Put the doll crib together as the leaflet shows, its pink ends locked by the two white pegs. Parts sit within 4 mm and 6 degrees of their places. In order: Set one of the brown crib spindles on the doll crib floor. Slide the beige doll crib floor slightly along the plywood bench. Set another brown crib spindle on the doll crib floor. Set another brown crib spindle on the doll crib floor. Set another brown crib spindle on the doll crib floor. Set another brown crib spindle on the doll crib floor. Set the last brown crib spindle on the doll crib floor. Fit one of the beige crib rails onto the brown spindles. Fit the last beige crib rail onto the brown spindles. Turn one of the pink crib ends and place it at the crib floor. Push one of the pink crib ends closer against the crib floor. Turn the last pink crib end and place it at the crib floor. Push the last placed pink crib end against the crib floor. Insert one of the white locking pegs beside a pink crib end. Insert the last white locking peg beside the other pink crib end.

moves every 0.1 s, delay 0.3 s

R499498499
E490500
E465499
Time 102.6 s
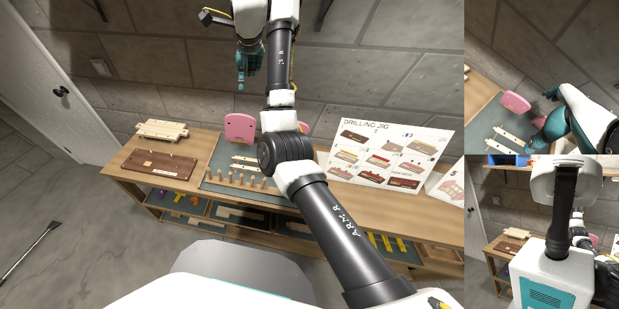C550 R510560384500600500521500598096t515488623i521606624m504606625r487607622l472604602e527566305 E511549

E432498
E404498
R499499498 E389497
E393497
E416498
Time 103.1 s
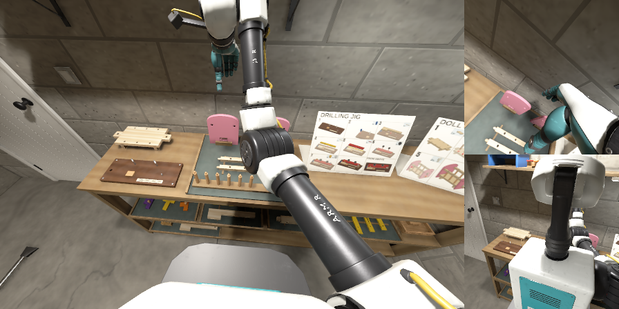C549 R483560384500600500504500600096t515488623i521606624m504606625r487607622l472604602e513566309 E502549

hold
hold
hold
hold
hold
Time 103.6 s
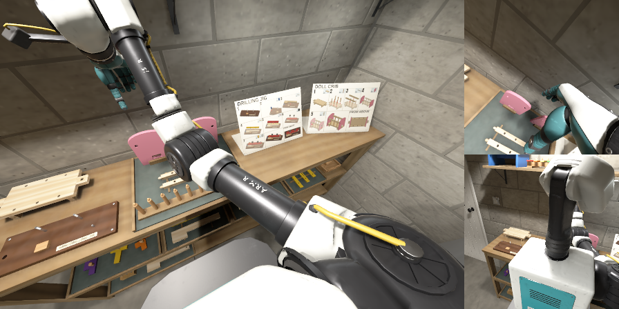C549 R416560361500600500459500591096t515488623i521606624m504606625r487607622l472604602e477567307 E475548

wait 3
Rr500497501
Ri501500500m501500500r500476499l501488505
Ri502500500m502500500r501442481l505457504
Rr502440455l507437481
Rr502461451l505450456
Ri501500500r502488467l503477458
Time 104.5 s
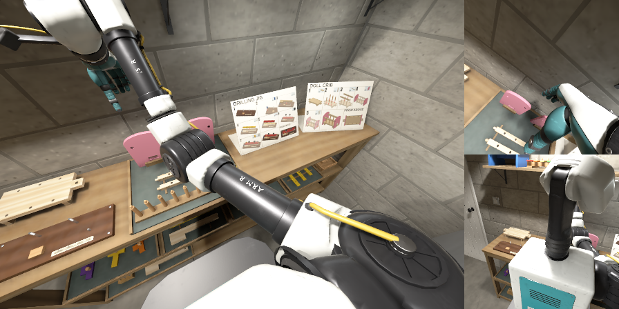C549 R415560359500600500457500590096t515488623i521606624m504606625r487600623l472602604e475566307 E474548

Rr501499488
Rr501500497l500501491
Rr500500498l500501496
Rr500501496l500501497
R500498499500501501500
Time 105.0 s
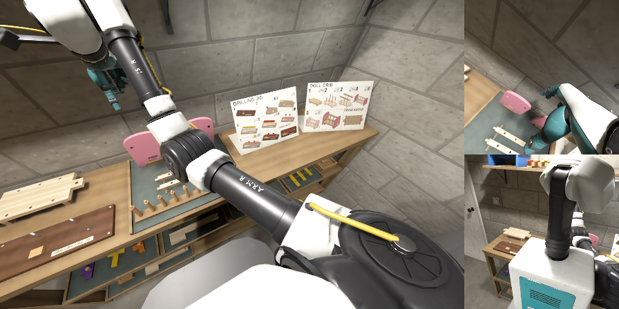C549 R415560359500600500457500590096t515488623i524605624m506606625r490539571l479538564e475566307 E474548

R500498500500503502500r500500498
R501498500500504504500r500500499
R501498500500505505500
R502497500499506506500
R502497501499508507500
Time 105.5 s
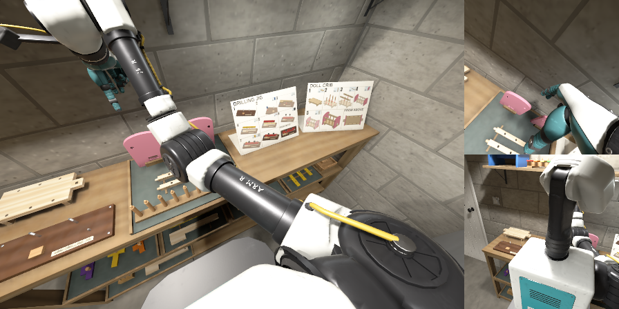C549 R414560360499600499458500591096t515488623i524605624m506606625r490540567l479539560e476567307 E474548

R503497502499509509500
R503497502499510510500
R504496503499511511500
R505496504498513512500
R507496505498514513500
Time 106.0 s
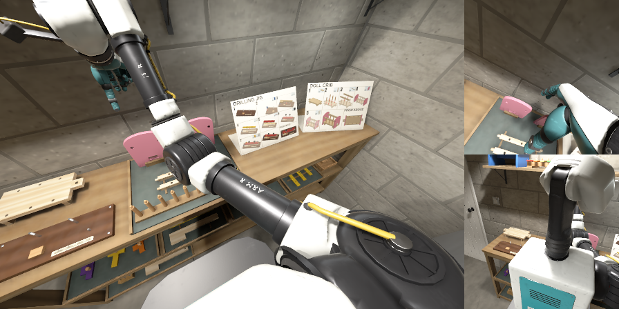C549 R415560361489599499468497595096t515488623i524605624m506606625r490540566l479539560e476570307 E474548

R508497505498515514500
R510497506498516515500
R512499508498517516500
R516502512498519517500
R522507516499522517500
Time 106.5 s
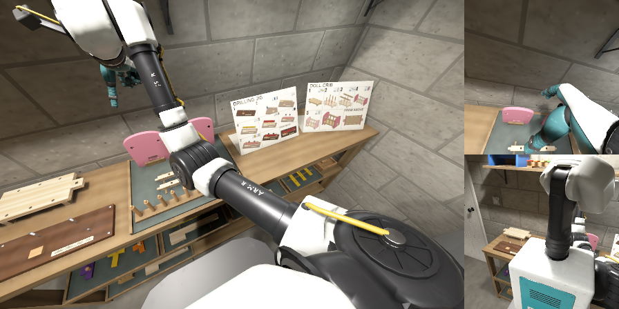C549 R417558364466594502493496600096t515488623i524605624m506606625r490540566l479539560e478575307 E474548

R530514522499525517500
R538524529501527515500
R546534534503527511500
R553543536504526505500
R560550536506525499500
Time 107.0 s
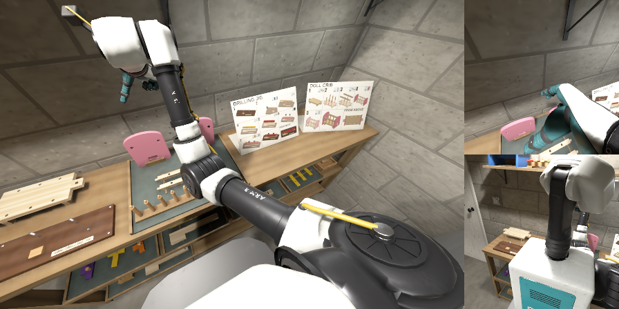C549 R426561372443581516528501596096t515488623i524605624m506606625r490540566l479539560e482586306 E474548

R566555534507524493500
R572558529508522488500
R576558523509520484500
R580557518510518480500
R582552512511516477500
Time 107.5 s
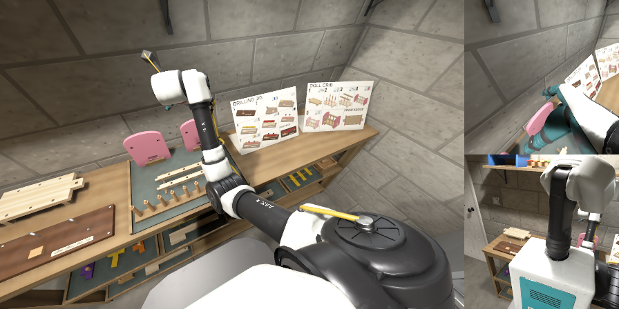C549 R454583391452574546567497575096t515488623i524605624m506606625r490540566l479539560e496606303 E474548

R581545505511513474500
R580538499511510472500
R576528495513507470500
R569515494517503467500
R550496495521498467500
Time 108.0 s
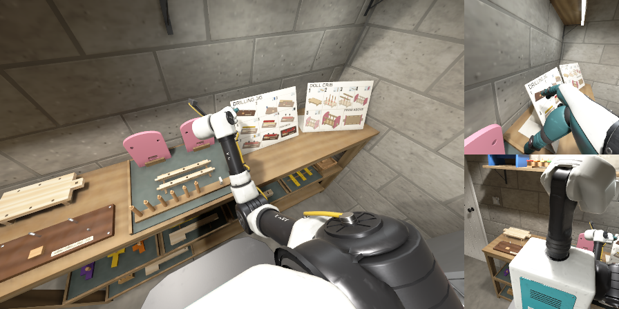C549 R491608399489574566578466552096t515488623i524605624m506606625r490540566l479539560e518624294 E474548

R524478498523491469500
R496463501523486474500
R475456504522482479500
R460453505520480483500
R451453504518479485500
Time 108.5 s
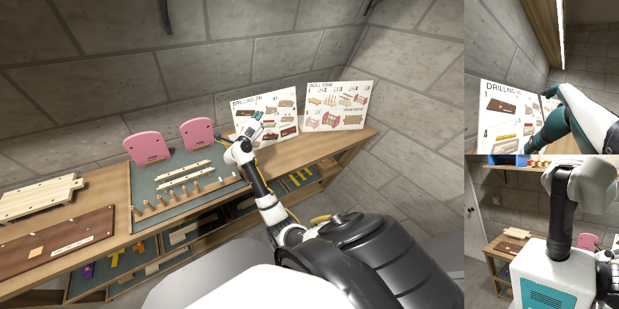C549 R525613399527544586545415529096t515488623i524605624m506606625r490540566l479539560e541632280 E474548

R445454502516478486500
R442457499514478487500
R441460497511477487500
R441464495508478486500
R443470493506479485500e476492514
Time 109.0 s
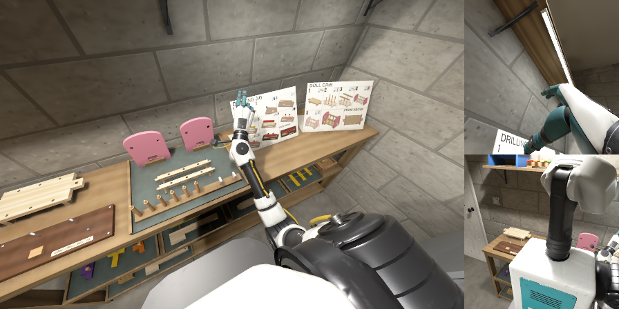C549 R506590401503508600509401507096t515488623i524605624m506606625r490540566l479539560e538632281 E474548

R446475492503480485500e473491512
R449481491500481484500
R452485491498483483500
R458491491496485483500
R463496492494486483500
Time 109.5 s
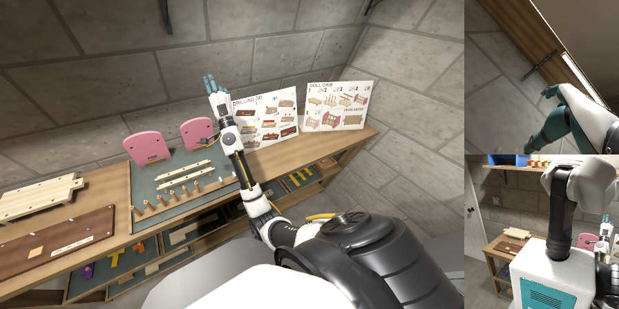C549 R479576400471498596486401494096t515488623i524605624m506606625r490540566l479539560e525629287 E474548

R469502493491488484500
R476509494488490484500
R483514495485493484500
R491519496483495484500
R499523497481498485500
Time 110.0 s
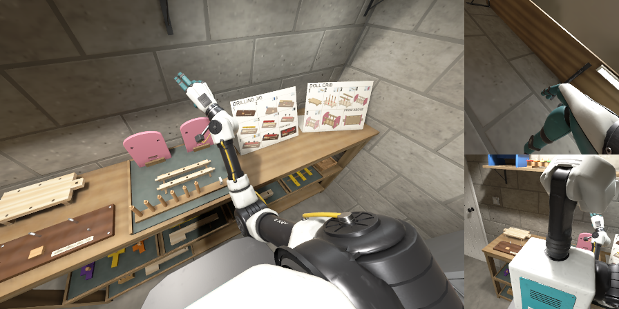C549 R458573397449517584460409494096t515488623i524605624m506606625r490540566l479539560e514623292 E474548

R507527498479501486500
R514529498477504487500
R520530498476506488500
R525531498475509489500
R529531498475512490500
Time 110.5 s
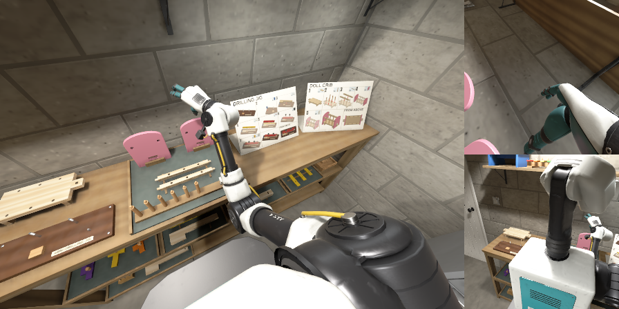C549 R453585395451553569438423514096t515488623i524605624m506606625r490540566l479539560e510620296 E474548

R531528497476514491500
R533525496478516492500
R533522496480517493500
R532520495482517494500
R531516494484516495500
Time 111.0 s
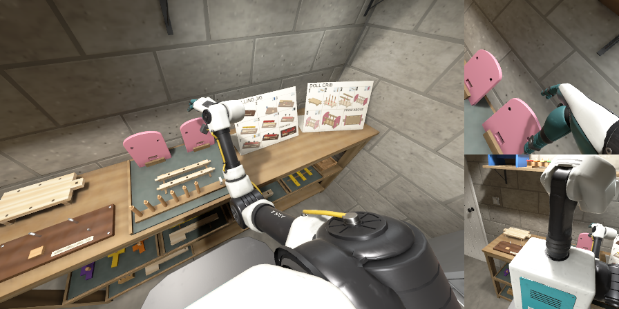C549 R467604393474587542431452555096t515488623i524605624m506606625r490540566l479539560e512619298 E474548

R529514494486516495500
R527512494488516496500
R524510494490515496500
R522507494491514496500
R519506494492512497500
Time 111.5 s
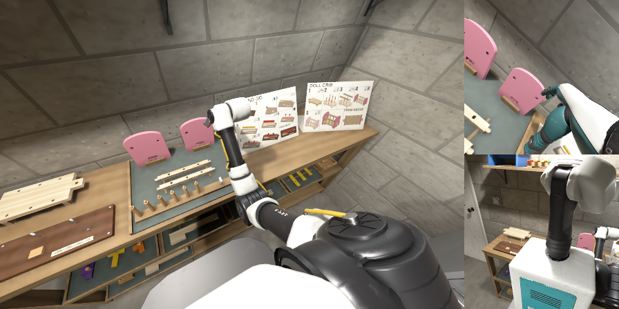C549 R483614390491598519448479583096t515488623i524605624m506606625r490540566l479539560e516619300 E474548

R517504495493511498500
R514503495495509498500
R511502496496507498500
R508501496497506499500
R505500497498504499500
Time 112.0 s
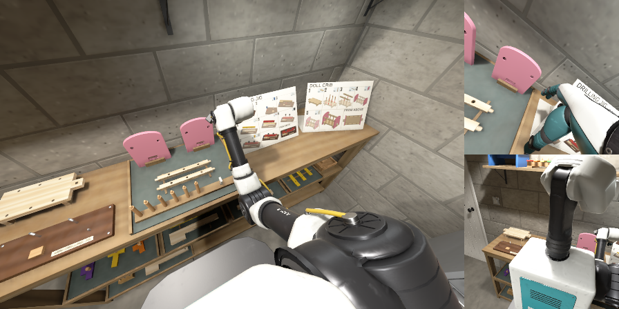C549 R495619387498600504469495595096t515488623i524605624m506606625r490540566l479539560e519619301 E474548

hold
hold
hold
hold
hold
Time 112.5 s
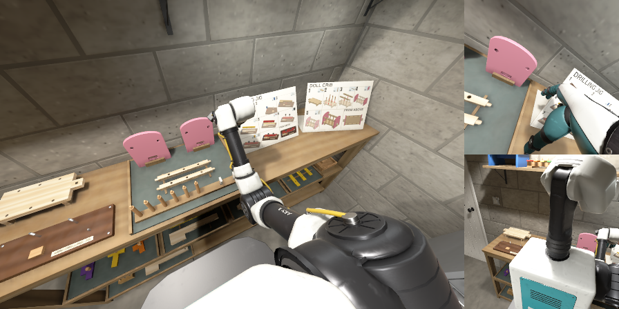C549 R499621386500600500477500597096t515488623i524605624m506606625r490540566l479539560e519619301 E474548

R499497497
R499496497
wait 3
Rt500508501i500489501m500492500
Rt500512501i500485501m500488500
Rt500513501i500487500m500488500
Rt500512500i500489500m500488500
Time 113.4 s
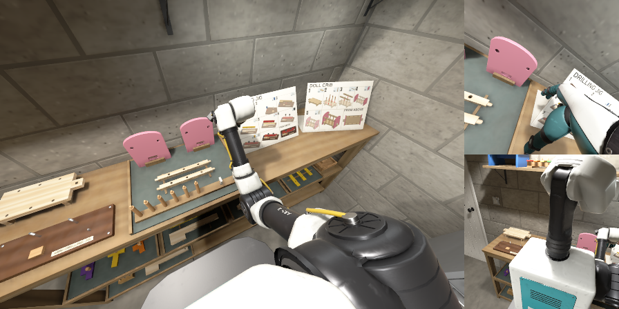C549 R498620386500600500477500597096t515488623i524605624m506606625r490540566l479539560e519619301 E474548

Rt500513500i500488500m500488500
Rt500513500i500487500m500488500
Rt500512500i500488500m500488500
Rt500511500i500488500m500488500 B499501501
Rt500509500i500495500m500488500 B494505505
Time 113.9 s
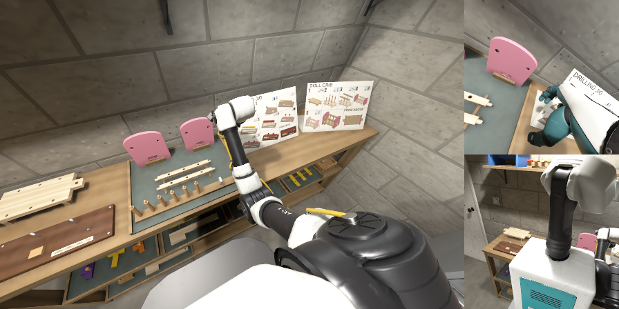C549 R498620386500600500477500597065t515506624i524585625m506588625r490540566l479539560e519619301 E474548

Rt500509500i500495500m501495500 B485512511
Rt500503500i500497500m501495500 B476520517
Rt500503500m500497500 B468526523
Rt500503499m500497499 B463530527
Rt500501500m500499500 B459532530
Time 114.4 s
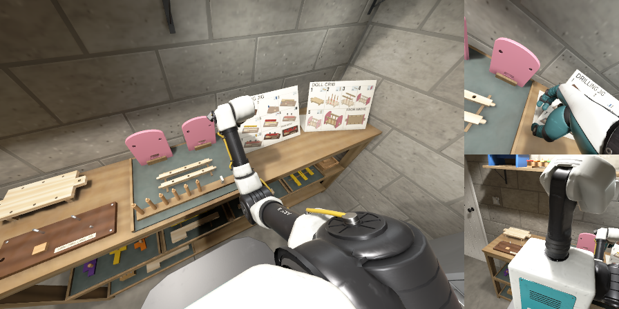C549 R498621384500600499477501597033t515522624i524570625m506571625r490540566l479539560e518619298 E474548

Rt500503499i500498499m500498499 B459532529
R502500503500501500500t501508499i500495499m500496499r500500497l500500498 B460532529
R502500502t500500501i500501500m500500501r499500500l501500500 B464529527
Rt500498501i500502501m500501501r500500501 B470523522
Rr500500501l500500501 B479517515
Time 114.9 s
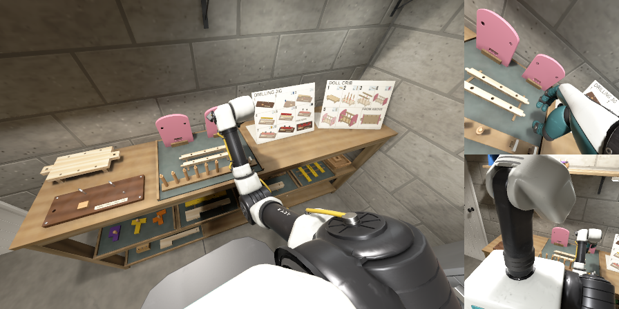C549 R498620385500600500477500597027t515526624i524567625m506568625r490540566l479539560e518619299 E474548

Ri500501500 B487511509
hold
hold
hold
hold
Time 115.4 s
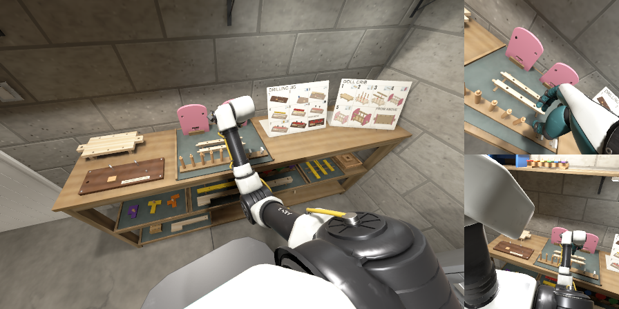C548 R499619387500600501478500598026t515526625i524567626m506567626r490540566l479539560e520619303 E474548

hold
hold
hold
hold
hold
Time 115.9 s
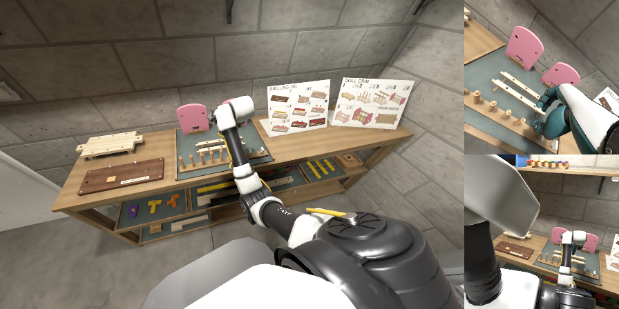C549 R498620385500600500478500597026t515526625i524568625m506567626r490540566l478539560e519619300 E474548

hold
hold
R499511498
R499524499500499500500
R500535499500499500500
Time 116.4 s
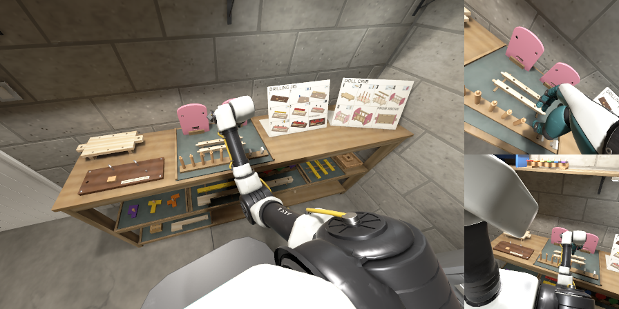C549 R499620386500600500478500597026t515526625i524568625m506567626r490540566l478539560e519619301 E474548

R500537499
R500538499
R499535499
R499531498
R499527498
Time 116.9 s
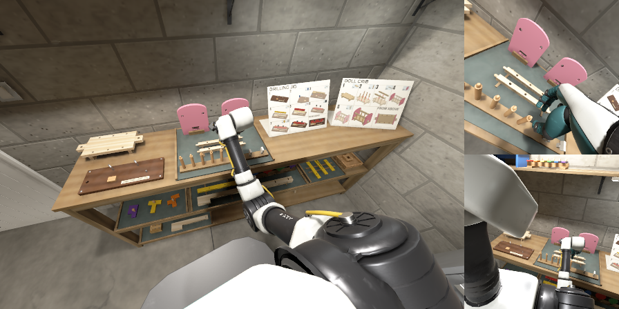C549 R499632386500600500477500597026t515526625i524568625m506567626r490540566l478539560e522623296 E474548

R500516498
R500505499
hold
hold
Rt500506500i500496500m500494500
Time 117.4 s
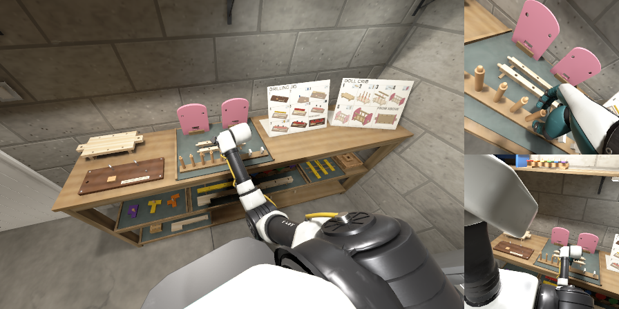C549 R498647386500600500477500597026t515526625i524568625m506567626r490540566l478539560e524627290 E474548

hold
Rt500506500i500496500m500494500
Rt500505500i500495500m500494500
Rt500505500m500494500
Rt500505500i500495500m500494500
Rt500500499i500495500m500499499
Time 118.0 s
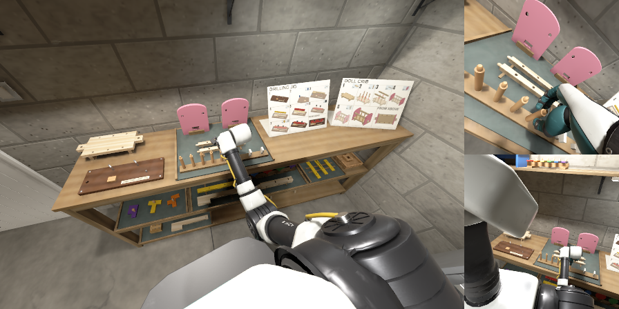C549 R499648386500600500477500597017t515531625i524564625m506562626r490540566l478539560e524627290 E474548

Ri500495500
Rt500503499i500498500m500497499
Rt500507499i500500499m500496499r500500499l501500499
Rr500500498l501500498
Rt500506499
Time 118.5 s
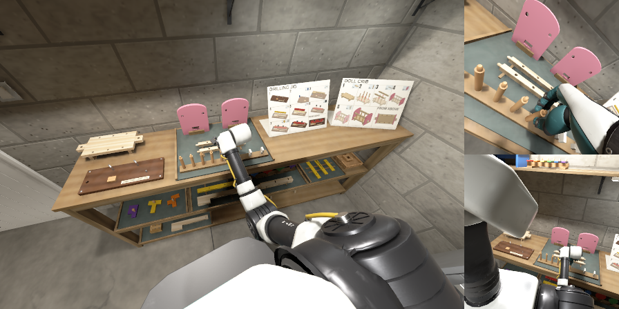C549 R499647386500600500477500597010t515533625i524557626m507558626r490540566l478539560e524627290 E474548

R499493499i499499500r500501498l500500498
R499482499
R497473502500501500500
R494469509500503500500
R489470521500506500500
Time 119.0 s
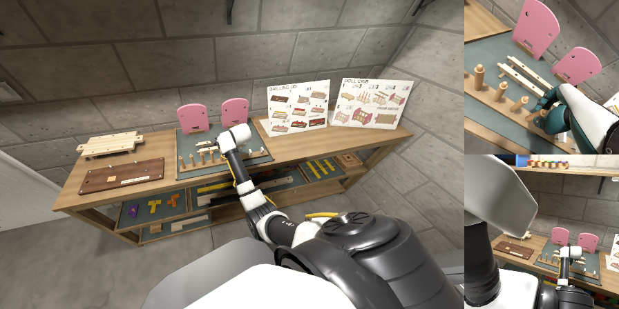C549 R499647386500600500477500597008t516534625i524559625m507557626r490540564l479539558e524627291 E474548

R482473535500510500500
R477475544501512500500
R474476548501513500500
R477479543501512499500
R482482534501510500500
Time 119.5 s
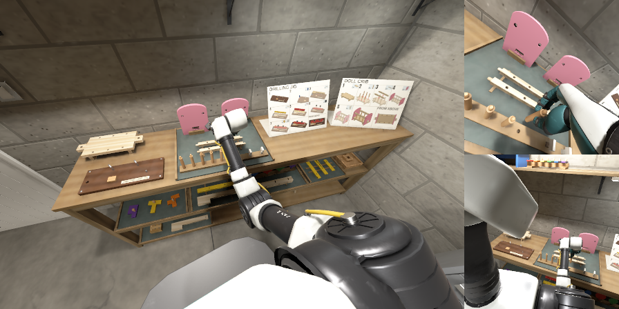C549 R495634394500600500485500599008t516534625i524559626m507557626r490541563l479539557e517619301 E474548

R488488521501507500500
R495493509
hold
hold
hold
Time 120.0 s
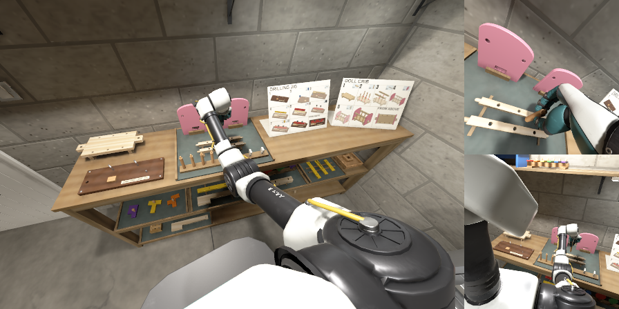C549 R486626413500600500503500600008t516534625i524559626m507557626r490541563l479539557e506600315 E474548

R499498499
B503503504
B509508511
B515514518
B521520525
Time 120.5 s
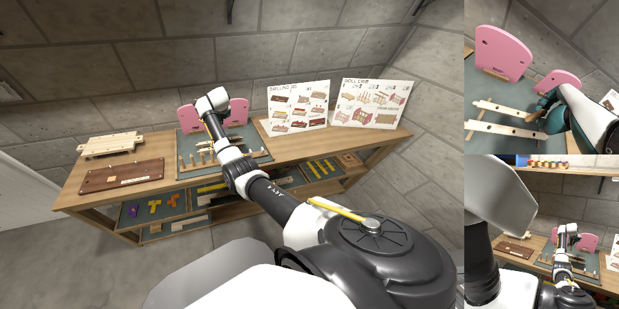C549 R485625414500600500504500600008t516534625i524559626m507557626r490541563l479539557e506599315 E474548

B527525531
B532530537
B535533542
B539537547
B541540550
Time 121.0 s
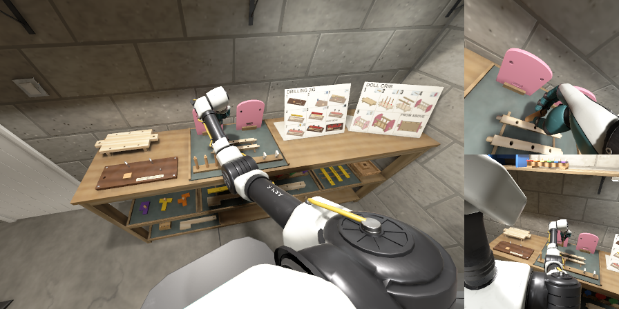C549 R484625414500600501504499600008t516534625i524559626m507557626r490541563l479539557e504598316 E474548

B543541551
B543541552
B542541551
B541541550
B538537546
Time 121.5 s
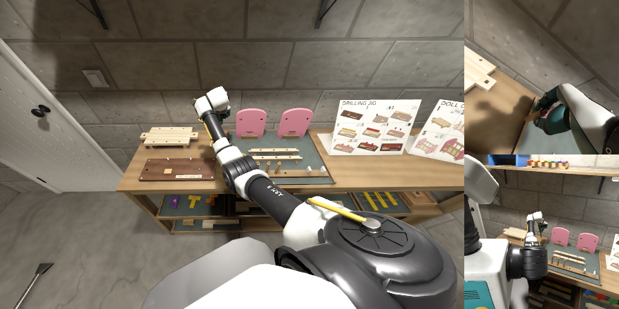C549 R484625414500600500504500600008t516534625i524559626m507557626r490541563l479539557e505598315 E474548

B535534543
B532530539
B527525532
B522520526
B517515519
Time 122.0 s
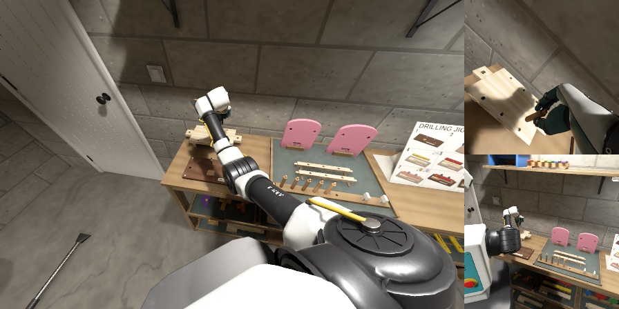C549 R485625414500600500503500600008t516534625i524559626m507557626r490541563l479539557e503599316 E474548

B511510512
B504504505
hold
hold
hold
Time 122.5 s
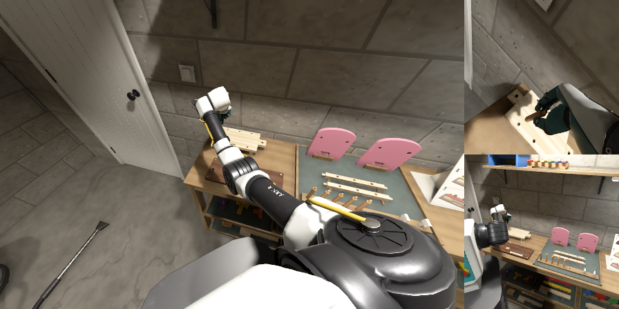C549 R486625414500600500504500600008t516534625i524559626m507557626r490541563l479539557e507599315 E474548

hold
hold
hold
hold
hold
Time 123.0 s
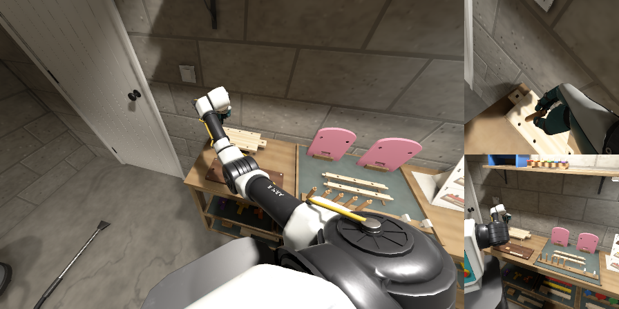C549 R485625414500600500504500600008t516534625i524559626m507557626r490541563l479539557e505599316 E474548

hold
hold
R502504496500500502500
R505510494500500503500
R505516494
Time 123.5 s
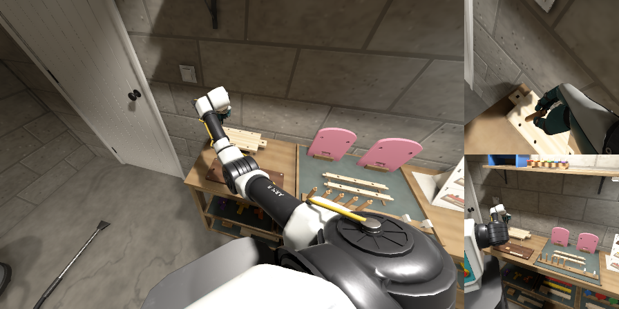C549 R485625414500600500504500600008t516534625i524559626m507557626r490541563l479539557e506599315 E474548

R502518497500500501500
R500518498
R500515498
R499508498
hold
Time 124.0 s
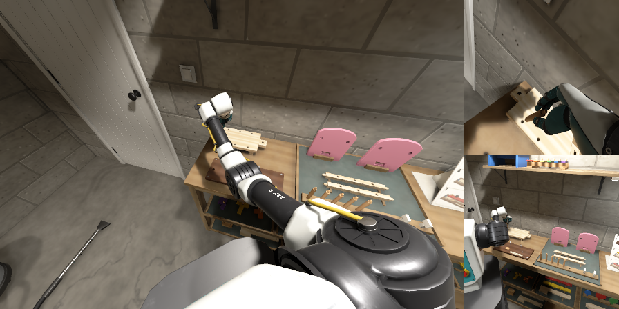C549 R487630413497600500504500600008t516534625i524559626m507557626r490541563l479539557e508603313 E474548

hold
hold
R500501498
R499504498
R499507498
R499507499
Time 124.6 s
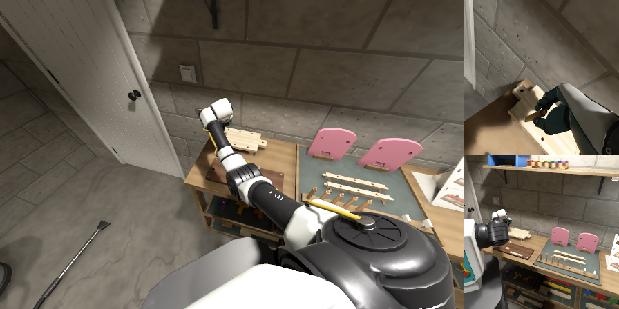C549 R487636413497600500504500600008t516534625i524559626m507557626r490541563l479539557e509604312 E474548

R500504499
R500501498
hold
hold
hold
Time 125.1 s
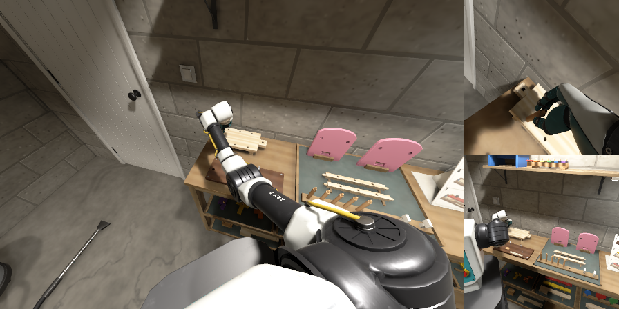C549 R487639413497600500504500600008t516534625i524559626m507557626r490541563l479539557e509605312 E474548

R500500499
R500502499t499504499m500498499r500500499
Rt500501500i500499500m500499500r500500499
Rt500499500i500501500m500501500r500500501
Rt500497500i500504500m500503500r500500501
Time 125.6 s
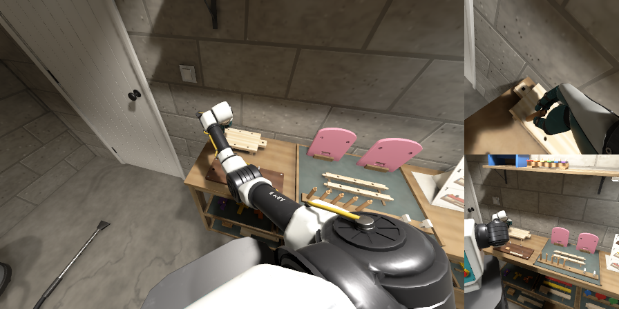C549 R487640413497600500504500600008t516534625i524559626m507557626r490541563l479539557e509605312 E474548

Rt500495500i500506500m500505500
Rt500491499i500509500m500511499r500500501l500500501
Rt500494499i500506500m500508499r500500502l500500502
hold
hold
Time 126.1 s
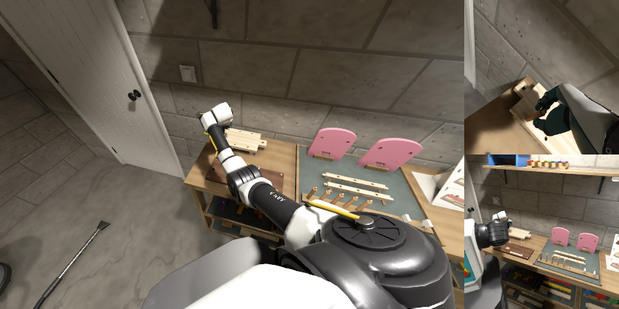C549 R487641413497600500504500600015t515531625i524562626m507560626r490541563l479539557e509605312 E474548

Rr500499501l500500501
R499496498m499499500
R499486498
R502474498t500494500i500506500m500506500
R512466499499502498500t500483500i500517500m500517500
R526468498499504495500
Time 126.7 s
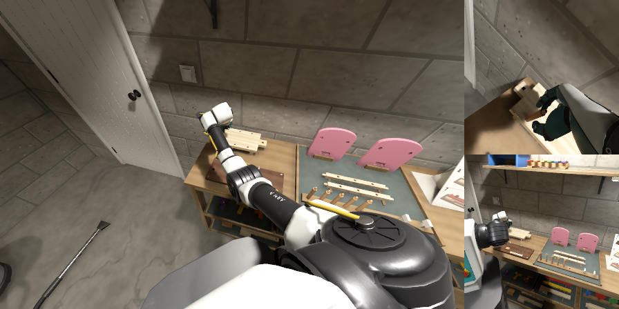C549 R487640413497600500504500600027t515525624i524568626m507568625r490540566l478539559e509605312 E474548

R541479498499505492500
R552491498498506490500
R556498498498507489500m500501500
R558498498498508489500
R557499497498508489500
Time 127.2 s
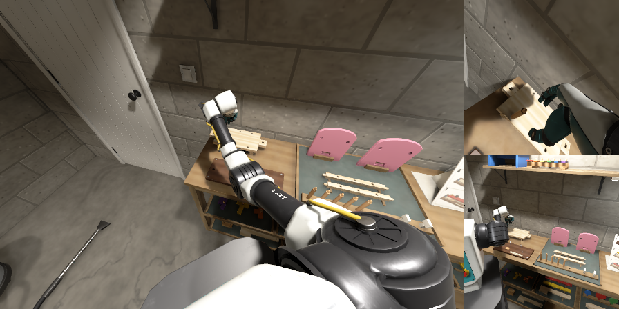C549 R496628412503600499508500600059t515510624i524584626m506584625r490540566l478539559e512604314 E474548

R556499497499507489500
R556503497499507489500
R554510498499507490500
R545524498498506491500
R533537498499504493500
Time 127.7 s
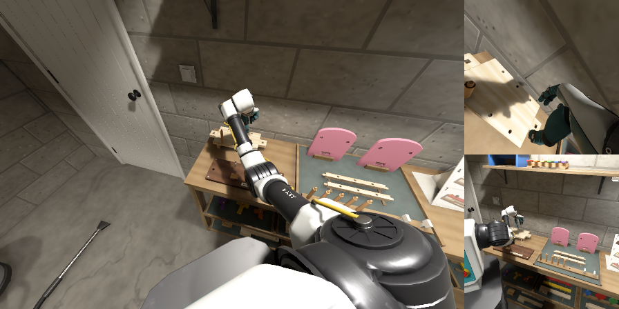C549 R525628411520598494521501598061t515508624i524585626m506585625r490540566l478539559e524606316 E474548

R518538498500502496500
R507531498500501498500
R501516499
R499506498
hold
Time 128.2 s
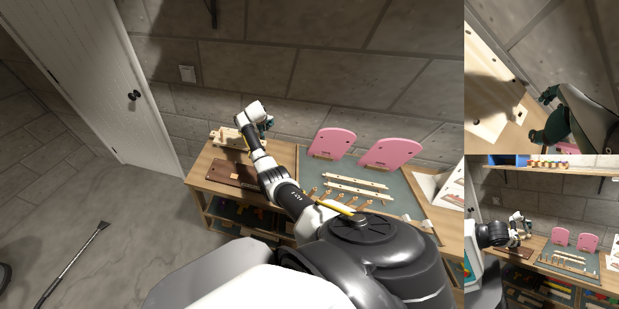C549 R545641410532594490529501596061t515508624i524585626m506585625r490540566l478539559e533610314 E474548

R499498498
R499497499
hold
hold
R499497499
hold
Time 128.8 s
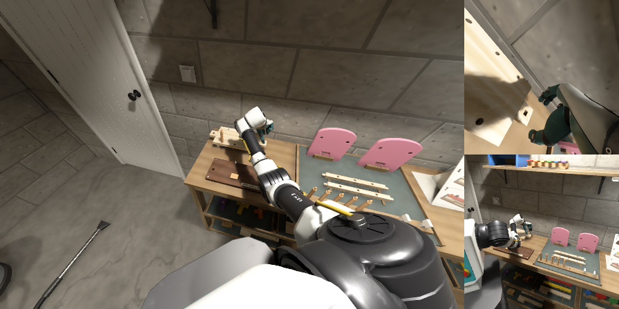C549 R546646410533594490529500596061t515508624i524585626m506585625r490540566l478539559e533611313 E474548

hold
R500498499
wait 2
R500506499
R500514499
R500520499
R500521499501500500500
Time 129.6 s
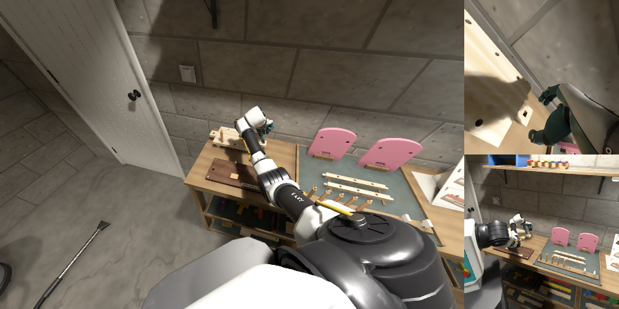C549 R546646411533594490529500596061t515508624i524585626m506585625r490540566l478539559e533611313 E474548

R500520498
R499517498
R499509499
hold
hold
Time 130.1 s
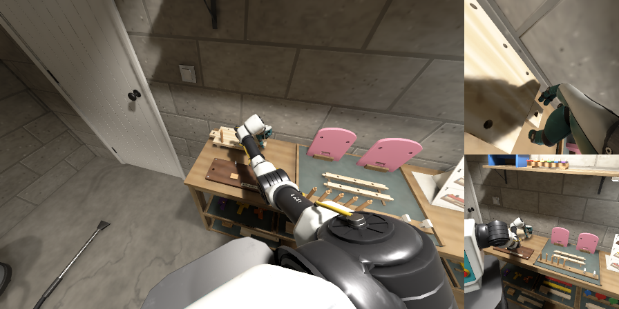C549 R546657411533594490529500596061t515508624i524585626m506585625r490540566l478539559e532612312 E474548

hold
hold
R500498498
hold
R500498498
R500498498
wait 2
Rt500506500i500496500m500495500
hold
Rt500506500i500496500m500495500
Rt500504500i500495500m500495500
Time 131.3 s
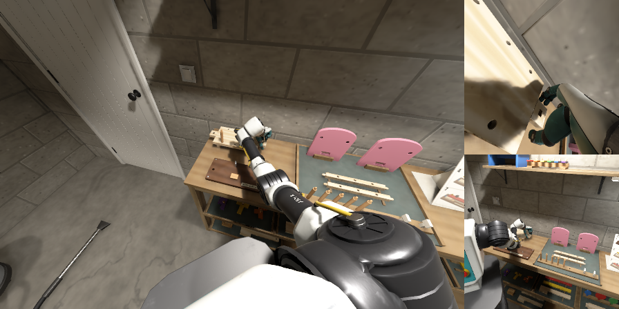C549 R546659411533594490529500596061t515508624i524585626m506585625r490540566l478539559e532612312 E474548

Rt500504500i500495500m500495500
Rt500504500i500495500m500495500
Rt500504500i500494500m500495500
Rt500503500i500494500m500495500
Rt499500500i500499500m500499500
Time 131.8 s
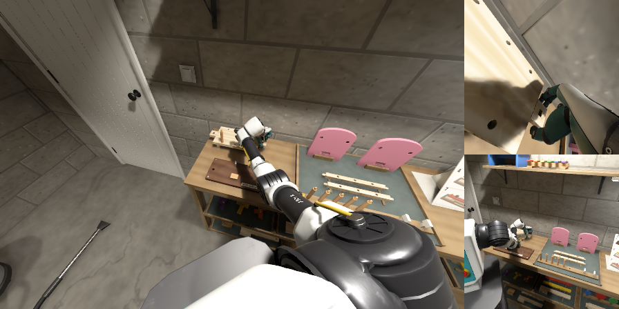C549 R546659411533594490529500596046t515516624i524578626m506577625r490540566l478539559e532612312 E474548

Rt500511499i499495499m500496499r500500499l501500499
Rt501522496i499490498m500491497r500500497l501500497
Rt502529492i499486496m500487495
Rr500500497
Rt502529491i499484496m499485495r500500497l501500498
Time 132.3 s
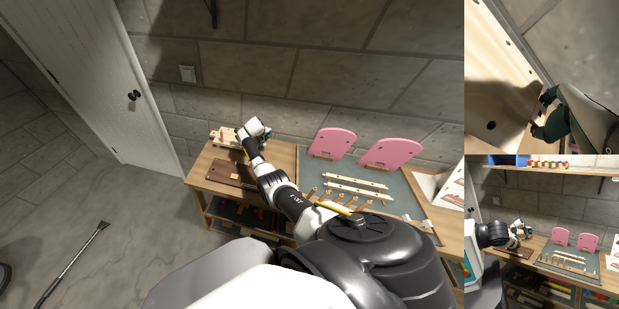C549 R546659411533594490529500596040t515518624i523574626m506574626r490540565l479539559e532612312 E474548

R501498495t502529492l501500498
R503498489500499500500r500500497l500500498
R505498483r500500497l500500498
R507498480500498500500
R507498479r500501498l500501498
R507498480500498500500
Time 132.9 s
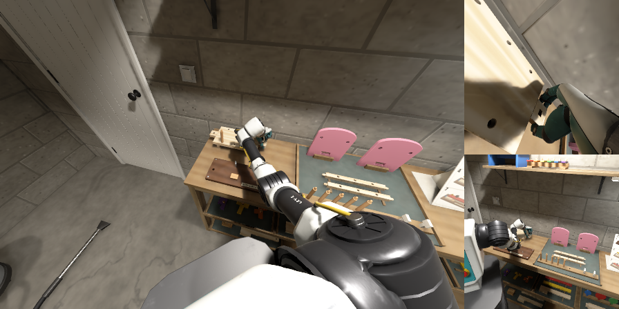C549 R546659410532594490529500596038t516520624i524573625m506573625r491540561l480539555e533613310 E474548

R504499485
R502499491t498528492i498483496r499501499l500501499
R500499496500499499500
hold
Rt497528492r500501499l500501499
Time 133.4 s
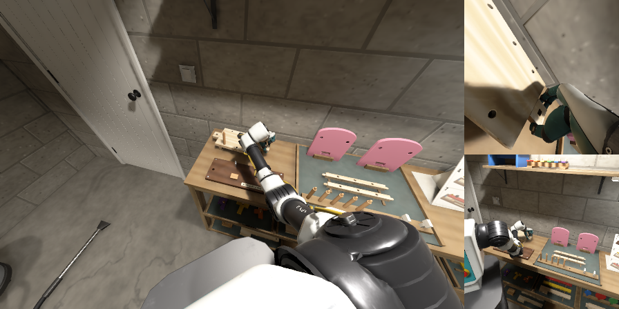C549 R549659401532594491527500596038t519520624i524574626m506573625r491540558l479540552e539620302 E474548

Rt497522495i499487498m500489497
R500498499t499507499i500496499m500496499
Rt500499500i500501500m500501500r500499501l500499501
Rt500497500i500503500m500503500
Rt500495500i500505500m500505500
Rt498488500i500512500m500512500r500500503l500500502
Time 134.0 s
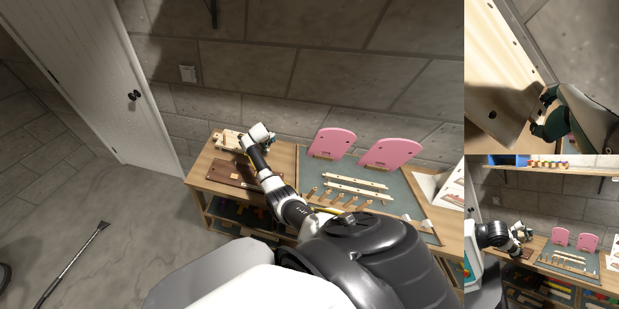C549 R549659400533594490527500596039t518520624i523575626m505573625r490542556l478542551e540620302 E474548

Rt497490500i500508500m501509500r500499504l500500503
Rt497494500l501499503
Rt498499500r500500505l500499502
Rt499501500l501498503
R499497499r500501503l501499503
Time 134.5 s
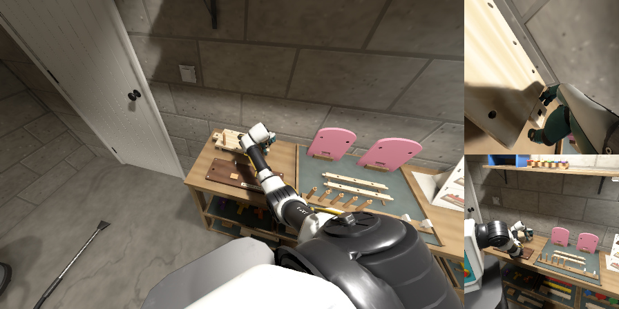C549 R549659400533594491526500596062t516508624i523585626m506584625r490540560l478541554e540621302 E474548

R499488499r500500502l501499503
R500476498t500506500i500495500m500494500l500500502
R504463496501500503500t500512500i500489500m500488500r500500501
R508454493501500506500i500489500m500488500
R515452488502499511500t500511500i500488500m500488500
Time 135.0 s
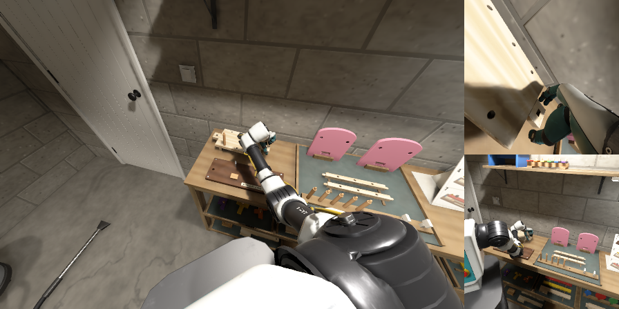C549 R549656400533594491526500596061t515509624i523585626m506585625r490540565l479539558e540620302 E474548

R521455483503498514500t500508500i500494500m500495500
R525457481504497516500t500503500i500494500m500496500
R524459481504498517500t500503500
R518467484503498514500t500504499i500496499m500496499
R512475488502498511500t500500499i500499500m500499500
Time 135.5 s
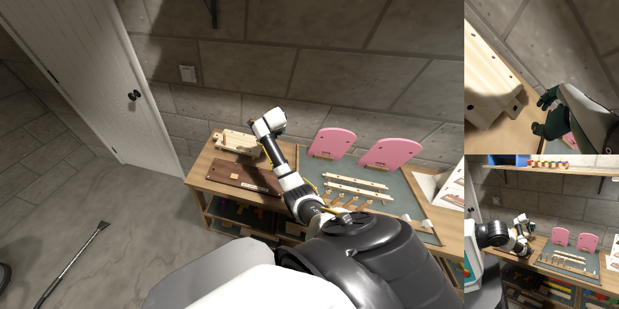C549 R556636395518598496525500597030t515524625i523570626m506569626r490540566l478539559e554618302 E474548

R505486493t500501500
R501493497500500503500
Rm500501500
hold
hold
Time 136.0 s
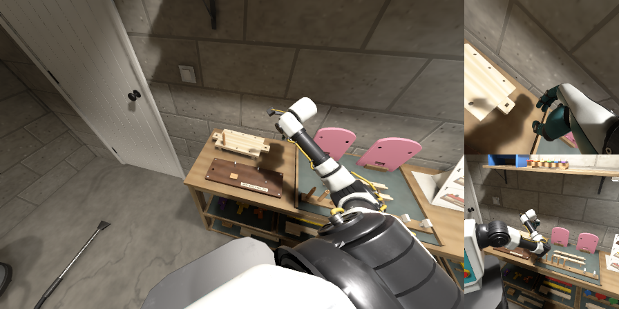C549 R561624390501600501522499598026t515526624i523567626m506567625r490540566l478539559e585605296 E474548

hold
hold
R499499500
R499499500
hold
hold
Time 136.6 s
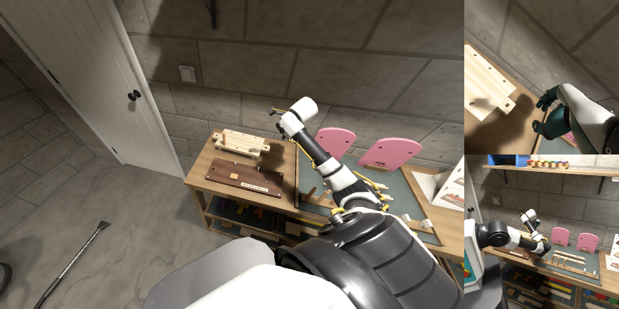C549 R562624390500600500522500598026t515526624i523567626m506568625r490540566l478539559e586604296 E474548

B498500496
B491500485
B481500470
R501496495500500500500 B471500455
B464500443
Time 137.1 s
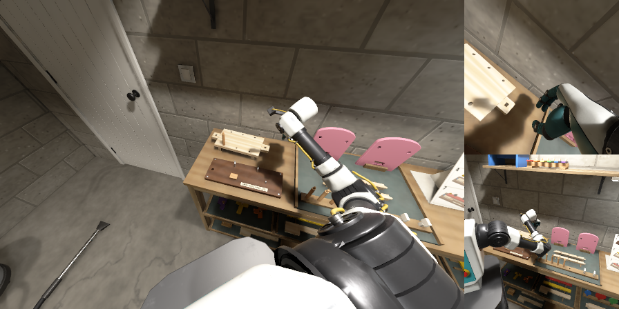C549 R562624390500600500522500598026t515526624i523567626m506568625r490540566l478539559e586604295 E474548

B459500434
B457500431
B458501433
B461501437
B466500445
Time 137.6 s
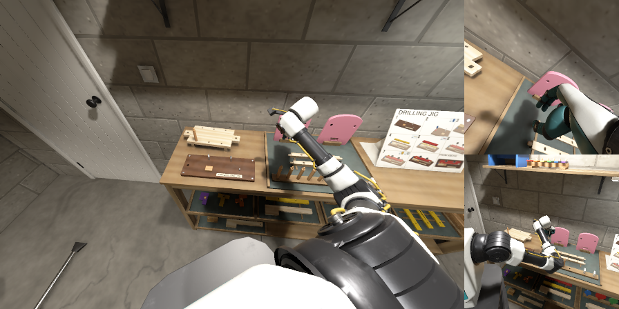C549 R562624389500600500522500598026t515527624i523567626m506568625r490540566l478539559e583604300 E474548

R498499501 B475500458
B483500472
B493500488
hold
hold
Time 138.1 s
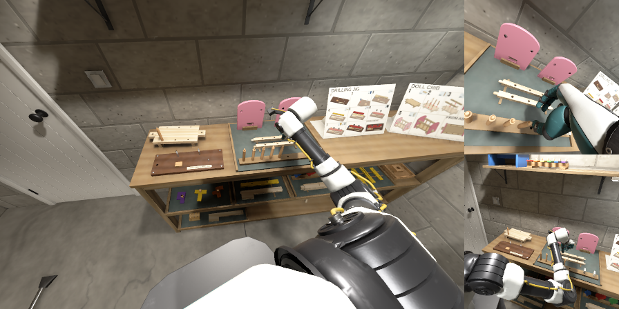C548 R561624391500600500522500598026t515527624i523567626m506568625r490540566l478539559e583605300 E474548

hold
hold
hold
hold
hold
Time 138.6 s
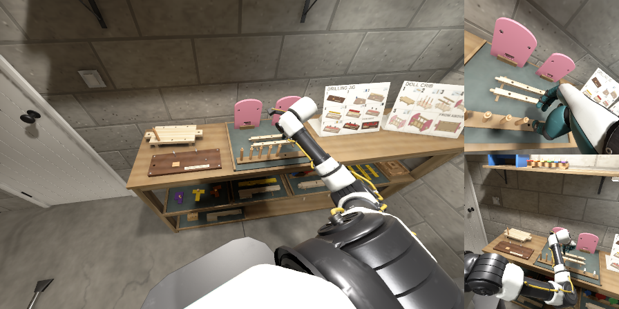C549 R562624390500600500522500598026t515527624i523567626m506568625r490540566l478539559e586605295 E474548

hold
R498509501
R499520502
R499529501
R499531500
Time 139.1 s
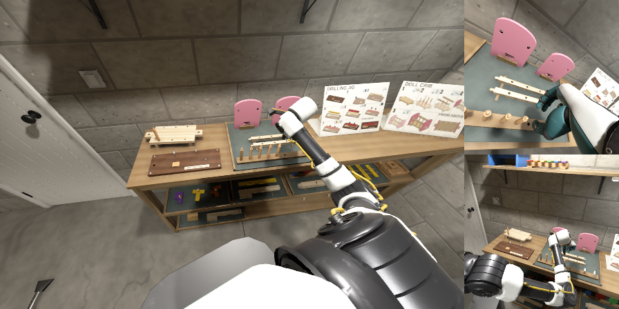C549 R562624390500600500522500598026t515527624i523567626m506568625r490540566l478539559e585604296 E474548

R499532499
R499530499
R499527499
R499524499
R499514499
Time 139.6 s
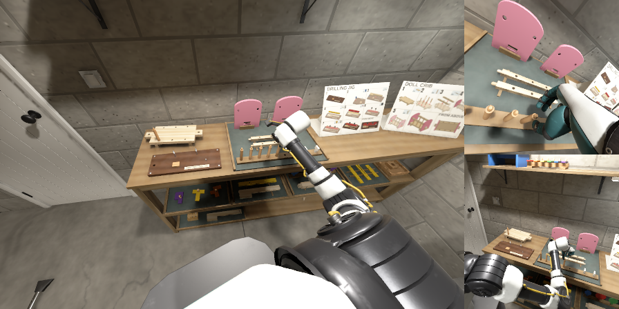C549 R562639391500600500522500598026t515527624i523567626m506568625r490540566l478539559e581611293 E474548

hold
hold
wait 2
Rt500505500i500494500m500495500
hold
Rt500505500i500493500m500495500
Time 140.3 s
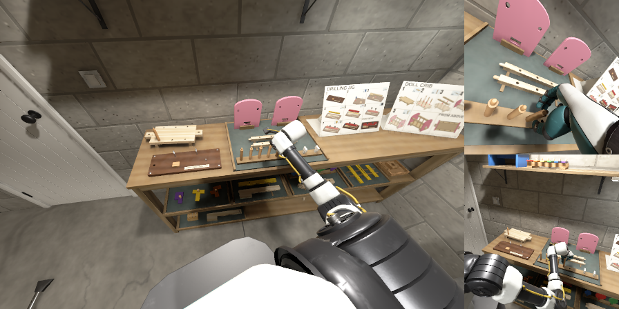C549 R562648391500600500522500598026t515527624i523567626m506568625r490540566l478539559e578615290 E474548

Rt500504500i500493500m500495500
Rt500504500i500493500m500495500
Rt500504500i500493499m500495500
Ri500493499m500494500
Rt500503499i500498499m500499499
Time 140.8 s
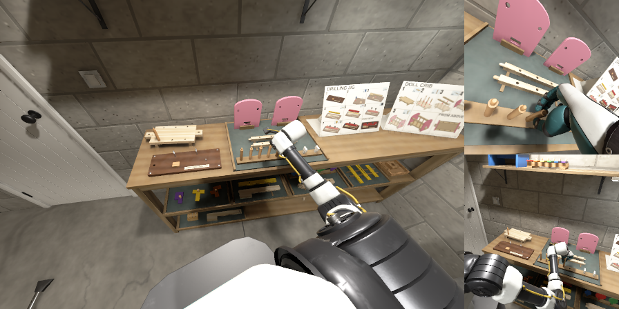C549 R562648391500600500522500598013t515532624i523559626m506562625r490540566l478539559e578615290 E474548

Rr500500498l500500499
Rl500501498
R500498499t500504499m500499499r500500497
R499490499
R499481500
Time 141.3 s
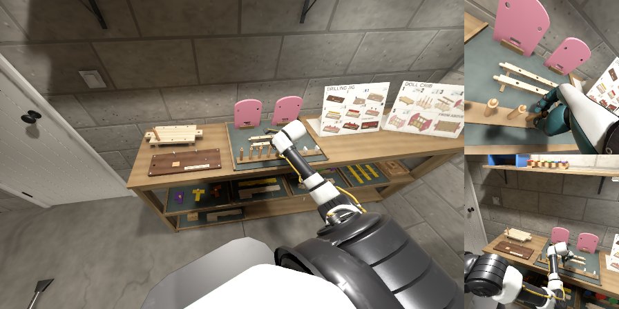C549 R562647391500600500522500598008t515533625i524555626m507559625r490540565l478539559e578615290 E474548

R498474502500501500500
R497472506500502500500
R494471517500504500500
R491472528500507500500
R488474535500508500500
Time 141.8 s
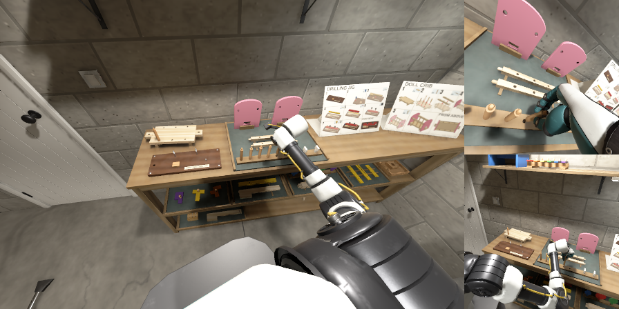C549 R562642391500600500522500597008t515534624i524555626m507559625r490540563l478540557e579613292 E474548

R487475536500508499500
R488478530500507499500
R491484521501506499500
R496491510
R499495502
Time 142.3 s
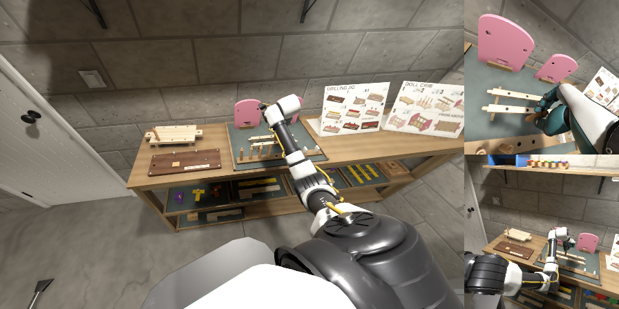C549 R558629405500600500533501594008t515534624i524555626m507559625r490540563l478540557e562611307 E474548

hold
hold
hold
B502501501
B507505506
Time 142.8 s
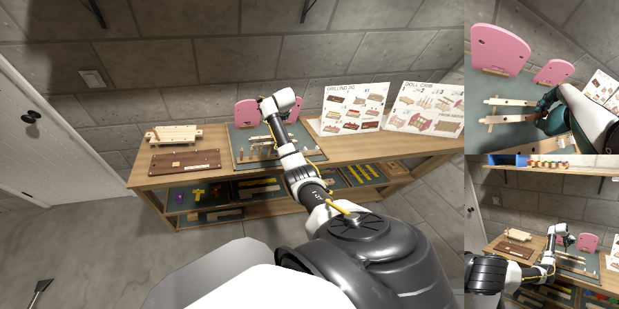C549 R556625411500600500538500593008t515534624i524555626m507559625r490540563l478540557e554608313 E474548

B514510512
Rt501503499l501500499 B522515517
B529520523
B534525528
B538528531
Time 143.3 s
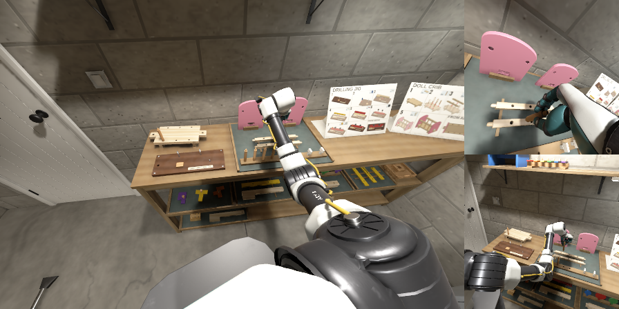C549 R555625411500600501538499593008t515534624i524555626m507559625r490540563l478540557e554608313 E474548

B541530534
B544533537
B544533537
B543532536
B542530534
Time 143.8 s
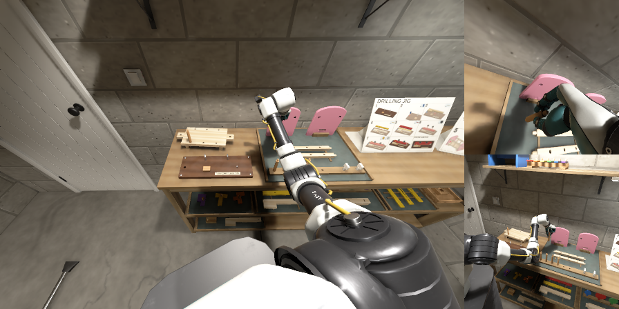C549 R555625411500600500538500593008t516534624i524555626m507559625r490540563l479540556e553608313 E474548

B538527531
B533524528
R501498497500500501500 B528520523
R501497497 B521515517
B514510512
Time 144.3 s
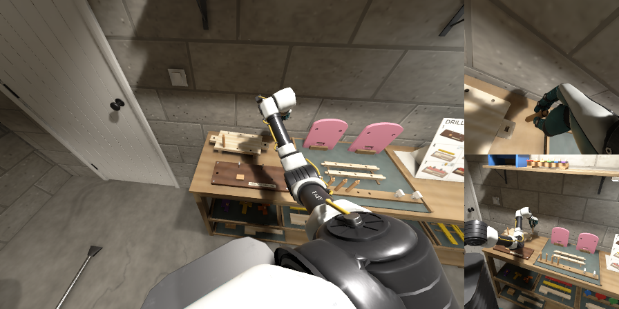C549 R556626410501600500538500593008t516534624i524555626m507559625r490540563l479540556e558608310 E474548

B506505506
hold
hold
hold
hold
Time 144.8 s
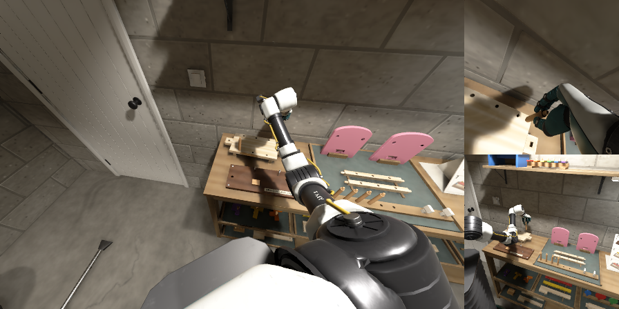C549 R557625410500600500538500593008t516534624i524555626m507559625r490540563l479540556e557608312 E474548

hold
hold
hold
hold
R497502505500502501500
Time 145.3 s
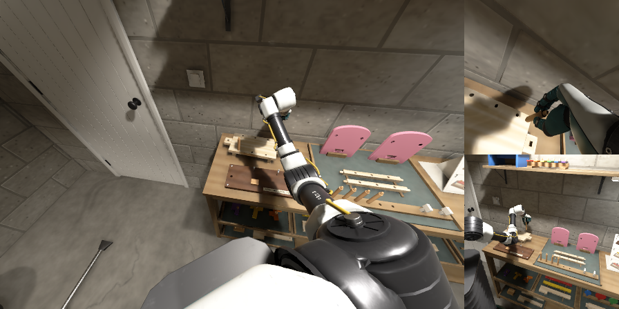C549 R556625411500600500538500593008t516534624i524555626m507559625r490540563l479540556e554608313 E474548

R493507512500504501500
R491514513500504501500
R493519510500504501500
R497520505
R499517501
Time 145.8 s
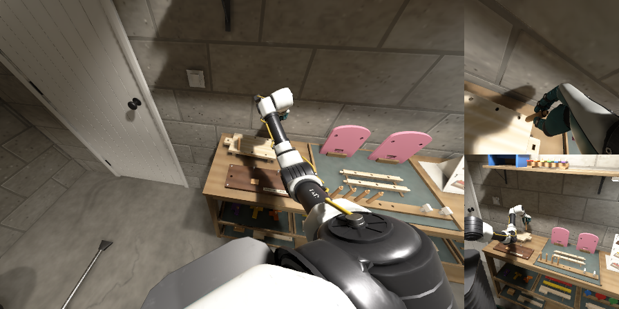C549 R554628414499600500541501591008t516534624i524555626m507559625r490540563l479540556e551607315 E474548

R500510498
hold
hold
hold
hold
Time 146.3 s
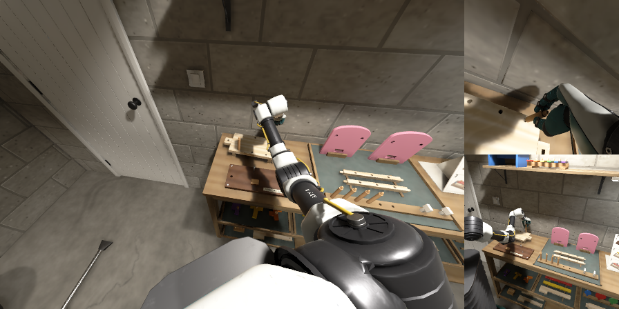C549 R553636416498600499543502590008t516534624i524555626m507559625r490540563l479540556e547607315 E474548

hold
hold
R499497498
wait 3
R500501499
R500505499
R500507499
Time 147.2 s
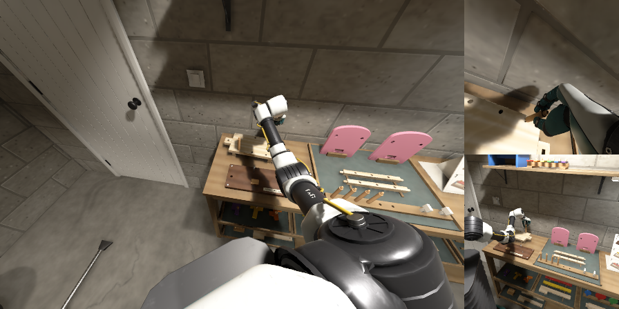C549 R553636416498600500543501590008t516534624i524555626m507559625r490540563l479540556e547607315 E474548

R500507498
R500504498
R499501498
hold
hold
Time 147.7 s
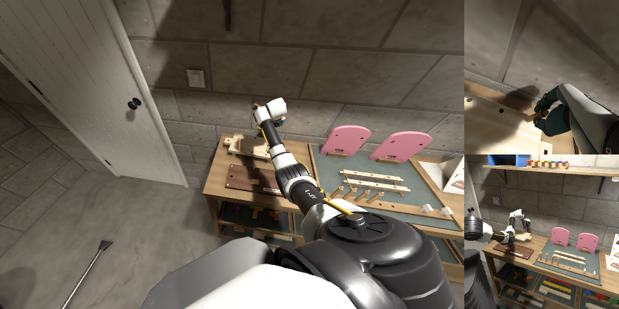C549 R553639416498600500543501590008t516534624i524555626m507559625r490540563l479540556e547608315 E474548

hold
R500500499
R500502498t501502500
Rt500501500i500499500m500499500
Rt500499500i500501500m500501500
Rt500497500i500504500m500504500
Rt500495500i500506500m500506500
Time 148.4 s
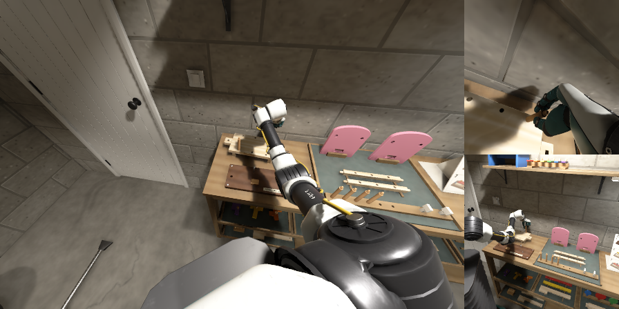C549 R553640416498600500543501590008t516534624i524555626m507559625r490540563l479540556e547608315 E474548

Rt500492500i500512500m500509500r500500502l500500501
Rt500495500m500505500l500500502
hold
Rr500500502
Rt499500500l500499501
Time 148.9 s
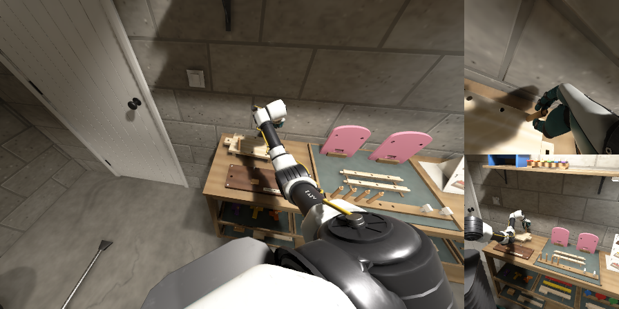C549 R553641416498600500543501590019t516529625i524561626m507565625r490540563l479540557e547608314 E474548

R499496499
R499485499
R501473498500499500500
R511466496500495499500i500499500
R523468494500491499500
R536478491500486499500
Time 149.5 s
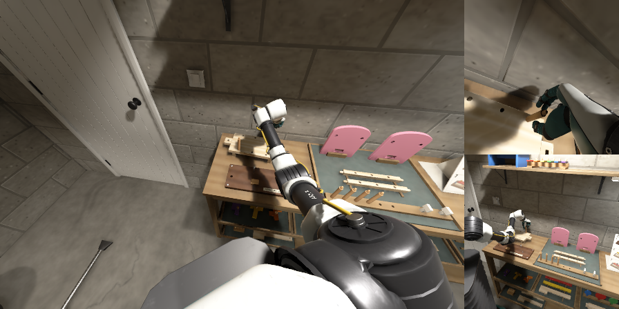C549 R553639416498600500543501590027t515526625i524568626m507568625r490540566l479539559e547608315 E474548

R545489488500482499500
R550496487500480499500
R549497488501480500500
R540498490501483500500
R530497492500487500500
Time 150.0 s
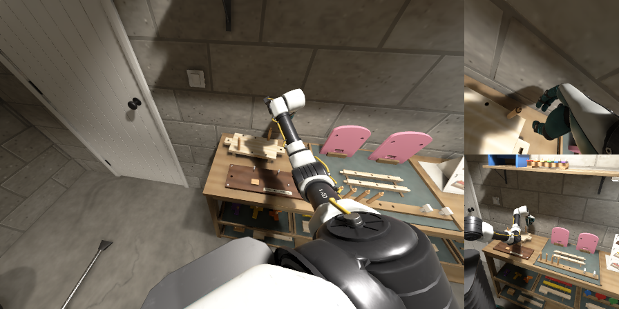C549 R566628413500600499526501596026t515526625i524567626m507568625r490540566l479539559e563604313 E474548

R515498495500493500500
hold
hold
R499498499
hold
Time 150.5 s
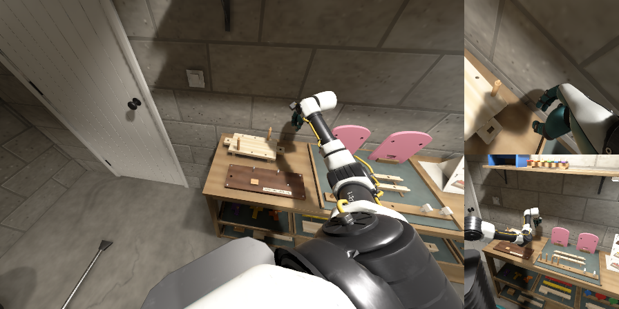C549 R584628409500600500501500600026t515526625i524567626m507568625r490540566l479539559e583597306 E474548

B499501497
B497503487
B494506473
B491509459
B489512447
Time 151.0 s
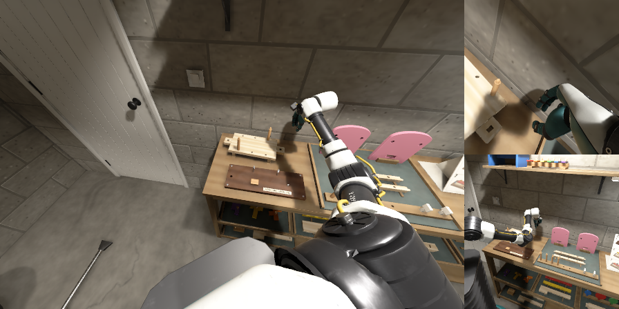C549 R584628409500600500501500600026t515526625i524567626m507568625r490540566l479539559e584596305 E474548

B487515438
B486517431
B485517429
B485517428
B486516431
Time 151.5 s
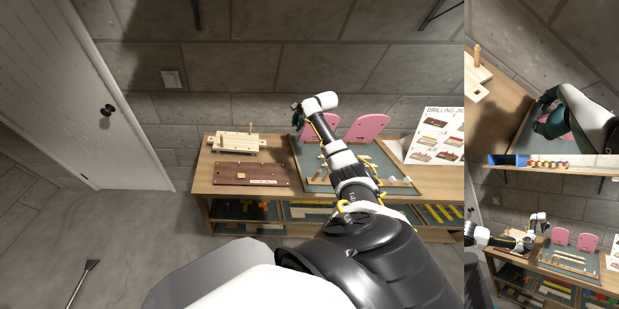C549 R584628408500600500501500600026t515526625i524567626m507568625r490540566l479539559e583596305 E474548

R500498499 B487514438
B488512446
B491510458
B494507470
B497503484
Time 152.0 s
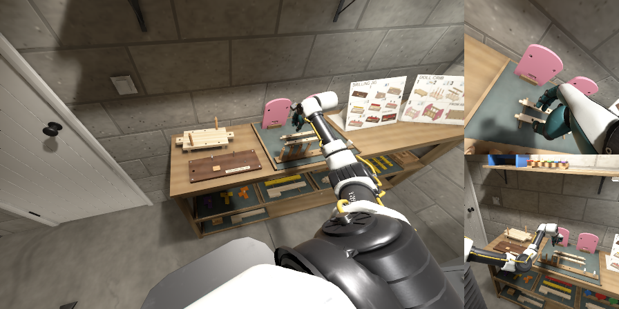C549 R584628409500600500501500600026t515526625i524567626m507568625r490540566l479539559e583596306 E474548

hold
hold
hold
hold
hold
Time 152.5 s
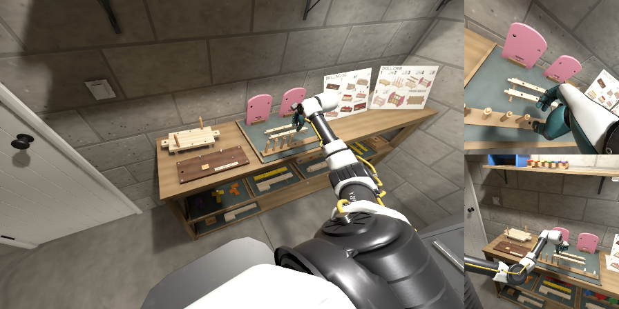C549 R584627409500600500501500600026t515526625i524567626m507568625r490540566l479539559e584596307 E474548

hold
hold
hold
R498507500
R498515500
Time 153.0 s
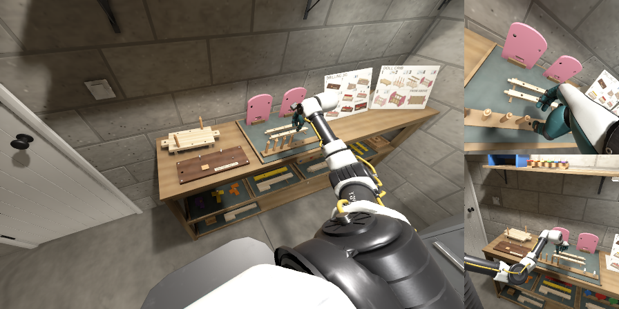C549 R584628409500600500501500600026t515526625i524567626m507568625r490540566l479539559e584596306 E474548

R498522499
R499525499
R499526499
R499526499
R499523499
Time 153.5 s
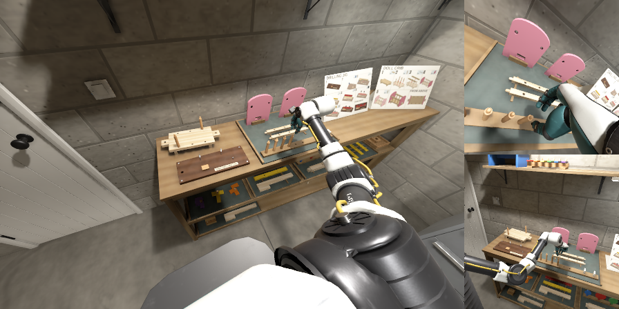C549 R584633409500600500501500600026t515526625i524567626m507568625r490540566l479539559e582598305 E474548

R499520498
R500511498
hold
hold
R499498498
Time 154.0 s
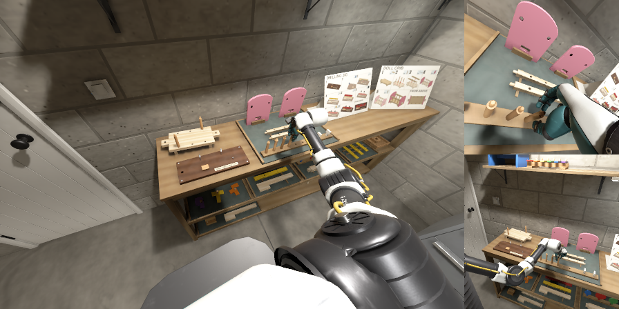C549 R583645409500600500501500600026t515526625i524567626m507568625r490540566l479539559e578603305 E474548

hold
Rt500506500i500494500m500495500
hold
Ri500494500m500495500
Rt500505500i499494500m500495500
Rt500505500i500494500m500495500
Rt500505500i500494500m500495500
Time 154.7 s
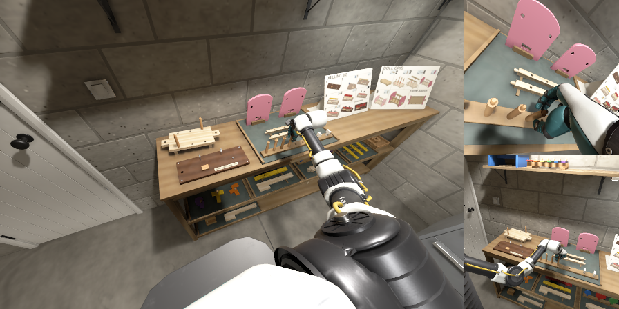C549 R583648409500600500501500600018t515530625i524563626m507564625r490540566l479539559e578603305 E474548

Rt500501500i500495500m500495500
Rt501504499i499498499m499499499r500500499
Rr500500498l500501499
Rl500501498
R499492499r500501498
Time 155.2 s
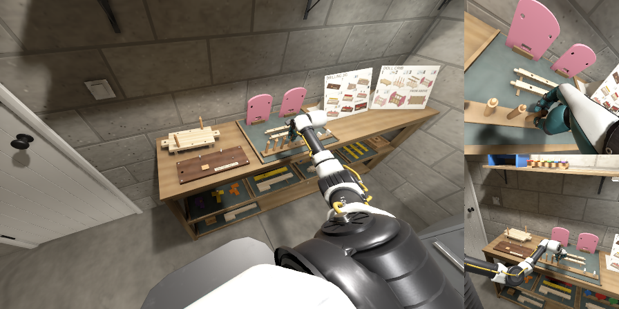C549 R584648409500600500501500600008t515534625i524556626m507559626r490540566l479539559e578603305 E474548

R499482499
R499470499
R497464499
R493457501
R486450503
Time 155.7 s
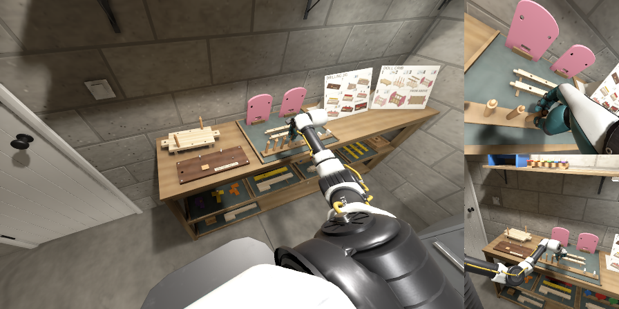C549 R584645409500600500501500600008t515535625i524557626m506559625r490541563l478540557e578603305 E474548

R476449506
R462459508500499500500t499503499r500500499l501500499
R450473511
R443487512500499500500
R441495512500499500500
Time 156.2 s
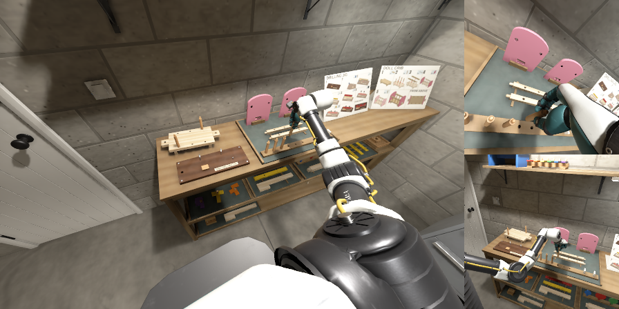C549 R580627411500600500501500600008t515535625i524557626m506559625r490541563l478540557e578597309 E474548

R441498511500498500500
R440498509
R440498507
R440498504500499500500
R440498503500498500500
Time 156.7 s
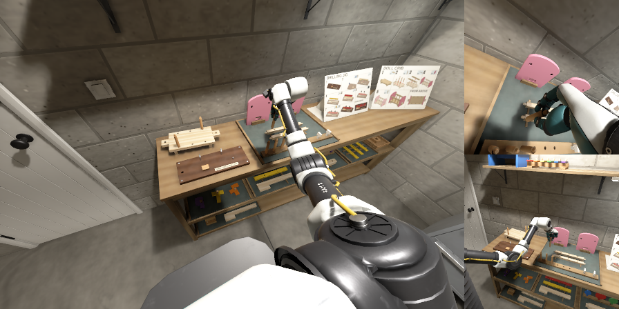C549 R552618417500600500499500600008t514535625i524557626m506560625r491541562l479540556e555600319 E474548

R440498501
R439498500501499500500
R440498498501499500500
R439498496
R439498494500498500500
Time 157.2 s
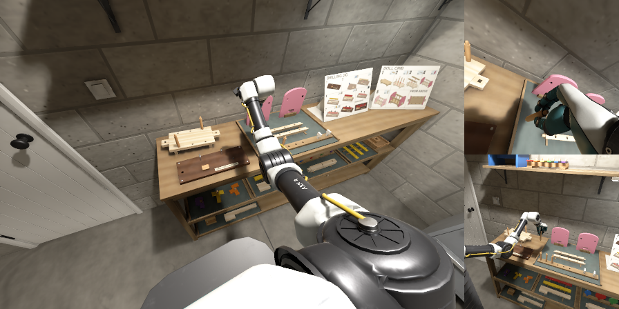C549 R523618421500600500496500600008t514535625i524557626m506560625r491541562l479540556e531598323 E474548

R439497492
R440497490
R440498488501499500500
R442500488
R442503488500498500500
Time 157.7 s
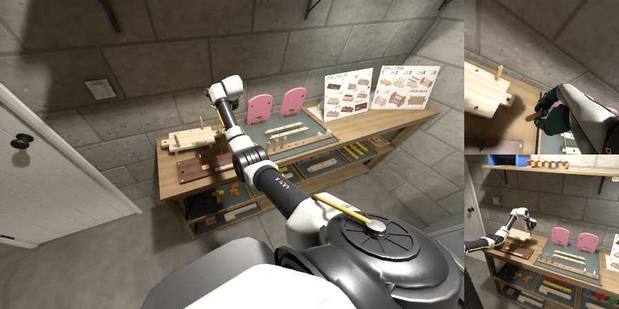C549 R493618420500600500494500600008t514535625i524557626m506560625r491541562l479540556e511593321 E474548

R453510490
R470518493
R488519496
R497511497
R500502498
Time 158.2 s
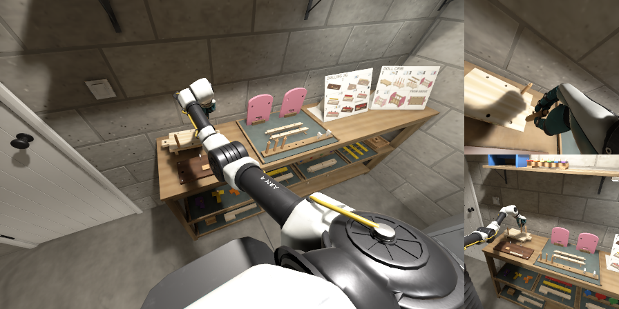C549 R465620416500600500492500600008t514535625i524557626m506560625r491541562l479540556e496585318 E474548

Rt501503499
hold
R499499498
R500504496500500501500
R501511494499499502500
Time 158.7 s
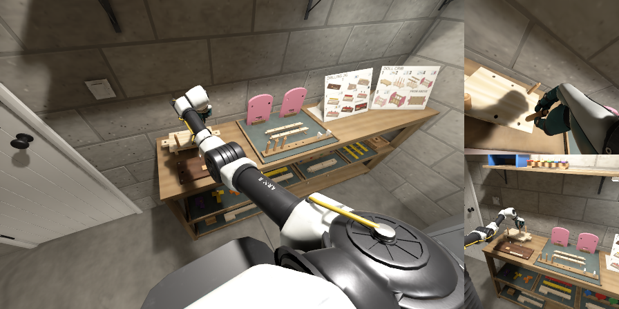C549 R462625415500600500492500600008t514535624i524557626m506560625r491541562l479540556e494585317 E474548

R501517495
R501519497
R500518498
R499515498
R499508498
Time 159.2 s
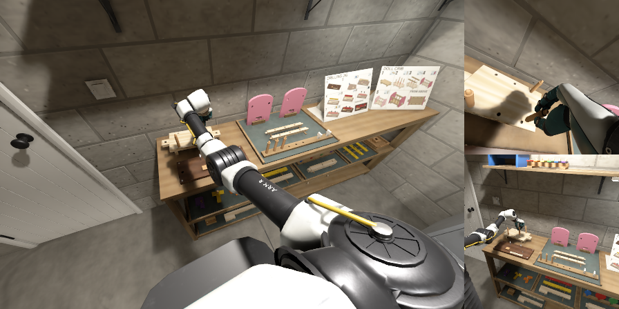C549 R462629414498600499491501600008t514535624i524557626m506560625r491541562l479540556e495588316 E474548

hold
R500499498
hold
hold
hold
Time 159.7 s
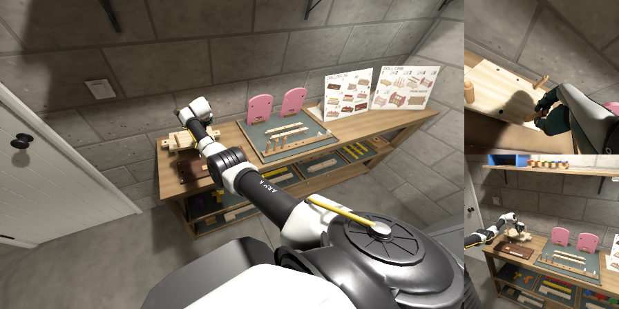C549 R462636414498600499491501600008t514535624i524557626m506560625r491541562l479540556e496589315 E474548

R500501499
R501504499
R501506499
R500507498
R500504498
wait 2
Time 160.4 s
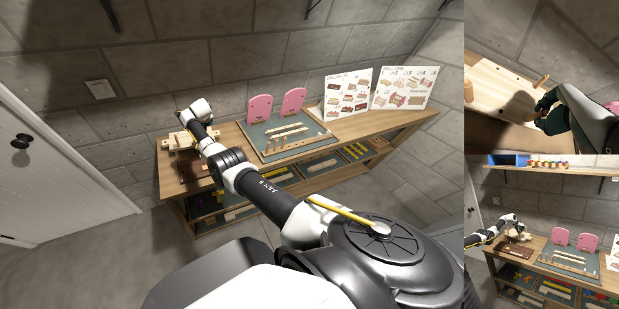C549 R462638414498600499491501600008t514535624i524557626m506560625r491541562l479540556e496589316 E474548

hold
hold
R500498498
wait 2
R500500498
R500502498t500502499
R500502498t500501500i500499500m500499500
Rt500499500i500501500m500501500
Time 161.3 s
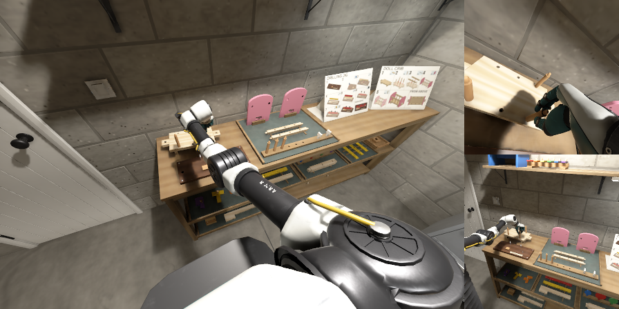C549 R462640414498600499491501600008t514535624i524557626m506560625r491541562l479540556e496590316 E474548

Rt500497500i500504500m500504500
Rt500495500i500506500m500506500
Rt501492500i500511500m500509500r500500502l500500501
Rt501494500i500508500m500505500l500500502
hold
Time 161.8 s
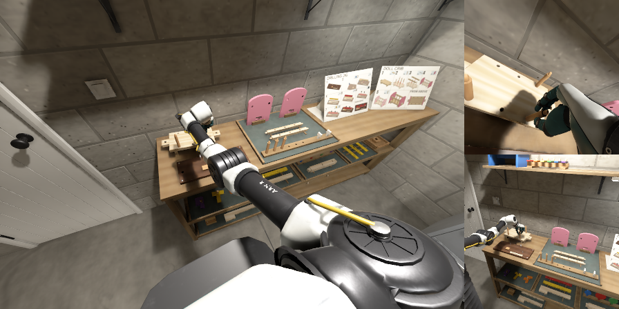C549 R462641414498600499491501600012t514533624i524559626m506562625r491541562l479540556e496590316 E474548

Rr499500502l500500502
hold
R500496498r500499501l500499501
R500486498r500499501
R502474499
R510466500
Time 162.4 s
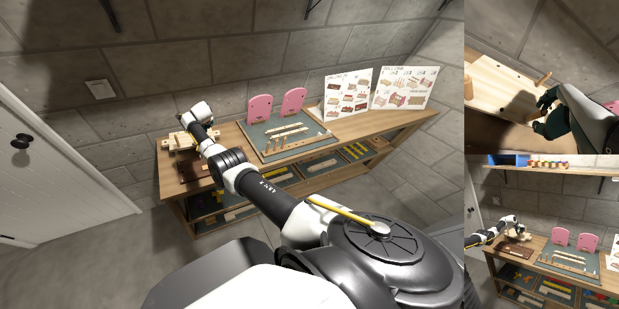C549 R462641414498600499491501600027t515526624i524568626m506568625r490541565l479540559e496590316 E474548

R522466501500499500500
R539477503500498499500
R551490505500497499500
R557498505500496500500
R557498505500496500500
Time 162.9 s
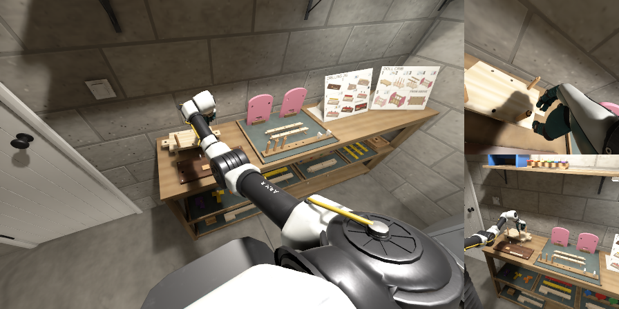C549 R467630414498600499491501600027t515526624i524568626m506568625r490540566l479539559e498591316 E474548

R557498503500496500500
R556498501500496499500
R557497500500496499500
R557497498500497500500
R557498496500497500500
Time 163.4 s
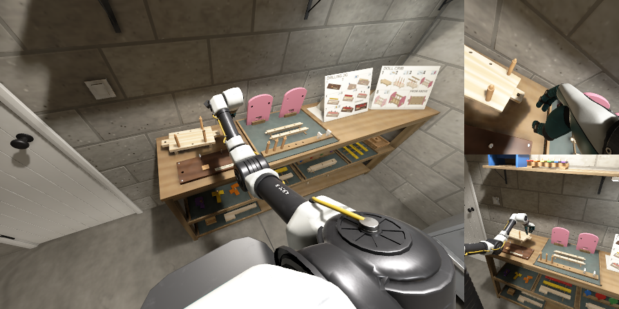C549 R496628417499600499484500599027t515526624i524568626m506568625r490540566l479539559e514600318 E474548

R557498495500496500500
R557498493500496500500
R557498492500496500500
R555498490500496500500
R556497488501496499500
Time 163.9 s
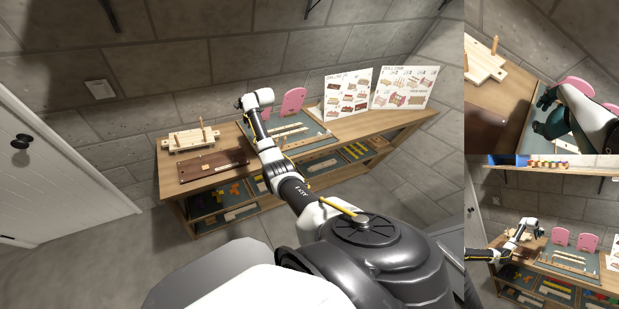C549 R522628416499600500478500598027t515526624i524568626m506568625r490540566l479539559e536605318 E474548

R555497486501497499500
R555498484500496500500
R554498484500496500500
R552499484500496500500
R539504487
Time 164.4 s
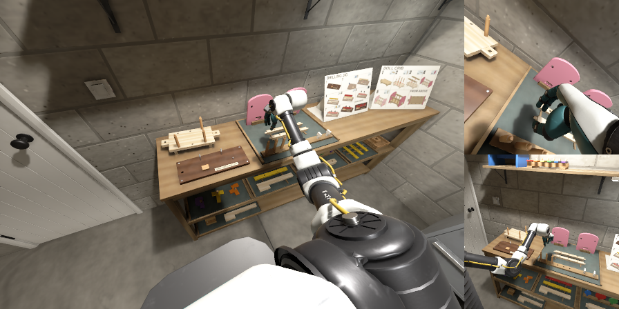C549 R552628410500600500471500596027t515526624i524568626m506568625r490540566l479539559e563605312 E474548

R525509491
R511508495500499500500
R503503498
hold
hold
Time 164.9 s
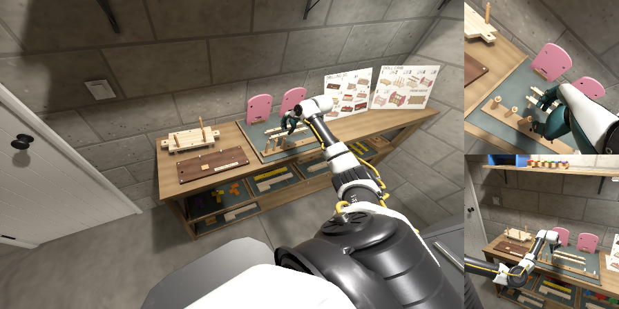C549 R571630404500600500467500594027t515526624i524568626m506568625r490540566l479539559e585597304 E474548

hold
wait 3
R498498499
hold
hold
hold
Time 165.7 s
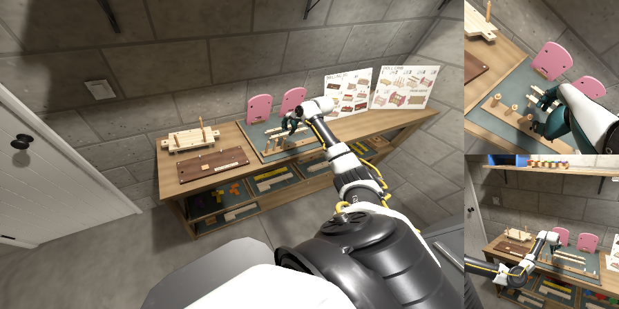C549 R572631404500600500466500594027t515526624i524568626m506568625r490540566l479539559e586597303 E474548

R499508500500501500500
R499519501
R499527500
R500528500500500500500
R500528499
R499524499
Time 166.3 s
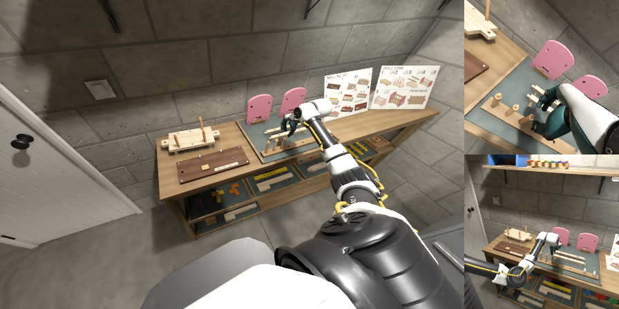C549 R572635405500600500467500594027t515526624i524568626m506568625r490540566l479539559e584599303 E474548

R499514498
hold
hold
hold
hold
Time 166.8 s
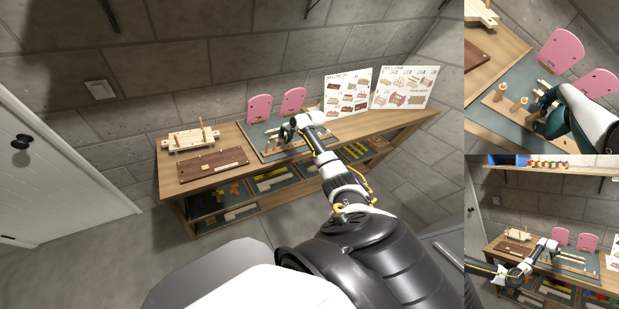C549 R572648405500600500467500594027t515526624i524568626m506568625r490540566l479539559e580603302 E474548

Rt500505500i500494500m501495500
hold
Ri500494500m500495500
Rt500504500i500493500m500495500
Rt500504500i500494500m500495500
Rt500504500i500493499m500495500
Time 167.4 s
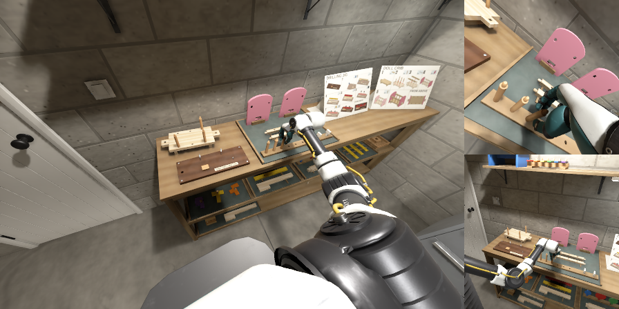C549 R572648405500600500467500594018t515530624i524563626m507564625r490540566l479539559e580604302 E474548

Rt500504500i500493499m500495500
Rt500499500i500495500m500499500
Rt500503499i499499500m500499499r500500499l500500499
Rr500501498l500501498
Ri499501499
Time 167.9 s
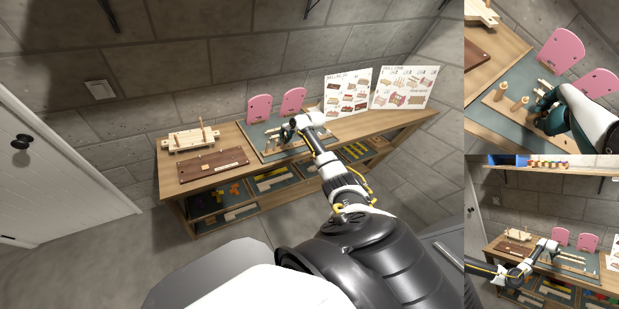C549 R572648405500600500467500594008t515533625i524555626m507558626r490540566l479539559e580603302 E474548

Rr500501498
R499496499r500500498l501500499
R499489499
R499479499
R498472500500501500500
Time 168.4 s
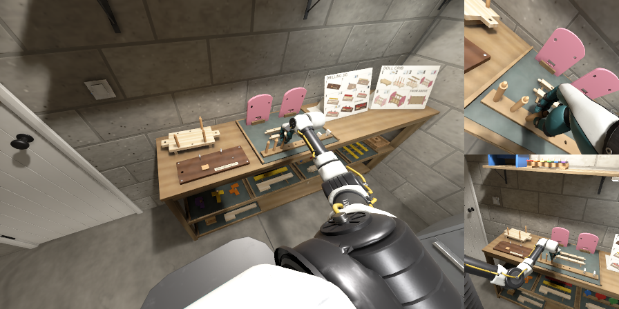C549 R572648405500600500467500594009t515533624i524556625m507559625r490541564l478540558e580603302 E474548

R496469502500503500500
R491465507500506500500
R485462511500509500500
R484467512500509500500
R487475509500507500500
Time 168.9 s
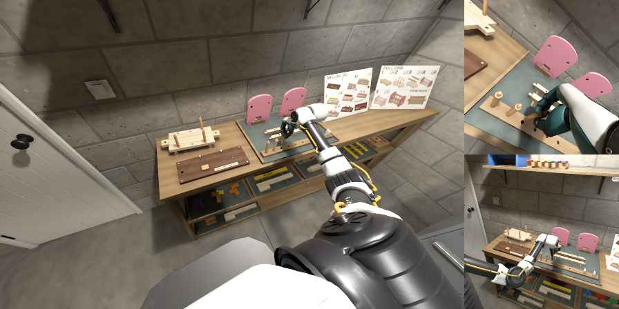C549 R571637406500600500470500595009t515533624i524556625m507559625r490540563l479540557e582601303 E474548

R493485505500504500500
R497493501
hold
hold
hold
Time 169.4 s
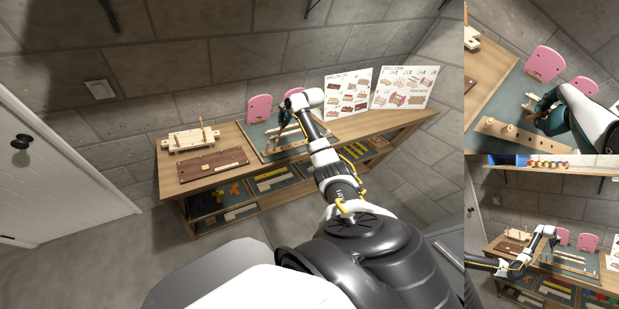C549 R566625411500600500480500598009t515533624i524556625m507559625r490540563l479540557e575600310 E474548

B502503504
B509510514
B519521528
B528532541
B534540551
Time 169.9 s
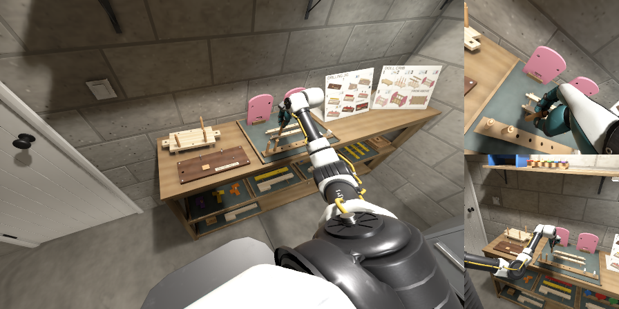C549 R565625411500600500481500598009t515533624i524556625m507559625r490540563l479540557e573600311 E474548

B537545557
B537545558
B535542554
B530535546
B522526535
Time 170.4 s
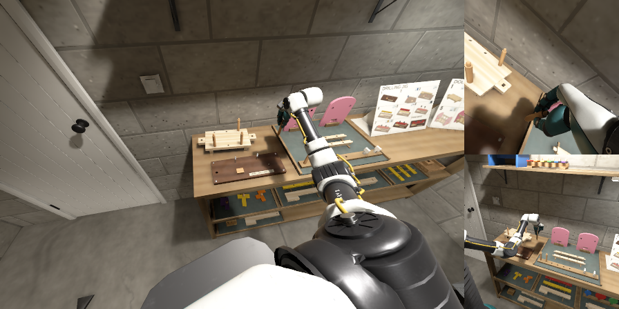C549 R565625410500600500481500598009t515533624i524556625m507559625r490540563l479540557e578600307 E474548

B513515521
hold
hold
hold
hold
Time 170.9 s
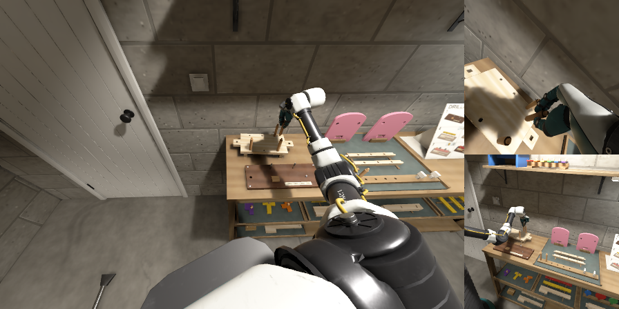C549 R568625410500600500481500598009t515533624i524556625m507559625r490540563l479540557e578600309 E474548

hold
hold
hold
hold
hold
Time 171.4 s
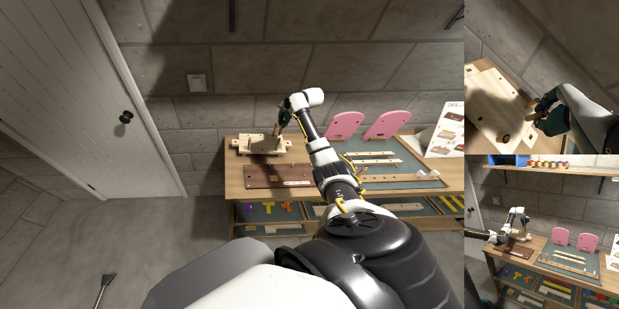C549 R565625411500600500481500598009t515533624i524556625m507559625r490540563l479540557e574600310 E474548

hold
hold
R491499504500504500500
R483500510500509500500
R473501516499514499500
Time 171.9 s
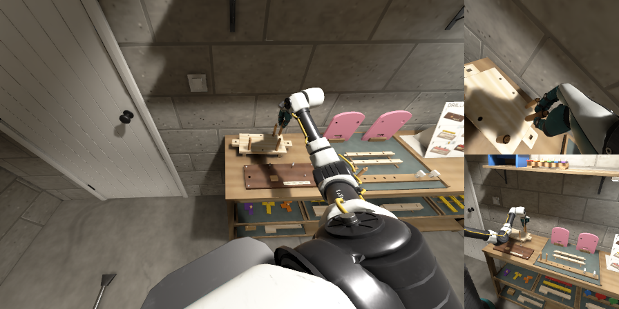C549 R566625411500600500481500598009t515533624i524556625m507559625r490540563l479540557e574600310 E474548

R468501520499517499500
R464501523499519499500
R464503522499519499500
R469508518499517498500
R477515513499513498500
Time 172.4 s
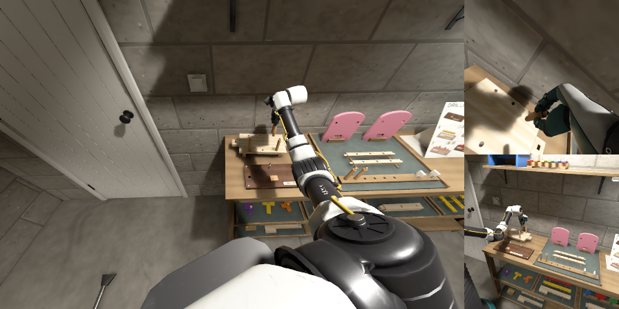C549 R556627418500600499500501600009t515533624i524556625m507559625r490540563l479540557e559602317 E474548

R486520507500508499500
R494520503
R498513499
R500504498
hold
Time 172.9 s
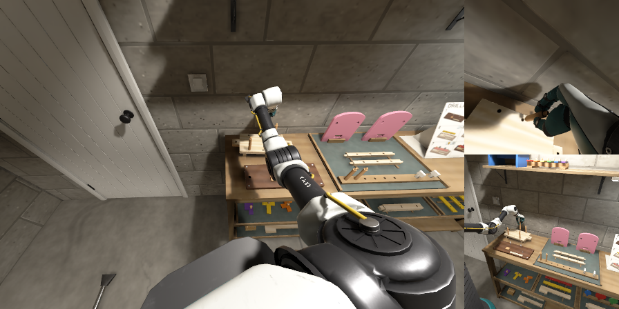C549 R544634426501600496523503597009t515533624i524556625m507559625r490540563l479540557e539596324 E474548

hold
R499501499
R499504499
R500507498
R500506498
R500504498
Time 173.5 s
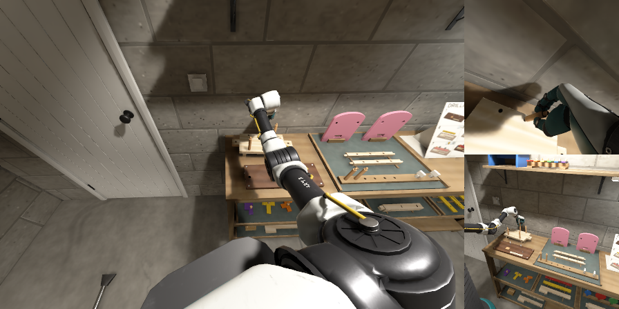C549 R544637426501600497523503597009t515533624i524556625m507559625r490540563l479540557e538597324 E474548

hold
hold
hold
R499500498
R499502499
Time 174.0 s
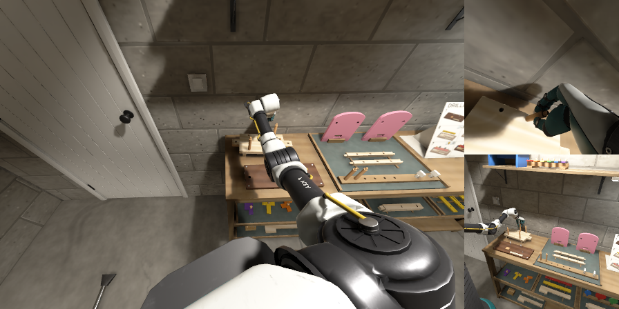C549 R544640426501600497523503597009t515533624i524556625m507559625r490540563l479540557e537597323 E474548

Rt500501500m500499500
Rt500499500i500501500m500501500
R500498498t500497500i500504500m500504500
Rt500495500i500506500m500506500
Rt500492500i500511500m500509500r500500502l500500501
Rt500495500m500506500l500500502
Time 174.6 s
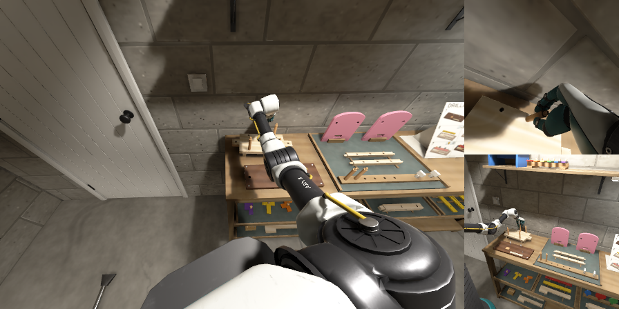C549 R544641426501600497523503597009t515533624i524556625m507559625r490540563l479540557e537597323 E474548

Rr500500502
Rr500500502
Rl500500501
R499496498
R499486498
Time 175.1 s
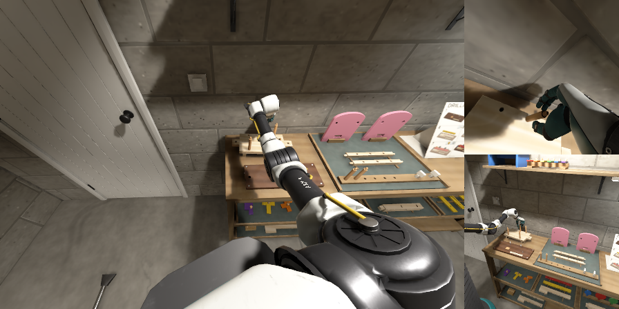C549 R544641426501600497523503597027t515526624i524567625m507568625r490540565l479540558e537597323 E474548

R501474498
R509464496500498500500
R519462492500496500500
R534470487500493500500
R546480484501490500500
R552487482501488501500
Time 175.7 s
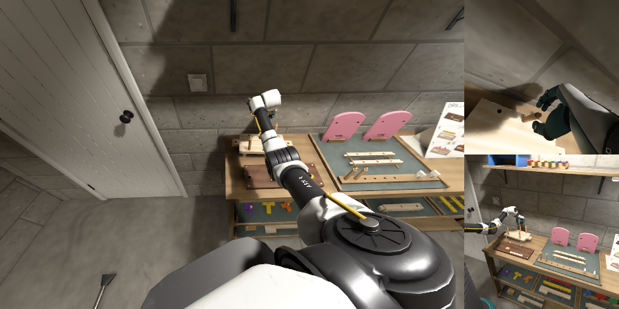C549 R545633426501600497522503598027t515526624i524568625m507568625r490540566l478540559e539596324 E474548

R553488481501488501500
R552488482501488501500
R549488483501489501500
R541490485501491501500
R530492488501493500500
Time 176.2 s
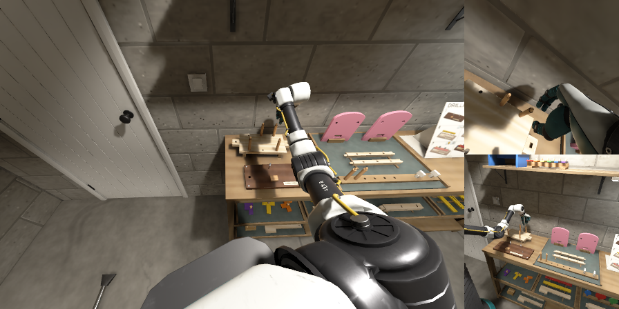C549 R567624419501600499506501600027t515526624i524568625m507568625r490540566l478540559e561598318 E474548

R516495493
R506496497
hold
hold
R499498498
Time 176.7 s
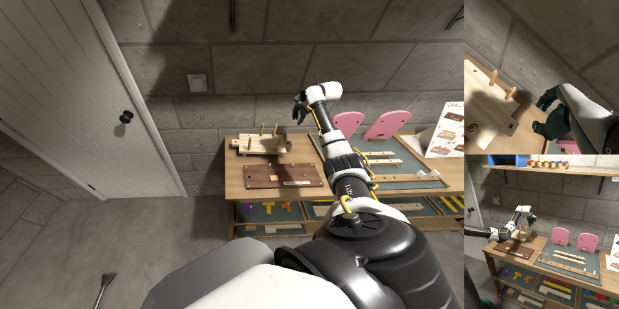C549 R584620413500600500492500600027t515526624i524568625m507568625r490540566l478540559e579593312 E474548

hold
hold
B499500496
B498501485
B495501469
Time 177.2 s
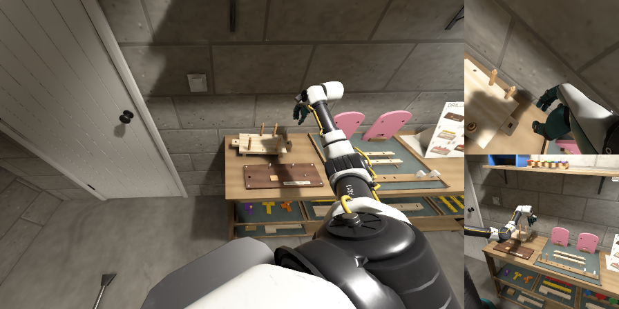C549 R585620413500600500492500600027t515526624i524568625m507568625r490540566l478540559e580592311 E474548

B492502454
B490503443
B489503436
B488503431
B489503431
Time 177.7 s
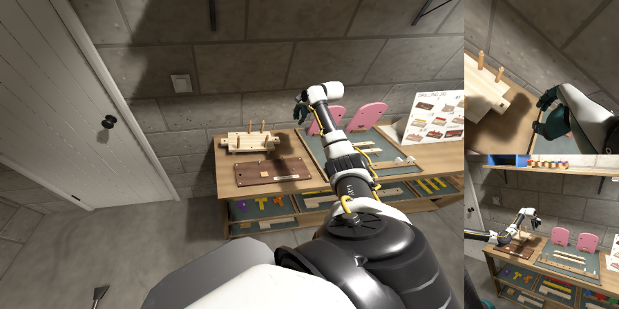C549 R585620412501600500492500600027t515526624i524568625m507568625r490540566l478540559e581592310 E474548

B490503438
B491503448
B493502461
B496501476
hold
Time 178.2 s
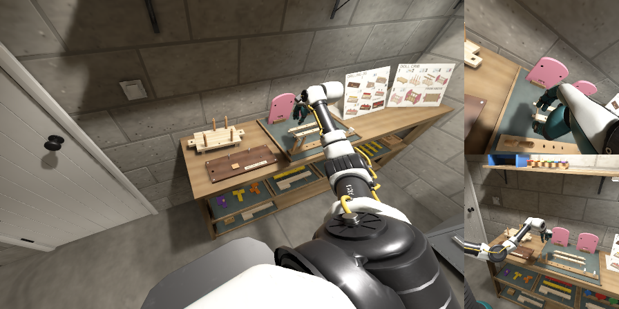C549 R584620413500600500492500600027t515526624i524568625m507568625r490540566l478540559e578592314 E474548

hold
hold
hold
hold
hold
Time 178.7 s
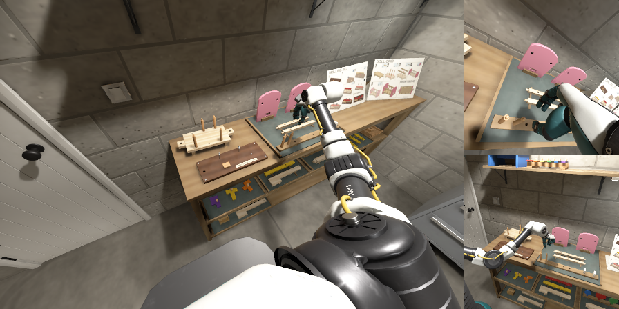C549 R585620413500600500492500600027t515526624i524568625m507568625r490540566l478540559e580592312 E474548

R499511497
R499524498
R499535498
R500536499
R499536499
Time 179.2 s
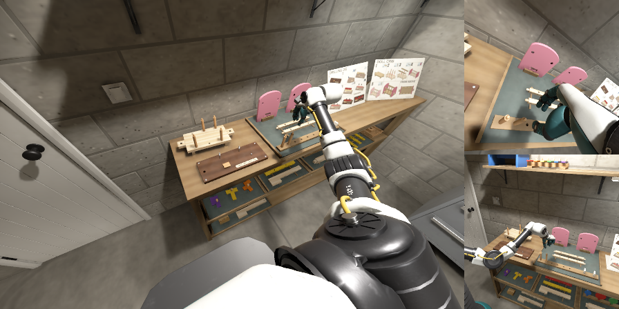C549 R585622413500600500492500600027t515526624i524568625m507568625r490540566l478540559e580593311 E474548

R499534498
R499530498
R499525498
R499515498
hold
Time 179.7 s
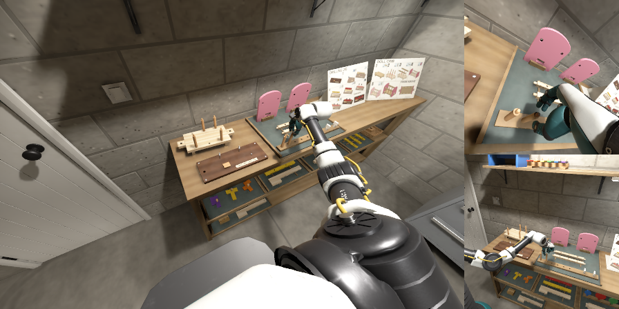C549 R584640413500600500492500600027t515526624i524568625m507568625r490540566l478540559e577599309 E474548

hold
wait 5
R500497498t500505500i500495500m500495500
hold
Rt500505500i500495500m500495500
Rt500505500i500495500m500495500
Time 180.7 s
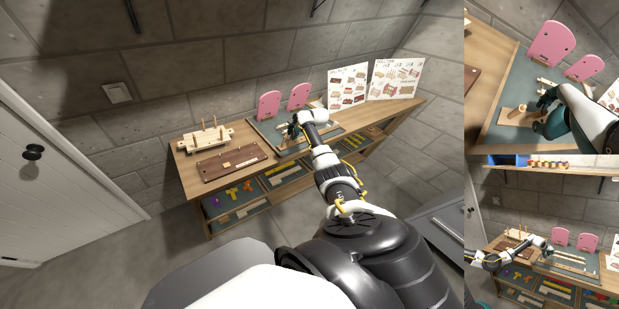C549 R585647413500600500492500600027t515526624i524568625m507568625r490540566l478540559e575601309 E474548

Rt500504500i500495500m500495500
Rt500504500i500495500m500495500
Rt500505500i500494500m500495500
Rt500500499i500494500m500494500
Rt500504499i500498499m500498499r500500499
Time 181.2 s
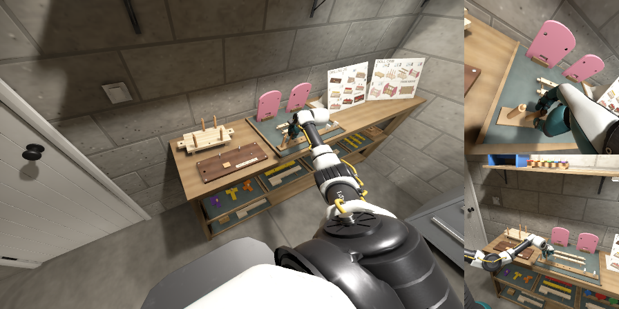C549 R585647413500600500492500600012t515533624i524560626m507560625r490540566l478540559e575601309 E474548

Ri499500499r500500498l500500499
Rt501505499l500500498
R499498499r500500498
R499492499
R499481498
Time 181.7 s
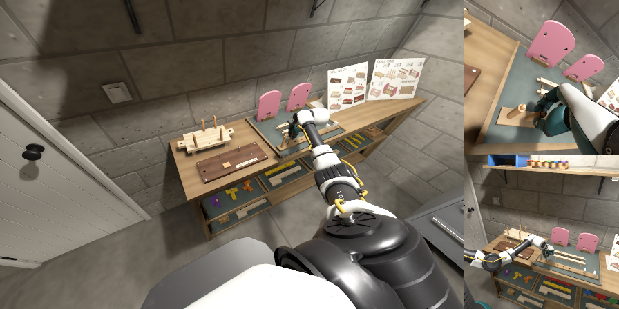C549 R585647413500600500492500600009t515532625i524556626m507556626r490540566l478540559e575601309 E474548

R500469498
R500463498
R499455498
R499446498
R493442498
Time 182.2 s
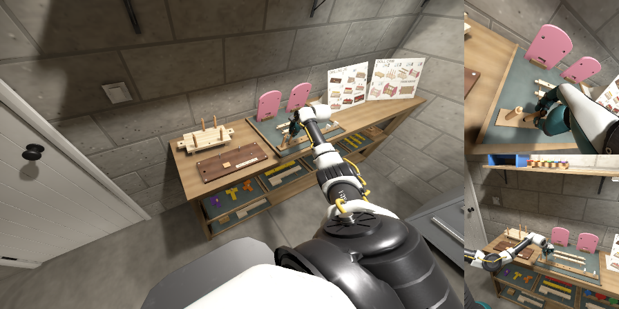C549 R585643413500600500492500600009t516534625i523558626m507558626r490540563l478540557e577599309 E474548

R482443498500499501500
R466455498
R451473497500499500500
R441488497499498500500
R438495496
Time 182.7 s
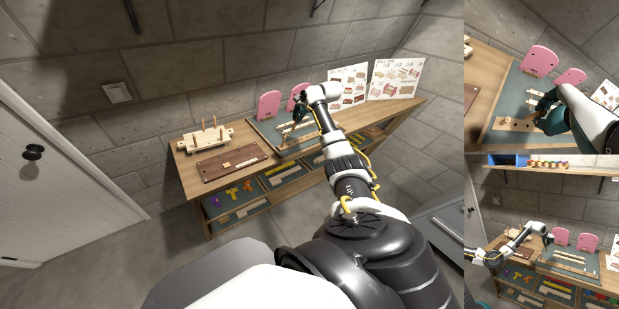C549 R582617413500600501492499600009t516534625i523558626m507558626r490540563l478540557e580592312 E474548

R438497497500498500500t499503499i500498499r500501499l501500499
R439498496
R439498496500499500500
R438498496500498500500
R438498496
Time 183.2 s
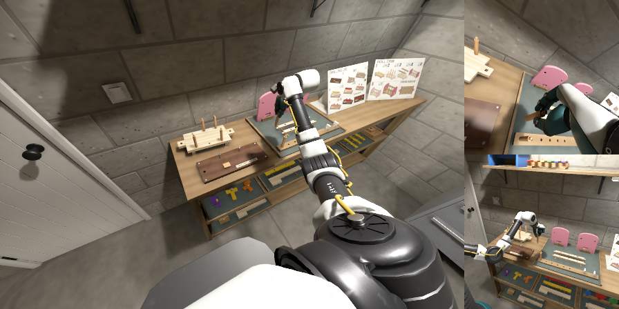C549 R555610412500600500489500599009t515534625i524558626m507558625r490541563l478540557e564598317 E474548

R438498496500498500500
R439498496
R439498496500499500500
R440498497500499500500
R439499497500498500500
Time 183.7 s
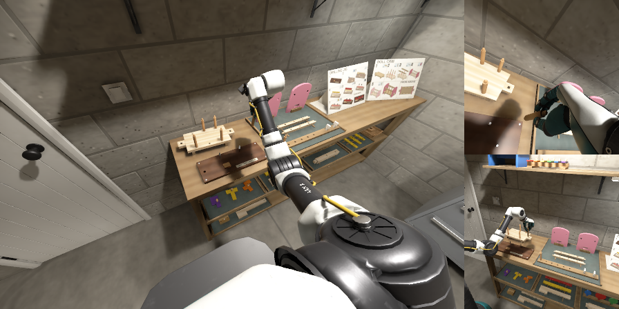C549 R525610411500600500487500599009t515534624i524558625m507558626r490541562l479540557e538603320 E474548

R439503496
R440508496500498500500
R443516496
R447524497501499500500
R455528497501499500500
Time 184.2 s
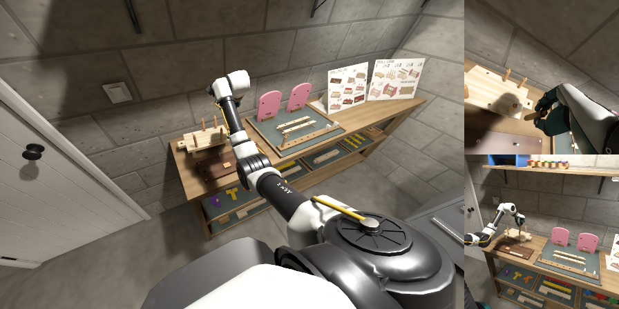C549 R495611411500600500484500599009t515534624i524558625m507558626r490541562l479540557e514599318 E474548

R465526497
R478518497
hold
R498501498
hold
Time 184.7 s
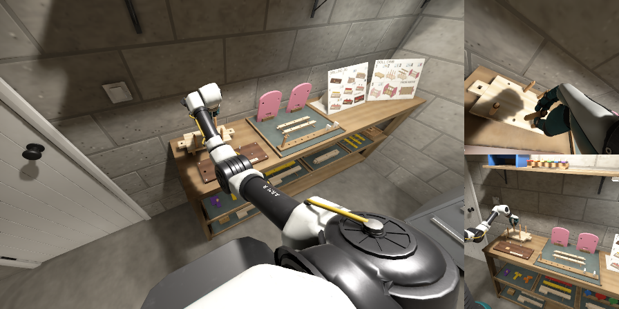C549 R473621410500600500482500598009t515534624i524558625m507558626r490541562l479540557e500596314 E474548

hold
hold
hold
R499503499498499499500
R499509499497499497500
R499515499
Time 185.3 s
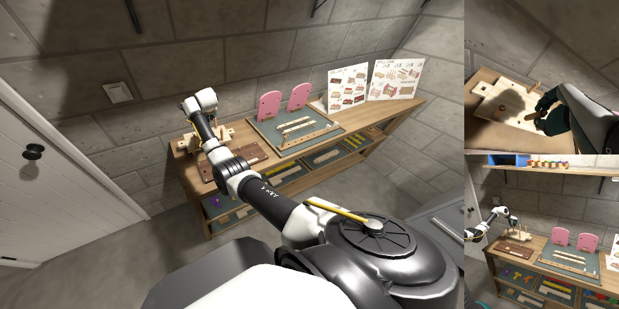C549 R469625410500600500482500598009t515534624i524558625m507558626r490541562l479540557e499596313 E474548

R499518498499500498500
R499518498
R499515498
R499509498
hold
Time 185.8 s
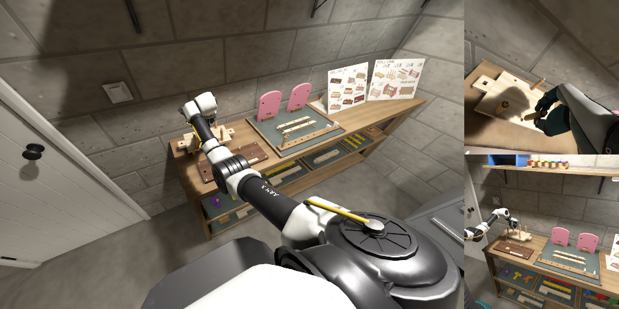C549 R469632410503600497482504598009t515534624i524558625m507558626r490541562l479540557e499595314 E474548

hold
hold
R500501498
R500505498
R500507498
R500506499
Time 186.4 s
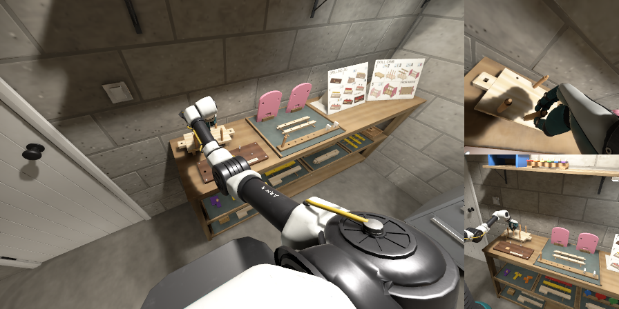C549 R468635410503600497482504598009t515534624i524558625m507558626r490541562l479540557e499596313 E474548

R500504499t501503499i500499500
hold
R500499498
hold
hold
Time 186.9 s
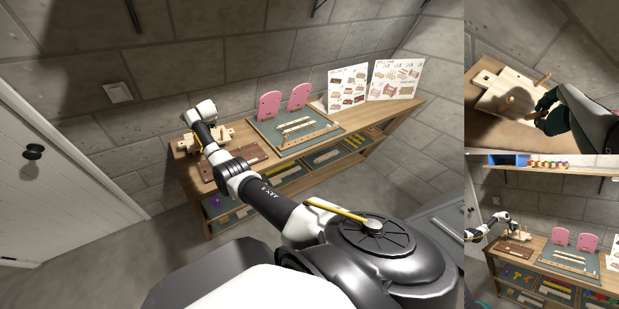C549 R468639410503600497482504598009t514534624i524558625m507557625r490541562l479540557e499597313 E474548

R500495499
R500493499
R499493499
hold
hold
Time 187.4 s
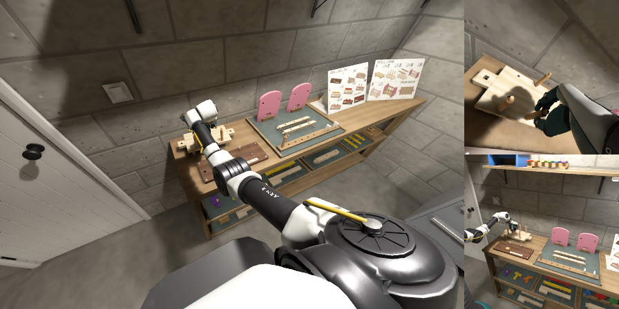C549 R469639410503600497481504598009t515534624i524559626m507557625r490541562l479540557e499597313 E474548

hold
R500500499
R500503500
R500506500
R500506499
hold
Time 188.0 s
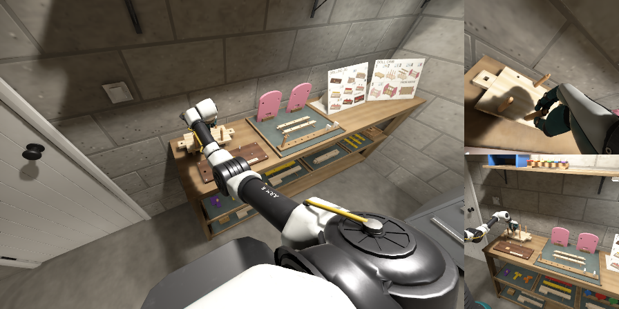C549 R468638410503600497481504598009t515534624i524559626m507557625r490541562l479540557e499597313 E474548

hold
R499498498
hold
hold
hold
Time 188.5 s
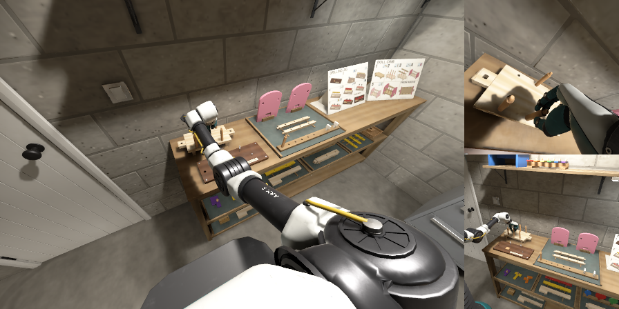C549 R469640410503600497482504598009t515534624i524559626m507557625r490541562l479540557e500597313 E474548

R500500499
R500502499t501502500
Rt500501500i500499500m500499500
Rt500499500i500501500m500501500
Rt500497500i500504500m500504500
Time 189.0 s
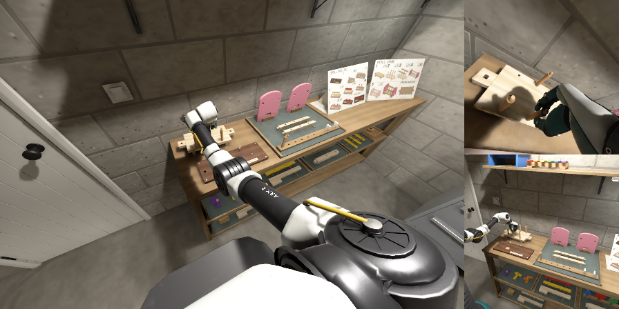C549 R469641410503600497481504598009t515534624i524559626m507557625r490541562l479540557e499597313 E474548

Rt500495500i500506500m500506500
Rt500492500i500509500m500510500r500500502l500500501
Rt500495500i500506500m500507500l500500502
hold
Rr500500502l500500502
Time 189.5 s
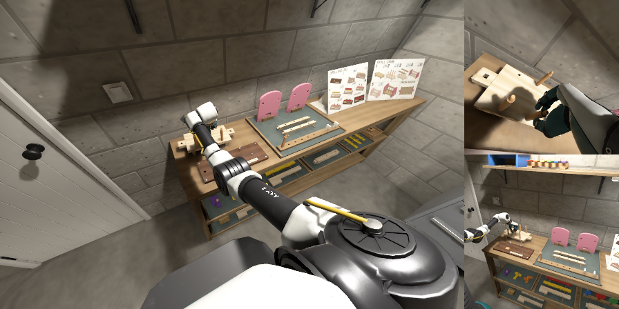C549 R469641410503600497482504598017t515530624i524563626m507562625r490541562l479540557e500597313 E474548

hold
R500496498r500499501
R500486498
R501475498
R508464499500499500500
R519463498
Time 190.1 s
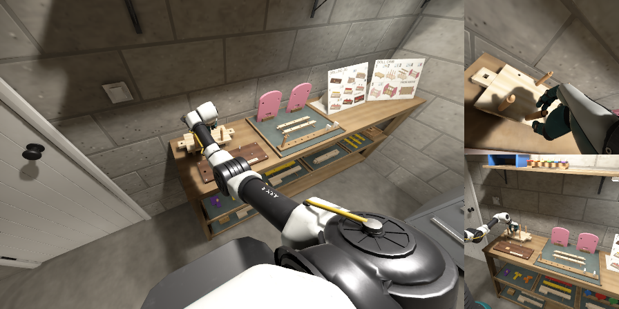C549 R469641410503600497482504598027t515526624i524568626m507568625r490541566l479539559e500597313 E474548

R536472498500497500500
R549485498500496501500
R557493499500496501500
R558494499500497500500
R557494498500496500500
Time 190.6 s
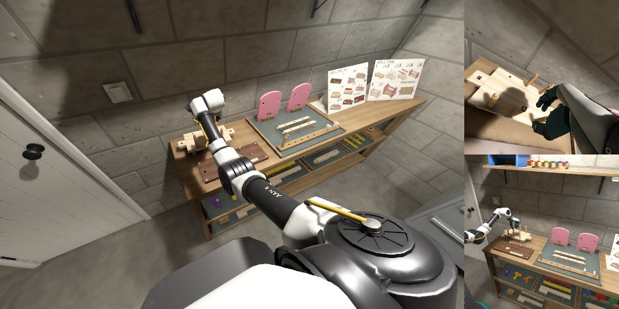C549 R476628410503600497480503598027t515526624i524568626m507568625r490540566l479539559e503598314 E474548

R556494498500496500500
R557494498500496501500
R556494498500496501500
R557494498500496501500
R557494498500497500500
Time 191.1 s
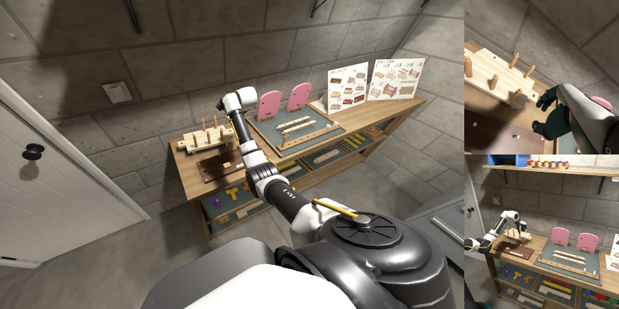C549 R507625410502600498472503596027t515526624i524568626m507568625r490540566l479539559e524607315 E474548

R557494498501497500500
R556494498501496501500
R557493498501496501500
R556493498500496501500
R556494499500496501500
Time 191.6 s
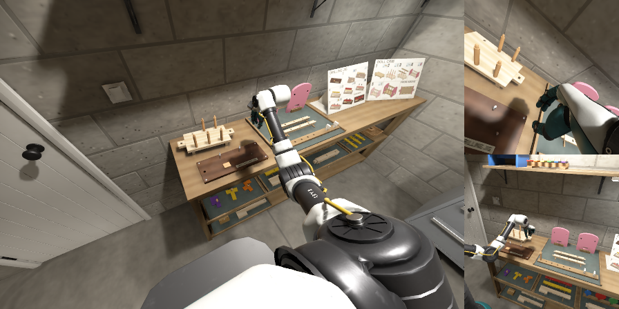C549 R535623409502600499466502594027t515526624i524568626m507568625r490540566l479539559e550607315 E474548

R556496499500496500500
R553504498501497500500
R546513498501497501500
R530521498
R514523498
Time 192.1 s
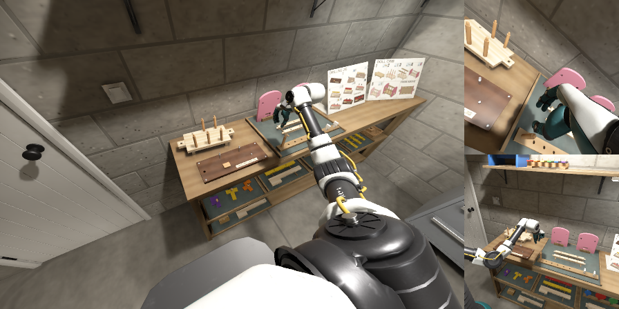C549 R563622409501600499460501592027t515526624i524568626m507568625r490540566l479539559e574598312 E474548

R503516498
hold
hold
hold
R499508498500500499500
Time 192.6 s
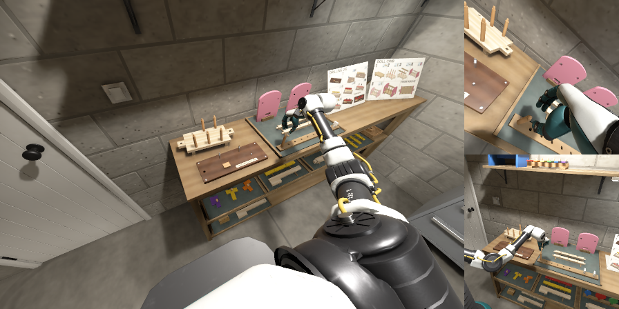C549 R574631408499600500458500591027t515526624i524568626m507568625r490540566l479539559e581596308 E474548

R498518498
R498527498
R498528498501500500500
R499527498
R500523498
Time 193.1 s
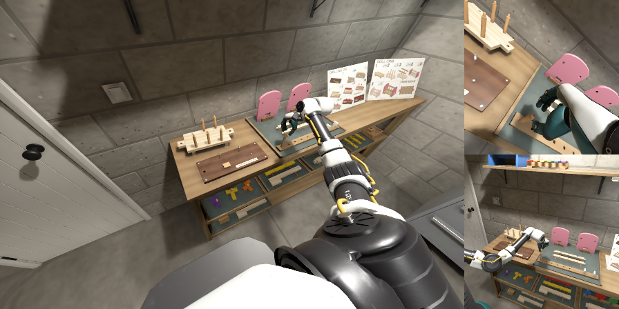C549 R574636408500600499458501591027t515526624i524568626m507568625r490540566l479539559e580597308 E474548

R499514498
hold
R499499499
hold
hold
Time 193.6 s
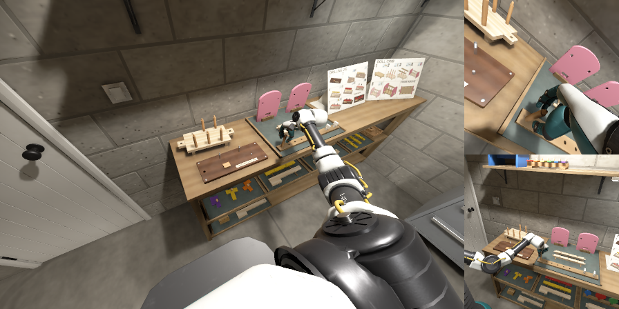C549 R573647408500600500458500591027t515526624i524568626m507568625r490540566l479539559e577601307 E474548

Rt500505500i499493500m500495500
hold
Rt500505500i500493500m500495500
Rt500504500i500493499m500495500
Rt500504500i500493500m500495500
Rt500504500i500494500m500495500
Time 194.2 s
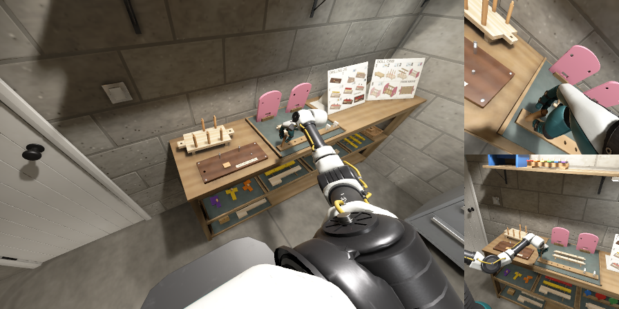C549 R573648408500600500458500591019t515529624i524563626m507564625r490540566l479539559e577601307 E474548

Rt500505500i500494500m500495500
Rt500503499i500498499m499499499
Rm499499499r500500499l500500499
Rr500500498l500500498
R499492498t500503499
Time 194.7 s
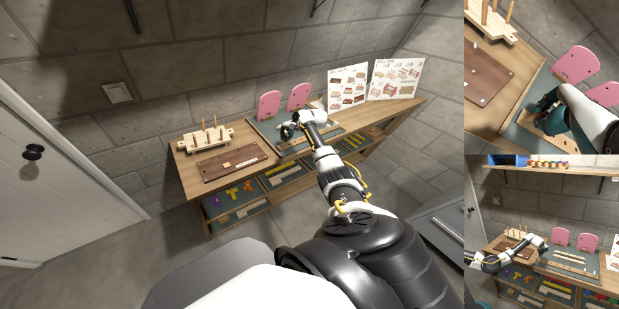C549 R573648408500600500458500591008t515533625i524555626m507558626r490540566l479539559e577601307 E474548

R499481498r500501498l501500498
R498471499500501500500
R495466500500502500500
R487460502500505500500
R478454505500509500500
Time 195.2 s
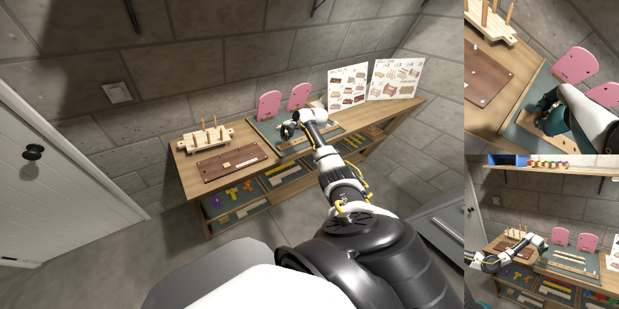C549 R573645408500600500458500591008t515534624i524555625m506559625r490540564l479540557e578601307 E474548

R471450507500512500500
R468449508500513500500
R469449508500513500500
R469449508500513500500
R472454506500511500500
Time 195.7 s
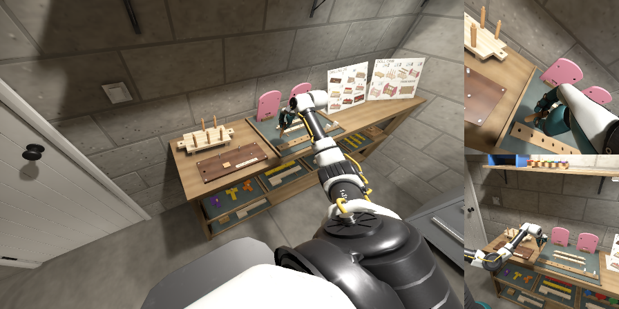C549 R566625410500600500468500595008t515534624i524555625m506559625r490541563l479540557e576598310 E474548

R477462504500509500500
R485475502500506499500
R493487500
hold
hold
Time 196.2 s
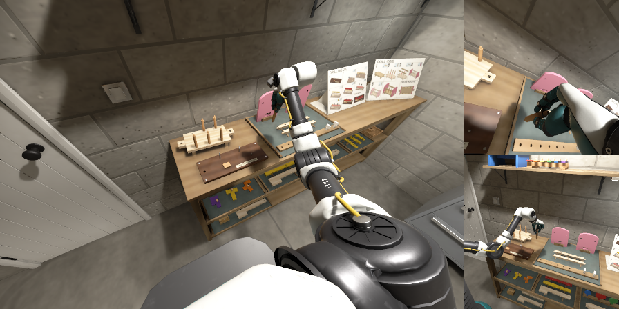C549 R553603414500600500488500599008t515534624i524555625m506559625r490541563l479540557e559595321 E474548

hold
hold
hold
hold
R499499499
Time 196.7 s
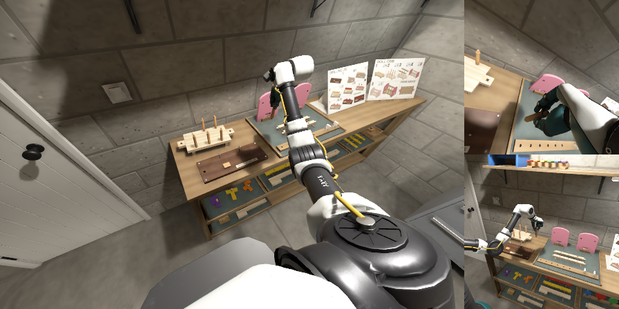C549 R551600415501600500490500600008t515534624i524555625m506559625r490541563l479540557e556594323 E474548

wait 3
B500500501
B503499508
B507499523
B512498539
B517498552
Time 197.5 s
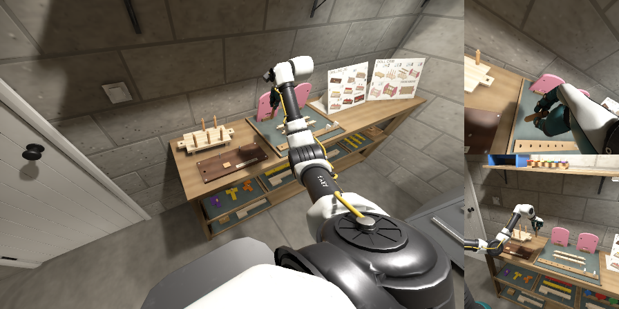C549 R551601415501600500490500600008t515534624i524555625m506559625r490541563l479540557e555594323 E474548

R497500502499500500500 B520497561
B521497568
B521497570
B520498564
B518498558
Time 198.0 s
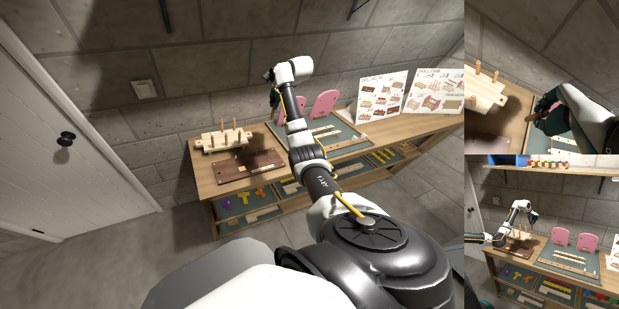C549 R551600415501600500490500600008t515534624i524555625m506559625r490541563l479540557e552594326 E474548

B515498547
B510498533
B505499517
hold
hold
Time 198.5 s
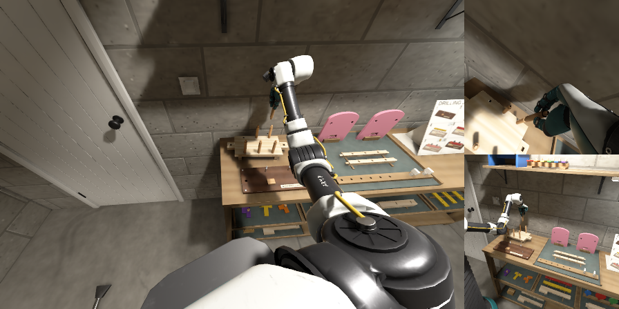C549 R551601414501600499490501600008t515534624i524555625m506559625r490541563l479540557e556594322 E474548

hold
hold
hold
hold
hold
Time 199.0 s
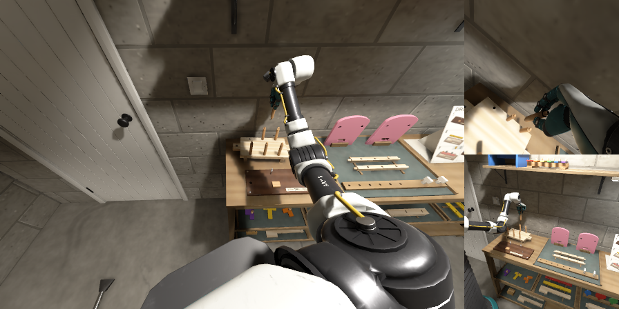C549 R551600415500600500490500600008t515534624i524555625m506559625r490541563l479540557e556594323 E474548

hold
R488497499500505500500
R474498501500510500500
R457500504500515500500
R450503505501518500500
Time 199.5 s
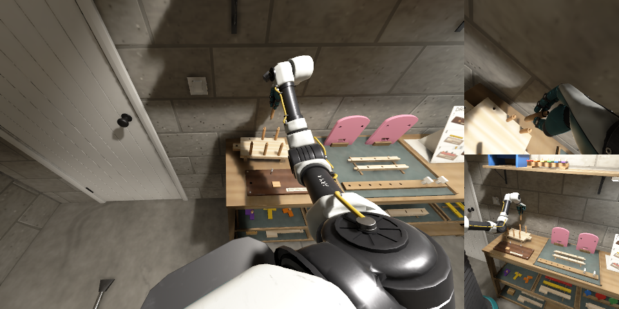C549 R551601415500600500490500600008t515534624i524555625m506559625r490541563l479540557e555593323 E474548

R451517504500518500500
R461534503500515499500
R477549501499509499500
R491555500
R499551499500501500500
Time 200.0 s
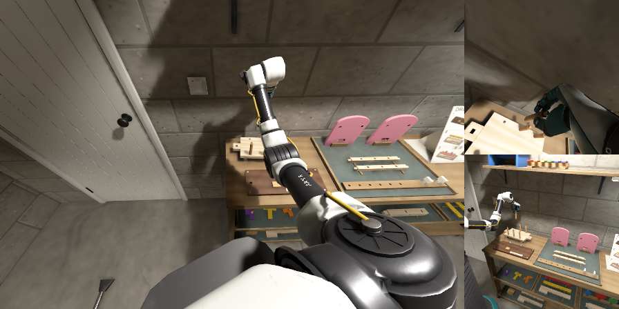C549 R532603418500600500515500599008t515534624i524555625m506559625r490541563l479540557e535595325 E474548

R500543499
R499533498500500500500
R498526498
R498515498
hold
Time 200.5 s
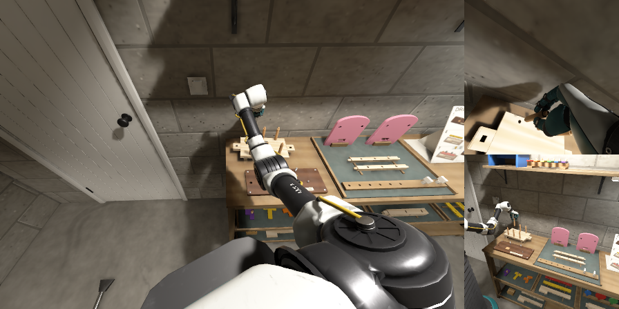C549 R526628419500600498523501597008t515534624i524555625m506559625r490541563l479540557e530603319 E474548

hold
hold
R500498499
R500498499
R500499499
R501501499
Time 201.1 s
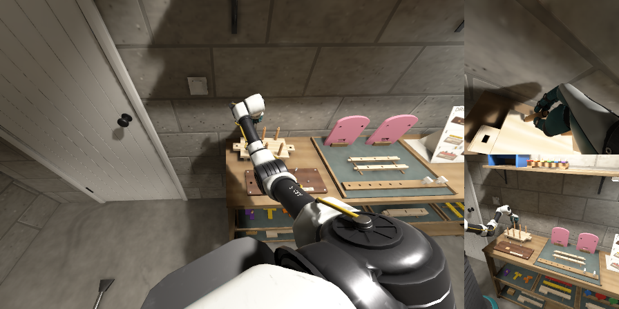C549 R526636418500600498523502597008t515534624i524555625m506559625r490541563l479540557e530605318 E474548

R501503499
R501504499
R500505499
R500505499
R499503498
hold
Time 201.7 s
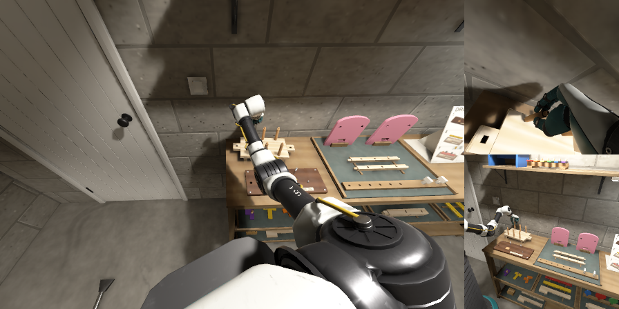C549 R527637419500600498523502597008t515534624i524555625m506559625r490541563l479540557e530605317 E474548

hold
R499498499
hold
hold
R500500499
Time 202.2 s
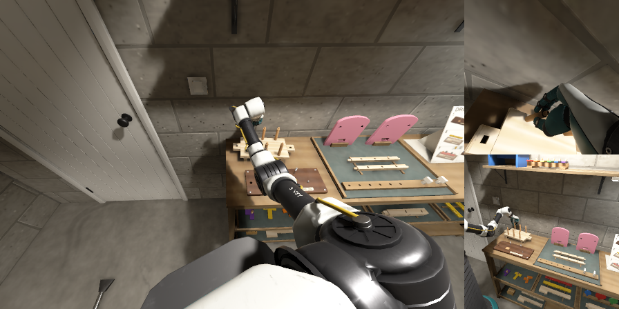C549 R527640419500600498523502597008t515534624i524555625m506559625r490541563l479540557e530606317 E474548

R500502499t499502499
Rt500501500m500499500
Rt500499500i500501500m500501500
Rt500497500i500504500m500503500
Rt500495500i500506500m500506500
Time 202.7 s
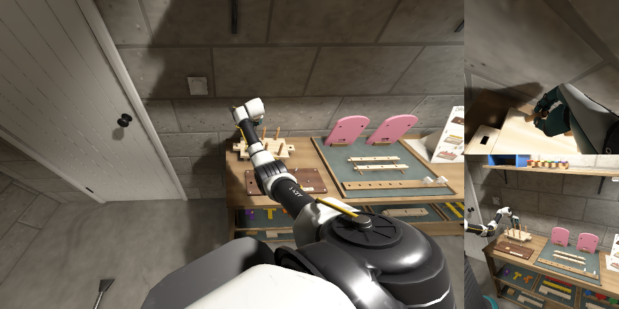C549 R527641419500600498523502597008t515533624i524555625m506559625r490541563l479540557e530606317 E474548

Rt500492500i500512500m500509500r500500501l500500501
Rt500495500m500506500r500500502l500500502
hold
Rr500500502l500500502
Rr500499501
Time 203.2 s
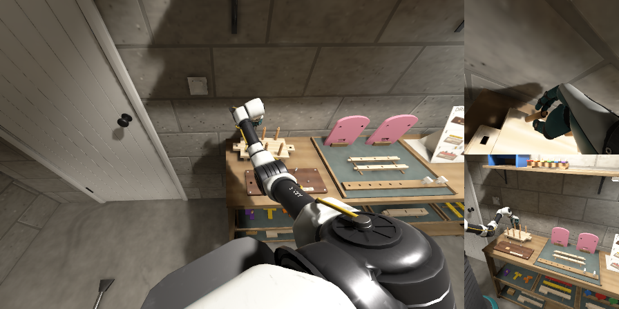C549 R527641419500600498523502597023t515527624i524564625m506566626r490541563l479540557e530606317 E474548

R500496498
R500485498
R501473498t500496500i500504500m500505500
R509462497500496500500
R519461494500491500500
R531465491500486500500
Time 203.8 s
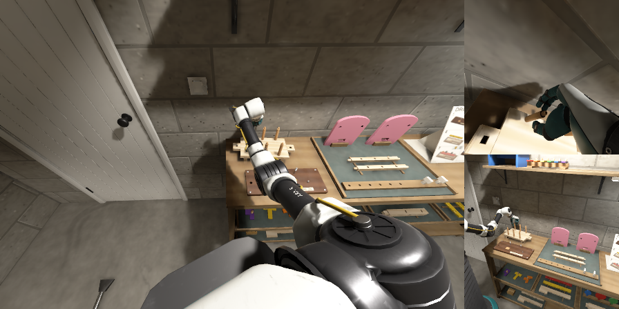C549 R527639419500600498523502597027t515526624i524568625m506567626r491540566l479539559e530606317 E474548

R539474489500482501500
R544478488500480501500
R545480488500480501500
R544479488501480500500
R541480489501480500500
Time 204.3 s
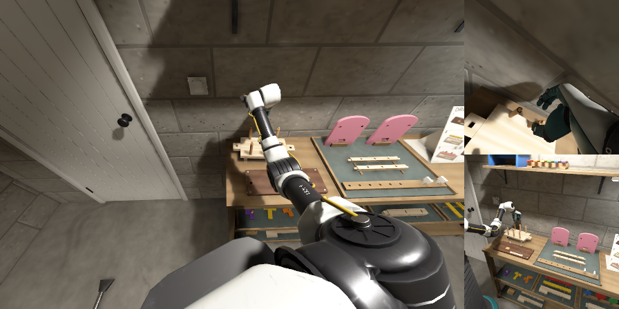C549 R538623416500600499506501600035t515522624i524572625m506572626r491540566l479539559e543604318 E474548

R535482490501483501500
R526486492500488501500
R514491495500494501500
R505496498
hold
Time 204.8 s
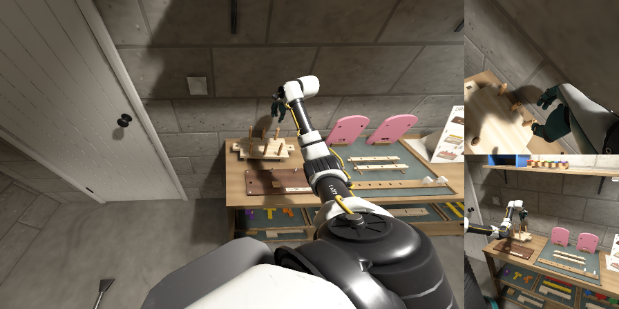C549 R558615411500600500473500596035t515522624i524572625m506572626r491540566l479539559e569598315 E474548

R499499499500500500500
hold
B500499499
B499496498
B497491495
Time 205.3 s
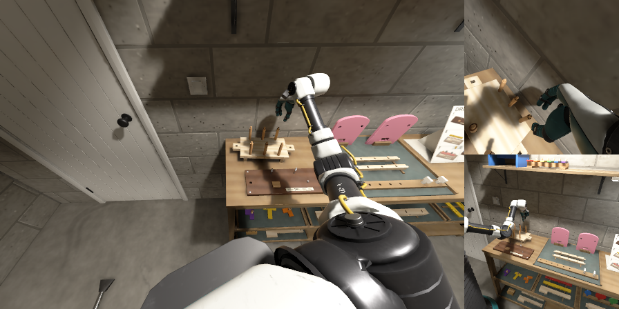C549 R562613410500600500467500595035t515522624i524572625m506572626r491540566l479539559e574595314 E474548

B496485492
B494480489
B493477486
B492473484
B491469482
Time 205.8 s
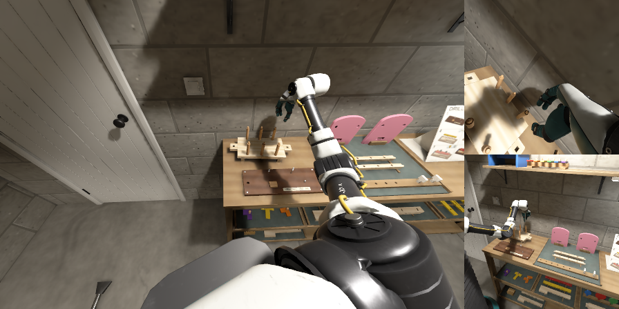C549 R563613410500600500467500595035t515522624i524572625m506572626r491540566l479539559e575595314 E474548

B489466480
B488463478
B488461477
B488459476
B487458476
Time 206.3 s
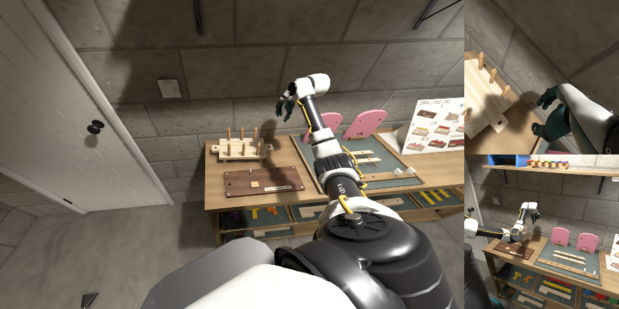C549 R563613410500600500467500595035t515522624i524572625m506572626r491540566l479539559e577595314 E474548

B487458476
B487460476
B488460476
B488461477
B488463479
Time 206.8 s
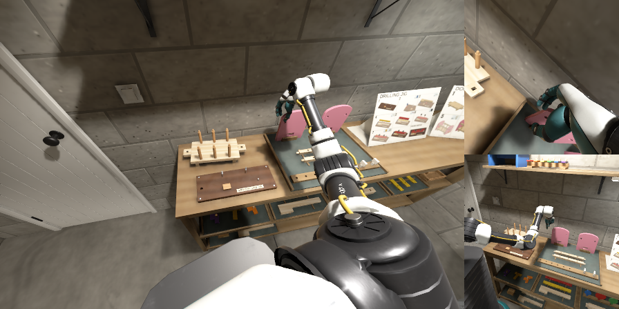C549 R562613410499600500467500595035t515522624i524572625m506572626r491540566l479539559e574595314 E474548

B490466481
B491469481
B492473483
B493476486
B494480489
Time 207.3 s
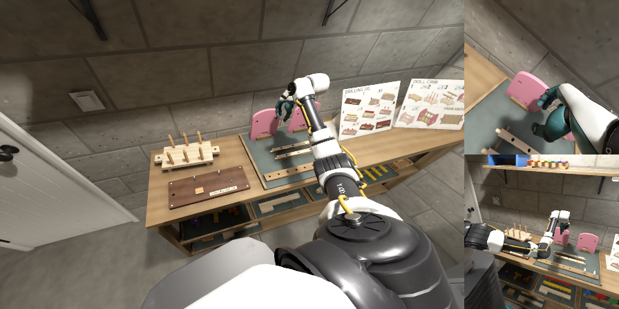C549 R562613410499600500467500595035t515522624i524572625m506572626r491540566l479539559e573595314 E474548

B495486492
B497490494
hold
hold
hold
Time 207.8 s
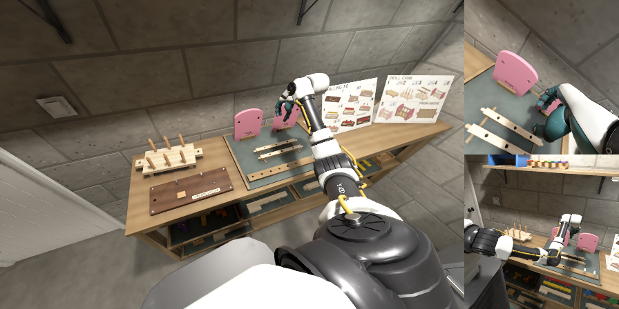C549 R561613410499600500467500595035t515522624i524572625m506572626r491540566l479539559e573595314 E474548

hold
hold
hold
hold
hold
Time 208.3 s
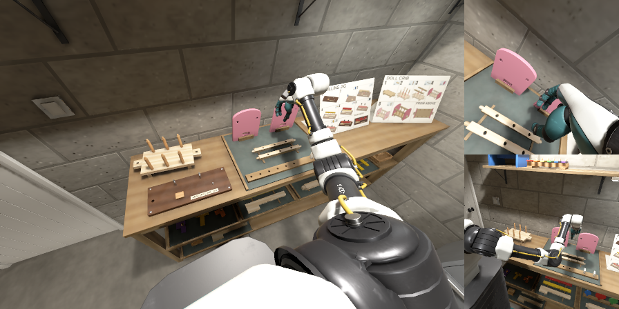C549 R562613410500600500467500594035t515522624i524572625m506572626r491540566l479539559e574595314 E474548

hold
hold
hold
R500500498
R501510499
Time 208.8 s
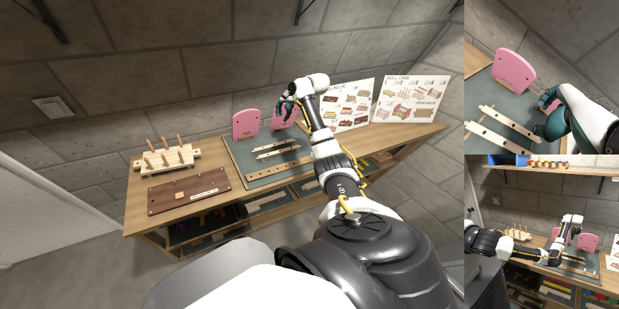C549 R562613410500600500467500595035t515522624i524572625m506572626r491540566l479539559e574595314 E474548

R501522499
R500538499
R500548499
R500555499
R500555499
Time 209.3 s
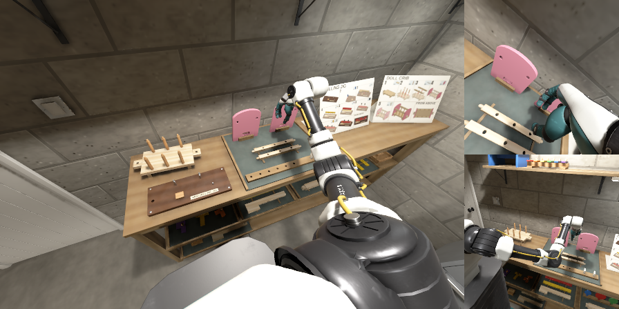C549 R562618411500600500467500595035t515522624i524572625m506572626r491540566l479539559e574597313 E474548

R500552499
R499547498
R499540498501501499500
R499534498
R499529498
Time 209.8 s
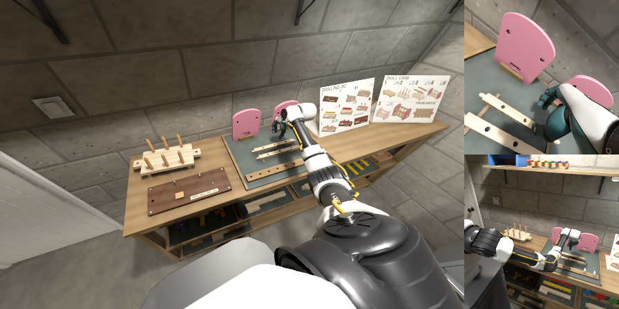C549 R563644411499600500467500594035t515522624i524572625m506572626r491540566l479539559e570604309 E474548

R500523499500500500500
R499514499
hold
hold
hold
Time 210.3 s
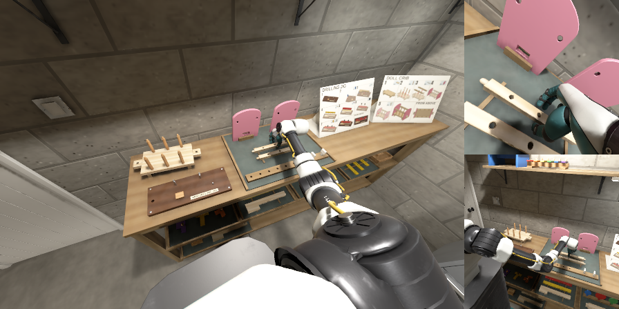C549 R563662411500600500468500595035t515522624i524572625m506572626r491540566l479539559e565608309 E474548

hold
R500498498
R500497498
hold
R500497499
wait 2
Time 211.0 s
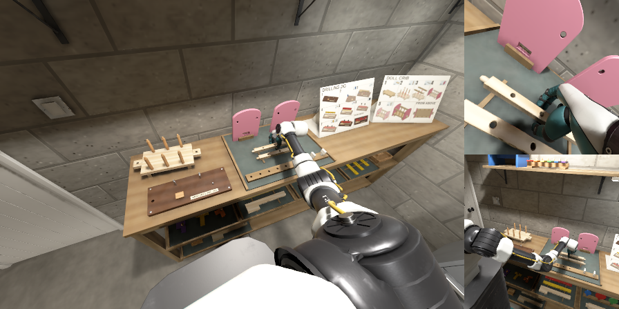C549 R563663411500600500468500595035t515522624i524572625m506572626r491540566l479539559e564608309 E474548

hold
Rt500506500i500495500m500494500
hold
Ri500495500m500494500
Rt500504500i500494500m500494500
Rt500504500i500495500m500494500
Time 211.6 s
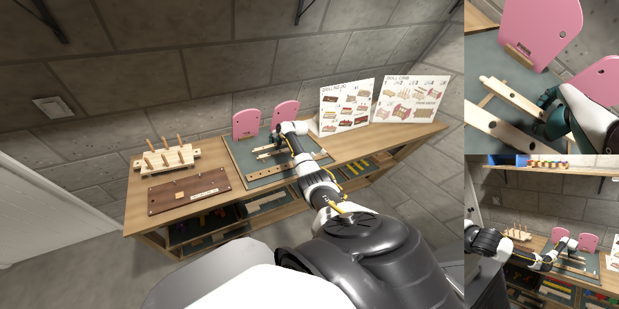C549 R563663411500600500468500595033t515523624i524571625m506571626r491540566l479539559e564608309 E474548

Rt500504500i500494500m500494500
Rt500499500m500499499
Rt501507498i499496499m500496498l500500499
Rt502516495i498494497m500493496r500500497l500500497
Rt502522493i498492497m500491496
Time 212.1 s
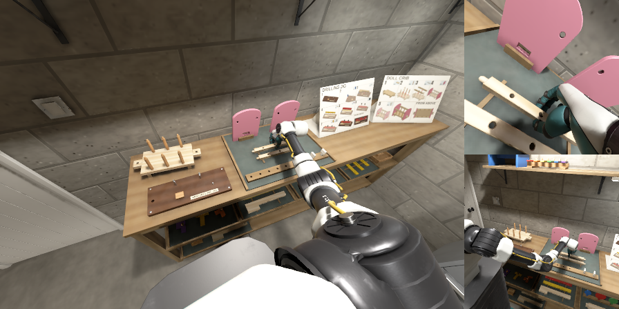C549 R563663411500600500468500595019t515529625i524563626m506563626r491540566l479539559e564608309 E474548

hold
Ri499490497m500491496r500500497l501501498
R499492498l501501498
R499483498r499500497l501501498
R498474498500501500500r499500497l500500498
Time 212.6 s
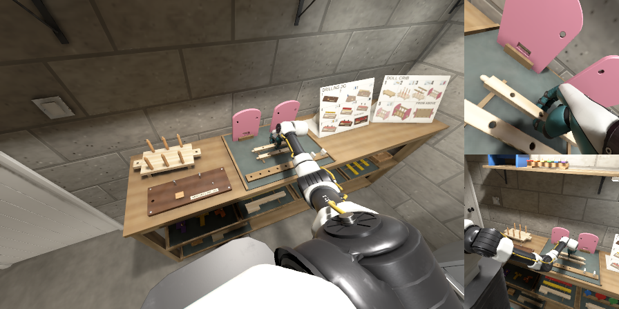C549 R563663411500600500468500595017t515530624i524562625m506562625r491540563l479540557e564608309 E474548

R496470497500502500500
R488467494500506500500i498491497r500501497l500500498
R477465491500512500500
R468464488500516500500
R464464487500518500500r500501499l500501499
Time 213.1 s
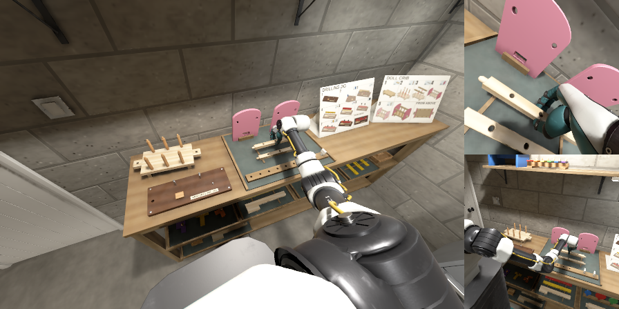C549 R562654410500600500470500595017t515530624i524562625m507562625r490540559l479540553e567608308 E474548

R463464487500519500500
R463464487500519500500
R463464488500518500500r500502499l500500499
R464464488500518500500
R468468489499516500500
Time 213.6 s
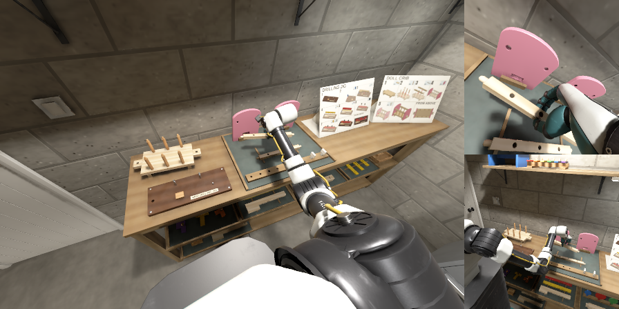C549 R546637405500600500498500600017t515530624i524562625m507562625r490541557l478542552e561613305 E474548

R474474490499513500500
R483482493499508500500
R492491496500504499500
R498496499
hold
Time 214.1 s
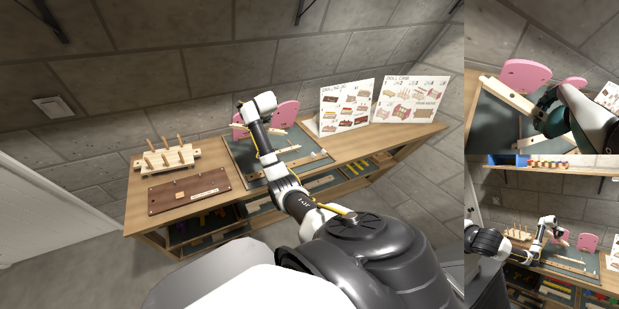C549 R532623401500600500523500597017t515530624i524562625m507562625r490543556l478541551e541615309 E474548

hold
R499498498
hold
B500501503
B501503514
B503507528
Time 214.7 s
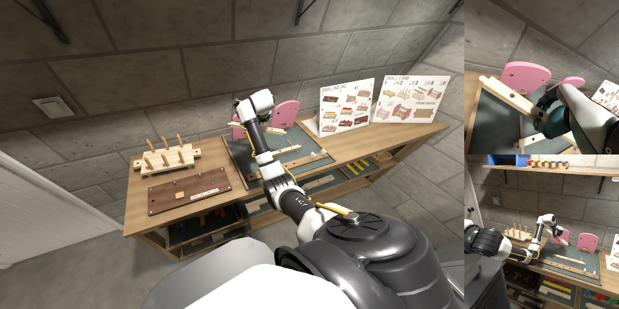C549 R530621400500600500527500596017t515530624i524562625m507562625r490543556l478541551e538614309 E474548

R497498499500500500500 B505511542
B506514554
B506516562
B506517569
B507518571
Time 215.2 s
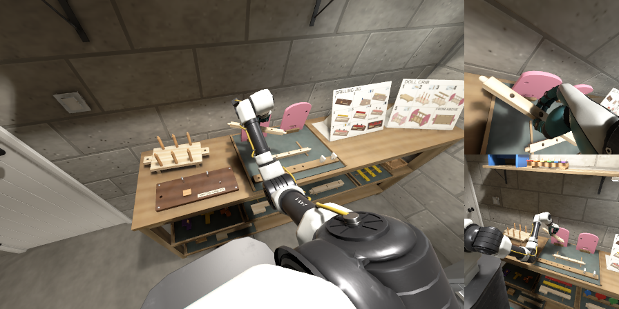C549 R530621400500600500527500596017t515530624i524562625m507562625r490543556l478541551e534614311 E474548

B507518571
B506517568
B505515561
B505513551
B504509538
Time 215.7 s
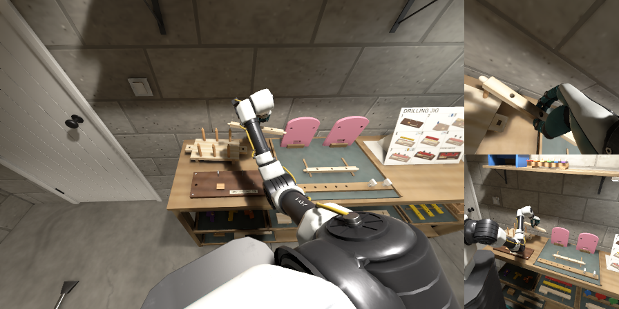C549 R530621400500600500527500596017t515530624i524562625m507562625r490543556l478541551e538614309 E474548

B503506525
B501503510
hold
hold
hold
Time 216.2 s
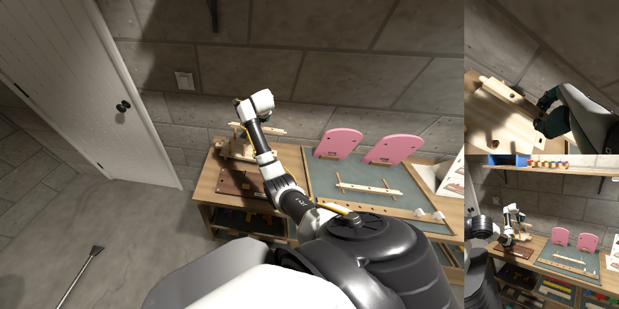C549 R531621400501600500527500596017t515530624i524562625m507562625r490543556l478541551e539614309 E474548

hold
hold
R495498508
R492499519
R487501530499499500500
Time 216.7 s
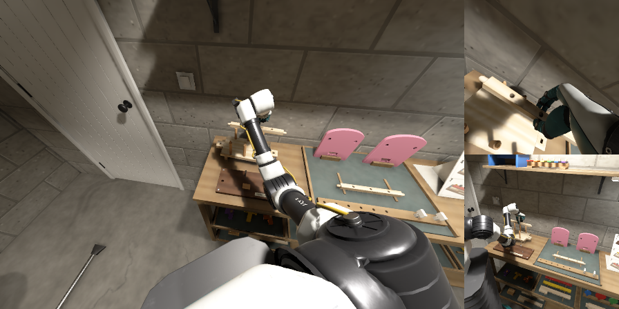C549 R530621400500600500527500596017t515530624i524562625m507562625r490543556l478541551e538614310 E474548

R485504534
R487509526i499491497m499491497
R493514514
R497510503
R499503499
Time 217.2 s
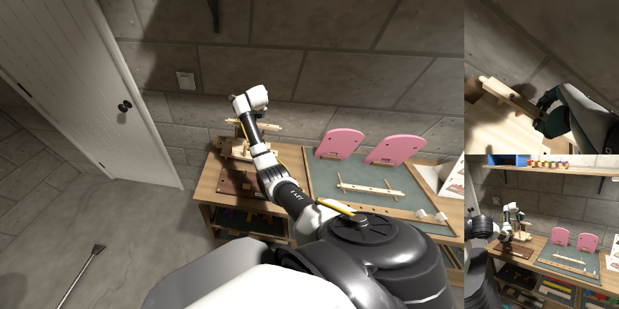C549 R526623411500600499526501597017t515530624i524562625m507562625r490543556l478541551e531607316 E474548

hold
hold
hold
hold
R500502499501500499500
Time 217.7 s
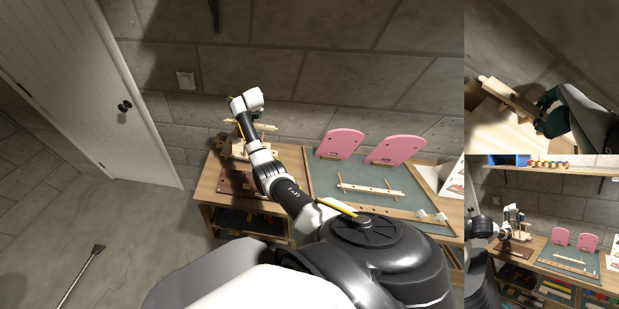C549 R524627415500600499526501597017t515530624i524562625m507562626r490543556l478541551e529606317 E474548

R500506498501501498500
R500508498501501498500
R500507498
R500507499
R500506498
hold
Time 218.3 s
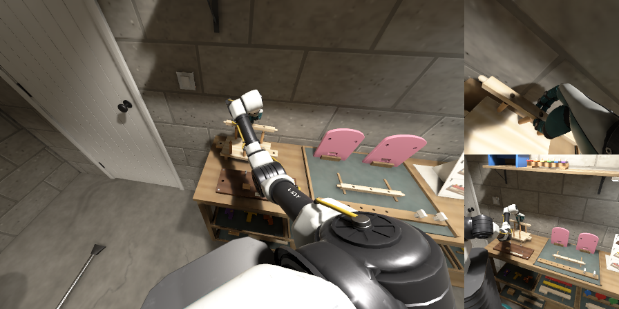C549 R524629415502600500527499596017t515530624i524562625m507562626r490543556l478541551e528607316 E474548

hold
R499498499
hold
hold
R500500499
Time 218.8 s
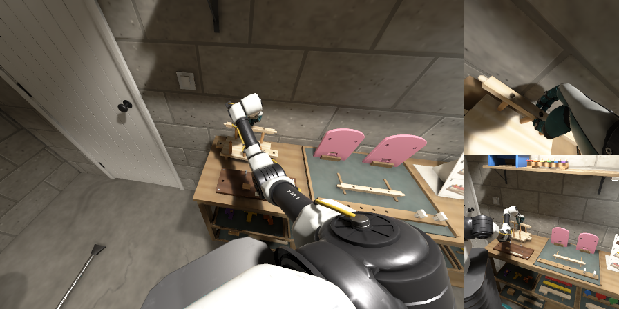C549 R524633415502600500527499596017t515530624i524562625m507562626r490543556l478541551e529608315 E474548

R500502499t502515495i499494498m499493497
R500502498t501505499i500498499m500498499
Rt500499500i500501500m500501500
Rt500497500i500503500m500503500
Rt500495500i500505500m500505500
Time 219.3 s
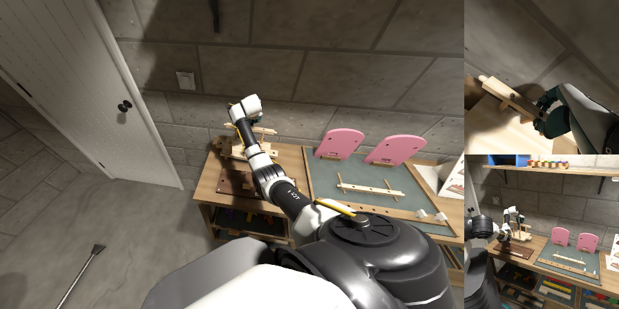C549 R524634415502600500527499596017t515530624i525562625m506562626r490543556l478541551e529608315 E474548

Rt500491500i500510500m500510500r500498504l501499504
Rt500494500i499507500m500508500l500499503
Rt500497500m500504500r500498507l501498506
Rl500499503
Rl500500503
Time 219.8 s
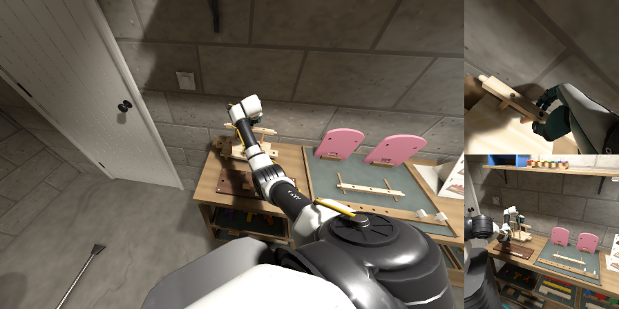C549 R524634415502600500527499596028t515524624i525568625m507568626r490542556l478541551e529608315 E474548

Rr500500502l500500502
Rr500500502l501499502
Rl500500502
Rr500500502l500500501
Rl500500501
hold
R499491499
R499478499
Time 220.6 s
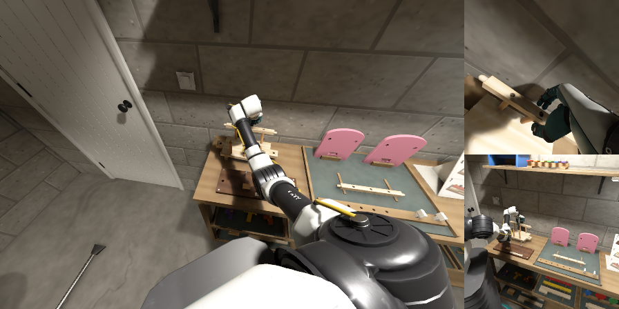C549 R524634415502600500527499596036t515521624i524572625m507572626r490540566l478539559e529608315 E474548

R507471495500496500500
R519474488500490500500
R531484482499483501500
R536491479499480501500
R538496478500479501500
R537498477500478501500
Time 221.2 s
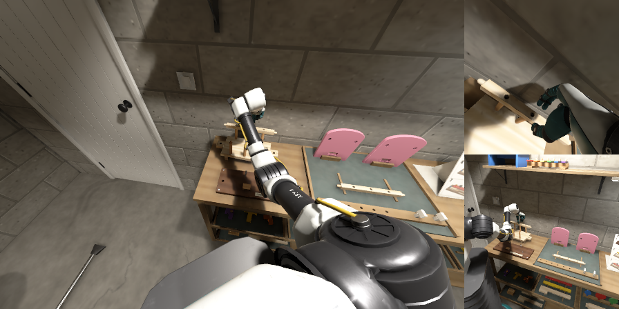C549 R528626413502600500521499598036t515521624i524572625m507572626r490540566l478539560e533608316 E474548

R532498480499480501500
R525498484499484501500
R516498489499490501500
hold
R501498497
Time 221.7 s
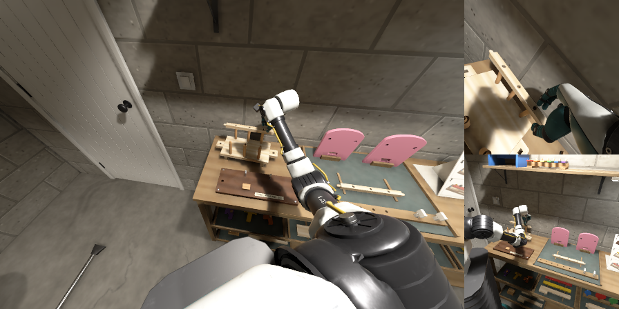C549 R543624404501600501489499599036t515521624i524572625m507572626r490540566l478539560e563610308 E474548

hold
hold
hold
hold
B499499499
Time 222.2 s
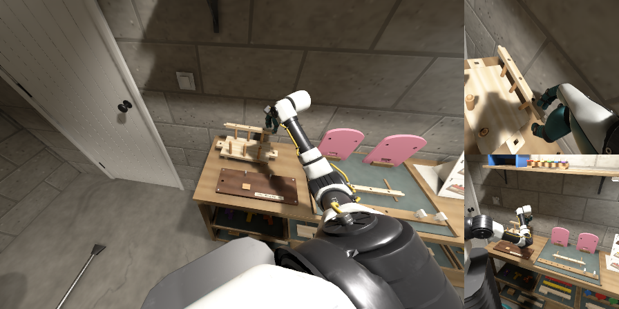C549 R549624401500600500478500597036t515521624i524572625m507572626r490540566l478539560e572607306 E474548

B496496494
B491491486
B486486479
B481482473
B478478467
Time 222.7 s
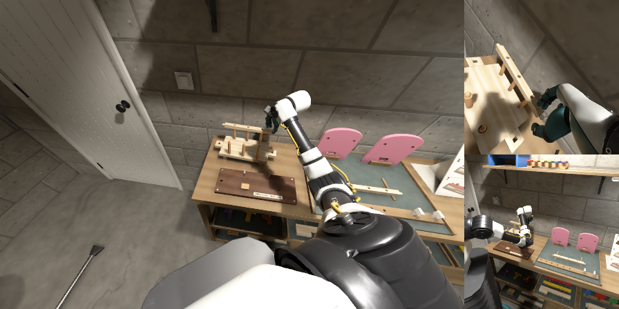C549 R550624401501600499478501597036t515521624i524572625m507572626r490540566l478539560e572607306 E474548

B474475462
B472474459
B470472456
B469471454
B470472455
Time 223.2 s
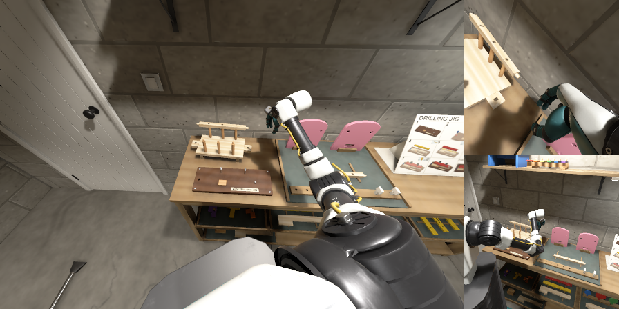C549 R550624400500600499478501597036t515521624i524572625m507572626r490540566l478539560e570607307 E474548

B470472455
B472473458
B474476462
B478479467
B482482472
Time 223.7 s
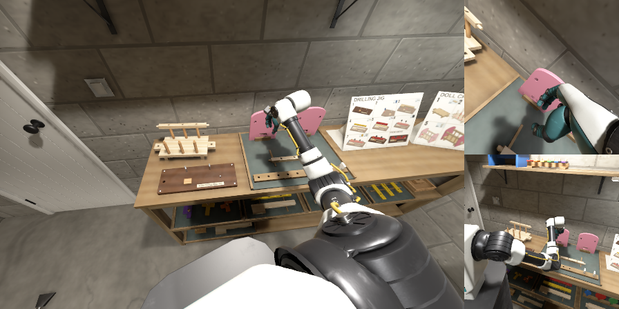C549 R549624401500600500478500597036t515521624i524572625m507572626r490540566l478539560e572607305 E474548

B486486479
B490491486
B495495493
hold
hold
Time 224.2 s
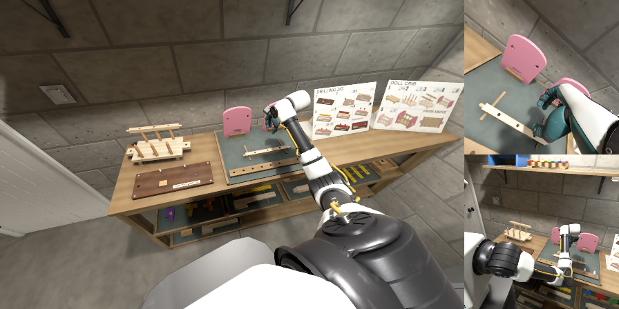C549 R548624401500600500478500597036t515521624i524572625m507572626r490540566l478539560e570607307 E474548

hold
hold
hold
hold
hold
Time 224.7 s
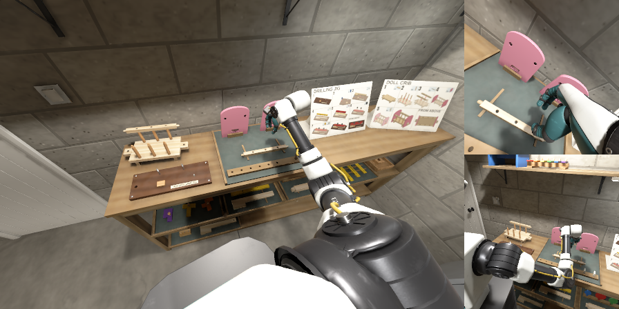C549 R549624401500600499478501597036t515521624i524572625m507572626r490540566l478539560e572607305 E474548

hold
R496509499
R493521499501499500500
R494538499
R497549499
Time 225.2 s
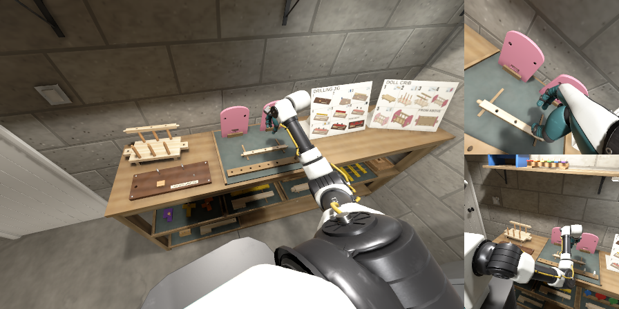C549 R549624401500600500478500597036t515521624i524572625m507572626r490540566l478539560e572607306 E474548

R499554499
R500550499
R500541499
R499536498
R499530499
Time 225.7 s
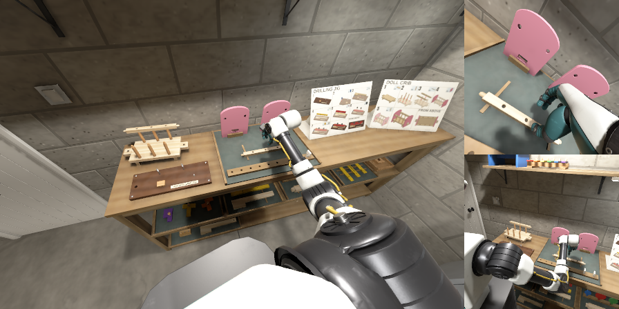C549 R547643401500600500477500597036t515521624i524572625m507572626r490540566l478539560e568614301 E474548

R499525499
R500514499
hold
hold
hold
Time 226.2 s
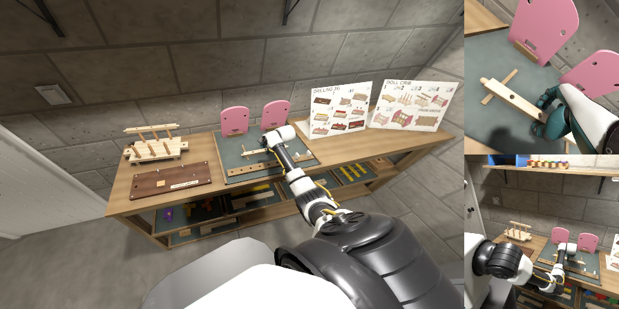C549 R547663401500600500477500597036t515521624i524572625m507572626r490540566l478539560e563618298 E474548

Rt500505500i500495500m500494500
hold
Ri500495500m500494500
Rt500504500i500495500m500494499
Ri500495500m500494500
Rt500504500i500495500m500494500
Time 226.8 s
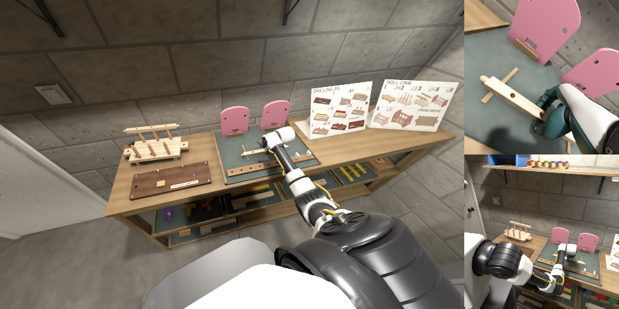C549 R548663401500600500477500597028t515525624i524568625m507568626r490540566l478539560e562618298 E474548

Rt500504500i500495500m499500500
Rt500499500i500495500m500501499
Rt500504499i500498499m500496498
Rt501512497i499495498m500492498r500500498l501500498
Rt502521494i498492497m499489497r500500497
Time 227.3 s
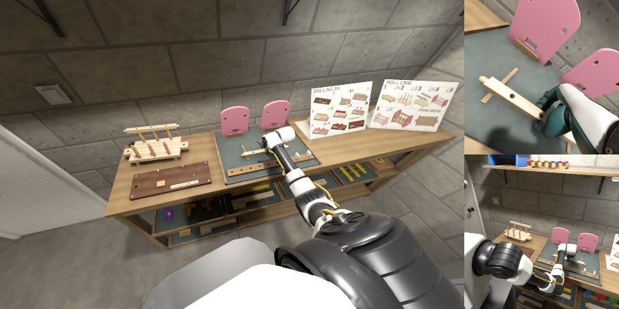C549 R548663401500600500477500597019t515528625i524562626m506562626r490540566l478539560e563618298 E474548

Rt502522493i498491497m499490496l501500497
Rm499489496r500500497l501500497
Ri499491497r500500497
R499497499l500500498
R499488499m500489495r499500497l500500498
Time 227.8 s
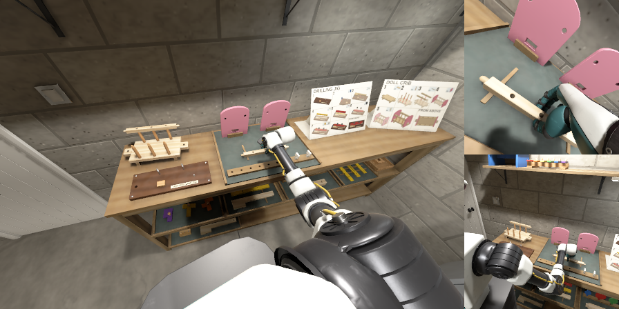C549 R548663401500600500477500597017t515529624i523561625m506561625r491540563l479539557e563618298 E474548

R498478499
R494470500500501500500r500500497l500501498
R486469501500503500500
R472470503500506500500
R459473505499509500500r500501498l500501499
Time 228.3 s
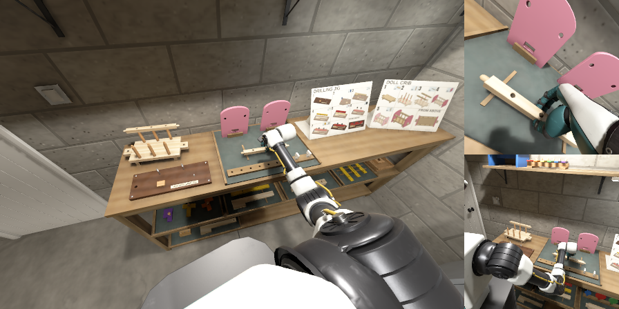C549 R547658401500600500477500597016t515529624i524561625m507560626r490540559l479539554e563618298 E474548

R451474507500510500500
R449475507500510500500
R448475506500511500500r499502499l500501499
R449474506500511500500
R450474506500511499500
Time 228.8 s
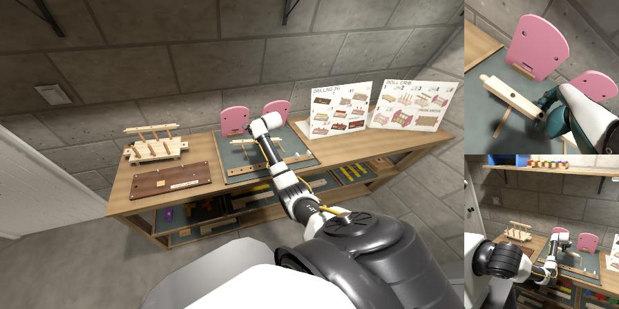C549 R531645404500600500489500599016t515529624i524561625m507560626r490541557l478541552e550618303 E474548

R450474506500510499500
R449474506500510500500
R449474506500511500500
R450474507500511500500
R452475506500510500500
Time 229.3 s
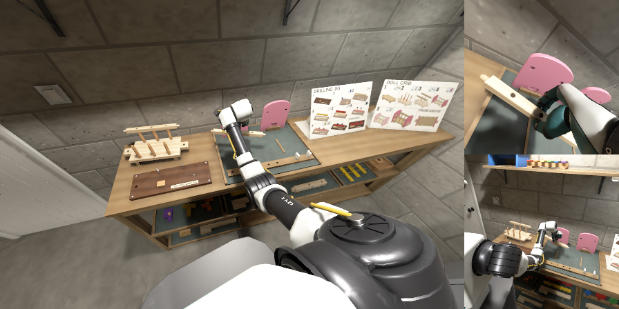C549 R506633408500600500508500600016t515529624i524561625m507560626r490542556l478542551e523613310 E474548

R460479505501508500500
R470484503501506500500
R484490501
hold
hold
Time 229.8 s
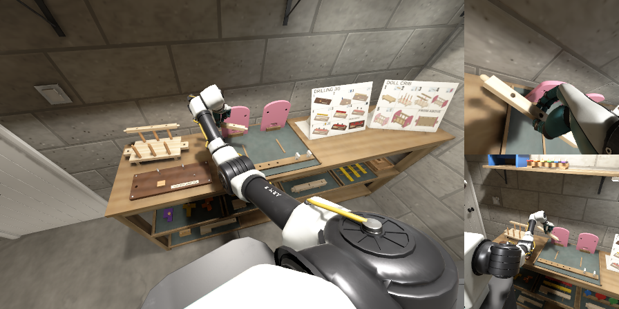C549 R484623412500600500524500597016t516529624i524561625m507560626r490542556l478542551e503597314 E474548

R500499498
hold
R499498498
B500500501
B501502509
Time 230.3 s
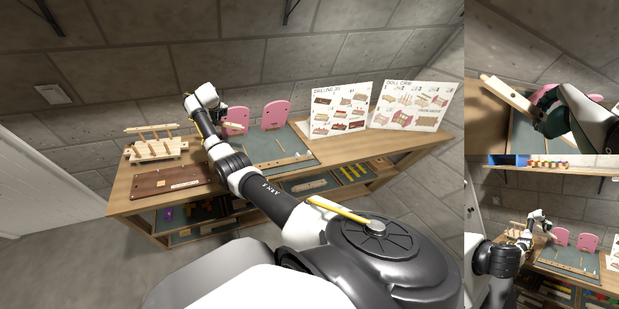C549 R481621412500600500526500597016t516529624i524561625m507560626r490542556l478542551e500594315 E474548

Rt501520494m499488494 B502504523
B503507538
B504509551
B505511562
B506513568
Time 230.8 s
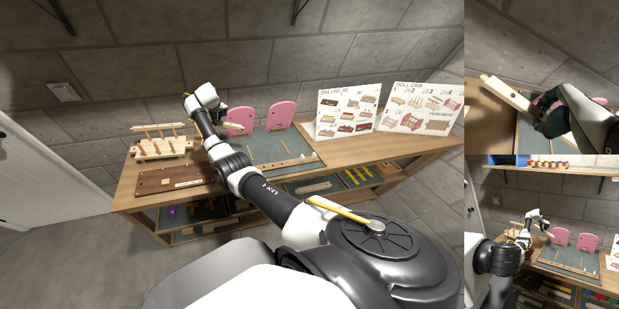C549 R480621412500600500526500597016t515529624i524561625m507560625r490542556l478542551e501594315 E474548

B506513569
B506512565
B505511558
B504508546
B502506533
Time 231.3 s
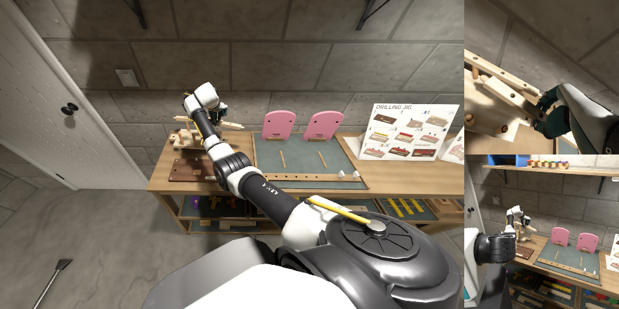C549 R481621412500600500526500597016t515529624i524561625m507560625r490542556l478542551e500594315 E474548

B501503516
hold
hold
hold
hold
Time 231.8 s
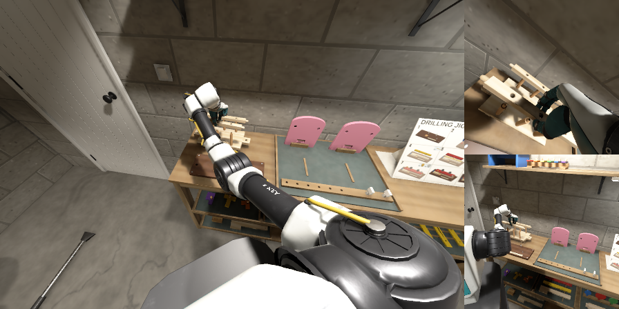C549 R481621412500600500526500597016t515529624i524560625m507560625r490542556l478542551e501594315 E474548

hold
hold
hold
hold
R500503498500499499500
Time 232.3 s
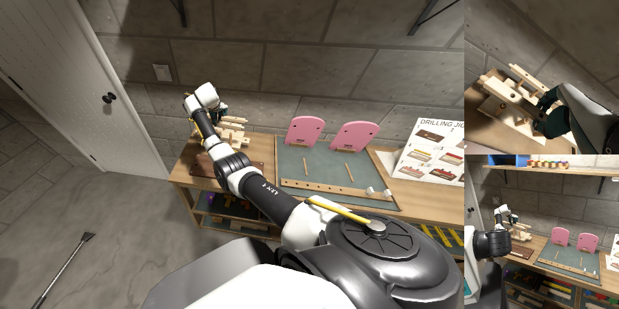C549 R481621412500600500526500597016t515529624i524560625m507560625r490542556l478542551e500594315 E474548

R499508498501497498500
R498512497
R499512498
R499508498
hold
hold
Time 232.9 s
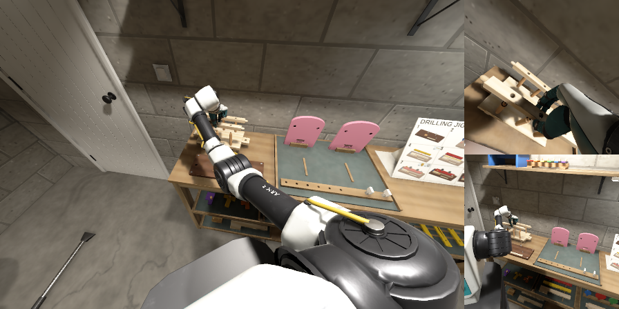C549 R481624412502600501523499597016t515529624i524560625m507560625r490542556l478542551e500596314 E474548

hold
R500502498
R499506499
R500508499
R500506499
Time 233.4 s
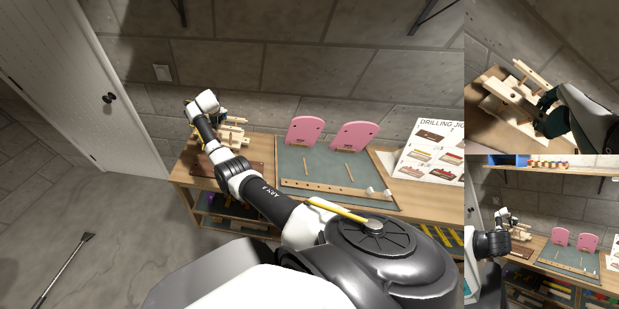C549 R481627412502600501523499597016t515529624i524560625m507560625r490542556l478542551e500597314 E474548

R500506498
R499505498
R499503498
hold
hold
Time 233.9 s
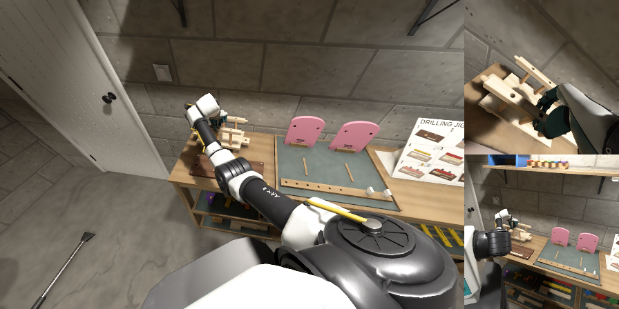C549 R481631412502600501523499597016t515529624i524560625m507560625r490542556l478542551e501598313 E474548

hold
R500500499i499492497m499488494
R500502499t500516496i499494499m499491496
Rt500505499i500498500m500497499
Rt500499500i500501500m500501500
Rt500497500i500503500m500503500
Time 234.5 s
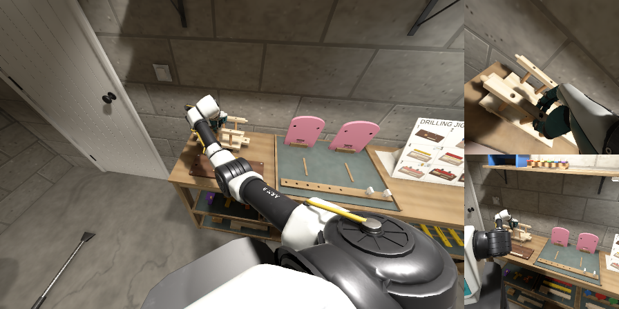C549 R481633412502600501523499597016t515529624i524560625m507560625r490542556l478542551e501598313 E474548

Rt500496500i500505500m500505500
Rt500492500i500511500m500512500r500500503l501498502
Rt500495500i500509500m500510500r500499504l501497503
Rt500498500m500506500r500498507l500499504
Rr500499504l500499503
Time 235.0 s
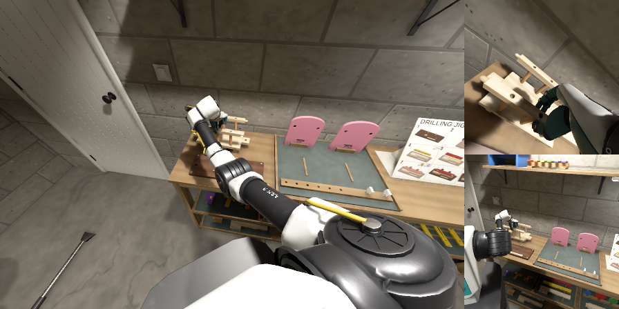C549 R481633412502600501523499597025t515524625i524565626m507564625r490543556l478542551e501598313 E474548

Rr500500504
Rr500500502l501500502
Rr500500502l501500502
Rr500500502
Rl500500502
Rr500499501
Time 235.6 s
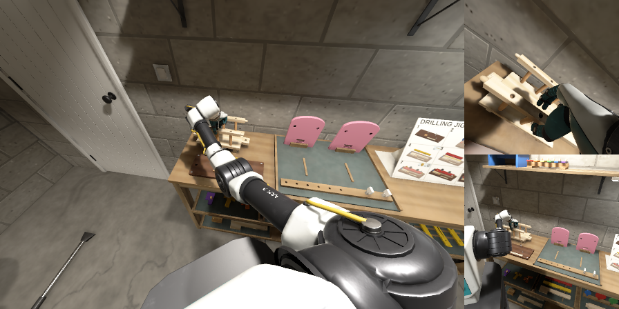C549 R481633412502600501523499597036t515521625i524572626m507572625r490541563l478539556e501598313 E474548

Rr500499501l500500502
R499491498
R499479498
R509470499
R526469500
R543473501
R553479501500499500500
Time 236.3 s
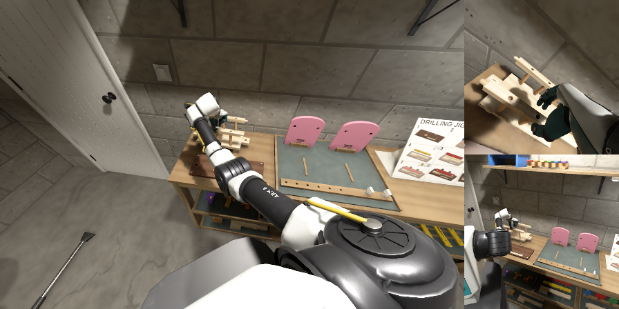C549 R481629412501600501523499597036t515521625i524572626m507572625r490540566l478539560e500597313 E474548

R557483501
R558485501
R557485501499499500500
R556485501
R557484501500499500500
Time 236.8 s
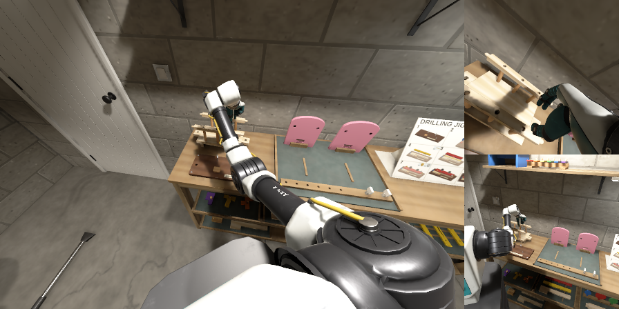C549 R504618413501600501523499597036t515521625i524572626m507572625r490540566l478539560e512601316 E474548

R558484501
R558485501500499500500
R558487501
R558488501500499500500
R558489501
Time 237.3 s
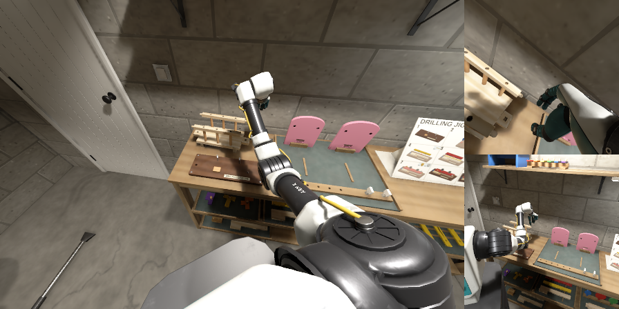C549 R532612414501600501521499598036t515521625i524572626m507572625r490540566l478539560e533602320 E474548

R558491501500499500500
R559493502
R559495501
R558497501500499500500
R558498501
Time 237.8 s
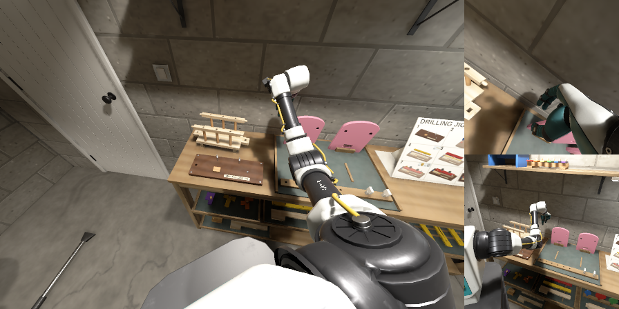C549 R561607415501600500519500598036t515521625i524572626m507572625r490540566l478539560e556598320 E474548

R557497501
R552497501
R542497500501500500500
R527498499
R512498498
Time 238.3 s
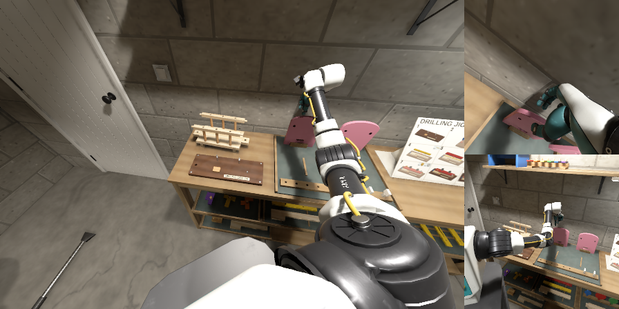C549 R590607416501600500518500598036t515521625i524572626m507572625r490540566l478539560e573589318 E474548

hold
hold
hold
hold
hold
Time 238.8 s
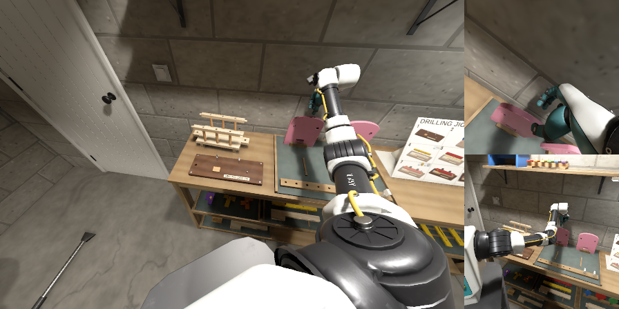C549 R600607416500600500518500598036t515521625i524572626m507572625r490540566l478539560e577584318 E474548

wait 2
R498508497500499500500
R498517497
R499525497
R500526498500500501500
R499526498
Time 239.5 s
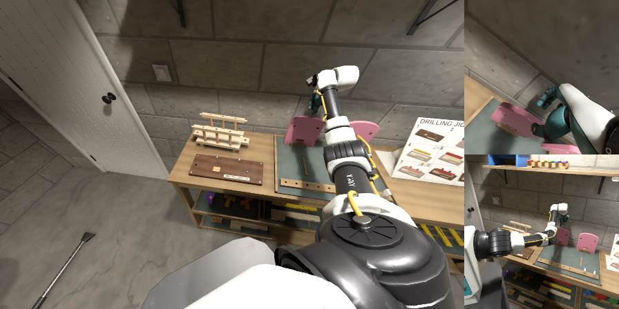C549 R600608416501600500518500598036t515521625i524572626m507572625r490540566l478539560e577585318 E474548

R499522497
R499513497
hold
hold
hold
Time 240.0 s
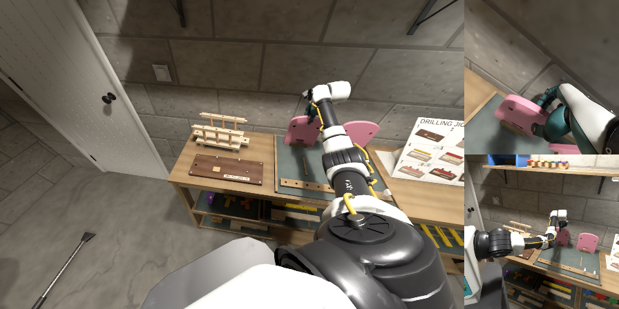C549 R599621416500600500517500598036t515521625i524572626m507572625r490540566l478539560e578589315 E474548

hold
hold
R500497498
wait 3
Rt500506500i500494500m500494500
hold
Rt500506500i500494500m500494500
Rt500506500i500494500m500494500
Rt500505500i500494500m500494500
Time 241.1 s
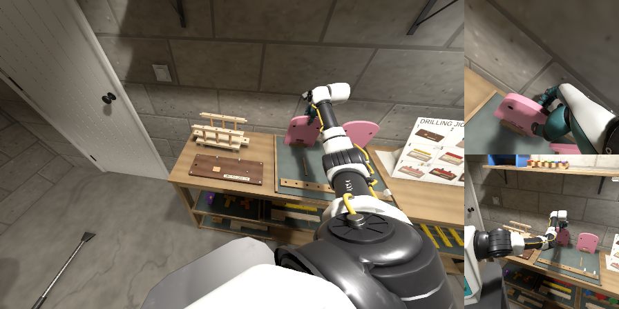C549 R600622416500600500517500598031t515524625i524570626m507570626r490540566l478539560e578590315 E474548

Rt500505500i500494500m500494500
Rt500506500i499493500m500494500
Rt500506500i499493500m500494500
Rt500503499i499498499m500498499
R499498498t501510496i499496497m499496497r500500499l500500499
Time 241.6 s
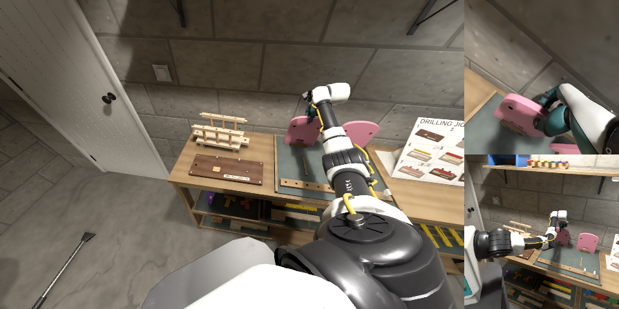C549 R600622416500600500517500598014t515532625i524561626m507561626r490540566l478539560e578590315 E474548

Rt501518493i499493496m499493496r500500497l501500497
Rt502522491i498490496m499491495
Rt502520493r500500497l501501497
Rr500500497l501501497
R499491498
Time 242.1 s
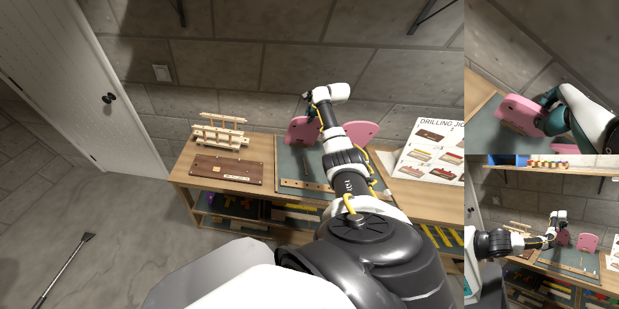C549 R600623416500600500517500598010t515533624i524559625m506559625r490540565l478539559e578590314 E474548

R499481498r500500497l500500498
R498471498500501500500r500500497l500500498
R495465497500502500500
R484469497500506500500r500501497l500501498
R470480496500512499500
R457491496500517500500
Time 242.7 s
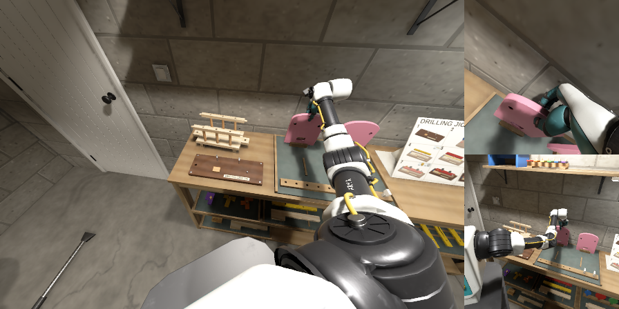C549 R599617416500600500518500598010t515534624i523559625m506559625r490540560l479540554e578588315 E474548

R452495495500520500500
R451496495500520500500t501519493r500501499l500501499
R450496495500521500500
R450495496500521500500
R451496496500521500500i499490497r499502499
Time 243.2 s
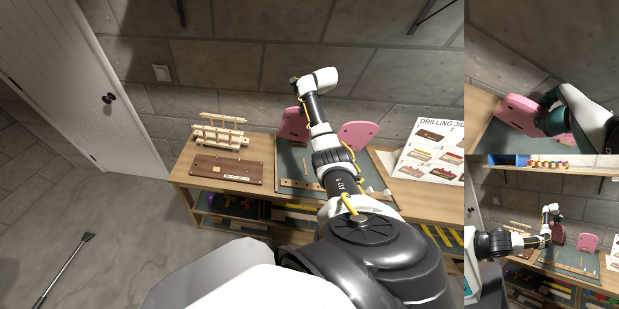C549 R585609415500600500538500592010t515534624i523559625m506559625r490541557l478541552e570592318 E474548

R451496495499520499500
R451496495499520499500
R451496495500520500500
R452496495500520500500
R457496496500518500500
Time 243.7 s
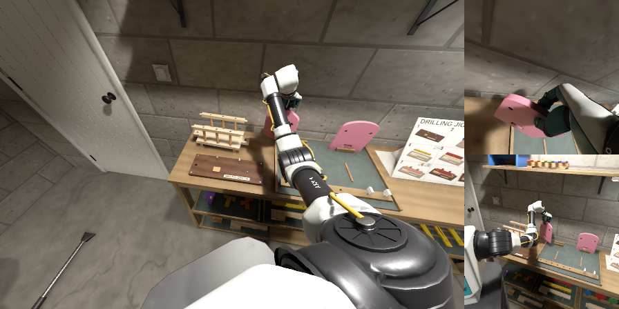C549 R561609414500600500568500573009t515534624i524558625m506559625r490543556l478542551e546596323 E474548

R465496497500514499500
R478496497500509500500
R489497497500504500500
hold
R500498498
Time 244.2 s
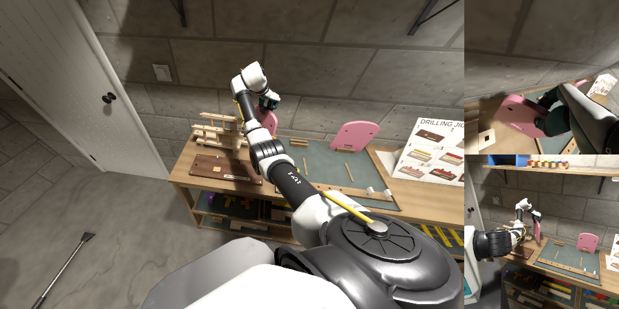C549 R540608413500600500588500548009t515534624i524558626m506559625r490543556l478542551e525590326 E474548

R500497498500500500500
B501501499
B505505494
B512513483
B520523471
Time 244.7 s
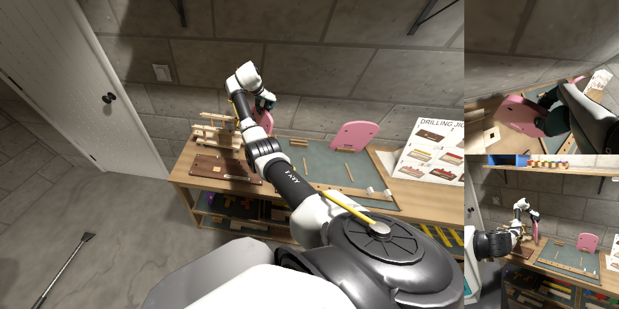C549 R537608412500600500589500545009t515534624i524558626m506559625r490543556l478542551e522589326 E474548

B529531460
B536537451
B540542446
B543545442
B543544442
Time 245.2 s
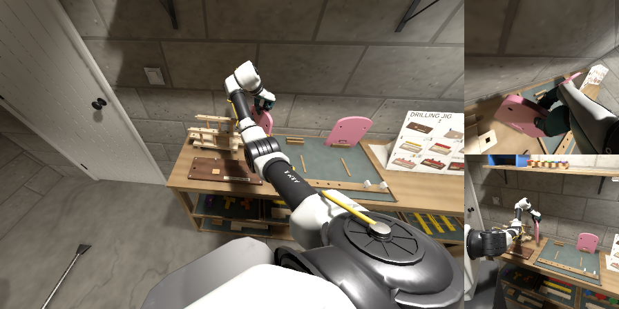C549 R535607412500600500589500545009t515534624i524558626m506559625r490543556l478542551e519589327 E474548

B541542444
B537538449
B531533456
B524526466
B517518476
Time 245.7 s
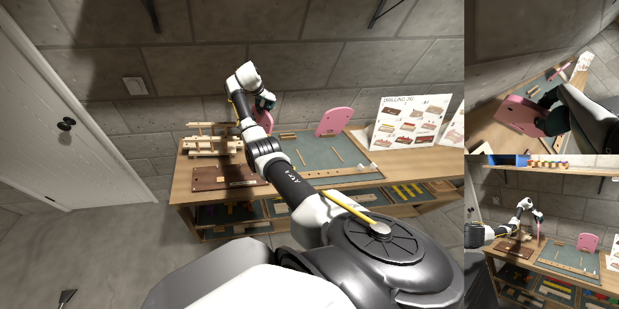C549 R537608413501600500589500545009t515534624i524558626m506559625r490543556l478542551e523589327 E474548

B507508489
hold
hold
hold
hold
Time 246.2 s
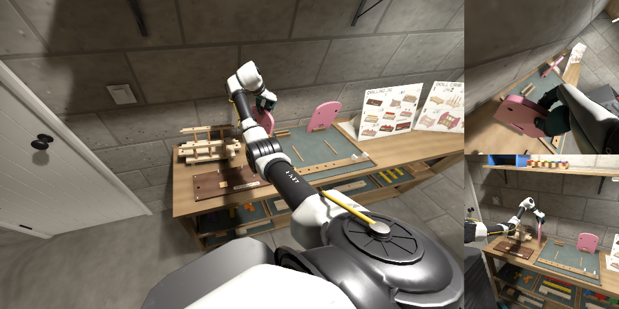C549 R538608412501600500589500545009t515534624i524558626m506559625r490543556l478542551e525589325 E474548

hold
R490499497500503500500
R485500495501507500500
R476502492501512500500t503519493i498490496m499491496
R469504491501515500500
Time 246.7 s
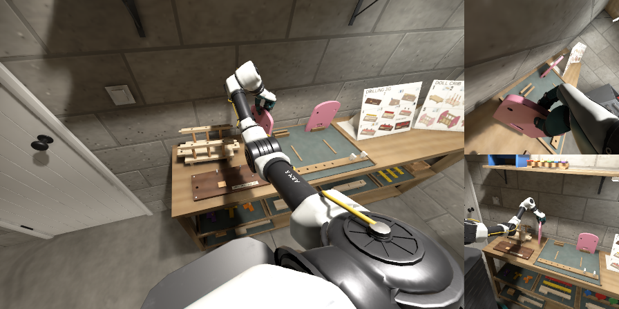C549 R537608412500600500589500545009t515534624i524558626m506559625r490543556l478542551e521589326 E474548

R463506491501517500500
R463508491501517501500
R471514492501513501500
R480520494501508500500
R489523496
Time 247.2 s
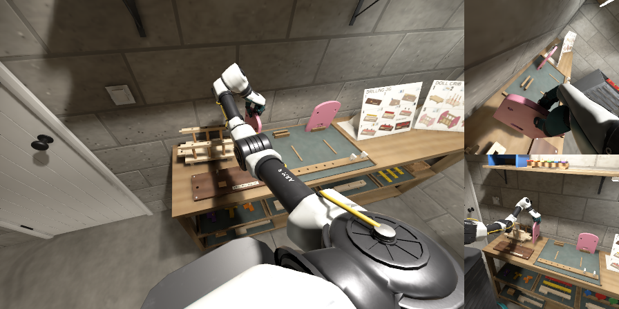C549 R526610410500600501596500529009t515534624i524558625m506559625r490543556l478542551e513584326 E474548

R494519497
R497511497
R499503498500500501500
hold
R500497498
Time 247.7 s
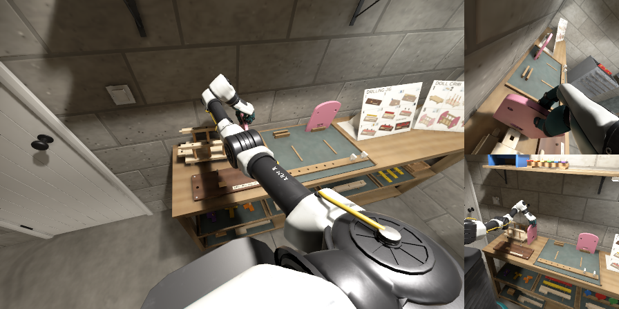C549 R515621408500600502599499513009t515534624i524558625m506559625r490543556l478542551e507581325 E474548

hold
hold
hold
R501497498
hold
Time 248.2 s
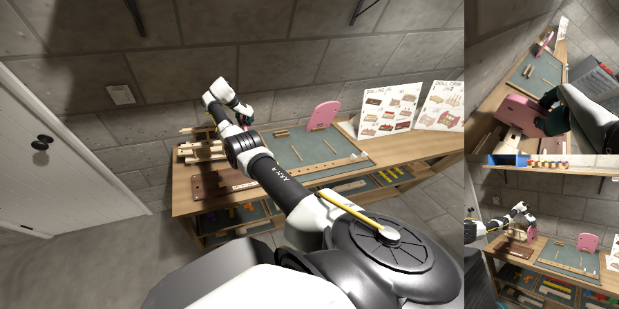C549 R515622408500600502599500513009t515534624i524558625m506559625r490543556l478542551e507582325 E474548

hold
hold
R498501497500499499500
R496505496500498499500
R493505496499498500500
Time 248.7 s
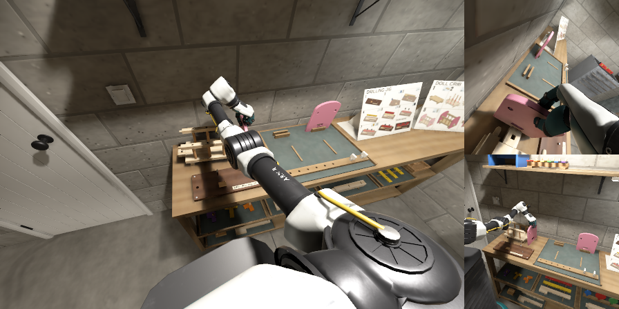C549 R515622408500600502599500513009t515534624i524558625m506559625r490543556l478542551e507582325 E474548

R492502497t501515495i499492497m500493497
R494499497t500505499i500497499m500498499
Rt500499500i500501500m500501500
R499498498t500497500i500503500m500503500
Rt500495500i500505500m500505500
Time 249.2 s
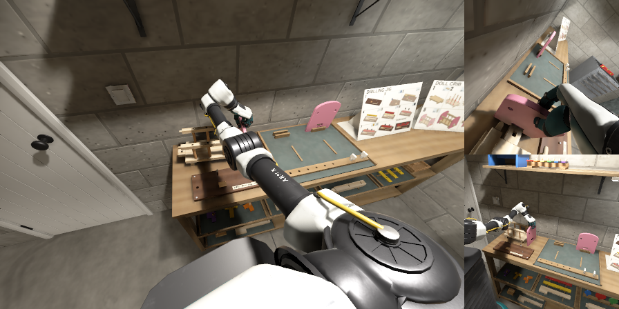C549 R513625408500600501599500515010t515534624i524559625m506559625r490543556l478542551e506582324 E474548

Rt500488500i500513500m500513500r500498504l500498504
Rt500491500i500511500m500510500r500499504l500499503
Rr500498507l501498506
Rl501500503
Rr500500504l500500503
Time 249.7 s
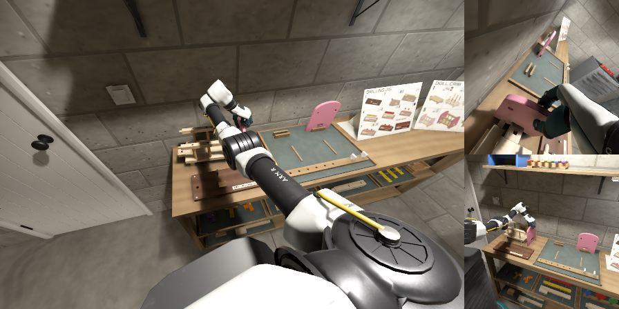C549 R513625408500600501599500515023t515527625i524565625m506565625r490542556l478541551e506582325 E474548

Rr500500502l500500502
Rr500500502
hold
Rr500500502l501500501
hold
hold
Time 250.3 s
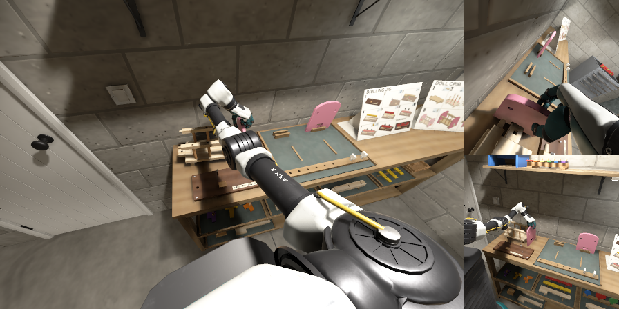C549 R513625408500600501599500515036t515521624i524572625m506572625r490541565l478540558e506582325 E474548

R500485498l500499501
R500472498501499500500t500494500i500506500m500506500
R501463498502496501500t500489500i500510500m500511500
R502465497503492502500
R504476497504487504500
R505489497505484505500
R505498498506482505500
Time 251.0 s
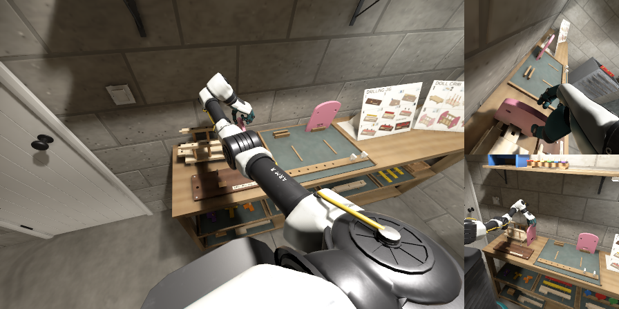C549 R513617408499600502599500517045t515517624i524577625m506577625r490541566l478539560e506582324 E474548

R505499499506482506500
R505498498506481506500
R506498498506482506500
R505498498507482506500
R505498499507482506500
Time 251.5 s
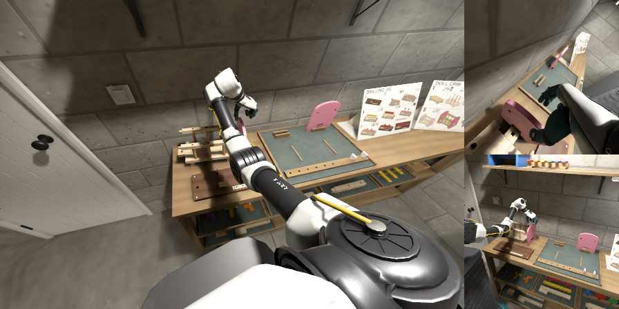C549 R515611408489599509590506543057t514511624i524582625m506583625r490541566l478539560e512595320 E474548

R505498499506481506500
R506499499506481506500
R506499499506481506500
R505499499507482506500
R505498499507482506500
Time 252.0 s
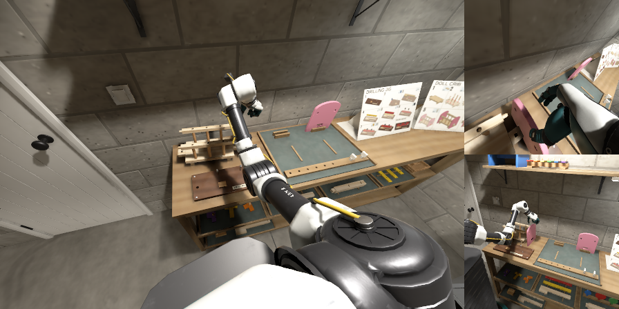C549 R517611408475596515571508570057t514511624i524582625m506583625r490541566l478539560e523606316 E474548

R505498499506482506500
R506498499506481507500
R506498499506481507500
R506499499506481507500
R505500500507482506500
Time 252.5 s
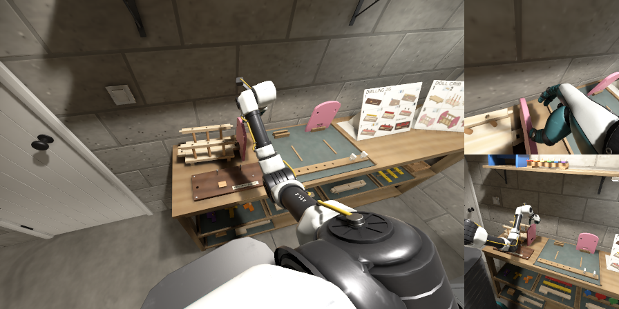C549 R519611408462591515545505589057t514511624i524582625m506583625r490541566l478539560e539611313 E474548

R505505500507482506500
R505514500506482506500
R505530500505484506500
R504544500505487505500
R503554500503491504500
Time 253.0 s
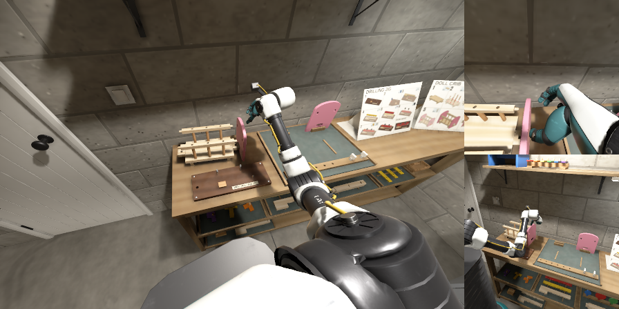C549 R521612408448585510514497599057t514511624i524582625m506583625r490541566l478539560e558610309 E474548

R502557500502495502500
R500558499
R499555499
R499546498
R500533498
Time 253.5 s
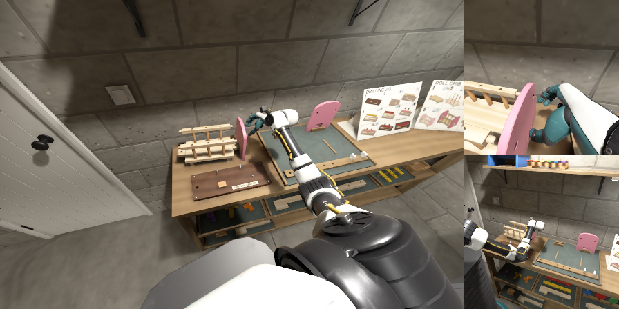C549 R523634409441581503494491599057t514511624i524582625m506583625r490541566l478539560e565612304 E474548

R500517498
R500506499
hold
hold
hold
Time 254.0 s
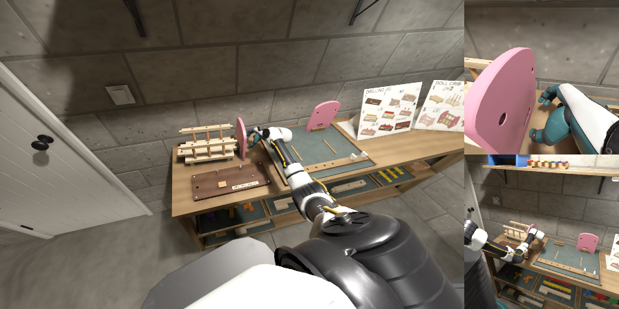C549 R523654409441581503494491599057t514511624i524582625m506583625r490541566l478539560e560616302 E474548

hold
hold
R499497499
hold
R499498499
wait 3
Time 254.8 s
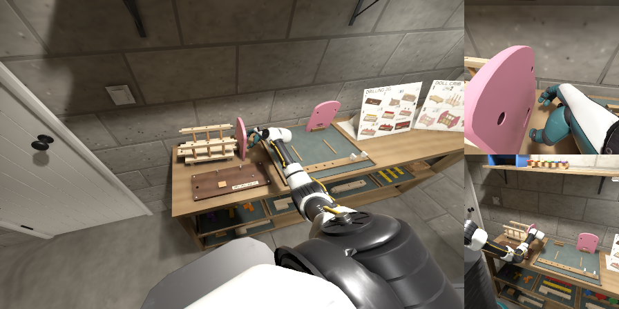C549 R523655409441581504494491599057t514511624i524582625m506583625r490541566l478539560e560616302 E474548

R497507498
R494517497
R492525496
R492525497
R489517497
R486507497
R484500496
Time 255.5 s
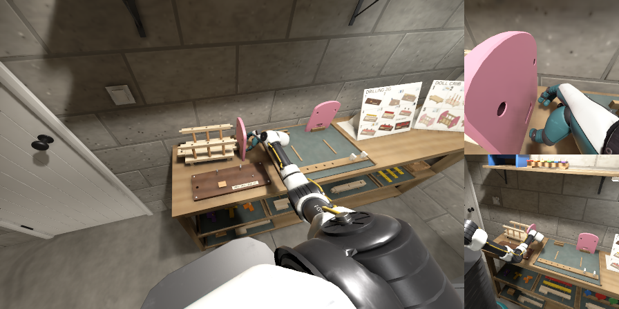C549 R521659409441581504494491599057t514511624i524582625m506583625r490541566l478539560e557617302 E474548

R484498496t501500500i500501500
R484498496
R483498496
R484498496
R485498496
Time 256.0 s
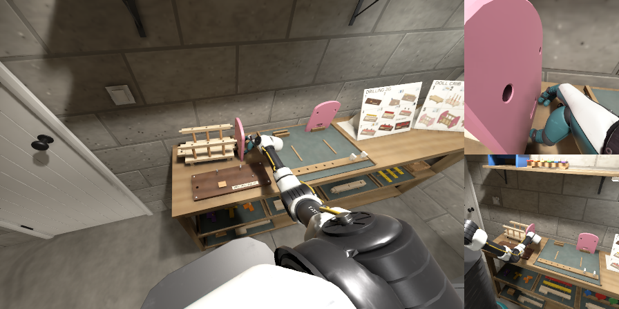C549 R515666408441581504494491599057t514510624i524582625m506583625r490541566l478539560e551619302 E474548

R491497497
hold
hold
hold
R508489500
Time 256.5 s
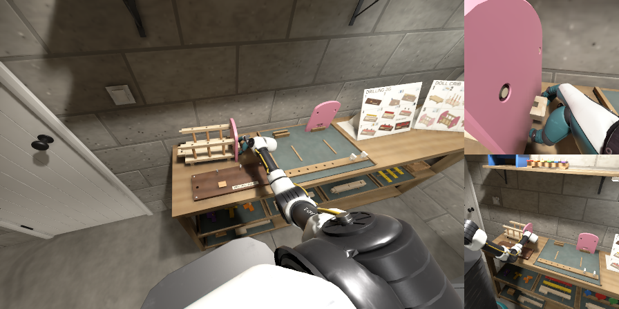C549 R508666407441581504494491599057t515510624i524583625m506583625r490541566l478539560e547621301 E474548

R516476502t500506500i500494500m500494500
R521459504500500499500t500504500i500498500m500499500
R520448506500499496500t501511499i499495500m500495499r500500498l500501498
R522446512500498490500t500504500i500495500m500495500r500499500l501500500
R525447518500497485500t500504500m500495500
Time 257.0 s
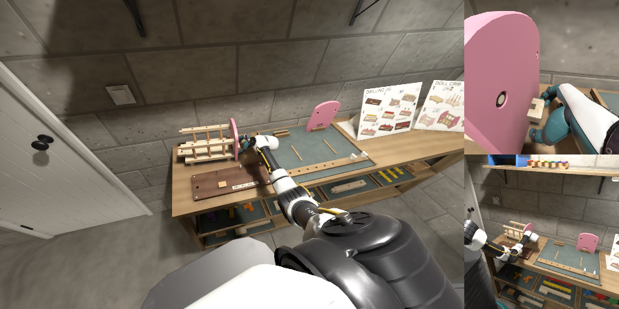C549 R511662407441581504494491599055t515511624i524582625m506582625r490541566l478539560e550620301 E474548

R528449522500496482500t499502501i500495500m501496501r500500501
R529449523500496480500t500502500i500498500m500499500
R529450523501496480500t501511498i499494499m500495499r500501498l500501498
R529450522501496480500t500503499i500498499m500498499r500500499l500501500
R529451521501495480500t500508498i500495499m500495499r500500498l500500498
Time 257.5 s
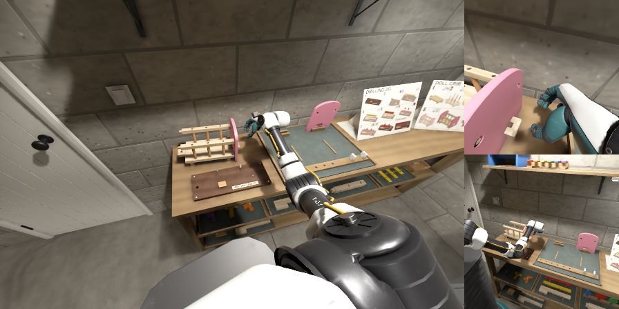C549 R523638414456590502489493599040t515519624i524575625m506575625r490540566l479539560e555611310 E474548

R527452520500496481500t499495501i501502501m500500501r500500501l500500501
R522458517500497484500m500501501r500500501
R516468512500497487500
R509482506501498492500
hold
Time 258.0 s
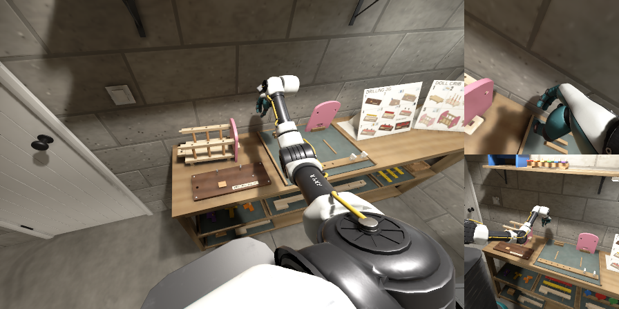C549 R538617424485599500480497598028t515527623i523570624m506570624r490540565l479539558e548591326 E474548

R500498498
hold
hold
hold
hold
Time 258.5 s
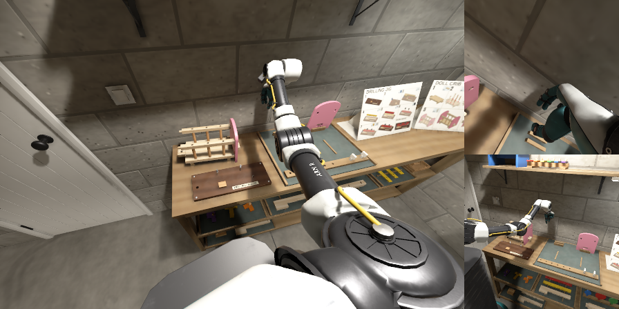C549 R545607429500600500477500597035t515522624i524572626m506572625r490540566l479539559e544582330 E474548

B499497500
B499493500
B498489500
B496484499
B495479499
B495474500
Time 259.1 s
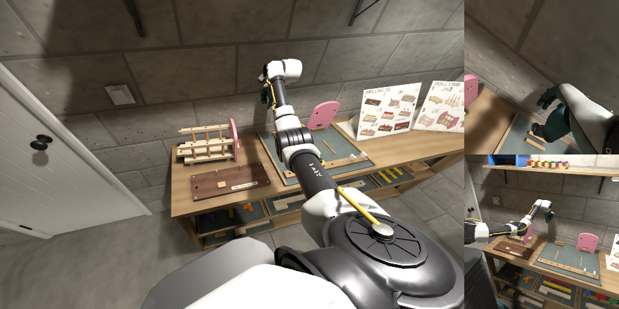C549 R545607429500600500477500597035t515522624i524572626m506572625r490540566l479539559e544582330 E474548

B494471500
B493468500
B492464499
B492461499
B491458499
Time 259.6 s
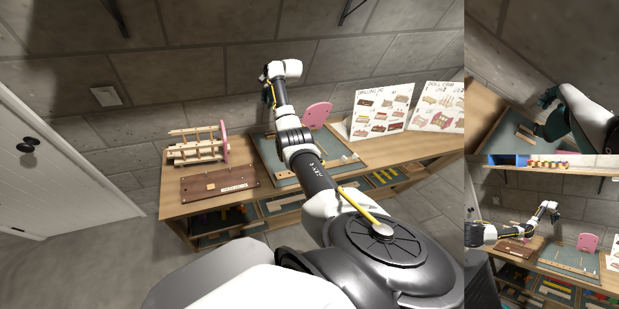C549 R545607429500600500477500597035t515522624i524572626m506572625r490540566l479539559e544582330 E474548

B490456500
B490455500
B491454499
B490454499
B490453500
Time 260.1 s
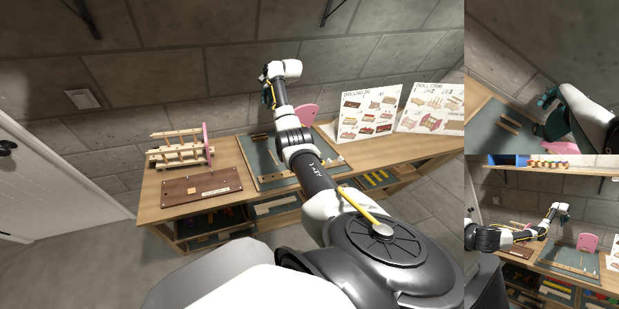C549 R545607429500600500477500597035t515522624i524572626m506572625r490540566l479539559e542582329 E474548

B490454500
B490456499
B491457499
B491458499
B492461500
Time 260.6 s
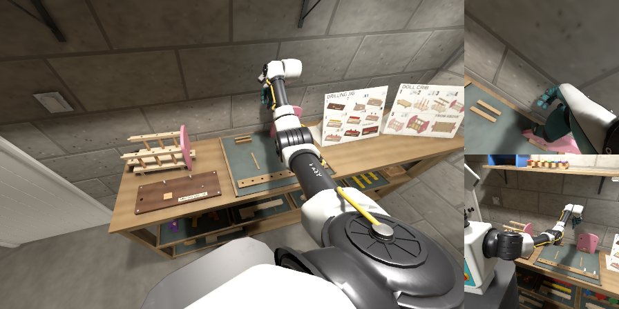C549 R545607429500600500477500597035t515522624i524572626m506572625r490540566l479539559e541582329 E474548

B492464500
B493468500
B494471499
B495475499
B496480500
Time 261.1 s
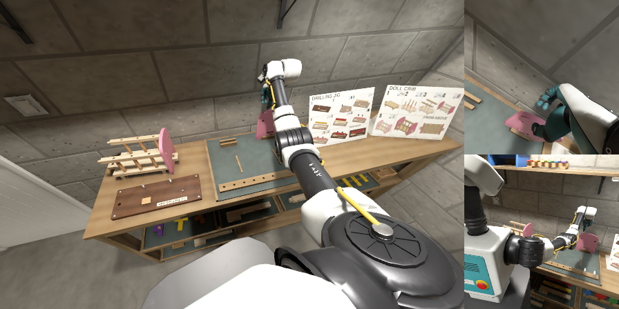C549 R544607429500600500477500597035t515522624i524572626m506572625r490540566l479539559e541582329 E474548

B497485500
R498497498 B498489500
B498493500
hold
hold
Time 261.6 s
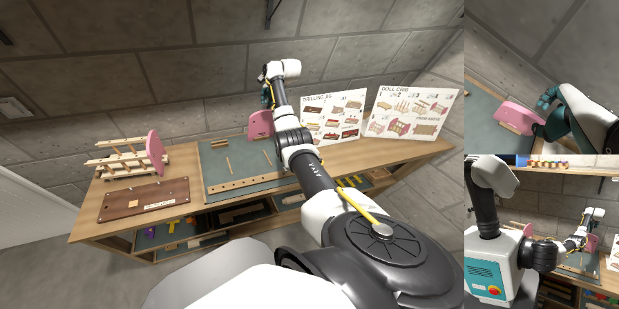C549 R544607429500600500477500597035t515522624i524572626m506572625r490540566l479539559e542583330 E474548

hold
hold
hold
hold
hold
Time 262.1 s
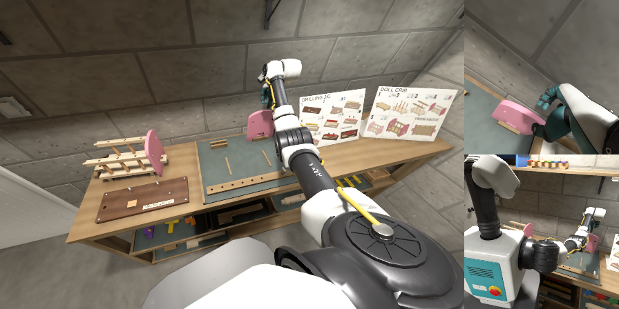C549 R544607429500600500477500597035t515522624i524572626m506572625r490540566l479539559e544582330 E474548

hold
hold
R496506501
R494514503
R495523502
R498526500
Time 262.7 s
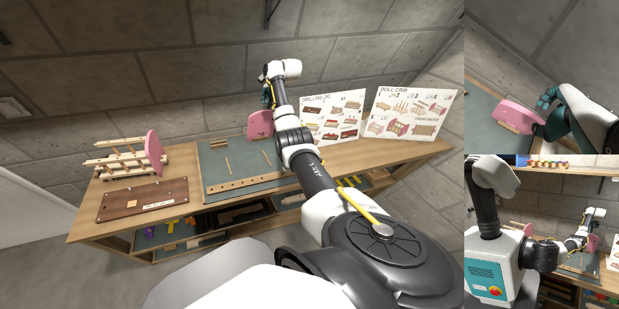C549 R545607429500600500477500597035t515522624i524572626m506572625r490540566l479539559e544582330 E474548

R500527498
R500522498
R500513498
hold
hold
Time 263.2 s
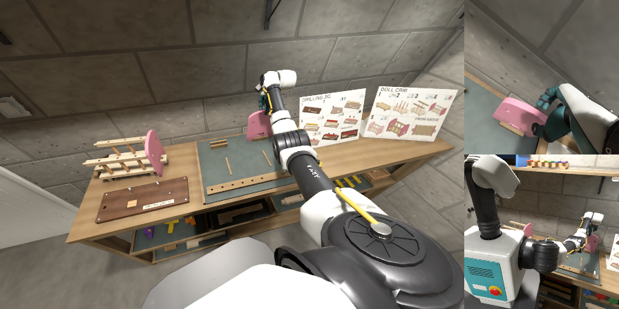C549 R543618431500600500477500597035t515522624i524572626m506572625r490540566l479539559e543585329 E474548

R499498497
hold
hold
Rt500505500i500494500m500495500
hold
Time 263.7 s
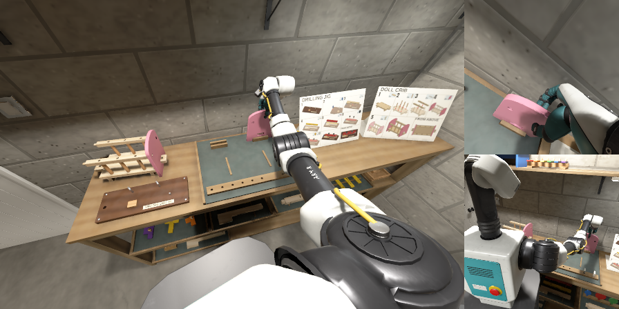C549 R543622431500600500477500597035t515522624i524572626m506572625r490540566l479539559e543586329 E474548

Rt500505500i500494500m500495500
Rt500504500i500494500m500495500
Rt500504500i500494500m500495500
Rt500504500i500493500m500495500
Rt500504500i500493500m500495500
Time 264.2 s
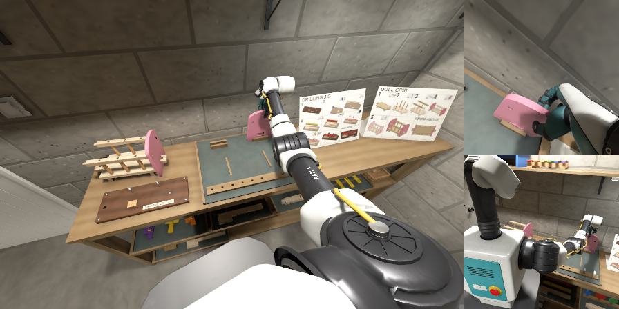C549 R543622431500600500477500597026t515526624i524567626m506567625r490540566l479539559e543586329 E474548

Rt500504500i500493500m500495500
Rt500504500i499497499m500495500
Rt500499500i499499499m500495500
Rm500497500
Rt501509497i499493498m500497498r500500499l500500499
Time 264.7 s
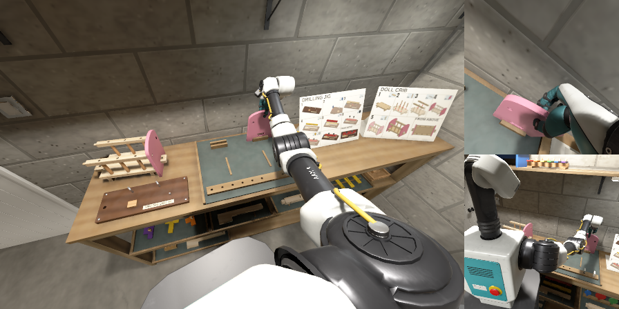C549 R544622431500600500477500597013t515531625i525558626m506560626r490540566l479539559e543586329 E474548

Rt502519494i498490497m500495496r500500497l500500497
Rt502524492i498488496m499492495
Rr500500497l501501497
Rt502521493i498488496r500500497l501501498
R499492498l501501498
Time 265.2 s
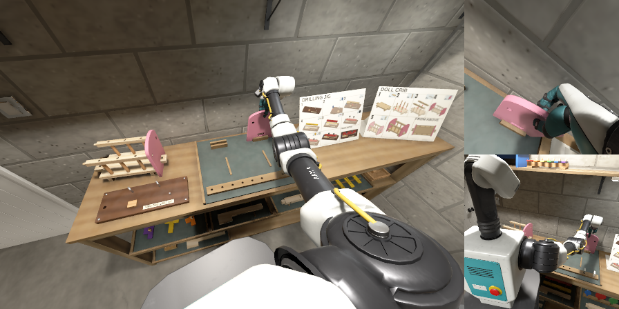C549 R544622431500600500477500597010t515531624i524556626m506557625r490540564l478539558e543586329 E474548

R499481498r500500497l500500498
R499471497500499500500
R498465493500498500500i497488495r500501497l500500498
R495469484500495500500
R490477471500491500500r500501498l500501498
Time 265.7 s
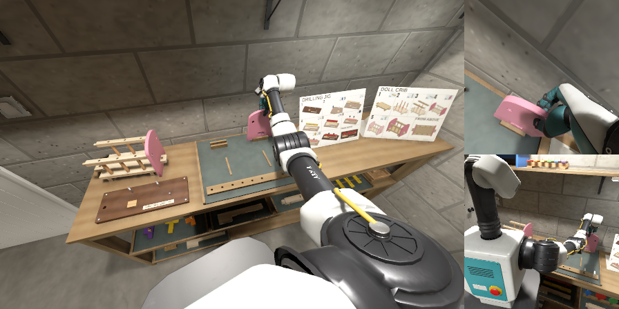C549 R543619430500600500477500597010t515531624i524556626m505557625r490540560l479540554e543586329 E474548

R486485460500487500500
R482490451500484500500r500501498
R480491445500482500500
R479491442499481500500
R479491442499480500500
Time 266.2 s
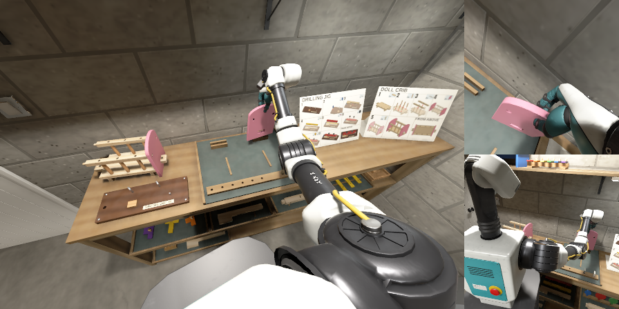C549 R539608419500600501464499593009t514531624i524555626m505557625r490541557l478541552e548591325 E474548

R478491443499480500500
R478492443499480500500
R478491443498481501500
R479491443498481501500
R479491443499481501500
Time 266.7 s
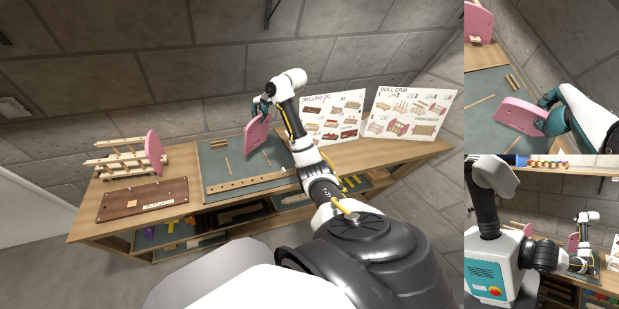C549 R529605392501600501437500577009t514531624i524555626m505557625r490542556l478541551e563603314 E474548

R479492443499481500500
R478492444499481500500
R478491447499481501500
R482492456499485501500
R487494467498489500500t504522493i497488495m500493497r499501500l500501499
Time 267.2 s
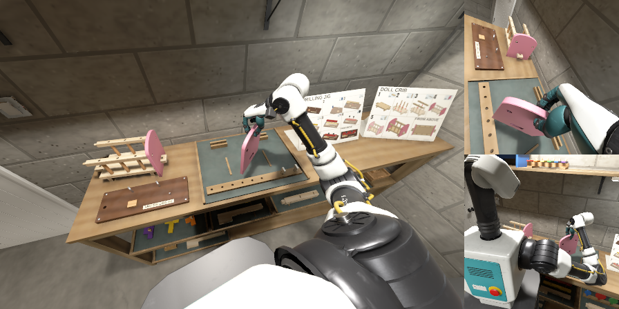C549 R518602365501600501415500553009t514531624i524555626m505557625r490542556l478541551e579602305 E474548

R492496482499494500500
hold
R498498499
hold
R498498499
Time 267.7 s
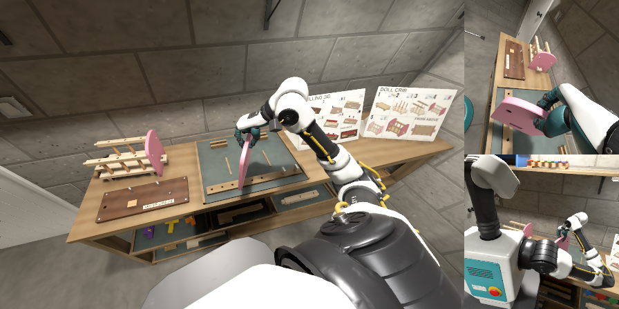C549 R512599349501600501407500536009t514532624i524555626m506557625r490543556l478542551e586598303 E474548

B501502502
B503508506
B505517511
B508526517
Ri497486494 B511535524
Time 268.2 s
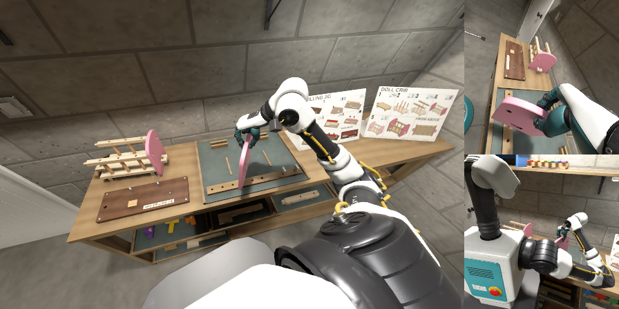C549 R512600349500600500407500536009t514532625i524555626m506557625r489543556l478542551e586598302 E474548

B512541529
B514548533
B516554537
B517559540
B518561542
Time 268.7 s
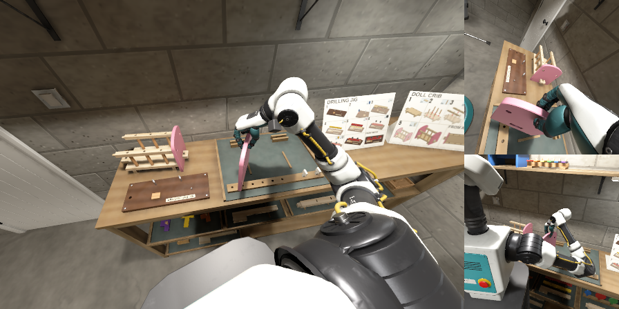C549 R511599348500600500407500536009t514532625i525555626m506557625r489543556l478542551e588599302 E474548

B519565544
Rt505521492 B519567546
B518566546
B518565545
B518565544
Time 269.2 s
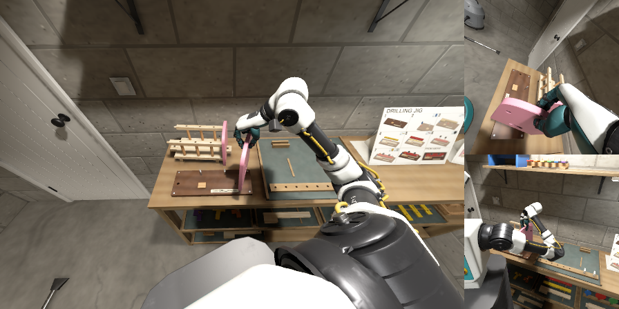C549 R512600348500600500407500536009t514531625i525555626m506557625r489543556l478542551e590598301 E474548

B517561541
B516556539
B515551536
B514545531
B512538526
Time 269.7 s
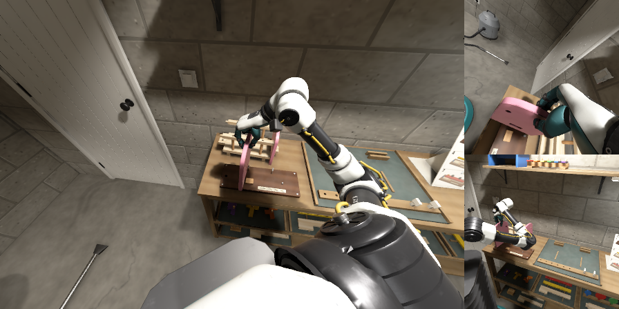C549 R513600349501600500407501536009t515531624i525555626m506557625r489543556l478542551e587597302 E474548

B509531521
B507523516
Rt505521493i495485494 B504514510
hold
hold
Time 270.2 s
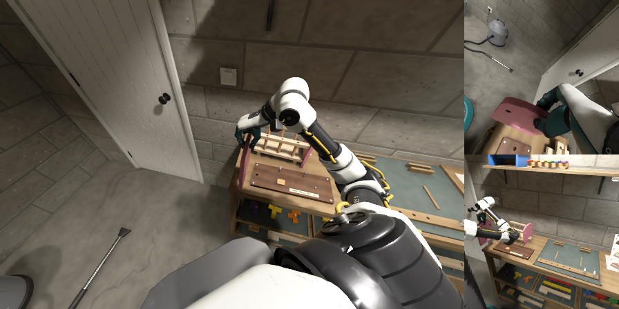C549 R513600349501600500407501536009t515531624i525555626m506557625r489543556l478542551e589597302 E474548

hold
hold
hold
hold
hold
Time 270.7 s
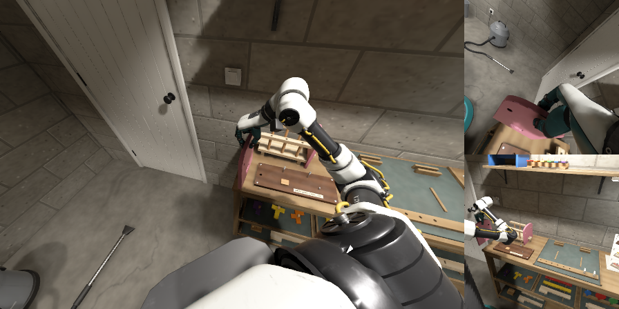C549 R512600349500600500407500536009t515531624i522556626m506556625r489543556l478542551e586597302 E474548

hold
hold
R503498506
R505497514
R509497523t503521493i498485494m500494498
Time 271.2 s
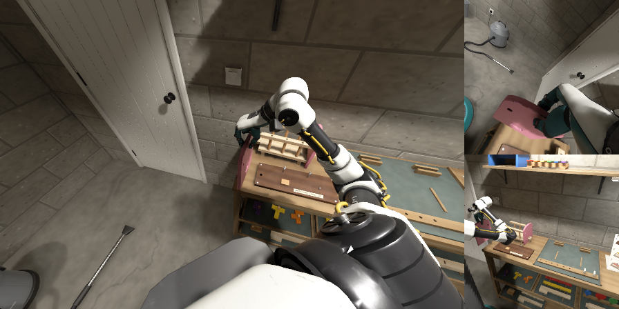C549 R512599349500600500407500536009t515531624i522556626m506556625r489543556l478542551e586598303 E474548

R512498527
R512498525
R509498518
R504497509
hold
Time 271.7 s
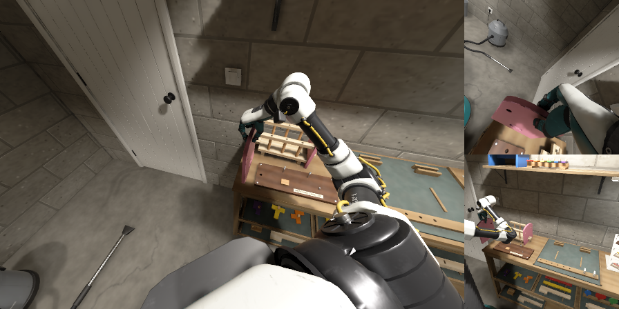C549 R516599357500600500407500536010t515531624i523555626m506557626r489543556l478542551e586596304 E474548

hold
hold
hold
hold
R498499499
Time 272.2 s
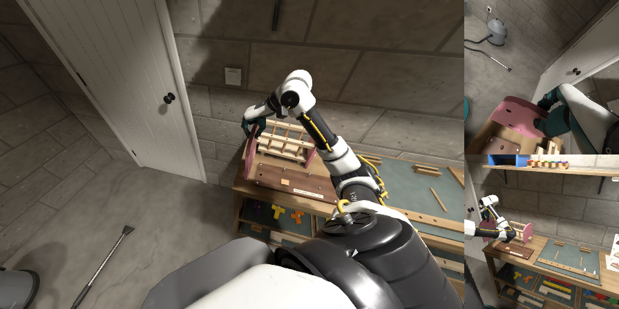C549 R519599362500600500407500536010t515531624i523555626m506557626r489543556l478542551e585596306 E474548

hold
R498498499
hold
hold
hold
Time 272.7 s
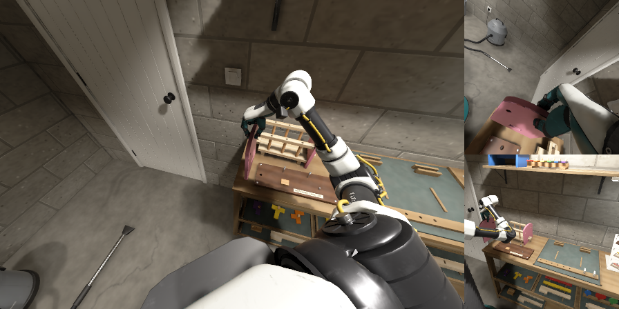C549 R519600362500600500407500536010t515531624i523555626m506557626r489543556l478542551e584596305 E474548

B503501500
B510503500
B520506500
R495499503 B530509500
B537511500
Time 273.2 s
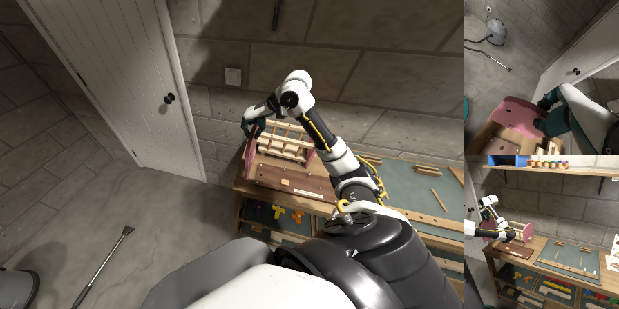C549 R518599362500600500407500536010t515531624i523555626m506557626r489543556l478542551e584596306 E474548

B541512501
B541513501
B537512500
B532509500
B523507500
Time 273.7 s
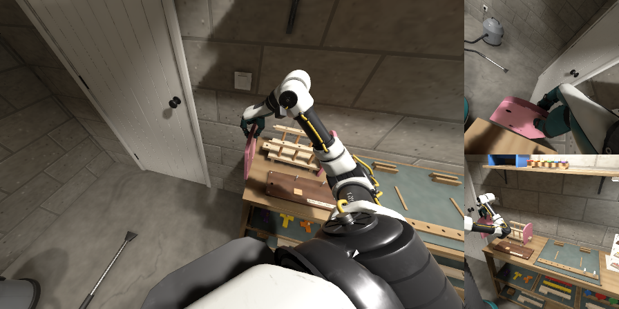C549 R518600362500600500407500536010t515531624i523555626m506557626r489543556l478542551e584597304 E474548

B514504500
hold
hold
hold
Ri497485493m500493496
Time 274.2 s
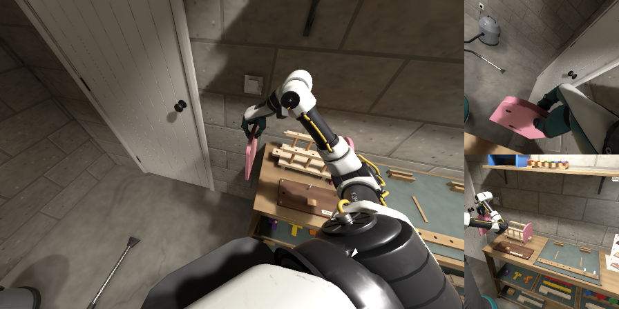C549 R519600361501600500407501536010t515531624i523555626m506557626r489543556l478542551e586595304 E474548

hold
hold
hold
hold
hold
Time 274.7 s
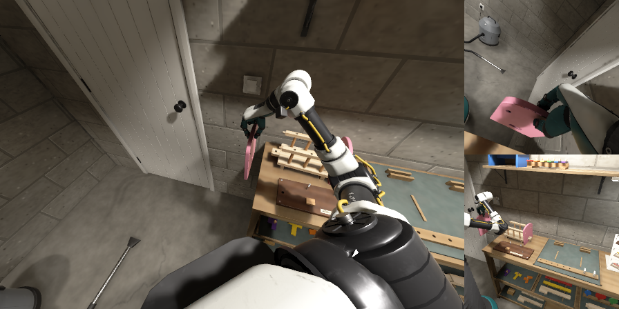C549 R518600362500600500407500536009t515531624i524555626m507557625r489543556l478542551e583597306 E474548

hold
hold
R507498509
R516498520
R527497532
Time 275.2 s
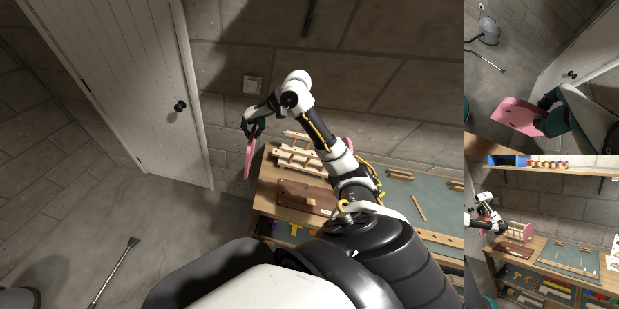C549 R518600362500600500407500536009t515531624i524555626m507557625r489543556l478542551e583597306 E474548

R534497538
R538497542
R538497543
R538497544
R535500541501501500500
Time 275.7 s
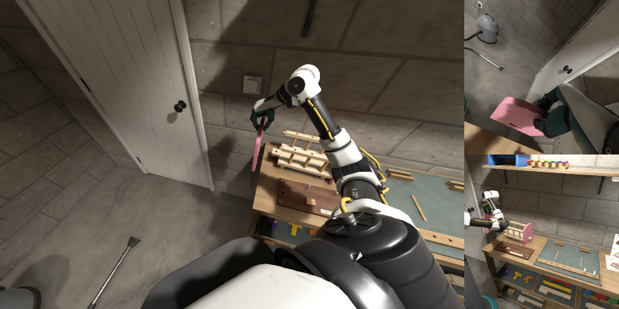C549 R530600375500600500407500536009t515531624i524555625m507557625r489543556l478542551e585593308 E474548

R527515533501503499500
R517531523502505499500
R508539511502505499500
R504538502502504499500
R502532497
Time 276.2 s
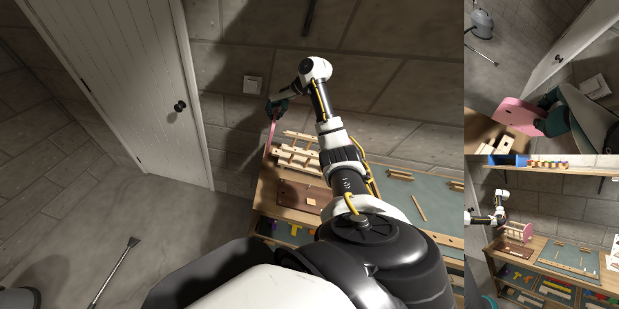C549 R547604395500600500407500538009t515531624i524555625m507557625r489543556l478542551e576589316 E474548

R502526496t505521493m499494497
R501515497
hold
hold
hold
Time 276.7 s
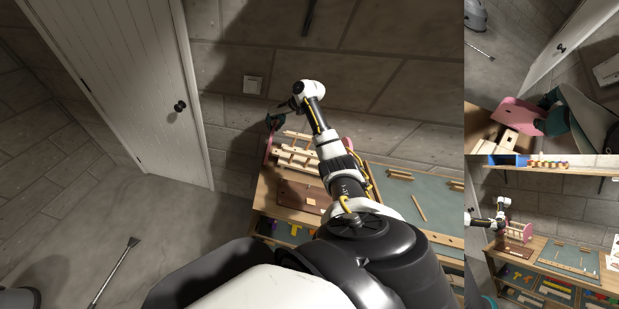C549 R549620397501600502409500542009t515531624i524555625m507557625r489543556l478542551e577595312 E474548

hold
hold
hold
R500497498
hold
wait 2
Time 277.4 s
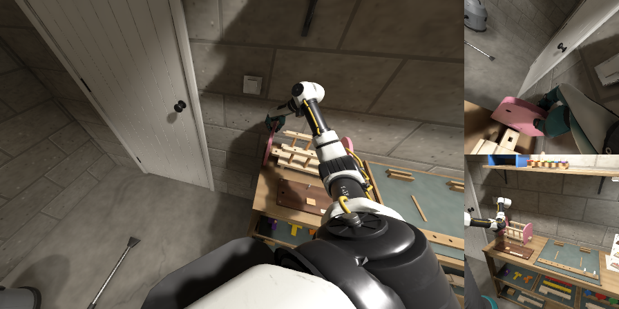C549 R550622397501600502409500542009t515531624i524555626m507557625r489543556l478542551e577595312 E474548

R503501498
R507504497
R509504496
R509502496t504516495i498489495m499496498
R505500496t501505499i499496499m500498500
Rt500499500i500501500m500501500
Rt500497500i500503500m500503500
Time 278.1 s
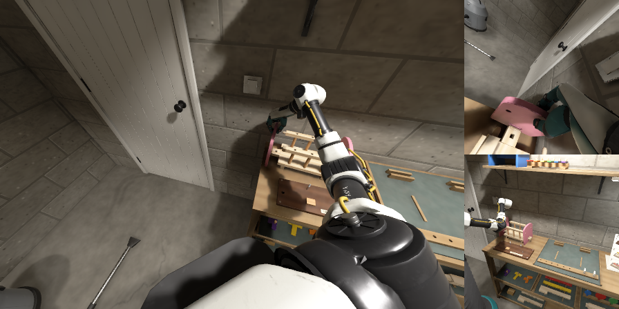C549 R552623396501600502409500542009t515531624i524555626m507557625r489543556l478542551e579595310 E474548

Rt500495500i500505500m500505500
Rt500488499i501517499m500514499r500498503l501498503
Rt500491500i500515500m500512500r501497504l501497505
Rt500496500i499510500r500498506l501497505
Rt500501500l500499505
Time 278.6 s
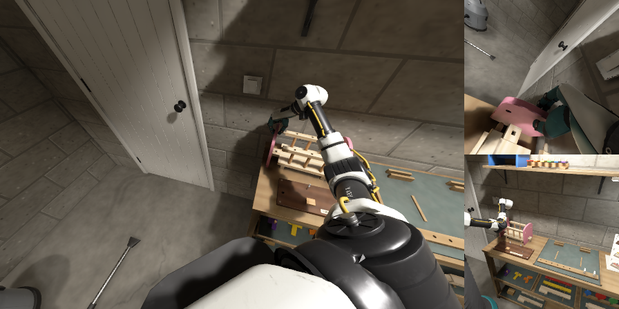C549 R553624396500600502409500542015t515528625i524557626m506559625r489543556l478542551e580595310 E474548

Rr500500503
Rr500500502l500500503
Rr500500502
Rt500501500r500500502
Rr500500502
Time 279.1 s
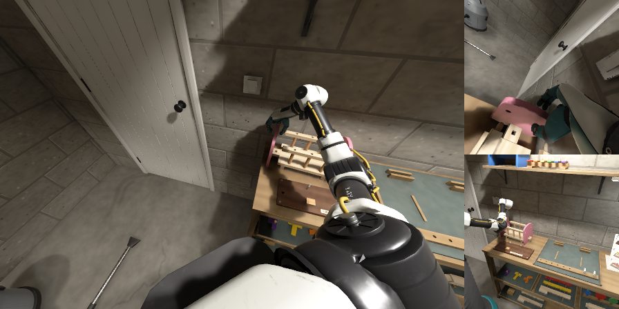C549 R553624396501600502409500542036t515520624i523572626m506572625r490540562l478539557e580595310 E474548

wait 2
R499486499
R499473499t500494500i501506500m500506500
R498463499501503498500t500489500i501511500m500511500
R497464499502507495500
R495475499503512492500
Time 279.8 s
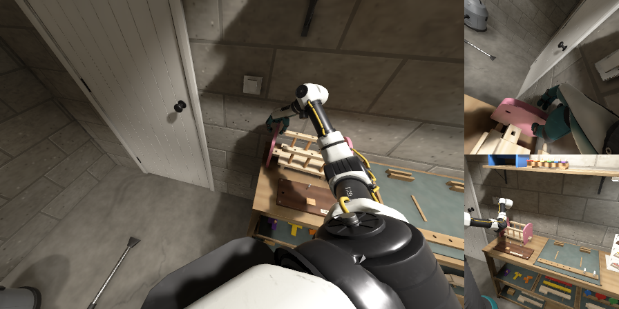C549 R553621396501600502409500542035t515522624i523572626m506572625r490540566l478539559e580594310 E474548

R494488499504515491500
R493498499505516490500
R493499500505516490500
R493499500505517489500
R493498500505517489500
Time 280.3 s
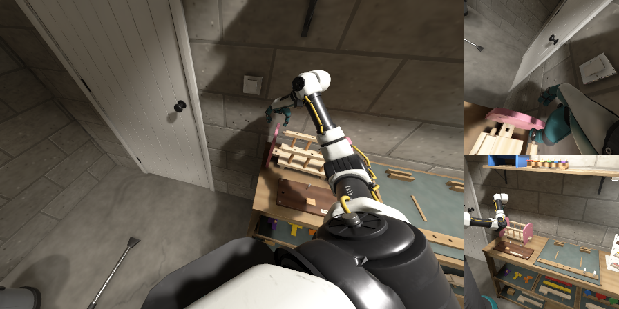C549 R552610396512599505418507557056t515511624i524583626m506583625r490540566l478539559e580593311 E474548

R493498500505516489500
R493499500505516489500
R493499501505517489500
R493500501505517489500
R493499501505516489500
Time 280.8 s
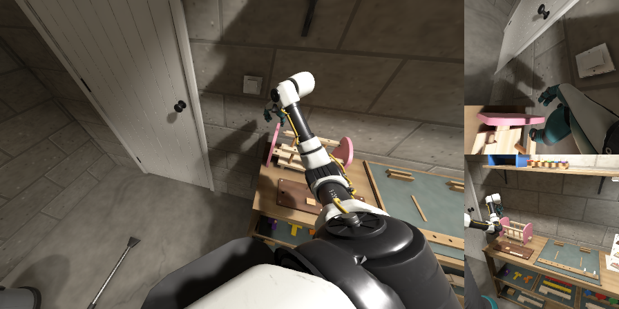C549 R550610397531595507440514579057t515511624i524583626m506583625r490540566l478539559e569602311 E474548

R493499500505516488500
R494499500505517488500
R494499501505517489500
R494500501505517489500
R494500501505516489500
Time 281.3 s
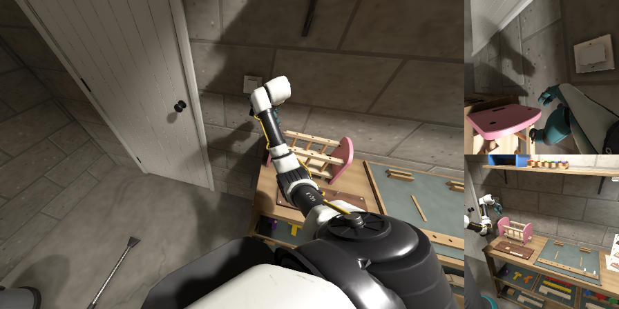C549 R548610398548588504465515592057t515511624i524583626m506583625r490540566l478539559e548610313 E474548

R494500501505516488500
R494500502505516488500
R494506502505517489500
R495514501505517489500
R495530501505515490500
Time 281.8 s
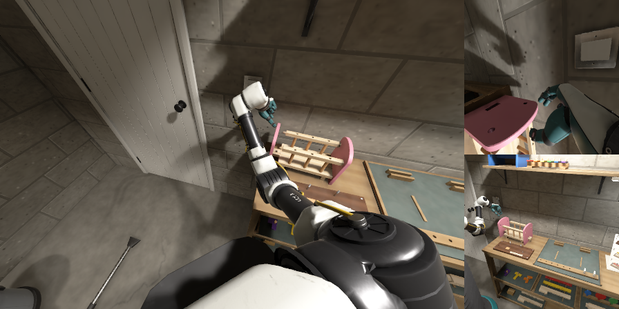C549 R546611398563578494495511599057t515511624i524583626m506583625r490540566l478539559e532611313 E474548

R496544501504512492500
R498554500503508494500
R499556499502504497500
R499556498
R500554498
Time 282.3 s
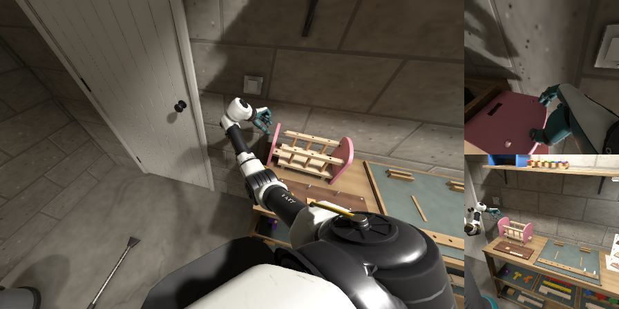C549 R545622399572567481523502597057t515511624i524583626m506583625r490540566l478539559e523611312 E474548

R500546498500500500500
R500533498
R499517499
hold
R499498499
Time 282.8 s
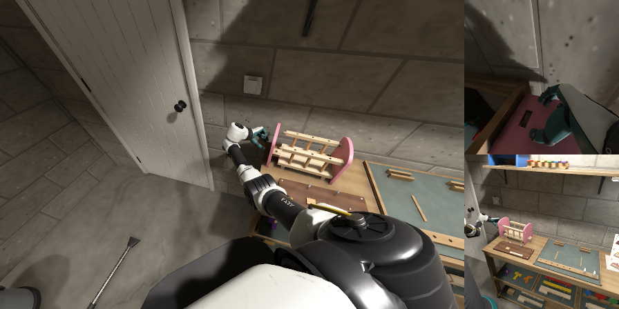C549 R545651399573565479527500596057t515511624i524583626m506583625r490540566l478539559e522613309 E474548

hold
hold
R504507497
R507516496501500501500
R509523496
R508523496
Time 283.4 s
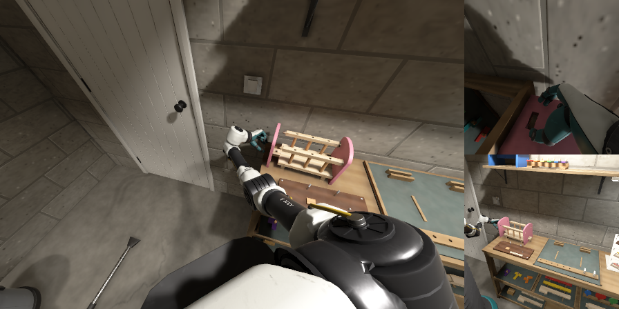C549 R544654399573565479527500596057t515511624i524583626m506583625r490540566l478539559e522613309 E474548

R509518495
R511509494
R513502494
R514499494
R514498493
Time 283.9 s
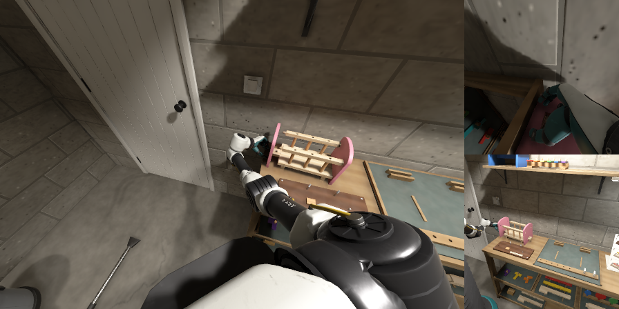C549 R548664398572566480527500596057t515511624i524583626m506583625r490540566l478539559e524614308 E474548

R514498493
R514498493
R513498494
R508498496
Rm500501500
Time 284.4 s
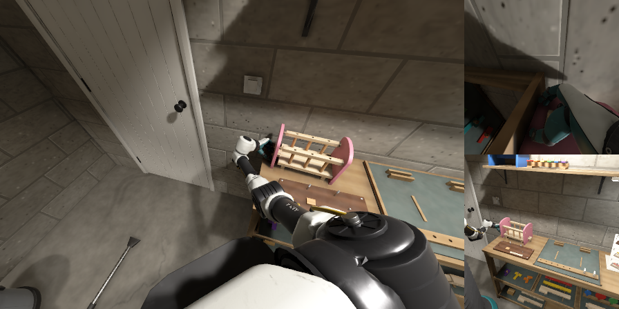C549 R555665395572566480527500596057t515511624i524583626m506583625r490540566l478539559e529618304 E474548

hold
hold
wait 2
R492488501m500499500
R485477504500500500500
R481460505500499502500
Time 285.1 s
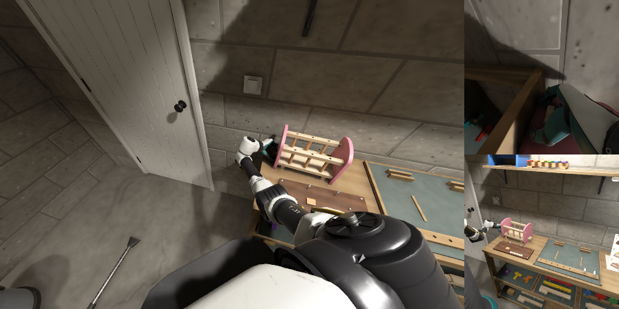C549 R558665394572566480527500596057t515511624i524583626m506583625r490540566l478539559e532620303 E474548

R483452503499498505500
R488456500499496511500
R492467497498494517500
R494475495498493520500
R494477495498492520500
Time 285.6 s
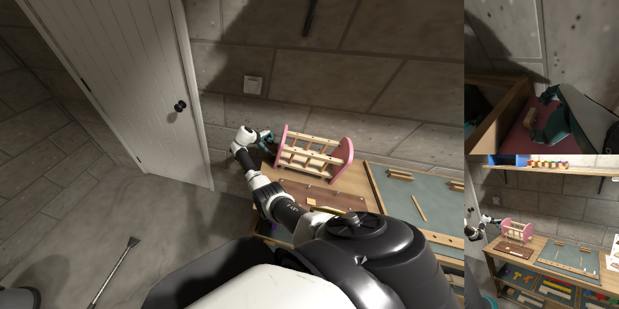C549 R552653396571568480526501597057t515511624i524583626m506583625r490540566l478539559e529618304 E474548

R494478495498492520500
R494478496498492519500
R494478497498493519500
R494478496498493520500
R494478496498493520500
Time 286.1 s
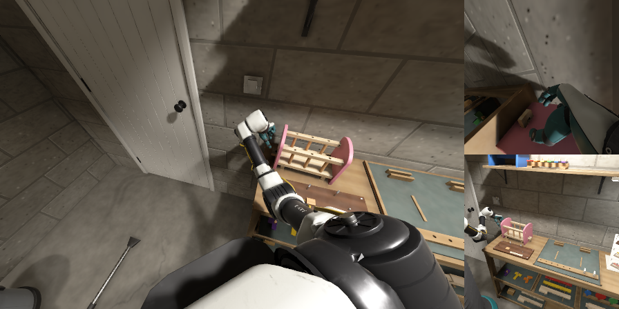C549 R548641395548587486512510599057t515511624i524583626m506583625r490540566l478539559e538619304 E474548

R494478496498492520500
R494479496498492521500
R494479496498492521500
R494479496498493520500
R494480496498493520500
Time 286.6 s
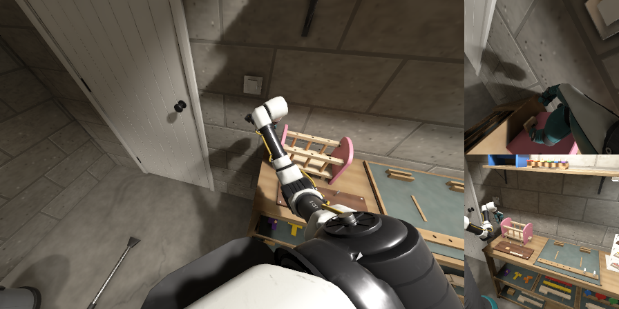C549 R544630394516598488493514599057t515511624i524583626m506583625r490540566l478539559e552615306 E474548

R494480497498493521500
R494479497498493521500
R495480497498493521500
R495481497498493520500
R495480498498493521500
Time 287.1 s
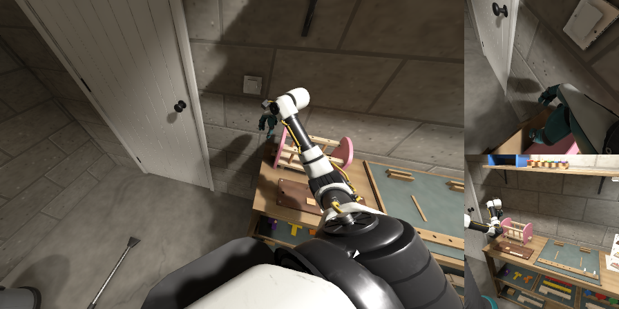C549 R539621392484597484475511596057t515511624i524583626m506583625r490540566l478539559e572606306 E474548

R494481498498493520500
R495484499499494517500
R496488499499496513500
R498492499500498508500
hold
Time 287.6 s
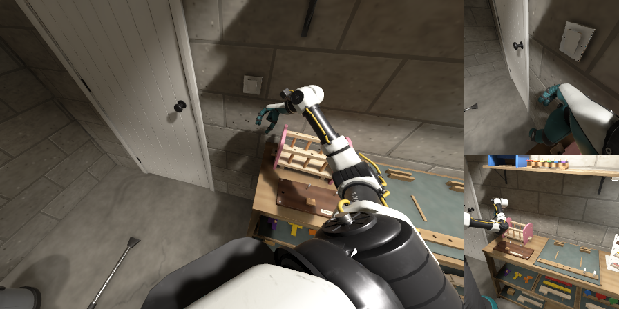C549 R535612391455586477460503592057t515511624i524583626m506583625r490540566l478539559e585595305 E474548

hold
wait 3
R499500500
hold
hold
hold
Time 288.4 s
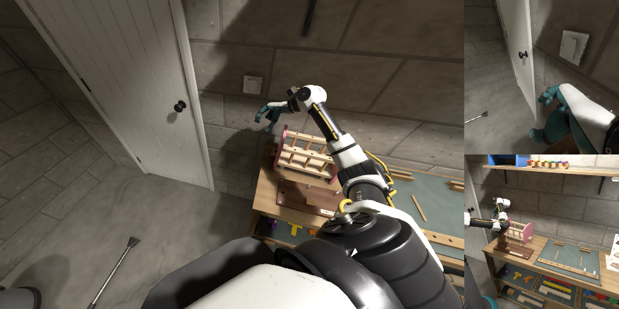C549 R534610391448582476457499590057t515511624i524583626m506583625r490540566l478539559e588592305 E474548

hold
Rt500498501i499503501m500495498
Rt500491501i496511501m499482489
Rt500483500i494518499m499468472
Rt500481498i494518497m500468460
Rt500486498i494512497m502480462
Rm502493477
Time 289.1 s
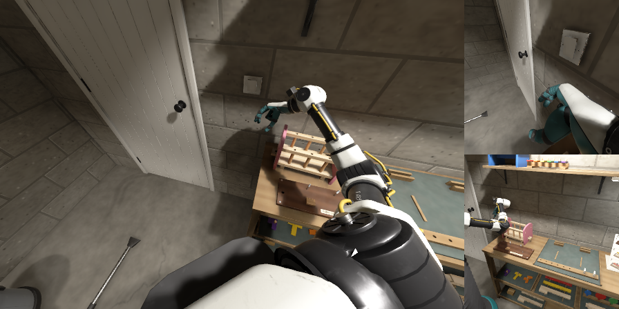C549 R534610391448582476457499590059t515508625i523587627m506576622r490540566l478539559e587593305 E474548

Rm500499491
Rm500500497
hold
B499499499
B498497498
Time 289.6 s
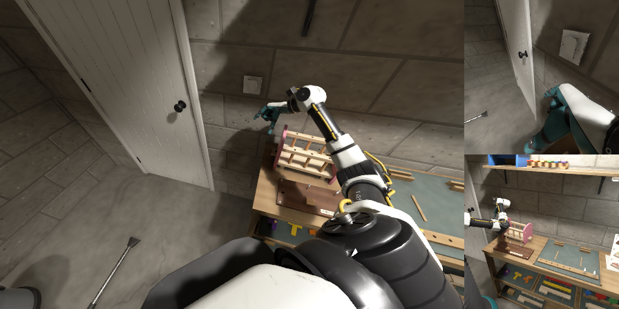C549 R534610391448582476457499590072t515488623i515606623m506544576r490540566l478539559e587593305 E474548

B497494496
B496491494
B494489492
B493487490
B492485488
B490482487
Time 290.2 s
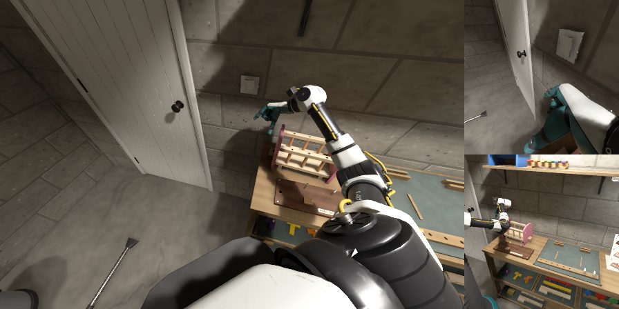C549 R535610391448582476457499590072t515488623i515606623m506544574r490540566l478539559e588593305 E474548

B489480486
B488478484
B487477482
B486475481
B485473479
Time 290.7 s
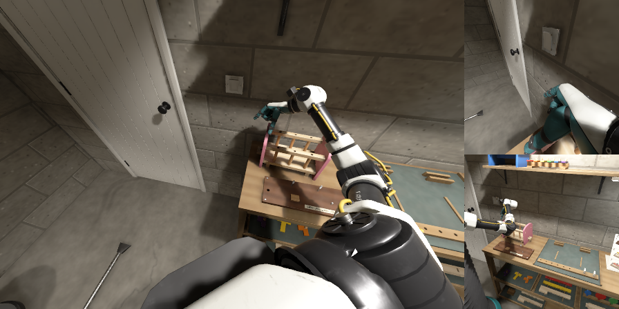C549 R535610391448582476457499590072t515488623i515606623m506544574r490540566l478539559e588593305 E474548

B484471478
B483469477
B482468476
B481467475
B481466474
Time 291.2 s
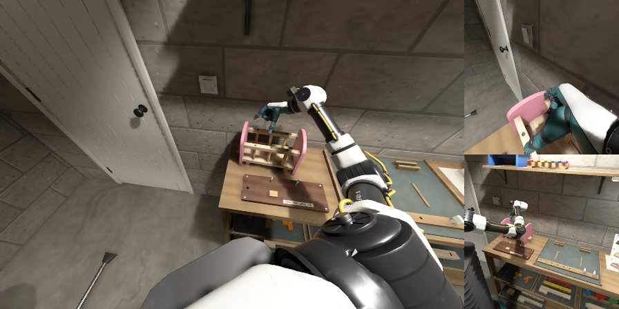C549 R534610391448582476457499590072t515488623i515606623m506544574r490540566l478539559e590593304 E474548

B480464473
B480464473
B479463473
B478462472
B479462471
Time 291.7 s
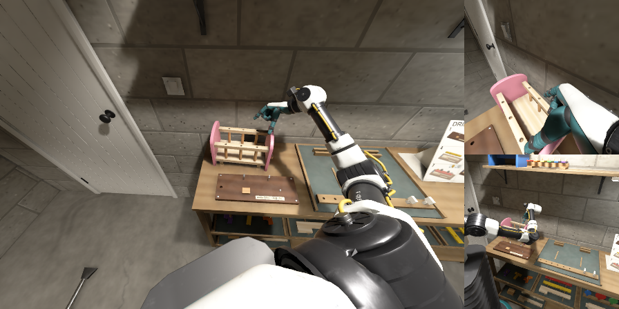C549 R534610391448582476457499590072t515488623i515606623m506544574r490540566l478539559e588593305 E474548

B479461471
B478461470
B478461471
B478461471
B478462471
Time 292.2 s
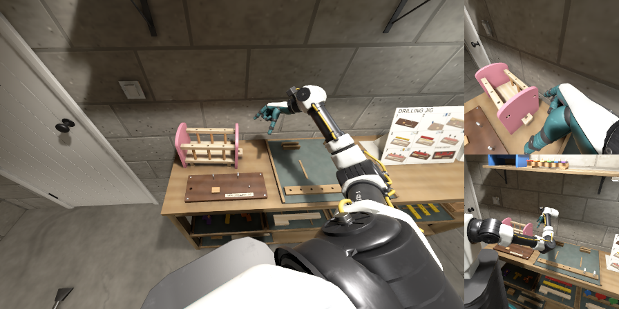C549 R534610391448582476457499590072t515488623i515606623m506544574r490540566l478539559e588593305 E474548

B479463472
B479463472
B479463472
B480464473
B480465474
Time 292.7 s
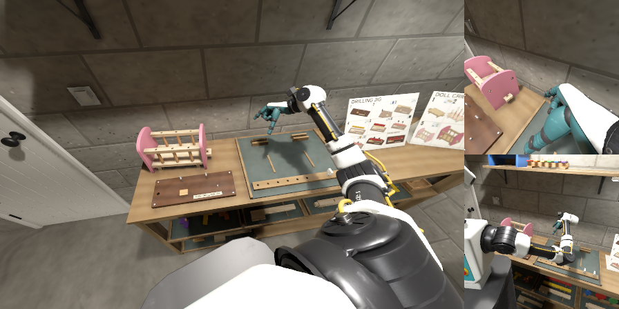C549 R534610391448582476457499590072t515488623i515606623m506544574r490540566l478539559e587593305 E474548

B481466475
B482467475
B483469476
B484471478
B484472479
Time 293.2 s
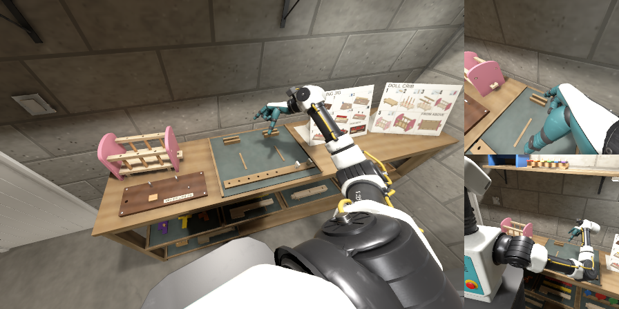C549 R534610391448582476457499590072t515488623i515606623m506544574r490540566l478539559e590593304 E474548

B486474481
B487475482
B488477483
B489480485
B490482487
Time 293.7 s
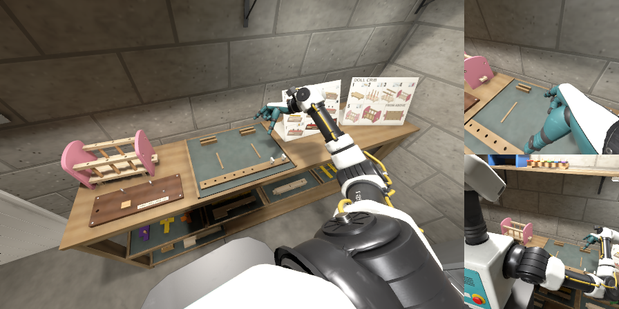C549 R534610391448582476457499590072t515488623i515606623m506544574r490540566l478539559e587593305 E474548

B491484488
B492486490
B494489492
B495492493
B496494495
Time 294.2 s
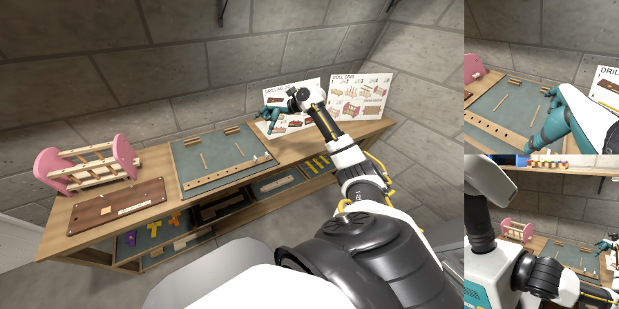C549 R534610391448582476457499590072t515488623i515606623m506544574r490540566l478539559e587593305 E474548

B498495497
hold
hold
hold
hold
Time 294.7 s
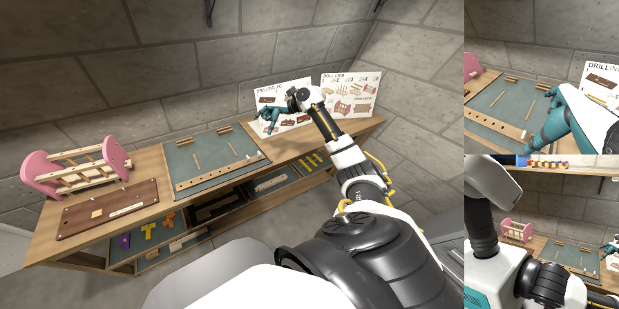C549 R534610391448582476457499590072t515488623i515606623m506544574r490540566l478539559e587593305 E474548

hold
hold
R507504495500501500500t500510501i500489502
R512513493500502499500t500511501i500488502
R510529494t500514501i500487501
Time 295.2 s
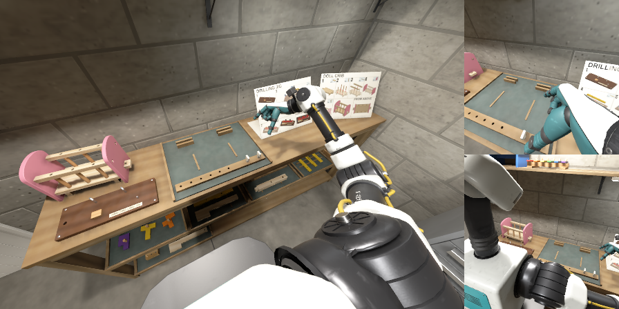C549 R534610391448582476457499590072t515488623i515606623m506544574r490540566l478539559e587593305 E474548

R504543496t500512500i500489500
R499552498t500513500i500489500
R499553499t500513500i500489500
R499551500500500500500t500506500i500493500
R499547499t500505500i500495500m500500499
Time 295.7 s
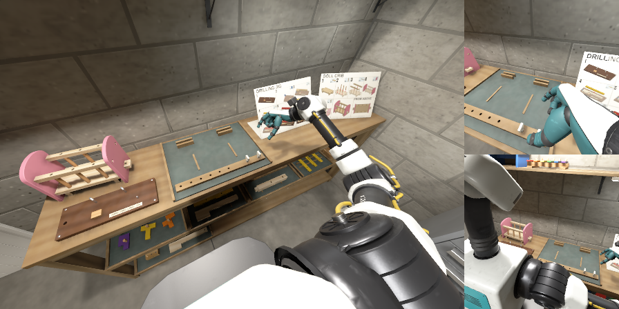C549 R538621390448582477459500591049t515503625i515590625m506544574r490540566l478539559e590594301 E474548

R499541499t500502500i500496500m499500500
R499534499t500502500i500496500m499500500
R499528499t500499500i500499500m500500501
R499523499t501507499i501491499m501500499r500500499l501500499
R499513499t500503500i500499500m501500500r500500501l501500500
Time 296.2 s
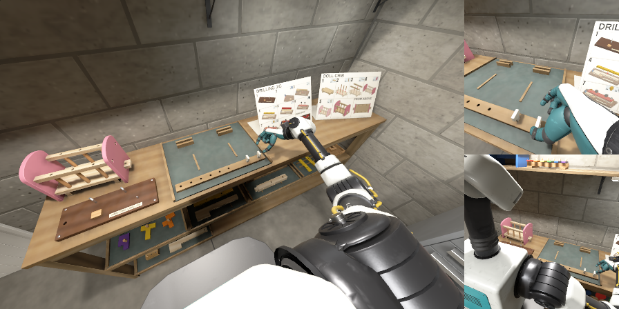C549 R538646389447582476459500591031t515515624i515578626m506544574r490540566l478539559e582605299 E474548

Rt500507499i500493499m500500499r500500499
Rt500499500i500503500m500500501r500500501l500500501
Ri500503500
R500498498
Rt500504500i500496500
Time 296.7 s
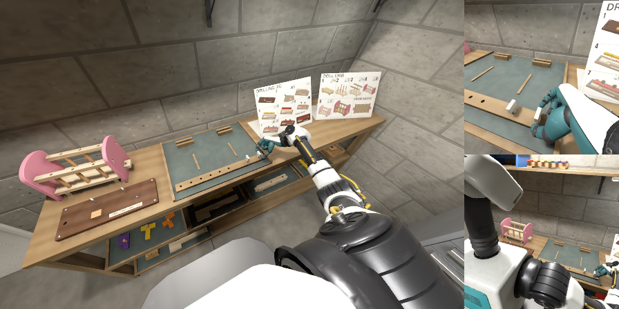C549 R538656389448582476459500591024t515519624i515573625m506543574r490540566l479539559e578609299 E474548

Ri500496500
Ri500496500
Rt500503500i500496500
Rt500503500i500496500
Ri500496500
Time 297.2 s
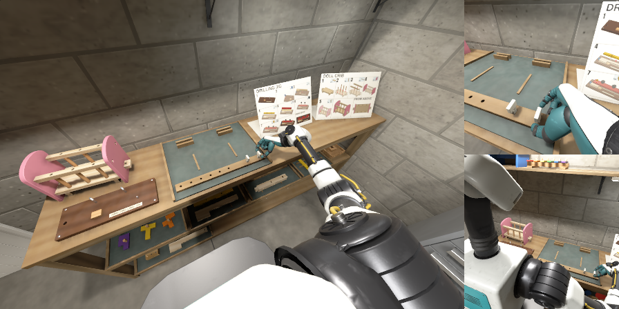C549 R538656389448582477459500591021t515522624i515572625m506543575r490540566l479539560e578609299 E474548

Rt500503500i500496500
Rt500503500i500496500
Rt500503500i500496500
Ri500497499m500500499r500500499
Rt500508498i501492497m500500497r500500497l500500498
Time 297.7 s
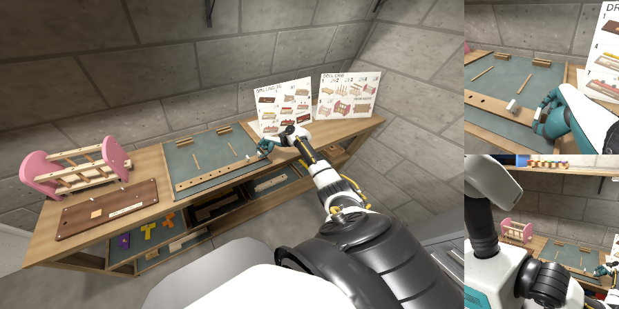C549 R538656389448582476459500591015t515525624i516568625m506543575r490540566l479539560e578609299 E474548

Rt501513497i502487496l501500497
Rt501514496m500500497r500500497
Ri502487497m500500497r500500497l501501497
R499492499m500500497r500500497
R499483499m500500497r500500497l500500498
R497474500m500500497r500500497l500500498
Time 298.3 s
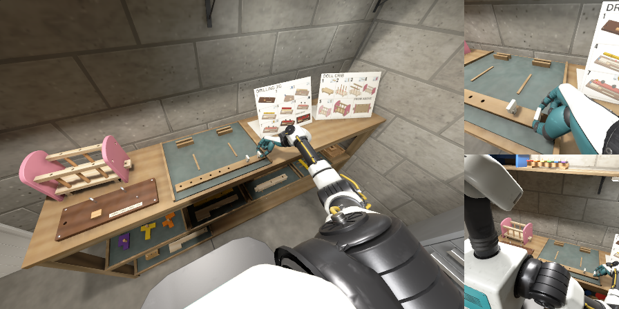C549 R538656389448582476459500591012t515527624i516565625m507544572r490540563l479539557e578609299 E474548

R493471500500501500500
R481474502500502500500m500500497r500501497l500501498
R464482505500503501500
R450489508499504501500m500500497l500501498
R445493510499505501500
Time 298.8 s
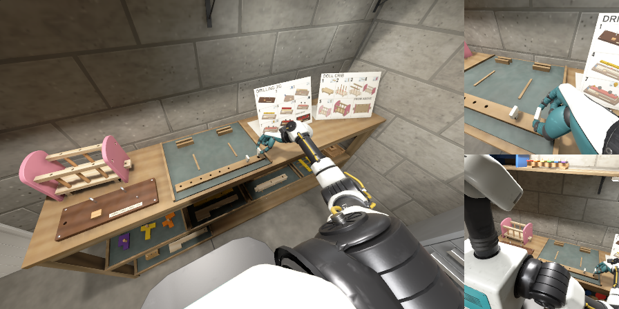C549 R537648390448582477459500591012t515528624i516565625m507544567r490540559l479540554e580606299 E474548

R444494511500505501500m500501498r500501499l500501499
R444494510500505501500
R445494510500506501500
R445493510500506501500r499502499
R445494509500505500500
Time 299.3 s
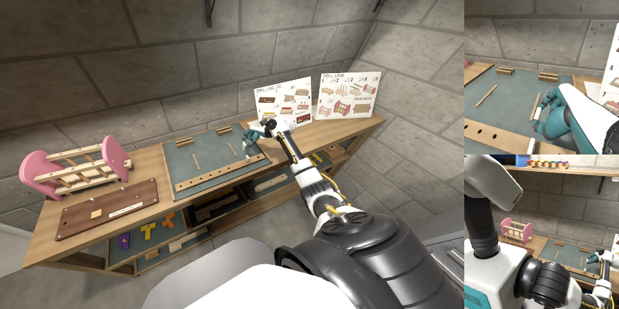C549 R515643394445581480466500594012t515528624i516565625m507544563r490541557l478541551e564614303 E474548

R445493509500505500500
R452494508500505500500
R461495506501504501500
R476496503
R489497501
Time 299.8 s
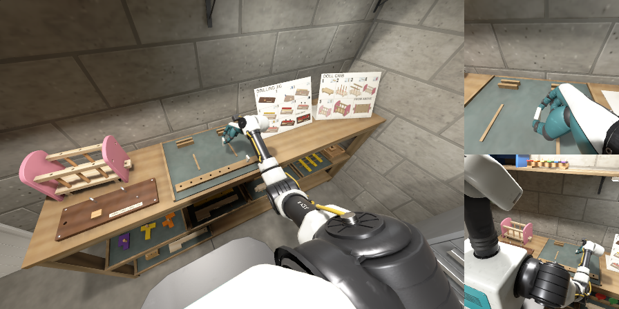C549 R488641401442580484474501597012t515528624i516565625m507545563r490543556l478542551e538617307 E474548

hold
hold
hold
hold
B502507504
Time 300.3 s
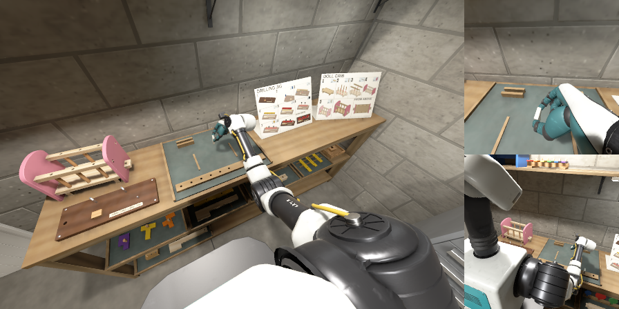C549 R477639403441580486477500597012t515528624i516565625m507545563r490543556l478542551e528615308 E474548

R499498498 B506520511
B509533518
B512544525
B514553530
R499499499500501499500 B515558532
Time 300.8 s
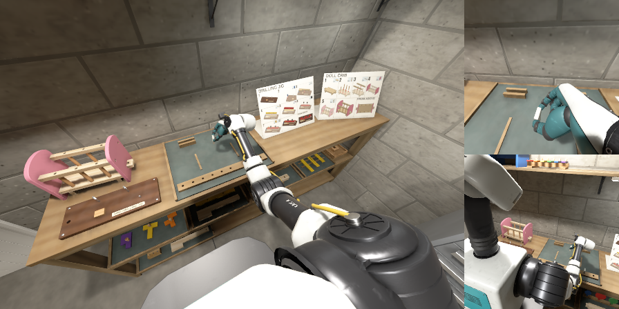C549 R476640403441579487477500597012t515528624i516565625m507545563r490543556l478542551e524615308 E474548

B515558532
B515555531
B513549528
Rt502512497i501486496 B510540523
R502498499 B507528516
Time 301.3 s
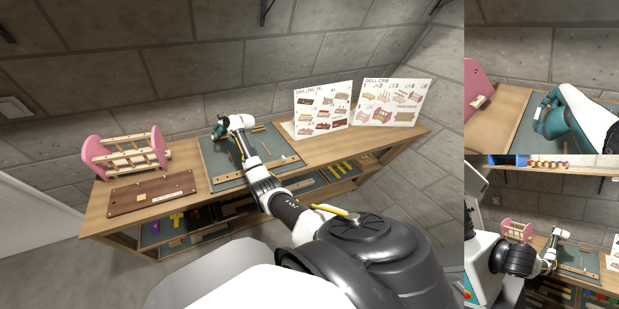C549 R476640403441580487478500598012t515528624i516565625m507545563r490543556l478542551e524615307 E474548

B504514508
hold
hold
hold
hold
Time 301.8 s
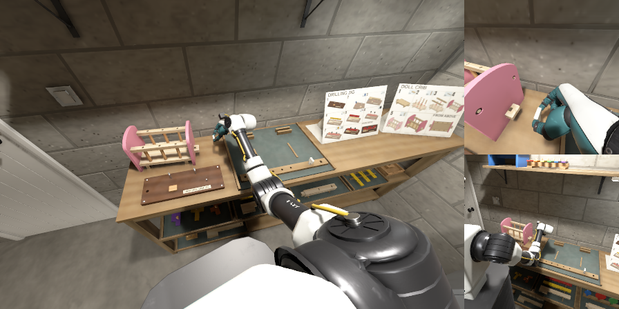C549 R478639403442580487478500598012t516527624i515565625m507545563r490543556l478542551e531616308 E474548

hold
hold
hold
hold
hold
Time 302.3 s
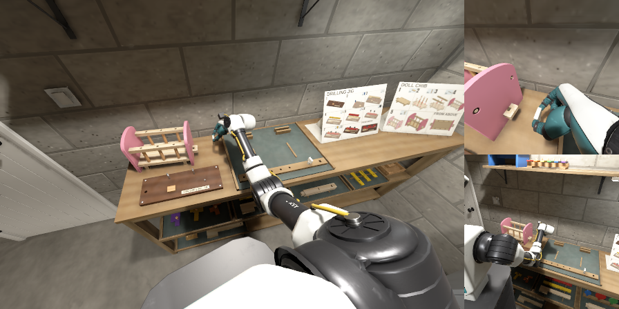C549 R477640403441580487478500598012t516527624i515565625m507545563r490543556l478542551e527615308 E474548

hold
R497498498t499512497
R487498498500501500500
R476498498500502500500
R462499497500504501500
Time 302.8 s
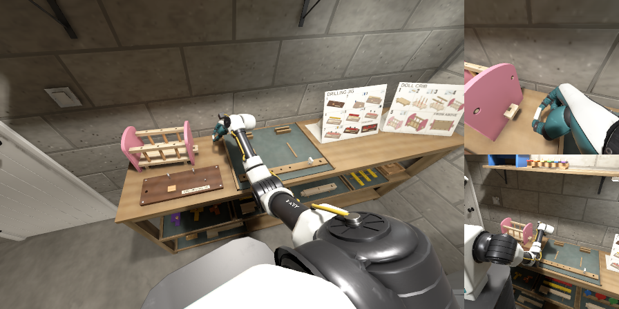C549 R477640403441580487478500598012t516527624i515565625m507545563r490543556l478542551e528615308 E474548

R454499497500504501500
R454500496500504501500
R461503496500503500500
R470506496
R478506496
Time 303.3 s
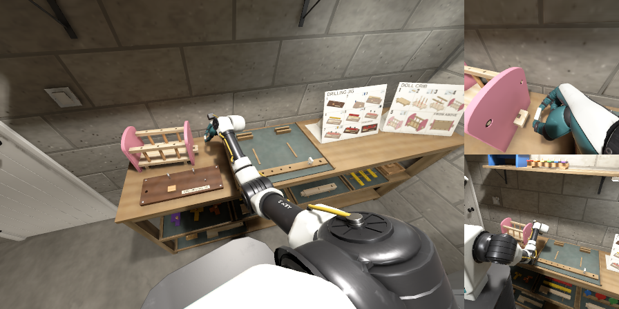C549 R466640403440579489482500598012t515527624i515565625m507545563r490543556l478542551e517614307 E474548

R488503497
hold
hold
hold
hold
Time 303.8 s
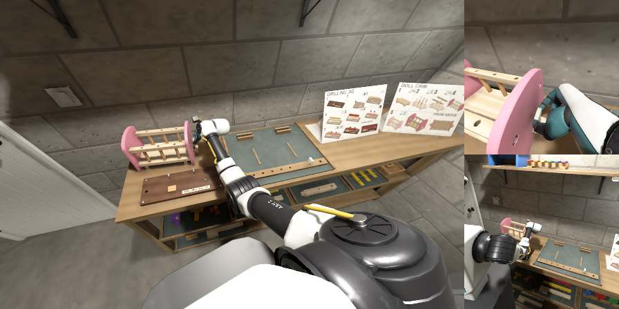C549 R450643402439579490485500599012t515527624i515565625m507545563r490543556l478542551e508611306 E474548

R498502499
R496505498501501501500
R496506498
R498507498500500500500
R499506499
R500506499
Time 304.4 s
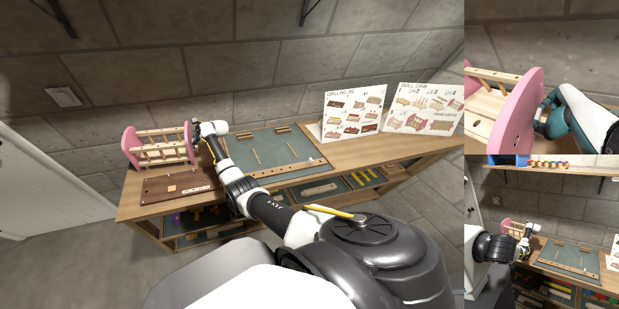C549 R449644402439579491485500599012t515527624i515565625m507545563r490543556l478542551e507611305 E474548

hold
hold
hold
hold
hold
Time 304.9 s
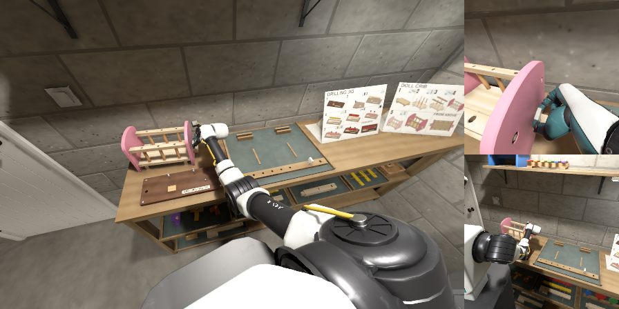C549 R449648402439579491485500599012t515527624i515565625m507545563r490543556l478542551e507611305 E474548

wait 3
R499503499
R499509499
R500513498
R500513499t501510498i502490497
R500508499t500503499i500497499
R500502499t500499500i500501500
Rt500497500i500503500
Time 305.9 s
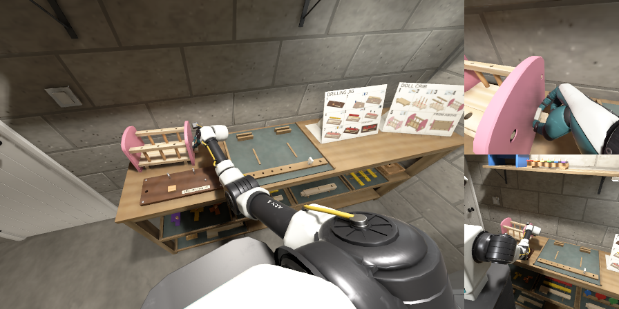C549 R449651402439579491485500599012t515527624i515565625m507545563r490543556l478542551e507611306 E474548

Rt500495500i500505500
Rt500491500i500510500m500499505r500498504l501498502
Rt500494500i500508500m500498507r500499503l501497503
Rm500498508r500498507l501498505
Ri500501500m500500506r500500504
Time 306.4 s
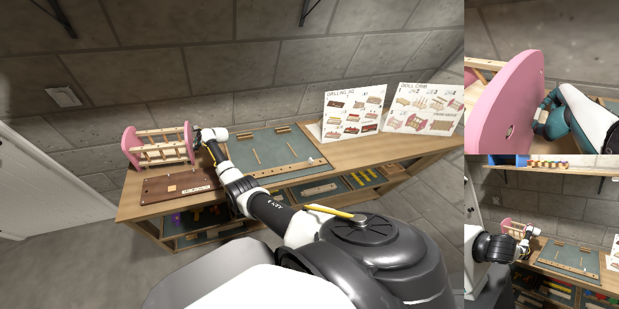C549 R449653402439579491485500599017t515524624i515568625m507545563r490543556l478542551e507611306 E474548

Rm500501504r500500503l500500503
Rm500501503r500500502
Rr500500502l500500502
Rr500500502
Rr500500502l501500502
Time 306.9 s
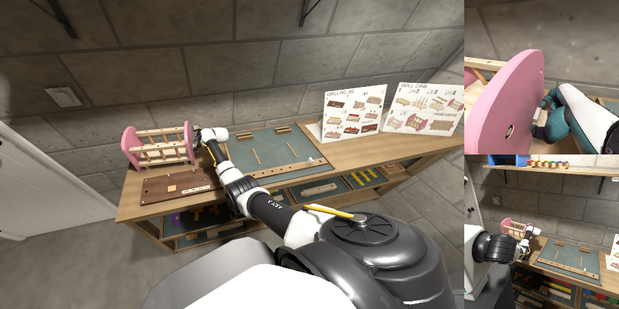C549 R449653402439579491485500599026t515518624i515576625m507543572r490541562l479539557e507611306 E474548

hold
Rr500499501
R505495499
R515490501
R526480502500500499500
R533468501501500497500
R540467498502500493500
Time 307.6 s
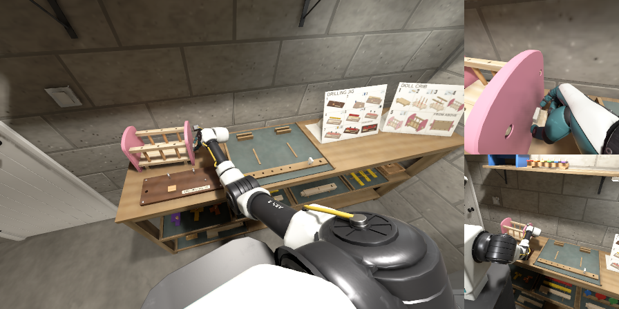C549 R450653402439579491485500599027t515518624i515576625m507544574r490540566l479539559e508611305 E474548

R546480493502499488500
R551492489503499484500
R553497488503499483500
R554497488503499482500
R554497488503499482500
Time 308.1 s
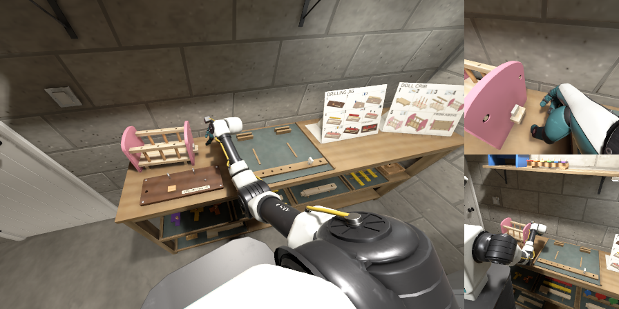C549 R470642401449586493485499599027t515518624i515576625m507544574r490540566l479539559e517616304 E474548

R554498488503499482500
R555499488503499482500
R554498488504499481500
R554498488504499481500
R553498488503499482500
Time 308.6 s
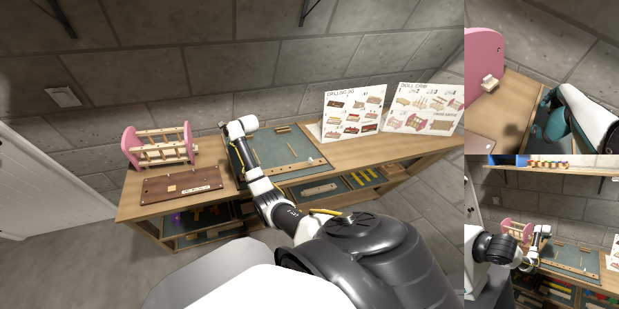C549 R498642396476597498484498599027t515518624i515576625m507544574r490540566l479539559e530622300 E474548

R553498489503500482500
R553499489503500482500
R553499489503499482500
R554499488503499482500
R553499488504499482500
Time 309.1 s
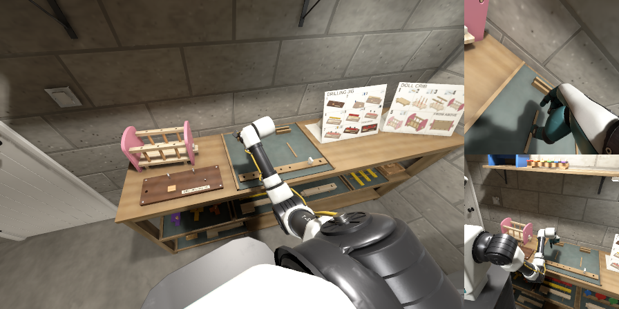C549 R526642390507600503482498598027t515518624i515576625m507544574r490540566l479539559e545625295 E474548

R553499488504499482500
R554499488504500482500
R554499489503500482500
R553500489503499482500
R553500489504499482500
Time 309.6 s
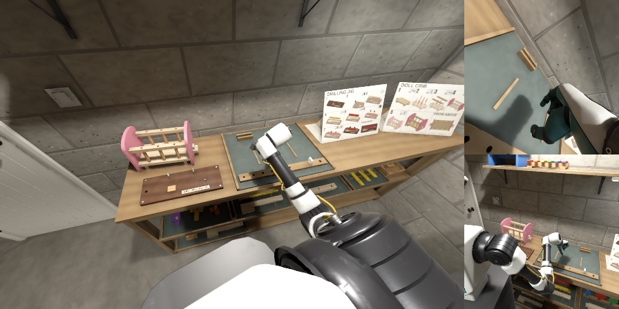C549 R554642385537592509480498598027t515518624i515576625m507544574r490540566l479539559e565624287 E474548

R553501488504499482500
R553500489504500483500
R553500489503500483500
R546503491503500485500
R534507493502499488500
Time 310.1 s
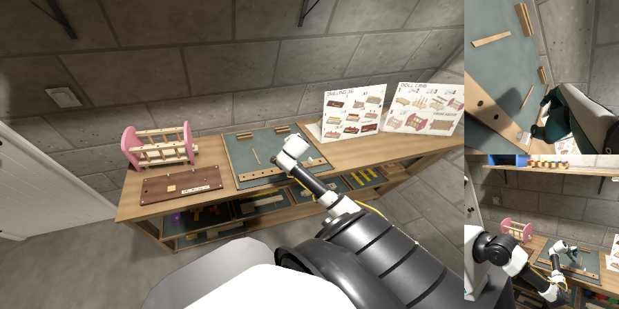C549 R582642379563576515478499598027t515518624i515576625m507544574r490540566l479539559e589613278 E474548

R519508496501500493500
R507504498
R500501499500500499500
hold
hold
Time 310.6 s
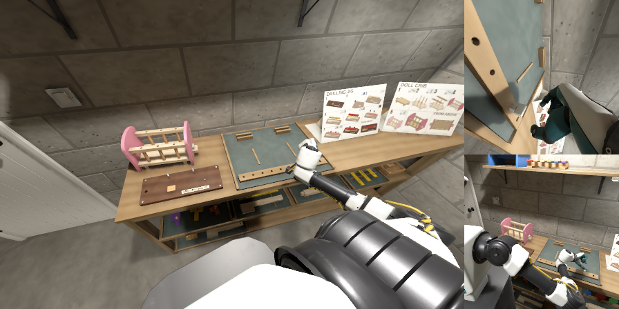C549 R600644376576562518478500598027t515518624i515576625m507544574r490540566l479539559e602600273 E474548

hold
hold
hold
R499499501
hold
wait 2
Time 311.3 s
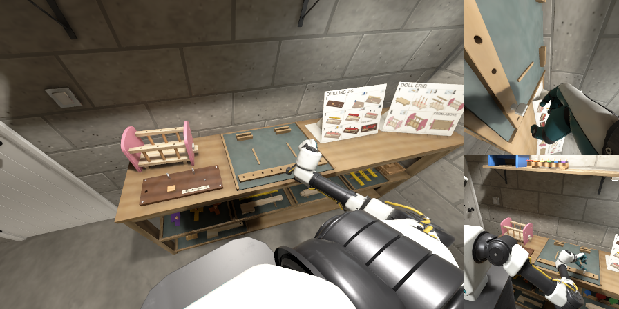C549 R600645376577562518478500598027t515518624i515576625m507544574r490540566l479539559e602600273 E474548

R498504501500501500500
R498511502
R497517502500501500500
R498520501
R498520500
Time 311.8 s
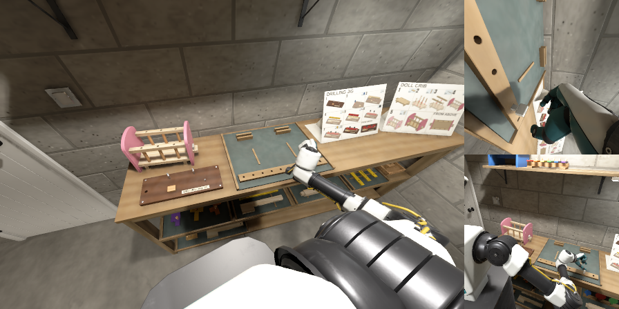C549 R600646377577562517479500598027t515518624i515576625m507544574r490540566l479539559e601602273 E474548

R499517500
R499509500
hold
hold
hold
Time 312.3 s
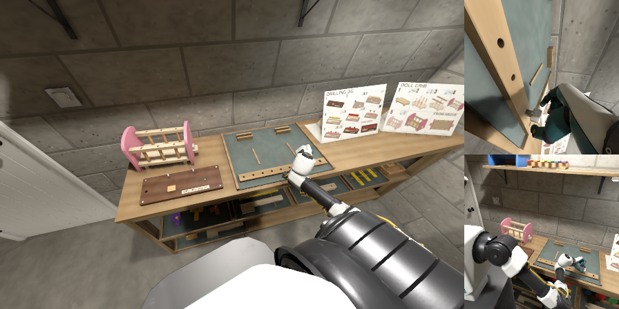C549 R600655377577562516479500598027t515518624i515576625m507544574r490540566l479539559e592612271 E474548

Rt500505500i500495500
hold
Ri500495500
Rt500503500i500495500
Rt500503500i500495500
Rt500503500i500495500
Rt500503500i500495500
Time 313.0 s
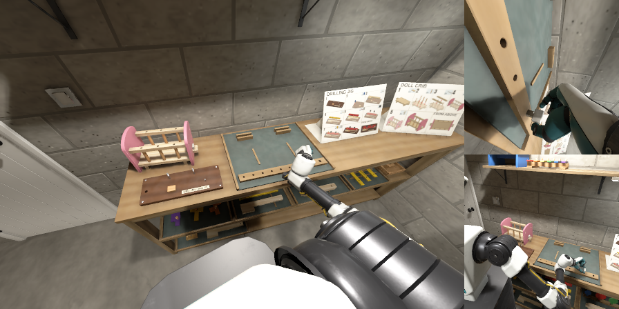C549 R600656377577562517479500598020t515522624i515571625m507544574r490540566l479539559e592613270 E474548

Rt500504500i500495500
Rt499500500i500499500
Rt500506499i501494498m500500499r500500499l500500499
Rt501511497i502489496m500500497r500500497l500500497
Rt501514497i502486496l501500497
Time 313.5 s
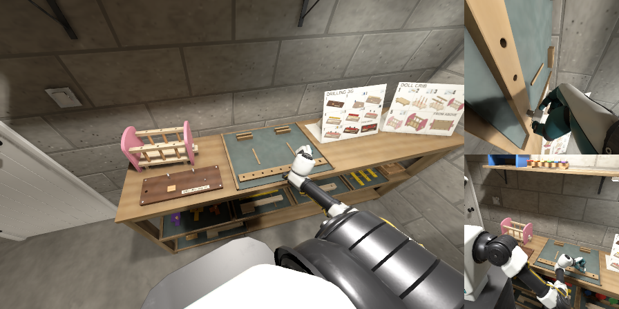C549 R600656377577562517479500598015t515525624i515566626m507544574r490540566l479539559e592613270 E474548

Rt501514496i502488496m500500497r500500497
Rt501514496i502487496m500500497r500500497l501501497
R499493500m500500497
R499482500m500500497r500500497
R497472500500501499500m500500497r500501497l500500498
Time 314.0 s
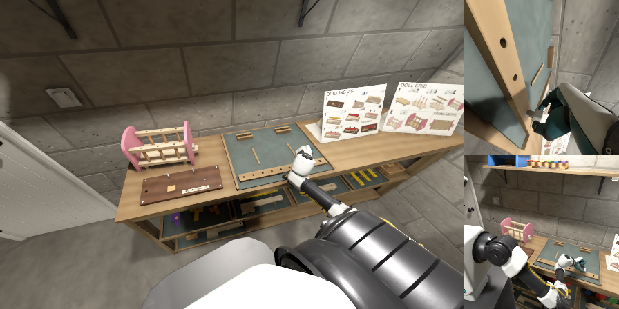C549 R600656377577562517479500598013t515526624i515564625m507544571r490540563l479539557e592613270 E474548

R494466501500502499500
R486462505500506499500m500500497r500501497l500501498
R474458510500511499500
R464456514500516499500
R459454516500518498500t502514497m500501498r500501499l500501499
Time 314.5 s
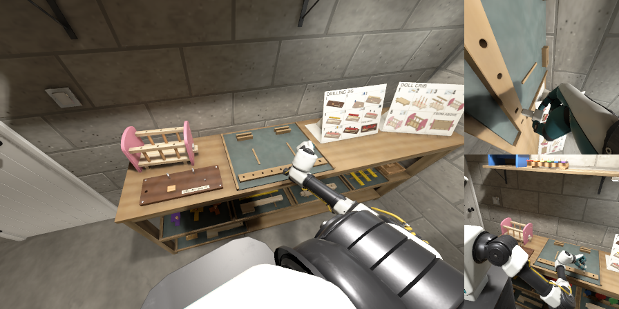C549 R599648377577561516480500598012t515526624i516564625m507544566r490541559l479540553e596607272 E474548

R459454517499518498500
R459454516499517498500
R460454515500517498500
R461455515500517498500
R461454515500518498500
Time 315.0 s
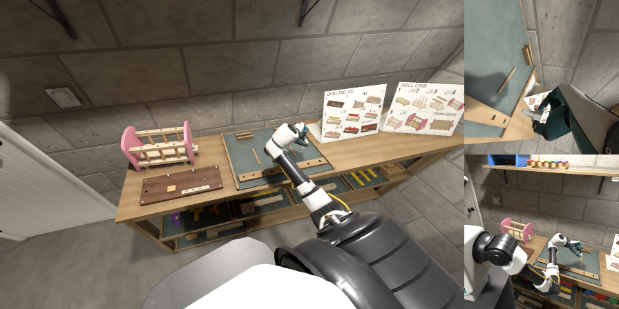C549 R584626383580560496505500600013t516526624i516564625m507545563r490542556l478541551e569621290 E474548

R461454515500517499500
R465457513500515499500
R472465510500512499500
R482477505500508499500
R492488501501504499500
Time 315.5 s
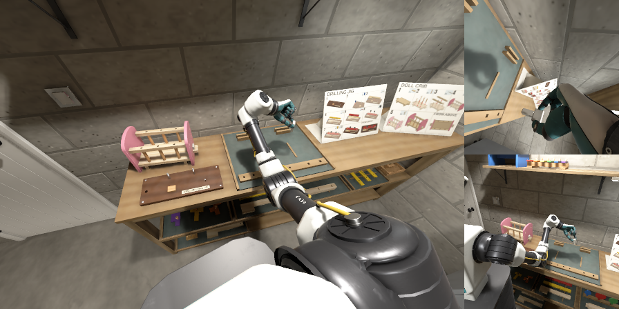C549 R565605390577558472534500594013t516526624i516564625m507545563r490542556l478542551e535611313 E474548

hold
hold
hold
hold
hold
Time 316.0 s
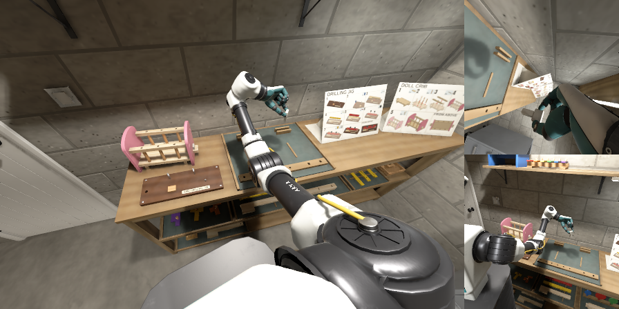C549 R557595393573557463546499589013t516526624i516564625m507545563r490542556l478542551e525600321 E474548

R499499498
hold
R499498497
hold
hold
hold
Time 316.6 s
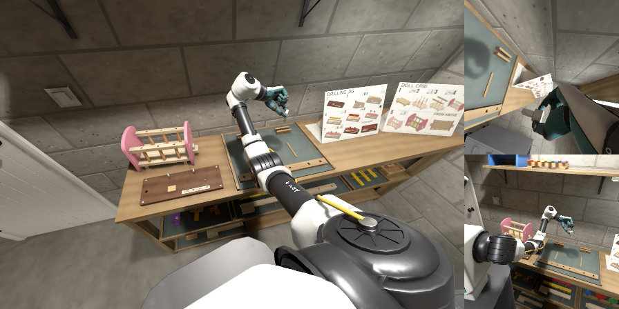C549 R557595393573557463545499589013t516526624i516564625m507545563r490542556l478542551e525600320 E474548

B501502502
B506508509
B512516520
R495498500 B518525530
B523533539
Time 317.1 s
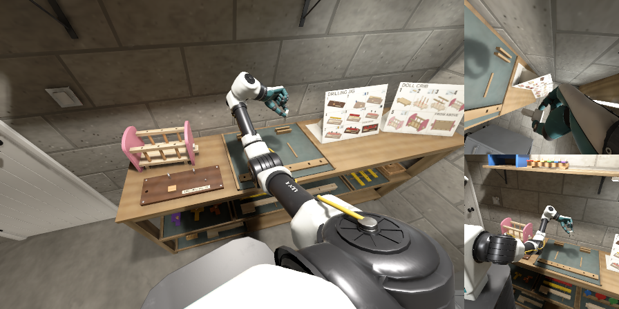C549 R556595393573557463545499589013t516526624i516564625m507545563r490542556l478542551e525600320 E474548

B527539547
B531545555
B535551560
B536554563
B537555566
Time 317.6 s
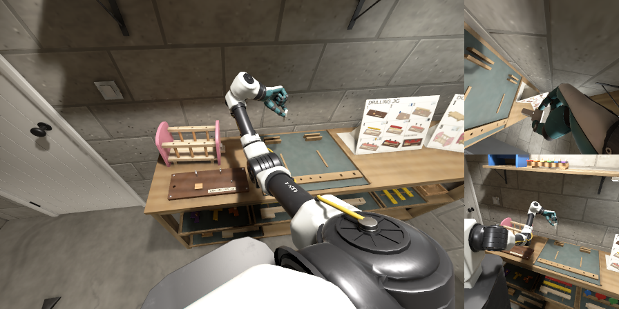C549 R556595393573557463545499589013t516526624i516564625m507545563r490542556l478542551e528600319 E474548

R499497497500500500500 B536555566
B536554564
B535552562
B532548557
B529543551
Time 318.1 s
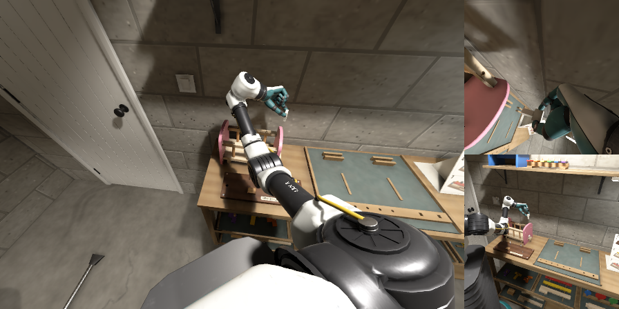C549 R557595392573557463545500589013t516526624i516564625m507545563r490542556l478542551e531600318 E474548

B525536544
B520529536
B515521526
B509512515
hold
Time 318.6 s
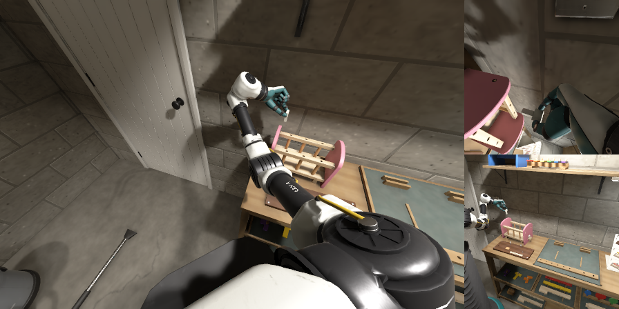C549 R558595392573557463545500589013t516526624i516564625m507545563r490542556l478542551e530600319 E474548

hold
hold
hold
hold
hold
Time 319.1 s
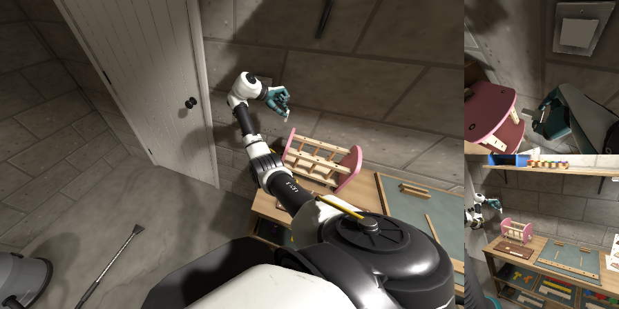C549 R557595393573557463545500589013t516526624i516564625m507545563r490542556l478542551e526601320 E474548

hold
hold
hold
hold
hold
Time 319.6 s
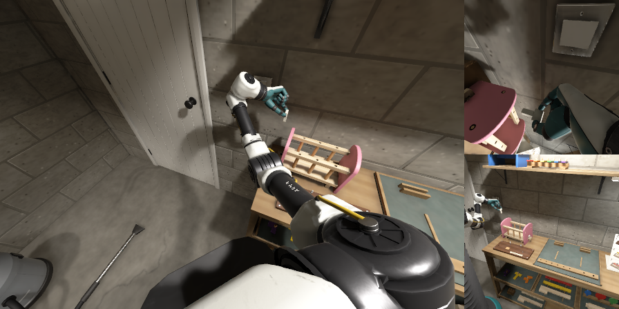C549 R557595393573557463545500589013t516526624i516564625m507545563r490542556l478542551e525600320 E474548

R501508498
R502520497500501500500
R503536497
R502547498
R501553498
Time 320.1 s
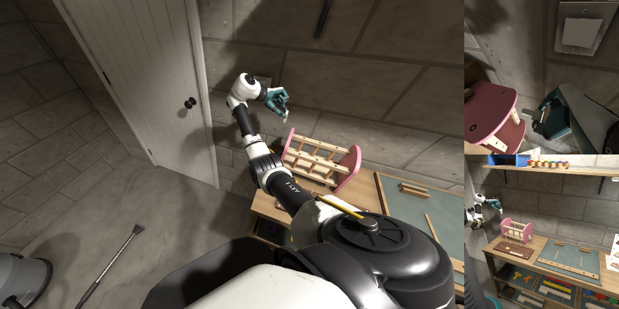C549 R557596393573557463545500589013t516526624i516564625m507545563r490542556l478542551e525601320 E474548

R500554498
R500553498
R501553498
R504547497
R507538495
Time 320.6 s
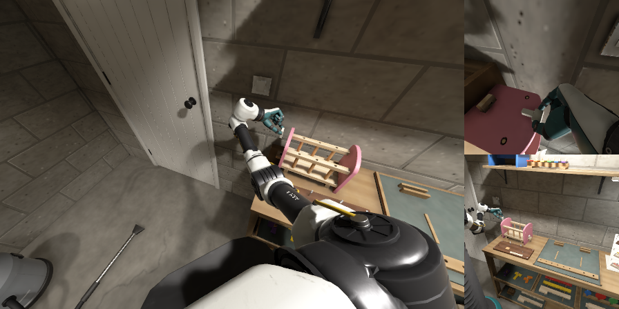C549 R558619393573557462546500589013t516526624i516564625m507545563r490542556l478542551e527609314 E474548

R511527493
R513516492
R510506493
hold
hold
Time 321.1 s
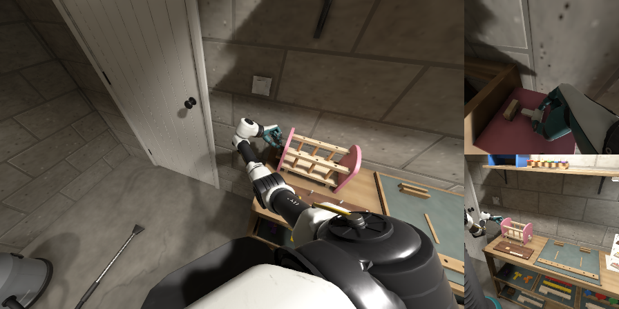C549 R561642391573557462546500589013t516526624i516564625m507545563r490542556l478542551e529613310 E474548

hold
hold
hold
R501501498500500501500
R503504497
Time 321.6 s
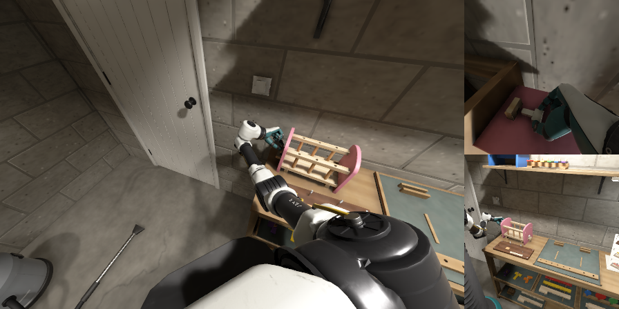C549 R563643390573557462546500589013t516526624i516564625m507545563r490542556l478542551e531615308 E474548

R503506497
R501506498500501500500
R500506499
R499505499
hold
hold
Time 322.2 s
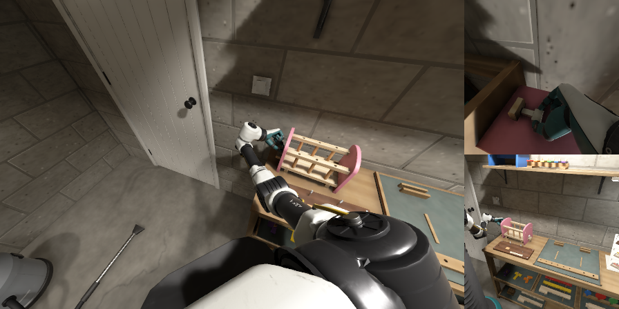C549 R564646389572558462547500588013t516526624i516564625m507545563r490542556l478542551e532616308 E474548

hold
hold
hold
R500504499
R500510499
R499513499
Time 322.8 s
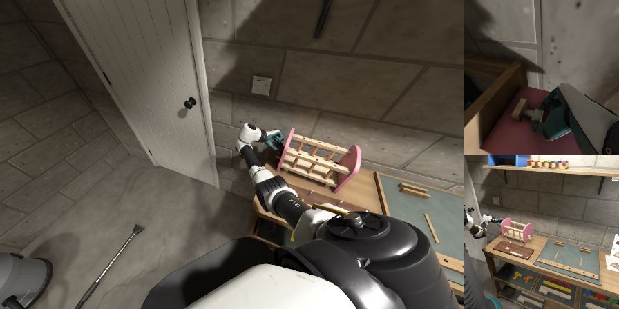C549 R564648389572558461547500588013t516526624i516564625m507545563r490542556l478542551e531615308 E474548

R499512499t500511498i501491498r500501499
R499508498t501504499i501497499r500501500
Rt501499500i500501500r500499500
Rt501496500i500503500r500499500
Rt501495500i500504500
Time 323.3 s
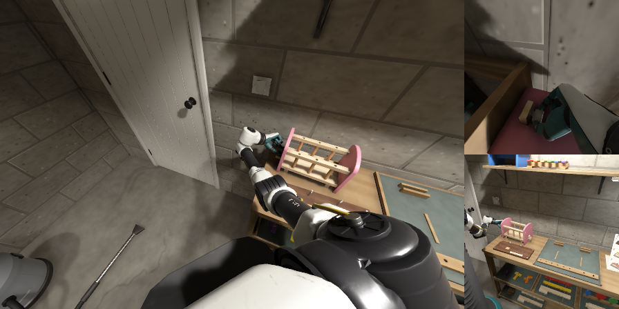C549 R564653390572557461547500588013t515526624i515565625m507545563r490543556l478542551e531615309 E474548

Rt500491500i500510500m500499505r500499504l500499504
Rt500494500i500508500m500498507l500499503
Rt500497500m499498508r500499507l501498506
Rm499500506l500499503
Rm499501504r500500504l500500503
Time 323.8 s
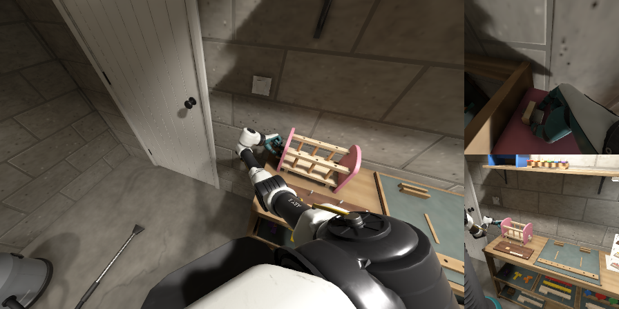C549 R564654389572558461547500588024t516519624i515573625m507544565r490541558l478541553e531615308 E474548

Rl500500502
Rm500500502r500500502l501499502
Rl500500501
Rl500500501
Rl500500501
Rt499500500
hold
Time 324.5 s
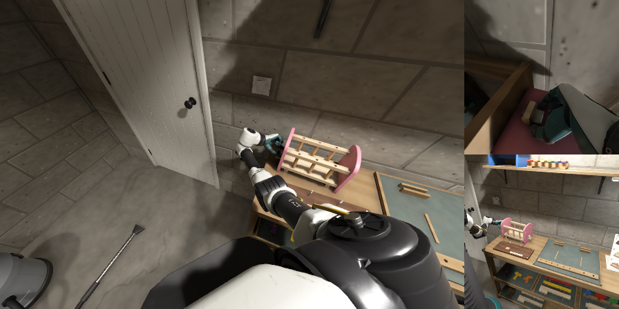C549 R564654389572558461547500588027t516518624i515576625m506543574r490540565l479539559e531615308 E474548

hold
R500498499
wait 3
R492494503
R484488507
R477475509
R477464507
R477456501
R477455493
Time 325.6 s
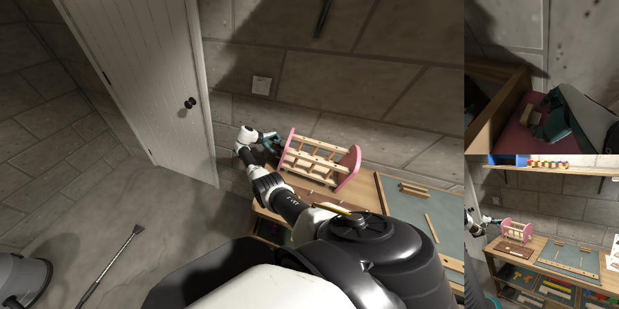C549 R561652391572558461547500588027t515518624i515576625m506543574r490540566l479539560e528613310 E474548

R478455488
R479458487
R482465489
R487474492
R493486495
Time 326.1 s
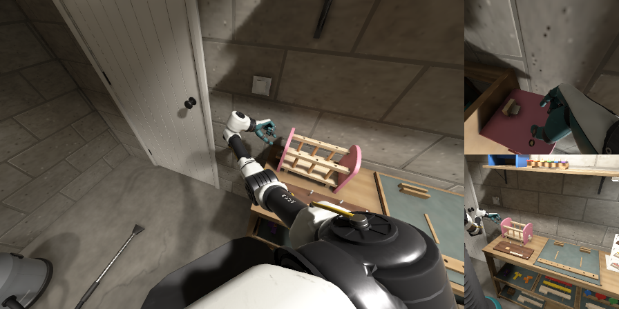C549 R549631391572558462547500588027t515518624i515576625m506543574r490540566l479539560e523611311 E474548

R497493497
hold
hold
hold
hold
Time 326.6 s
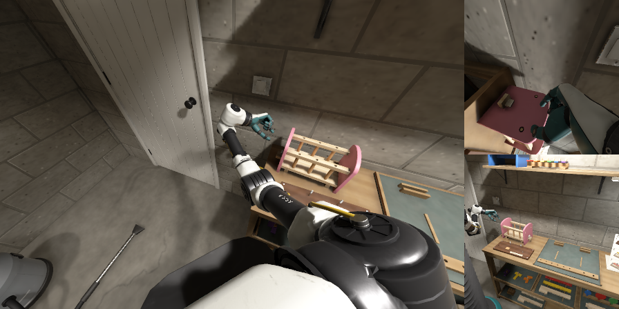C549 R545623388572558461547500588027t515518624i515576625m506543574r490540566l479539560e519610311 E474548

hold
hold
hold
hold
hold
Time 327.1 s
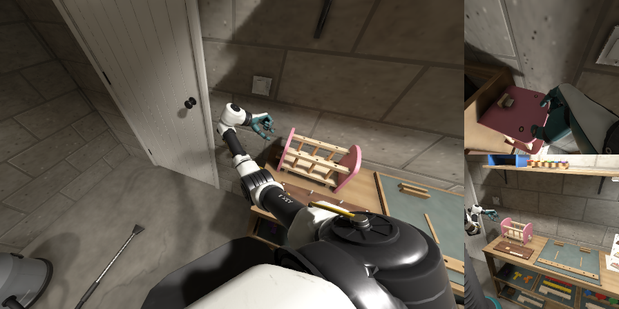C549 R545623388572558461547500588027t515518624i515576625m506543574r490540566l479539560e519610311 E474548

hold
hold
hold
hold
hold
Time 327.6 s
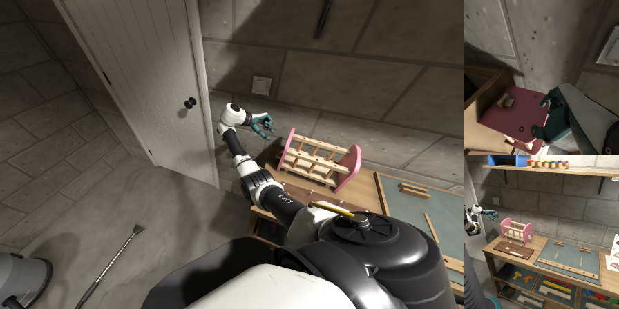C549 R545623388572558461547500588027t515518624i515576625m506543574r490540566l479539560e519610311 E474548

done
